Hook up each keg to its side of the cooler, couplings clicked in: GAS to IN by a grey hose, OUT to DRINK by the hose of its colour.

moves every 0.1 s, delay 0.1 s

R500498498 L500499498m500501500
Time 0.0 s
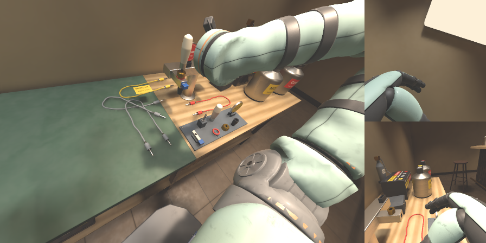C550 R538547343486564575598500519081t513490603i518589604m503590605e588495294 L452486302536525590583534457080t513510603i518411604m503410605e411541243 E458538

L501503500498501502500t500494501i500506501m500506500
L504510503495504506500t500489501i500511501m500512500
L506519505492507509500t500489501i500512501m500512500
L508526507490509512500t500488500i500511500m500512500
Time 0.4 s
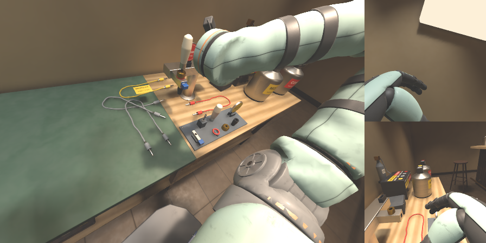C550 R538547343486564575598500519081t513490603i518589604m503590605e588495294 L454490303538532587579537451071t513503605i518420606m503419605e410542243 E458538

L510531508488511515500t500489500i500511500m500512500
R501498499 L512536508487514517500t500493500i500503500m500502500
L514539507487515518500t501474496i500516498m500509498
L514540507488516518500t500497500i500503500m500503500
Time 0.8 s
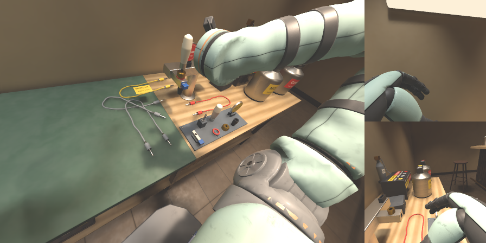C550 R538547343486564575598500519081t513490603i518589604m503590605e588495294 L460509308542560568555543428044t513487604i518432605m504430605e408548241 E458538

L514541505488517517500t501483497i500513498m500509499
L514542504488518517500t499509501i500495500m500499501
L514542503489519516500e505520502
L515543502490519516500i500493501
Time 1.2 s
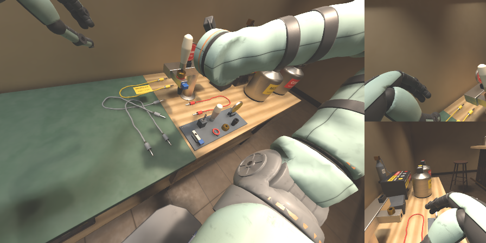C550 R538547343486564575598500519081t513490603i518589604m503590605e588495294 L465526310539579547526540412032t513481604i518437605m504435605e408553241 E458538

L515545501491520515500t500505500
L515545500492521514500
L515546498492522513500e509523502
L516547497493523512500e512524502
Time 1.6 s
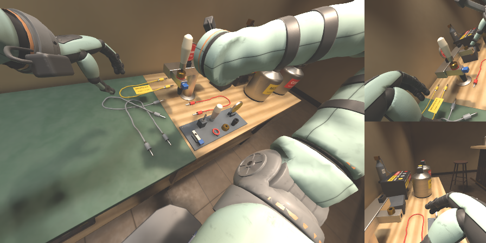C550 R538547343486564575598500519081t513490603i518589604m503590605e588495294 L472548310531592524489529405043t512489604i518432605m503432605e411562242 E458538

L516549497493524511500e512525501
L516550495494524510500e513524501
L517551494495524509500e514526500
L518551493495525508500e517526499
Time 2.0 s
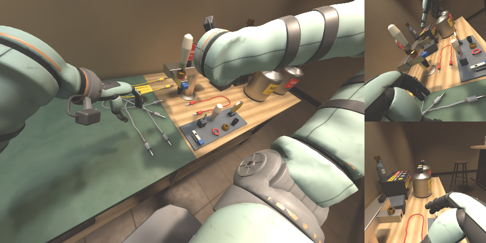C550 R538547343486564575598500519081t513490603i518589604m503590605e588495294 L480574308519598503447513416044t512489604i518432606m503432605e418575242 E458538

L517549491496524506500e511518498
L515544491497522504500e505510497
L512536493498518503500e502504499
L509527494499513502500e502504499
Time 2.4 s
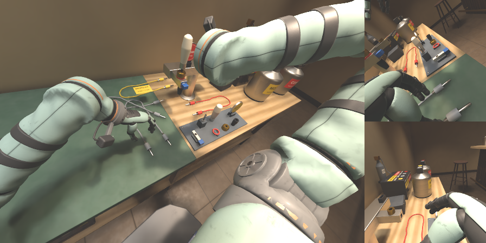C550 R538547343486564575598500519081t513490603i518589604m503590605e588495294 L486595304511599493422504438044t512489604i518432606m503432605e421581242 E458538

L506516495500508501500e503505499
hold
hold
hold
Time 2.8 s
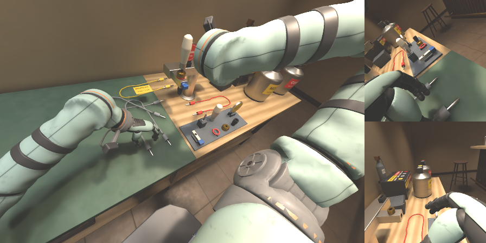C550 R538547343486564575598500519081t513490603i518589604m503590605e588495294 L488599303510599492418503443044t512489604i518432606m503432605e422582242 E458538

hold
hold
L499497498
hold
R500498498
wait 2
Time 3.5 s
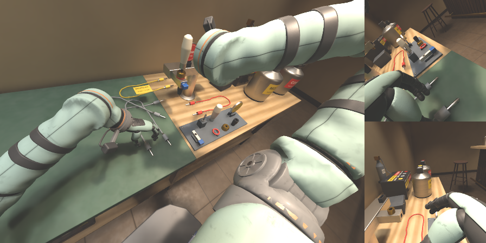C550 R538547343486564575598500519081t513490603i518589604m503590605e588495294 L488599303510599492418503443044t512489604i518432606m503432605e422582241 E458538

L500508500t500496500i500503500m500503500
L500517501501499500500t500494500i500505500m500505500e500507496
L501519500i500505500m500505500e496504496
L500517498t500496500i500506500m500505500e498505496
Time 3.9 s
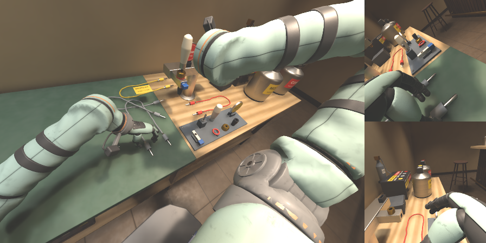C550 R538547343486564575598500519081t513490603i518589604m503590605e588495294 L488604304510599492418504443037t513485604i518436606m504436605e422583241 E458538

L500510498t500496500i500506500m500505500
L500504498i500506500m500505500
Lt500496500i500506500m500505500
L500499499t500496500i500506500m500505500
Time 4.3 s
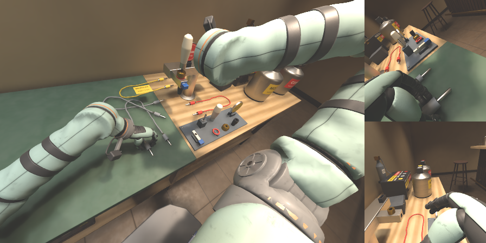C550 R538547343486564575598500519081t513490603i518589604m503590605e588495294 L488608303510599493418504443025t513481604i518444606m504442605e421585239 E458538

Lt500496500i500506500m500505500
Lt500496500i500506500m500505500
Lt500496500i500506500m500505500
Lt500496500i500503500m500505500
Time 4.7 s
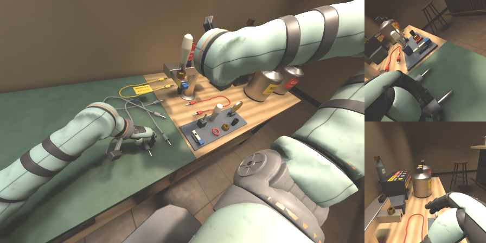C550 R538547343486564575598500519081t513490603i518589604m503590605e588495294 L488609303510599493418504443016t513477605i518449606m504448605e421585239 E458538

Lt500501500i500501499m500506500
Lt500494499i500506498m500502499
Lt501487496i499510496m500502497
Lt502480494i499512496m500503497
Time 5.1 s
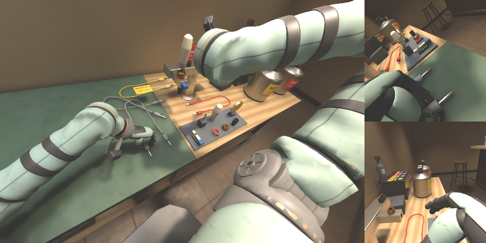C550 R538547343486564575598500519081t513490603i518589604m503590605e588495294 L488608303510599493418504443014t513477605i518452605m503450605e421585239 E458538

Lt502482494
Lm500505499
Li499512495m500505498
Li499513495
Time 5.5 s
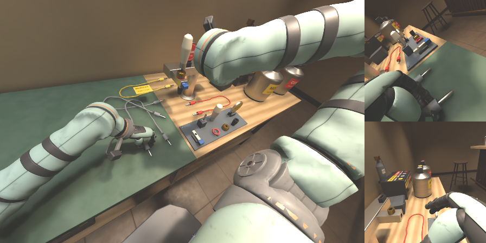C550 R538547343486564575598500519081t513490603i518589604m503590605e588495294 L488608303510599493418504443012t513475604i517451606m503450605e421585239 E458538

hold
hold
R498498501497501504500t500505501i500495501m500494500e502508510 L500489499
R495499505493502508500t500511501i500489501m500489500e506515517 L500478499
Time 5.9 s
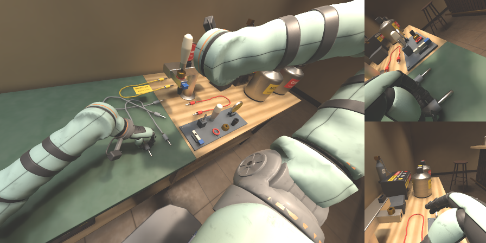C550 R538547343485565574598503518081t513491604i518588605m503588605e589496296 L488607304510599493418504443012t513475604i517451606m503450605e421584240 E458538

R492500508490503511500t500511501i500488501m500488500e506517517 L498466499502500500500
R490500509488503514500t500512500i500489500m500488500e505518516 L495456497505502499500
R486499508485501516500t500511500i500489500m500488500e506520517 L490447494509504497500
R483499506483498517500t500505500i500497500m500498500 L487442490514505495500
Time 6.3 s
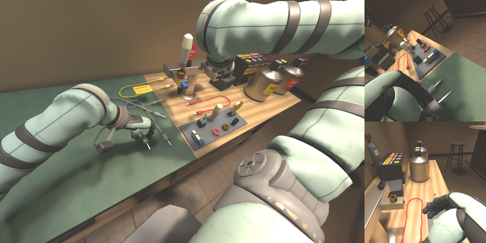C550 R532548347473574561596526511055t513505605i518573606m503573605e592504302 L486588303511599500417510446012t513475604i517451606m503450605e416575241 E458538

R481501500483492515500t501524497i500485499m500492499 L484442487518506494500
R479502493485485513500t500504500i500497500m500497500 L481442485521507495500
R478502486488480510500t501517497i500488498m500491499 L479445483523507496500e484499486
R479502481491478508500t500492501i500504500m500500501 L479448482525506497500e487503485
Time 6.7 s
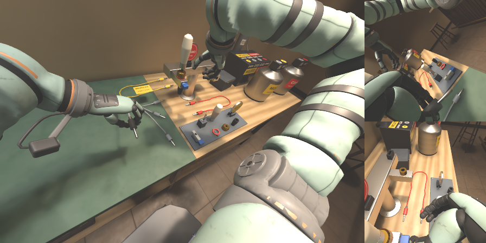C550 R523549345451578538587546518036t513518604i518564605m503568605e594512308 L479566299519595525414528458012t513475604i517451606m503450605e410572237 E458538

R483501477493479506500m500501500 L478451480526505499500e487502485
R488500476494482504500 L478453479526503501500e488502485
R493501480494486502500 L478456478526501503500e490503486
R496500484495489501500 L479459478526500504500
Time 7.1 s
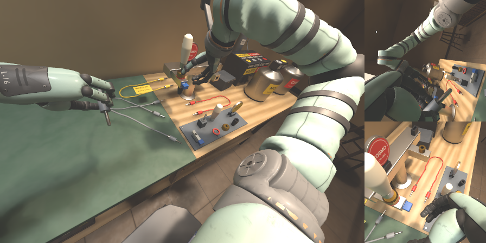C550 R516550335437577510574556538044t513511605i518567605m503568605e596521313 L468542290521575562411541479012t513475604i517451606m503450605e402572229 E458538

R498499491498494501500 L482465480523499504500t501484495
L484471482520499504500
L487477486516499504500
R502499498 L491484489511498503500
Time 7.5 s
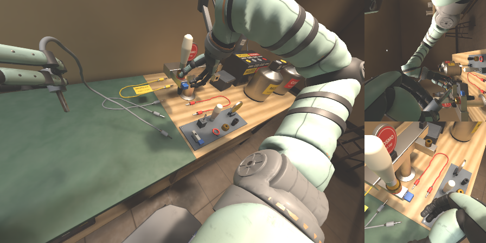C550 R515551333436577505571557541044t513511605i518567605m503568605e596522313 L462530284516556581409541490012t512475604i517451606m503450605e400572225 E458538

L496491493506499501500
hold
L500498499500500500500
hold
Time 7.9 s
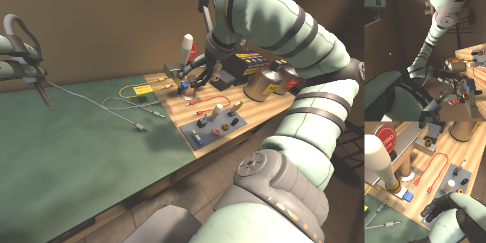C550 R515551332436577505571557541044t513511605i518567605m503568605e596523314 L460527282514550585409540492012t513475604i517451606m503450605e399572224 E458538

hold
L500499498
R502497498
R502496497 L500500498
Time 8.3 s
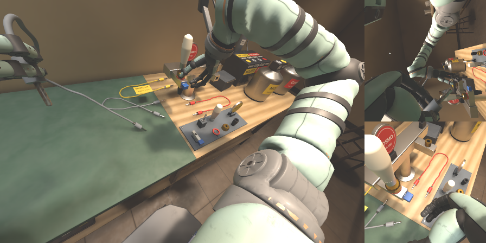C550 R515551332436577505571557541044t513511605i518567605m503568605e596523314 L460527282514550585409540492012t513475604i517451606m503450605e399572224 E458538

R502497497
hold
L501498498
hold
R501499498499501500500
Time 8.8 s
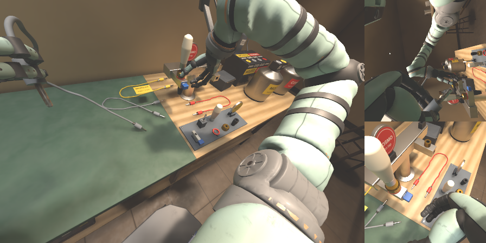C550 R515550332436577505571557541044t513511605i518567605m503568605e596523314 L460527282514550585409540492012t513475604i517451606m503450605e399572224 E458538

R499500499498504503500
R498501500497508506500
R497502501495512508500
R495503502494515510500
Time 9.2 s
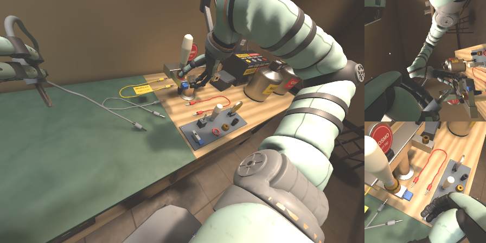C550 R514551333433574507571561534044t513511605i518567605m503568605e596525315 L460527282514550585409540492012t513475604i517451606m503450605e399572224 E458538

R494504502492518511500
R493504502490519512500 Lt500483495m501504499
R493505502490519512500
R493506500489519512500
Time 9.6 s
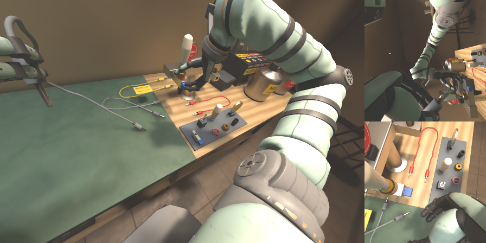C550 R510553335424562519564577503044t513511605i518567605m503568605e597530316 L460527282514550585409540492012t512475604i517451606m503450605e399572224 E458538

R492506499488519511500
R492506499487519511500
R491506498487518510500
R491507497486518510500
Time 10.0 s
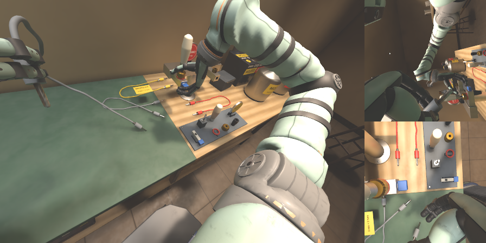C550 R507556336421554530548584475044t513511605i518567605m503568605e597533317 L460527282514550585409540492012t511475604i517451606m504450606e399572223 E458538

R490507497485518510500
R489509496484517509500
R488510495484516508500
R488511494483516507500e498494500
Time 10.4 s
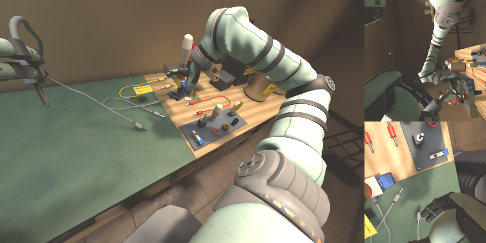C550 R502560335423551539525580445044t513511605i518567605m503568605e597535318 L460527282514550585409540492012t511475604i517451606m504450606e399572223 E458538

R487513493482517506500e496498503
R486514492482517505500
R485517490482516503500 Lt502484495m500505498
R484519488482516500500
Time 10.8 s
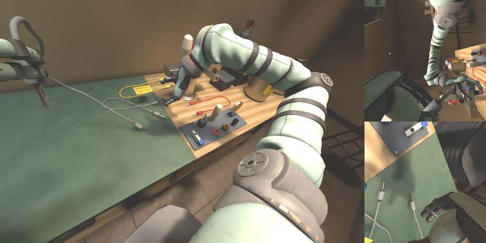C550 R495568333431557544497560420044t513511605i518567605m503568605e594538321 L460527282514550585409540492012t511475604i517451606m504450606e399573224 E458538

R482522486482517497500
R479525484484517495500
R478527482487516492500
R479528481490515490500
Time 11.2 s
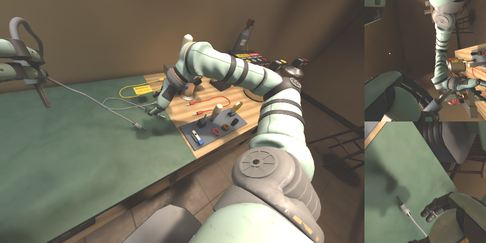C550 R486580327446572544478538410044t513511605i518567605m503568605e582548329 L460527282514550585409540492012t512475604i517451606m504450606e399572223 E458538

R481526482495513489500
R484522484498510490500
R488517487500507492500
R492511491501505495500 Lt503483495
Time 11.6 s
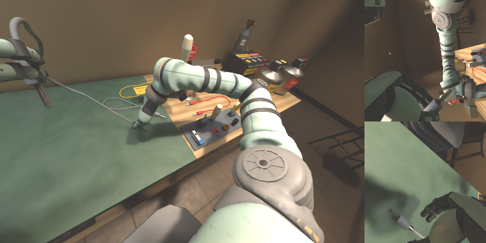C550 R479592320466582547468536413044t513511605i518567605m503568605e568555334 L460527282514550585409540492012t512475604i517451606m504450606e399572223 E458538

R496504495500503498500
hold
hold
hold
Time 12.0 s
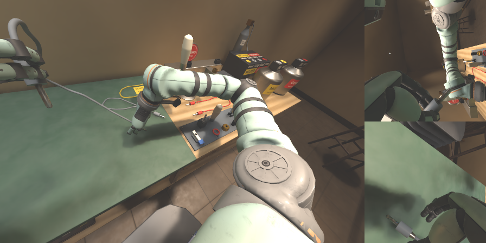C550 R478594319471583548466538414044t513511605i518567605m503568605e566556335 L460527282514550585409540492012t513475605i517451606m504450605e399572223 E458538

hold
R500499499
hold
R500499499
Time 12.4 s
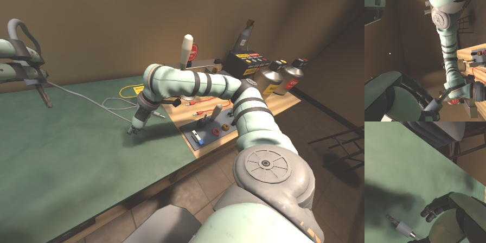C550 R478594319471583548466538414044t513511605i518567605m503568605e566556335 L460527282514550585409540492012t513475605i517451606m504450605e399572223 E458538

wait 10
R500498499
hold
hold
hold
hold
Lt501483495i500512496
hold
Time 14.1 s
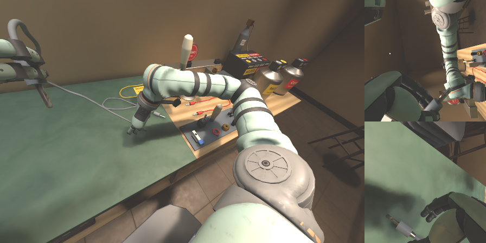C550 R477594319471583548466538414044t513511605i518567605m503568605e566556335 L460527282514550585409540492012t513475605i517451606m504450605e399572223 E458538

hold
hold
hold
hold
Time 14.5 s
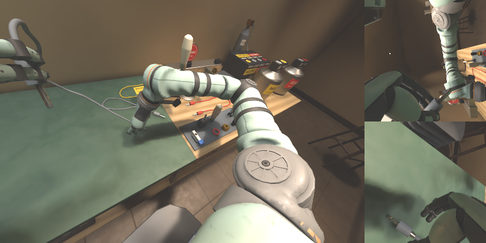C550 R477594319471583548466538414044t513511605i518567605m503568605e566556335 L460527282514550585409540492012t513475605i518451606m504450606e399572223 E458538

hold
hold
R499508502t500506500i500495500m500495500
R497517504
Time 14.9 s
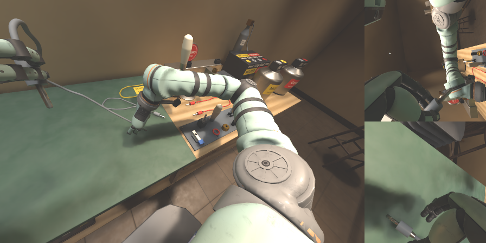C550 R477595319471583548466538414044t513511605i518567605m503568605e566557335 L460527282514550585409540492012t513475605i518451606m504450606e399572223 E458538

R497518505t500506500i500495500m500495500
R497516504t500505499i500495500m500495500
R498510502t500505499i500495500m500495500
R500504501t500505500i500495500m500495500
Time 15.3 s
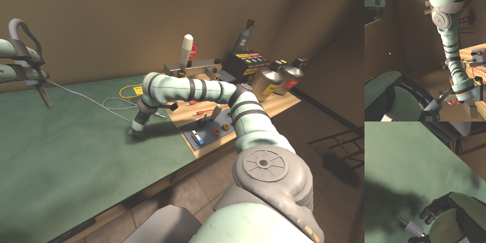C550 R476603321471583548466538414030t513518605i518561605m503561605e565562334 L460527282514550585409540492012t513475605i518451606m504450606e399572223 E458538

Ri500495500m500495500
Rt499503500i500495500m500495500
Rt499504500i500495500m500495500
Rt500505500i500494500m500495500
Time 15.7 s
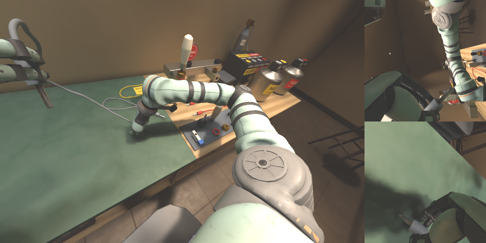C550 R476604322471583548466538414020t513522605i518555605m504555605e565562334 L460527282514550585409540492012t513475605i518451606m504450606e399572223 E458538

Rt500504500i500494500m500495500
Rt500501500i500494500m500495500
Rt500504499i500497499m500499500
Rt501512496i500495497m500499498
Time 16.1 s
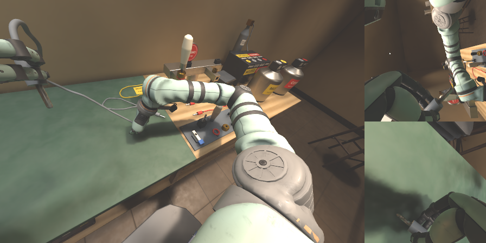C550 R476604322471583548466538414014t512523605i518550606m503551606e565562334 L460527282514550585409540492012t513475605i518451606m504450606e399572223 E458538

Rt502518494i499492496m500497498
Rt502518494i499491496m500495497
Rt502516495i499490497
Rt502515495
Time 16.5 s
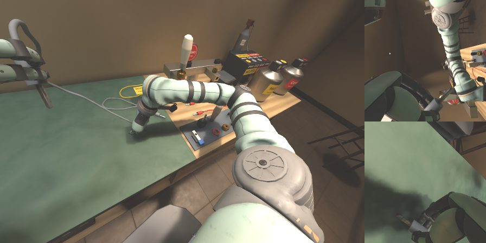C550 R476604322471583548466538414012t513527604i517550605m503552605e565562334 L460527282514550585409540492012t513475605i518451606m504450606e399572223 E458538

hold
Ri500489496
hold
hold
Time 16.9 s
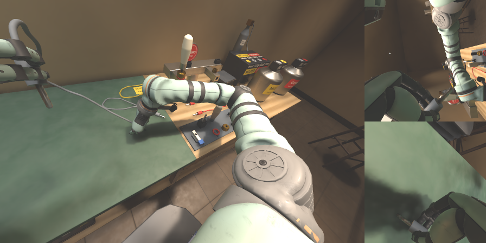C550 R476604322471583548466538414012t513527604i518550605m503552605e565562334 L460527282514550585409540492012t513475605i518451606m504450606e399572223 E458538

hold
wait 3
Rt501508498i499495498m500497499
Rt500501500i500499500m500499500
Rt500499500i500501500m500501500
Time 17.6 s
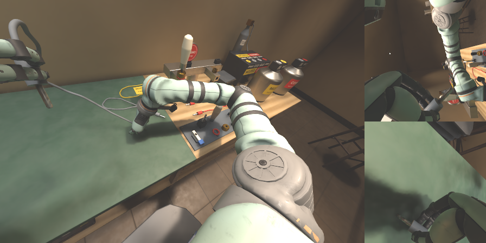C550 R476604322471583548466538414013t512526604i518550605m503552605e565562334 L460527282514550585409540492012t513475605i518451606m504450606e399572223 E458538

Rt500499500i500502500m500502500
Rt500498500i500502500m500503500
Rt500498500i500503500m500503500
Rt500496500i500504500m500503500
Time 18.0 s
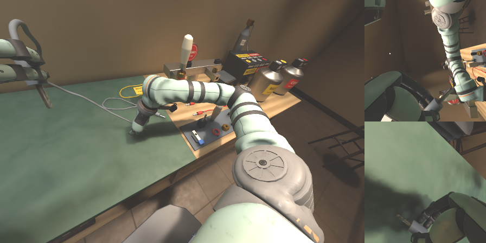C550 R476604322471583548466538414018t512523604i518553606m503555605e565562334 L460527282514550585409540492012t513475605i518451606m504450606e399572223 E458538

Rt500498500i500505500
Rm500502500
hold
hold
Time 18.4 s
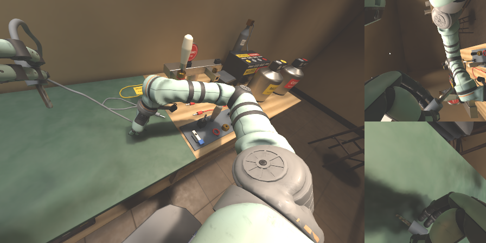C550 R476604322471583548466538414024t512521604i518557606m503557605e565562334 L460527282514550585409540492012t513475605i518451606m504450606e399572223 E458538

R499499499
R499500500
hold
hold
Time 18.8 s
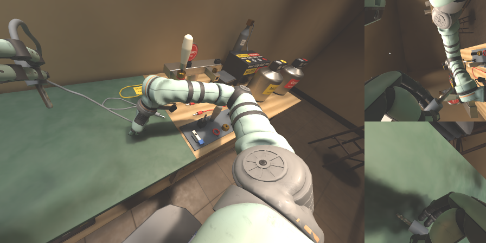C550 R476604322471583548466538414024t512521604i518558606m503558605e565562334 L460527282514550585409540492012t513475605i518451606m504450606e399572223 E458538

hold
hold
hold
hold
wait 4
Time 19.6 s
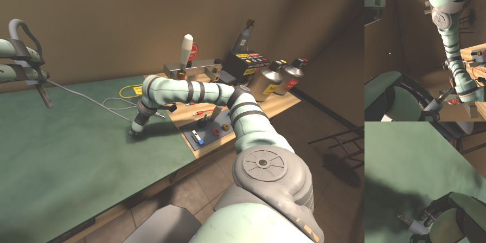C550 R476604322471583548466538414024t512521604i518558606m503558605e565562334 L460527282514550585409540492012t513475605i518451606m504450606e399572223 E458538

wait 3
R500499499t501503500i499497500m500498500
R499499500t501506500i499494500m500495500
R499499500i500494500
Rt500505500i500494500m500495500
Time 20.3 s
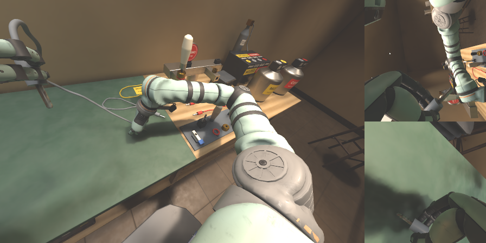C550 R475604322471583548466538414016t513525605i518553606m503554605e565563334 L460527282514550585409540492012t513475605i518451606m504450606e399572223 E458538

Rt500499500i500498500m500494500
Rt500505498i500496498m500499499
Rt501512496i500493497m501498498
Rt502519494i499490496m501497498
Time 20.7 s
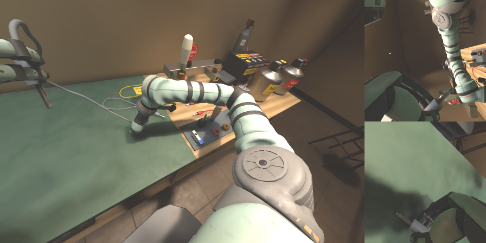C550 R475604322471583548466538414014t513525604i518552605m503552605e565563334 L460527282514550585409540492012t513475605i518451606m504450606e399572223 E458538

Ri499489496
Rt501516495m500495498
hold
hold
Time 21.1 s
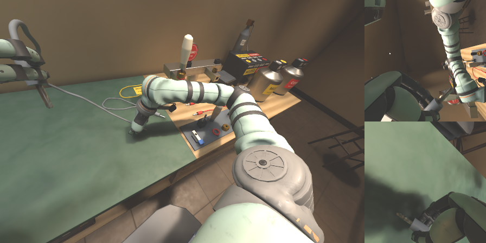C550 R475604322471583548466538414013t513527604i518552605m504552605e565563334 L460527282514550585409540492012t513475605i518451606m504450606e399572223 E458538

hold
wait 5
R500490499 L491492497499500499500
R500480499500500499500 L481485494497501497500e493493494
R499469498500500500500 L472479489497501497500e490489490
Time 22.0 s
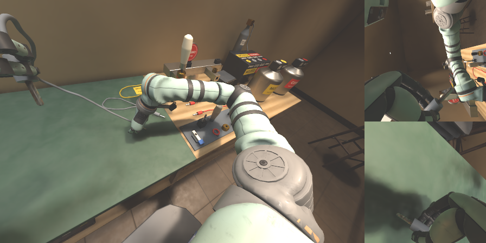C550 R475602322471583548466538414013t513527604i518552605m503552605e564562334 L457525281515551584409541491012t513475605i518451606m504450606e398571223 E458538

R497459497499500503500 L466475484498501498500e487486484
R496451495499498506500 L463472478e485483479
R495446493498497509500t503515495 L462471474501499501500e485482477
R495445491498497512500 L464473474503499502500e488484479
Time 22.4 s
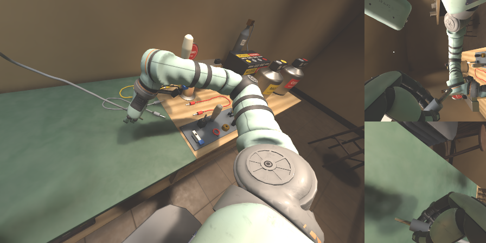C550 R473580320463581546465533412012t512527604i518552605m503551604e565550335 L440513272517553583410542491012t513475605i518451606m504450606e391562213 E458538

R495445491498496513500 L470477477503499503500t502483494m500505497e491487482
R496445490498496514500 L477482481502499502500
R497446489498495515500 L484487486502499502500
R498446488499495515500 L492492492
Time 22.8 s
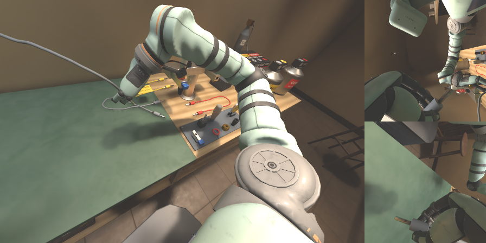C550 R471556316444572540465523409012t512527604i518552605m503551604e567544335 L429505264514550585409540492012t513475604i518451606m504450605e387557206 E458538

R499446488499495516500
R502447488498495517500
R503447488498495517500
R505446487499494517500
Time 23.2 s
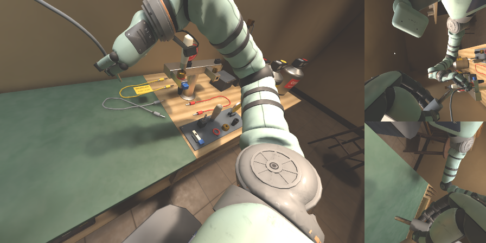C550 R471535311427559535467514407012t512527604i518552605m503551604e568541334 L428504264514550585408539492012t513475604i518451606m504450605e387557205 E458538

R506447487499494518500t504515495m500498499
R507453488498495516500
R508460490498495514500
R507468492498496512500
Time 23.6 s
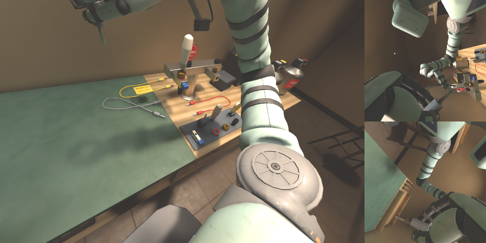C550 R473511305411538526473503404012t513527604i518552605m503551604e566539335 L428504264514550585408539492012t513475604i518451606m504450605e387557206 E458538

R505477494499497509500
R503487497t502513496i500490497
Rt502510497i500491498m500499500
hold
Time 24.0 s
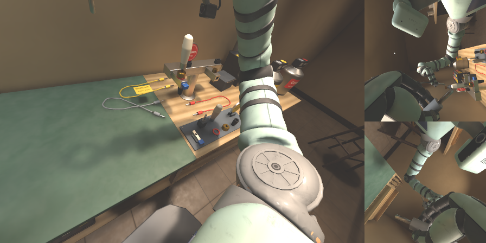C550 R474504304408531523476500403012t513528604i518552606m503551605e565540335 L428504264514550585408539492012t513475604i518451606m504450605e387557205 E458538

R500499498500500501500i499491497
Rm500498499
R501499499
hold
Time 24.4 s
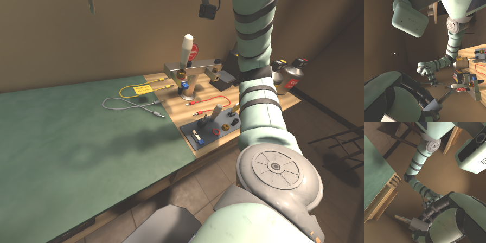C550 R474504304408531523476500403012t514527604i518552606m503552605e565540335 L428504264514550585408539492012t513475604i518451606m504450605e387557205 E458538

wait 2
L501499499
hold
L501498499
L501498499
hold
R501495498 L502495498e499496494
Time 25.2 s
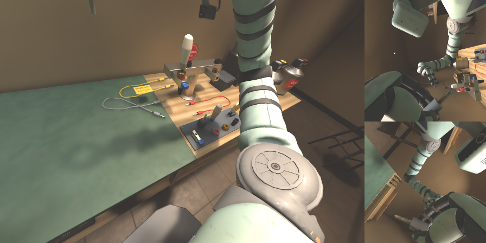C550 R474504304408531523476500403012t514527604i518552606m503552605e566540335 L428504264514550585408539492012t513475604i518451606m504450605e387557206 E458538

R502487497e493495499 L503487497501500500500e498483480
R503478496e491489498 L503478496e500473473
R503475496e493485496 L502475496t503484495i499513495m500504499e503469476
R501477498e495484495 L501477498e504473482
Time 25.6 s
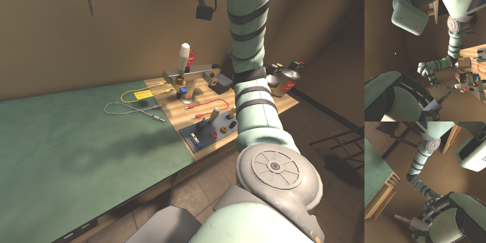C549 R472504305407530523476500403012t514527604i518552606m503552605e561543337 L427504265513549586408539492012t513475604i518451606m504450605e384556201 E458538

R499482501e496487495 L499482501e505478487
R498491503e497493496 L497491503e505487491
R498499503 L497498503499500499500e502496495
R499501501
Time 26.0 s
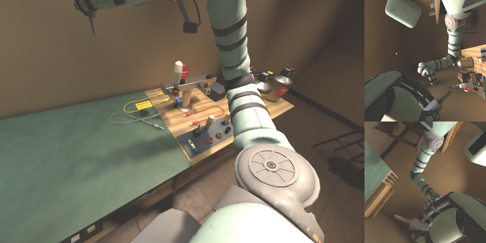C547 R467509311407531522477500403012t514527604i518552606m503552605e555548341 L422509271513550586409539491012t513475604i519451606m504450605e382556198 E458538

hold
hold
R502497498500500500500
hold
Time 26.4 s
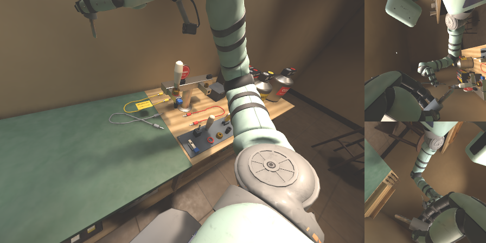C547 R467509311408531522477500403012t514527604i518552606m503552605e555548340 L422509271513550585409540491012t513475604i519451606m504450605e383555197 E458538

Rt500510497
hold
B499497500
B498493500
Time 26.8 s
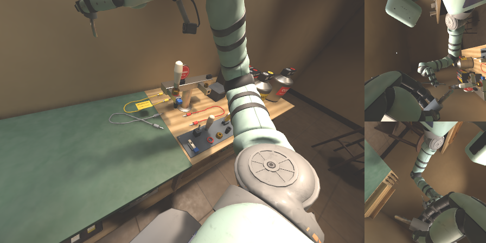C547 R467509311408531522477500403012t513528604i518552606m503552605e556548340 L422509271513550585409540491012t513475604i519451606m504450605e383555197 E458538

B498488501
B497484501
B496480501
B495476501
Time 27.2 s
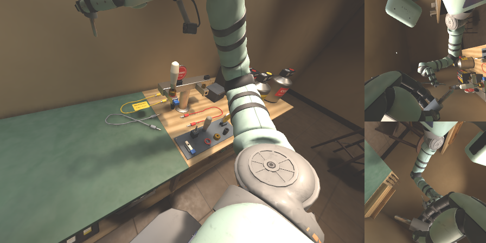C547 R467509311408531522477500403012t513528604i518552606m503552605e556548340 L422509270513550585409540491012t513475604i519451606m504450605e383555197 E458538

B494472501
B493468501
B492464502
B492460502
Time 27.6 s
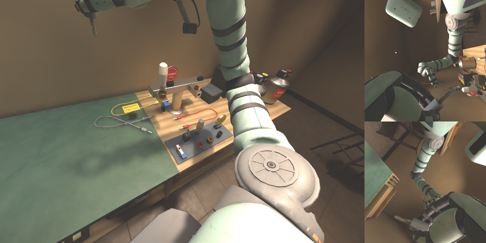C547 R467509311408531522477500403012t513528604i518552606m503552605e556548340 L422509270513550585409540491012t513475604i519451606m504450605e383555197 E458538

Rt502509497 B491456502
B490453502
B490450502
B489447503
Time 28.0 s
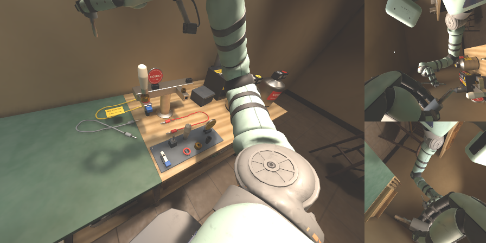C547 R467509311408531522477500403012t513527604i518552606m503552605e553548339 L422509270513550585409540491012t513475604i519451606m504450605e380555196 E458538

B488444503
B488441503
B488439503
B487437503
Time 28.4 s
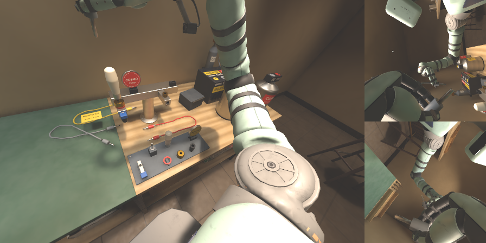C547 R467509311408531522477500403012t513527604i518552606m503552605e553548339 L422509270513550586409540491012t513475604i519451606m504450605e380555196 E458538

L501499500 B486435503
B486433503
B486431503
B485430503
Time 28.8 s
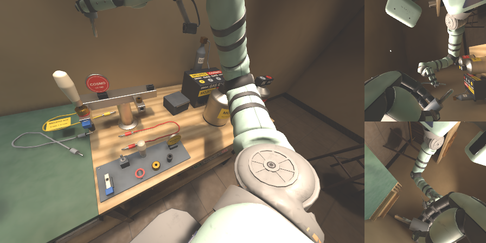C547 R467509311408531522477500403012t513527604i518552606m503552605e552548338 L422509270513550585409540491012t513475604i519451606m504450605e379555195 E458538

B485429503
B485429503
B485428503
B485428503
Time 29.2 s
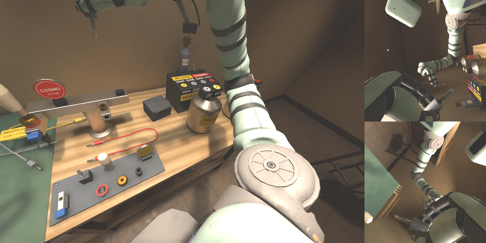C547 R467509311408531522477500403012t513527604i518552606m503552605e555548340 L422509270513550585409540491012t513475604i519451606m504450605e383555197 E458538

Li498514494m500505498 B486428504
B486429504
B485429503
B485430503
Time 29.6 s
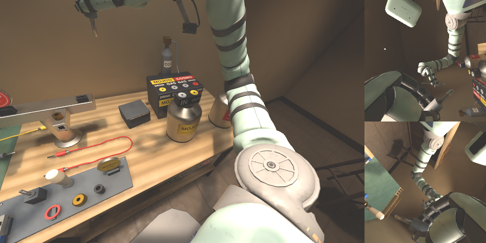C547 R467509311408531522477500403012t513527604i518552606m503552605e555548340 L422509271513550585409540491012t513476605i519452606m504450605e383555197 E458538

B486431503
B486433503
B486434503
B487436503
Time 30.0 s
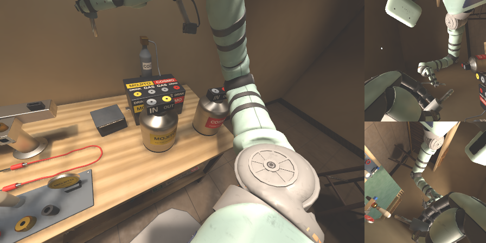C547 R467509311408531522477500403012t513527604i518552606m503552605e555548340 L422509271513550585409540491012t513476605i519452606m504450605e382555197 E458538

B487438503
B487441503
B488443503
B489446502
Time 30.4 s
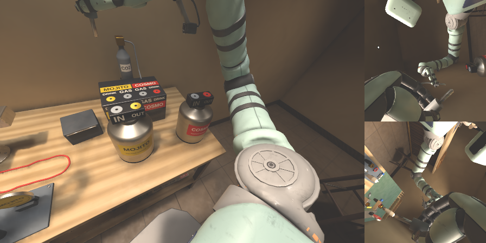C547 R467509311408531522477500403012t513527604i518552606m503552605e555548340 L422509270513550585409540491012t513476605i519452606m504450605e382555197 E458538

B490449502
B490452502
B491455502
B492459502
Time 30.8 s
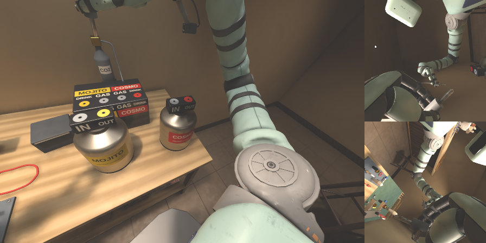C547 R467509311408531522477500403012t513527604i518552606m503552605e555548340 L422509271513550585409540491012t513476605i519452606m504450605e382555197 E458538

B492463502
B493467502
B494470502
B495474501
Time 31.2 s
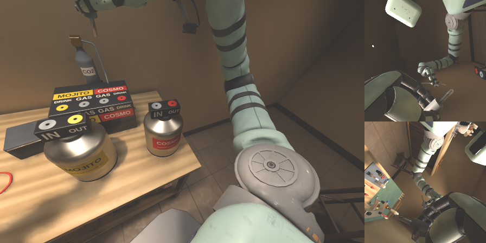C547 R467509311408531522477500403012t513527604i518552606m503552605e555548340 L422509270513550585409540491012t513476605i519452606m504450605e382555197 E458538

B495479501
B496483501
B497487501
B498491500
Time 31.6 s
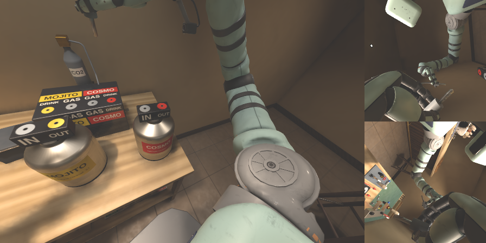C547 R467509311407531522477500403012t513527604i518552606m503552605e554548339 L422509270513550585409540491012t513476605i519452606m504450605e381555196 E458538

hold
hold
Rt503509498i499490497
hold
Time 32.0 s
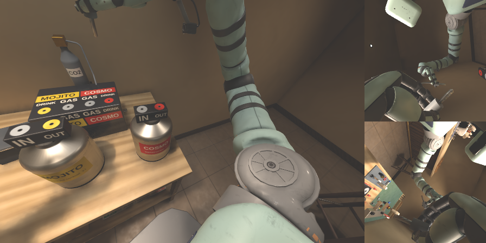C547 R467509311408531522477500403012t513527604i518552606m503552605e555548340 L422509271513550585409540491012t513476605i519452606m504450605e383555197 E458538

hold
hold
hold
hold
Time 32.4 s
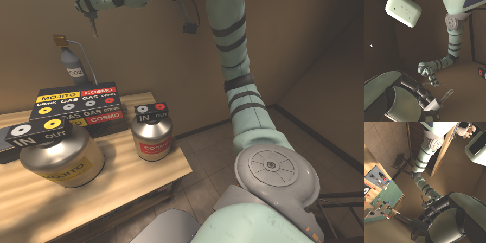C547 R467509311408531522477500403013t514527604i518552606m503551605e555548340 L422509270513550585409540491012t513476605i519452606m504450605e382555197 E458538

hold
Rt501510497
Re503499500
Re516488497
Re528477493
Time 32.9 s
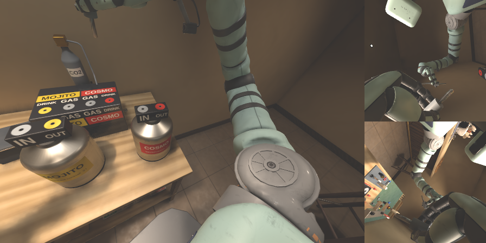C547 R467508311408531522477500403012t514527604i518552606m503551605e559545339 L422508270513550585409540491012t513476605i519452606m504450605e383555197 E458538

Re533471489
Rt500511497e528471487 Le500501500
Rt500513496i500489496m500498499e522474487
Re519476487
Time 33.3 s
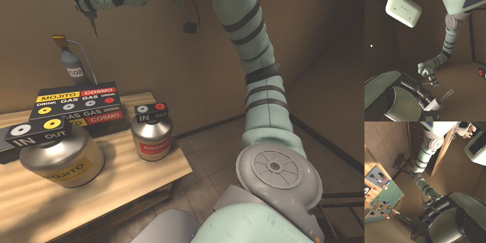C547 R467508311408531522477500403012t513527604i518552606m503551605e571532334 L422508270513550585409540491012t513476605i519452606m504450605e382555197 E458538

Re513478488
Rt502512496e508486492
hold
hold
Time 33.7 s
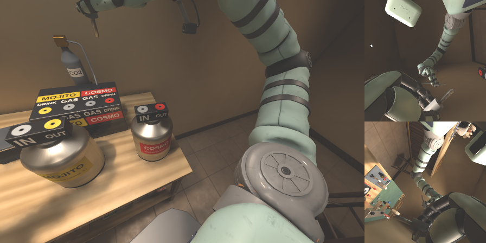C547 R467509311408531522477500403012t513527604i519551605m503552605e576526330 L422509271513550585409540491012t513476605i519452606m504450605e382555197 E458538

hold
R494506503503500499500 L508502506501500501500
R487515508506500499500e485510510 L516506513501500503500
R481523514507500498500 L522511521501501504500
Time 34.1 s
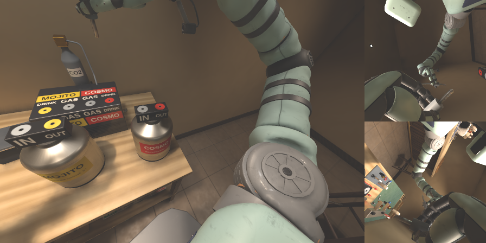C547 R465511312408531523477503403012t513527604i519551605m503552605e573527332 L424510273513550586408539491012t513476605i519452606m504450605e383556200 E458538

R476530517506501497500 L528514526502501505500
R473535519504500496500 L534517529504501506500
R471539520501500496500t503515495i498488495m500496498 L537518529505501506500
R470541520498500496500 L535517527504500506500
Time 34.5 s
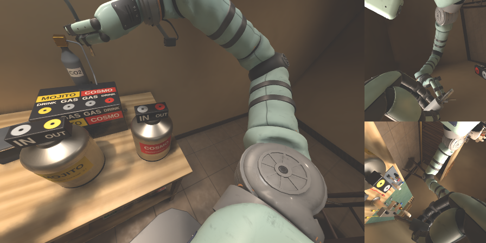C547 R454526320409534525477511403012t513527604i519551605m503552605e563534337 L437517285510547587405531494012t514476605i519452606m504450605e386558211 E458538

R471541519496500496500e473521509 L531514522504500506500e512509527
R471542519495501497500m501498499e473522507 L525511517504500505500
R471543518495501498500e471527506 L519508511503500504500
R471544518495502499500e471529504 L510504505502500502500
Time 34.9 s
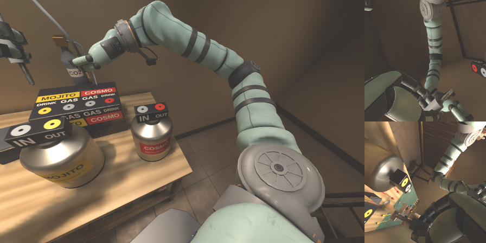C547 R440545329411540523478506403012t514527604i517552605m503550604e551545340 L449523295506543590403524495012t514476605i519452606m504450605e390560221 E458538

R472543518494502499500e473529501
R475539515495503499500
R478534512496503500500
R484526510497503501500
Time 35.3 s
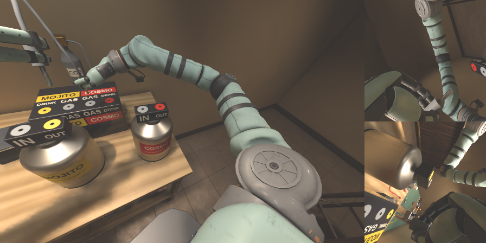C547 R428564337413544522475499403012t514527604i517552605m504551604e541557340 L450524296506542590403523495012t514476605i519452606m504450605e391561221 E458538

R489519507498503501500
R495509503t501512496i500489497m500499500
R499501500t501510497i500491497m499500500
hold
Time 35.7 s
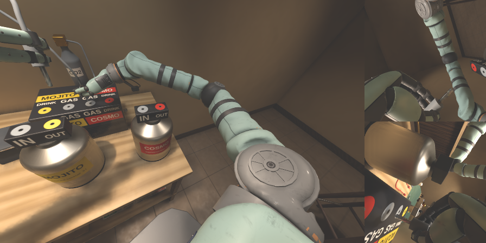C547 R424571340413544523473496404012t514527604i518552605m504551605e538561339 L450524296506542590403523495012t514476605i519452606m504450605e391561221 E458538

Rm500499500
Rt501510497
hold
R501499499499500499500
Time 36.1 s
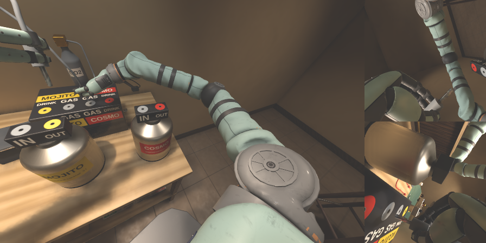C547 R424572340413544523473496404012t513527604i518552605m503551605e538561339 L450524296506542590403523495012t514476605i519452606m504450605e391561221 E458538

R500501500497500497500
R500504500496500495500
R500505499497500496500
R500505499499500498500
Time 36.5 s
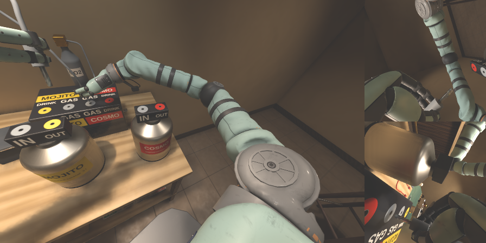C547 R424573341415548521472493404012t513527604i518552605m503551605e537560339 L450524296506542590403523495012t514476605i519452606m504450605e391561221 E458538

R501505499
R501505498
R501503498
Lt501483494
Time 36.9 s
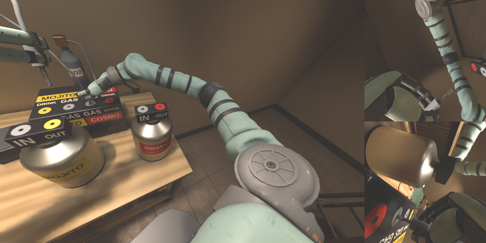C547 R424576341416550521472493404012t513527604i518552605m503551605e537562339 L450524296506542590403523495012t514476605i519452606m504450605e391561221 E458538

hold
hold
R500502499t501516494i499487495m500497498
R500506499t502521492i499483494m500495498e497502499
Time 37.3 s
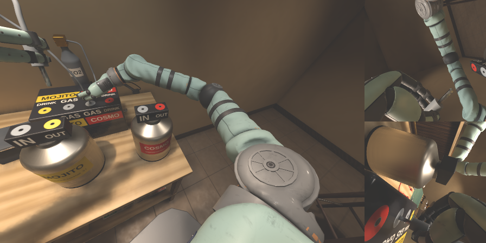C547 R424577341416550521472493404012t513527604i518552605m503551605e537562339 L450524296506542590403523495012t513476604i519452606m504450605e391561221 E458538

R500508499i499483493
R500509499t504523490i500481492m500494497
R500508500t506526488i500479490m501492496
Rt509528486i498477489
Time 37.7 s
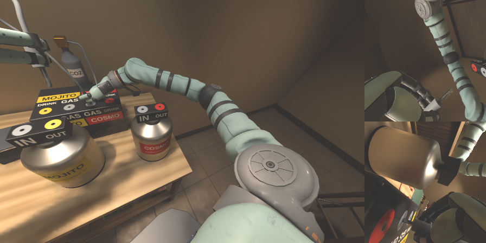C547 R423580341415549521472493404009t508529603i520551605m503551604e536564340 L450524296506542591403523495012t513476604i519452606m504450605e390562222 E458538

hold
Rt512527487
hold
R501504501
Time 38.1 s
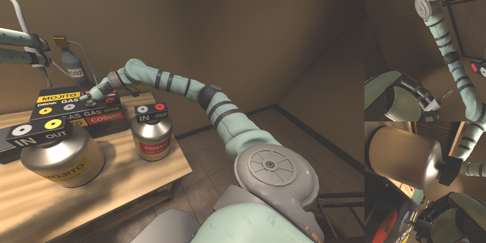C547 R423580341415549520472492404008t508530603i519551605m504550604e536564339 L450524296506542590403523495012t513476604i519452606m504450605e391562222 E458538

hold
Rt512527486m500493497
Rt513532482i497474487m500491496
R501505501t514538475i497470482m500488494
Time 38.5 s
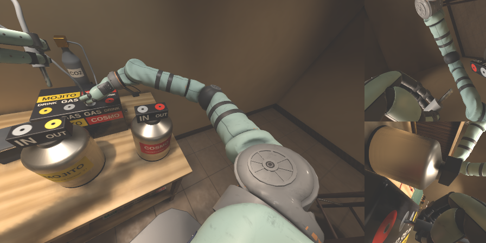C547 R423580341416549520472492404008t509530603i519551605m504550604e536564339 L450524296506542590403523495012t513476604i519452606m504450605e390562222 E458538

R501504500t513539473i497469481
R501504499t513541472i498467480m500487494
R501505499m501488494
hold
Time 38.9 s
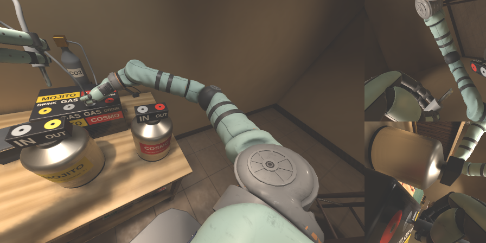C547 R423581341416549520472492404006t509530603i518550605m502547603e536564339 L450524296506542590403523495012t513476604i519452606m504450605e391561221 E458538

Rt514541471m502491496
Rt510539472i498470482m500490494
R506502496t509536474
hold
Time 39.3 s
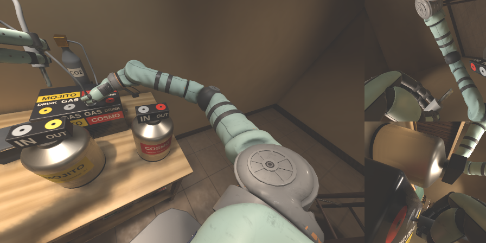C547 R423582341416550521472492404000t510536601i517548604m504542601e537564338 L450524296506542590403523495012t513476604i519452606m504450605e392561221 E458538

hold
R507499496t508529482i499476488m501496498
R507497496t503512495i499490496m501498499
Rt500499500i500500499m500501500
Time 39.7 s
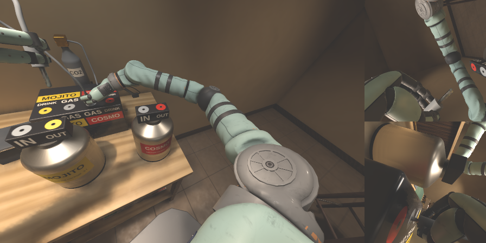C547 R423582341416550521472492404000t510535601i517549605m503542601e537564338 L451524295506542590403523495012t513476604i519452606m504450605e392561221 E458538

R506495496499499500500i501500500
R507488497493500502500t500500499i501501499m500502499
R507481498488500504500t501500499i500501500m500502499
R506479498486500504500t501497499i500504499m500504499e497512497
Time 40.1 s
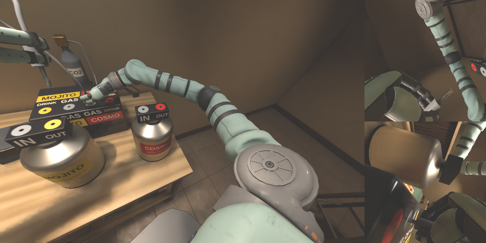C547 R424579341415550517472485405007t509530603i518552605m503547603e537565338 L451524295506542590403523496012t513476604i519452606m504450605e391561221 E458538

R505481499487500504500t503492501i500508500m500509501e496515496
R503489500492500502500t504491502i500508500m500512503e495510497
R500496500497500501500t503493502i500504501m500512503e496504499
Ri500500501m500505501e497502499
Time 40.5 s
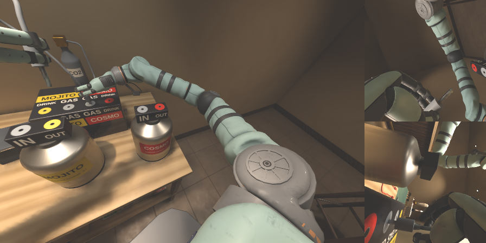C547 R425573341413549509473470409021t511524603i518559605m503554604e536569338 L450524296506542590403523496012t513476604i519452606m504450605e390561221 E458538

Ri500498500m500501500
hold
Rt500503500i500496499m500498500
R502498498t500505500i500495500m500496500
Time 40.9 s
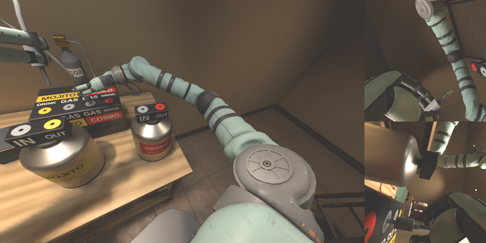C547 R425573341413548509473469409025t512521604i518558605m503559605e536569338 L450524296506542590403523495012t513476604i519452606m504450605e391561221 E458538

R502498498e497504499
Rt500504500i500496500m500496500e496507498
Rt500503500i500495500m500496500
Rt500503500m500496500
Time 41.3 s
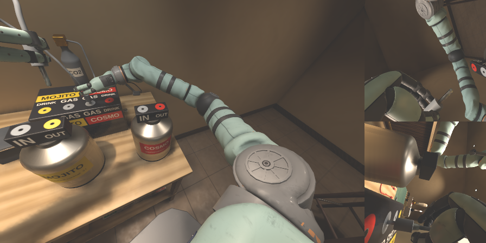C547 R425573340413548509473469409015t513526604i518552605m503554605e536570337 L450524296506542590403523496012t513476604i519452606m504450605e391561221 E458538

R501499499t500503500i500496500m500496500
Rt500504500i500495500m500496500
Ri500495500m500496500
R500499499t500504500i500495500m500496500
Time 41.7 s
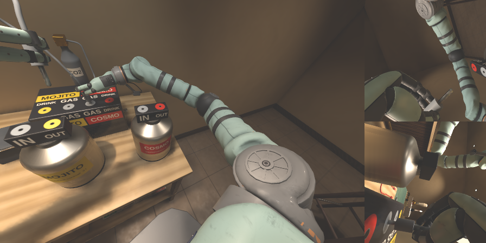C547 R425573341413548509473469409007t513529604i518548606m503549605e536571337 L450524296506542590403523496012t513476604i519452606m504450605e391561221 E458538

R499500499t500499500i500500499m500496500
R499503499m500495500
R499507499i500501499m500495500
R499508499m500495500
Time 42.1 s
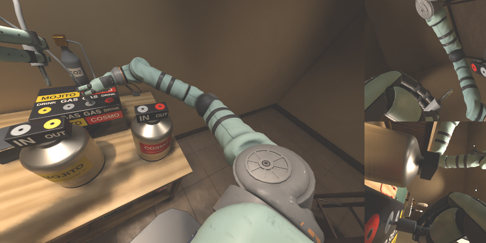C547 R425574341413548509474469409006t511528604i518548605m503546605e535571337 L450524296506542590403523495012t513476604i519452606m504450605e391561221 E458538

R499509499i500501500m501494499
R499511500m501493499
R499513500t505505499i500496499m501497498
R499513500t508511498i500491498m500496497
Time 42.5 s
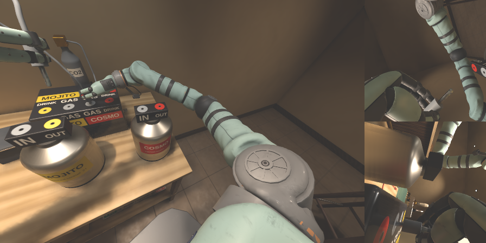C547 R424578341413548509474469409008t509527604i518551606m503543607e535574336 L450524296506542590403523495012t513476604i519452606m504450605e391561221 E458538

R500510499t505517495i499488496m501494496
R502505499
Rt505514495
hold
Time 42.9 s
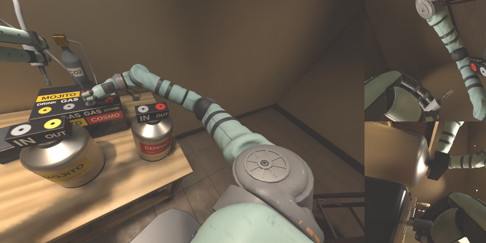C547 R424580341413548509473469409003t508531604i517549605m504544606e535575336 L450524296506542590403523495012t513476604i519452606m504450605e391561221 E458538

Rm500493497
hold
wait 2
R504503499
R504505499
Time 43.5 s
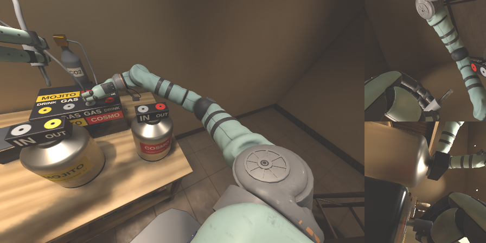C547 R424580341413548509473469409003t508531603i517549605m504544606e535575336 L450524296506542590403523496012t513476604i519452606m504450605e391561221 E458538

hold
R504504499t508513496i500489496m500493496
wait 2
R504506499
R504508499
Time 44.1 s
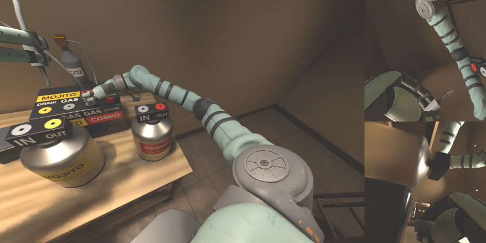C547 R424581341413548509473469409002t506531603i517549605m503543606e535576335 L450524296506542590403523495012t513476604i519452606m504450605e391561221 E458538

Rt510513496
hold
hold
R504501499t506506499i500495499m501497499
R504498499t499500500i500499500m500499500
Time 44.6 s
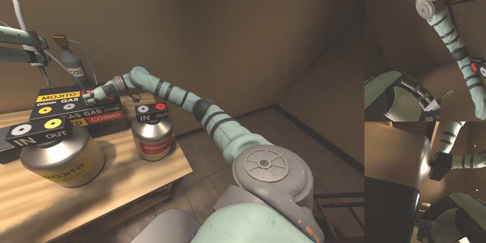C547 R423582341413548509473469409002t506532603i517548605m503543605e535576335 L450524296506542590403523496012t513476604i519452606m504450605e391561221 E458538

R504498499t500499500i500501500m500501500
R504496499t500499499i500501499m500501499
R504488499t501498500i500502499m500502499
R504480498t501498500i500502500m500502499
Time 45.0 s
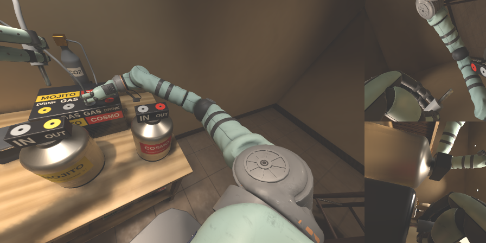C547 R424580341413548509473469409008t505529603i518551605m503547606e535575335 L450524295506542590403523496012t513476604i519452606m504450605e391561221 E458538

R504478498t503491501i500508500m500512499
R504481499t506488501i500510499m500515498 Lt503483495
R502488499t506490501i500507500m501510500
Rt504497500i500501500
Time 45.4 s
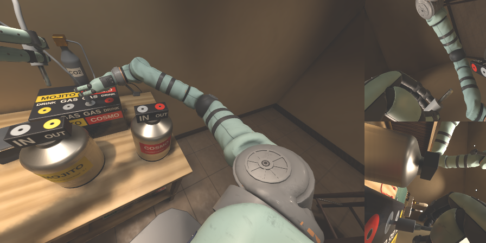C547 R425573341413548509473469409029t510519604i518560605m503560605e535572337 L450524296506542590403523496012t514476604i519452606m504451605e391561221 E458538

Rt502501500
Rt501502500m500499500
hold
Rt501502500i500497500m500497500
R502499499t500504500i500495500m500495500
R502499499i500495500m500495500
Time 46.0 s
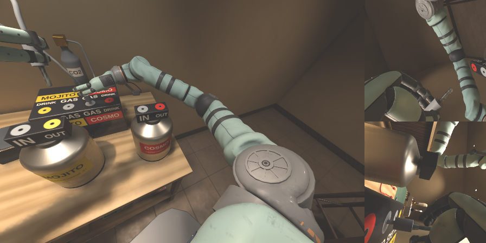C547 R425573340413548509473469409025t513520604i518557605m503558605e536572337 L450524296506542590403523496012t514476604i519452606m504451605e391561221 E458538

Rt500504500i500495500m500495500
R501499498t500504500i500495500m500495500
Ri500495500m500495500
Rt500503500i500495500m500495500
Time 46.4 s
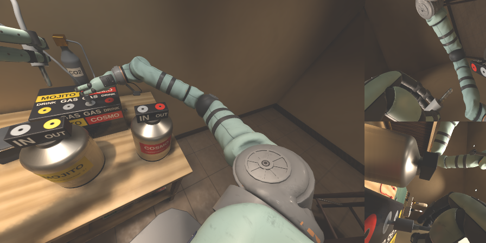C547 R425573340413548509473469409014t513525604i518551605m503551605e536572337 L450524296506542590403523495012t514476604i519452606m504451605e391561221 E458538

R501499499t500504500i500494500m500495500
Ri500494500m500495500
R500500499t500504500i500494499m500494499 Lt501482494
Rt500499500i500499499m500494499
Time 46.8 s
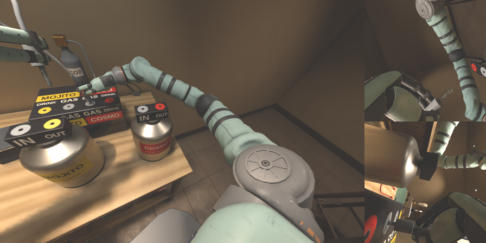C547 R425573340413548509474469409006t513528604i518546606m503547606e536572337 L450524296506542590403523496012t514476604i519452606m504451605e391561221 E458538

R500500500m500493499
hold
Rt501502500i500499500m500498499
Rt501508498i500495498m501497497
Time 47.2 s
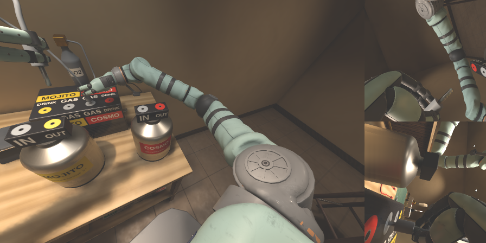C547 R425574341413548509474469409006t512527604i518546605m503544607e535572337 L450524296506542590403523495012t513476604i519452606m504451605e391561221 E458538

Rt501513496i499491497m501495497
Rt502516495i499489496m501493497
Rm500493497
hold
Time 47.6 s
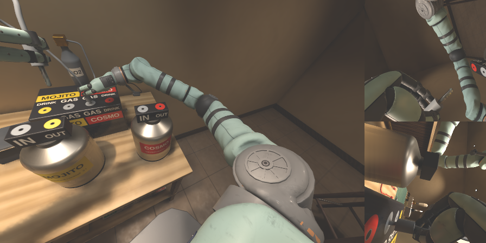C547 R425574341413548509473469409003t512529604i518545606m504543606e536572337 L450524296506542590403523496012t513476604i519452606m504451605e391561221 E458538

Rt502515495
Ri498489496m501493497
hold
hold
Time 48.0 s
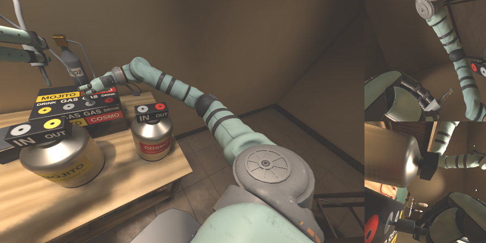C547 R425574341413548509473469409002t512529604i517545606m503543606e536572337 L450524296506542590403523496012t513476604i519452606m504451605e391561221 E458538

R501499499
R501500499
R500503499
R500505499
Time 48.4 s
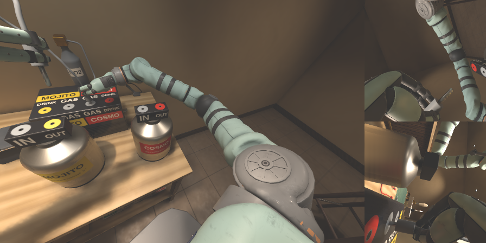C547 R425574341413548509474469409002t511529604i517545606m503543606e535572337 L450524296506542590403523495012t513476604i519452606m504451605e391561221 E458538

R500508499
R499510500
R499509500
hold
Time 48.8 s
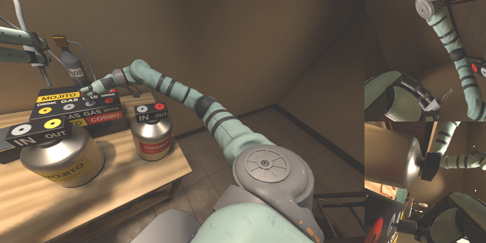C547 R425575341412547509474469409002t509530604i516546606m503544606e535574337 L450524296506542591403523496012t513476604i519452606m504451605e390561222 E458538

R498508501
hold
hold
R498510501
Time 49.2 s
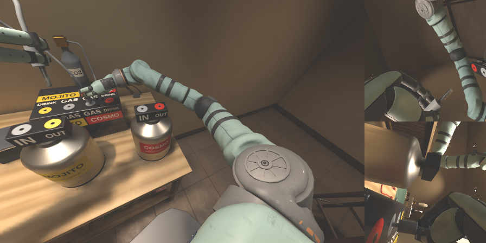C547 R424575341412547509474469409002t509531604i516546606m503544606e534574337 L450524296506542591403523495012t513476604i519452606m504451605e390561222 E458538

R498513501
R498515501
R498517501
hold
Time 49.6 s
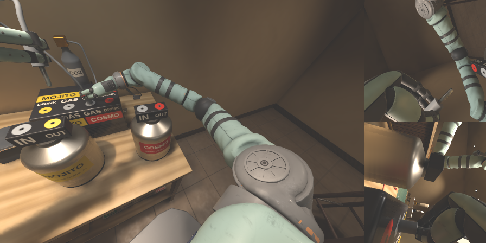C547 R424578341412547509474468409002t509531603i516547606m503544607e534575336 L450524296506542590403523495012t513476604i519452606m504451605e390561222 E458538

R499508500t505514496i501486495m501491496
hold
hold
R499505500
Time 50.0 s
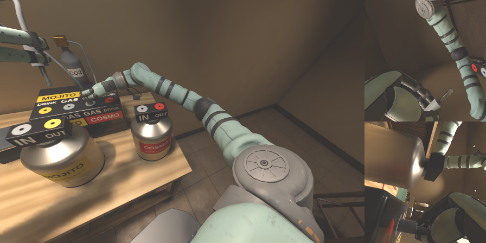C547 R424578341412547509474468409002t509531604i519547607m504544607e534576336 L450524296506542591403523495012t513476604i519452606m504451605e390561222 E458538

R500500500t505512496i498487495e500495502
R501497500t504511497m500492496
R501494500t504510497i498489496
R501493499
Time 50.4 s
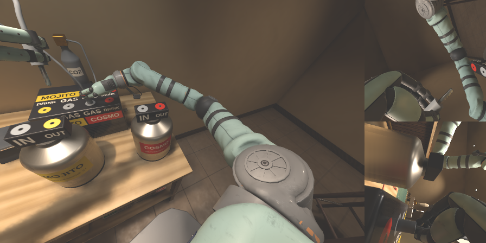C547 R425577340413548509473468409002t511531604i519546606m504544607e536573336 L450524296506542590403523495012t513476604i519452606m504451605e391561221 E458538

Rt503510497i498490496
Rt502509497
hold
Rm500494497
Ri500491497
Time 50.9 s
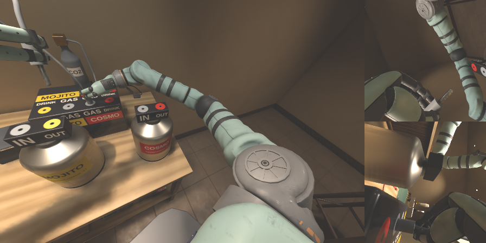C547 R425576340413549509473469409002t512530604i518546606m504543607e536573336 L450523295506542590403523496012t513476604i519452606m504451605e391561221 E458538

Rt502505499i500496499m499499498
R502496499t501497500i500506500m499508499
R503496499t500491500i500514500m500515499
R505495499t500490500i500514499m500515499
R509493498i500509499m500511499
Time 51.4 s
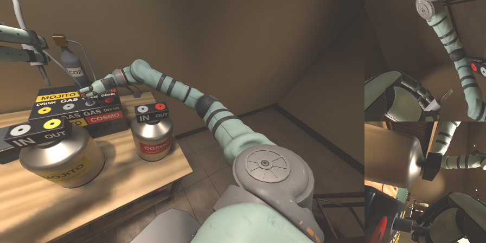C547 R426575340413548509473469409016t513525605i518554606m503553606e536573336 L450524295506542590403523496012t513476604i519452606m504451605e391561221 E458538

R514489499t500497500i499502499m500504499e507504499
R524483499e516501501
R533479498502500499500m500499500e527490504
R542474498508500496500
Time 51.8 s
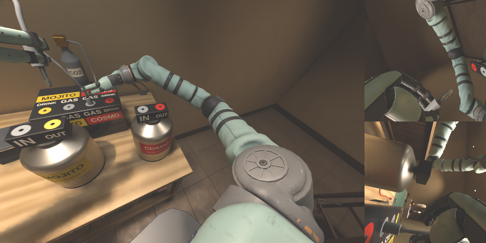C547 R436569340413549510473470408027t513520605i517559605m503559605e546571338 L450524296506542590403523496012t513476604i519452606m504451605e391561221 E458538

R549470499514500492500 L502500500
R552470499518501489500 L507506505500501498500
R553471500519502487500 L512514511500503496500
R553474500519504486500 L518523518501504496500
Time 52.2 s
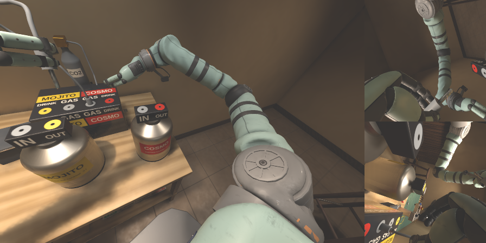C547 R458557341421556525468498405026t513520605i517559605m503559605e565554338 L453528299509542590403526498012t513476604i519452606m504451605e392565224 E458538

R553475500519507485500 L524529523504504496500
R554475500517509485500 L529534526508503497500
R555477499515510486500 L533536526512503500500
R555477498513512487500 L534534523517501505500
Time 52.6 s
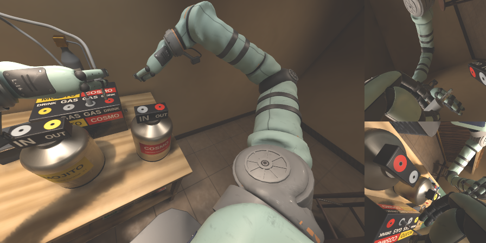C547 R482547342439561550460530414026t513520605i517559605m503559605e584535328 L466542311516531594405529506012t513476604i519452606m504451605e405583231 E458538

R554478496510513488500 L531530519521499509500e538543506
R548480494506513491500 L524523514520498511500e532534502
R541483494502513493500e524475461 L517516509517497511500e517519499
R533486494500510495500e517484470 L512512505513497509500e504507497
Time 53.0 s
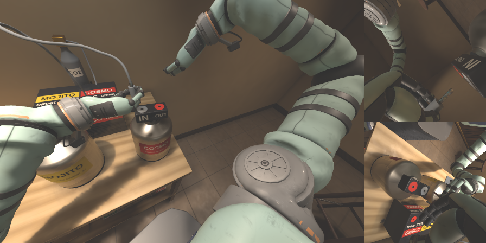C547 R504539341460562567449545427026t513520605i517559605m503559605e598519310 L476552318510505599401512510012t513476604i519452606m504451605e417597232 E458538

R524490495499508497500 L508509503509497507500e502504497
R513494497 L504504501505498504500
hold
hold
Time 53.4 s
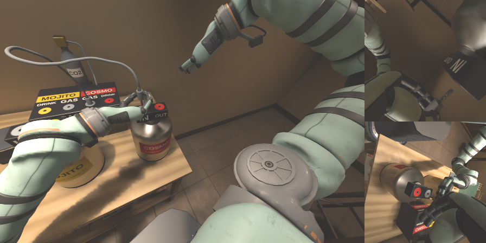C547 R511537340466564569445546430026t513520605i517559605m503559605e601516303 L479555320508497600400504508012t513476604i519452606m504451605e418598231 E458538

hold
hold
hold
L499497498
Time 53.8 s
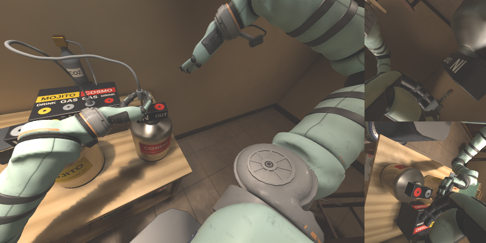C547 R511537340466564569445546430026t513520605i517559605m503559605e601516303 L479555320508497600400505508012t513476604i519452606m504451605e418598231 E458538

hold
L500498498
hold
hold
L501502499498500503500
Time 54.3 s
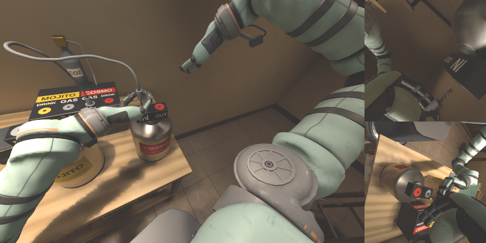C547 R511537340466564569445546430026t513520605i517559605m503559605e601516303 L478555319508497600400505508012t513476604i519452606m504451605e418598231 E458538

L501505499495500506500
L500505499
L500505499
L500506498
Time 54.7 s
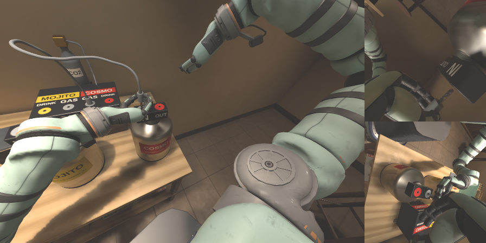C547 R511537340466564569445546430026t513520605i517559605m503559605e601516303 L479558320508502600400500508012t513476604i519452606m504451605e416596232 E458538

L500506498
hold
hold
hold
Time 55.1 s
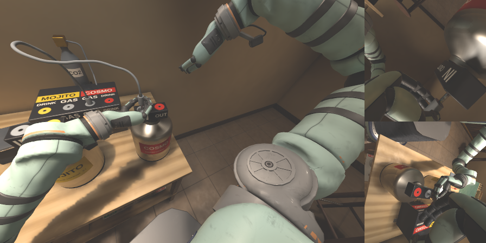C547 R511537340466564569445546430026t513520605i517559605m503559605e601516303 L479560320508502600400500508012t513476604i519452606m504451605e417597231 E458538

hold
hold
L500503498t502474489i497518491m501507496
L500507498t503467484i497523488m501510495
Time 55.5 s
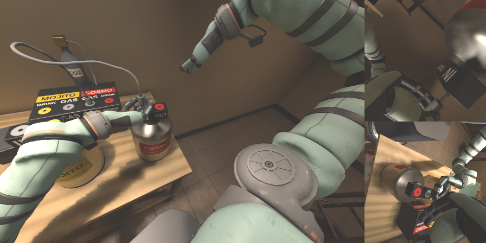C547 R511537340466564569445546430026t513520605i517559605m503559605e601516303 L479560320508502600400500508012t513476604i519452606m504451605e417597231 E458538

L500508499
L499509499t504467484i496524487
R499499499 L499508500t507468484i498523488m499509495
hold
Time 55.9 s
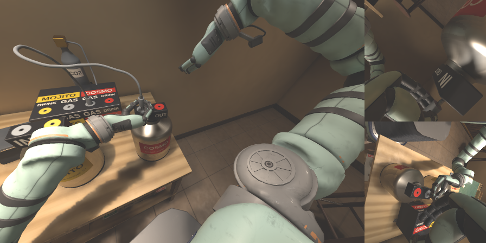C547 R511537341466564569445546430026t513520605i517559605m503559605e601516304 L478563320508502600400500508010t510474604i517452605m505451605e417599229 E458538

hold
hold
hold
hold
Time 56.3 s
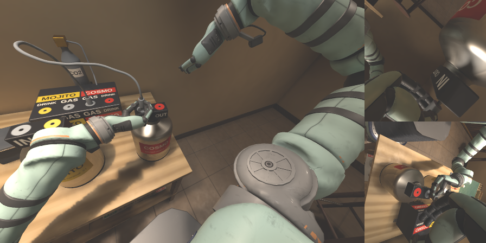C547 R511537341466564569445546430026t513520605i517559605m503559605e601516303 L479564320508502600400500508010t510474604i517452605m504451604e417599229 E458538

L500499499t507475490i500517492m500507497
L500497499t502491498i500506498m500502499
L500496500499501500500t500501500i501500500m500499500
L501494499496501499500t500501500i501499500
L499488500486502494500t499501500i500498500m500498500e496483513
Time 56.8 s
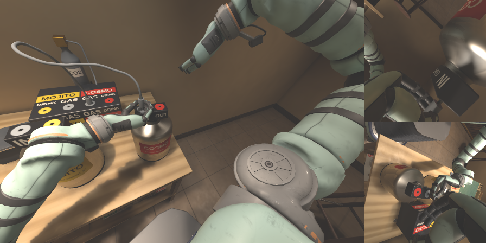C547 R511537340466564569445546430026t513520605i517559605m503559605e601516303 L479563320508505600400501508014t511477604i517450606m504450605e416598230 E458538

L498481502475503489500t499501500i500498500m500497500
L497479502471503488500t500504499i500493499m500494500
L497481502472503489500t501505499i500491499m500493500
L498487500483502493500t502503500i501493500
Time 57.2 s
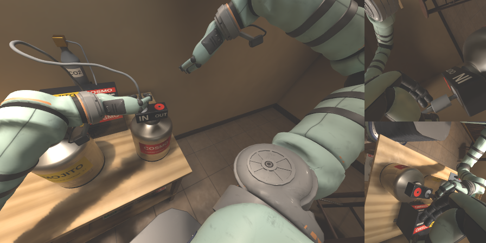C547 R511537340466564569445546430026t513520605i517559605m503559605e601516303 L478557321515537591402519509020t510479604i517446605m504446605e412586236 E458538

Lt502500501m500497501
hold
hold
Li500501500
hold
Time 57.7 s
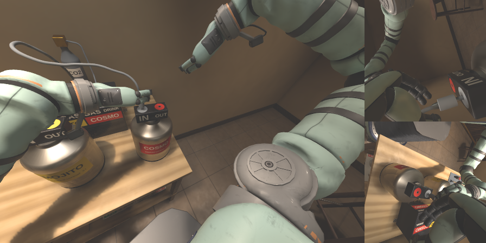C547 R511537340466564569445546430026t513520605i517559605m503559605e601516303 L478555321518545587403523508026t512480605i518441606m504441606e410580239 E458538

L500499499
L500500499
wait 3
L499498498t500494500i500506500m500506500
hold
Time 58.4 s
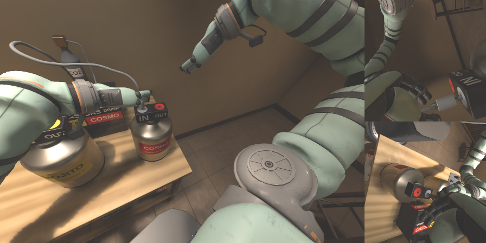C547 R511537340466564569445546430026t513520605i517559605m503559605e601516303 L478556321518545587403523508026t512480605i518442606m504442606e410580239 E458538

Lt500494500i500506500m500506500
Lt500495500i500506500m500506500
Lt500495500i500506500m500506500
L500499499t500495500i500506500m500506500
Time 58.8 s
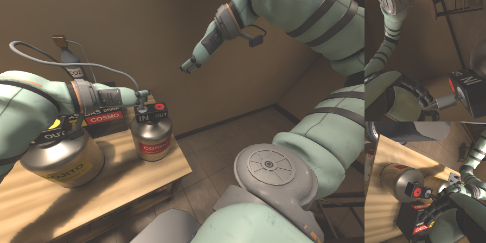C547 R511537340466564569445546430026t513520605i517559605m503559605e601516303 L477556321518545587403523508012t512474605i518449606m504448606e410580239 E458538

Lt500495500i500507500m500506500
Li500504500m500506500
L500500498t500499499i500501499m500507499
L501501498i500501499m500507499
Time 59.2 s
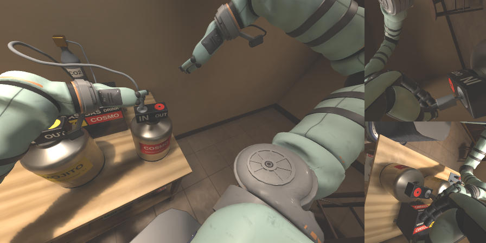C547 R511537340466564569445546430026t513520605i517559605m503559605e601516303 L477556321518545587403523508004t512471605i518454607m503455607e410580239 E458538

Lt501492498i500507498m500503498
L500501499t502486496i499510496m500504497
L499501499t503480494i499513495m501505496
Lt503480493i499514494
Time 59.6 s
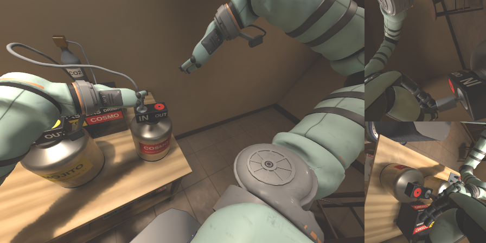C547 R511537340466564569445546430026t513520605i517559605m503559605e601516303 L478556321518545587403523508002t511471605i518455606m503457606e410581239 E458538

Lm501506497
hold
Li494512495
hold
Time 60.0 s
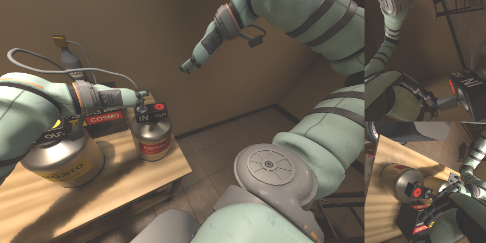C547 R511537340466564569445546430026t513520605i517559605m503559605e601516303 L478556321518545587403524508001t512470605i523457606m504457606e410581239 E458538

hold
L499504500
L500507500
L500510500
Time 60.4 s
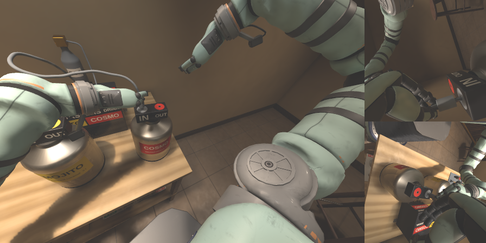C547 R511537340466564569445546430026t513520605i517559605m503559605e601516303 L478557321518545587403524508001t511470605i521456606m504457606e410581239 E458538

L499513502499500500500
L499515503
L499513502
L499512501
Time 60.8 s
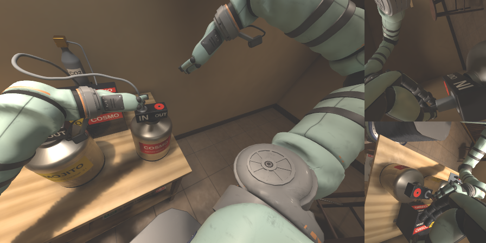C547 R511537341466564569445546430026t513520605i517559605m503559605e601516304 L478560321519545587403525508001t510470605i520456606m504457606e411584238 E458538

L499515502
L499515502
hold
hold
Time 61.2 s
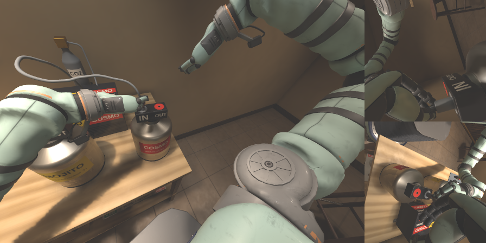C547 R510537341466564569445546430026t513520605i517559605m503559605e600517305 L477560322519544588404525508001t509470605i519456606m504457606e411585238 E458538

hold
L499508502
L499503501t505484495i497512495
L499499501t505485496i497511496
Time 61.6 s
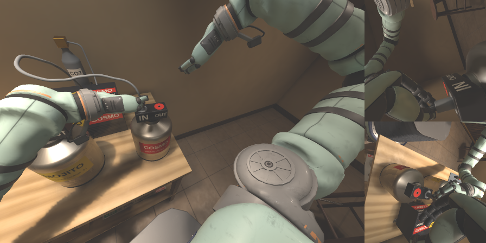C547 R510537341466564569445546430026t513520605i517559605m503559605e601516304 L478560321519545587403525508001t509470605i520456606m504457606e410584238 E458538

L499495500t504486496m500505498
L499494500i499511496
Lt504487496
hold
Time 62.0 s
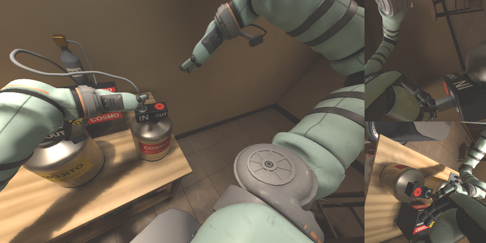C547 R511536340466564569445546430026t513520605i517559605m503559605e601516303 L478559321519546587403524508001t511470605i519455606m503456607e410582238 E458538

hold
Lt502487496
hold
Lt502488496i498510496
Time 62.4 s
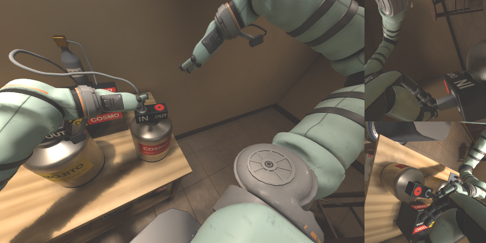C547 R511536340466564569445546430026t513520605i517559605m503559605e601516303 L478559321518546587403524508001t512470605i519455606m503457606e410582238 E458538

Lt501493497i499505498m500500498
L499498501t501502499i500494500m500491499
L499498500t501508499i500487500m500485499
L499497499t500509499i499486499m500486500
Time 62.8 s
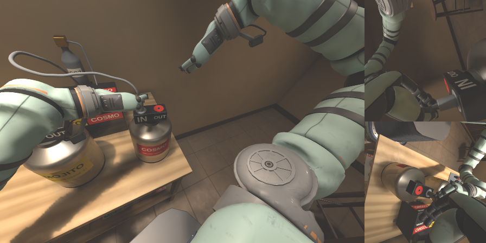C547 R511537341466564569445546430026t513520605i517559605m503559605e601516303 L477559321518546587403524508005t513472605i519455606m503453605e410582238 E458538

Lt500508500i499485499
Lt500504500i499493499
hold
hold
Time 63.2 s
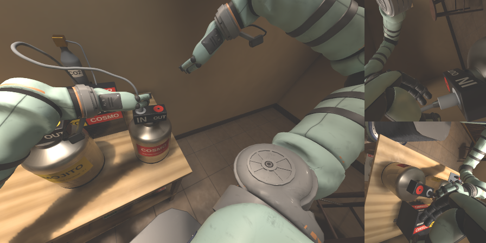C547 R511537340466564569445546430026t513520605i517559605m503559605e601516303 L477558320518546587403524508026t513480604i518440606m503442605e410582237 E458538

Li500501500
hold
hold
L498495490
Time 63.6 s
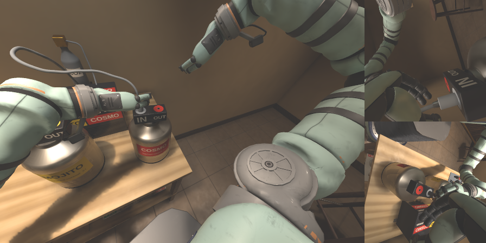C547 R511537340466564569445546430026t513520605i517559605m503559605e601516303 L477558320518546587403524508026t513480604i518441605m503441605e410582237 E458538

L495490481
L490486473
L484484467498499499500
L473484463495497498500e475491475
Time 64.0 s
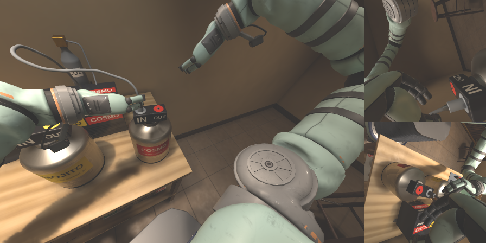C547 R511537340466564569445546430026t513520605i517559605m503559605e601516303 L473553309518546587403525507026t513480604i518441605m503441605e403579232 E458538

L463484461493496497500e472490467
L457485463493495497500
L455487465493494498500
L454489467492493499500
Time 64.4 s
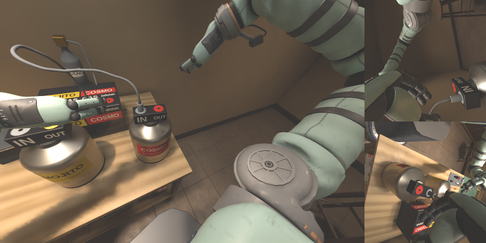C547 R511537340466564569445546430026t513520605i517559605m503559605e602516303 L455547294513554583404528496026t513480604i518441605m503441605e391573215 E458538

L453490467492492501500
L453491467494491503500
L454492466495491504500e490487453
L455492465495491506500
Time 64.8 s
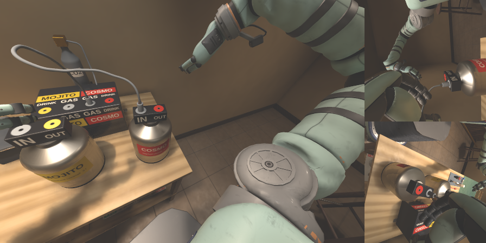C547 R511537340466564569445546430026t513520605i517559605m503559605e602516303 L434544279500562578405524481026t513480604i518441605m503441605e383566194 E458538

L455493464495491509500
L457493462494491511500
L459493461494491513500
L460493460493491516500
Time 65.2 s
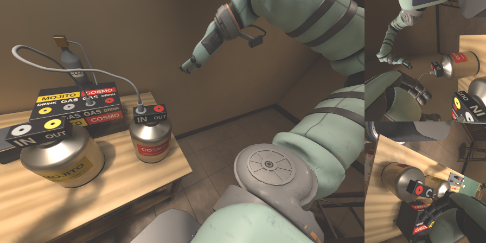C547 R511537340466564569445546430026t513520605i517559605m503559605e602516303 L417542265483566573406510469026t513480604i518442605m503441605e383560177 E458538

L461492459492491517500
L463492458490491518500e513474464
L465492459488491519500e513476470
L469492462488492518500
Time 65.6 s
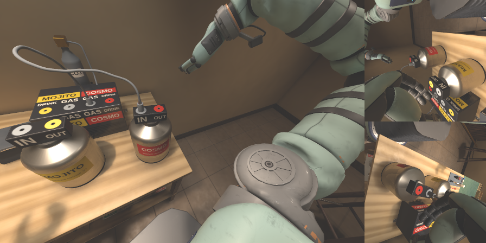C547 R511537341466564569445546430026t513520605i517559605m503559605e601516303 L397539245453567558413477456026t513480604i518442605m503441605e389547155 E458538

L475493467488493515500
L481494475489494511500
L487495482492496508500
L494497490496498505500
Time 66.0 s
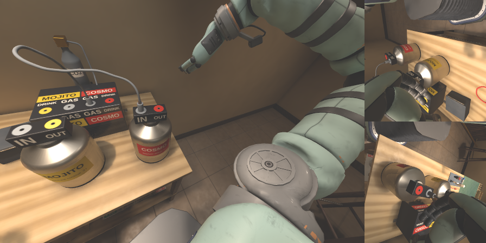C547 R511537341466564569445546430026t513520605i517559605m503559605e601516303 L388537233438565544422456455026t513480604i518442605m503441605e393541149 E458538

hold
L500499498
hold
L501498499
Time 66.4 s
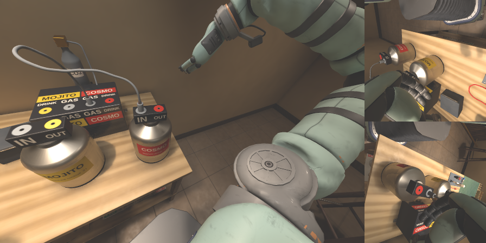C547 R511537341466564569445546430026t513520605i517559605m503559605e601516303 L387537232436564543423454455026t513480604i518442605m503441605e393541149 E458538

hold
B501505498
B502514495
B503524492
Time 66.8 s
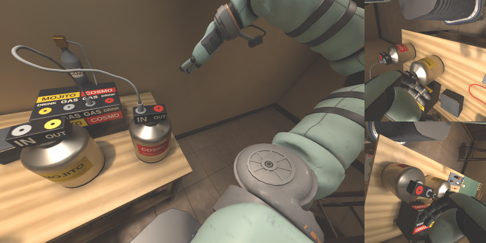C547 R511537341466564569445545430026t513520605i517559605m503559605e601516303 L387536232436564543424454455026t513480604i518442605m503441605e392541148 E458538

B504533489
B505541487
B506548484
B507555482
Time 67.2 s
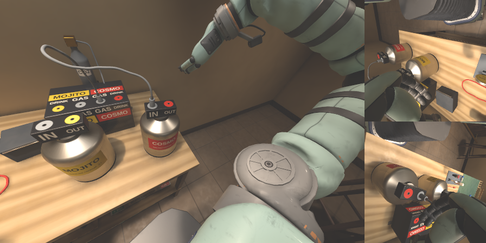C547 R510537340466564569445546430026t513520605i517559605m503559605e601516304 L387537232436564543424454455026t513480604i518442605m503441605e392541149 E458538

B508560480
B508563479
B509565479
B509566478
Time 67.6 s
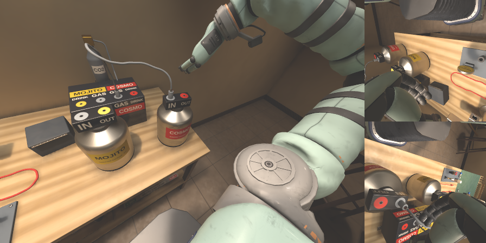C547 R511537341466564569445546430026t513520605i517559605m503559605e601516304 L387537232436564543424454455026t513480604i518442605m503441605e393541149 E458538

B509565478
B508562479
B508558481
B507554482
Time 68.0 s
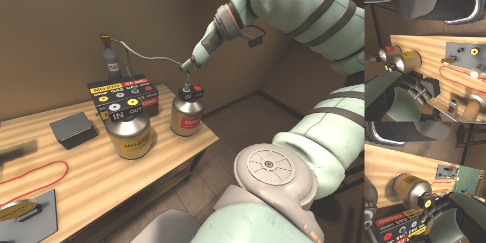C547 R511537341466564569445546430026t513520605i517559605m503559605e602516304 L387537232436564543423454455026t513480604i518442605m503441605e393541150 E458538

B506547484
B505540487
B504531490
B503522493
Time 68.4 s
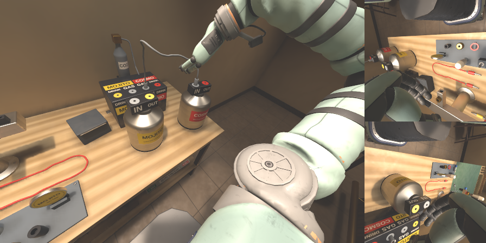C547 R511537341466564569445546430026t513520605i517559605m503559605e604516305 L387537232436564543423454455026t513480604i518442605m503441605e396540150 E458538

B501513496
hold
hold
hold
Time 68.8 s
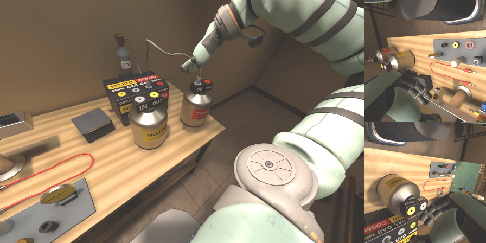C547 R511537341466564569445546430026t513520605i517559605m503559605e602516303 L387537232436564543423454455026t513480604i518442605m503441605e394540149 E458538

hold
hold
hold
hold
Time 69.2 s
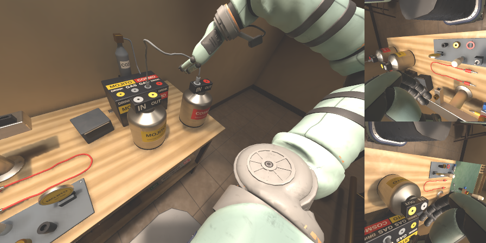C547 R511537341466564569445546430026t513520605i517559605m503559605e602516303 L387537232436564543423454455026t513480604i518442605m503441605e393541149 E458538

hold
hold
hold
E505500
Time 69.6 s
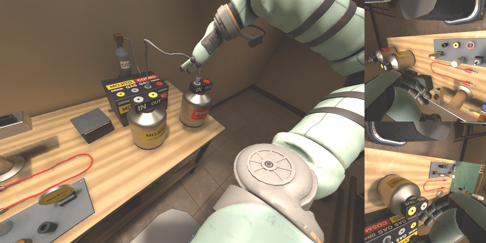C547 R511537341466564569445546430026t513520605i517559605m503559605e601516303 L387537232436564543424454455026t513480604i518442605m503441605e393541149 E458538

E526500
E558500
E589500
E607500
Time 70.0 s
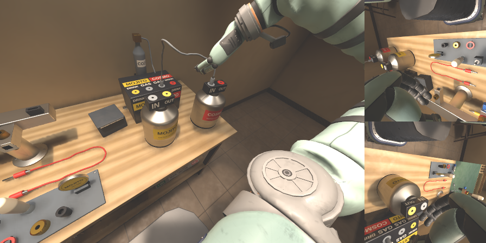C548 R527536338476564573435546439026t513520605i517559605m503559605e611516288 L389536249443564552418454466026t513480604i518442605m503441605e383540166 E467538

E607500
E588500
E555500
hold
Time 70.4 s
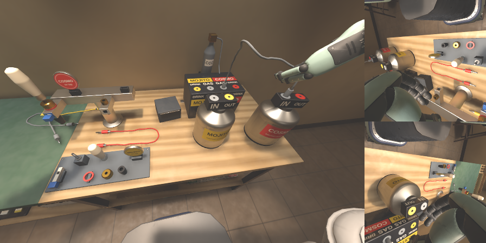C550 R573536315511564576415546473026t513520605i517559605m503559605e627515233 L409536295471564571411454506026t513480604i518442605m503441605e367540223 E493538

hold
hold
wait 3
R500498498 L500498498
R500492497e501495500 L500492497e501490494
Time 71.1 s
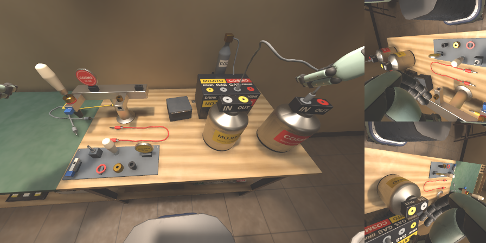C550 R575536313513564576414546476026t513520605i517559605m503559605e627515229 L412536298474564572412454509026t513480604i518442605m503441605e367539228 E495538

R501483497501500500500e502487500 L500483497501500500500e501476487
R501476496e503482502 L501476496e502466485
R500473496e504482506 L501473496e503462485
R500475499e504484509 L500474498e504462486
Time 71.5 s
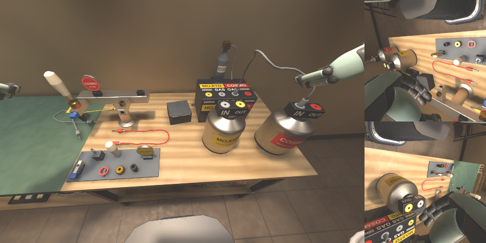C548 R575535316513563576414546477026t513520605i517559605m503559605e627516234 L411535302474563573412454508026t513480604i518442605m503441605e368533226 E495538

R500479501e503485508 L500479501e504465488
R500483502e503486506 L500483502e503469489
R500487502e503485504 L499486501e502473491
R500493501499500500500e502489502 L499493500500500500500e501483495
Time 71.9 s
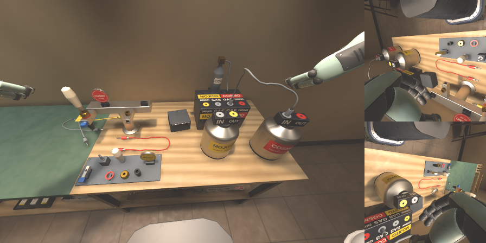C546 R574537322513564576414546476026t513520605i517559605m503559605e628520242 L411537308474564573412454508026t513480604i518442605m503441605e369530226 E495538

R500498499e500496502 L500499499e500494499
Re500502501 Le500500501
L500498500500500500500
hold
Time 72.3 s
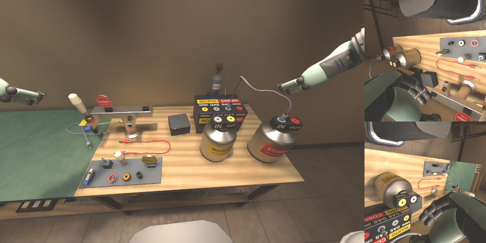C545 R574540325513564575414546476026t513520605i517559605m503559605e628522244 L410540310474564572412454508026t513480604i518442605m503441605e369532227 E495538

R500498498t500502500i500498500m500499500 L500498498
R494504501500501502500t500506500i500495500m500495500
R486512506499501505500
R477520510498502508500t500505500i500495500m500495500
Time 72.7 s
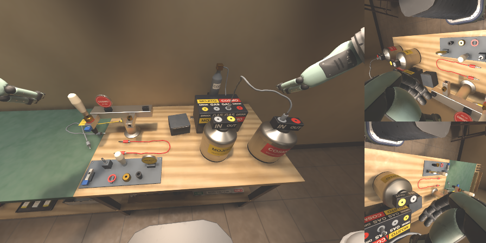C545 R572542325512565575413544476020t513523605i517556605m503556605e629524248 L410540310474564572412454508026t513480604i518442605m503441605e369531227 E495538

R470526513497503510500t500505500i500495500m500495500
R463531516497503512500t500505500i500495500m500495500
R459534516497504513500t500504500i500495500m500495500e495530538
R457535514496505513500t500503499i500497499m500499500
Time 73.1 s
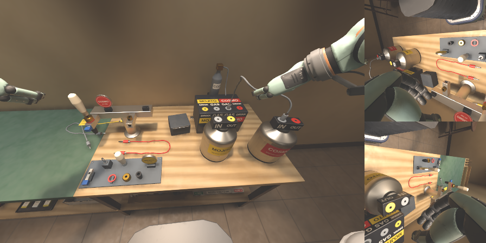C545 R558555332505570571406528479009t513529605i517550605m503550605e628537263 L410540310474564572412454508026t513480604i518442605m503441605e369531227 E495538

R455535513496504513500t500501500i500499500m500499500
R455536512496504513500m500499500
R456537511496505512500
R456538510496506512500
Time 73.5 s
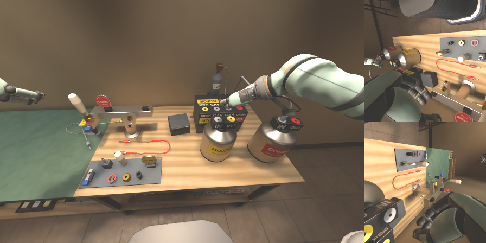C545 R538572338496575566402508485006t513531605i517548605m503549605e621553279 L410540310474564572412454508026t513480604i518442605m503441605e369531227 E495538

R457538509496506511500
R458540508497507510500
R458541507497508509500
R459542506497509508500
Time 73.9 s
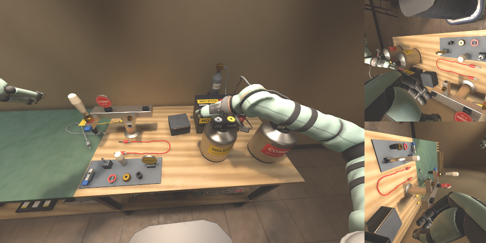C545 R521588342491578562400494493005t513531605i517548605m503548605e612566288 L410540310474564572412454508026t513480604i518442605m503441605e369531227 E495538

R459543505498510507500e461554507
R460544503499511507500
R461545502499512506500
R462545500500514505500
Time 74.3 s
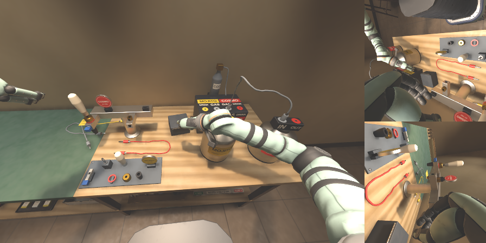C545 R502607345491579560402482508005t513531605i517548605m503548605e596589291 L410540309474564572412454508026t513480604i518442605m503441605e369531227 E495538

R462545498501515504500
R466542497501515503500
R472537496501514502500
R479529495501511501500
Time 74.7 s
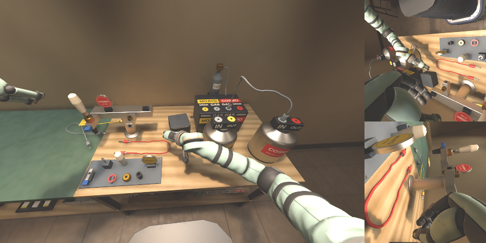C545 R484629345500579561408475532005t513531605i517548605m503548605e570612281 L411540309474564572412454508026t513480604i518442605m503441605e369531227 E495538

R485520495501508500500
R493511496
R499504498500502500500
R501500499500501500500
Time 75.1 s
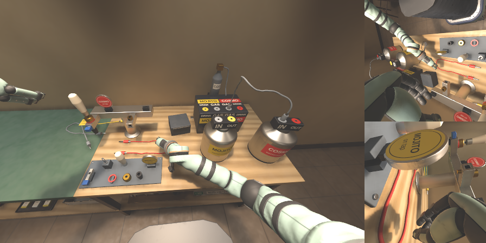C545 R478637343505579561412475540005t513531605i517548605m503548605e563616277 L411540309474564572412454508026t513480604i518442605m503441605e369531227 E495538

hold
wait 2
R502498500
R503498501
hold
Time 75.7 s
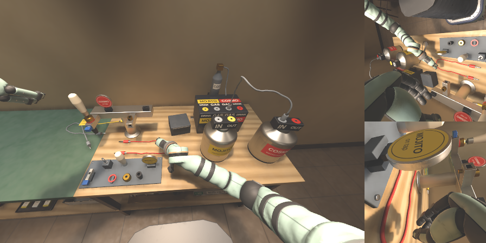C545 R478637343506579561412475541005t513531605i517548605m503548605e563616277 L411540310474564572412454508026t513480604i518442605m503441605e369531227 E495538

hold
R501510499
R501520499
R501520499
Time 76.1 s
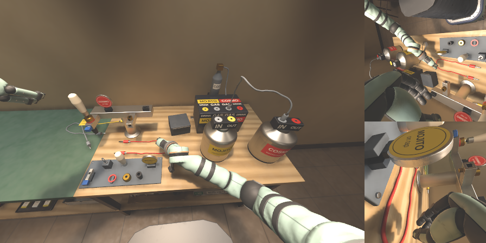C545 R478641344506579561412475541005t513531605i517548605m503548605e563617276 L411540309474564572412454508026t513480604i518442605m503441605e369531227 E495538

R501515499
R501509499
R502504499
R508501500500503499500
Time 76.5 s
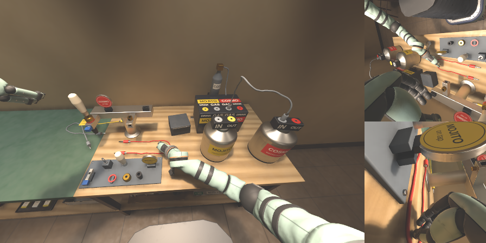C545 R478647343506579561412475541005t512531605i517548605m503548605e562618274 L411540309474564572412454508026t513480604i518442605m503441605e369531227 E495538

R515500502499506498500
R521500503499509498500
R527499503499512497500t502497501
R532499504498514496500
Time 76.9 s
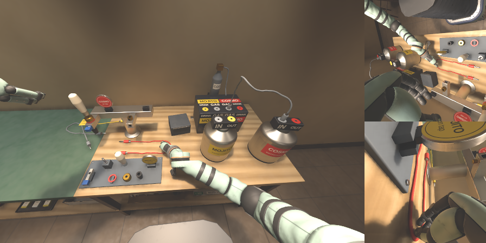C545 R485647344514579560416478550002t512534604i517548606m503548605e563620271 L411540310474564572412454508026t513480604i518442605m503441605e369531227 E495538

R535499504498515496500t502495501i501499500e503504492
R536499504498516496500e507501498
R536499505499516495500t501495501e507500499
R536500505499516495500t501496501e502502496
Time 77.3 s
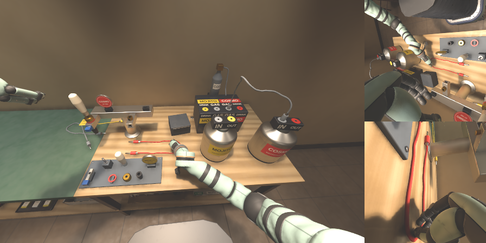C545 R498647346529580553427483566004t513532604i518548606m503548605e565621269 L411540310474564572412454508026t513480604i518442605m503441605e369531227 E495538

R536500504498516496500t500497501
R533500503498514496500
R529500503498512496500
R524500503499510497500t499501500i499499499
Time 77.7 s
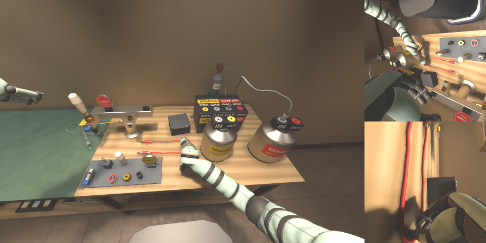C545 R515647348546578542444489582007t513528605i518548606m503548605e566623265 L411540310474564572412454508026t513480604i518442605m503441605e369531227 E495538

R518499502499508497500t499502499e502498504
R510494501t499502499e504496508
R504486500e503496507
R501477499t500501500e499497506
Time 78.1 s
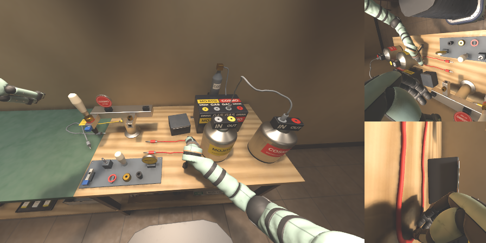C545 R520645348552578536451492587005t513530604i517547605m503548605e567622267 L411540310474564572412454508026t513480604i518442605m503441605e369531227 E495538

R501472499i501501501e496498505
R501481499
hold
hold
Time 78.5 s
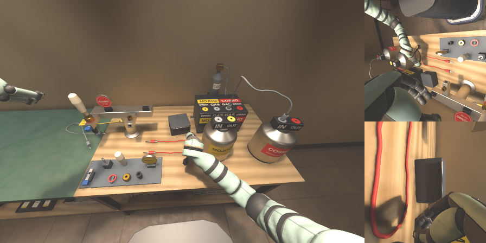C545 R521637348552578536451492587005t513531604i518548606m503548605e566621268 L411540310474564572412454508026t513480604i518442605m503441605e369531227 E495538

hold
R497498496501499505500t500494500i500505500m500505500 L506507502499498496500t500506500i500494500m500494500
R493497492502498509500t500489500i500511500m500511500 L511517506497496490500t500509500i500491500m500491500
R490496488502497513500t500484500i500516500m500516500 L515526510495495486500t500508500
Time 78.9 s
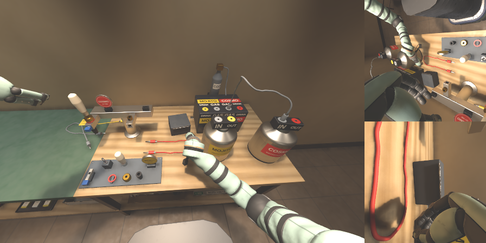C545 R519637347546580538450487586013t513527604i518552606m503552605e567622266 L413544311476567570408461507035t513485604i518437606m503437605e369533228 E495538

R489495486502496517500t500484500i500515500m500515500 L519533513494493483500e496522516
R490494484502495521500t500489500m500510500 L524539515491491482500e496530523
R493494483502495523500 L528543516489489482500
R496493483502495523500 L531545517488487483500
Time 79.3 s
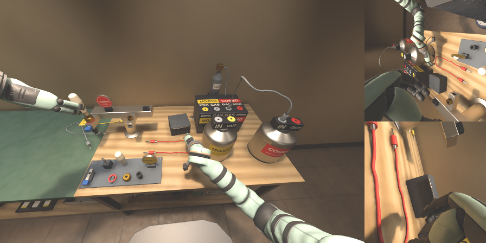C545 R513635341521588542451472582042t513512605i518566606m503567605e571623261 L421560317486579559401484499043t512489604i518433605m503433605e368540234 E495538

R499490482502494522500 L532545517486485485500
R501488480502492522500e531496482 L532546517485484489500
R503486479503491522500e534493482 L533546518486483492500
R507483478504491522500e536491480 L533544518487482495500
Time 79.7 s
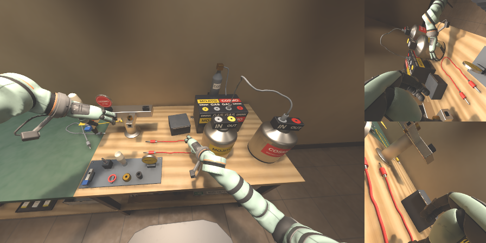C545 R511630332482587546456451575044t513511605i518567606m503568605e586623250 L437584325492593535404502473044t513489604i518433605m503433605e371557252 E495538

R511481479504491521500e536489479 L532543518487481497500
R518481483503493519500 L530541518489479500500
R524483489501496517500 L528539518491477502500
R525487495500499514500 L525537518494476503500e529524531
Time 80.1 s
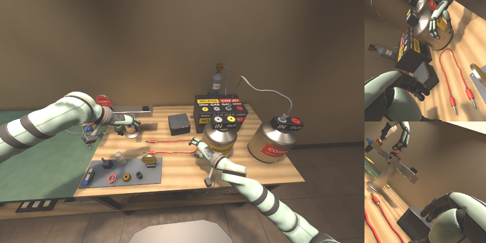C545 R517622325453576546465437569044t513511605i518567606m503568605e601618241 L449603333485598514417496445044t513489604i518433605m503433605e381567268 E495538

R522492499499500510500 L522536518496475504500
R513496500499501505500 L519533518499474504500
R504498500500501502500 L516531518501474504500
L512529518503474504500
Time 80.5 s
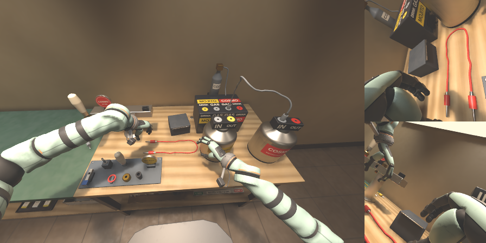C545 R523619324446571545472434570044t513511605i518567606m503568605e605615238 L458619341477597503444489418044t513489604i518433605m503433605e394576279 E495538

L510526517505474503500
L508524515507475503500
L506522514509476503500
L504519513509478503500
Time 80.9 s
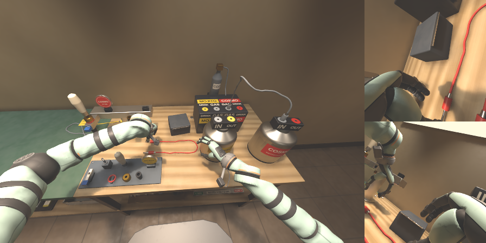C545 R523620324446571545472434570044t513511605i518567606m503568605e605615237 L462631348472596501479495402044t513489604i518433605m503433605e406585283 E495538

L502516510509481502500
L501511507508485502500
L500507504506489502500
L500503502
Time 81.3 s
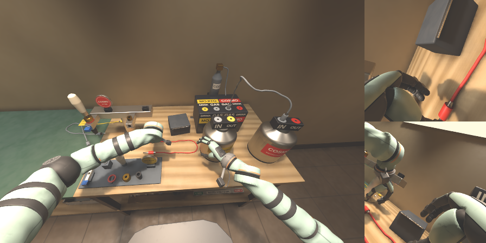C545 R523620324446571545472434570044t513511605i518567606m503568605e605615237 L462636352469595505502506400044t513489604i518433605m503433605e415591284 E495538

hold
L499499499501500500500
hold
L499498499
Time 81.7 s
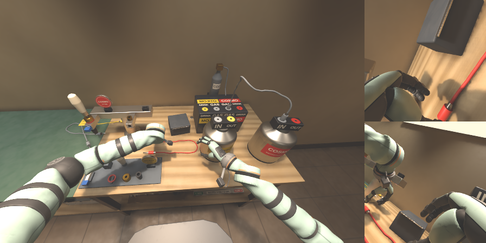C545 R523620324446571545472434570044t513511605i518567606m503568605e605615237 L463637352468595506503507400044t513489604i518433605m503433605e415591284 E495538

hold
hold
R499499499
R498499499
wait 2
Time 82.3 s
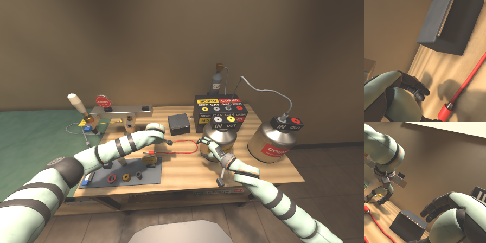C545 R523620324446571545472434570044t513511605i518567606m503568605e605615237 L462637352468595506503507400044t513489604i518433605m503433605e415591284 E495538

hold
L498507500500499500500t500494500i500505500m500505500
L496517501500498500500
L496519500i500505500m500505500
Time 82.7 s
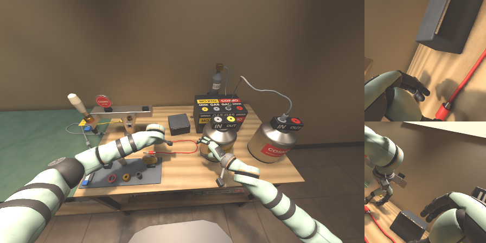C545 R523620324446571545472434570044t513511605i518567606m503568605e605615238 L462641353468595505505507400037t513486604i518436605m503436605e416593284 E495538

L497517499t500496500i500506500m500505500
L498511499t500496500i500505500m500505500
L499504500i500506500m500505500
L499500499t500496500i500506500m500505500
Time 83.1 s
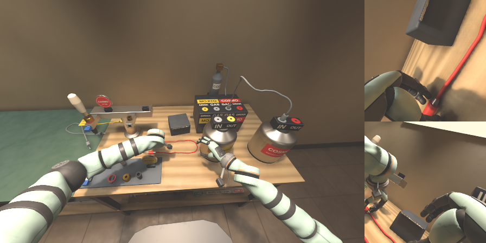C545 R523620324446571545472434570044t513511605i518567606m503568605e605615237 L461646353468595505505507400027t513481604i518442605m503442605e417594283 E495538

Lt500496500i500506500m500505500
Lt500496500i500506500m500505500
Lt500496500i500506500m500505500
Lt500496500i500506500m500505500
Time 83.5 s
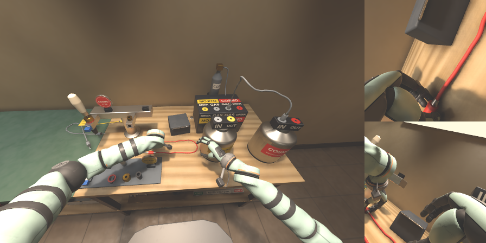C545 R523620324446571545472434570044t513511605i518567606m503568605e605615237 L461647353468595505505507400016t513477605i518449606m503448605e416594283 E495538

Lt500501500i500501500m500505500
Lt500501500m500505500
Lt500493498i500506498m500501499
Lt501485496i499510496m500501498
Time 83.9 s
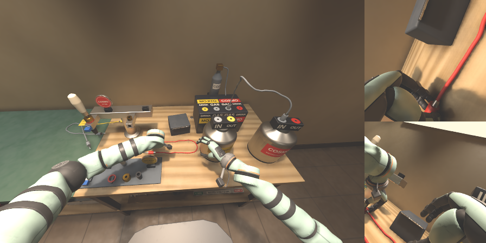C545 R523620324446571545472434570044t513511605i518567606m503568605e605615237 L461646353468595505505507400015t513479605i518450606m503451606e416594283 E495538

Lt501480494i499513495m500503498
hold
Lt502483495
Lm501505498
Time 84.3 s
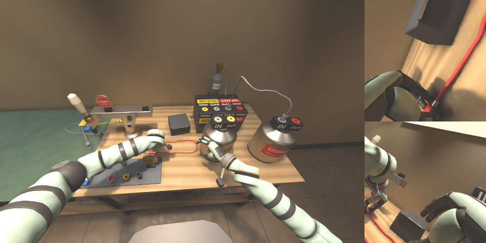C545 R523620324446571545472434570044t513511605i518567606m503568605e605615237 L461646353468595505505507400012t512476604i517451605m503451605e416594283 E495538

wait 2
L500489500500500499500
L503479500
L511470498499503501500e502489508
L519462497498505503500e507486512
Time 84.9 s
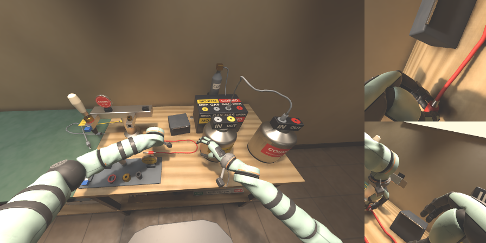C545 R523620324446571545472434570044t513511605i518567606m503568605e605615237 L462641353469595505504507400012t512476604i517451605m504451605e416592284 E495538

L525455499498507503500e513484515
L527450502498508504500e518481517
L525447506499506504500e520477518
L522446509500504502500
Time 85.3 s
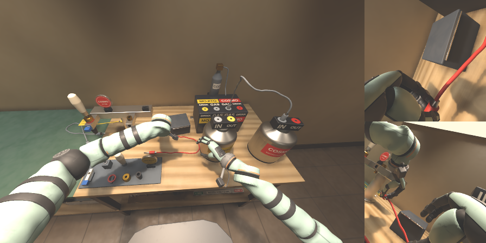C545 R523620324446571545472434570044t513511605i518567606m503568605e605615237 L473620354464593506493504400012t512476604i517451605m504451605e423583291 E495538

L518445512500503502500
L513443514
L509443515501499501500t503483495m500504498
L506443515501498501500
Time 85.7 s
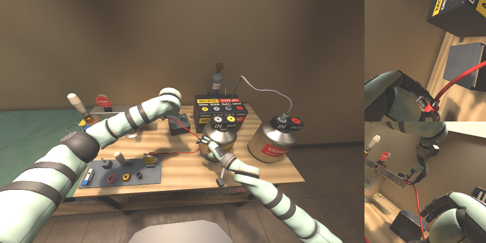C545 R522620324446571545472434570044t513511605i518567606m503568605e605615237 L480596360462592507490503401012t512476604i517451605m504451605e432570298 E495538

L502442514501497500500
L500441513502496499500e515461507
L498441511502496498500
L497442509502495497500
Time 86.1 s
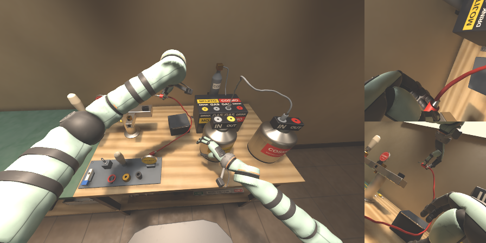C545 R522620324446571545472434570044t513511605i518567606m503568605e605615237 L481571367462592506495505400012t513476604i517451605m504451605e440553301 E495538

L496447507502495496500
L496454504501496496500
L496463501501496497500
L496473500501497497500
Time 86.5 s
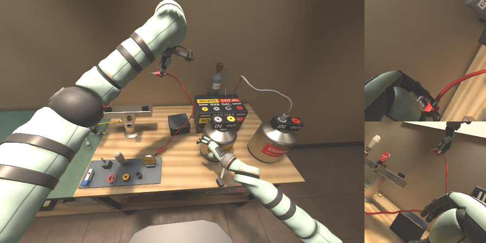C545 R522620324446571545472434570044t513511605i518567606m503568605e605615237 L480549370467594505503506400012t513476604i517451605m504451605e445540300 E495538

L497485499
hold
L499499498501500500500
hold
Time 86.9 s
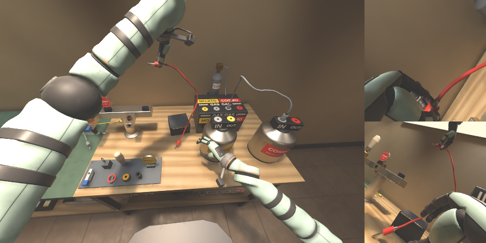C545 R522620324446571545472434570044t513511605i518567606m503568605e605615237 L480544370469595505505507400012t513476604i517451605m504451605e446538300 E495538

hold
hold
hold
L498498498
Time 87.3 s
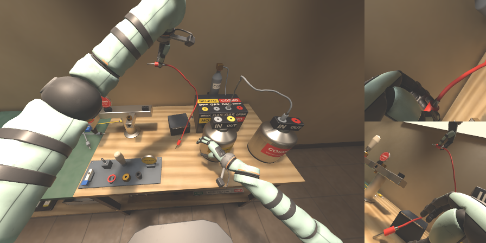C545 R522620324446571545472434570044t513511605i518567606m503568605e605615237 L480544370469595505505507400012t513476604i517451605m504451605e445538300 E495538

hold
L498499498
hold
hold
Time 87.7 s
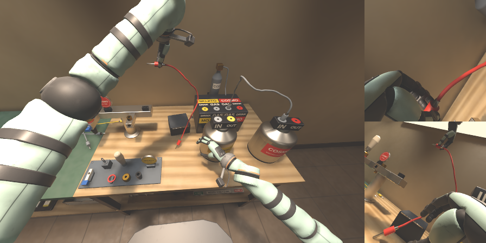C545 R522620324446571545472434570044t513511605i518567606m503568605e605615237 L480544370469595505505507400012t513476604i517451605m504451605e445538300 E495538

hold
hold
R490500498501497496500
R479502498503495492500
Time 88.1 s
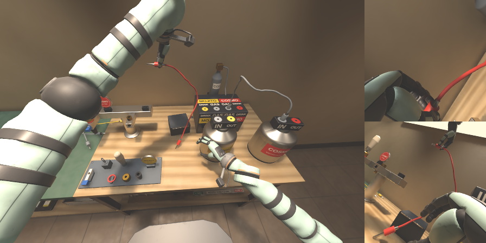C545 R522620324446571545471434570044t513511605i518567606m503568605e604615239 L480544370469595505505507400012t513476604i517451605m504451605e445538300 E495538

R471505502504494488500
R467507506504493484500
R469509512503494481500
R473509517503494479500
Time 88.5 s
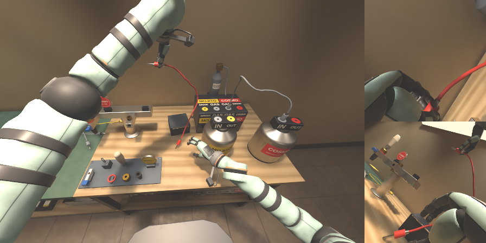C545 R510623326458579545451439562044t513511605i518567606m503568605e598617253 L480544370469595505505507400012t513476604i517451605m504451605e445538300 E495538

R477508519504495478500
R481507520504496478500
R484506520503496478500 Lt502482494m500503499
R487505519502496478500
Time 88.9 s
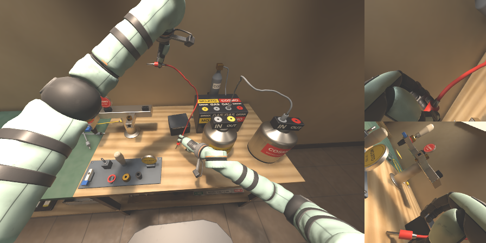C545 R502628334479586547432453556044t513511605i518567606m503568605e591614267 L480544370469595505505507400012t513476604i517451605m504451605e445538300 E495538

R489504516502496479500
R491503512502497482500
R494501509501498487500
R496500506501498491500
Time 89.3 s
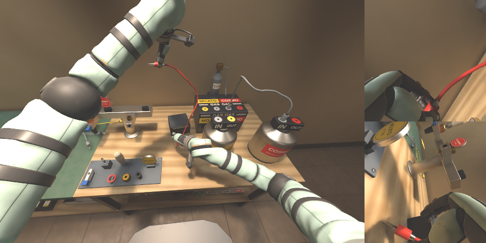C545 R498631342504587550417475550044t513511605i518567606m503568605e583608280 L480544370469595505505507400012t513476604i517451606m504451605e445538300 E495538

R498499502500499495500
hold
R500498499
hold
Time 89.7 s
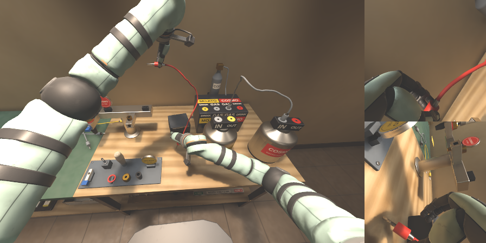C545 R497631344511586550415482549044t513511605i518567606m503568605e580607284 L480544370469595505505507400012t513476604i517451606m504451605e445538300 E495538

R500500500t500504500i500497500m500497500
R500509502t500506500i500495500m500495500
R501517504i500495500m500495500e500499500
R501519505t500505500i500494500m500495500
R501517505t500504500i500494500m500495500
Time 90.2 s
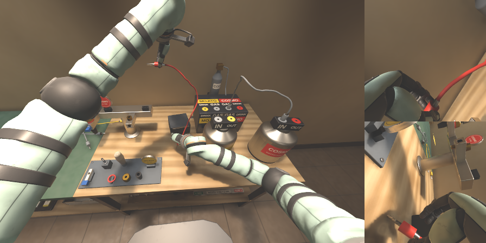C545 R498637346511586550415482549035t513516605i518563606m503563605e580607283 L480544370469595505505507400012t513476604i517451606m504451605e445538300 E495538

R500510502t500504500i500494500m500495500
R500504500t500504500i500493500m500495500
Rt500505500i500493500m500495500
Rt500505500i500493500m500495500
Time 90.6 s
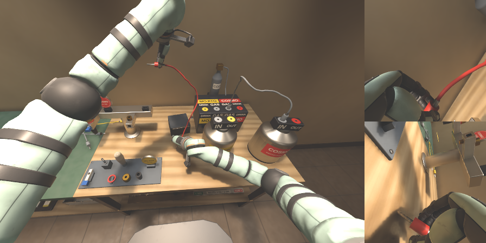C545 R498641347511586550415482549023t513520605i518555606m503557605e580608283 L480544370469595505505507400012t513476604i517451606m504451605e445538300 E495538

Rt500505500i500493500m500495500
Rt500505500i500496500m500495500
Rt500500499i499499499m500495500
Rm500495500
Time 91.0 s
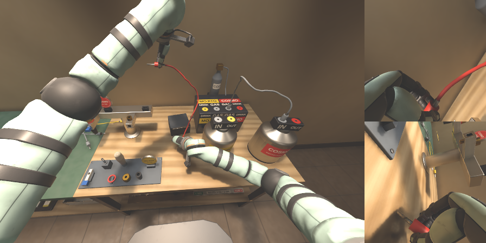C545 R498641347511586550415482549015t513523605i518551607m503552605e580608283 L480544370469595505505507400012t513476604i517451606m504451605e445538300 E495538

Rt500504499i499495499m500500499
Rt501511498i500491498m500500499
Rt501517496i500488497m500498499
Rt502520494i499486495m500495498
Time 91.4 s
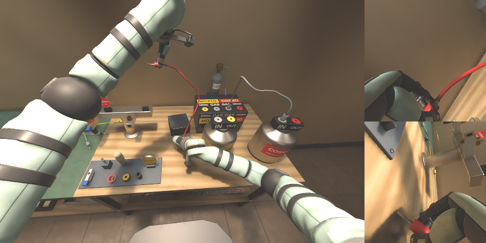C545 R498641347511586550415482549013t512524605i518550606m503550605e580608283 L480544370469595505505507400012t513476604i517451606m504451605e445538300 E495538

hold
Rt503518494
Ri499486494
hold
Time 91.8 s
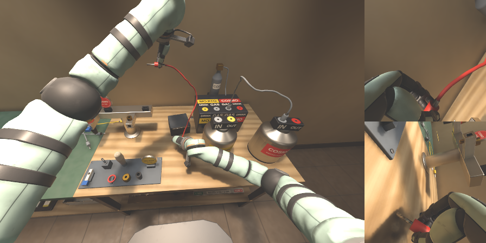C545 R498641347511586550415482549012t512525604i517549606m503550605e580608283 L480544370469595505505507400012t513476604i517451606m504451605e445538300 E495538

hold
hold
hold
hold
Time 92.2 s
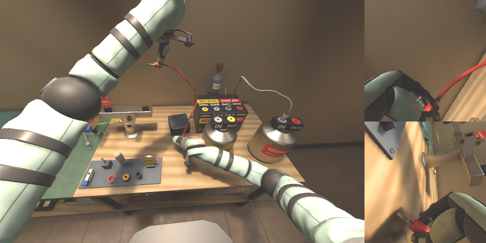C545 R498641347511586550415482549012t512525604i517549606m503549605e580608283 L480544370469595505505507400012t513476604i517451606m504451605e445538300 E495538

hold
hold
R499489499 L499498496500500495500
R498477500500499500500 L498497495501501490500
R499465500500497500500 L496496493502502485500
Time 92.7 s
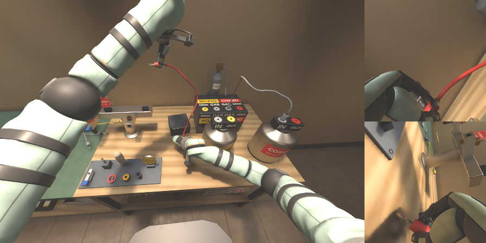C545 R498639347511586550415482549012t512525604i517549606m503549605e580607283 L480544369471596505505507400012t513476604i517451606m504451605e444539300 E495538

R501454499501495501500 L494496492502502481500
R505446498501492502500 L493496489502502478500
R510440498502489503500 L492496486502501476500
R513438497503487504500 L491495484502500474500
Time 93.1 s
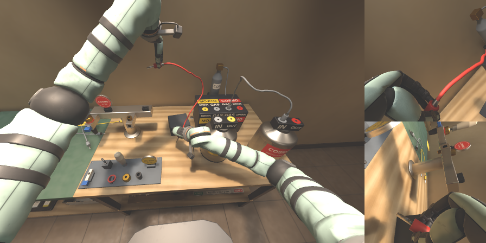C545 R499617347504585552410480540012t512525604i517549606m503549605e588595290 L479543366503599510504509401012t513476604i517451606m504451605e430547300 E495538

R515438495505486503500 L491494483502500474500
R518438494508485502500 L489494480502500475500
R519439493509485502500 L488495478502500475500
R519440492512485501500 L487495476501499474500
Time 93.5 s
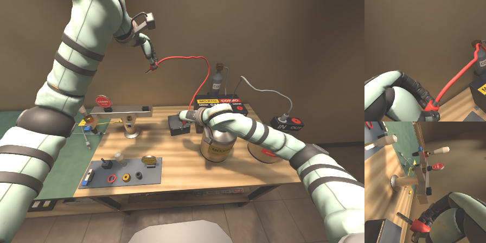C545 R506590345488580559405473517012t512525604i517549606m503549605e601578293 L475541358541590514509511401012t513476604i517451606m504451605e417559296 E495538

R520441491515485500500 L486494475500499474500
R521441489517485499500 L484494473500499475500
R521441488519486498500 L484495470500498475500
R521443486522488497500 L482495468500498474500e485537479
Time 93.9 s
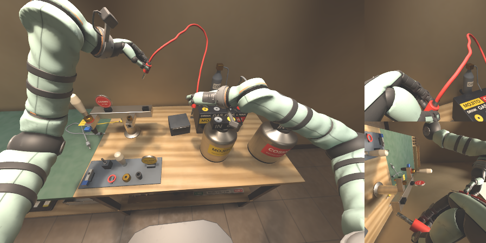C545 R514564342474565572404474489012t512525604i517549606m503549605e614561287 L470539347572568516515508401012t513476604i517451606m504451605e406573288 E495538

R520446485523489496500 L481494467500498475500e489538478
R518453486522490495500 L482495468500498477500e492534478
R515461488519493495500 L484496471500498480500e494529479
R511471490515495496500 L487497477500498485500e496523483
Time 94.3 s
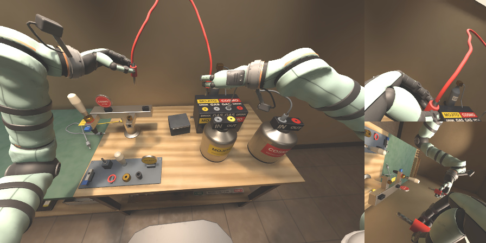C545 R522544337466543583406486469012t512525604i517549606m503549605e620553281 L464536335589541519520503402012t513476604i517451606m504451605e403585281 E495538

R508479493511497497500 L490497483500499489500e499516487
R504489496506499498500 L495498491500500494500
R501496498 L499499496500500498500
hold
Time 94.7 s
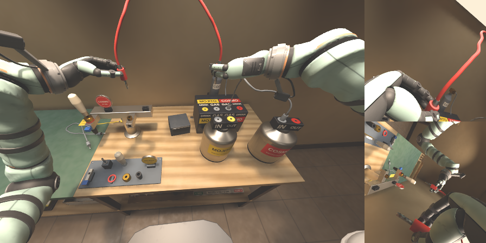C545 R525535334464531588407497463012t512525604i517549606m503549605e622549277 L459535328594525522522500403012t513476604i517451606m504451605e401592275 E495538

hold
L500498499
hold
L500498499
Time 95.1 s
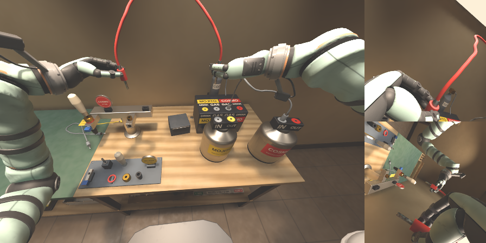C545 R525535334464531588407497463012t512525604i517549606m503549605e622549277 L460535328594525522522500403012t513476604i517451606m504451605e401592275 E495538

L501498499
hold
hold
hold
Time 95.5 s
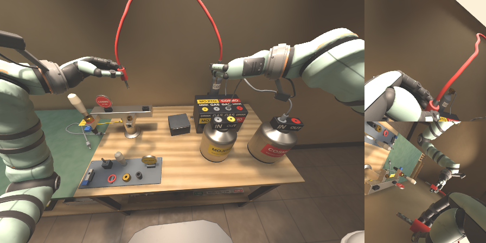C545 R525535334464531588407497463012t512525604i517549606m503549605e622549277 L460535328594525522522500403012t513476604i517451606m504451605e401592275 E495538

hold
B500499501
B498495502
B496490505
L502498498500500500500 B494485508
B492480511
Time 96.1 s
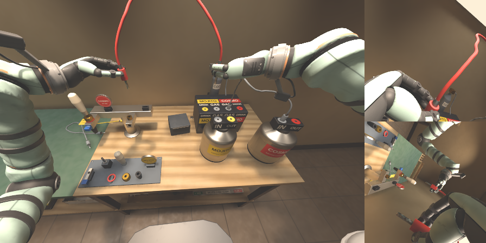C545 R525535334464531588407497463012t512525604i517549606m503549605e624549276 L460535328594525522522500403012t513476604i517451606m504451605e403592274 E495538

B490475513
B488470515
Lt501483495m500503499 B486465518
B485460520
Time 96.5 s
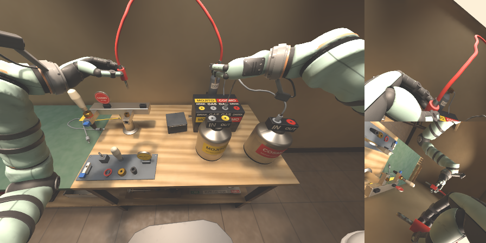C545 R525535334464531588407497463012t512525604i517549606m503549605e623549277 L460535328594525522522500403012t513476604i517451606m504451605e402592275 E495538

B483456522
B482453524
B481449527
B480446528
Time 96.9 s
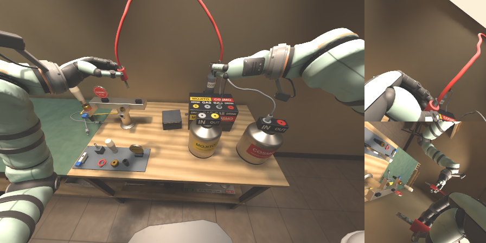C545 R525535334464531588407497463012t512525604i517549606m503549605e625549277 L460535328594525522522500403012t512476604i517451606m503450605e404592273 E495538

L502498499 B478443529
B477440531
B477437533
B477435533
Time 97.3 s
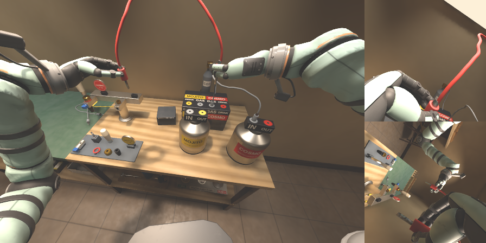C545 R525535334464531588407497463012t512525604i517549606m503549605e626549278 L460535328594525522522500403012t512476604i517451606m503450605e405592273 E495538

B476434533
B475434534
B475433535
B475432535
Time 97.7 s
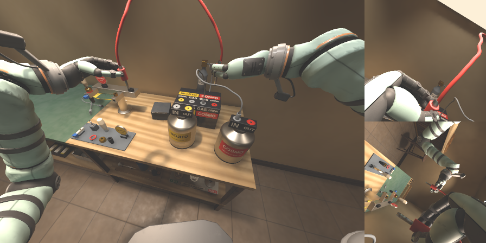C545 R525535334464531588407497463012t512525604i517549606m503549605e625549278 L460535328594525522522500403012t512476604i517451606m503450605e404592273 E495538

B475432534
B475433534
B476435534
B476436533
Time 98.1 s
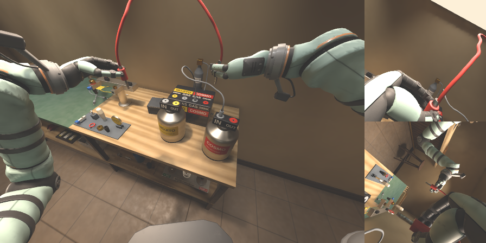C545 R525535334464531588407497463012t512525604i517549606m503549605e625550278 L460535328594525522522500403012t512476604i517451606m503450605e404592273 E495538

B477437532
B478439531
B478442530
B479445529
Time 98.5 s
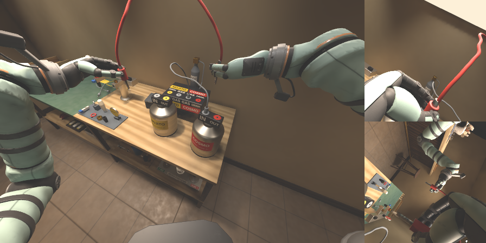C545 R525535334464531588407497463012t512525604i517549606m503549605e625550278 L460535328594525522522500403012t512476604i517451606m503450605e404592273 E495538

B481448527
B482452525
Lt503483495 B483456523
B484460520
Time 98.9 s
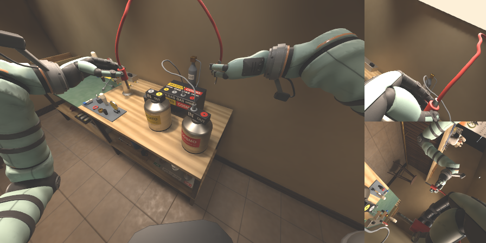C545 R525535334464531588407497463012t512525604i517549606m503549605e624550278 L460535329594525522522500403012t512476604i517451606m503450605e403592274 E495538

B486464518
B488468516
B490474514
B491479511
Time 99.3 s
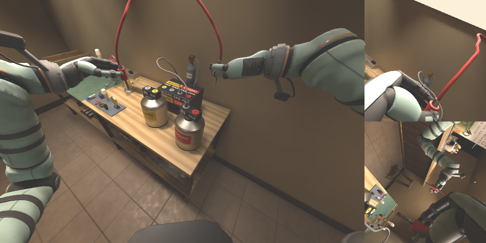C545 R525535334464531588407497463012t512525604i517549606m503549605e622550278 L460535328594525522522500403012t513476605i517451606m503450605e402592275 E495538

B493483509
B496489506
B498494503
hold
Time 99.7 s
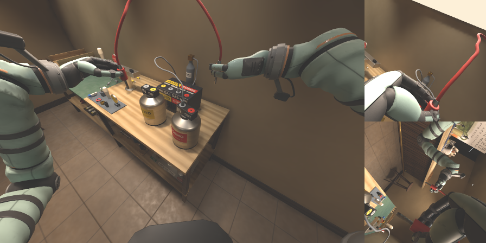C545 R525535334464531588407497463012t512525604i517549606m503549605e621550278 L459535328594525522522500403012t513476605i517451606m503450605e400592276 E495538

hold
hold
hold
hold
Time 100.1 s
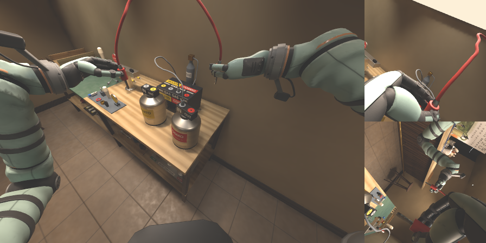C545 R525535334464531588407497463012t512525604i517549606m503549605e623549277 L460535328594525522522500403012t513476605i517451606m503450605e402592275 E495538

hold
hold
hold
hold
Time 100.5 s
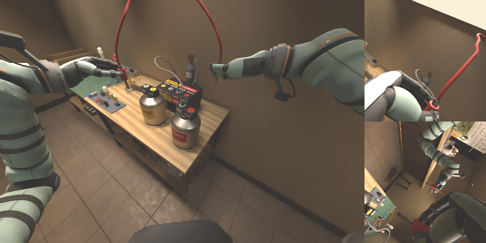C545 R525535334464531588407497463012t512525604i517549606m503549605e622549277 L460535328594525522522500403012t513476605i517451606m503450605e401592275 E495538

hold
R500504499e499506502 L500504499e474491489
R500513500e500515504 L500513500e449482478
R499520501499500500500e500521505 L498521501499500500500e447480476
R499522501e501522505 L498523500e456480478
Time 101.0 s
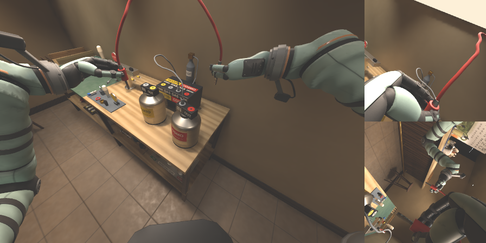C546 R526536333464531588407497463012t512525604i517549606m503549605e623551276 L460535327594525522522499403012t513476605i517451606m504450605e385582266 E495538

R499519499e501521504 L499519499e465480480
R500513497501500500500e501517504 L500512497e474478484
R501504495e501509502 L500503495501500500500e481475486
R501498495501500500500 Le489482490
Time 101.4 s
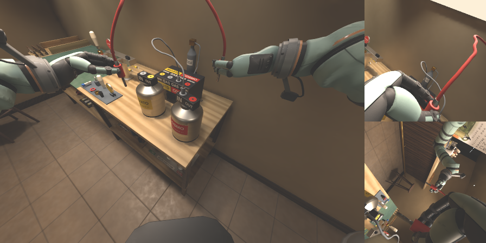C549 R526534327464531588407497463012t512525604i517549606m503549605e624547271 L461533321594525521522499403012t513476605i517451606m503450605e373562253 E495538

hold
L500498498
Rt503517495m500495497
hold
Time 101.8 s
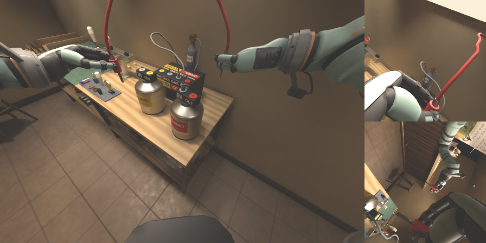C549 R526532326464531588407497463012t512525604i517549606m503549605e624546271 L461532320594525522522500403012t513476605i517451606m503450605e372559251 E495538

hold
hold
hold
hold
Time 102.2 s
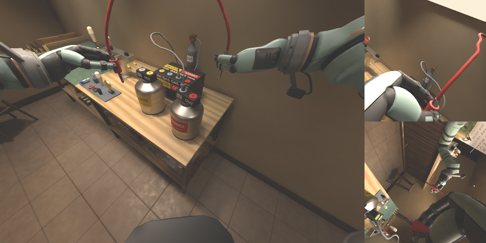C549 R526532326464531588407497463012t512525605i517549606m503549604e624546271 L461532320594525521522499403012t513476605i517451606m503450605e372559251 E495538

hold
R499503510498499501500
R498508521495499503500 L501499500
R497513531494498503500 L507503508501501501500
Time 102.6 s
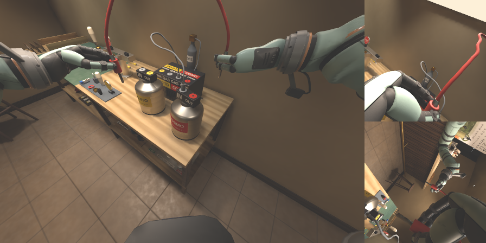C549 R526533328463532587407496462012t512525605i517549606m503549604e624547272 L461532320594525522522500403012t513476605i517451606m503450605e372559252 E495538

R495517538494498503500 L516507517502502502500
R493521545494498503500 L526510523503502504500
R492523549494498503500i500487495m501496498 L535512526503502506500
R491524549496499502500 L544513527504502506500
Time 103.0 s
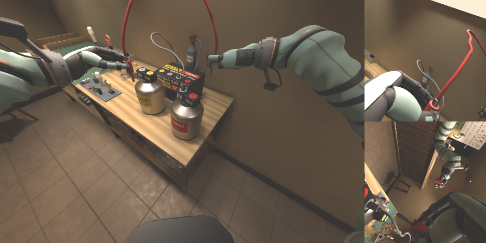C549 R523541345459538583409488460012t512525605i517549606m503549604e616557282 L467535327594528520520503402012t513476605i517451606m503450605e378562261 E495538

R491525549498500501500 L550513526504501505500
R490525548500500501500 L554512524
R489526547501500500500 L555510521499498499500
R488526547503501499500 L550508517497497495500
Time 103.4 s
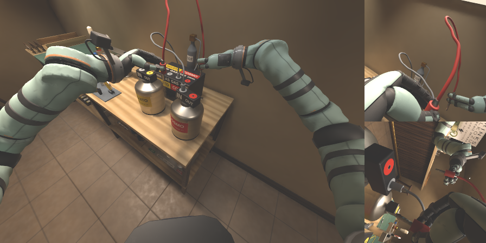C549 R519553367456541580410484459012t512525605i519549606m503549604e601567293 L489542339592534519517508402012t513476605i517451606m504450605e395567279 E495538

R488526547504502498500 L544506514497497493500
R487528546505502497500 L534504510497498494500
R487529544506503496500 L524502506497498495500
R488526537506504496500 L512500502
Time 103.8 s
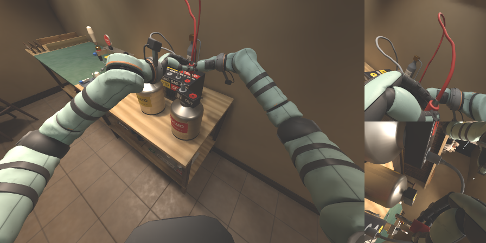C549 R513567391457538582410489459012t512525605i519549606m503549604e577571302 L509545347594527521521501402012t513476605i517451606m504450605e417573289 E495538

R490522529506504496500
R493517520505504496500 L500498498
R496511512504503496500 L500498498500500499500
R499505505t504518494
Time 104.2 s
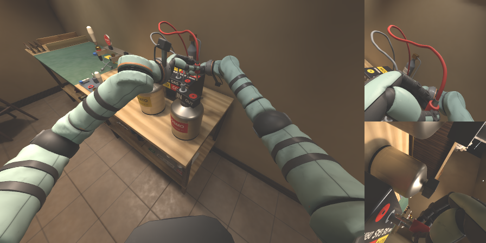C549 R509577403463533587408497462012t512525605i519549606m503549604e564568305 L512545347594525521522500402012t513476605i517451606m504451605e418573289 E495538

L500499499
hold
R500498498500501500500
R500498498
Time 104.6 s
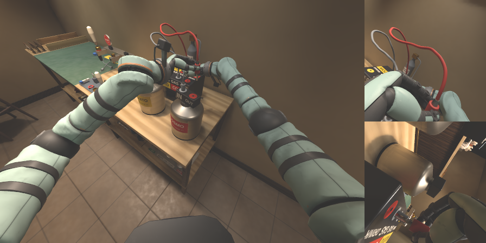C549 R509578405464533587407498462012t512525605i519549606m503549604e563568306 L512545347594525521522499402012t513476605i517451606m504451605e418574289 E495538

hold
hold
Lt501483494i500512496
hold
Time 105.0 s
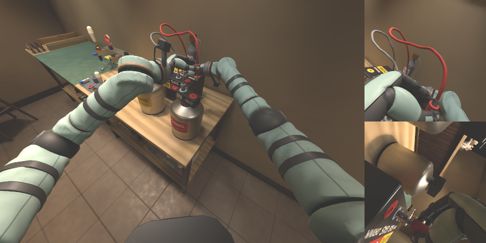C549 R509578405465533588407498463012t512525605i519549606m503549604e563568306 L512545347594525521522499402012t513476605i517451606m504451605e418574289 E495538

hold
R500501496498500501500
R501503496496500502500
R501504497497500502500
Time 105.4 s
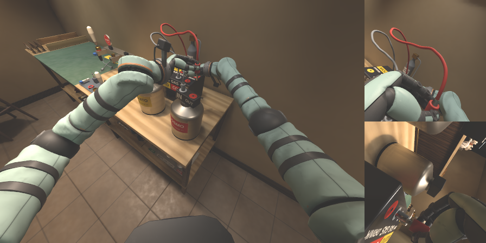C549 R509579405464534587407496463012t512525605i519549606m503549604e563568306 L512545347594525521522499402012t513475604i519450606m503450605e418574289 E495538

R500504497
R500505497
R500505497
R500503497t504518494m500496499
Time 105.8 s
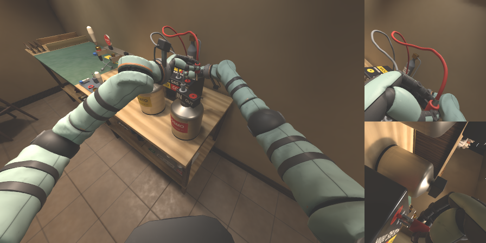C549 R509582405464536586407495463012t512525605i519549606m503549604e563568305 L512545347594525521522499402012t513475604i519450606m503450605e418574289 E495538

hold
hold
hold
hold
R500497496
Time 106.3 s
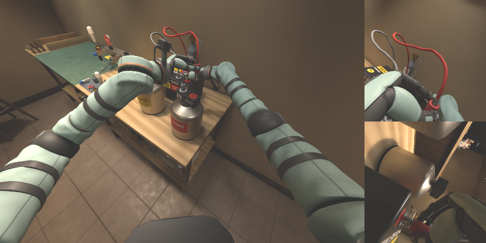C549 R509583405464536586407494463012t513525605i519549606m503549605e562569305 L512545347594525521522499402012t513475604i519450606m503450605e418574289 E495538

hold
hold
hold
R500498496
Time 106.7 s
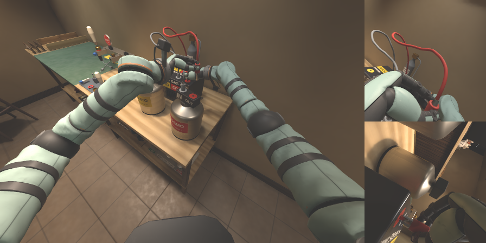C549 R509583404464536586407495463012t513525605i519549606m503549605e563569305 L512545347594525521522499402012t513475604i519450606m503450605e418574289 E495538

R500500497t505526489i497482492m501494497
R500504498t506533484i497477489m501491496
R500508497
R502512498m500491496
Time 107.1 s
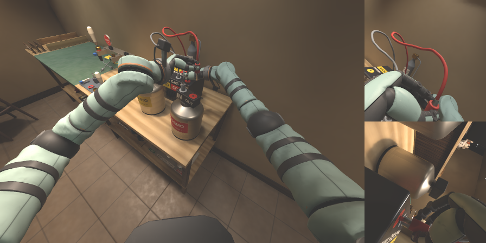C549 R509583404463535586407494463010t513526604i524548606m504548605e563570306 L512545347594525521522499402012t513475604i519450606m503450605e418574290 E495538

R502512499t509532484i496477488
hold
Rt509531485i498476488m501490495
hold
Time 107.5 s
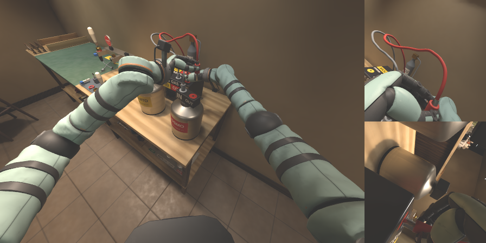C549 R509585405464535586407494463009t507528603i518549606m503549605e561570306 L512545348595525521522499402012t513475604i519450606m503450605e418574290 E495538

hold
hold
hold
R502501498t507519493i499485494m501494497
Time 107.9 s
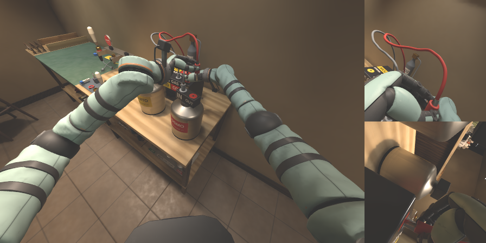C549 R509585405463535586407494463008t504529603i518549606m503549605e561570306 L512545348595525521522499402012t513475604i519450606m503450605e418574290 E495538

R502497498t502503499i500497499m500499499
R502496498t500499500i500501500m500501500
R502496498499500499500t500499500i500501500m500502500
R501491497497500498500t500499500i500501500m500502500
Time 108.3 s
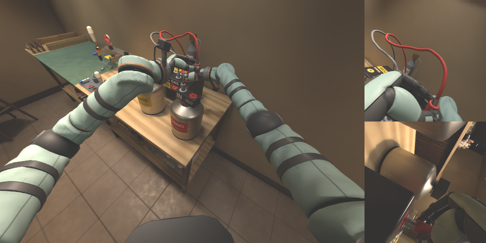C549 R509584404464536586407494463012t505526603i518551606m503550605e562569305 L512545347594525521522499402012t513475604i519450606m503450605e418574289 E495538

R501485497494500497500t500498500i500502500m500503500
R501483497493500497500t502493500i500508499m500507500 Lt502484495i498514494m500504498
R500485497494500497500t505494501m500507500
R500491497496500498500t506496501
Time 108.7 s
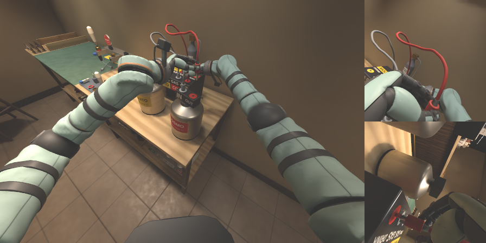C549 R509579405466546582407495464023t507522603i518557606m503556605e560561307 L512545347594525521522499402012t513475604i518451606m503450605e418574289 E495538

hold
Rt503499501
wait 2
Rt501500500
R500498496
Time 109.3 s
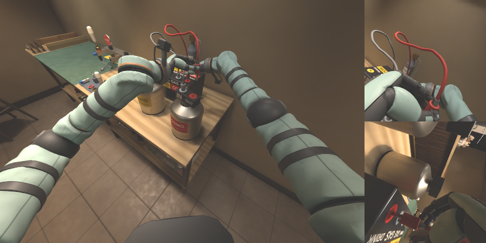C549 R509579405466547581407495464027t512520605i518559605m503558605e559560307 L512545347594525521522499402012t513476604i518451606m503451605e418574289 E495538

R500498495
hold
hold
hold
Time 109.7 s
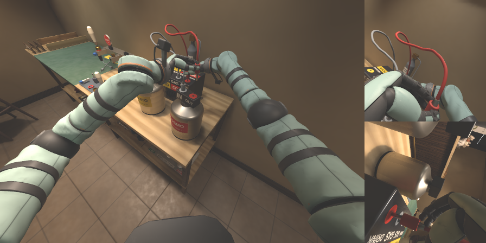C549 R509578404466547581407495464027t512520605i518559605m503558605e560561307 L512545347594525521522499402012t513476604i518451606m503451605e418574289 E495538

R500502496501498498500t500499500m500501500
R501506496502497496500
R500508496
R500507496501500498500
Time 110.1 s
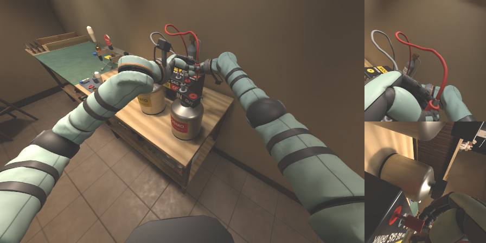C549 R509581404465547581408499461028t512519605i518559605m503559605e558560307 L512545347594525521522499402012t513476604i518451606m503451605e418574289 E495538

hold
R501499496500500500500
hold
hold
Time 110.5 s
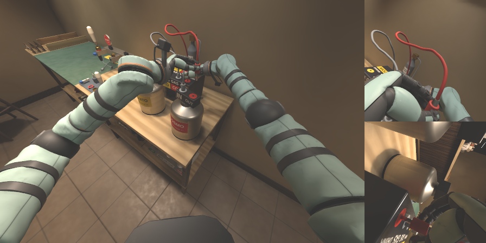C549 R510583404466547581408500461028t512519605i518559605m503559605e558561307 L512545347594525521522499402012t513476604i518451606m503451605e418574289 E495538

Rt500504500i500497500m500497500
Rt500506500i500495500m500495500 Lt500484495m500503499
Ri500495500
Rt500505500i500495500m500495500
Rt500505500i500495500m500495500
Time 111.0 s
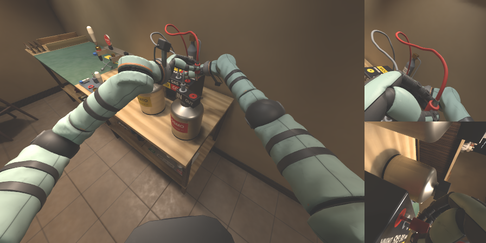C549 R510583404466547581408500461017t512525605i518554605m503554605e558561307 L512545347594525521522499402012t512476604i518451606m503450605e418574289 E495538

Rt500505500i500495500m500495500
Rt501500500i500499500m500495500
Rt500499500m500495500
Rm500495500
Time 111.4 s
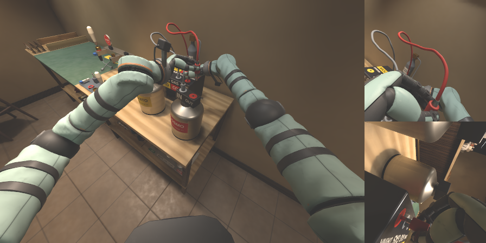C549 R510583404466547581408500461013t513525605i518553606m503548605e558561307 L512545347594525521522499402012t512476604i518451606m503450605e418574289 E495538

Rm500494500
Rt500504499i500497499m500499499
Rt502518494i499489496m501496497
Rt504530487i499481492m501493495
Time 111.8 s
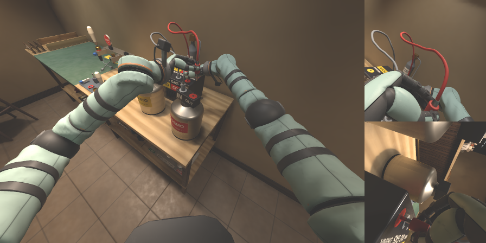C549 R510583404466547581408500461009t512527604i518551605m503545605e558561307 L512545347594525521522499402012t512476604i518451606m503450605e418574289 E495538

Rt505534482i498477489m501490494
Rt506535480i498474487m501489494
Rt507537476i496471484m500488493
Rt508539473i497469482m499487492
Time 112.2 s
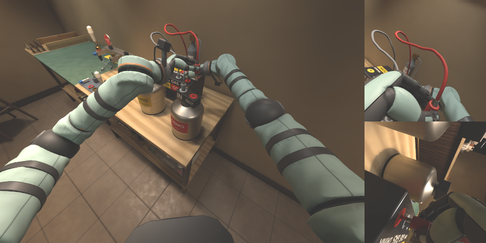C549 R509582404466547581408499461004t512531603i518550605m507544604e558560307 L512545347595525521522499402012t512476604i518451606m503450605e418574289 E495538

hold
hold
Ri499470481m500490494
R501498492
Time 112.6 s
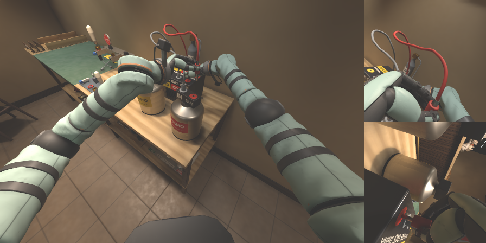C549 R509583404466547581408499461000t511533602i517550605m504541603e558560306 L512545347595525521522499402012t512476604i518451606m503450605e418574288 E495538

R501501493
R502504493 Lt502484495i499513495
R502508493
R502511494t509537474i499471483
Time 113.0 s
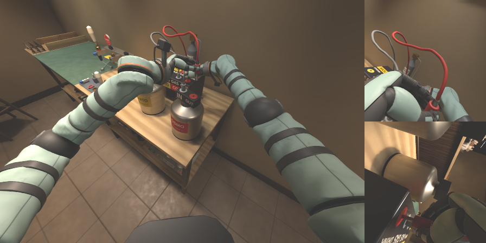C549 R509583405465546582408499461000t510534602i517549605m504541603e556559307 L512545347595525521522499402012t513476604i518451606m503450605e418574289 E495538

R502511494
hold
hold
hold
R503503493t508529483i500478489m500492495
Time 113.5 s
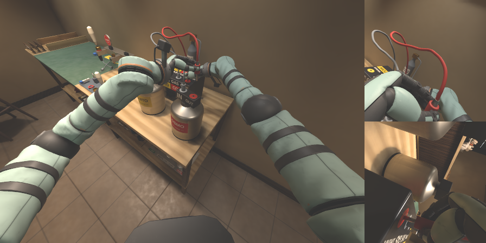C549 R509584405465546582408498461000t508534602i517549605m504541603e554557307 L512546347595525521522499402012t513476604i518451606m503450605e418574289 E495538

R503499493t503511496i500492497m500497498
R502498493t500499500i500501500m499500500
R503498493502500499500t500499500m499501500
R502498493507500502500t500499500i500501500m500502500
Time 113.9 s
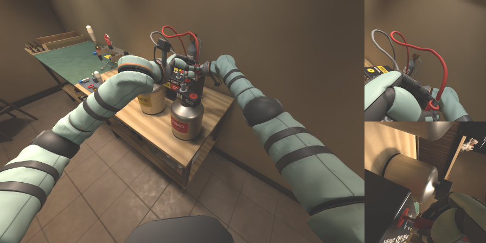C549 R509584405466547581408499461002t508532602i516551605m504542604e557560307 L512545347595525521522499402012t513476604i518451606m503450605e418574289 E495538

R502498492512500505500t500499499i500501499m500502499e521529494
R502498492515500506500t501496500i500505500m500507500e520529492
R502498492514500506500t503490501i501511500m500515500
R502497494509500504500t505489501m500517499 L500498498
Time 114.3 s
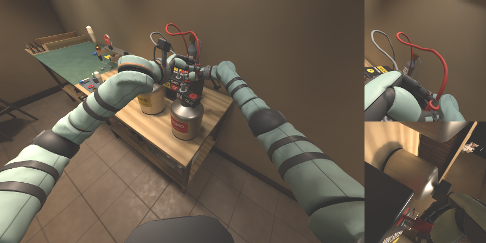C549 R509583404463530588408500462013t508526603i517554605m504549604e565572304 L512545347594525521522499402012t513476604i518451606m503450605e418574289 E495538

Rt506491501i501504500m500514499
R499499497t503497501i500499500m500504501
Ri500498500m500498501
Rt500502500m500496501
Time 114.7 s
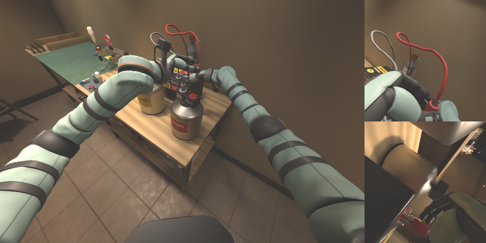C549 R510583403463525589408500461032t513517604i517560605m504563604e566574304 L512545347594525521522499402012t513476604i518451606m503450605e418574290 E495538

hold
hold
R500498498
R500498499
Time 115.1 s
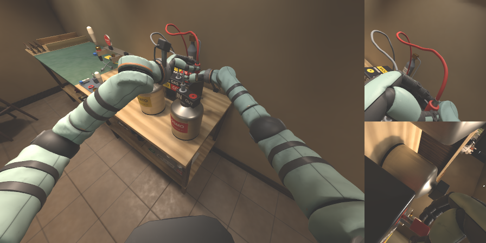C549 R510583404463524589408500461029t513519604i517560605m504560605e566574304 L512545347594525521522499402012t513476604i518451606m503450605e418574289 E495538

hold
hold
hold
R501498496t500503500i500496500m500496500
R501498495
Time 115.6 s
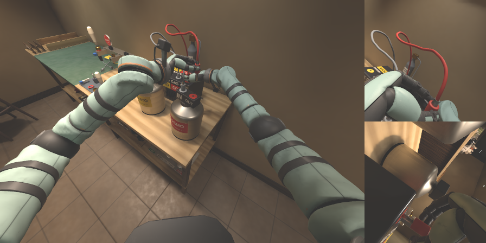C549 R510583404463525589408499461029t513519604i517560605m504560605e565574304 L512545347594525521522499402012t513476604i518451606m503450605e418574289 E495538

Ri500496500m500496500
Rt499503500i500496500m500496500
Rt499503500i500496500m500496500
Rt500503500i500496500m500496500
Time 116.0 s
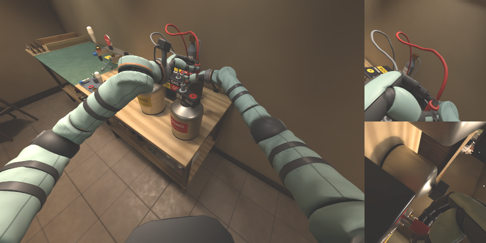C549 R510583403463525589408499462021t513522604i517555605m504555605e566574303 L512545347594525521522499402012t513476604i518451606m503450605e418574289 E495538

Rt500503500i500496500m500496500
R500497499t500503500i500495500m500496500
Rt500499500i501500500m499500500
R499498499t501513496i500492497m500497498
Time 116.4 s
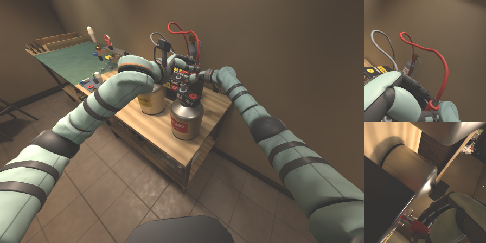C549 R510583404462524589408500461015t513523605i517551606m504551605e566574304 L512545347594525521522499402012t513476604i518451606m503450605e418574289 E495538

Rt503527489i499484493m500493496
Rt504535483i499478489m501489495
Ri499478489m500489495
Ri500477489m500488495
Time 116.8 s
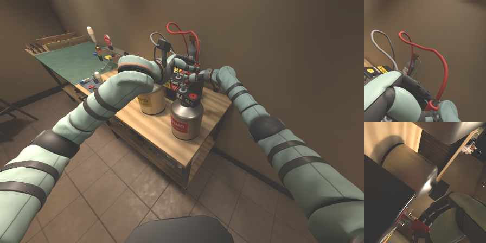C549 R510583404463525589408500461011t512527604i516551605m504550605e566574304 L512545347594525521522499402012t513476604i518451606m503450605e418574289 E495538

hold
hold
hold
hold
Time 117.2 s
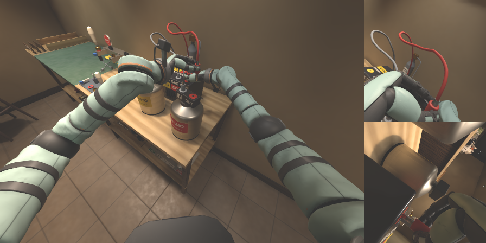C549 R510583404463525589408500461011t512527604i516551605m503550605e565574304 L512545347594525521522499402012t513476604i518451606m503450605e418574289 E495538

R500499498t505534482i500476488m501488494
R499500498t505536480i500475487
R499502498i500474486m502487493
R500505498
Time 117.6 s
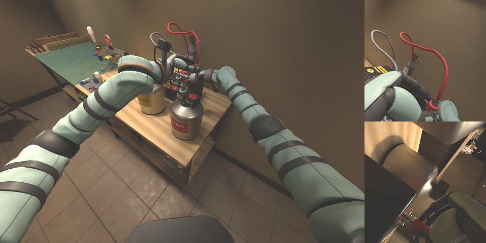C549 R510583404462524589408499461011t512527604i517550605m502550605e565574304 L512545347594525521522499402012t513476604i518451606m503450605e418574289 E495538

R500507499
R500508499
R501507499
hold
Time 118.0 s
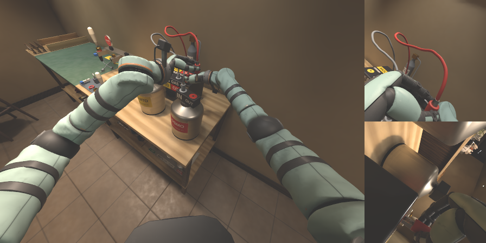C549 R509585405462524590408499461011t509527603i517550605m505550605e564574305 L512545348595525521522499402012t513476604i518451606m503450605e418574290 E495538

hold
Rt510536480i500475487
hold
hold
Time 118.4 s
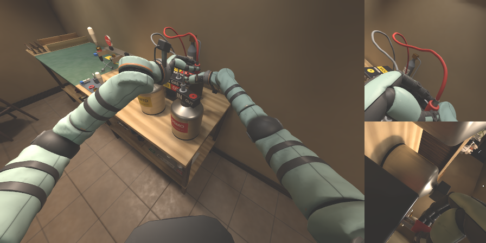C549 R509585405462524589408499461011t510527603i516550605m505550605e564574305 L512545348595525521522499402012t513476604i518451606m503450605e418574290 E495538

hold
R502507500t510538477i500474486m499485492
R503509501t511539476i500473485
R502511501t511539475i500472484
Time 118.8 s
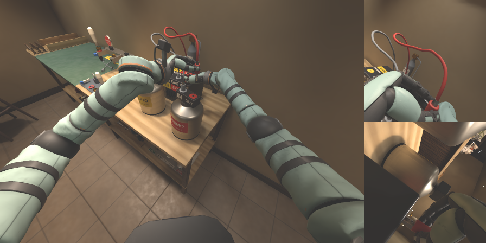C549 R510586405462524589408499461011t510527603i517550605m500549605e563574305 L512545348595525521522499402012t513476604i518451606m503450605e418574290 E495538

R501507500
hold
hold
hold
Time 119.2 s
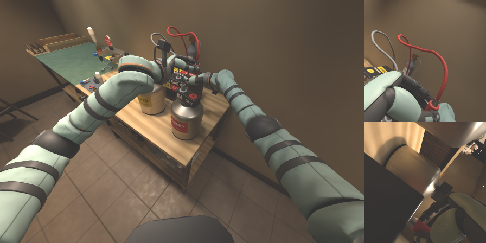C549 R510587405462524589408499461010t510527603i517550605m500550605e563574305 L512545348594525521522500402012t513476604i518451606m503450605e418574290 E495538

hold
hold
hold
R502508500t512541472i500470482m505484491
R502511500t512543470i500469481m505483491
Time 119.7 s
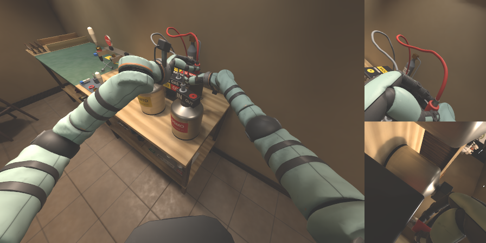C549 R510587405462524590408499461010t510527603i516550605m500550605e562573305 L512545348594525521522499402012t513476604i518451606m503450605e418574290 E495538

R502513500t510543469m505484491
R502514500
R503514500
hold
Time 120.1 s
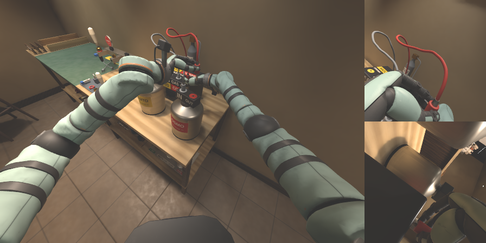C549 R510588406462523590408499461010t506528603i516551605m499550605e561573306 L512545348595525521522500402012t513476604i518451606m503450605e418574291 E495538

hold
hold
R503504500t507525489i500482492m504491496
R503499500t501500500i500499500m500499500
R502497499t500499500i501501500m499501500
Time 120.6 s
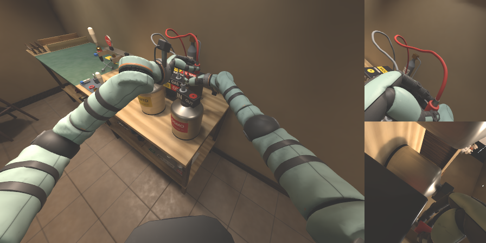C549 R510588406462524589408499461010t505528602i515551605m500551605e561573306 L512545348595525521522499402012t513476604i518451606m503450605e418574291 E495538

R501495498499500499500t500498500m499501500
R501488497496500500500t500498499i501500499m499501499
R500480496492500501500t500497500i500501500m500502500
R500478496491499501500t503493501i500506500m501506500
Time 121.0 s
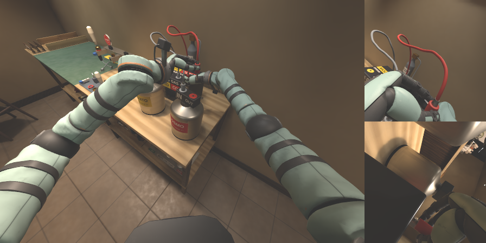C549 R510585405462529588408497461015t505526602i516554605m499553605e563570305 L512545347594525521522499402012t513476604i518451606m503450605e418573289 E495538

R500480496491499500500t505494502i501507500m502506500
R499489496494500500500t505496502i501504500m502504500
R499496497t504499501i501500500m503501500
Rm503500500
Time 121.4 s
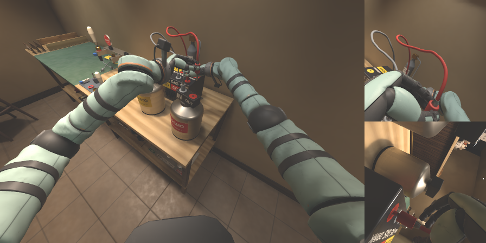C549 R510579405462538584408492461027t509520604i517560605m500558605e562565306 L512545347594525521522499402012t513476604i518451606m503450605e418574290 E495538

Rt502500500
hold
hold
R500499496
hold
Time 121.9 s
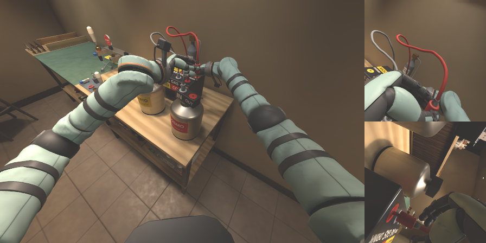C549 R509579405462538584408492461026t512520604i517559605m503559605e562565306 L512545347594525521522499402012t513476604i518451606m503450605e418574289 E495538

hold
hold
R500497496t500504500i500495500m500495500
R501496496
Ri500495500m500495500
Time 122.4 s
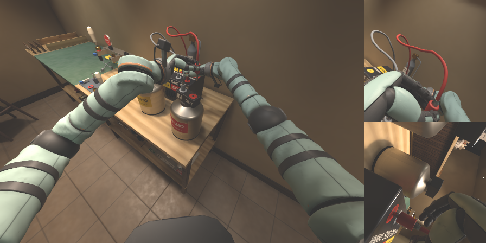C549 R510579404462538584408492461023t512522604i517557605m503556605e563566306 L512545347594525521522499402012t513476604i518451606m503450605e418574289 E495538

Rt500504500i500495500m500495500
Ri500495500m500495500 Lt503484495i499514494
Rt500503500i500495500m500495500
R499499496t500503500i500495500m500495500
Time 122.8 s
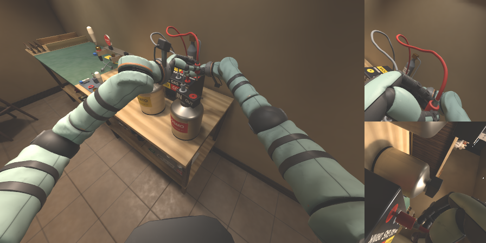C549 R510579404462538584408492461013t513525604i517551605m503551605e563566306 L512545347594525521522499402012t513476604i518451606m503450605e418574289 E495538

Rt500504500i500495500m500495500
R501499497t500504500i500494500m500495500
R501500498t500504500i500497500m500495500
Rt500504499i500495498m500498499
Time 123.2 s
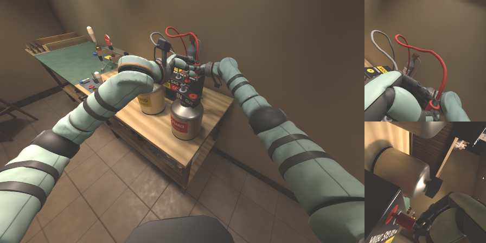C549 R510579404461538584408492461005t512529605i517547606m503545606e563566306 L512545347594525521522499402012t514476604i518451606m503451605e418574289 E495538

Rt501511497i500490497m500496498
Rt502516495i499487495m501494497
Rt502516494i499487495 Lt501484495
hold
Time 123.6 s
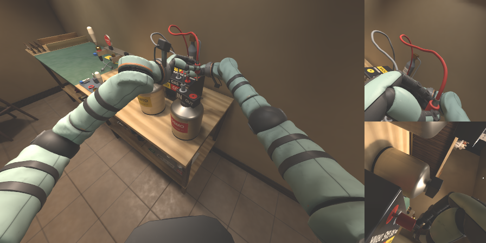C549 R510579404461538584408492461003t512530605i518546606m504544606e563566306 L512545348594525521522499402012t514476604i518451606m503451605e418574290 E495538

Ri499487495
hold
Rm500494497
R501503498
R501507498
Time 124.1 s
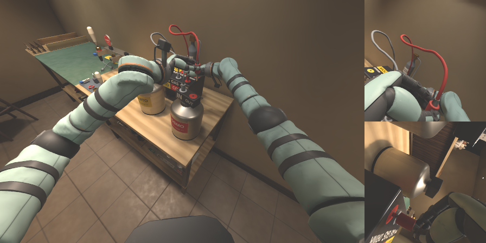C549 R510580404461537584408492461003t512530604i518546606m504544606e562566306 L512545348594525521522499402012t514476604i518451606m503451605e418574290 E495538

R501511498
R501513499
R501513500
Lt500484495
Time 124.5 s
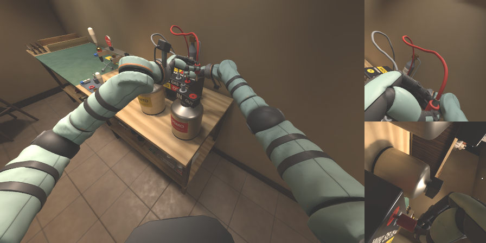C549 R510581405461536585408492461003t511530604i517546606m504544605e561566308 L512545348595525521522500402012t514476604i518451606m503451605e418574291 E495538

hold
hold
hold
R502514501
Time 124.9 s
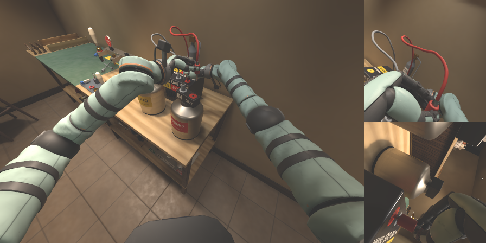C549 R510581405461536585408492461003t511530604i517546606m504544605e561566308 L512545349595525521522499402012t513476604i518451606m503451605e418574291 E495538

R502516501
R501513501
R502511500
R502511500
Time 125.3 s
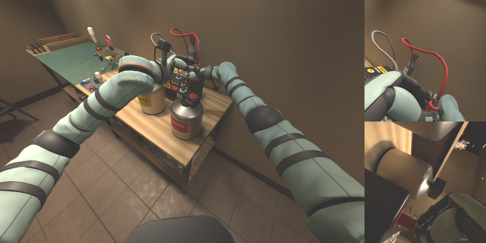C549 R510583406461536585408492461003t511530604i517546606m504544606e559565308 L512545348594525521522500402012t513476604i518451606m503451605e418574291 E495538

hold
hold
R502511500
hold
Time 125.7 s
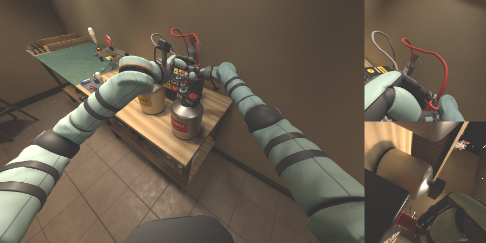C549 R510583406461536585408492461003t511530604i517546606m504544606e559565308 L512545349595525521522500402012t513476604i518451606m503451605e418574291 E495538

hold
R502506500
R501502499t503513496i499488495
R501498498t503512497i499489496m500495498
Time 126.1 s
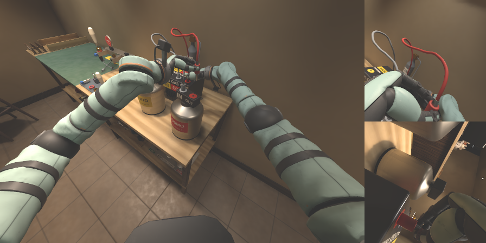C549 R510583405461537584408492461003t511530604i517546606m504544606e560565308 L512545348595525521522499402012t513476604i518451606m503451605e418574291 E495538

R501495497t503511497i500490496
R501494497
Rt502510497
Rt501509497i499490497
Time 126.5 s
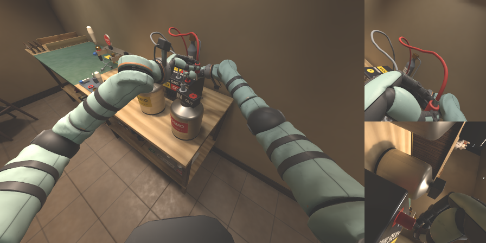C549 R510582404462538584408492462003t513530604i519547606m504544606e562567306 L512545347594525521522499402012t513476604i518451606m503451605e418574289 E495538

hold
hold
hold
hold
L501500497503499503500
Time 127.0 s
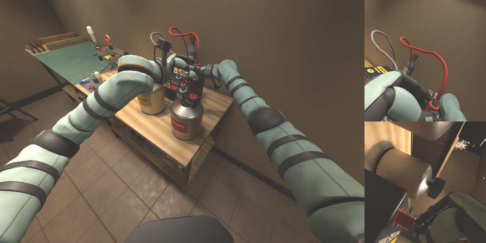C549 R510582404462538584408492461003t513530604i519546607m504544606e562567306 L512545347594525521522499402012t513476604i518451606m503451605e418574289 E495538

Rt500505499i499495498m499500499 L501501495505497507500
R501497495t500496500i499506500m499509500 L502503492507495510500
R502496494t500491500i499512499m500514499 L503505490508493512500
R503495494t500490500i499513499m500514500 L503510490507489509500
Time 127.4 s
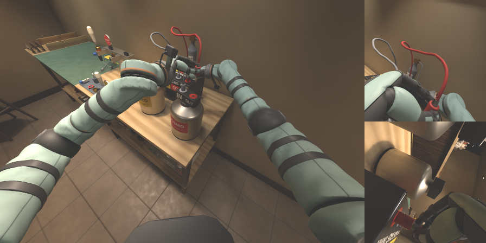C549 R510581403462538584408492461011t513527604i518551606m503551605e564568305 L512547345588535531528513405012t513476604i518451606m503451605e420573290 E495538

R504493494501500500500i499509499m500508500 L501515492504485503500
R505491490i500503499 L498518498499486497500
R507489484t500499500e524509495 L497519505494489492500e511520494
R511486476499500501500 L497517507493492492500
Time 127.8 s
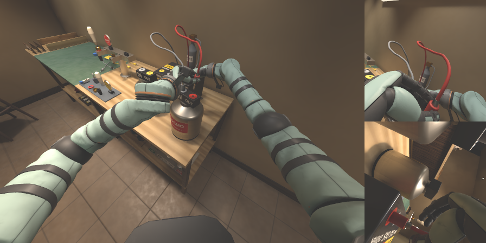C549 R512578400462537585408493462026t513520605i518559605m503559605e571571304 L511555345581534548547510412012t513476604i518451605m503451605e426582288 E495538

R516485469498500502500 L497513506495495494500e509516494
R525482463496501505500 L498506503497497497500
R534480460494502507500
R539480460493502508500
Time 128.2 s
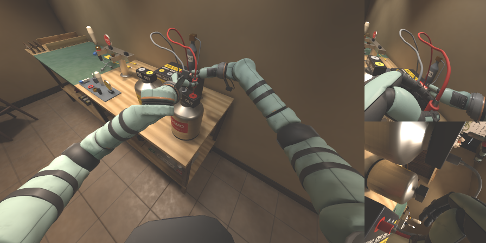C549 R521572387462539584408486464026t513520605i518558605m503559605e586575298 L511559347581532550552503415012t513476604i518451605m503451605e428586287 E495538

R541482462492502508500
R543484465493501507500e541495471
R545484467494501505500e538492469
R546484468495502503500
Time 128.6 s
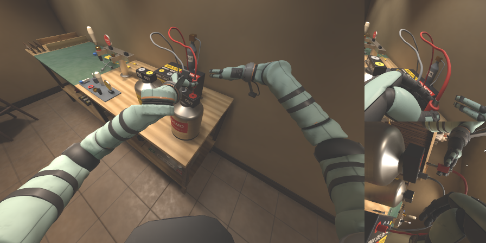C549 R542564369460544580409472470026t513520605i518558605m503559605e611574281 L510559348581532550552503415012t513476604i518451605m503451605e428586287 E495538

R547484468496502502500
R547485468497502501500
R547485469498503499500
R547484469498503497500
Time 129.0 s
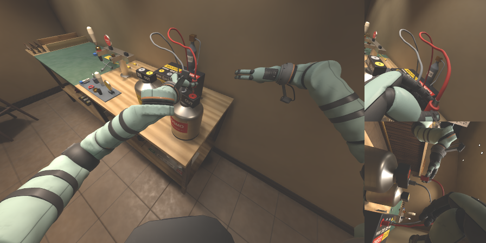C549 R563558355463548580408470476026t513520605i518558605m503559605e625569265 L510559348581532550552503415012t513476604i518451605m503451605e428586287 E495538

R547484469499503495500
R546484469500504492500e516485465
R546484468499504490500e512489467
R546484467498505489500
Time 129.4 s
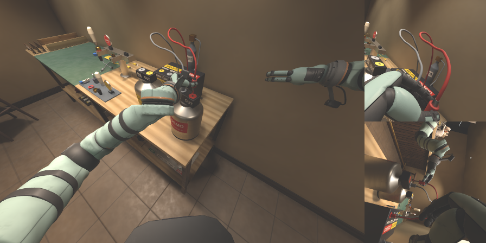C549 R581553344472551581404478480026t513520605i518558605m503559605e631564252 L510559348581532550552503415012t513476604i518451605m503451605e428586287 E495538

R545484466498506487500
R544484466497508486500
R542484466495509485500
R538485468494509486500
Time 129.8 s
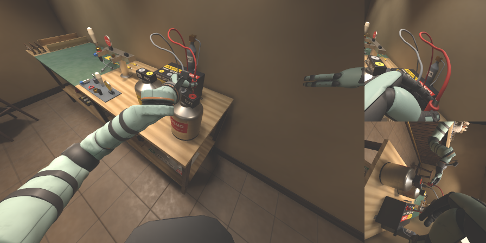C549 R604547327493560580400499492026t513520605i518558605m503559605e635558236 L510559348581532550552503415012t513476604i518451605m503451605e427586287 E495538

R533487472495509488500
R526489478496507490500
R519491483497506493500
R511494490498504496500
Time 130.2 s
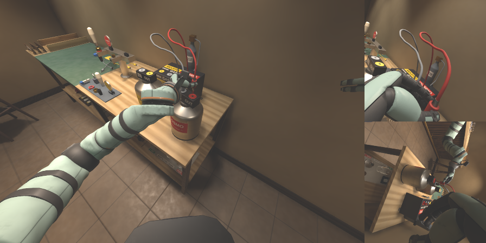C549 R616543318511564576401514503026t513520605i518558605m503559605e636556231 L510559348581532550552503415012t513476604i518451605m503451605e428586287 E495538

hold
hold
hold
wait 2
R498498500 L498498498
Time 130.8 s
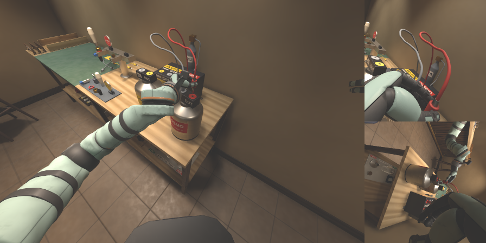C549 R617543317513565575401515504026t513520605i518558605m503559605e636555230 L510559348580532550552503415012t513476604i518451605m503451605e428586287 E495538

hold
hold
L499499499
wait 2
L499502498500500499500e503507498
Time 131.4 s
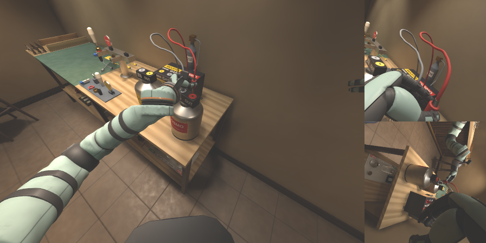C549 R617543317513565575401515504026t513520605i518558605m503559605e636555230 L510559348580532550552503415012t513476604i518451605m503451605e427587287 E495538

R499498499 L499506498499500498500e505513495
L499506498e506512494
L499505498500500499500e505509494
L499505499e502507496
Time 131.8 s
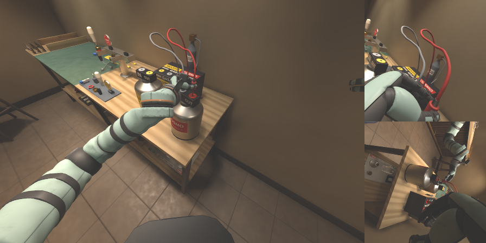C549 R617542317513565575401515504026t513520605i518558605m503559605e636555230 L510562348581531550552501415012t513476604i518451605m503451605e429591284 E495538

L499505499e500504497
L499503499
hold
hold
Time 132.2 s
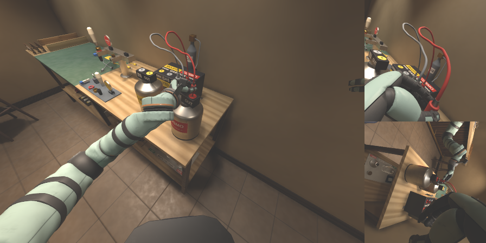C549 R617543318513565575401515504026t513520605i518558605m503559605e636555230 L510565348581531550552501415012t513476604i518451605m503451605e429593283 E495538

hold
Lt502483495
L499499498t503474489i498520491m501506497
L499501498t505463481i498527485m501510495
L500503499t505463480
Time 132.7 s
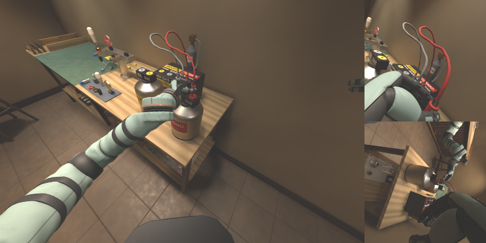C549 R617543318513565575401515504026t513520605i518558605m503559605e636555230 L510565348581531550552501415012t513476604i518451605m503451605e429593283 E495538

L500505500t505463480i497528484m500511495
L499507500
L500509500
L500507499
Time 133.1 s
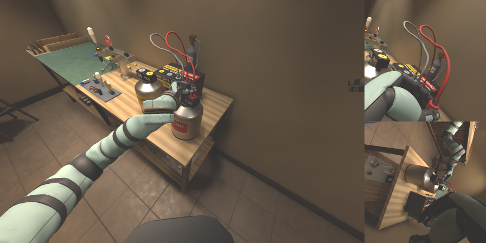C549 R617543318513564575401515504026t513520605i518558605m503559605e636555231 L510567348581530550552501415011t514475604i518451606m503451604e429594283 E495538

hold
hold
hold
L501502500t501480493i499516494m500506498
L501499500t499500500i500501500m500501500
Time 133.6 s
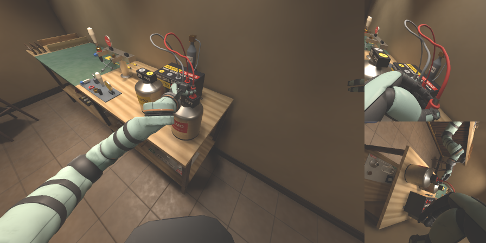C549 R617543318513564575401515504026t513520605i518558605m503559605e636555231 L510568348581530550552502415010t515474604i518451606m503451604e429595283 E495538

Lt500501500i499499500m500499500
L500497499499500501500t500501500i499498500m500498500
L500493498497500505500t500501500i499498500m500497500
L501488498495500508500i500497500m500497500e506485511
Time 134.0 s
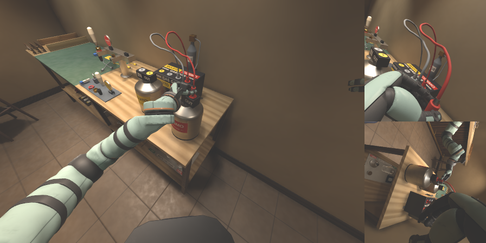C549 R617543318513565575401515504026t513520605i518558605m503559605e636555231 L510567348581532550552501415015t515477605i518449606m503450605e429594282 E495538

L500487497494500509500t499505499i500491499m500493500e507483512
L499489497495500508500t499503500i500493499
L499493498497500505500
Lt499500500i500499500
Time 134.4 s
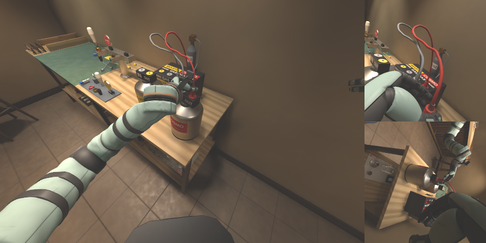C549 R617543317513565575401515504026t513520605i518558605m503559605e636555230 L510564347576545547552501415025t514480604i518442605m503444605e432588287 E495538

hold
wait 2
L499498499t499498500i500503500m500502500
L498497500t499496500i500505500m500504500
L498498500t500496500i500506500m500504500
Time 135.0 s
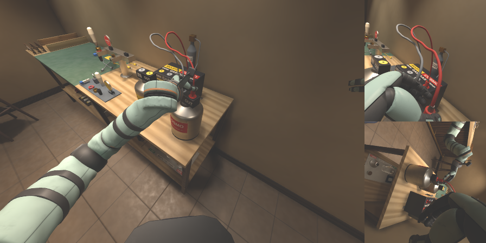C549 R617543317513565575401515504026t513520605i518558605m503559605e636555230 L510563348575547546552501415022t513479604i518444606m503444605e433587288 E495538

Lt500496500i500506500m500505500
Lt500496500i500506500m500505500
Li500506500m500505500
L499499499t500497500i500506500m500505500
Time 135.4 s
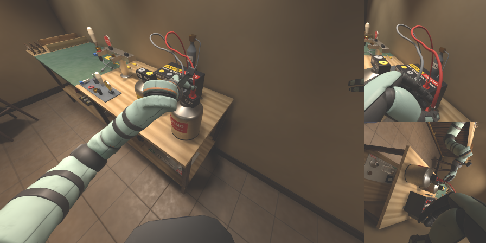C549 R617543317513565575401515504026t513520605i518558605m503559605e636555230 L510563348575547546552501415012t513474604i518451606m503449605e433587287 E495538

L499500498t500496500i500506500m501500500
Lt500496500i500506499
L500500497t500501500i500504499m500501500
Lt500494498i499506497m500504499
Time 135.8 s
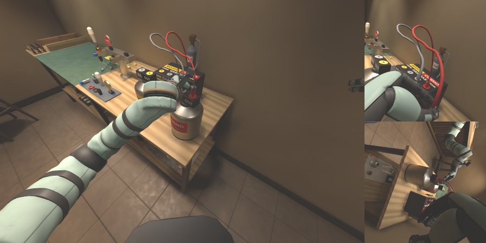C549 R617543317513565575401515504026t513520605i518558605m503559605e636555230 L510563347575547546552501415008t513472605i518454606m504450605e433588287 E495538

L500500499t501489496i499510496m500506498
L500500499t501485495i498512495m500507497
Lm500506498
hold
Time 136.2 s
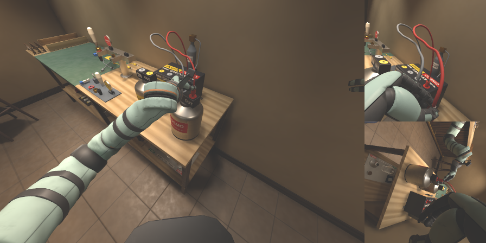C549 R617543318513565575401515504026t513520605i518558605m503559605e636555231 L510563348575547546552501415005t513471604i516455606m503452605e433588287 E495538

hold
L500501499
L500504499
L501508499
L501512499
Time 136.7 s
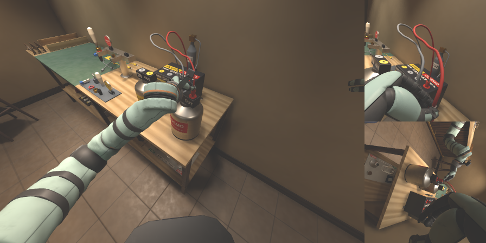C549 R617543318513564575401515504026t513520605i518558605m503559605e636555231 L510564348575546547552501415005t514471604i516455606m503452605e433588287 E495538

L502513500
L503515501499500501500
L503516501500500502500
L502511500
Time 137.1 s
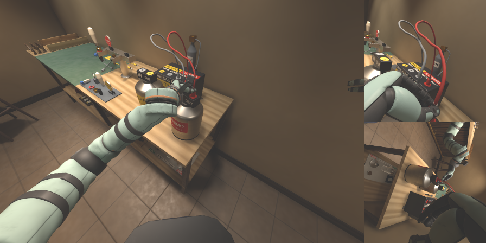C549 R617543318513564575401515504026t513520605i518558605m503559605e636555231 L510568348575546548553503415005t517470604i516454606m503452605e432591286 E495538

hold
hold
hold
L503500499t497490497i500512496m501505498
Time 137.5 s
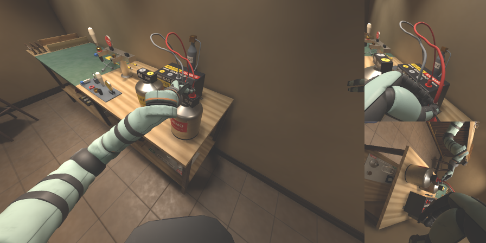C549 R617543318513564575401515504026t513520605i518558605m503559605e636555231 L510568348575546548553503415004t517469604i517453606m503451606e432591286 E495538

L502492499t496498499i501503498m501500499
L502491497t496508501i501493499m500494499
L501492496t497511501i501489499m500491500
Lt499511501i500489499m500492500
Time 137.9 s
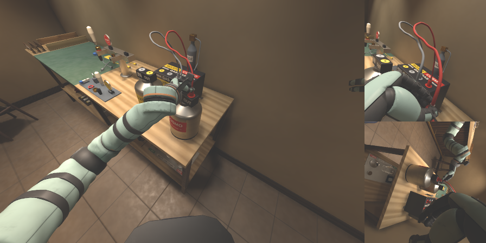C549 R617543317513565575401515504026t513520605i518558605m503559605e636555230 L509565347575547547552502415015t513474604i518447605m503444606e432589286 E495538

Lt500506500m500495499
Li500498500m500499500
hold
Lm500501500
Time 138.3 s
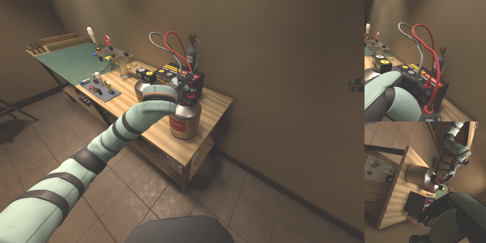C549 R617542318513565575401515504026t513520605i518558605m503559605e636555231 L509565347575547547552502415026t513480604i518441605m503440606e432589286 E495538

hold
L496495495
L490490492e493498501
L482485489499500500500e489497501
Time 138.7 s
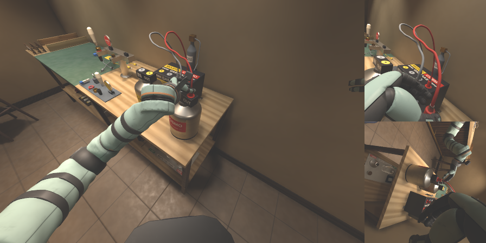C549 R617543317513565575401515504026t513520605i518558605m503559605e636555230 L508564346575547547552502415026t513480604i518441605m503441605e432590286 E495538

L473480485499501500500e485497499
L463478483497502499500e478496497
L454477483495503499500e471493496
L448477484493505499500
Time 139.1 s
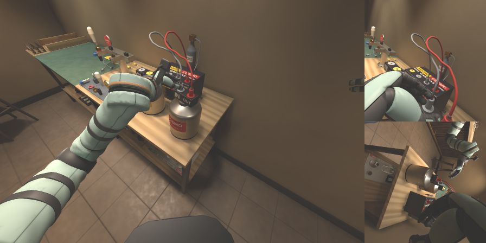C549 R617542317513565575401515504026t513520605i518558605m503559605e636555230 L492554339576548543550498413026t513480604i518441605m503441605e421587285 E495538

L445480484492506499500
L444483484492507499500
L444485483493507499500
L445485480494506500500e458488477
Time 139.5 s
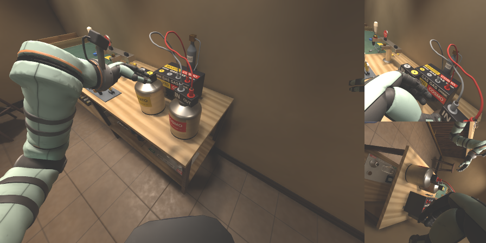C549 R617542317513565575401515504026t513520605i518558605m503559605e636555230 L468547332581551529541487410026t513480604i518441605m503441605e402582278 E495538

L445485477495506501500e461489474
L446486475496506501500e463489471
L448487474497505502500e466490469
L449486473498505504500e469489468
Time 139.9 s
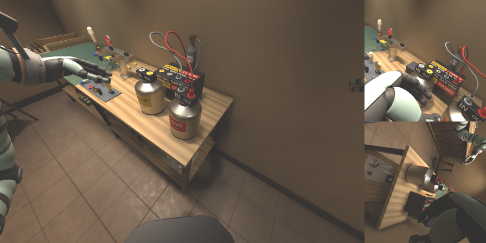C549 R617542317513564575401515504026t513520605i518558605m503559605e636555231 L445542321582554520534483408026t513480604i518441605m503441605e386577266 E495538

L449486471499505505500e473488467
L453486470500504505500e477489468
L459487473500503506500e481489472
L467490477500503506500e485489477
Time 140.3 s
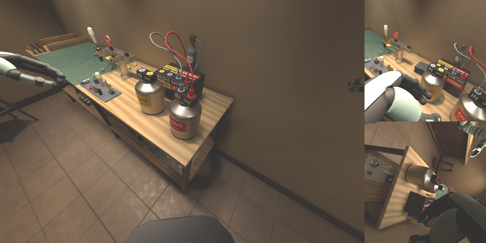C549 R617543318513564575401515504026t513520605i518558605m503559605e636555231 L427538310579560515530485406026t513480604i518441605m503441605e377574255 E495538

L475491482500502504500e489492482
L484494489500501503500
L493497495
L498498498
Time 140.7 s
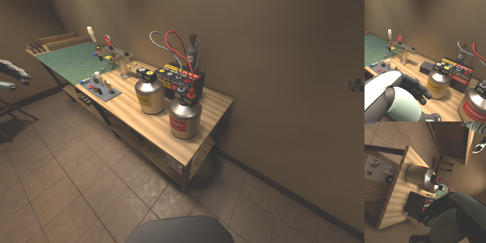C549 R617542318513565575401515504026t513520605i518558605m503559605e636555231 L418535304575564513528487405026t513480604i518441605m503441605e372570247 E495538

hold
hold
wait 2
L500500499
hold
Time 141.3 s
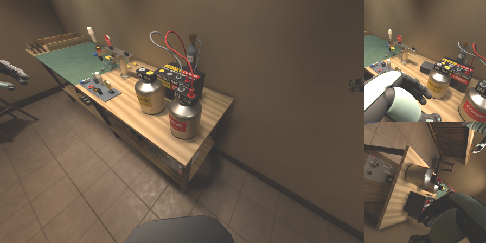C549 R617542318513565575401515504026t513520605i518558605m503559605e636555231 L417535304575564513528486405026t513480604i518441605m503441605e372569246 E495538

hold
hold
B501502498
B502507494
B504514488
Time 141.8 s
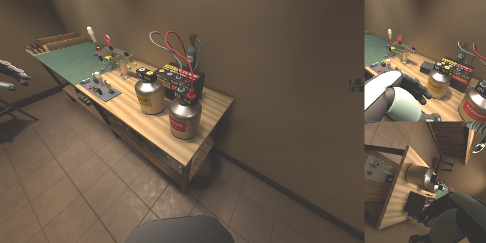C549 R617542318513564575401515504026t513520605i518558605m503559605e636555231 L417535304575564513528486405026t513480604i518441605m503441605e372570247 E495538

B507522482
B509530475
B511537469
B514543464
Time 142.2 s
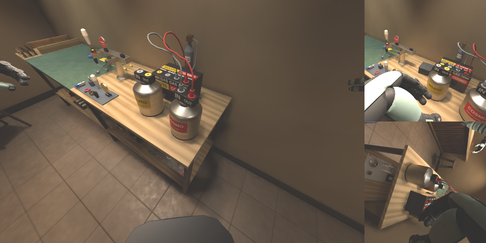C549 R617542318513565575401515504026t513520605i518558605m503559605e633554230 L417535304575564513528486405026t513480604i518441605m503441605e369570249 E495538

B516548460
B518553456
B519557452
B521560449
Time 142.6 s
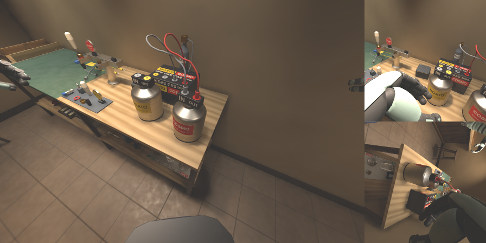C549 R617542318513564575401515504026t513520605i518558605m503559605e633555229 L417535304575564513528487405026t513480604i518441605m503441605e369570250 E495538

B522563447
B522564446
B522565445
B523565445
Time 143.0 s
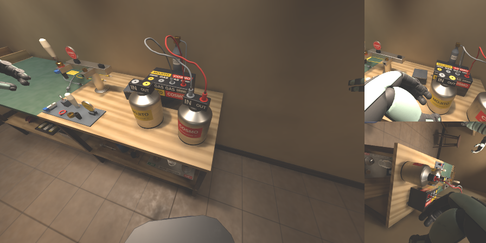C549 R617542318513564575401515504026t513520605i518558605m503559605e633555229 L417535304575564513528486405026t513480604i518441605m503441605e369570250 E495538

B522564446
B521562447
B520559450
B519556453
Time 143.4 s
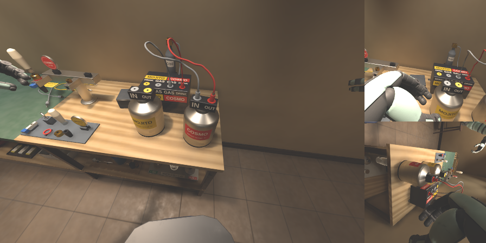C549 R617542318513564575401515504026t513520605i518558605m503559605e634555229 L418535304576564513528486405026t513480604i518441605m503441605e370570250 E495538

B518551457
B516546461
B513540466
B510534471
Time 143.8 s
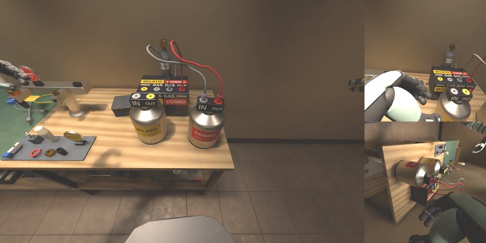C549 R617542318513565575401515504026t513520605i518558605m503559605e635555229 L418535304576564513528486405026t513480604i518441605m503441605e371569248 E495538

B508527477
B506520484
B504512490
hold
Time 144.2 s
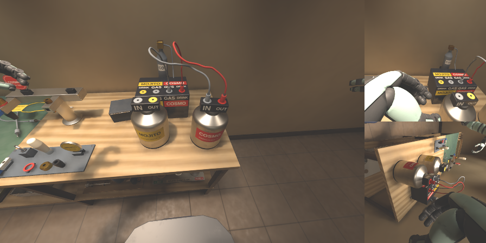C549 R618542317513564575401515504026t513520605i518558605m503559605e637555230 L418535304576564513528486405026t513480604i518441605m503441605e373569247 E495538

B500502499
B500505500
B500510500
B500515499
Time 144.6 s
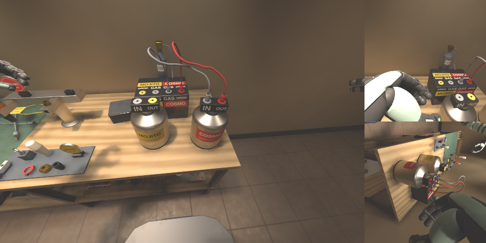C549 R617543317512565575401515504026t513520605i518558605m503559605e635555231 L417534304575565513528487405026t513480604i518441605m503441605e371569246 E495538

B500519499
B500523499
B499526499
B499530498
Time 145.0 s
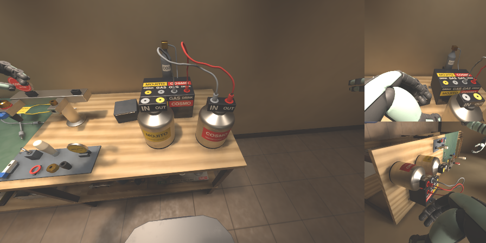C549 R617542318513565575401515504026t513520605i518558605m503559605e636554231 L417535304575564513528486405026t513480604i518441605m503441605e372570246 E495538

B500534498
B500538498
B499541497
B499545497
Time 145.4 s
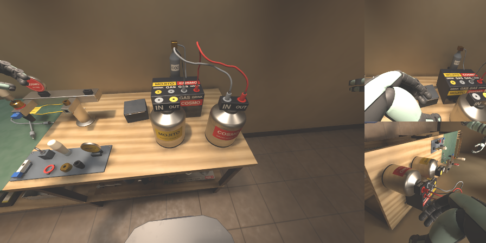C549 R617542318513565575401515504026t513520605i518558605m503559605e633555230 L417535304575564513528486405026t513480604i518441605m503441605e369570246 E495538

B500548497
B500551497
B499554497
B499557497
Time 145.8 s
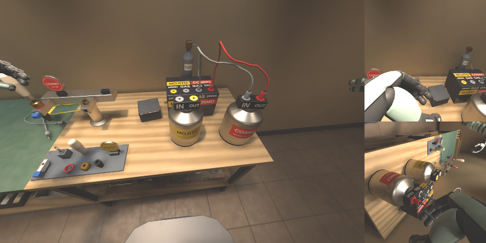C549 R617542318513565575401515504026t513520605i518558605m503559605e633555230 L417535304575564513528486405026t513480604i518441605m503441605e369570246 E495538

B499560497
B499562496
B500564496
B500566496
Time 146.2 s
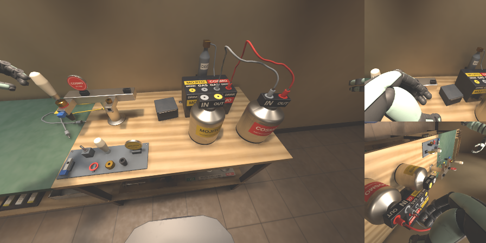C549 R617542318513564575401515504026t513520605i518558605m503559605e632555230 L417535304575564513528486405026t513480604i518441605m503441605e368570246 E495538

B499568496
B499569496
B499570496
B499572496
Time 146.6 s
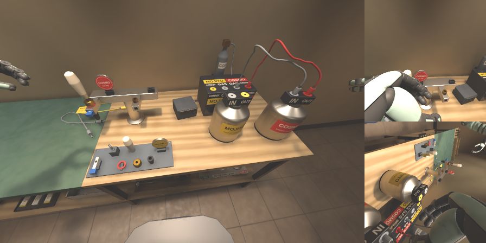C549 R617542318513564575401515504026t513520605i518558605m503559605e632555230 L417535304575564513528486405026t513480604i518441605m503441605e368569246 E495538

B499573496
B499573496
B499574496
B500574496
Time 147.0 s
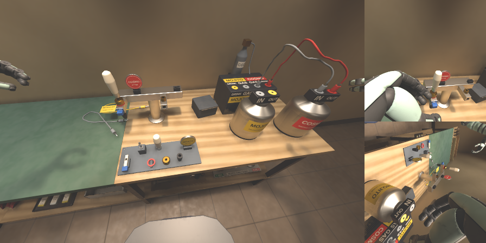C549 R617542318513565575401515504026t513520605i518558605m503559605e632555230 L417535304575564513528486405026t513480604i518441605m503441605e368569246 E495538

B500574495
B499573495
B499573496
B499572496
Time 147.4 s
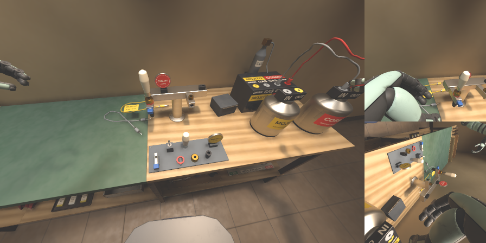C549 R617542318513565575401515504026t513520605i518558605m503559605e632555230 L417535304575564513528486405026t513480604i518441605m503441605e368569246 E495538

B499571496
B499570496
B500568496
B500566496
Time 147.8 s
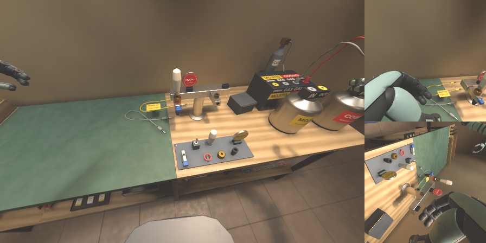C549 R617542318513564575401515504026t513520605i518558605m503559605e636555231 L417535304575564513528486405026t513480604i518441605m503441605e372570247 E495538

B499564496
B499563497
B499560497
B499557497
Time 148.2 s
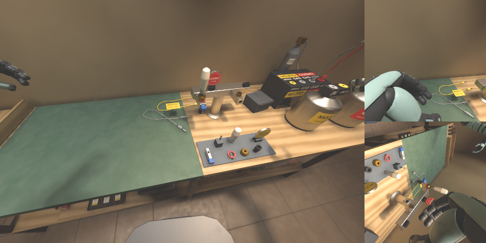C549 R617542318513564575401515504026t513520605i518558605m503559605e633555230 L417535304575564513528486405026t513480604i518441605m503441605e369569246 E495538

B499555497
B500552497
B500549497
B500546497
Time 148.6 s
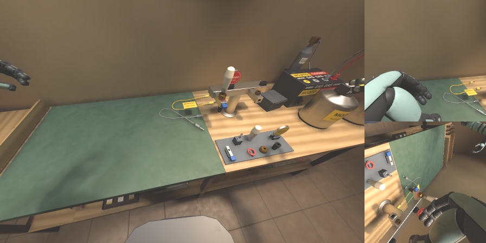C549 R617542318513564575401515504026t513520605i518558605m503559605e637555231 L417535304576564513528486405026t513480604i518441605m503441605e373570247 E495538

B499542497
B499538498
B500535498
B500532498
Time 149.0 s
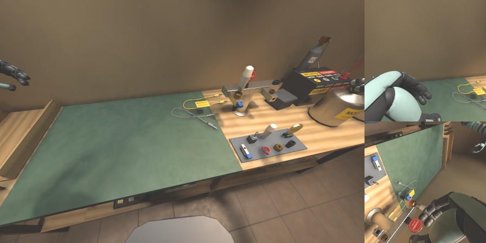C549 R617542317513564575401515504026t513520605i518558605m503559605e637555231 L418535304576564513528486405026t513480604i518441605m503441605e373570246 E495538

B500528498
B500523499
B499519499
B499515499
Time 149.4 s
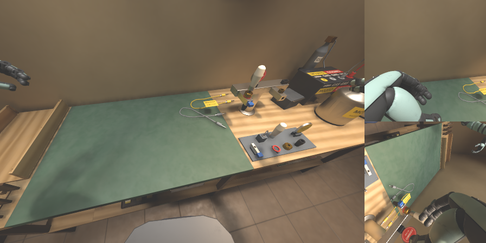C549 R617542318513564575401515504026t513520605i518558605m503559605e637555231 L418535304576564513528486405026t513480604i518441605m503441605e373570246 E495538

B500511499
B500507500
hold
hold
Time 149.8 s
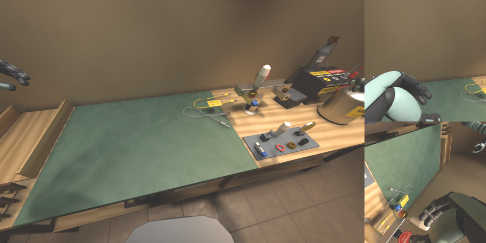C549 R617542318513565575401515504026t513520605i518558605m503559605e637555231 L417535304576564513528486405026t513480604i518441605m503441605e373570247 E495538

hold
hold
hold
hold
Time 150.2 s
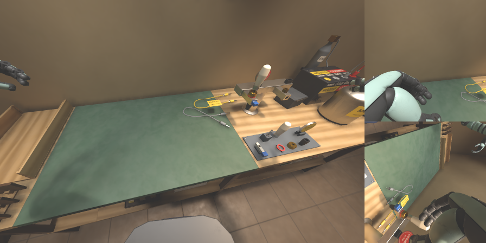C549 R617542318513565575401515504026t513520605i518558605m503559605e636555231 L417535304575564513528486405026t513480604i518441605m503441605e372570246 E495538

E494499
E476497
E455494
E447493
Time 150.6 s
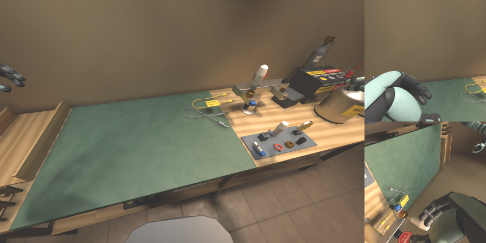C548 R612542324509565576401515498026t513520605i518558605m503559605e636555238 L413535299575564517533486407026t513480604i518441605m503441605e371570239 E492538

E460495
hold
hold
hold
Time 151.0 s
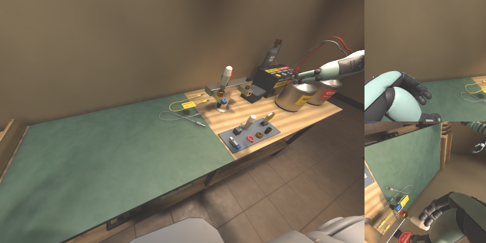C547 R596543340497565576403515483026t513520605i518558605m503559605e633555259 L403535284571564529548486413026t513480604i518441605m503441605e371570219 E482537

hold
hold
hold
R497510498501500501500t500498500i500502500m500502500
R493522498501501502500t500492500i500508500m500508500
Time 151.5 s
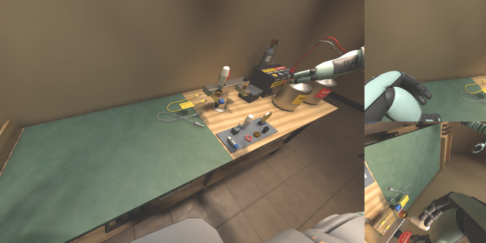C547 R595544341496564576403515482026t513520605i518559605m503559605e632555260 L403536283571564529548486414026t513480604i518441605m503441605e371570217 E482537

R489533498500502503500t500491500i500509500m500509500
R484541499500503505500
R478546502499505507500
R474549505497507509500
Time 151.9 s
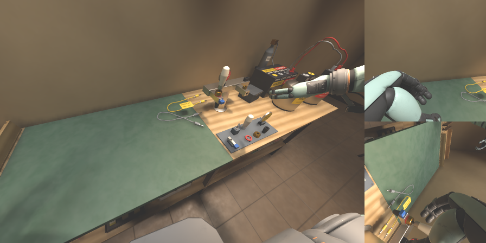C547 R589560341495564577401509487043t513512605i518567605m503567606e632567257 L403536283571564529548486414026t513480604i518441605m503441605e371570218 E482537

R469548508495509512500
R466545511492511513500
R465542514488513514500
R465540516486515514500e489515517
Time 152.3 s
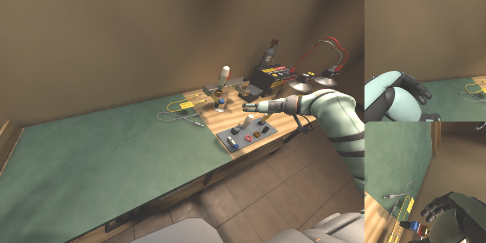C547 R573584346495572569401488505044t513511605i518568605m503568606e627582257 L403536283571564529548486414026t513480604i518441605m503441605e371570218 E482537

R466535517485517513500e488513521
R468531517485517512500
R470527516485518511500
R472524516484519510500
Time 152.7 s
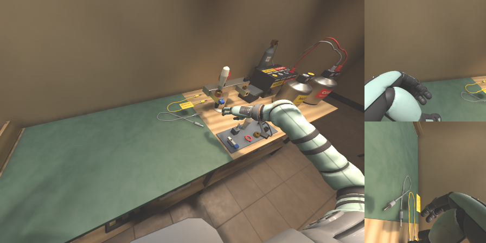C547 R560599353496584554408476531045t513511605i518568605m503568606e623587264 L403536284571564529548486414026t513480604i518441605m503441605e371570217 E482537

R475522517484520508500
R477521517485521506500e475515529
R479518517486522505500e472517528
R480516517487523504500e470514527
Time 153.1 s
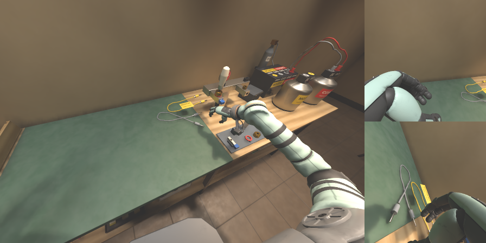C547 R548609360499594534425477562045t513511605i518568605m503568606e614591276 L403536283571564529548486414026t513480604i518441605m503441605e371570217 E482537

R481514516489523503500e469512526
R483512515490524502500e467511524
R485511514491525500500
R486510513492525499500
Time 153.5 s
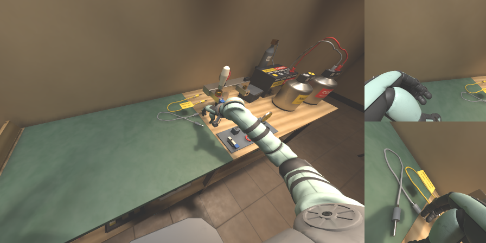C547 R539617367505599514458489590045t513511605i518568605m503568606e597598290 L403536283571564530548486414026t513480604i518441605m503441605e371570217 E482537

R486509511493525498500
R487507510495526497500
R488506508496526496500
R489505507497525494500
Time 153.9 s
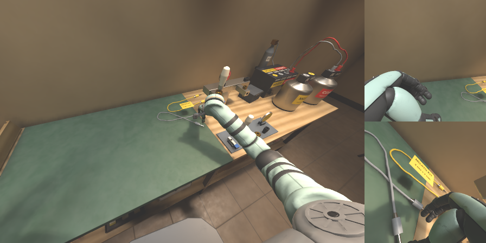C547 R533621371512599502495499600045t513511605i518568605m503568606e580601298 L403536283571564529548486414026t513480604i518441605m503441605e372570217 E482537

R490504505498525492500
R491504502499524491500
R492501499501522491500
R493499498502518491500
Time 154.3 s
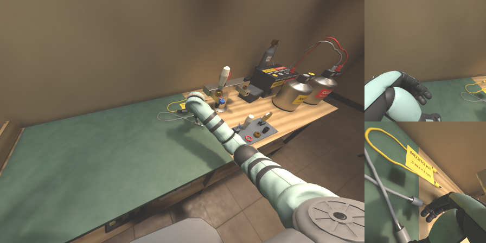C547 R529623373523597494531498595045t513511605i518568605m503568606e562602301 L403536283571564529548486414026t513480604i518441605m503441605e372570217 E482537

R494499497501514492500
R496498497501510494500
R498498498501505497500
hold
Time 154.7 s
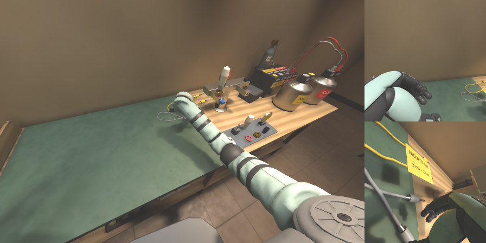C547 R527622372530595492545493589045t513511605i518568605m503568606e553601302 L403536283571564530548486414026t513480604i518441605m503441605e372570217 E482537

hold
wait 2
R502499500
R503499500
hold
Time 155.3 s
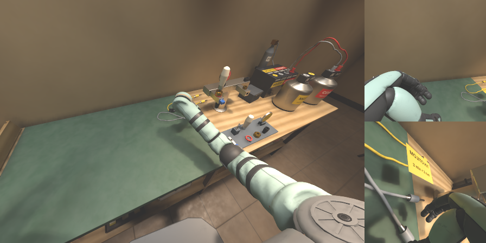C547 R527623372531595492545493589045t513511605i518568605m503568606e553601302 L403536283571564530548486414026t513480604i518441605m503441605e372570217 E482537

hold
R503508499499500498500t500503500i500498501m500498500
R505518498499500497500t500506500i500495501m500495500
R505520498i500495500m500495500
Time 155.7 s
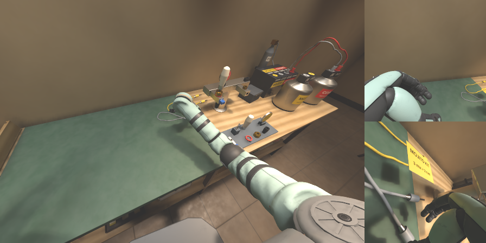C547 R528626372533594491545493589043t513512605i518567606m503567606e554602301 L403536283571564530548486414026t513480604i518441605m503441605e372570217 E482537

R505517498t500505500i500494500m500494500
R504510499t500504500i500494500m500494500
R502504499t500504500i500494500m500494500
Rt500504500i500494500m500494500
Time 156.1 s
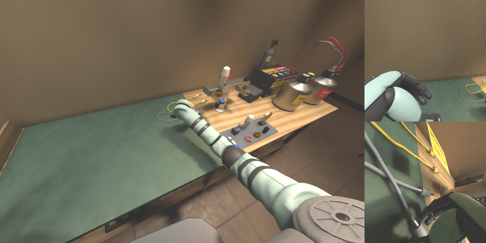C547 R529632372533594491545493589030t513517605i518560606m503560606e555603300 L403536283571564530548486414026t513480604i518441605m503441605e372570217 E482537

Rt500505500i500493500m500494500
Rt500505500i500494500m500494500
Rt501506500i500493500m500494500
Rt501506500i500493500m500494500
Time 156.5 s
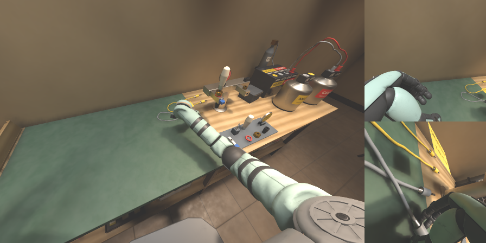C547 R529632372533594491545493589020t512521605i518553606m503553606e555603301 L403536283571564530548486414026t513480604i518441605m503441605e372570217 E482537

Rt501506500i500493500m500494500
Rt501503499i500496498m500498499
Rt501509497i499492497m500497498
Rt501515495i499489495m501495497
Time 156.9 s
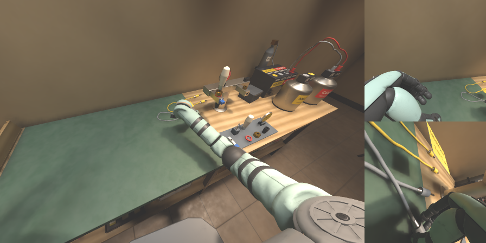C547 R529632372533594491545492589015t512523605i518550606m503550606e555603301 L403536283571564530548486414026t513480604i518441605m503441605e372570217 E482537

Rt502519494i499488495m501494497
hold
hold
hold
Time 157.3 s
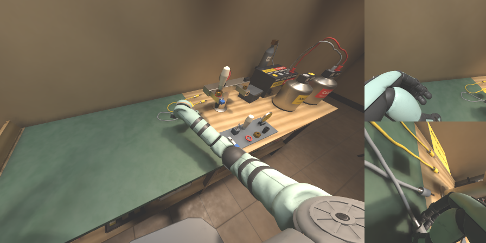C547 R529632372533594491545493589013t512524604i518549606m504549605e555603300 L403536283571564530548486414026t513480604i518441605m503441605e372570217 E482537

hold
R501491499499501500500e499495504 L506504508500501502500t500506500i500494500m500494500
R501481500 L511511518500503504500t500509500i500491500m500491500
R497468503501500502500t501513496i499492497m500496498 L515517527501504507500
R491458503503499505500 L519522533501505510500e513516534
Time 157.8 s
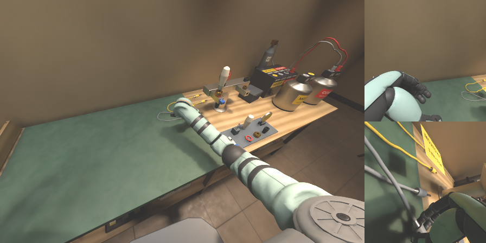C547 R529627372533594490546493589013t512524605i518549605m504549605e554601302 L406540289569567527546488412038t513486604i518435605m503435605e374573224 E482537

R483452503507498511500 L523525537501506513500e518518540
R475450503512498516500t502515496i499491497m500495498 L527527541502506516500e523519543
R472452501514498518500t502516495i499490496 L529528542503506519500e528519543
R471455499514497520500t502518495i499489496m500494498 L531528541503507521500e532519541
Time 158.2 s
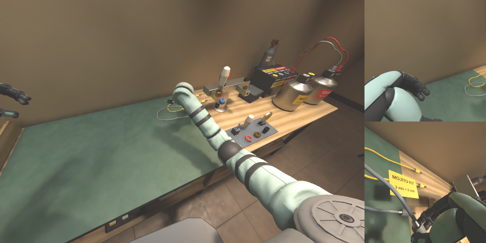C547 R519606374515599504545490589013t512524604i517549606m504549605e549598304 L415552306555580523539499408044t513489604i518433605m503432605e383580241 E482537

R471458498513497521500i500488496 L531527538503507523500e534518538
R471460496512497522500 L530526534504507525500e536517533
R471460494512497522500 L528524531504508525500e535516528
R471461492511496523500 L528521528504508524500e533513522
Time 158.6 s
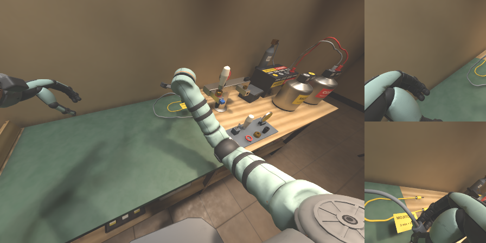C547 R505588374482595523545487588013t512524605i518549606m504550606e546596304 L427565323527594522526515404044t513489604i518433605m503432605e397587255 E482537

R472462491510496523500 L527520525504508524500e528510517
R473461489509495524500 L526519523504508525500
R473462487507495524500e495498501 L525520521505508524500
R474463486506495524500 L525519520505508524500
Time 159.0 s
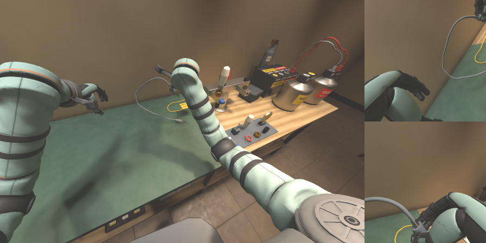C547 R492573371452581533543489589013t512524605i519549606m504550606e543596304 L436573333498597524509524403044t513489604i518433605m503432605e405589261 E482537

R477466487505494522500 L524518518506509523500
R481470488504495519500 L522517516506509523500
R485477489503496515500e501497502 L519515514506509521500
R490483491502497510500e505497503 L517513511505508517500
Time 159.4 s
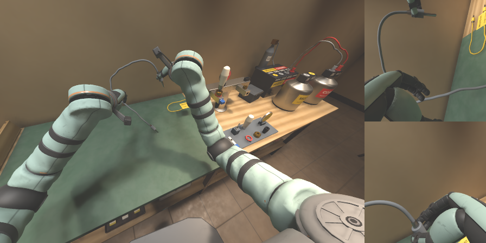C547 R481557365426558534539496592013t512524605i519549606m504550606e539594304 L445582342468588534486531406044t513489604i518433605m503432605e410589264 E482537

R495490495501498505500 L513510508504507513500
Rt503513496i499493497m500495498 L509506505503505509500
L504503502502503505500
hold
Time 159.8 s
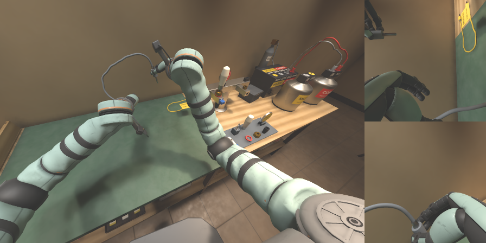C547 R478553363420550532536498593013t512524605i519549606m504550606e540594305 L451587347454578543470532410044t513489604i518433605m503432605e410588265 E482537

hold
hold
R501499498500500501500
hold
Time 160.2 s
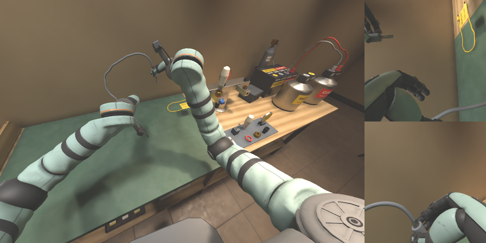C547 R478553363420550532536498593013t512524605i519549606m504550606e540594305 L451587347453577544468532411044t513489604i518433605m503432605e410588265 E482537

R500498499
R500498499 L501500498
L505509498499503503500
L509520497498506507500
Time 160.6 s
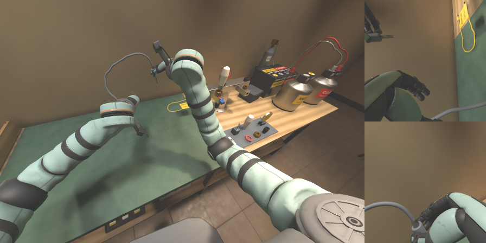C547 R478553363420550532536498593013t512524605i519549606m504550606e540594305 L452588347453576544468532411044t513489604i518433605m503432605e410588265 E482537

L513531495497510510500
L517538493496513512500e496503496
L517540492496514512500e496502496
L515539492497513511500e497503496
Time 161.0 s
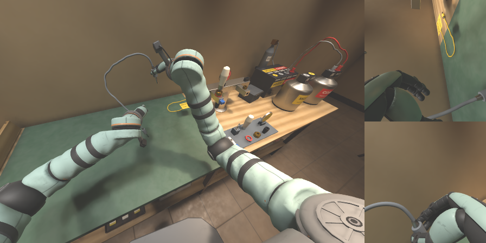C547 R478553363420550532536498593013t512524605i519549606m504550606e540594305 L457600345449571548452522415044t513489604i518433605m503432605e409590263 E482537

L512531492498511509500
L509522493498509506500
L505511496499505503500
L502502498
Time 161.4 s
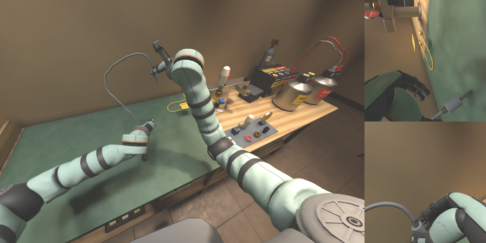C547 R478553363420550532536498593013t512524605i519549606m504550606e540594305 L462615343448566554436511424044t513489604i518433605m503432605e408591261 E482537

hold
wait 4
L501498499
hold
hold
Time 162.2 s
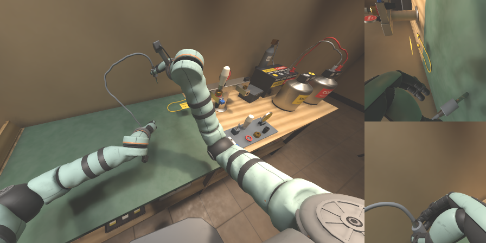C547 R478553363420550532536498593013t512524605i519549606m504550606e540594305 L463616343448566555435511425044t513489604i518433605m503432605e408592261 E482537

hold
L497507503500498500500t500495500i500505500m500505500
L494516507500496500500
L493518507t500495500i500505500m500505500
L494516505t500496500i500505500m500505500
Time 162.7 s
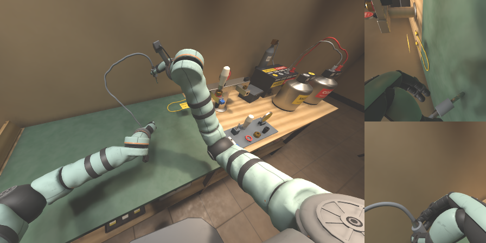C547 R478553363420550532536498593013t512524605i519549606m504550606e540594305 L461621345446566553437511423036t513485604i518437605m503436605e410593261 E482537

L496509502t500496500i500505500m500505500
L498503500t500496500i500505500m500505500
Lt500496500i500505500m500505500
Lt500496500i500505500m500505500
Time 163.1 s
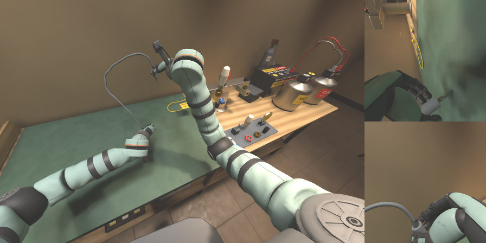C547 R478553363420550532536498593013t513524605i519549606m504550606e540594305 L459625346446566553437511423027t513481604i518442605m503441605e410594260 E482537

Lt500496500i500505500m500505500
Lt500496500i500505500m500505500
Lt500496500i500505500m500505500
Lt500496500i500506500m500505500
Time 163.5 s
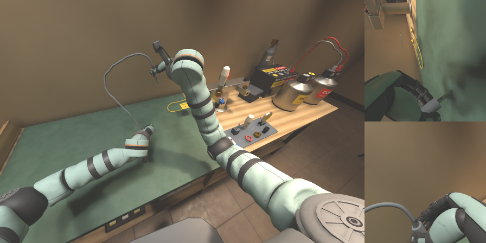C547 R478553363420550532536498593013t512524605i519549606m504550606e540594305 L459625346446566553437511423016t513477604i518448606m503448605e410594260 E482537

Lt500501500i500500499m500505500
Lt500496499i500503499m500501499
Lt501488497i499507498m500502499
Lt501482495i499510497m500503498
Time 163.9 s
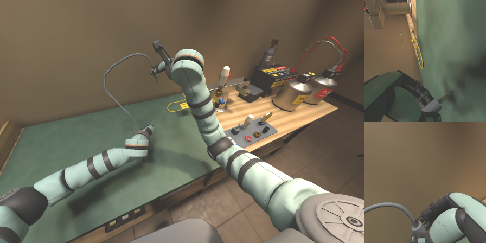C547 R478553363420550532536498593013t512524605i519549606m504550606e540594305 L459625346446566553437511423015t513478605i518449605m503451606e410594260 E482537

Lt501482495i499511496m500504498
Li500512495m500506497
hold
hold
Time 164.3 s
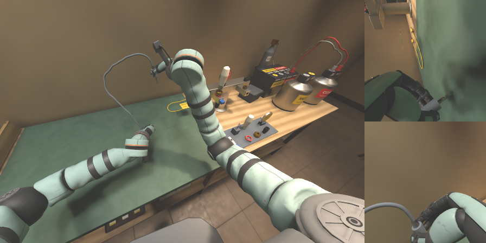C547 R478553363420550532536498593013t512524605i519549606m504550606e540594305 L459625346446566553437511423012t513475605i518450605m503450605e410594260 E482537

Lt502483494i499511496
hold
hold
R507490496500499501500 L501490499497501499500
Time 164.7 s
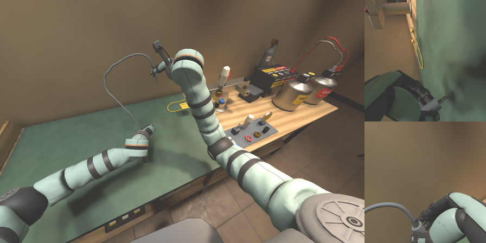C547 R478553363420550532536498593013t513524605i519549606m504550606e540594305 L459625346446566553437511423012t513475604i519450605m503451605e410594260 E482537

R514480493500498501500 L501480499495503497500e493484507
R521471490501497502500 L501470497493506496500
R526465487501496504500 L501462495491508495500
R531461484502495505500 L501454493490511494500
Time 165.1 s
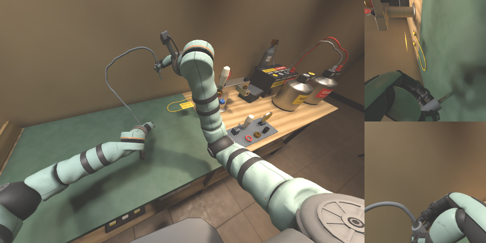C547 R483546361418548530534498594013t513524605i519549606m504550606e540592306 L460618346451571551434508425012t513475604i519450605m503451605e406588262 E482537

R533459483503495506500t501515495i499492497m500495497e506485511 L501448491490514494500
R531462483502496508500t501517495i499491497m500494497e507485511 L501443488493518494500
R527466484501496509500t502518494i499489496 L500440485496521495500
R521473486501497508500 L499439483500523496500
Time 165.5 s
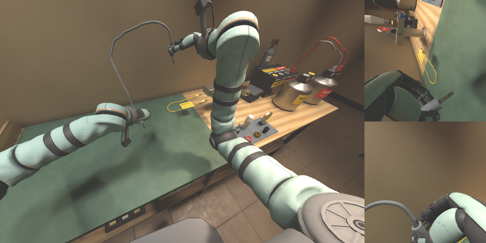C547 R498527353411537525526499596013t512524604i518549606m503550605e542584311 L461593341471582550418505444012t513475604i519450605m503451605e395567263 E482537

R515481489501498506500t502515495i499491497 L499439481504523496500
R508489494501499504500t502513496i499493497m500495498 L499442481508523497500
L498444481511523497500
L497446481514522498500
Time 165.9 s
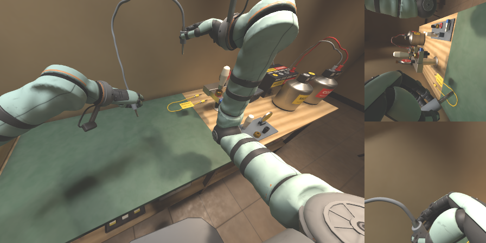C547 R503521350407530523524499597013t512524604i518549606m503550605e543582313 L461570334491579561405511472012t513475604i519450605m503451605e388558259 E482537

Ri499492498 L496449480517521499500
L496452479519519499500
L495454479520517499500
L494456479521515499500
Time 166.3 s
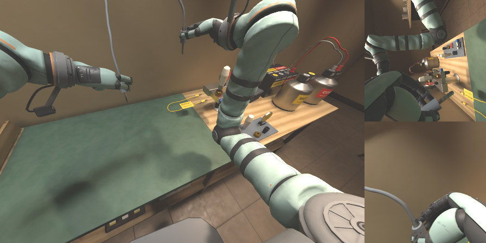C547 R503521350407530523524499597013t513524604i518550606m503549605e543582313 L460545325517559579402515510012t513475604i519450605m503451605e382555251 E482537

L494457479522514499500
L493462481521512499500
L493468483519510499500
L495475486515507499500
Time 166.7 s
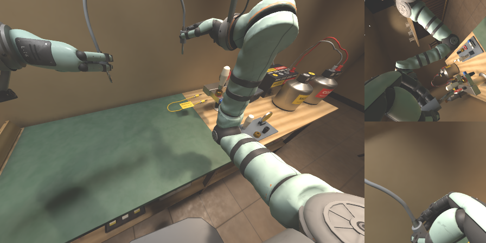C547 R503521350407530523524499597013t513524604i518550606m503550605e543582313 L458527317534532588406509533012t513475604i519450605m503451605e381558248 E482537

L497482490511504499500
L499490494506502500500
Rt500513496 L500496498502501500500
hold
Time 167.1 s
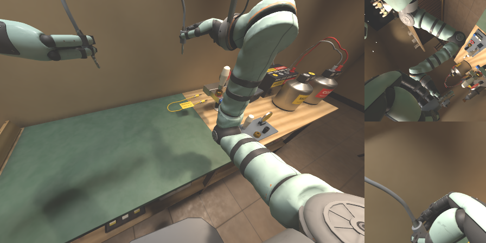C547 R503521350407530523524499597013t513524604i518550606m503550605e543582313 L456520313540520590408505540012t513475604i519450605m503451605e381560248 E482537

L501499499
hold
hold
R501498498
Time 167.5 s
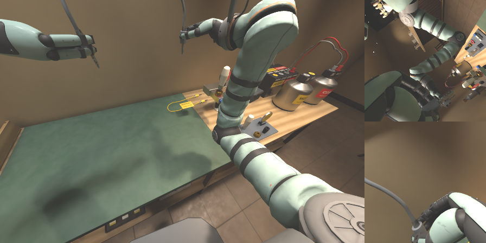C547 R503521350407530523524499597013t512524604i518549606m503550605e543582313 L456520313540519590408505540012t513475604i519450605m503451605e381560248 E482537

L501499499
R501498498
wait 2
Lt503483495i498512496 B500499500
B501495499
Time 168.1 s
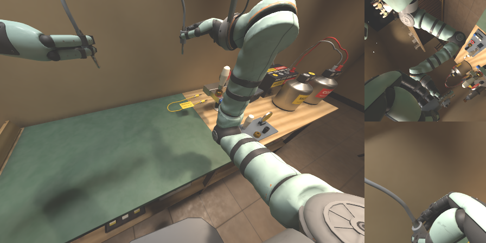C547 R503520350407530523524499597013t512524604i518549606m503550605e544582313 L456521313540519590408505540012t513475604i519450605m503451605e381560248 E482537

B502490498
L504499500 B502485498
B503480497
B504474495
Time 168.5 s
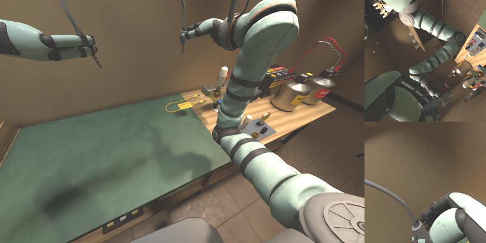C547 R504520350407530523524499597013t512524604i518549606m503550605e546582313 L457521314540519590408505540012t514475605i517450606m503451605e383560249 E482537

B505469494
B505465494
B506460494
B507456493
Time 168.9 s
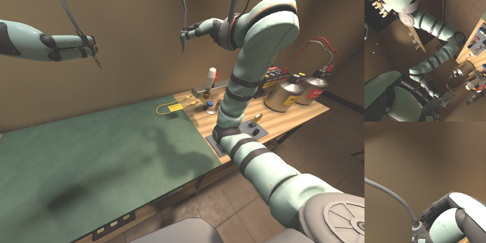C547 R504520350407530523524499597013t512524604i518549606m503550605e544582313 L457521313540519590408505540012t514475605i517450606m503451605e381560248 E482537

B508452492
Lt501483494 B508448491
B508445490
B508442490
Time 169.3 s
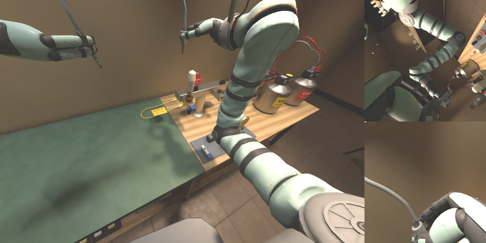C547 R504520350407530523524499597013t512524604i518549606m503550605e547582314 L457521313540519590408505540012t514475604i517450606m503451605e384560250 E482537

Rm501496499 B509438489
R502498498 B510436489
B510434489
B510432488
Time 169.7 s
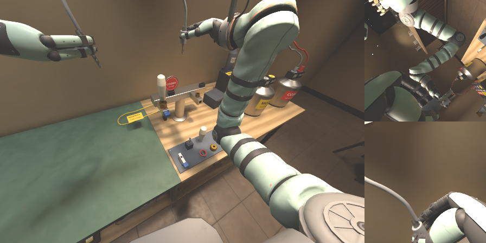C547 R503520350407530523524499597013t512524604i518549606m503550606e544582313 L456521313540519590408505540012t513475604i517450606m503451605e381560248 E482537

B510430488
B511429488
B511429488
Lt500483495m501506498 B510428488
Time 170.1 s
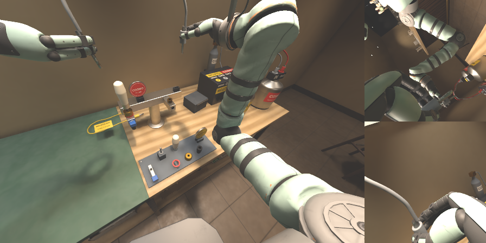C547 R503520350407530523524499597013t511524604i518549606m504550606e548582314 L456521313540519590408505540012t513475604i517450606m503451605e385560251 E482537

B510428488
B511429488
B511430488
B510431488
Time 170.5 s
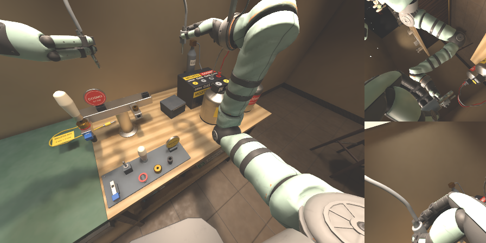C547 R503520350407530523524499597013t511524604i518549606m504550606e547582314 L456521313540519590408505540012t512475605i517450606m503451606e384560250 E482537

Rt503512497m500495498 B510433488
B510435489
B509437489
B509439490
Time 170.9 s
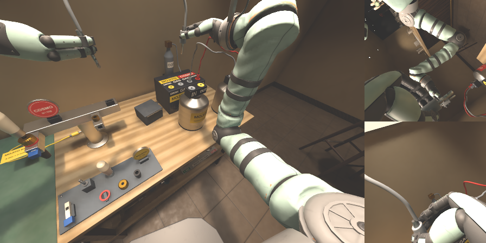C547 R503520350407530523524499597013t512524604i518549606m504550606e547582314 L456521313540520590408505540012t512475605i517450606m503451606e384560250 E482537

B509442490
B508446491
B507450491
B507454492
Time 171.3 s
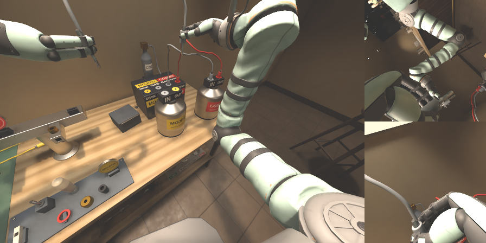C547 R503521350407530523524500597013t512524604i518549606m504550606e546582313 L456521313540520590408505540012t512475605i517450606m503451606e383560249 E482537

B507458493
B506462494
B505467494
B504471495
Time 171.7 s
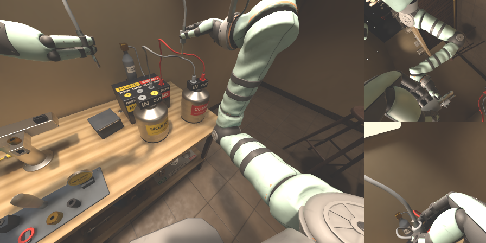C547 R503520350407530523524500597013t512524604i518549606m504550606e543582312 L456521313540520590408505540012t512475605i517450606m503451606e380560248 E482537

B504476496
B503481497
B502487498
B501492499
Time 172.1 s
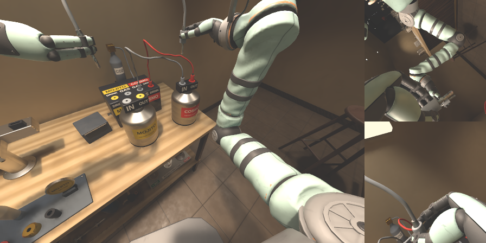C547 R503520350407530523524500597013t512524604i518549606m504550606e543582312 L456521313540520590408505540012t512475605i517450606m503451606e380560248 E482537

hold
hold
hold
hold
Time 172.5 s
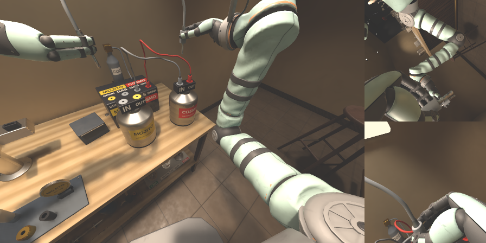C547 R503520350407530523524499597013t512524604i518549606m504550606e543582313 L456521313540520590408505540012t512475605i517450606m503451606e380560248 E482537

hold
hold
L499505507498499499500
R499499498 L496511516496499499500
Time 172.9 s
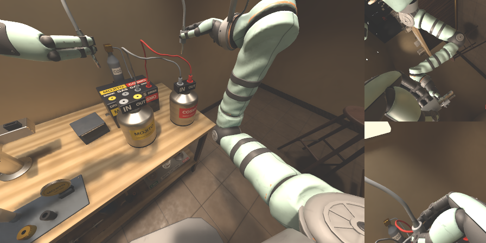C547 R503520350407530523524499597013t512524604i518549606m504550606e543582313 L456521313540520590408505540012t512475605i517450606m503451606e381560248 E482537

R491505497500502496500 L494517524494498498500
R483513495500504492500 L492522530492497497500
R473520491501506489500t501513497i499491497 L490527535492497498500
R466526488502507488500 L489531538493496498500
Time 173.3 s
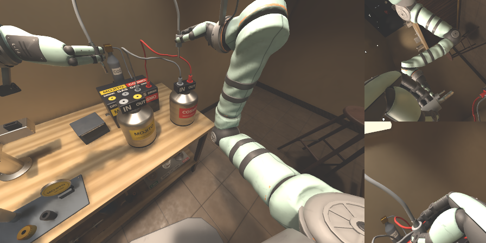C547 R498525349411537527528497596013t513524604i518549606m504550606e540584311 L453531326538528588407513536012t512475605i517450606m503451606e385566252 E482537

R461532485502508490500 L489532539494495498500
R459534481503507493500e494518488 L489532538496494499500
R464531478504505498500e506515493 L488532538498494501500
R472528477503503501500t501514496m500495498e507514493 L489533538499494502500
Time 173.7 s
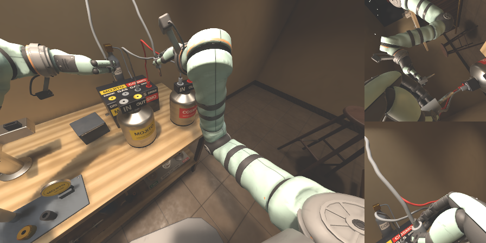C547 R481540342421547539538489592013t512524605i518549606m504550606e538591306 L447546344533534588406517528012t512475605i517450606m503451606e391572257 E482537

R480522480501501503500t501516495i500489496m500494497e503513492 L489533538501493503500
R486514484500500504500t501518494i499488495 L488533538502493504500
R494506490t501515495i499490496 L488534537504492505500
R499501496500499501500t501513496i499492497m500496498 L488534536505492507500
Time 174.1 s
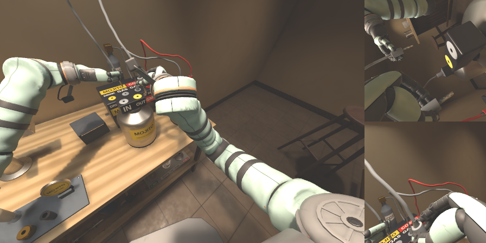C547 R472549335420543542541488591013t512524605i518549606m503549605e537596303 L441562362523534591403513520012t512475605i517450606m503451606e399577263 E482537

L489531532505492508500
L490527527506493508500
L492521520505494507500t502483495m500506497
L494514513503495506500
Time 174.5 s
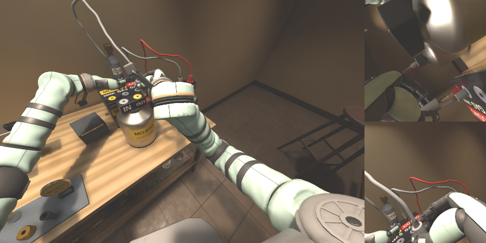C547 R472549334419542541540488591013t512524605i518549606m503550605e538596302 L436576375511529595401501511012t512475605i517450606m503451606e407580267 E482537

L497506506502497504500
R501498499
hold
L501498499
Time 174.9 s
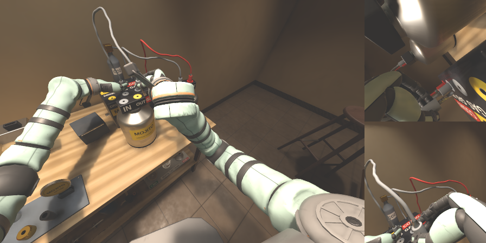C547 R472549334419542541540488591013t512524604i518549606m503550605e538596303 L434579378506527596400497507012t512476605i517450606m503451605e408580268 E482537

hold
hold
hold
R501498500 L501497499
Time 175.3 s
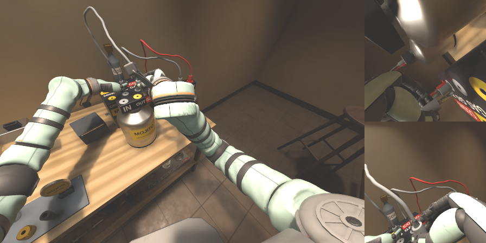C547 R472549334419542541540488591013t512524604i518549606m503550605e538596303 L435579378506527596400497507012t513476605i517450606m503451605e408580268 E482537

hold
R501499499
hold
hold
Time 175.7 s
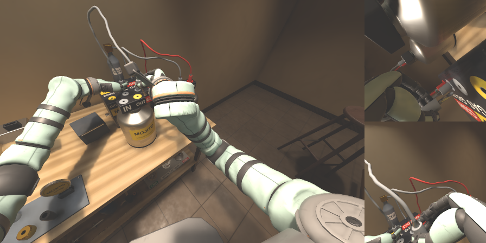C547 R472549335419542541540488591013t512524604i518549606m503550605e538596303 L435578378506527596400496507012t513476605i517450606m503451605e408579268 E482537

L500501499495500501500
L500505499491500502500
L500505499494500502500
L501505499
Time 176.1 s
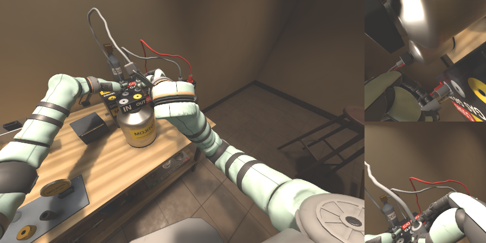C547 R472549335419542541540488591013t512524604i518549606m503550605e538596303 L434580379506534594400496507012t513476605i517450606m503451605e408577269 E482537

L501505498
L501505498
hold
hold
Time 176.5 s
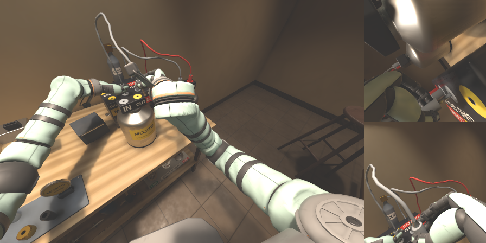C547 R472549335419542541540488591013t512524604i518549606m503550605e538596303 L434584379505535594400495508012t512476605i517450606m503451605e409578269 E482537

hold
L501500499t503473489i500517493m501509496
L501503499t505462480i499525487m501513493
L501504499t505462479
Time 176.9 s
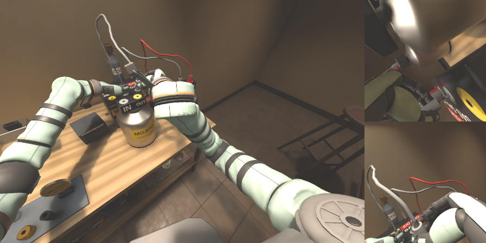C547 R472549335419542541540488591013t512524604i518549606m503550605e538596303 L434584379505535594400495508011t512475604i519451606m503451605e409578269 E482537

L500506499t505462479i497526486m501514493
L500509500t506462479
L500510500t507462479m503515492
L500509500
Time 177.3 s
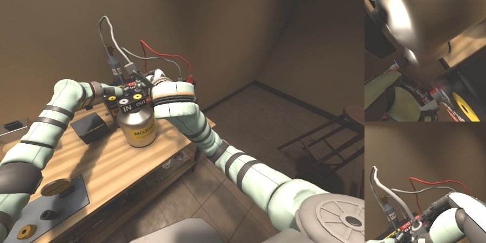C547 R472549335419542541540488591013t512524604i518549606m503550605e538596304 L434586379505534594400495507011t509474604i518451606m500451605e409580270 E482537

hold
Lt508462479i498526486m504513493
R500498500
hold
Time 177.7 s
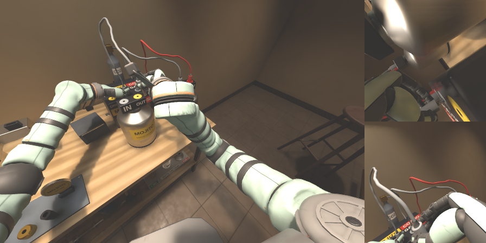C547 R472549335419542541540488591013t512524604i518549606m503550605e538596304 L434587379505534594400495507011t510475604i518451606m500451605e410580270 E482537

hold
L500501500t506470486i499520490m504511495
L500498500t502489497i499507498m502503499
L500497500t500501500i501500500m499500500
Rm501497499 L500496500499500499500t499501500i501499500m499499500
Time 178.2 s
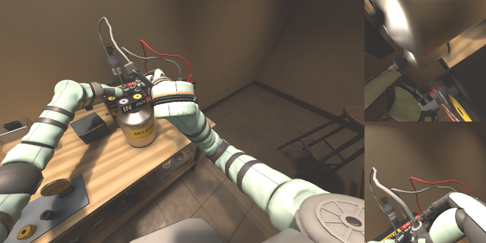C547 R472549335419542541540488591013t512524604i518549606m503550605e538596303 L434586379505535593400495508013t510476605i517450606m501451605e409579269 E482537

L500490500496501493500t499501500i501498500m499498500
L500483500492501488500t499502499i500498499m499498499
L499481500491501486500t500504499i500494499m499494499
L499483499492501487500t501504500i500493500m501492500
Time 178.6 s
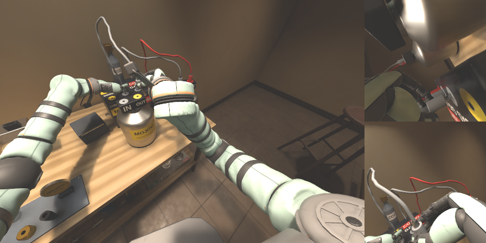C547 R472549335419542541540488591013t512524604i518549606m504550605e538596303 L434581379513543589401512509018t510478604i518447605m500448605e411574272 E482537

L500490498495501492500t502502500i500494500m502493500
L501495498499500497500
Lt502500500i500499500m502499500
hold
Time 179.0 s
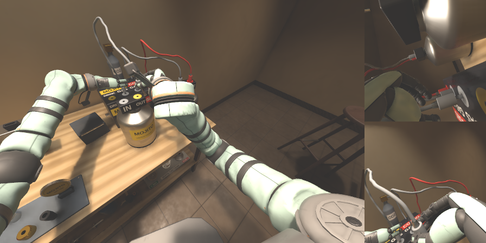C547 R472549335419542541540488591013t512524604i518549606m504550605e538596303 L434579379517545588402520508027t512481604i518441605m502441605e411572273 E482537

hold
Lm501500500
L500500498t500499500
hold
hold
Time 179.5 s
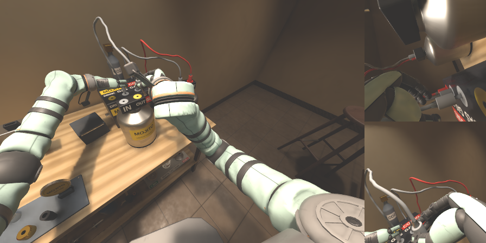C547 R472549335419542541540488591013t512524604i518549606m504550605e538596303 L434580379517545588402519508026t512480604i518441605m503441605e411573273 E482537

hold
L501497497t500496500i500505500m500504500
L501496496
Li500505500m500504500
Lt500497500i500506500m500504500
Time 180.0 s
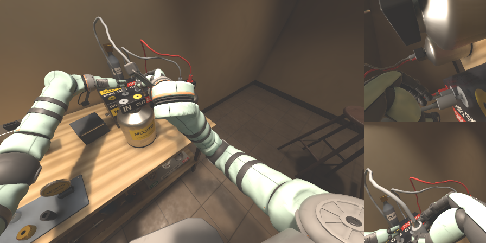C547 R472549335419542541540488591013t512524604i518549606m504550605e538596303 L434579379516545588402520508018t513477604i518446605m503445605e411573272 E482537

Lt500497500i500505500m500504500
Lt500497500i500506500m500504500
L501499498t500497500i500506500m500504500
Lt500497500i500506499m500504500
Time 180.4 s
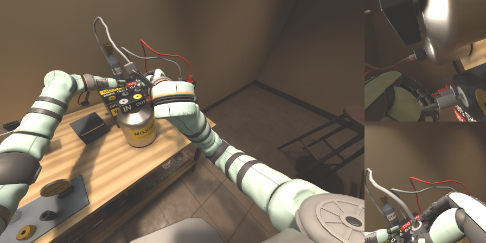C547 R472549335419542541540488591013t512524604i518549606m504550605e538596303 L434579379517545588402519508010t513473604i518452606m504449605e411573272 E482537

L501499499t500496500i500506499m500505500
L501500500t500496500i500501499m500505500
Lt500501500m500505500
Lm500505500
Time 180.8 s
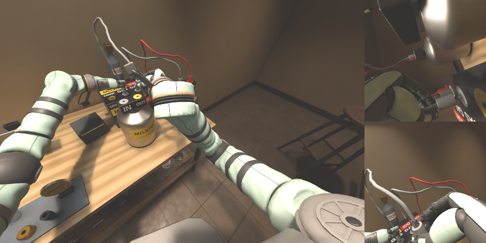C547 R472549335419542541540488591013t512524604i518549606m504550605e538596303 L434580379517545588402519508005t512472605i518454605m503455605e411573273 E482537

Lm500505500
Li500499500m500505500
Lt501496499i499501500m500501499
Lt501490498i499505499m500502498
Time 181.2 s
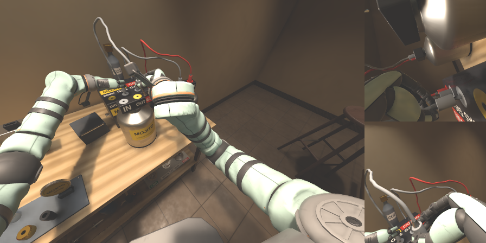C547 R472549335419542541540488591013t512524604i518549606m504550605e538596303 L434580379517545588402519508004t512473604i518453605m503459606e411573273 E482537

Lt502486496i499508497m500503497
Lt501489497i500507497m500503498
Lm501504498
Lt501490497
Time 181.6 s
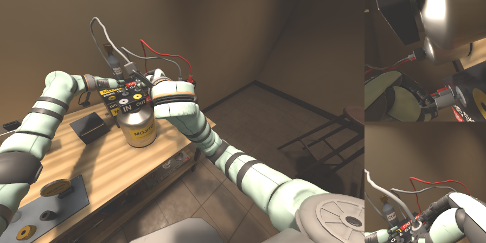C547 R472549335419542541540488591013t512524604i518549606m504550605e538596303 L434580379516545588402519508001t512470604i518454605m503459605e411573273 E482537

Lt501489497
Li499508497
Lt501489496
Rt502513496 L501499498t501488496
L501503498
L501507499i499509497m500504498
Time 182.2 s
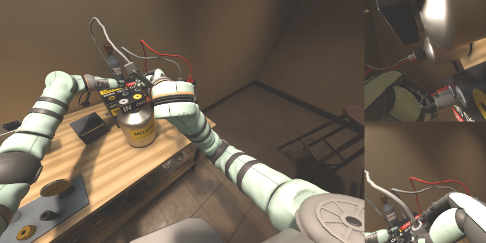C547 R472549335419542541540488591013t512524604i518549606m504550605e538596303 L434580379517545588402520508001t512470604i518454605m504459605e411573273 E482537

L502510499t502487495i499510496m500505498
L501513500t503486495
L500516501
L500519501
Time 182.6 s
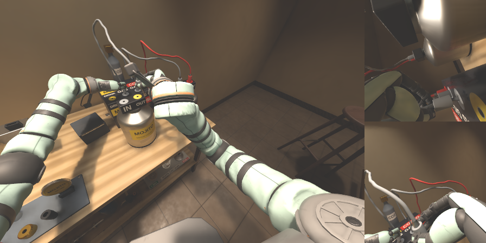C546 R471549335419542541540488591013t512524604i518549606m504550605e538596304 L434582380517544588402520509000t509469603i517454605m504459605e412574274 E482537

L500519501498500501500
hold
L499516501
hold
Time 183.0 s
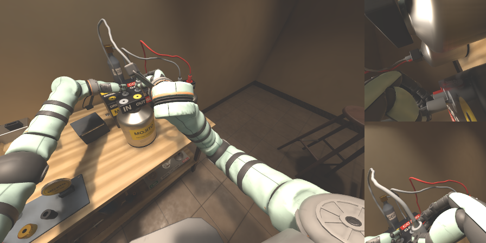C547 R471550336419542541540488591013t512524604i518549606m504550605e538596304 L434584380517545588402520509000t502468602i518452606m504458606e413574274 E482537

hold
hold
hold
hold
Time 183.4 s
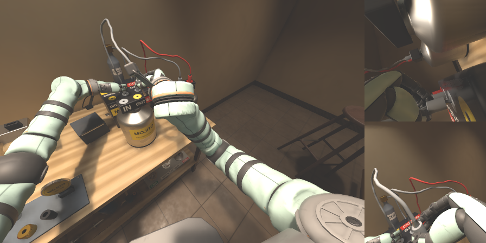C547 R471549335419542541540488591013t512524604i518549606m504550605e538596304 L434584380517545588402520509000t502468602i518452606m504458606e413574274 E482537

hold
hold
hold
L499510499
L498512498
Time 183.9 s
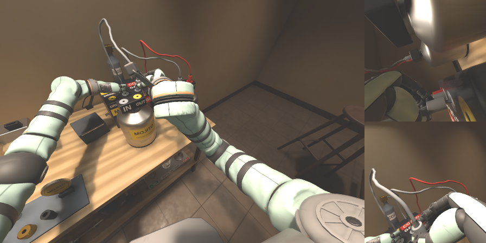C547 R471549335419542541540488591013t512524604i518549606m504550605e538596304 L434584380517545588402520509000t502468602i518452606m504458606e413574274 E482537

L498514498
L499516498
hold
hold
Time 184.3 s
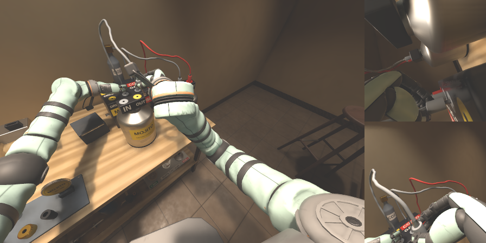C546 R471549335419542541540488591013t512524604i518549606m504550605e538596304 L434585380517544588402520509000t501467602i518452606m503457606e413575274 E482537

hold
L498515500
L498515501
hold
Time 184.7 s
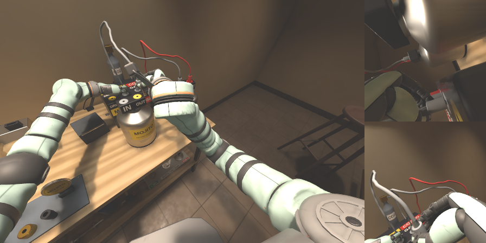C547 R471549335419542541540488591013t512524604i518549606m504550605e538596304 L434587380517545588402520509000t502467602i518452606m504458606e413575274 E482537

hold
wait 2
L499508499
Lt511490498i499512496
L499505499t511491498i499511496
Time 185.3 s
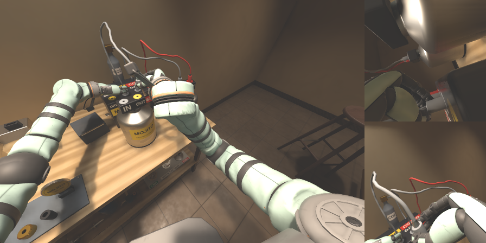C547 R471549335419542541540488591013t512524604i518549606m504550605e538596304 L434587380517545588402520509000t502467602i518452606m504458606e413575274 E482537

L499501499m500505497
L499497498t511492499
L499493497i499510497m500505498e495496499
L499490496
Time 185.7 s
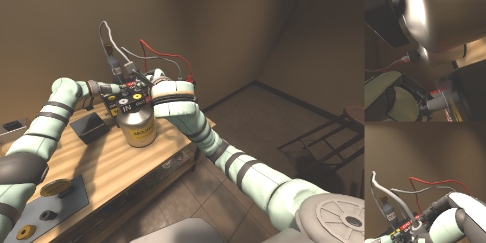C547 R472549335419542541540489591013t512524604i518549606m504550605e538595303 L434586379517546587402519508000t506468603i518451606m503459605e412574273 E482537

L499489495
L500491495i499512496
hold
hold
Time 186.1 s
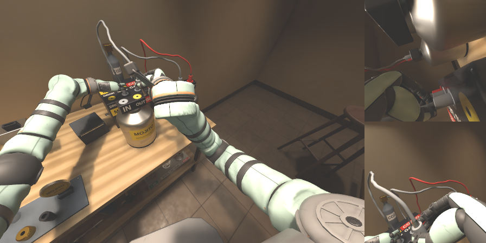C547 R472549334419542541540489591013t512524604i518549606m504550605e538596302 L434583379516546587402519508000t512469604i518454606m503461605e411574272 E482537

hold
R493500501501499500500
R486502505501497500500 L500498495t501495498i500503498m500497500
R480504507501495500500 L500498494t501504500i500494500m499488501
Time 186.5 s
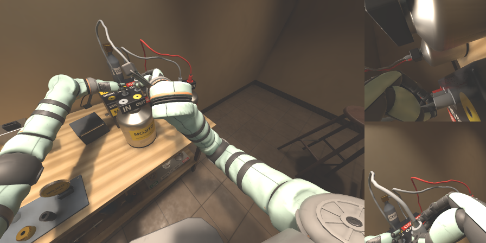C547 R469550336418542540538488592013t512524604i518549606m504550605e539594303 L434584379516546587402519508000t512469604i518454606m503461605e411574272 E482537

R477505508501494502500t502515496i500491497m500496499e512490510 L500497493t501510500i500488499m500483500
R475507508501493504500t503517495i500490497m500495499 L498498490t501511500i500488499m500482500
R475509509500492506500t503518494i499489496m500495498 L497498488i500491500m501490500
R479511509498492508500 L496499483t500504500i500496500
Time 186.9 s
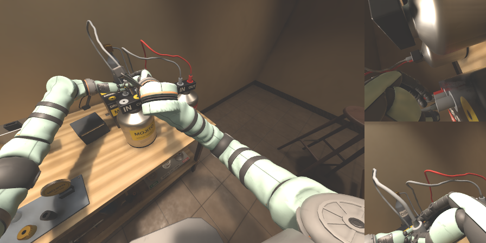C547 R459553340414538533531488594013t513525604i519550606m504550606e541592307 L433583377516546588402519508022t513478604i518443605m503443605e410575271 E482537

R483513507497494508500m500494497 L493499474i500499500
R487513504497495506500i499488495 L487494461499500499500
R491510502497496505500t501515495i500489496m500495498 L481488451499499498500
R496505500t501512497i500491497m500497499 L476485448498499498500
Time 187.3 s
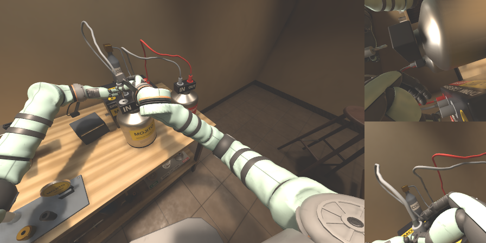C547 R451559343408531524524495597012t513525604i518550606m503550605e544593306 L428582363516546587402520507026t513480604i518441605m504442605e400582260 E482537

L473483449498499498500e466499459
Rt501513496 L470481451498499497500
Ri499492497 L468481452497498497500
L467481454497497497500
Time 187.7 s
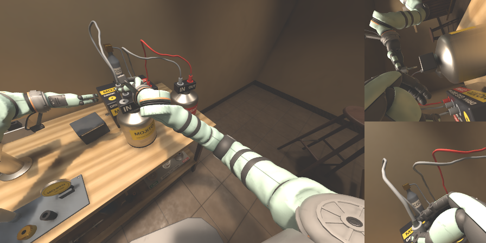C547 R450560343407529523523496597013t513525604i519550606m503550606e544594306 L414574338514549586403524502026t513480604i518441605m504442605e381582236 E482537

L466480454498497498500
L466480455499496499500
L466479455499495501500
L465479455498495503500
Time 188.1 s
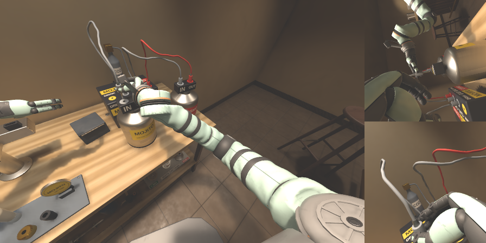C547 R450560343407529523523496597013t513525604i519550606m503550606e544594306 L398566318509551586403525495026t513480604i518441605m504442605e374577216 E482537

L466479455498495504500
L467478455498494505500
L467478455497493507500
L468478454496492509500
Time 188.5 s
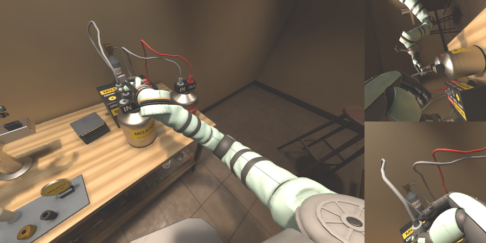C547 R451560343407529523523496597013t513525604i519550606m503550606e545594306 L385559301499554584403519487026t513480604i518441605m504442605e372571201 E482537

L469478454494491510500
L470477454492490511500
L472477454492489511500
L475479458492489510500
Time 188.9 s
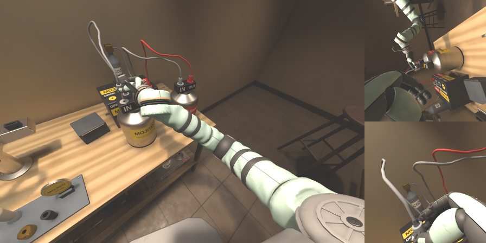C547 R451560343407529523523496597013t513525604i519550606m503550606e545594306 L369549278476560576405499470026t513480604i518441605m504442605e373561183 E482537

L478482463492489508500
L483486470493491506500
L489489478495493505500
L495493488497496503500
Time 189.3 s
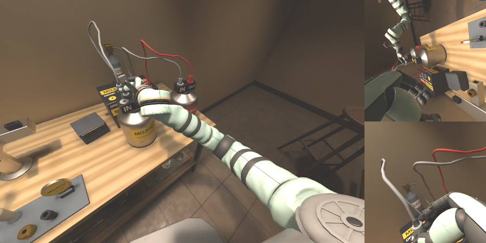C547 R450560343407529523523496597013t513525604i519550606m503550606e545594307 L361544266462564567409488459026t513480604i518441605m504442605e374558178 E482537

L499496496
Rt500512496m500496498
L501498499
hold
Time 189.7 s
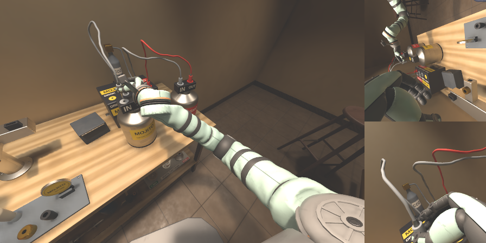C547 R450560343407530523523496597013t512525604i519550606m503550605e544594306 L360543264459565564411485458026t513480604i518441605m504442605e375557177 E482537

hold
Re502497502
R502498499 L502498500
hold
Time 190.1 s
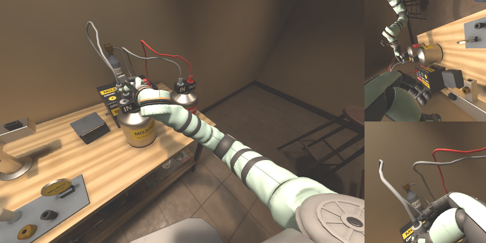C547 R451560343407529523523496597013t512524604i519550606m503550605e545593307 L360543264459565564411486458026t513480604i518441605m504442605e375557177 E482537

hold
hold
R501502499500500499500
R500505499500500498500
R500506499500500498500
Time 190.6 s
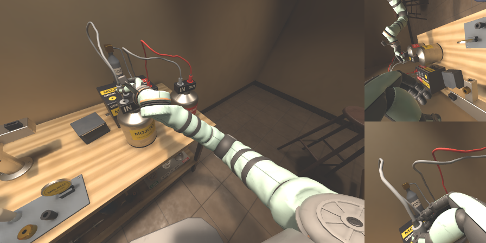C547 R450561343408531523523496597013t512524604i519550606m503550605e545593307 L360543265459565564411485458026t513480604i518441605m504442605e375557178 E482537

R501505499
R502505499
R502505499
R502503499
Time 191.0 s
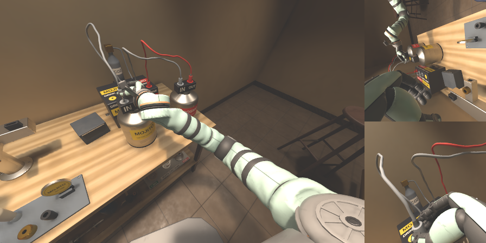C547 R450564343408532523523496597013t512524604i519550606m503550605e546595306 L360543265459565564411485458026t513480604i518441605m504442605e375557178 E482537

hold
hold
hold
hold
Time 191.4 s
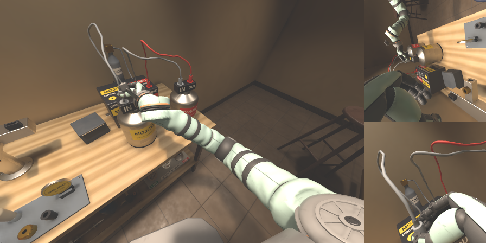C547 R450565343408532523523496597013t512524604i519550606m503550605e546595306 L360543265459565564411486458026t513480604i518441605m504442605e375557178 E482537

hold
R501500499t501520494i498487495m501494498
R501502499t503528489i498481492m501491497
R501504500t503528488m501491496
R501506500t503529487i500478490m500489495
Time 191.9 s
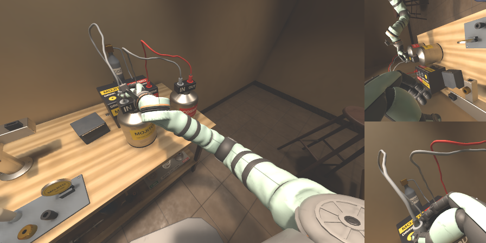C547 R450566344408532523523496597012t513526604i513550605m504550605e546596306 L360543265459565564411485458026t513480604i518441605m504442605e375557178 E482537

R500509499t503532484i503475488m500488495
R500510499t503535481i502473485m500487494
R500506500t503536480 L501498500
Rt501536480i498473485
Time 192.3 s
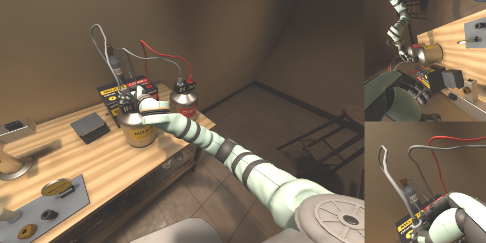C546 R450568344408531523523495597011t515526604i518549606m502550605e547597305 L360543265459565564411486458026t513480604i518441605m504442605e374557178 E482537

Ri498474486
hold
Rt499528487i498479491m502490496
R501500500t499510497i500493498m501496499e501497503
R501498500t500499500i501500500m500501500
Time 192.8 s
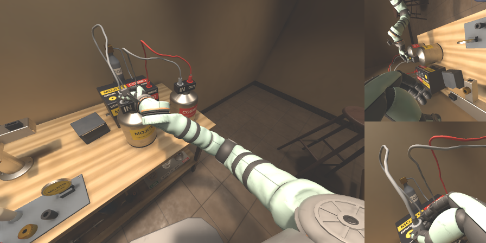C546 R450568344408532523523496597011t515526604i518550606m502550606e547597306 L360543265459565564411485458026t513480604i518441605m504442605e374557178 E482537

Rt500499500i500501500
R501496499499500499500t500499500i500502500m499502500
R501492498498500495500t500499500i500502500m499503500
R502488498498500492500t499496499i500507499m500506499
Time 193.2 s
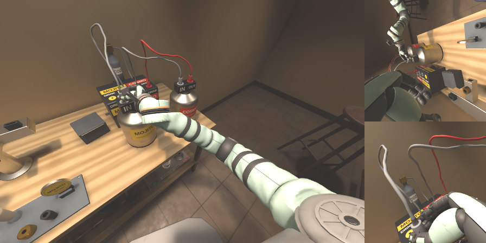C547 R450568343408533523523496597016t515523605i519552606m502551606e547596305 L360543265459565564411485458026t513480604i518441605m504442605e375556178 E482537

R502487498498500491500t498494499i499507499m501507499
R502488498498500491500t498497500
R502492498499500494500
Rt499501501m501501501
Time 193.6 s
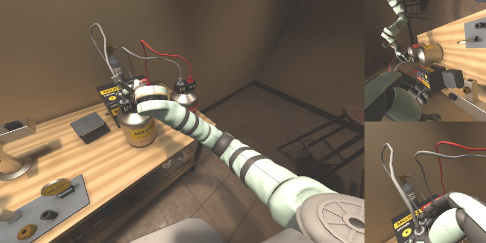C547 R451564343413545521522496597027t514519604i518558605m502558605e542591308 L360543264459565564411485458026t513480604i518441605m504442605e375556178 E482537

hold
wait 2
Ri500499500
R501498500
hold
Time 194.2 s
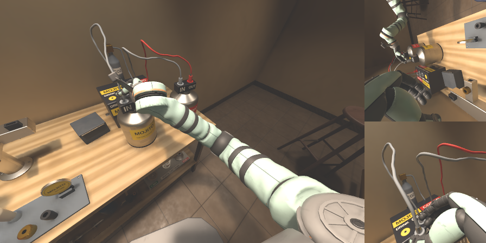C547 R451563343414547521522496597027t513520605i518559605m503559606e541590308 L360543264459565564411485458026t513480604i518441605m504442605e375556178 E482537

R501499500
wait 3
R502498499t500506500i500495500m500494500
R503497500
Rt500506500i500495500m500494500
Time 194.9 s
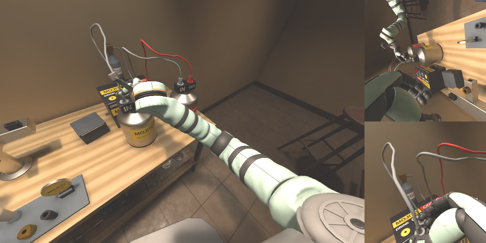C547 R451563343414547521522496597022t513522605i518556605m503556606e542590308 L360543264459565564411485458026t513480604i518441605m504442605e375556178 E482537

Rt500506500i500495500m500494500
R501499499t500505500i500495500m500494500
Rt500505500i500495500m500494500
Rt500502500i500495500m500498500
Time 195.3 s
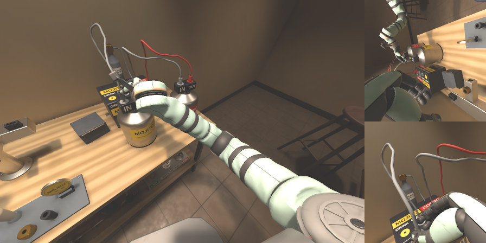C547 R451563343414547521522496597009t513528605i518550605m503550606e542590308 L360543264459565564411485458026t513480604i518441605m504442605e375556178 E482537

R501499499t499501499i500494500m500499499
R501500499i500494500
R501501499t500504499i500496500m500497499
Rt500509498i499496498m501496499
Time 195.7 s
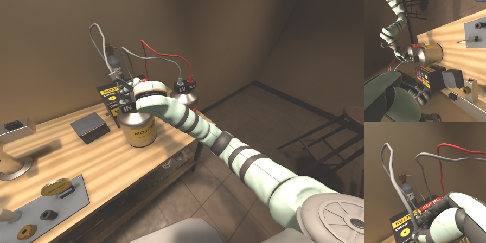C547 R451563343414547521522496597007t513528605i518546606m503549606e542591308 L360543264459565564411485458026t513480604i518441605m504442605e375556178 E482537

R501500499t501515496i499492496m501494498
Rt501518494i499489495m501493497
R501500499m500493497
hold
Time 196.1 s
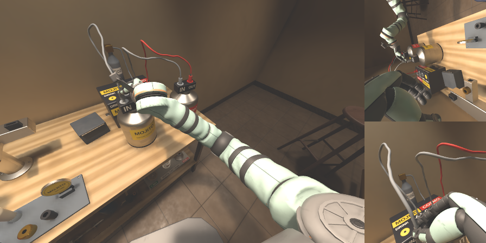C547 R451564343414547521522496597005t514530605i518546606m504548606e542591308 L360543265459565564411485458026t513480604i518441605m504442605e375557178 E482537

hold
hold
hold
R500504500
R500508500
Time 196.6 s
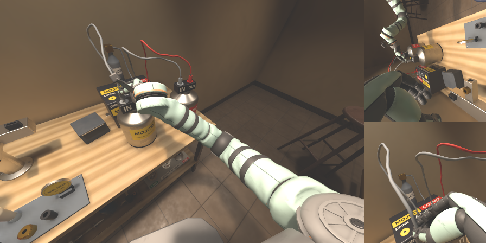C547 R451564343414546521522496597005t515530605i518546606m503548606e542591308 L360543265459564564411485458026t513480604i518441605m504442605e374557178 E482537

R499511500
R498513500
R498516501
R497517501
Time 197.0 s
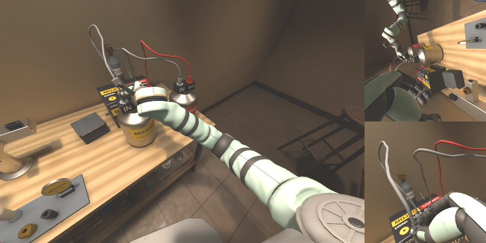C546 R451567344414546522522496597004t520531605i519547606m503548606e542593308 L360543265459564565411485458026t513480604i518441605m504442605e374557179 E482537

R497512501
hold
hold
hold
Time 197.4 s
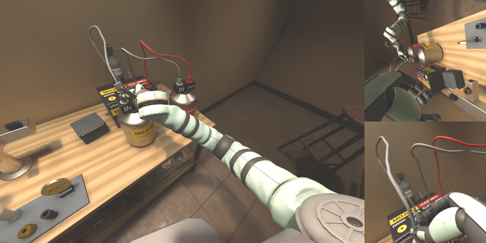C546 R451568344414546522523496597004t520531605i519547606m503548606e543594307 L359543265459564565411485458026t513480604i518441605m504442605e373557179 E482537

hold
hold
R494499500
R496491499t494510496i499493497m501496498
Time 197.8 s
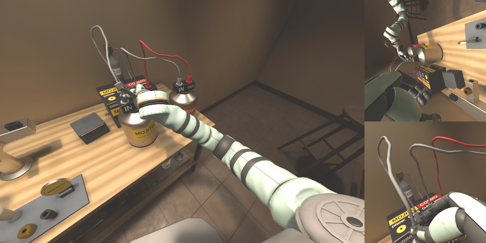C546 R452568344414546522523496597004t518531605i518547606m503548606e543594307 L359543265459564564411485458026t513480604i518441605m504442605e373557178 E482537

R497490499t495499499i499503499m500504499
R499492498t497491499i500511499m500509499
Rt500491500i500513500m500510500
Rt500491500m500508500
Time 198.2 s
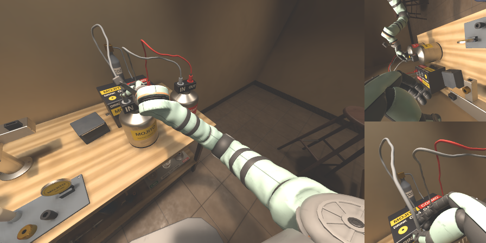C547 R452565343414547521522496597015t513526604i518552605m503554605e543593307 L360543264459565564411486458026t513480604i518441605m504442605e375556178 E482537

Rt500496500m500503500
hold
hold
hold
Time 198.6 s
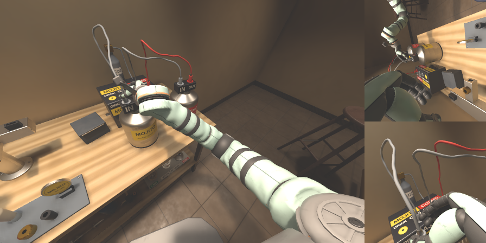C547 R452565343414547521522496597027t513520604i518559605m503559605e543593307 L360543264459565564411485458026t513480604i518441605m504442605e375556177 E482537

R509494498e506498502
R520489496e511498503
R530483496499499500500e515499503
R539479497e519498504
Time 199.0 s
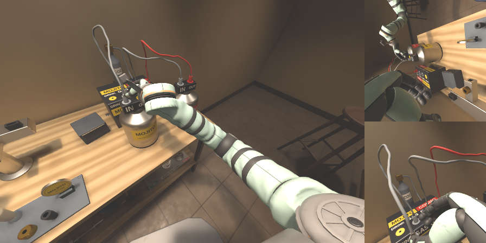C547 R460561342414547521522497598027t513520604i518559605m503559605e548592308 L360543265459565564411486458026t513480604i518441605m504442605e375557178 E482537

R547475500499499499500e524495506
R553473504498498498500e529490508
R556473506498498497500e534485509
R557473507498498496500
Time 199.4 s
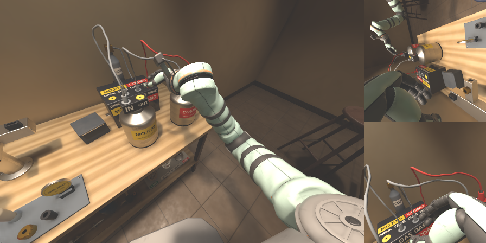C547 R482551343415550518519498598027t513520604i518559605m503559605e561588311 L360543264459565565411486458026t513480604i518441605m504442605e375557178 E482537

R558473506497498496500
R558474504498498496500
R558474499500499495500
R557475494502500494500e542477495
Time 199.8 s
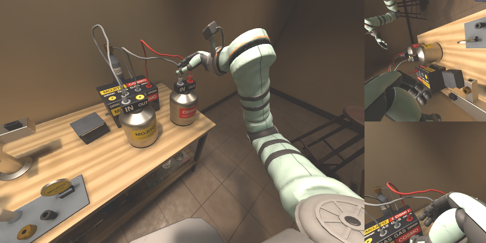C547 R504541345418555514517500599027t513520604i518559605m503559605e575581312 L360543264459565565411486458026t513480604i518441605m504442605e374557177 E482537

R551478491504501493500e537481492
R543481489505502493500e533482490
R533484489505502493500e526484491
R524489491504502494500
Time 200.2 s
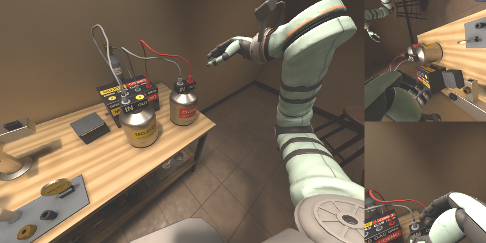C547 R526532341425563520518491598027t513520604i518559605m503559605e595570308 L360543264459564565411485458026t513480604i518441605m504442605e374557178 E482537

R513494495503501497500
R504497499501500499500
R501499500
hold
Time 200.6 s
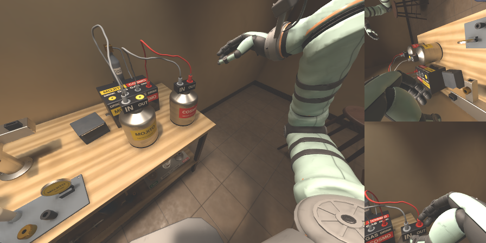C547 R530530340427564522519488597027t513520604i518559605m503559605e597568307 L360543265459565564411485458026t513480604i518441605m504442605e374556178 E482537

hold
B500503501
B500508503
B499514505
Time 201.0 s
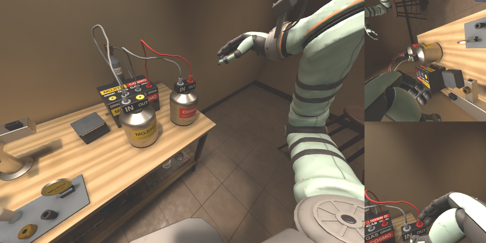C547 R530531340427564522519488597027t513520604i518559605m503559605e597568307 L360542264459564564411485458026t513480604i518441605m504442605e374557178 E482537

B499520507
B499525509
B498531511
B498536513
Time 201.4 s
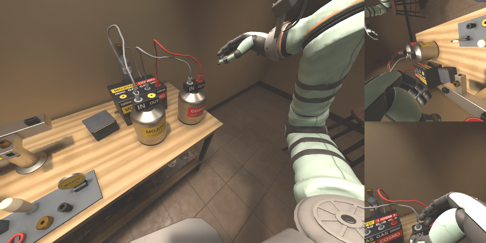C547 R530531340427564522519488597027t513520604i518559605m503559605e597568306 L360543264459565564411485458026t513480604i518441605m504442605e374557177 E482537

B498541514
B497545516
B497549517
B497553519
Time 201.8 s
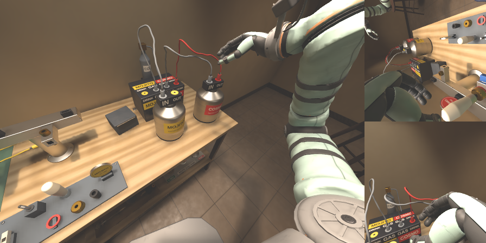C547 R530531340427564522519488597027t513520604i518559605m503559605e597568307 L360543264459565564411485458026t513480604i518441605m504442605e374557177 E482537

B496558521
B496561521
B496563522
B496566524
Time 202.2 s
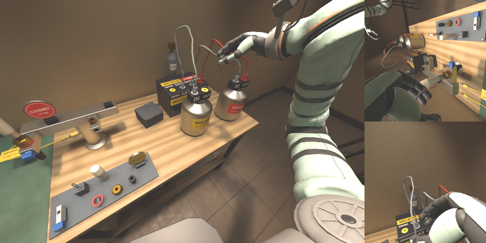C547 R530530340427564522519488597027t513520604i518559605m503559605e597568307 L360543264459565564411485458026t513480604i518441605m504442605e374557177 E482537

B496568524
B496570524
B495571525
B495571526
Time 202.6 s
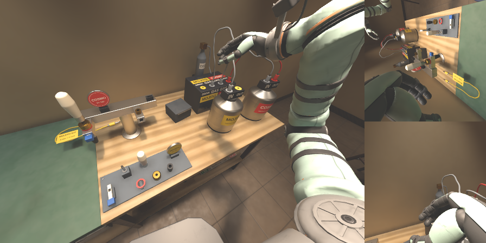C547 R530531340427564522519488597027t513520604i518559605m503559605e597568306 L360543264459565564411485458026t513480604i518441605m504442605e374557177 E482537

B495571526
B495572525
B495571525
B496570525
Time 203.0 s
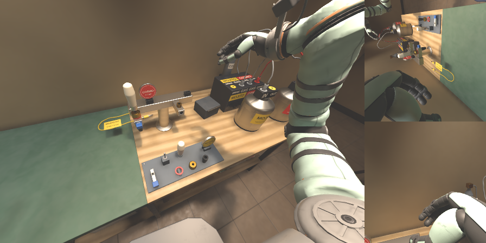C547 R530530340427564522519488597027t513520604i518559605m503559605e598568307 L360543264459565564411485458026t513480604i518441605m504442605e374557177 E482537

B496568524
B496566523
B496563522
B496561522
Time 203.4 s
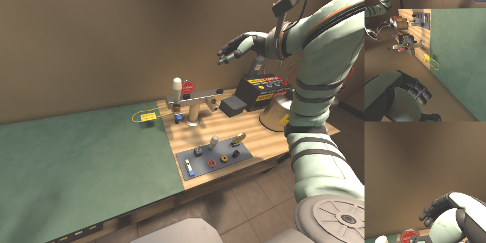C547 R530530340427564522519488597027t513520604i518559605m503559605e598568307 L360543264459565564411486458026t513480604i518441605m504442605e375557177 E482537

B496558521
B496554519
B497549517
B498545516
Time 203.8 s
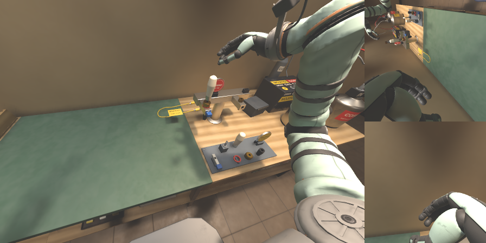C547 R530530340427564522519488597027t513520604i518559605m503559605e598568307 L360543265459565565411486458026t513480604i518441605m504442605e375557178 E482537

B498541514
B498536513
B498530511
B498525509
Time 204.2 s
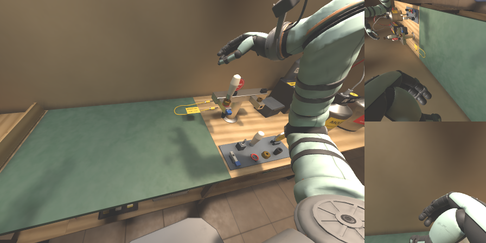C547 R530530340427564522519488597027t513520604i518559605m503559605e599568307 L360543265459565565411486458026t513480604i518441605m504442605e375556178 E482537

B499520507
B500514505
B500508503
hold
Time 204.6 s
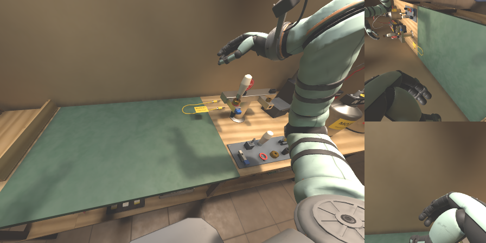C547 R530530340427564522519488597027t513520604i518559605m503559605e598569307 L360543265459565564411486458026t513480604i518441605m504442605e375556178 E482537

hold
hold
hold
hold
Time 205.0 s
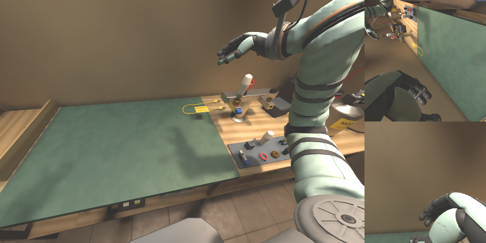C547 R530531340427564522519488597027t513520604i518559605m503559605e597568307 L360543264459564564411485458026t513480604i518441605m504442605e374556177 E482537

hold
hold
hold
R501500501i500499500
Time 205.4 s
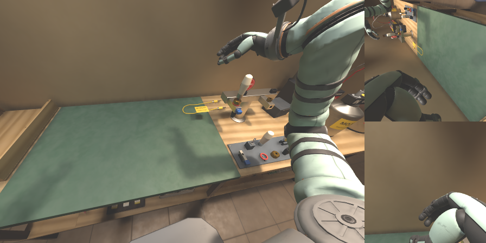C547 R530530340427564522519488597027t513520604i518559605m503559605e598568307 L360543264459565564411485458026t513480604i518441605m504442605e374557178 E482537

R499506508498502500500t500504500i500495500m500495500
R496514517495504499500
R492523526493506498500i500495500m500495500e486512505
R490530532492507497500t500503500i500495500m500495500e481515506
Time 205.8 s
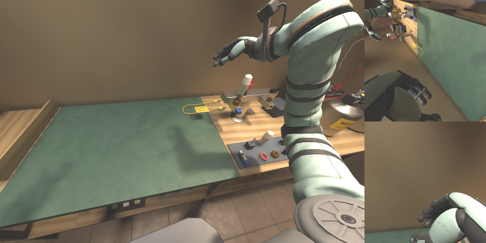C547 R527537347429567522524494597019t513523604i518554605m503554605e594571308 L360543265459565564411485458026t513480604i518441605m504442605e374557178 E482537

R489536537491509496500t500503500i500495500m500495500e479516506
R489541540491512495500t500503500i500495500m500495500e476516506
R489543539493513494500t500503500e475516506
R488545538494513492500t500503500e474514505
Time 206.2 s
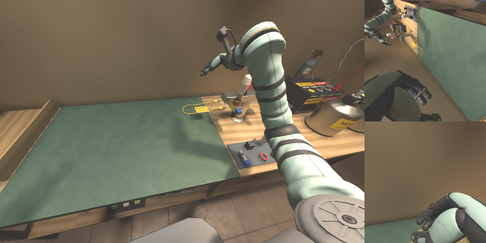C547 R522555365438575523539505592010t513526604i518549606m503549605e584578310 L360543264459565564411485458026t513480604i518441605m504442605e374556177 E482537

R488547537495514491500t500504500
R489547536497514490500t500504500
R490548534500514488500t500502499i500497499m500498499
R491550532502514486500t500501500i500499500m500499500
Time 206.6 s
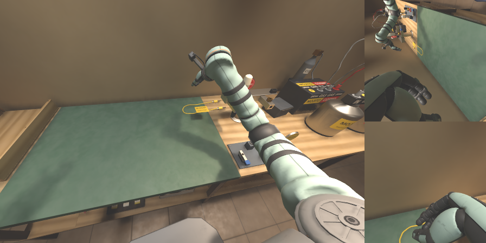C547 R518575380453584528555504583006t513530604i518548605m503548605e576581312 L360543264459565564411485458026t513480604i518441605m504442605e374557177 E482537

R492551530504513485500t500502499i500498499
R492552529506511484500t500508498i499495498m500498499
R493554526509508481500t501513496i499492497m500496498e475501502
R494554523512505479500t501511496i499493497e473501501
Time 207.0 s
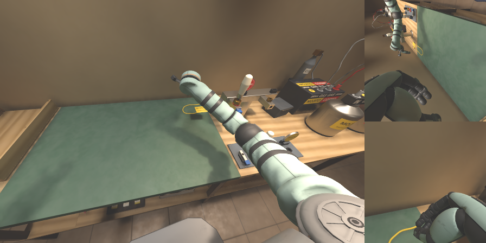C547 R515599393480590539568484572000t513534603i517544604m503546604e565584313 L360543264459565564411485458026t513480604i518441605m504442605e375557177 E482537

R496548519512501480500t500496502i500504501m500502501e474503499
R498540514511498483500t500494502e477504498
R500529509509497487500
R501518505506496490500
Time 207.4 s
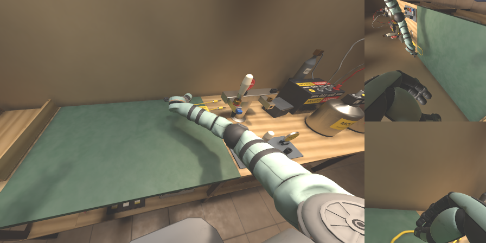C547 R514619402506584554560454566002t513533604i517547605m503546605e554585312 L360543264459565564411485458026t513480604i518441605m504442605e375556177 E482537

R501509502503497495500
hold
R501498499501500500500
hold
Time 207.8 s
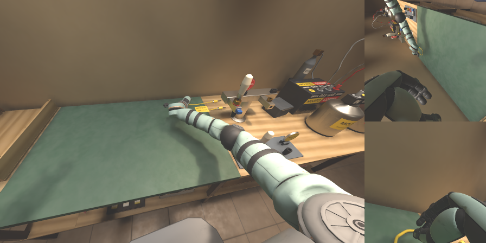C547 R514622403510581558554447565004t512531604i517547605m503547605e551586312 L360543264459565564411485458026t513480604i518441605m504442605e375557177 E482537

hold
R503510499
R505521499
R504520499
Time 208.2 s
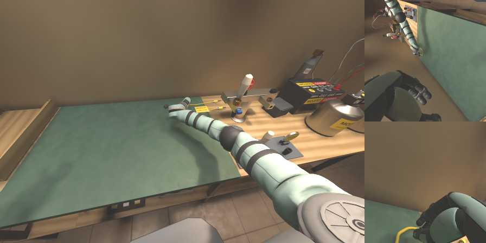C547 R514626403510581558554447565004t512531604i517547605m503547605e551587312 L360543264459565564411486458026t513480604i518441605m504442605e375557177 E482537

R502515499
R501508499
R500503499
R495502498499498501500t500498501
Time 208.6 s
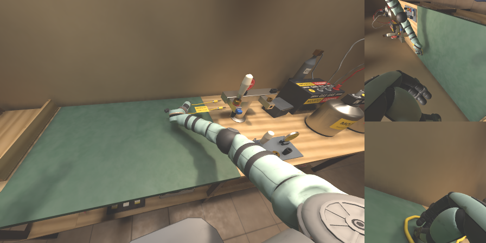C547 R514632403510581558554446565001t513534603i517547605m503547605e547589310 L360543264459564565411486458026t513480604i518441605m504442605e375557178 E482537

R487501496499495501500
R479500494499492501500t500495502
R473500492499490501500t500493502
R468499491500487502500t500491502e496497501
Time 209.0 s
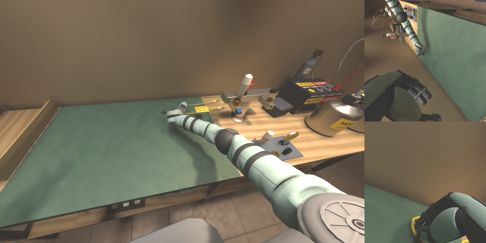C547 R507632402504582558549448570000t513536603i517548605m503547605e547589310 L360543264459565564411485458026t513480604i518441605m504442605e374556177 E482537

R465499491499485502500
R464500490499485502500t500490502
R464500489499485502500t500490503
R466500486499485502500t500489503
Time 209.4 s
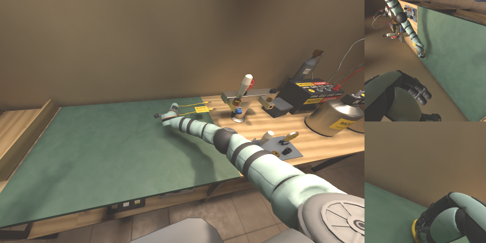C547 R489632397488582556532449580000t513535603i517548605m503547605e544588310 L360543264459565564411486458026t513480604i518441605m504442605e374557178 E482537

R467500482499484503500t500488503
R469500480499484503500t500487503e502498502
R470501478499485502500e501497502
R469501477498485502500t500486503
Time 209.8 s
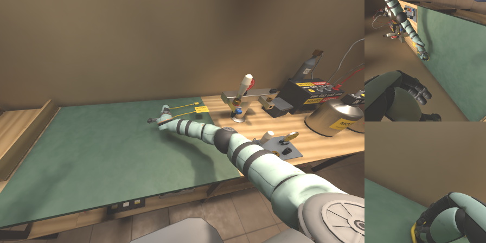C547 R476632390475582552516451585001t513534603i517548605m503547605e545588311 L360543265459564564411485458026t513480604i518441605m504442605e374557178 E482537

R469501477498485502500
R469501477499484502500t500486503
R469502477499484502500t500485503
R469502477498485502500e492496500
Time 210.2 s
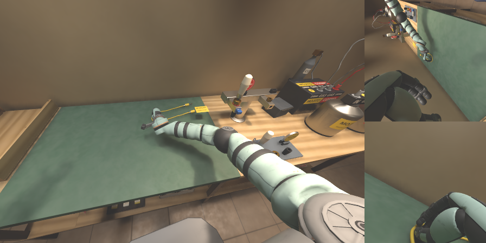C547 R461632379461582543495452588002t513533604i517548605m503547605e544587311 L360543265459564564411485458026t513480604i518441605m504442605e374557178 E482537

R470502477498485503500e490495500
R472502480499486502500t500484503e490497499
R476502482499488502500e489499498
R481502485499490502500e491499498
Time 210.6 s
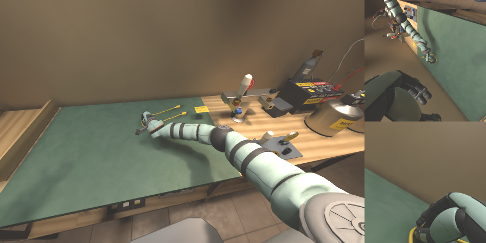C547 R448632371451581533479453586002t513533604i517548605m503547605e541586311 L360543265459564564411485458026t513480604i518441605m504442605e374557178 E482537

R486501489499493501500t501483503e492499499
R492496494499496500500
R497490497
R500480498t500487502
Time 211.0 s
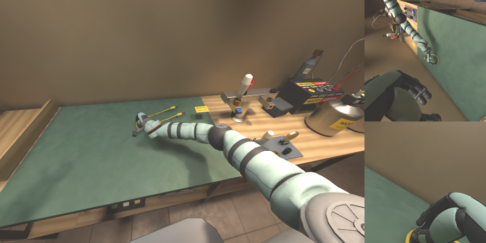C547 R444630368449581528474454585009t514526605i517548605m503547605e540584311 L360543265459565564411485458026t513480604i518441605m504442605e375556178 E482537

R501472499t499494501
R502479499t499509499
Rt499513498
Rt500512497
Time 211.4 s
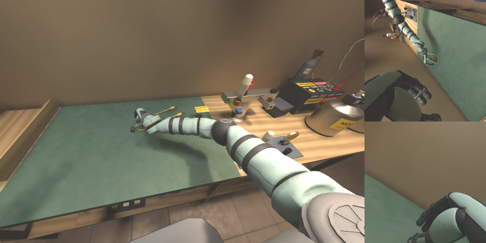C547 R444623367449581528474454585011t513524606i517548605m503547605e542580313 L360543264459564564411485458026t513480604i518441605m504442605e375556177 E482537

Rt500507498
R502498500t500500499i500503500m500504500
R511497505501501496500t500492500i500509500m500510500
R521497511501501491500t500487500i500514500m500514500e506484507
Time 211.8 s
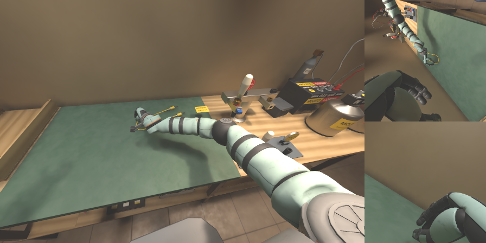C547 R445623368450582529473454585008t513529604i517549605m503549605e543580313 L360543264459565564411486458026t513480604i518441605m504442605e375556177 E482537

R531497516501501485500t500483500i500517500m500517500e510477510
R540497520501502481500e513474511
R548499521500502478500e515472510
R553499520499502476500e516471508
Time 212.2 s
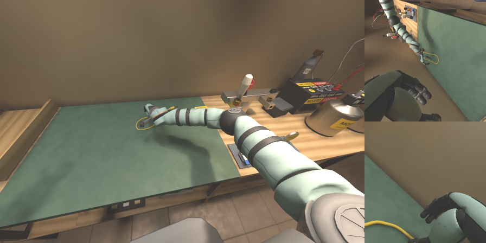C547 R461622376471591531465460585041t513513604i517566605m503566605e548571317 L360543264459565564411485458026t513480604i518441605m504442605e375556177 E482537

R556499518497501475500e515472507
R556499516495500476500e514475505
R552498513495500479500e512479503
R545497509495500482500
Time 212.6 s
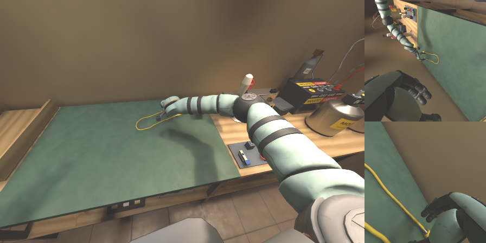C547 R488623384509596526454481586044t513511604i517567605m503568605e557557321 L360543264459565564411485458026t513480604i518441605m504442605e375556177 E482537

R535498506496499486500
R526497504497499490500
R514498501498500494500
R505498500
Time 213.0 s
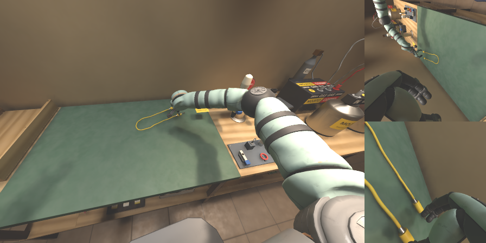C547 R500623386524595522451492587044t513511604i517567605m503568605e560554321 L360543264459565564411485458026t513480604i518441605m504442605e375557177 E482537

hold
hold
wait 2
R502508500t500506500i500495500m500495500
R503518502
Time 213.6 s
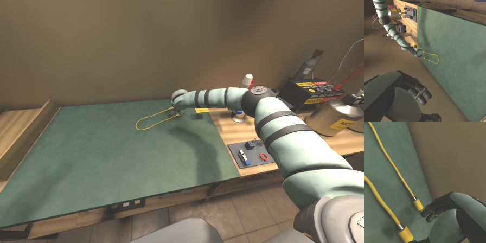C547 R500622386525594522451493587044t513511604i517567605m503568605e560554321 L360543264459565564411485458026t513480604i518441605m504442605e375557177 E482537

R504520503
R504517502t500504500i500496500m500496500
R504511500t500504500i500496500m500496500
R502504499i500496500m500496500
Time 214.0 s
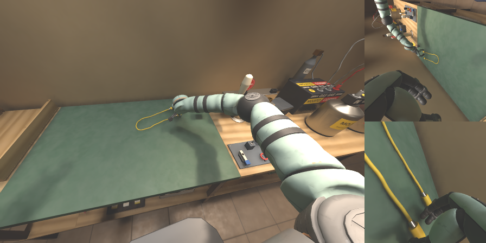C547 R502632388525594521451493587032t513517604i517561605m503562605e559560320 L360543264459565564411485458026t513480604i518441605m504442605e375557177 E482537

Rt500504500i500496500m500496500
Rt501504500i500496500m500496500
Rt501504500i500496500m500496500
Rt501505500i500496500m500496500
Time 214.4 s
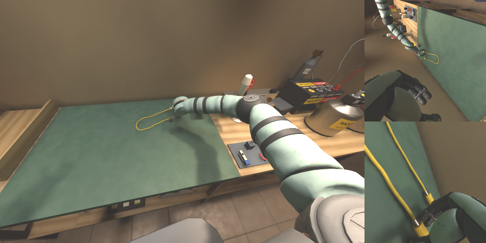C547 R501632388525594522451493587025t512519604i517557605m503557605e559560321 L360543264459564565411486458026t513480604i518441605m504442605e375557178 E482537

Rt501505500i500496500m500496500
Rt501505500i500496500m500496500
Rt501505500i500496500m500496500
Rt502505500i500496500m500495500
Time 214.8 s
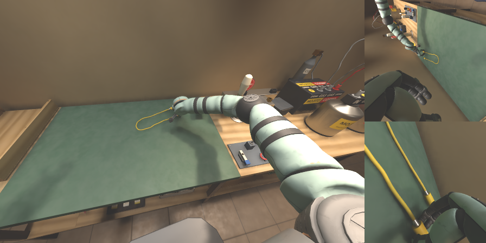C547 R502632388525594522451493587017t511523605i517552605m503552605e559560321 L360543264459565564411486458026t513480604i518441605m504442605e375557178 E482537

Rt502502500i500499500m501500500
Rt502508498i500497499m500499499
Rt503514496i500494497m500497498
Rt503518494i500491496m500495498
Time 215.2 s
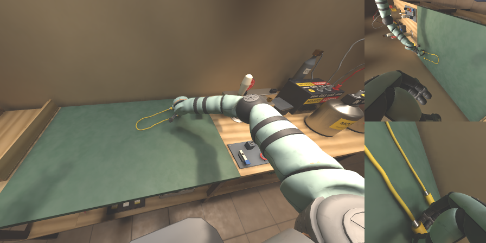C547 R502632388525594522451493587015t511524605i517551605m504551605e559560321 L360543264459565564411486458026t513480604i518441605m504442605e375557178 E482537

hold
Ri499490497m500494498
hold
hold
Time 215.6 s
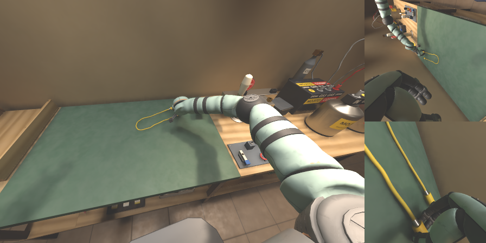C547 R502632388525594522451493587013t511526604i517551605m503551605e559560321 L360543264459565564411485458026t513480604i518441605m504442605e375557178 E482537

R501490501 L504503506501499496500t500506500i500494500m500493500
R500479501 L507509512502499490500t500509500i500491500m500491500
R495466499500499503500t502511497i500493497m501496498e503480502 L510513518502498486500t500508500
R489456496501499506500e505475501 L512517522503498482500
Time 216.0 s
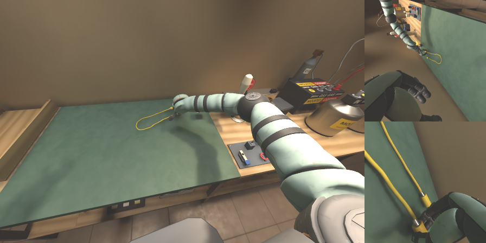C547 R501628388525594522451493587013t512526604i517551605m503551605e559558321 L361545267463567565410493457035t513485604i518436605m504436605e374558178 E482537

R481450490503498510500t501511497e509477500 L515521525503497479500
R475448484504497514500i500493498e512480499 L516523528502496477500
R472449480505496517500t501512497i500492498e514484498 L517524530501496476500
R471451476506495519500t501514496e512488498 L518524531501496476500
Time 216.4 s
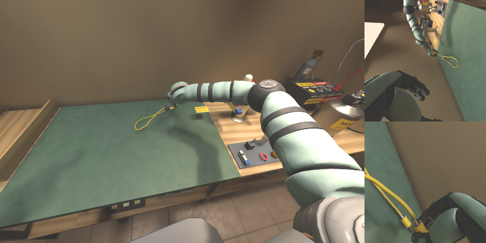C547 R492608385510596526450482585013t512525604i517551605m504551605e564547321 L367555279482573566415522452044t512489604i518432605m504433605e374562181 E482537

R471453473506495519500t501516495i500490496m500495498 L518525531500496476500
R472454471506494520500 L519526531498496477500
R474455468506493520500m500494498 L520526533496495477500
R476455467506493520500t502516495 L522527534495495477500
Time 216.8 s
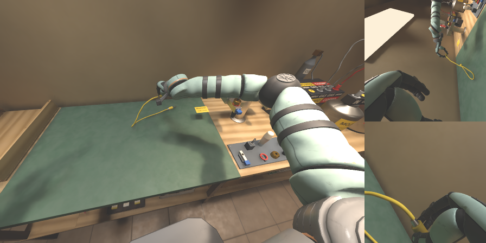C547 R476584372476590536452457577013t511525604i518550605m504551605e571544320 L377569295508577564434552446044t512489604i518432605m504433605e372569190 E482537

R478455466506493520500e506503499 L524528535493495477500
R480455464506492521500e504506500 L524528536491495478500
R482455462505491521500e504509500 L523525533491496482500
R484457463505491520500e501511500 L521522529492496485500
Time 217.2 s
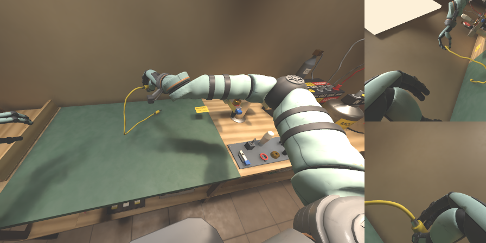C547 R466563356446575539460437567013t511525604i518550605m504551605e574545319 L387582310530577555458563435044t512489604i518432605m504433605e372575203 E482537

R487460465505491519500e499512500 L518516523493497489500
R491466468503492517500e498512501 L514512516495498493500
R494473475502494513500 L508506508
R496480482502495509500 L503500502499499499500
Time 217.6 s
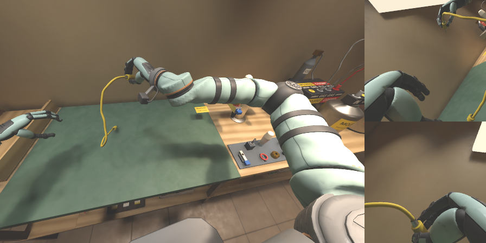C547 R459547341424556535471424559013t511525604i518550605m504551605e573549319 L394589320540577550470562428044t512489604i518432605m504433605e373578210 E482537

R499488490501497505500
hold
R501499499500500501500
hold
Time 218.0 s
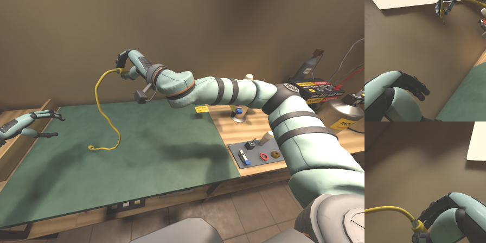C547 R458543338420551533474422557013t511525604i518550605m504551605e573550319 L394589320540577549471562427044t512489604i518432605m504433605e373577210 E482537

hold
Rt504516495i499491497
L501498499
hold
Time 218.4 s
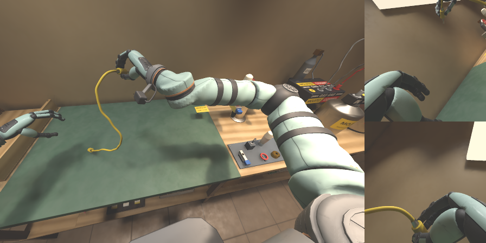C547 R458543338420550533474422557013t511525604i518550605m504551605e573550319 L394589320540577549471562427044t512489604i518432605m504433605e373577210 E482537

hold
hold
hold
L504506501496502502500
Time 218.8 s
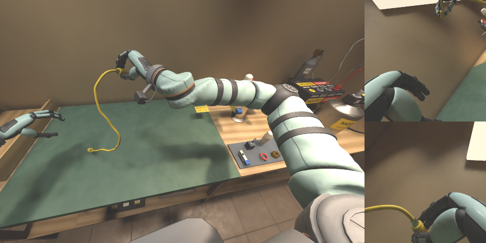C547 R458543338420550533474422557013t511525604i518550605m504551605e573550319 L394589320540577549471562427044t512489604i518432605m504433605e373577210 E482537

L508515502490504503500
L511523503485505503500
L513528503482506505500
L514531502479506507500
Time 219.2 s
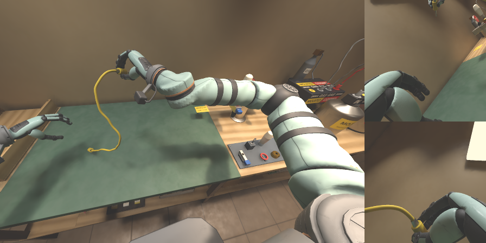C547 R458543338420550533474422557013t511525604i518550605m504551605e573550319 L397598321540586533464547420044t512489604i518432605m504433605e373574218 E482537

R502498499 L514532501477505508500
L512528500478503508500
L510523499481502509500
L508517498486502508500
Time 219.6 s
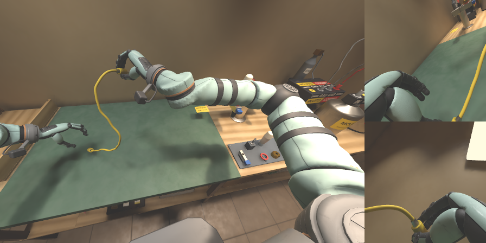C547 R458543338420550533474422557013t511525604i518550605m504551605e573550319 L402613320531595500455514412044t512489604i518432605m504433605e374570229 E482537

L505511498490501506500
L503504499
L502499499499500501500
hold
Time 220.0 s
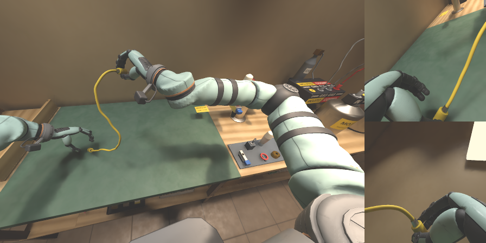C547 R458543338420550533474422557013t511525604i518550605m504551605e573550319 L404617319524596487453500412044t512489604i518432605m504433605e375569233 E482537

hold
L503508499t500497500i500503500m500503500
L504517499501499501500t500495500i500505500m500505500
L504519498t500495500
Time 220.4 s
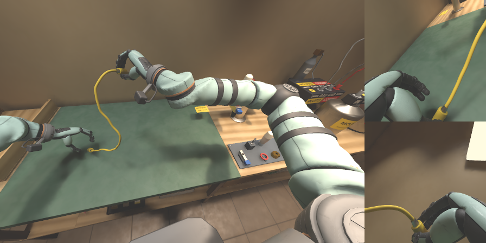C547 R458543338420550533474422557013t511525604i518550605m504551605e573550319 L404619319523596487453500412043t512489604i518433605m504433605e376570233 E482537

L504516498t500495500i500505500m500505500
L503510498t500496500i500504500m500505500
L502504499t500496500i500504500m500505500
Lt500496500i500504500m500505500
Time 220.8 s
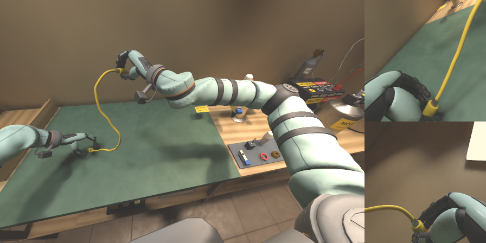C547 R458543338420550533474422557013t511525604i518550605m504551605e573550319 L405627319523597488454500411030t513483604i518439605m504440605e377574232 E482537

Lt500496500i500504500m500505500
Lt500496500i500504500m500505500
Lt500496500i500504500m500505500
Lt500496500i500504500m500505500
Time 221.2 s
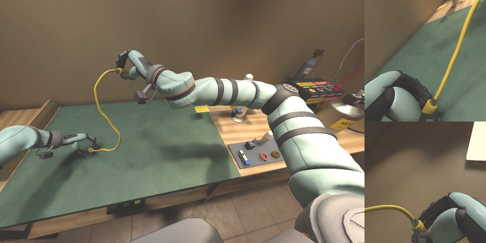C547 R458543338420550533474422557013t511525604i518550605m504551605e573550319 L405627319523597488454500411020t513478604i518444605m504446605e377574232 E482537

Lt500496500i500504500m500505500
Lt500501500i500504500m499500500
Li500504501
Li500504500m500499499
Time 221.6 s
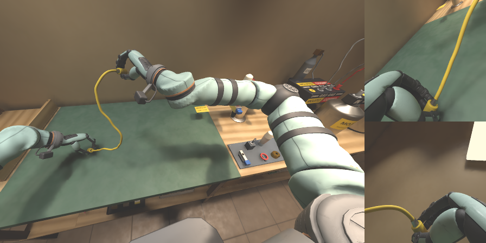C547 R458543338420550533474422557013t511525604i518550605m504551605e573550319 L405627319523597488454500411015t513477605i518448605m504449606e377574232 E482537

Li500505500
Lt500494499i500503499m500502500
Lt501487497i500505498m500504499
Lt502481495i499509496m500506498
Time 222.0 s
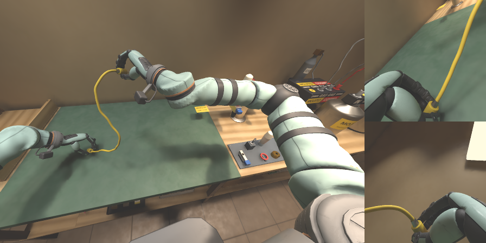C547 R458543338420550533474422557013t511525604i518550605m504551605e573550319 L405627319523597488454500411015t512478605i518451606m503449605e377574232 E482537

Li499510496
Li499511496m501506498
hold
hold
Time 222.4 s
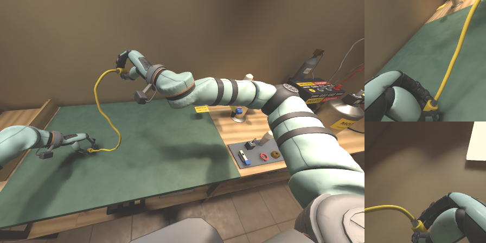C547 R458543338420550533474422557013t511525604i518550605m504551605e573550319 L405627319523597488454500411012t513475604i518451605m504450605e377574232 E482537

R507495502496501502500 L500489498
R515492505491502504500 L500478498499499500500
R522488506487503505500 L503466499499497500500
R528485508484504506500e521489493 L507456500499495499500e494474501
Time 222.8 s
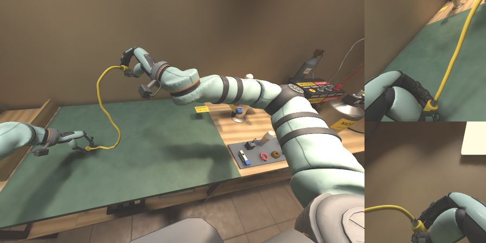C547 R464540340418550529479428567013t511525604i518550605m504551605e578549318 L406619319523597488456500410012t513475604i518451605m504450605e375570232 E482537

R532483509482505508500e525487491 L511448500498490497500
R535482510480506509500e527487489 L516443500497486495500
R538483509480507510500e527488487 L519443500497483494500
R539482507480508510500e528487485 L520446501498481493500
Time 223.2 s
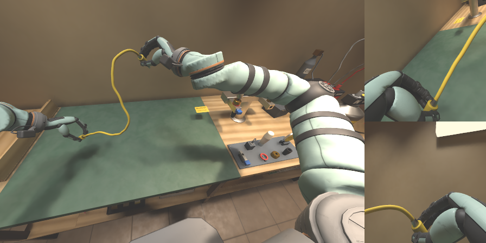C547 R478533344414546522495450586013t511525604i518550605m504551605e590543313 L412595319531594490474498403012t513475604i518451605m504450605e372555230 E482537

R539482504481508510500e529485482 L521449500500481492500
R539482501482509511500 L521451499501481491500
R541483497482510512500 L521453497501481490500
R541485493483510512500 L521454497502482489500
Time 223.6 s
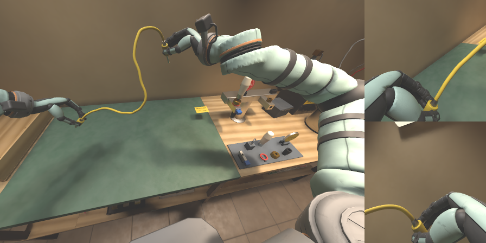C547 R496526345410537521514477596013t511525604i518550605m504551605e603537304 L421574320545589502504500400012t513475604i518451605m504450605e372544228 E482537

R537486490486510511500 L521455496503482488500
R532489487488510510500 L520457495504483487500
R524492488491508508500 L519458494505484486500
R517494491495506505500 L520458493506484485500
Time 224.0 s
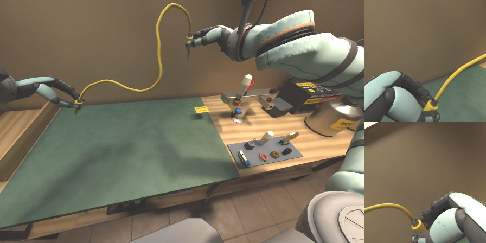C547 R510522341408527528529499596013t512525604i518550605m504551605e612531292 L430555319558579521530503405012t513475604i518451605m504450605e372537226 E482537

R509496495497503502500 L519459492507485484500
R502498498499501501500 L519460491507486483500
L519461490507488482500
R500499499 L518462489508489482500
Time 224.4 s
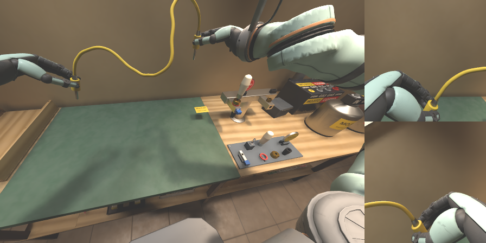C547 R512521340408526530532502595013t512525604i518550605m504551605e614530290 L439537316569559542550503414012t513475604i518451605m504450605e373532224 E482537

L517465489508491483500
L515470489508493485500
L511476490506495488500
L508483492504497490500
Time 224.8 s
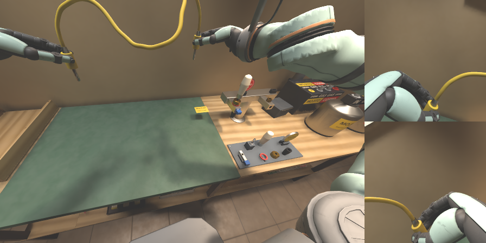C547 R512521340408526530532502595013t512525604i518550605m504551605e614530290 L446523312574538556560500420012t513475604i518451605m504450605e373529224 E482537

L504490495
L501496498501500498500
hold
hold
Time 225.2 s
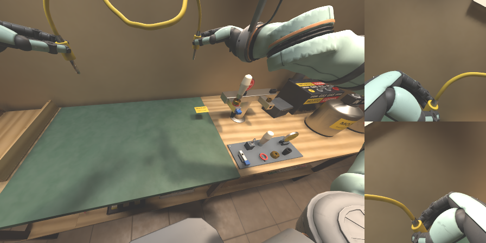C547 R512521340408526530532502595013t512525604i518550605m504551605e614530290 L447521311575533557561498421012t513475604i518451605m504450605e373529224 E482537

hold
hold
R500498498 L499499499
R499498498 L499500499
hold
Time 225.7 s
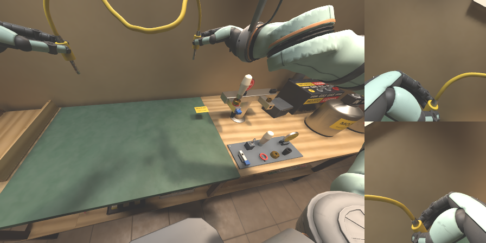C547 R512521340408526530532502595013t512525604i518550605m504551605e614530290 L446521312575533557561498421012t513475604i518451605m504450605e373529224 E482537

hold
hold
B500499500
B500495498
B500489496
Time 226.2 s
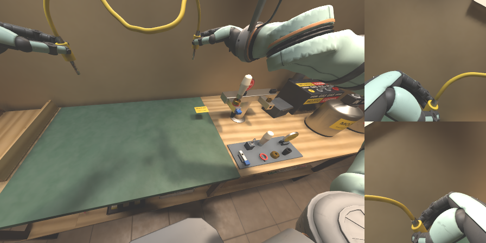C547 R512521340408526530532501595013t512525604i518550605m504551605e614530291 L447521312575532557561498421012t513475604i518451605m504450605e374529224 E482537

Rt502516495m500494497 B501482494
B501476492
L505498501 B501471490
B500466488
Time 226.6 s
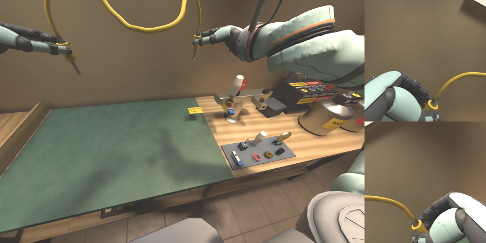C547 R512521340408526531532502595013t511525604i517550605m503551605e614530290 L447521312575533557561498421012t513475604i518451605m504450605e374529224 E482537

B500461487
B501456485
B501452483
B501448482
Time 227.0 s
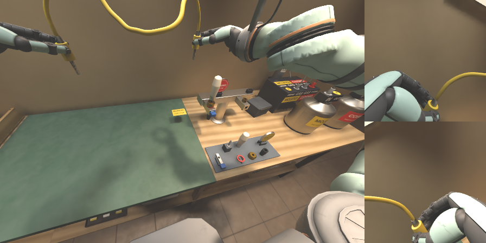C546 R512521340408526531532501595013t511525604i517550605m503551605e614530291 L447521312575532557561498421012t513475604i518451605m504450605e374529224 E482537

Lt503484495m499506497 B501443480
B501439479
B501437478
B501435477
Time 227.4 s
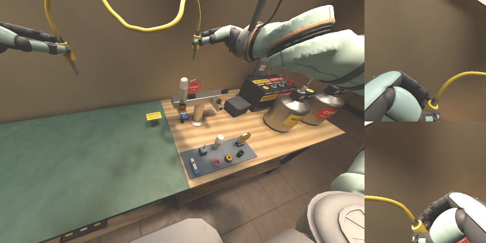C547 R512521340408526531532502595013t511525604i517550605m503551605e614530290 L446521311575533557561498421012t514476605i518451605m503451605e373529223 E482537

B500432477
B500430476
B501429475
B501429475
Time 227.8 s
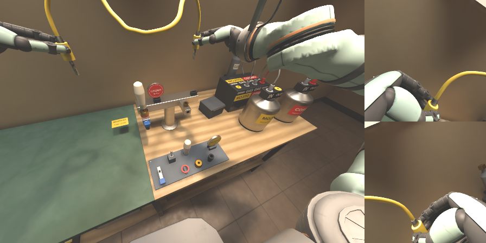C547 R512521340408526530532502595013t511525604i517550605m503551605e614530290 L446521311575533557561498421012t514476604i518451605m503451605e373529224 E482537

B501428475
B501429475
B500429476
Lt501484495m501504498 B500430476
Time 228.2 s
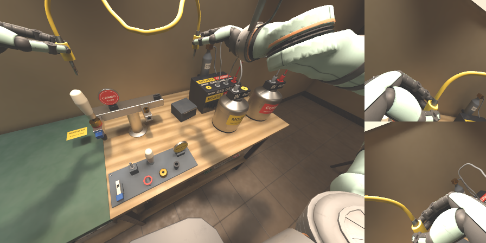C547 R512521340408526530532502595013t511525604i517550605m503551605e609530290 L446521311575533557561498421012t514476604i518451605m503451605e369529221 E482537

B501433477
B501435478
B501437478
B501440479
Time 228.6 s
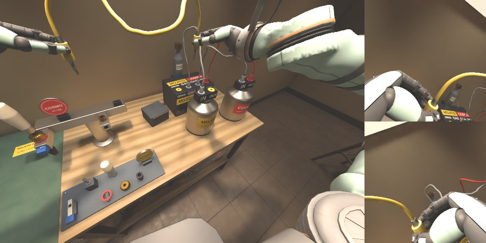C547 R512521340408526530532502595013t511525604i517550605m503551605e609530290 L446521311575533557561498421012t513475604i518451605m503450605e369529221 E482537

B501444481
B500448482
B500452483
B501456485
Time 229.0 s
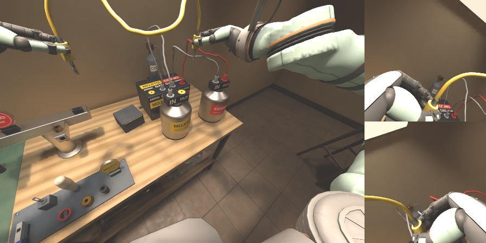C547 R512521340408526530532502595013t511525604i517550605m503551605e610530290 L446521311575533557561498421012t513475604i518451605m503450605e370529221 E482537

B501461487
B501467488
B501472490
B500477492
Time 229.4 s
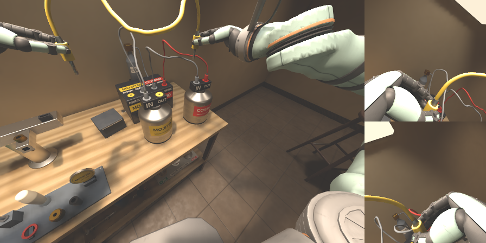C547 R511521340408526530532502595013t511525604i517550605m503551605e613530290 L446521311575533557561498421012t513475604i518451605m503450605e372529223 E482537

B500483494
B500489496
B500495498
Lt500484495m500505498
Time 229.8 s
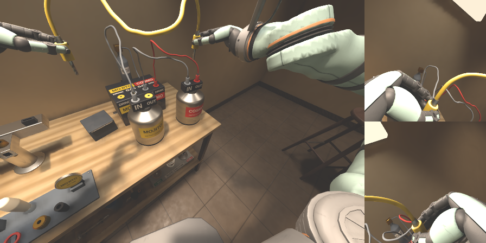C547 R511521340408525530532502595013t511525604i517550605m503551605e613530290 L446521311575533557561498421012t513475604i518451605m503450605e372529223 E482537

hold
hold
hold
hold
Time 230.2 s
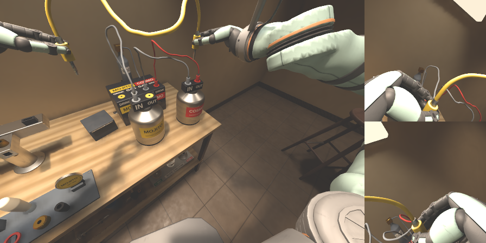C547 R512521340408526530532502595013t511525604i517550605m503551605e614530290 L446521312575533557561498421012t512475604i518451605m503450605e373529224 E482537

R496501505502498497500 L499505509499499500500
R488504511504496492500 L495512519
R478510518507495489500 L491519529498498500500
R471515521509495487500 L489524536498497501500
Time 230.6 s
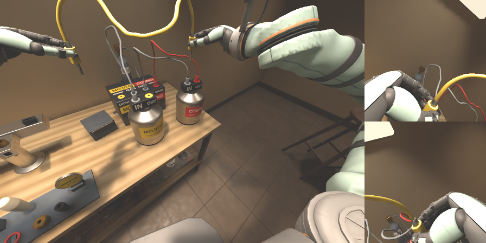C546 R506524345410533528527493596013t511525604i517550605m503551605e609533297 L444526320574534558562497422012t512475604i518451605m503450605e373533230 E482537

R465521517511496486500 L489530540499496502500
R461526510513497487500 L489534542499496502500
R460529499514499489500 L489535542500495502500
R463531488515500491500 L489537542501494502500
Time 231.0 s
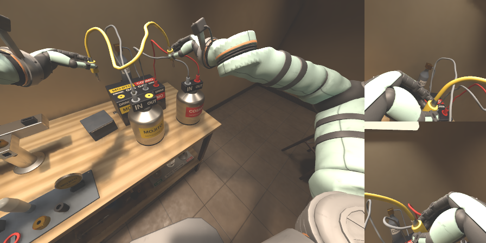C547 R490536350417546531519470594013t511525604i517550605m503551605e594542310 L439542339570537561567497426012t512475604i518451605m503450605e376543241 E482537

R472528478515500494500e472524516 L489538542502493502500t503484495e513528527
R482522472513500497500e478528510 L489538542502493501500
R490515473510500499500e484533507 L490539540503493500500
R496510479507499501500t501516495e489530502 L490540539503492500500
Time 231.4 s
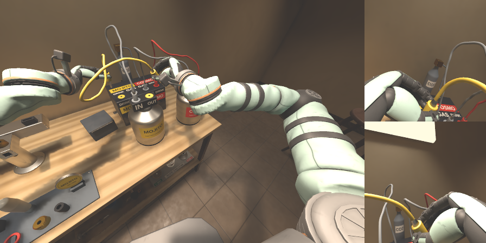C547 R481547340420544540516451586013t511525604i517550605m503551605e584554316 L434559358563537568573500432012t512475604i518451605m503450605e383556252 E482537

R499505488e495518500 L491537535503492499500
L492532529503493498500
R500499498500500500500 L493526522502494498500
R500498498 L495518515502496499500
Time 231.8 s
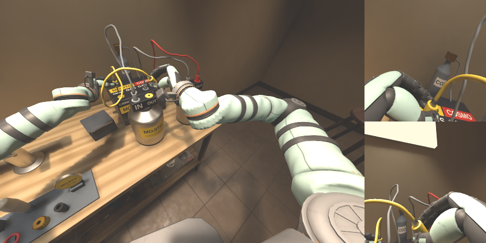C547 R480548337419542541516449584013t511525604i517550605m503551605e582559315 L430574372557533575580500439012t512475604i518451605m503450605e391568259 E482537

L497508507e510513505
L499501501
L501498499500499500500
hold
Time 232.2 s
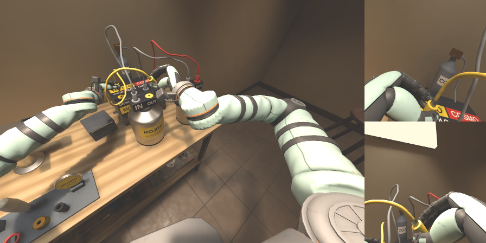C547 R480548337419542541516449584013t511525604i517550605m503551605e582559316 L429577374556532576581501441012t512475604i518451605m503450605e393572260 E482537

hold
hold
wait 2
L500497499
hold
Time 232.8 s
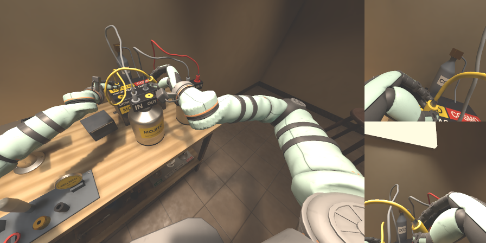C547 R480548337419542541516449584013t511525604i517550605m503551605e582559316 L429577374555532577581501441012t512475604i518451605m503450605e393571260 E482537

hold
hold
L500502498500500499500
L499505497500500498500
L500505498
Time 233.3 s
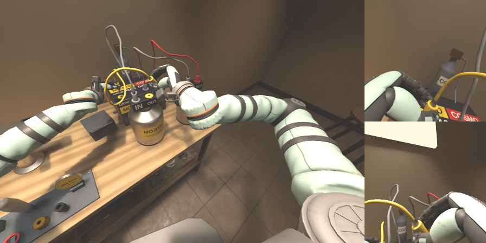C547 R480548337419542541516449584013t511525604i517550605m503551605e582559316 L429578374556532577581500441012t512475604i518451605m503450605e393572260 E482537

L500505499
L500506499
Rt503516495 L501505498
L501502498
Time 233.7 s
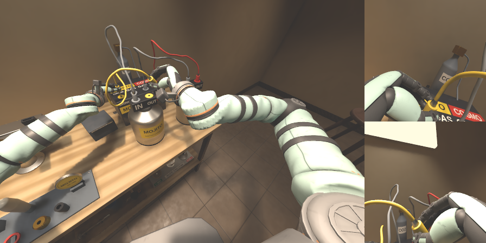C547 R480548337419542541516449584013t511525604i517550605m503551605e582559316 L429581374556532577581500441012t512475604i518451605m503450605e393574259 E482537

hold
hold
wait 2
L500500499t503480493i499513495m501507498
L500502499t505469485i499520490m501511495
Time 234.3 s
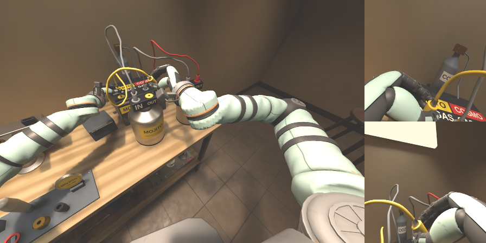C547 R480548337419542541516449584013t511525604i517550605m503551605e582559316 L429582374556531577581500441012t512475604i518451605m503450605e394575259 E482537

L501504499t506463480i499524487m501513494
L501505499t506463480i499525486m501514493
L501507499
L501509500
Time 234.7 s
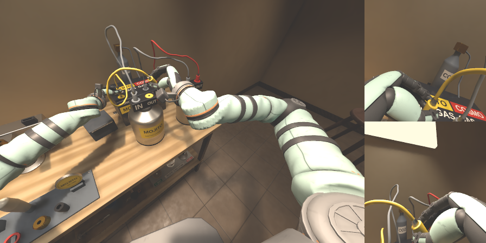C547 R480548337419542541516449584013t511525604i517550605m503551604e582559316 L429584374556531577581500441011t513474604i518451605m504450605e394577259 E482537

hold
hold
hold
hold
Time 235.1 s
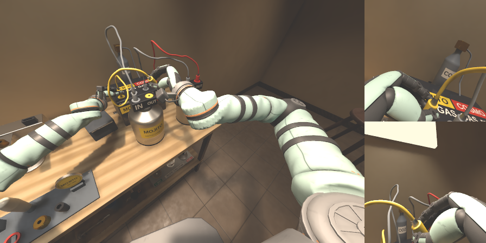C547 R480548338419542541516449584013t511525604i517550605m503551604e582559316 L429585374556531577581500441011t514474604i518451605m504450605e395577259 E482537

L501499499t502480493i499514495m500507497
L501496499t499500500i500501500m500501500
Lt500501500i500499500m500499500
L501495499499500501500t500501500i500499500m500498500
L501492498496500503500t501501500i500498500m500498500
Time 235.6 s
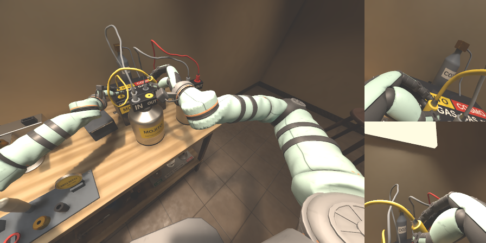C547 R480548337419542541516449584013t511525604i517550605m503551604e582559316 L429585374556532576581500441015t513477605i518449606m504448605e394576259 E482537

L501489497493500505500t501501500i500497500m500497500
L501488497491500506500t500505500i499492500m500494500
L502489498492500506500t500504500
L501493498495500504500t499502500m499496500
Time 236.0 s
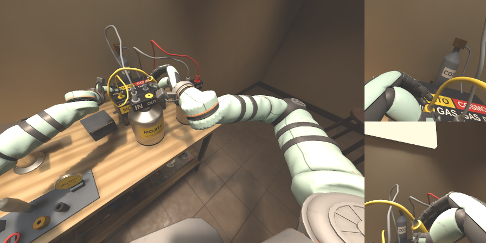C547 R480548337419542541516449584013t511525604i517550605m503551604e582559316 L429581374553544573581499441022t514479605i518444606m504444605e393570261 E482537

hold
hold
L500498499
Lt500495500i500505499m500503500
L501496498t500493500i500507499m500505500
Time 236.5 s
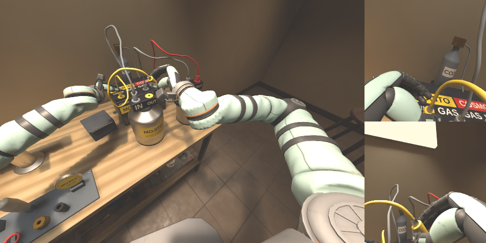C547 R480548337419542541516449584013t511525604i517550605m503551604e582559316 L430581373552547571581500441025t513480605i517442606m503442605e393567262 E482537

L501495497m500505500
Lt500495500i500505500m500505500
Lt500495500i500504500m500505500
L500499499t500495500i500504500m500506500
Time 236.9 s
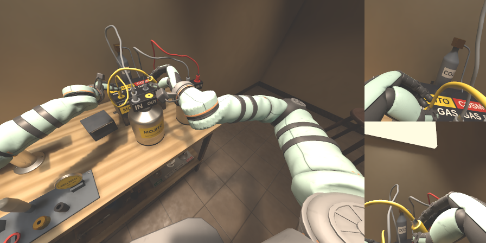C547 R480548337419542541516449584013t511525604i517550605m503551604e582559316 L430580373552547571581500441011t513473605i517449605m503447606e393567262 E482537

Lt500495500i500505500m500500499
Lt500495500i500504500m500499499
L501500499t500498500i500505500
Lt500500499i500506500
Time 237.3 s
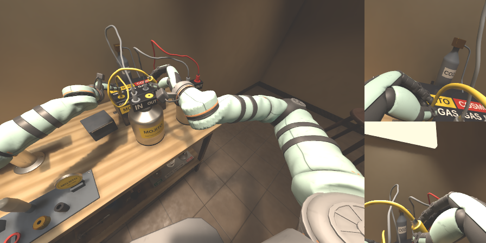C547 R480548337419542541516449584013t511525604i517550605m503551604e582559316 L429580373552547571581500441006t513469605i518453606m503448605e393567262 E482537

L500501500i500506499
Lt500493498i500504498m500501500
Rm501495499 L502502500t500489497i499505497m500502499
L502505500
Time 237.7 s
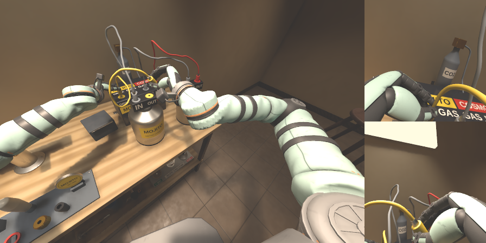C547 R480548337419542541516449584013t511525604i517550605m503551605e582559316 L429580373552547571581500441005t514468604i518453606m503448605e393567262 E482537

L501509500
L501512501
L501514502
L501516502
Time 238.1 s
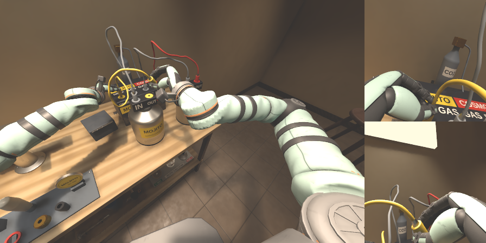C546 R480548338419542541516449584013t511525604i517550605m504551605e582559317 L429583374552547572581500441005t516467604i518451606m503448605e393569263 E482537

L501515502t498490497i499510497m500502500
L502516502
L502518502t496488496i499512496m500503499
L502514503
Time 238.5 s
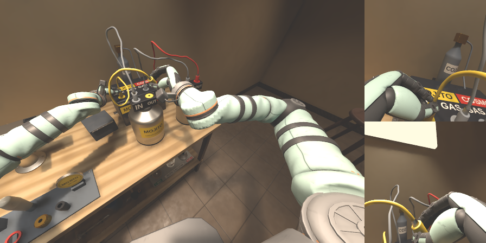C546 R480548338419542541516449584013t511525604i517550605m504551605e582559317 L429586374552546572581500441005t519467604i518450607m503448605e394572263 E482537

Lt496486495i499513495m500504498
L502509503
Lt496485494i498514494
L502508503
L502503503t495487495i498512496m501503499
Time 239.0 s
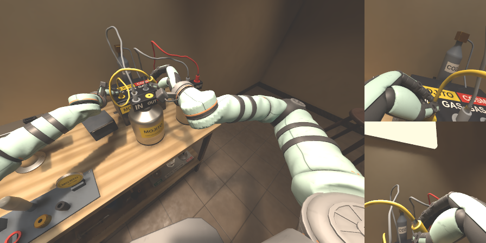C546 R480548338419542541516449584013t511525604i517550605m504551605e582559317 L429586374552546572581500441005t519467604i519451606m503448604e394572263 E482537

L502497502t495488496
Rm500494497 L502492502t495489496i498511496
L502489501
L502491500t498489497i499509497m500502500
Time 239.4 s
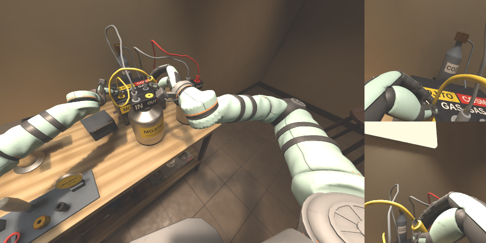C547 R480548338419542541516449584013t511525604i517550605m504551605e582559316 L429584373552547571581499441005t513468605i518452606m504449604e394570261 E482537

hold
hold
hold
hold
R496501509496500501500e495508501
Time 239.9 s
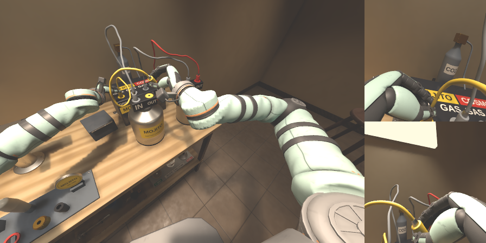C547 R480548337419542541516449584013t511525604i517550605m504551605e582559316 L429584373552547571581499441005t511468605i518453606m504448605e394570261 E482537

R491503519491499503500e491514501 L501497499t502494498i499504499m500500499e500497502
R489505525487498506500 L500497499t502504499i500495499m500496500e500496501
R489508527484497508500 L499495497t502511499i500490499m500494500
R490510525482496509500 L496492492t502512499i500489499m500494500
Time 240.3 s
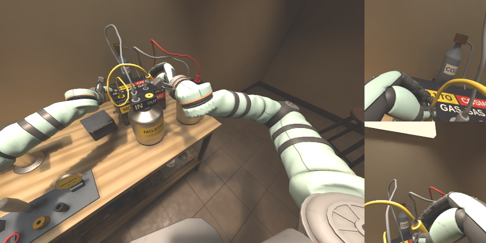C547 R476551346416543533517464592013t511525604i517550605m504551605e579563316 L429583373552547571581500441008t512470605i518451606m504446605e393568261 E482537

R492512520481495511500 L492488487m500496500
R495514514482496512500 L487482480t500504500
R497515509485497510500 L483478472499501499500i500499500
R498513505488498508500t503512497i500494498m500496499 L479473463497501499500
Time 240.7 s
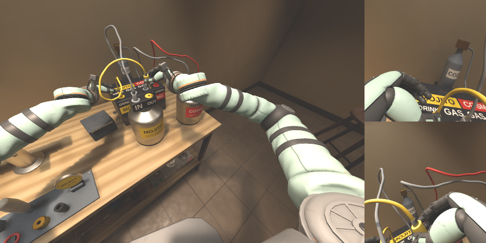C547 R472556353409537517514490598013t511525604i517550605m504551605e579566315 L426578368552547571581500441026t513480604i518441605m504442605e388566257 E482537

R499511502491498505500 L477471456495502499500e472471465
R500505500496499503500 L477472452493502499500e474466461
R500501499499500501500 L478474451492501499500e479466459
L480475450491501498500e484466457
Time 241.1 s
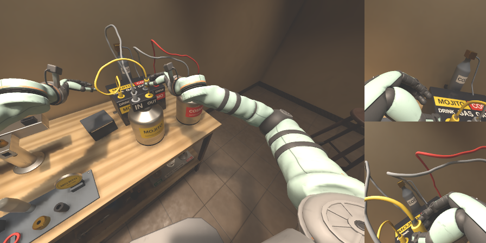C547 R472561355405530510512505599013t512525605i518551605m504551605e580569315 L415566347554552566580493440026t513480604i518441605m504441605e374551236 E482537

R501498499 L481476448490500498500
L483478447490499498500
L484479447490498497500
L485480447490497496500
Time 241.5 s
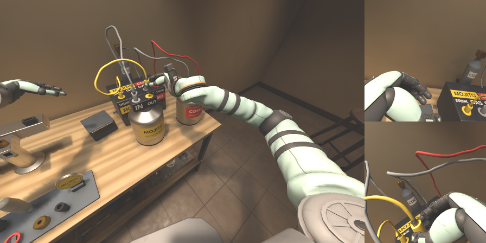C547 R472561355405530510512505599013t512525605i518551605m504551605e580569315 L406557324555559560580483443026t513480604i518441605m504441605e371537215 E482537

L486480446490496496500
L487480445490494496500
L489480445491493495500
L491483450492492495500
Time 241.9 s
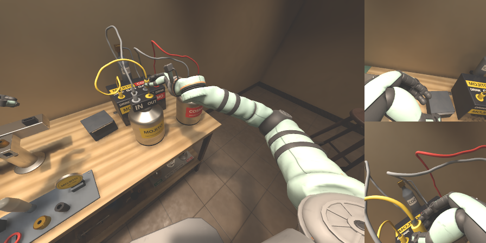C547 R472561356405531510512505599013t512525605i518551605m504551605e580569315 L400549301554563556583470453026t513480604i518441605m504441605e377523191 E482537

L493485456494492496500e520486461
L495488466495494497500
L497491475496495497500
L498495486
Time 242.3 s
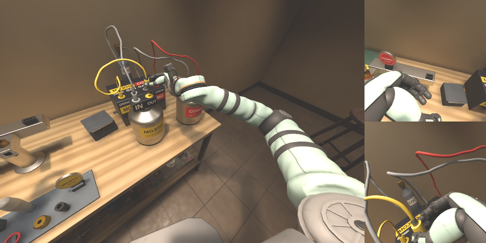C546 R471561356405530510512505599013t512525605i518551605m504551605e579569315 L397544284551564557586462466026t513480604i518441605m504441605e385518177 E482537

hold
L501499499500500500500
hold
Rt501511497m500495498 L501498499
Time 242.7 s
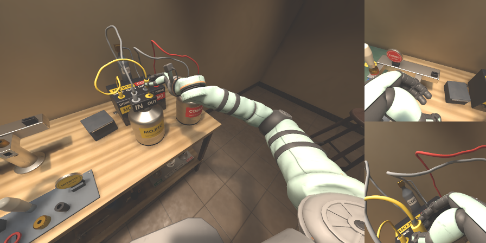C547 R471561356405531510512505599013t512525605i518551605m504551605e580569315 L396543282551564557586460467026t513480604i518441605m504441605e385518175 E482537

hold
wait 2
R502499500 L502499499
hold
hold
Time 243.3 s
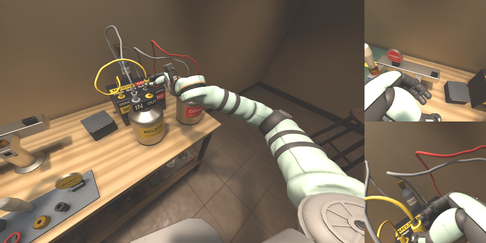C547 R472561356405531510512505599013t512525605i518551605m504551605e580569315 L397543282551564557586461467026t513480604i518441605m504441605e385518175 E482537

hold
R501501498504500501500
R501505497507500502500
R501506498
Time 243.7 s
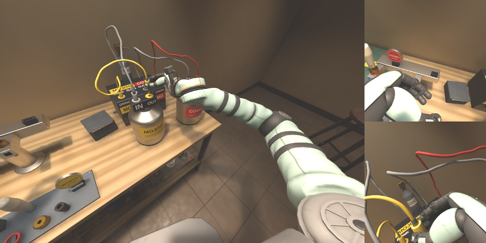C547 R472562356405529511512500599013t512525605i518551605m504551605e580572314 L397543282551564557586461467026t513480604i518441605m504441605e385518175 E482537

R501505499
R501505499
R501505499e501501500
R501503499
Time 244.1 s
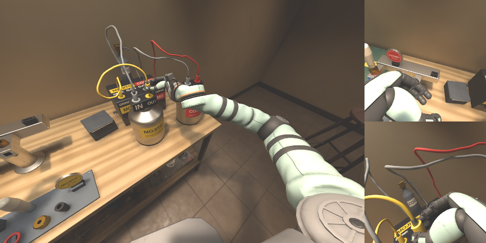C547 R472565355405528512512499599013t512525605i518551605m504551605e580574313 L397543282551564557586461467026t513480604i518441605m504441605e385518175 E482537

hold
hold
hold
R501500499t501514495i499492497m500495497
R501502499t502523491i499486494m500492496
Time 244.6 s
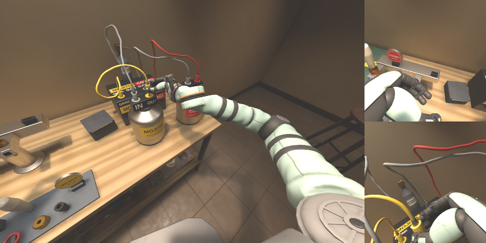C547 R472566355405528512512499599013t512525605i518551605m504551605e581574313 L397543282551564557586461467026t513480604i518441605m504441605e386518175 E482537

R501504499t503527488i499483493m500490495
R501506499t503529487i499482492
R500509500t503531485i498480491m500488495
R500510500t503534483i498477489m500487494
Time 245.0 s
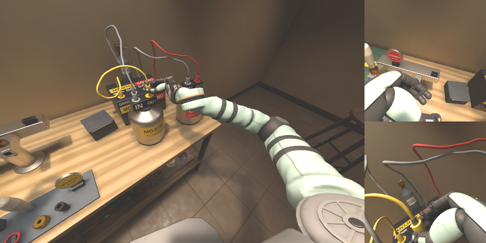C547 R472567355405528512512499599012t513526604i518550605m504551605e581575313 L397543282551564557586461467026t513480604i518441605m504441605e385518176 E482537

R500506500t504536481i497476488m500486493
Ri496477488
Rt503535481i497476488
hold
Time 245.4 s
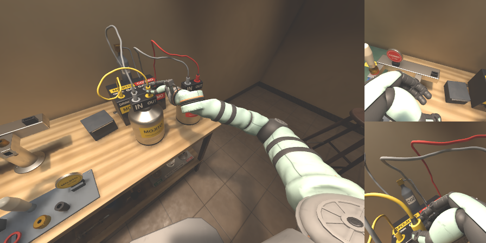C546 R472569356405528512512498599011t514527604i518550605m501550604e580577313 L396543282551564557586461467026t513480604i518441605m504441605e385518176 E482537

hold
R501501499t501528487i498481491m503489495
R501498499t500510497i499493498m501497499
R500498500500500499500t500499500i501500500m499500500
R501497499500500498500t501499500i502501500m499501500 L501498499
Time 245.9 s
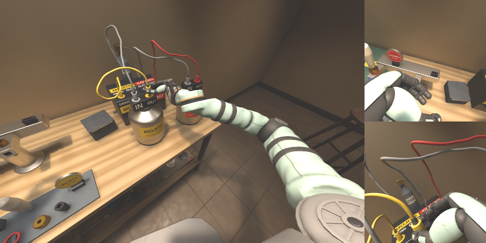C547 R472568355405528512512499599013t513526604i517551605m502550605e580576313 L397543282551564557586460467026t513480604i518441605m504441605e385518176 E482537

R502492498499500494500t501499500i501502500m499502500
R501488498499500490500t500499500i500503500m500503500
R501486498499500488500t500496500i500506500m500506500
R501487498498500488500t500495500m501506500
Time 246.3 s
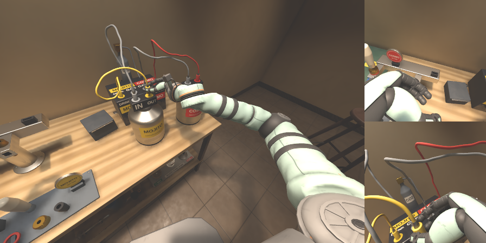C547 R472566355408537512512498599017t513523605i519553605m501552605e580571314 L397543281551564557586461467026t513480604i518441605m504441605e385518175 E482537

R501491499499500493500t500497500i499504500m502504500
hold
hold
Rt499500500
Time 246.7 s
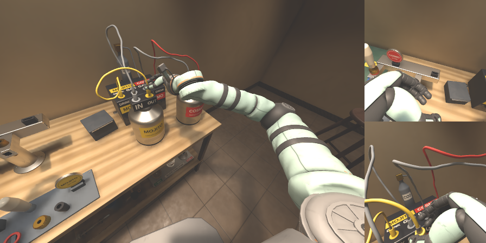C547 R472563355412547511511498599026t513520605i518559605m503558605e579564317 L397543281551564557586461467026t513480604i518441605m504441605e386518175 E482537

Rt499504500i500497500m501498501
R501499500t500506500i500495500m501496501
R500499501i500495500m501495500
R500499501t500505500i500494500m500494500
Rt500504500i500494500m500494500
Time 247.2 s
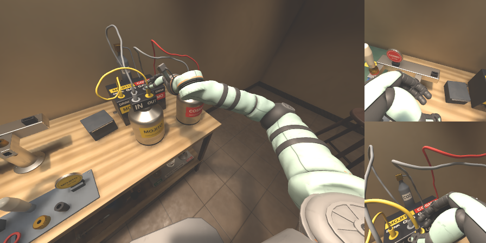C547 R472563355412547511511498599018t513524605i518554605m504555606e578564317 L397543281551564557586461467026t513480604i518441605m504441605e386518175 E482537

Rt500504500i500494500m500495500
R501499499i500494500m500494500
Rt500499500i500494500m500499500
R501500499i500494500
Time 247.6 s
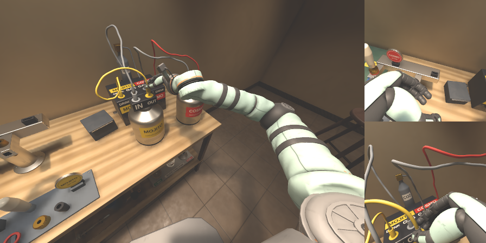C547 R472563356412547511511498599009t513527605i518547606m503549606e578564317 L397543281551564557586461467026t513480604i518441605m504441605e385518175 E482537

R502500498t500508498i500497498m500497498
R503500497t500514496i499495497m500495498
R502501497i499494497m500494498
Rt500513496i499493497
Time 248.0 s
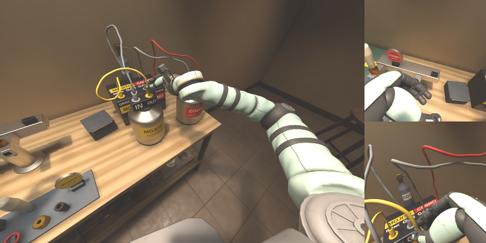C547 R472564355412547511511498599007t514529604i518546605m503549606e579564316 L397543282551564557586461467026t513480604i518441605m504441605e386518175 E482537

Rt500513495i499492496
Rt501515495i499490496m501493497
Rm501492497
hold
R501501499
R501505499
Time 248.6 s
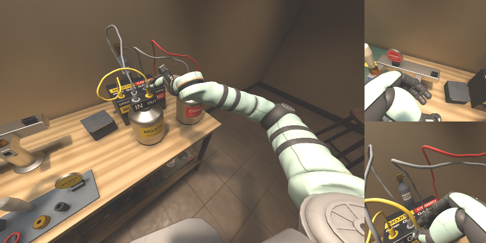C547 R472564355412547511511498599006t514529604i517546605m504549606e579564316 L397543282551564557586461467026t513480604i518441605m504441605e385518175 E482537

R500509499
R499512499
R499514500
R499516500
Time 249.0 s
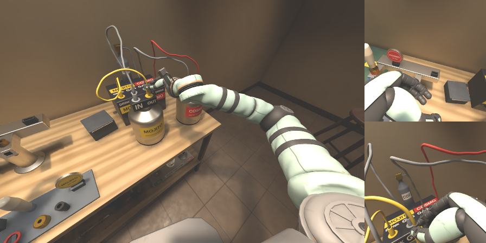C546 R472566356412546512512497599006t519530604i517546606m504549606e579567317 L396543282551564557586461467026t513480604i518441605m504441605e385518176 E482537

R498518500
R498513500
hold
hold
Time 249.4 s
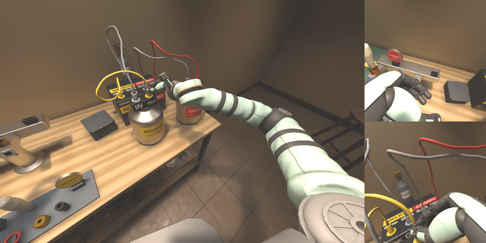C546 R472568356412546512512497599006t519530604i518547606m504549606e579568316 L396543282551564557586461467026t513480604i518441605m504441605e385518177 E482537

hold
hold
R499499500
R500491500t495509497i500494498m500497498
R502490499499500499500t495498499i500504499m500504499
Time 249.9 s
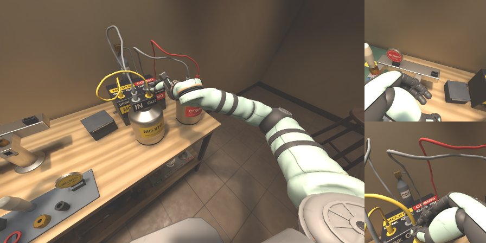C547 R472568356412546511511498599006t517529605i517546606m504548606e579567316 L396543282551564557586461467026t513480604i518441605m504441605e385518176 E482537

R503491498t497492500i501512500m500510499
R503494498t499491500i500514500m500511500
Ri500510500m500507500
Ri500504500
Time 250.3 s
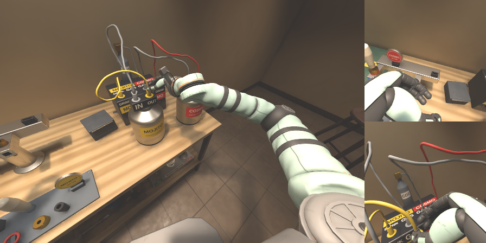C547 R473565355412547511512498599023t513522604i518557605m504558605e580565316 L397543281551564557586461467026t513480604i518441605m504441605e386518175 E482537

Rt500499500
hold
hold
R510494499i500499500
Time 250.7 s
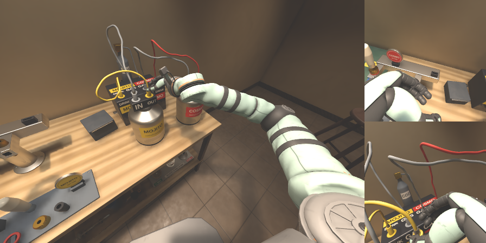C547 R473565355412547511511499599027t513520605i518559605m504559605e580565316 L397543281551564557586461467026t513480604i518441605m504441605e386518175 E482537

R519489499
R528485498e524484493
R536482498498501500500
R545478496495502500500
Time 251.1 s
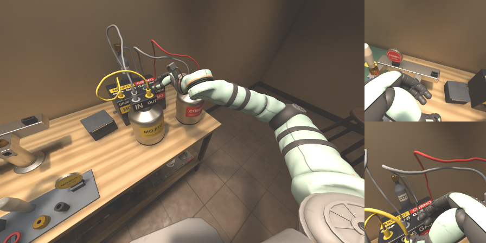C547 R482561355412547511512499599026t513520605i518558605m504559605e591559313 L397543281551564557586460467026t513480604i518441605m504441605e386518175 E482537

R551476494492504499500
R554476491489506499500
R554477487486508499500
R553479483483511499500
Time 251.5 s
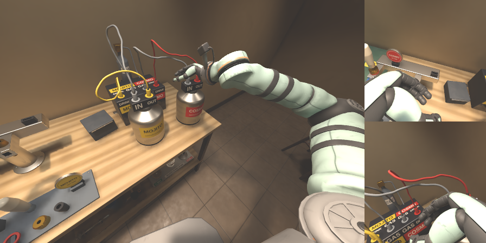C547 R505551352414549511520512597026t513520605i518558605m504559605e608544300 L397543281551564557586461467026t513480604i518441605m504441605e385518175 E482537

R552481479482512499500
R550483474484513497500
R547484469486513496500
R541487468490512495500
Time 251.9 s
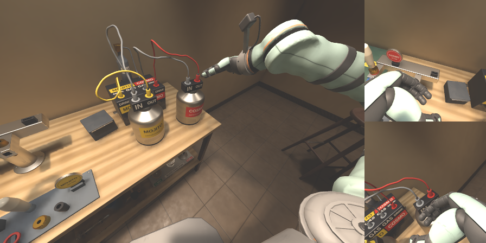C547 R527544342417554515538534586026t513520605i518558605m504559605e620528279 L396543282551564557586461467026t513480604i518441605m504441605e385518175 E482537

R533491468493511493500
R524494473496508493500
R516496480498505495500
R509498489499503497500
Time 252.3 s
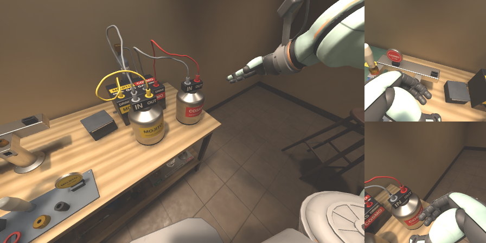C547 R540541330425562522553537576026t513520605i518558605m504559605e623519264 L396543282551564557586461467026t513480604i518441605m504441605e385518176 E482537

hold
hold
hold
hold
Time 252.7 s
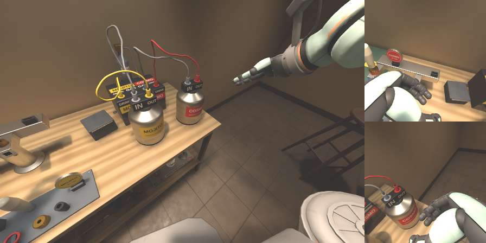C547 R542541329426564523555537575026t513520605i518558605m504559605e623519262 L396543282551564557586461467026t513480604i518441605m504441605e385518176 E482537

hold
hold
hold
hold
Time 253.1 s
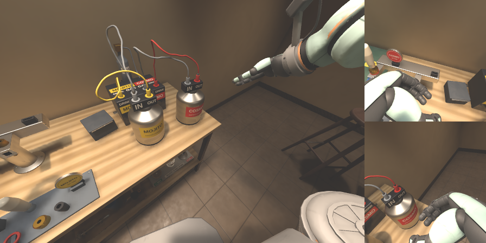C547 R542541329426564523555537575026t513520605i518558605m504559605e623519263 L396543282551564557586461467026t513480604i518441605m504441605e385518176 E482537

hold
hold
hold
hold
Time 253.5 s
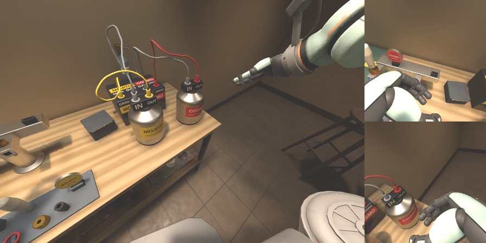C547 R542541329427564523555537575026t513520605i518558605m504559605e623519262 L396543282551564557586461467026t513480604i518441605m504441605e385518176 E482537

done
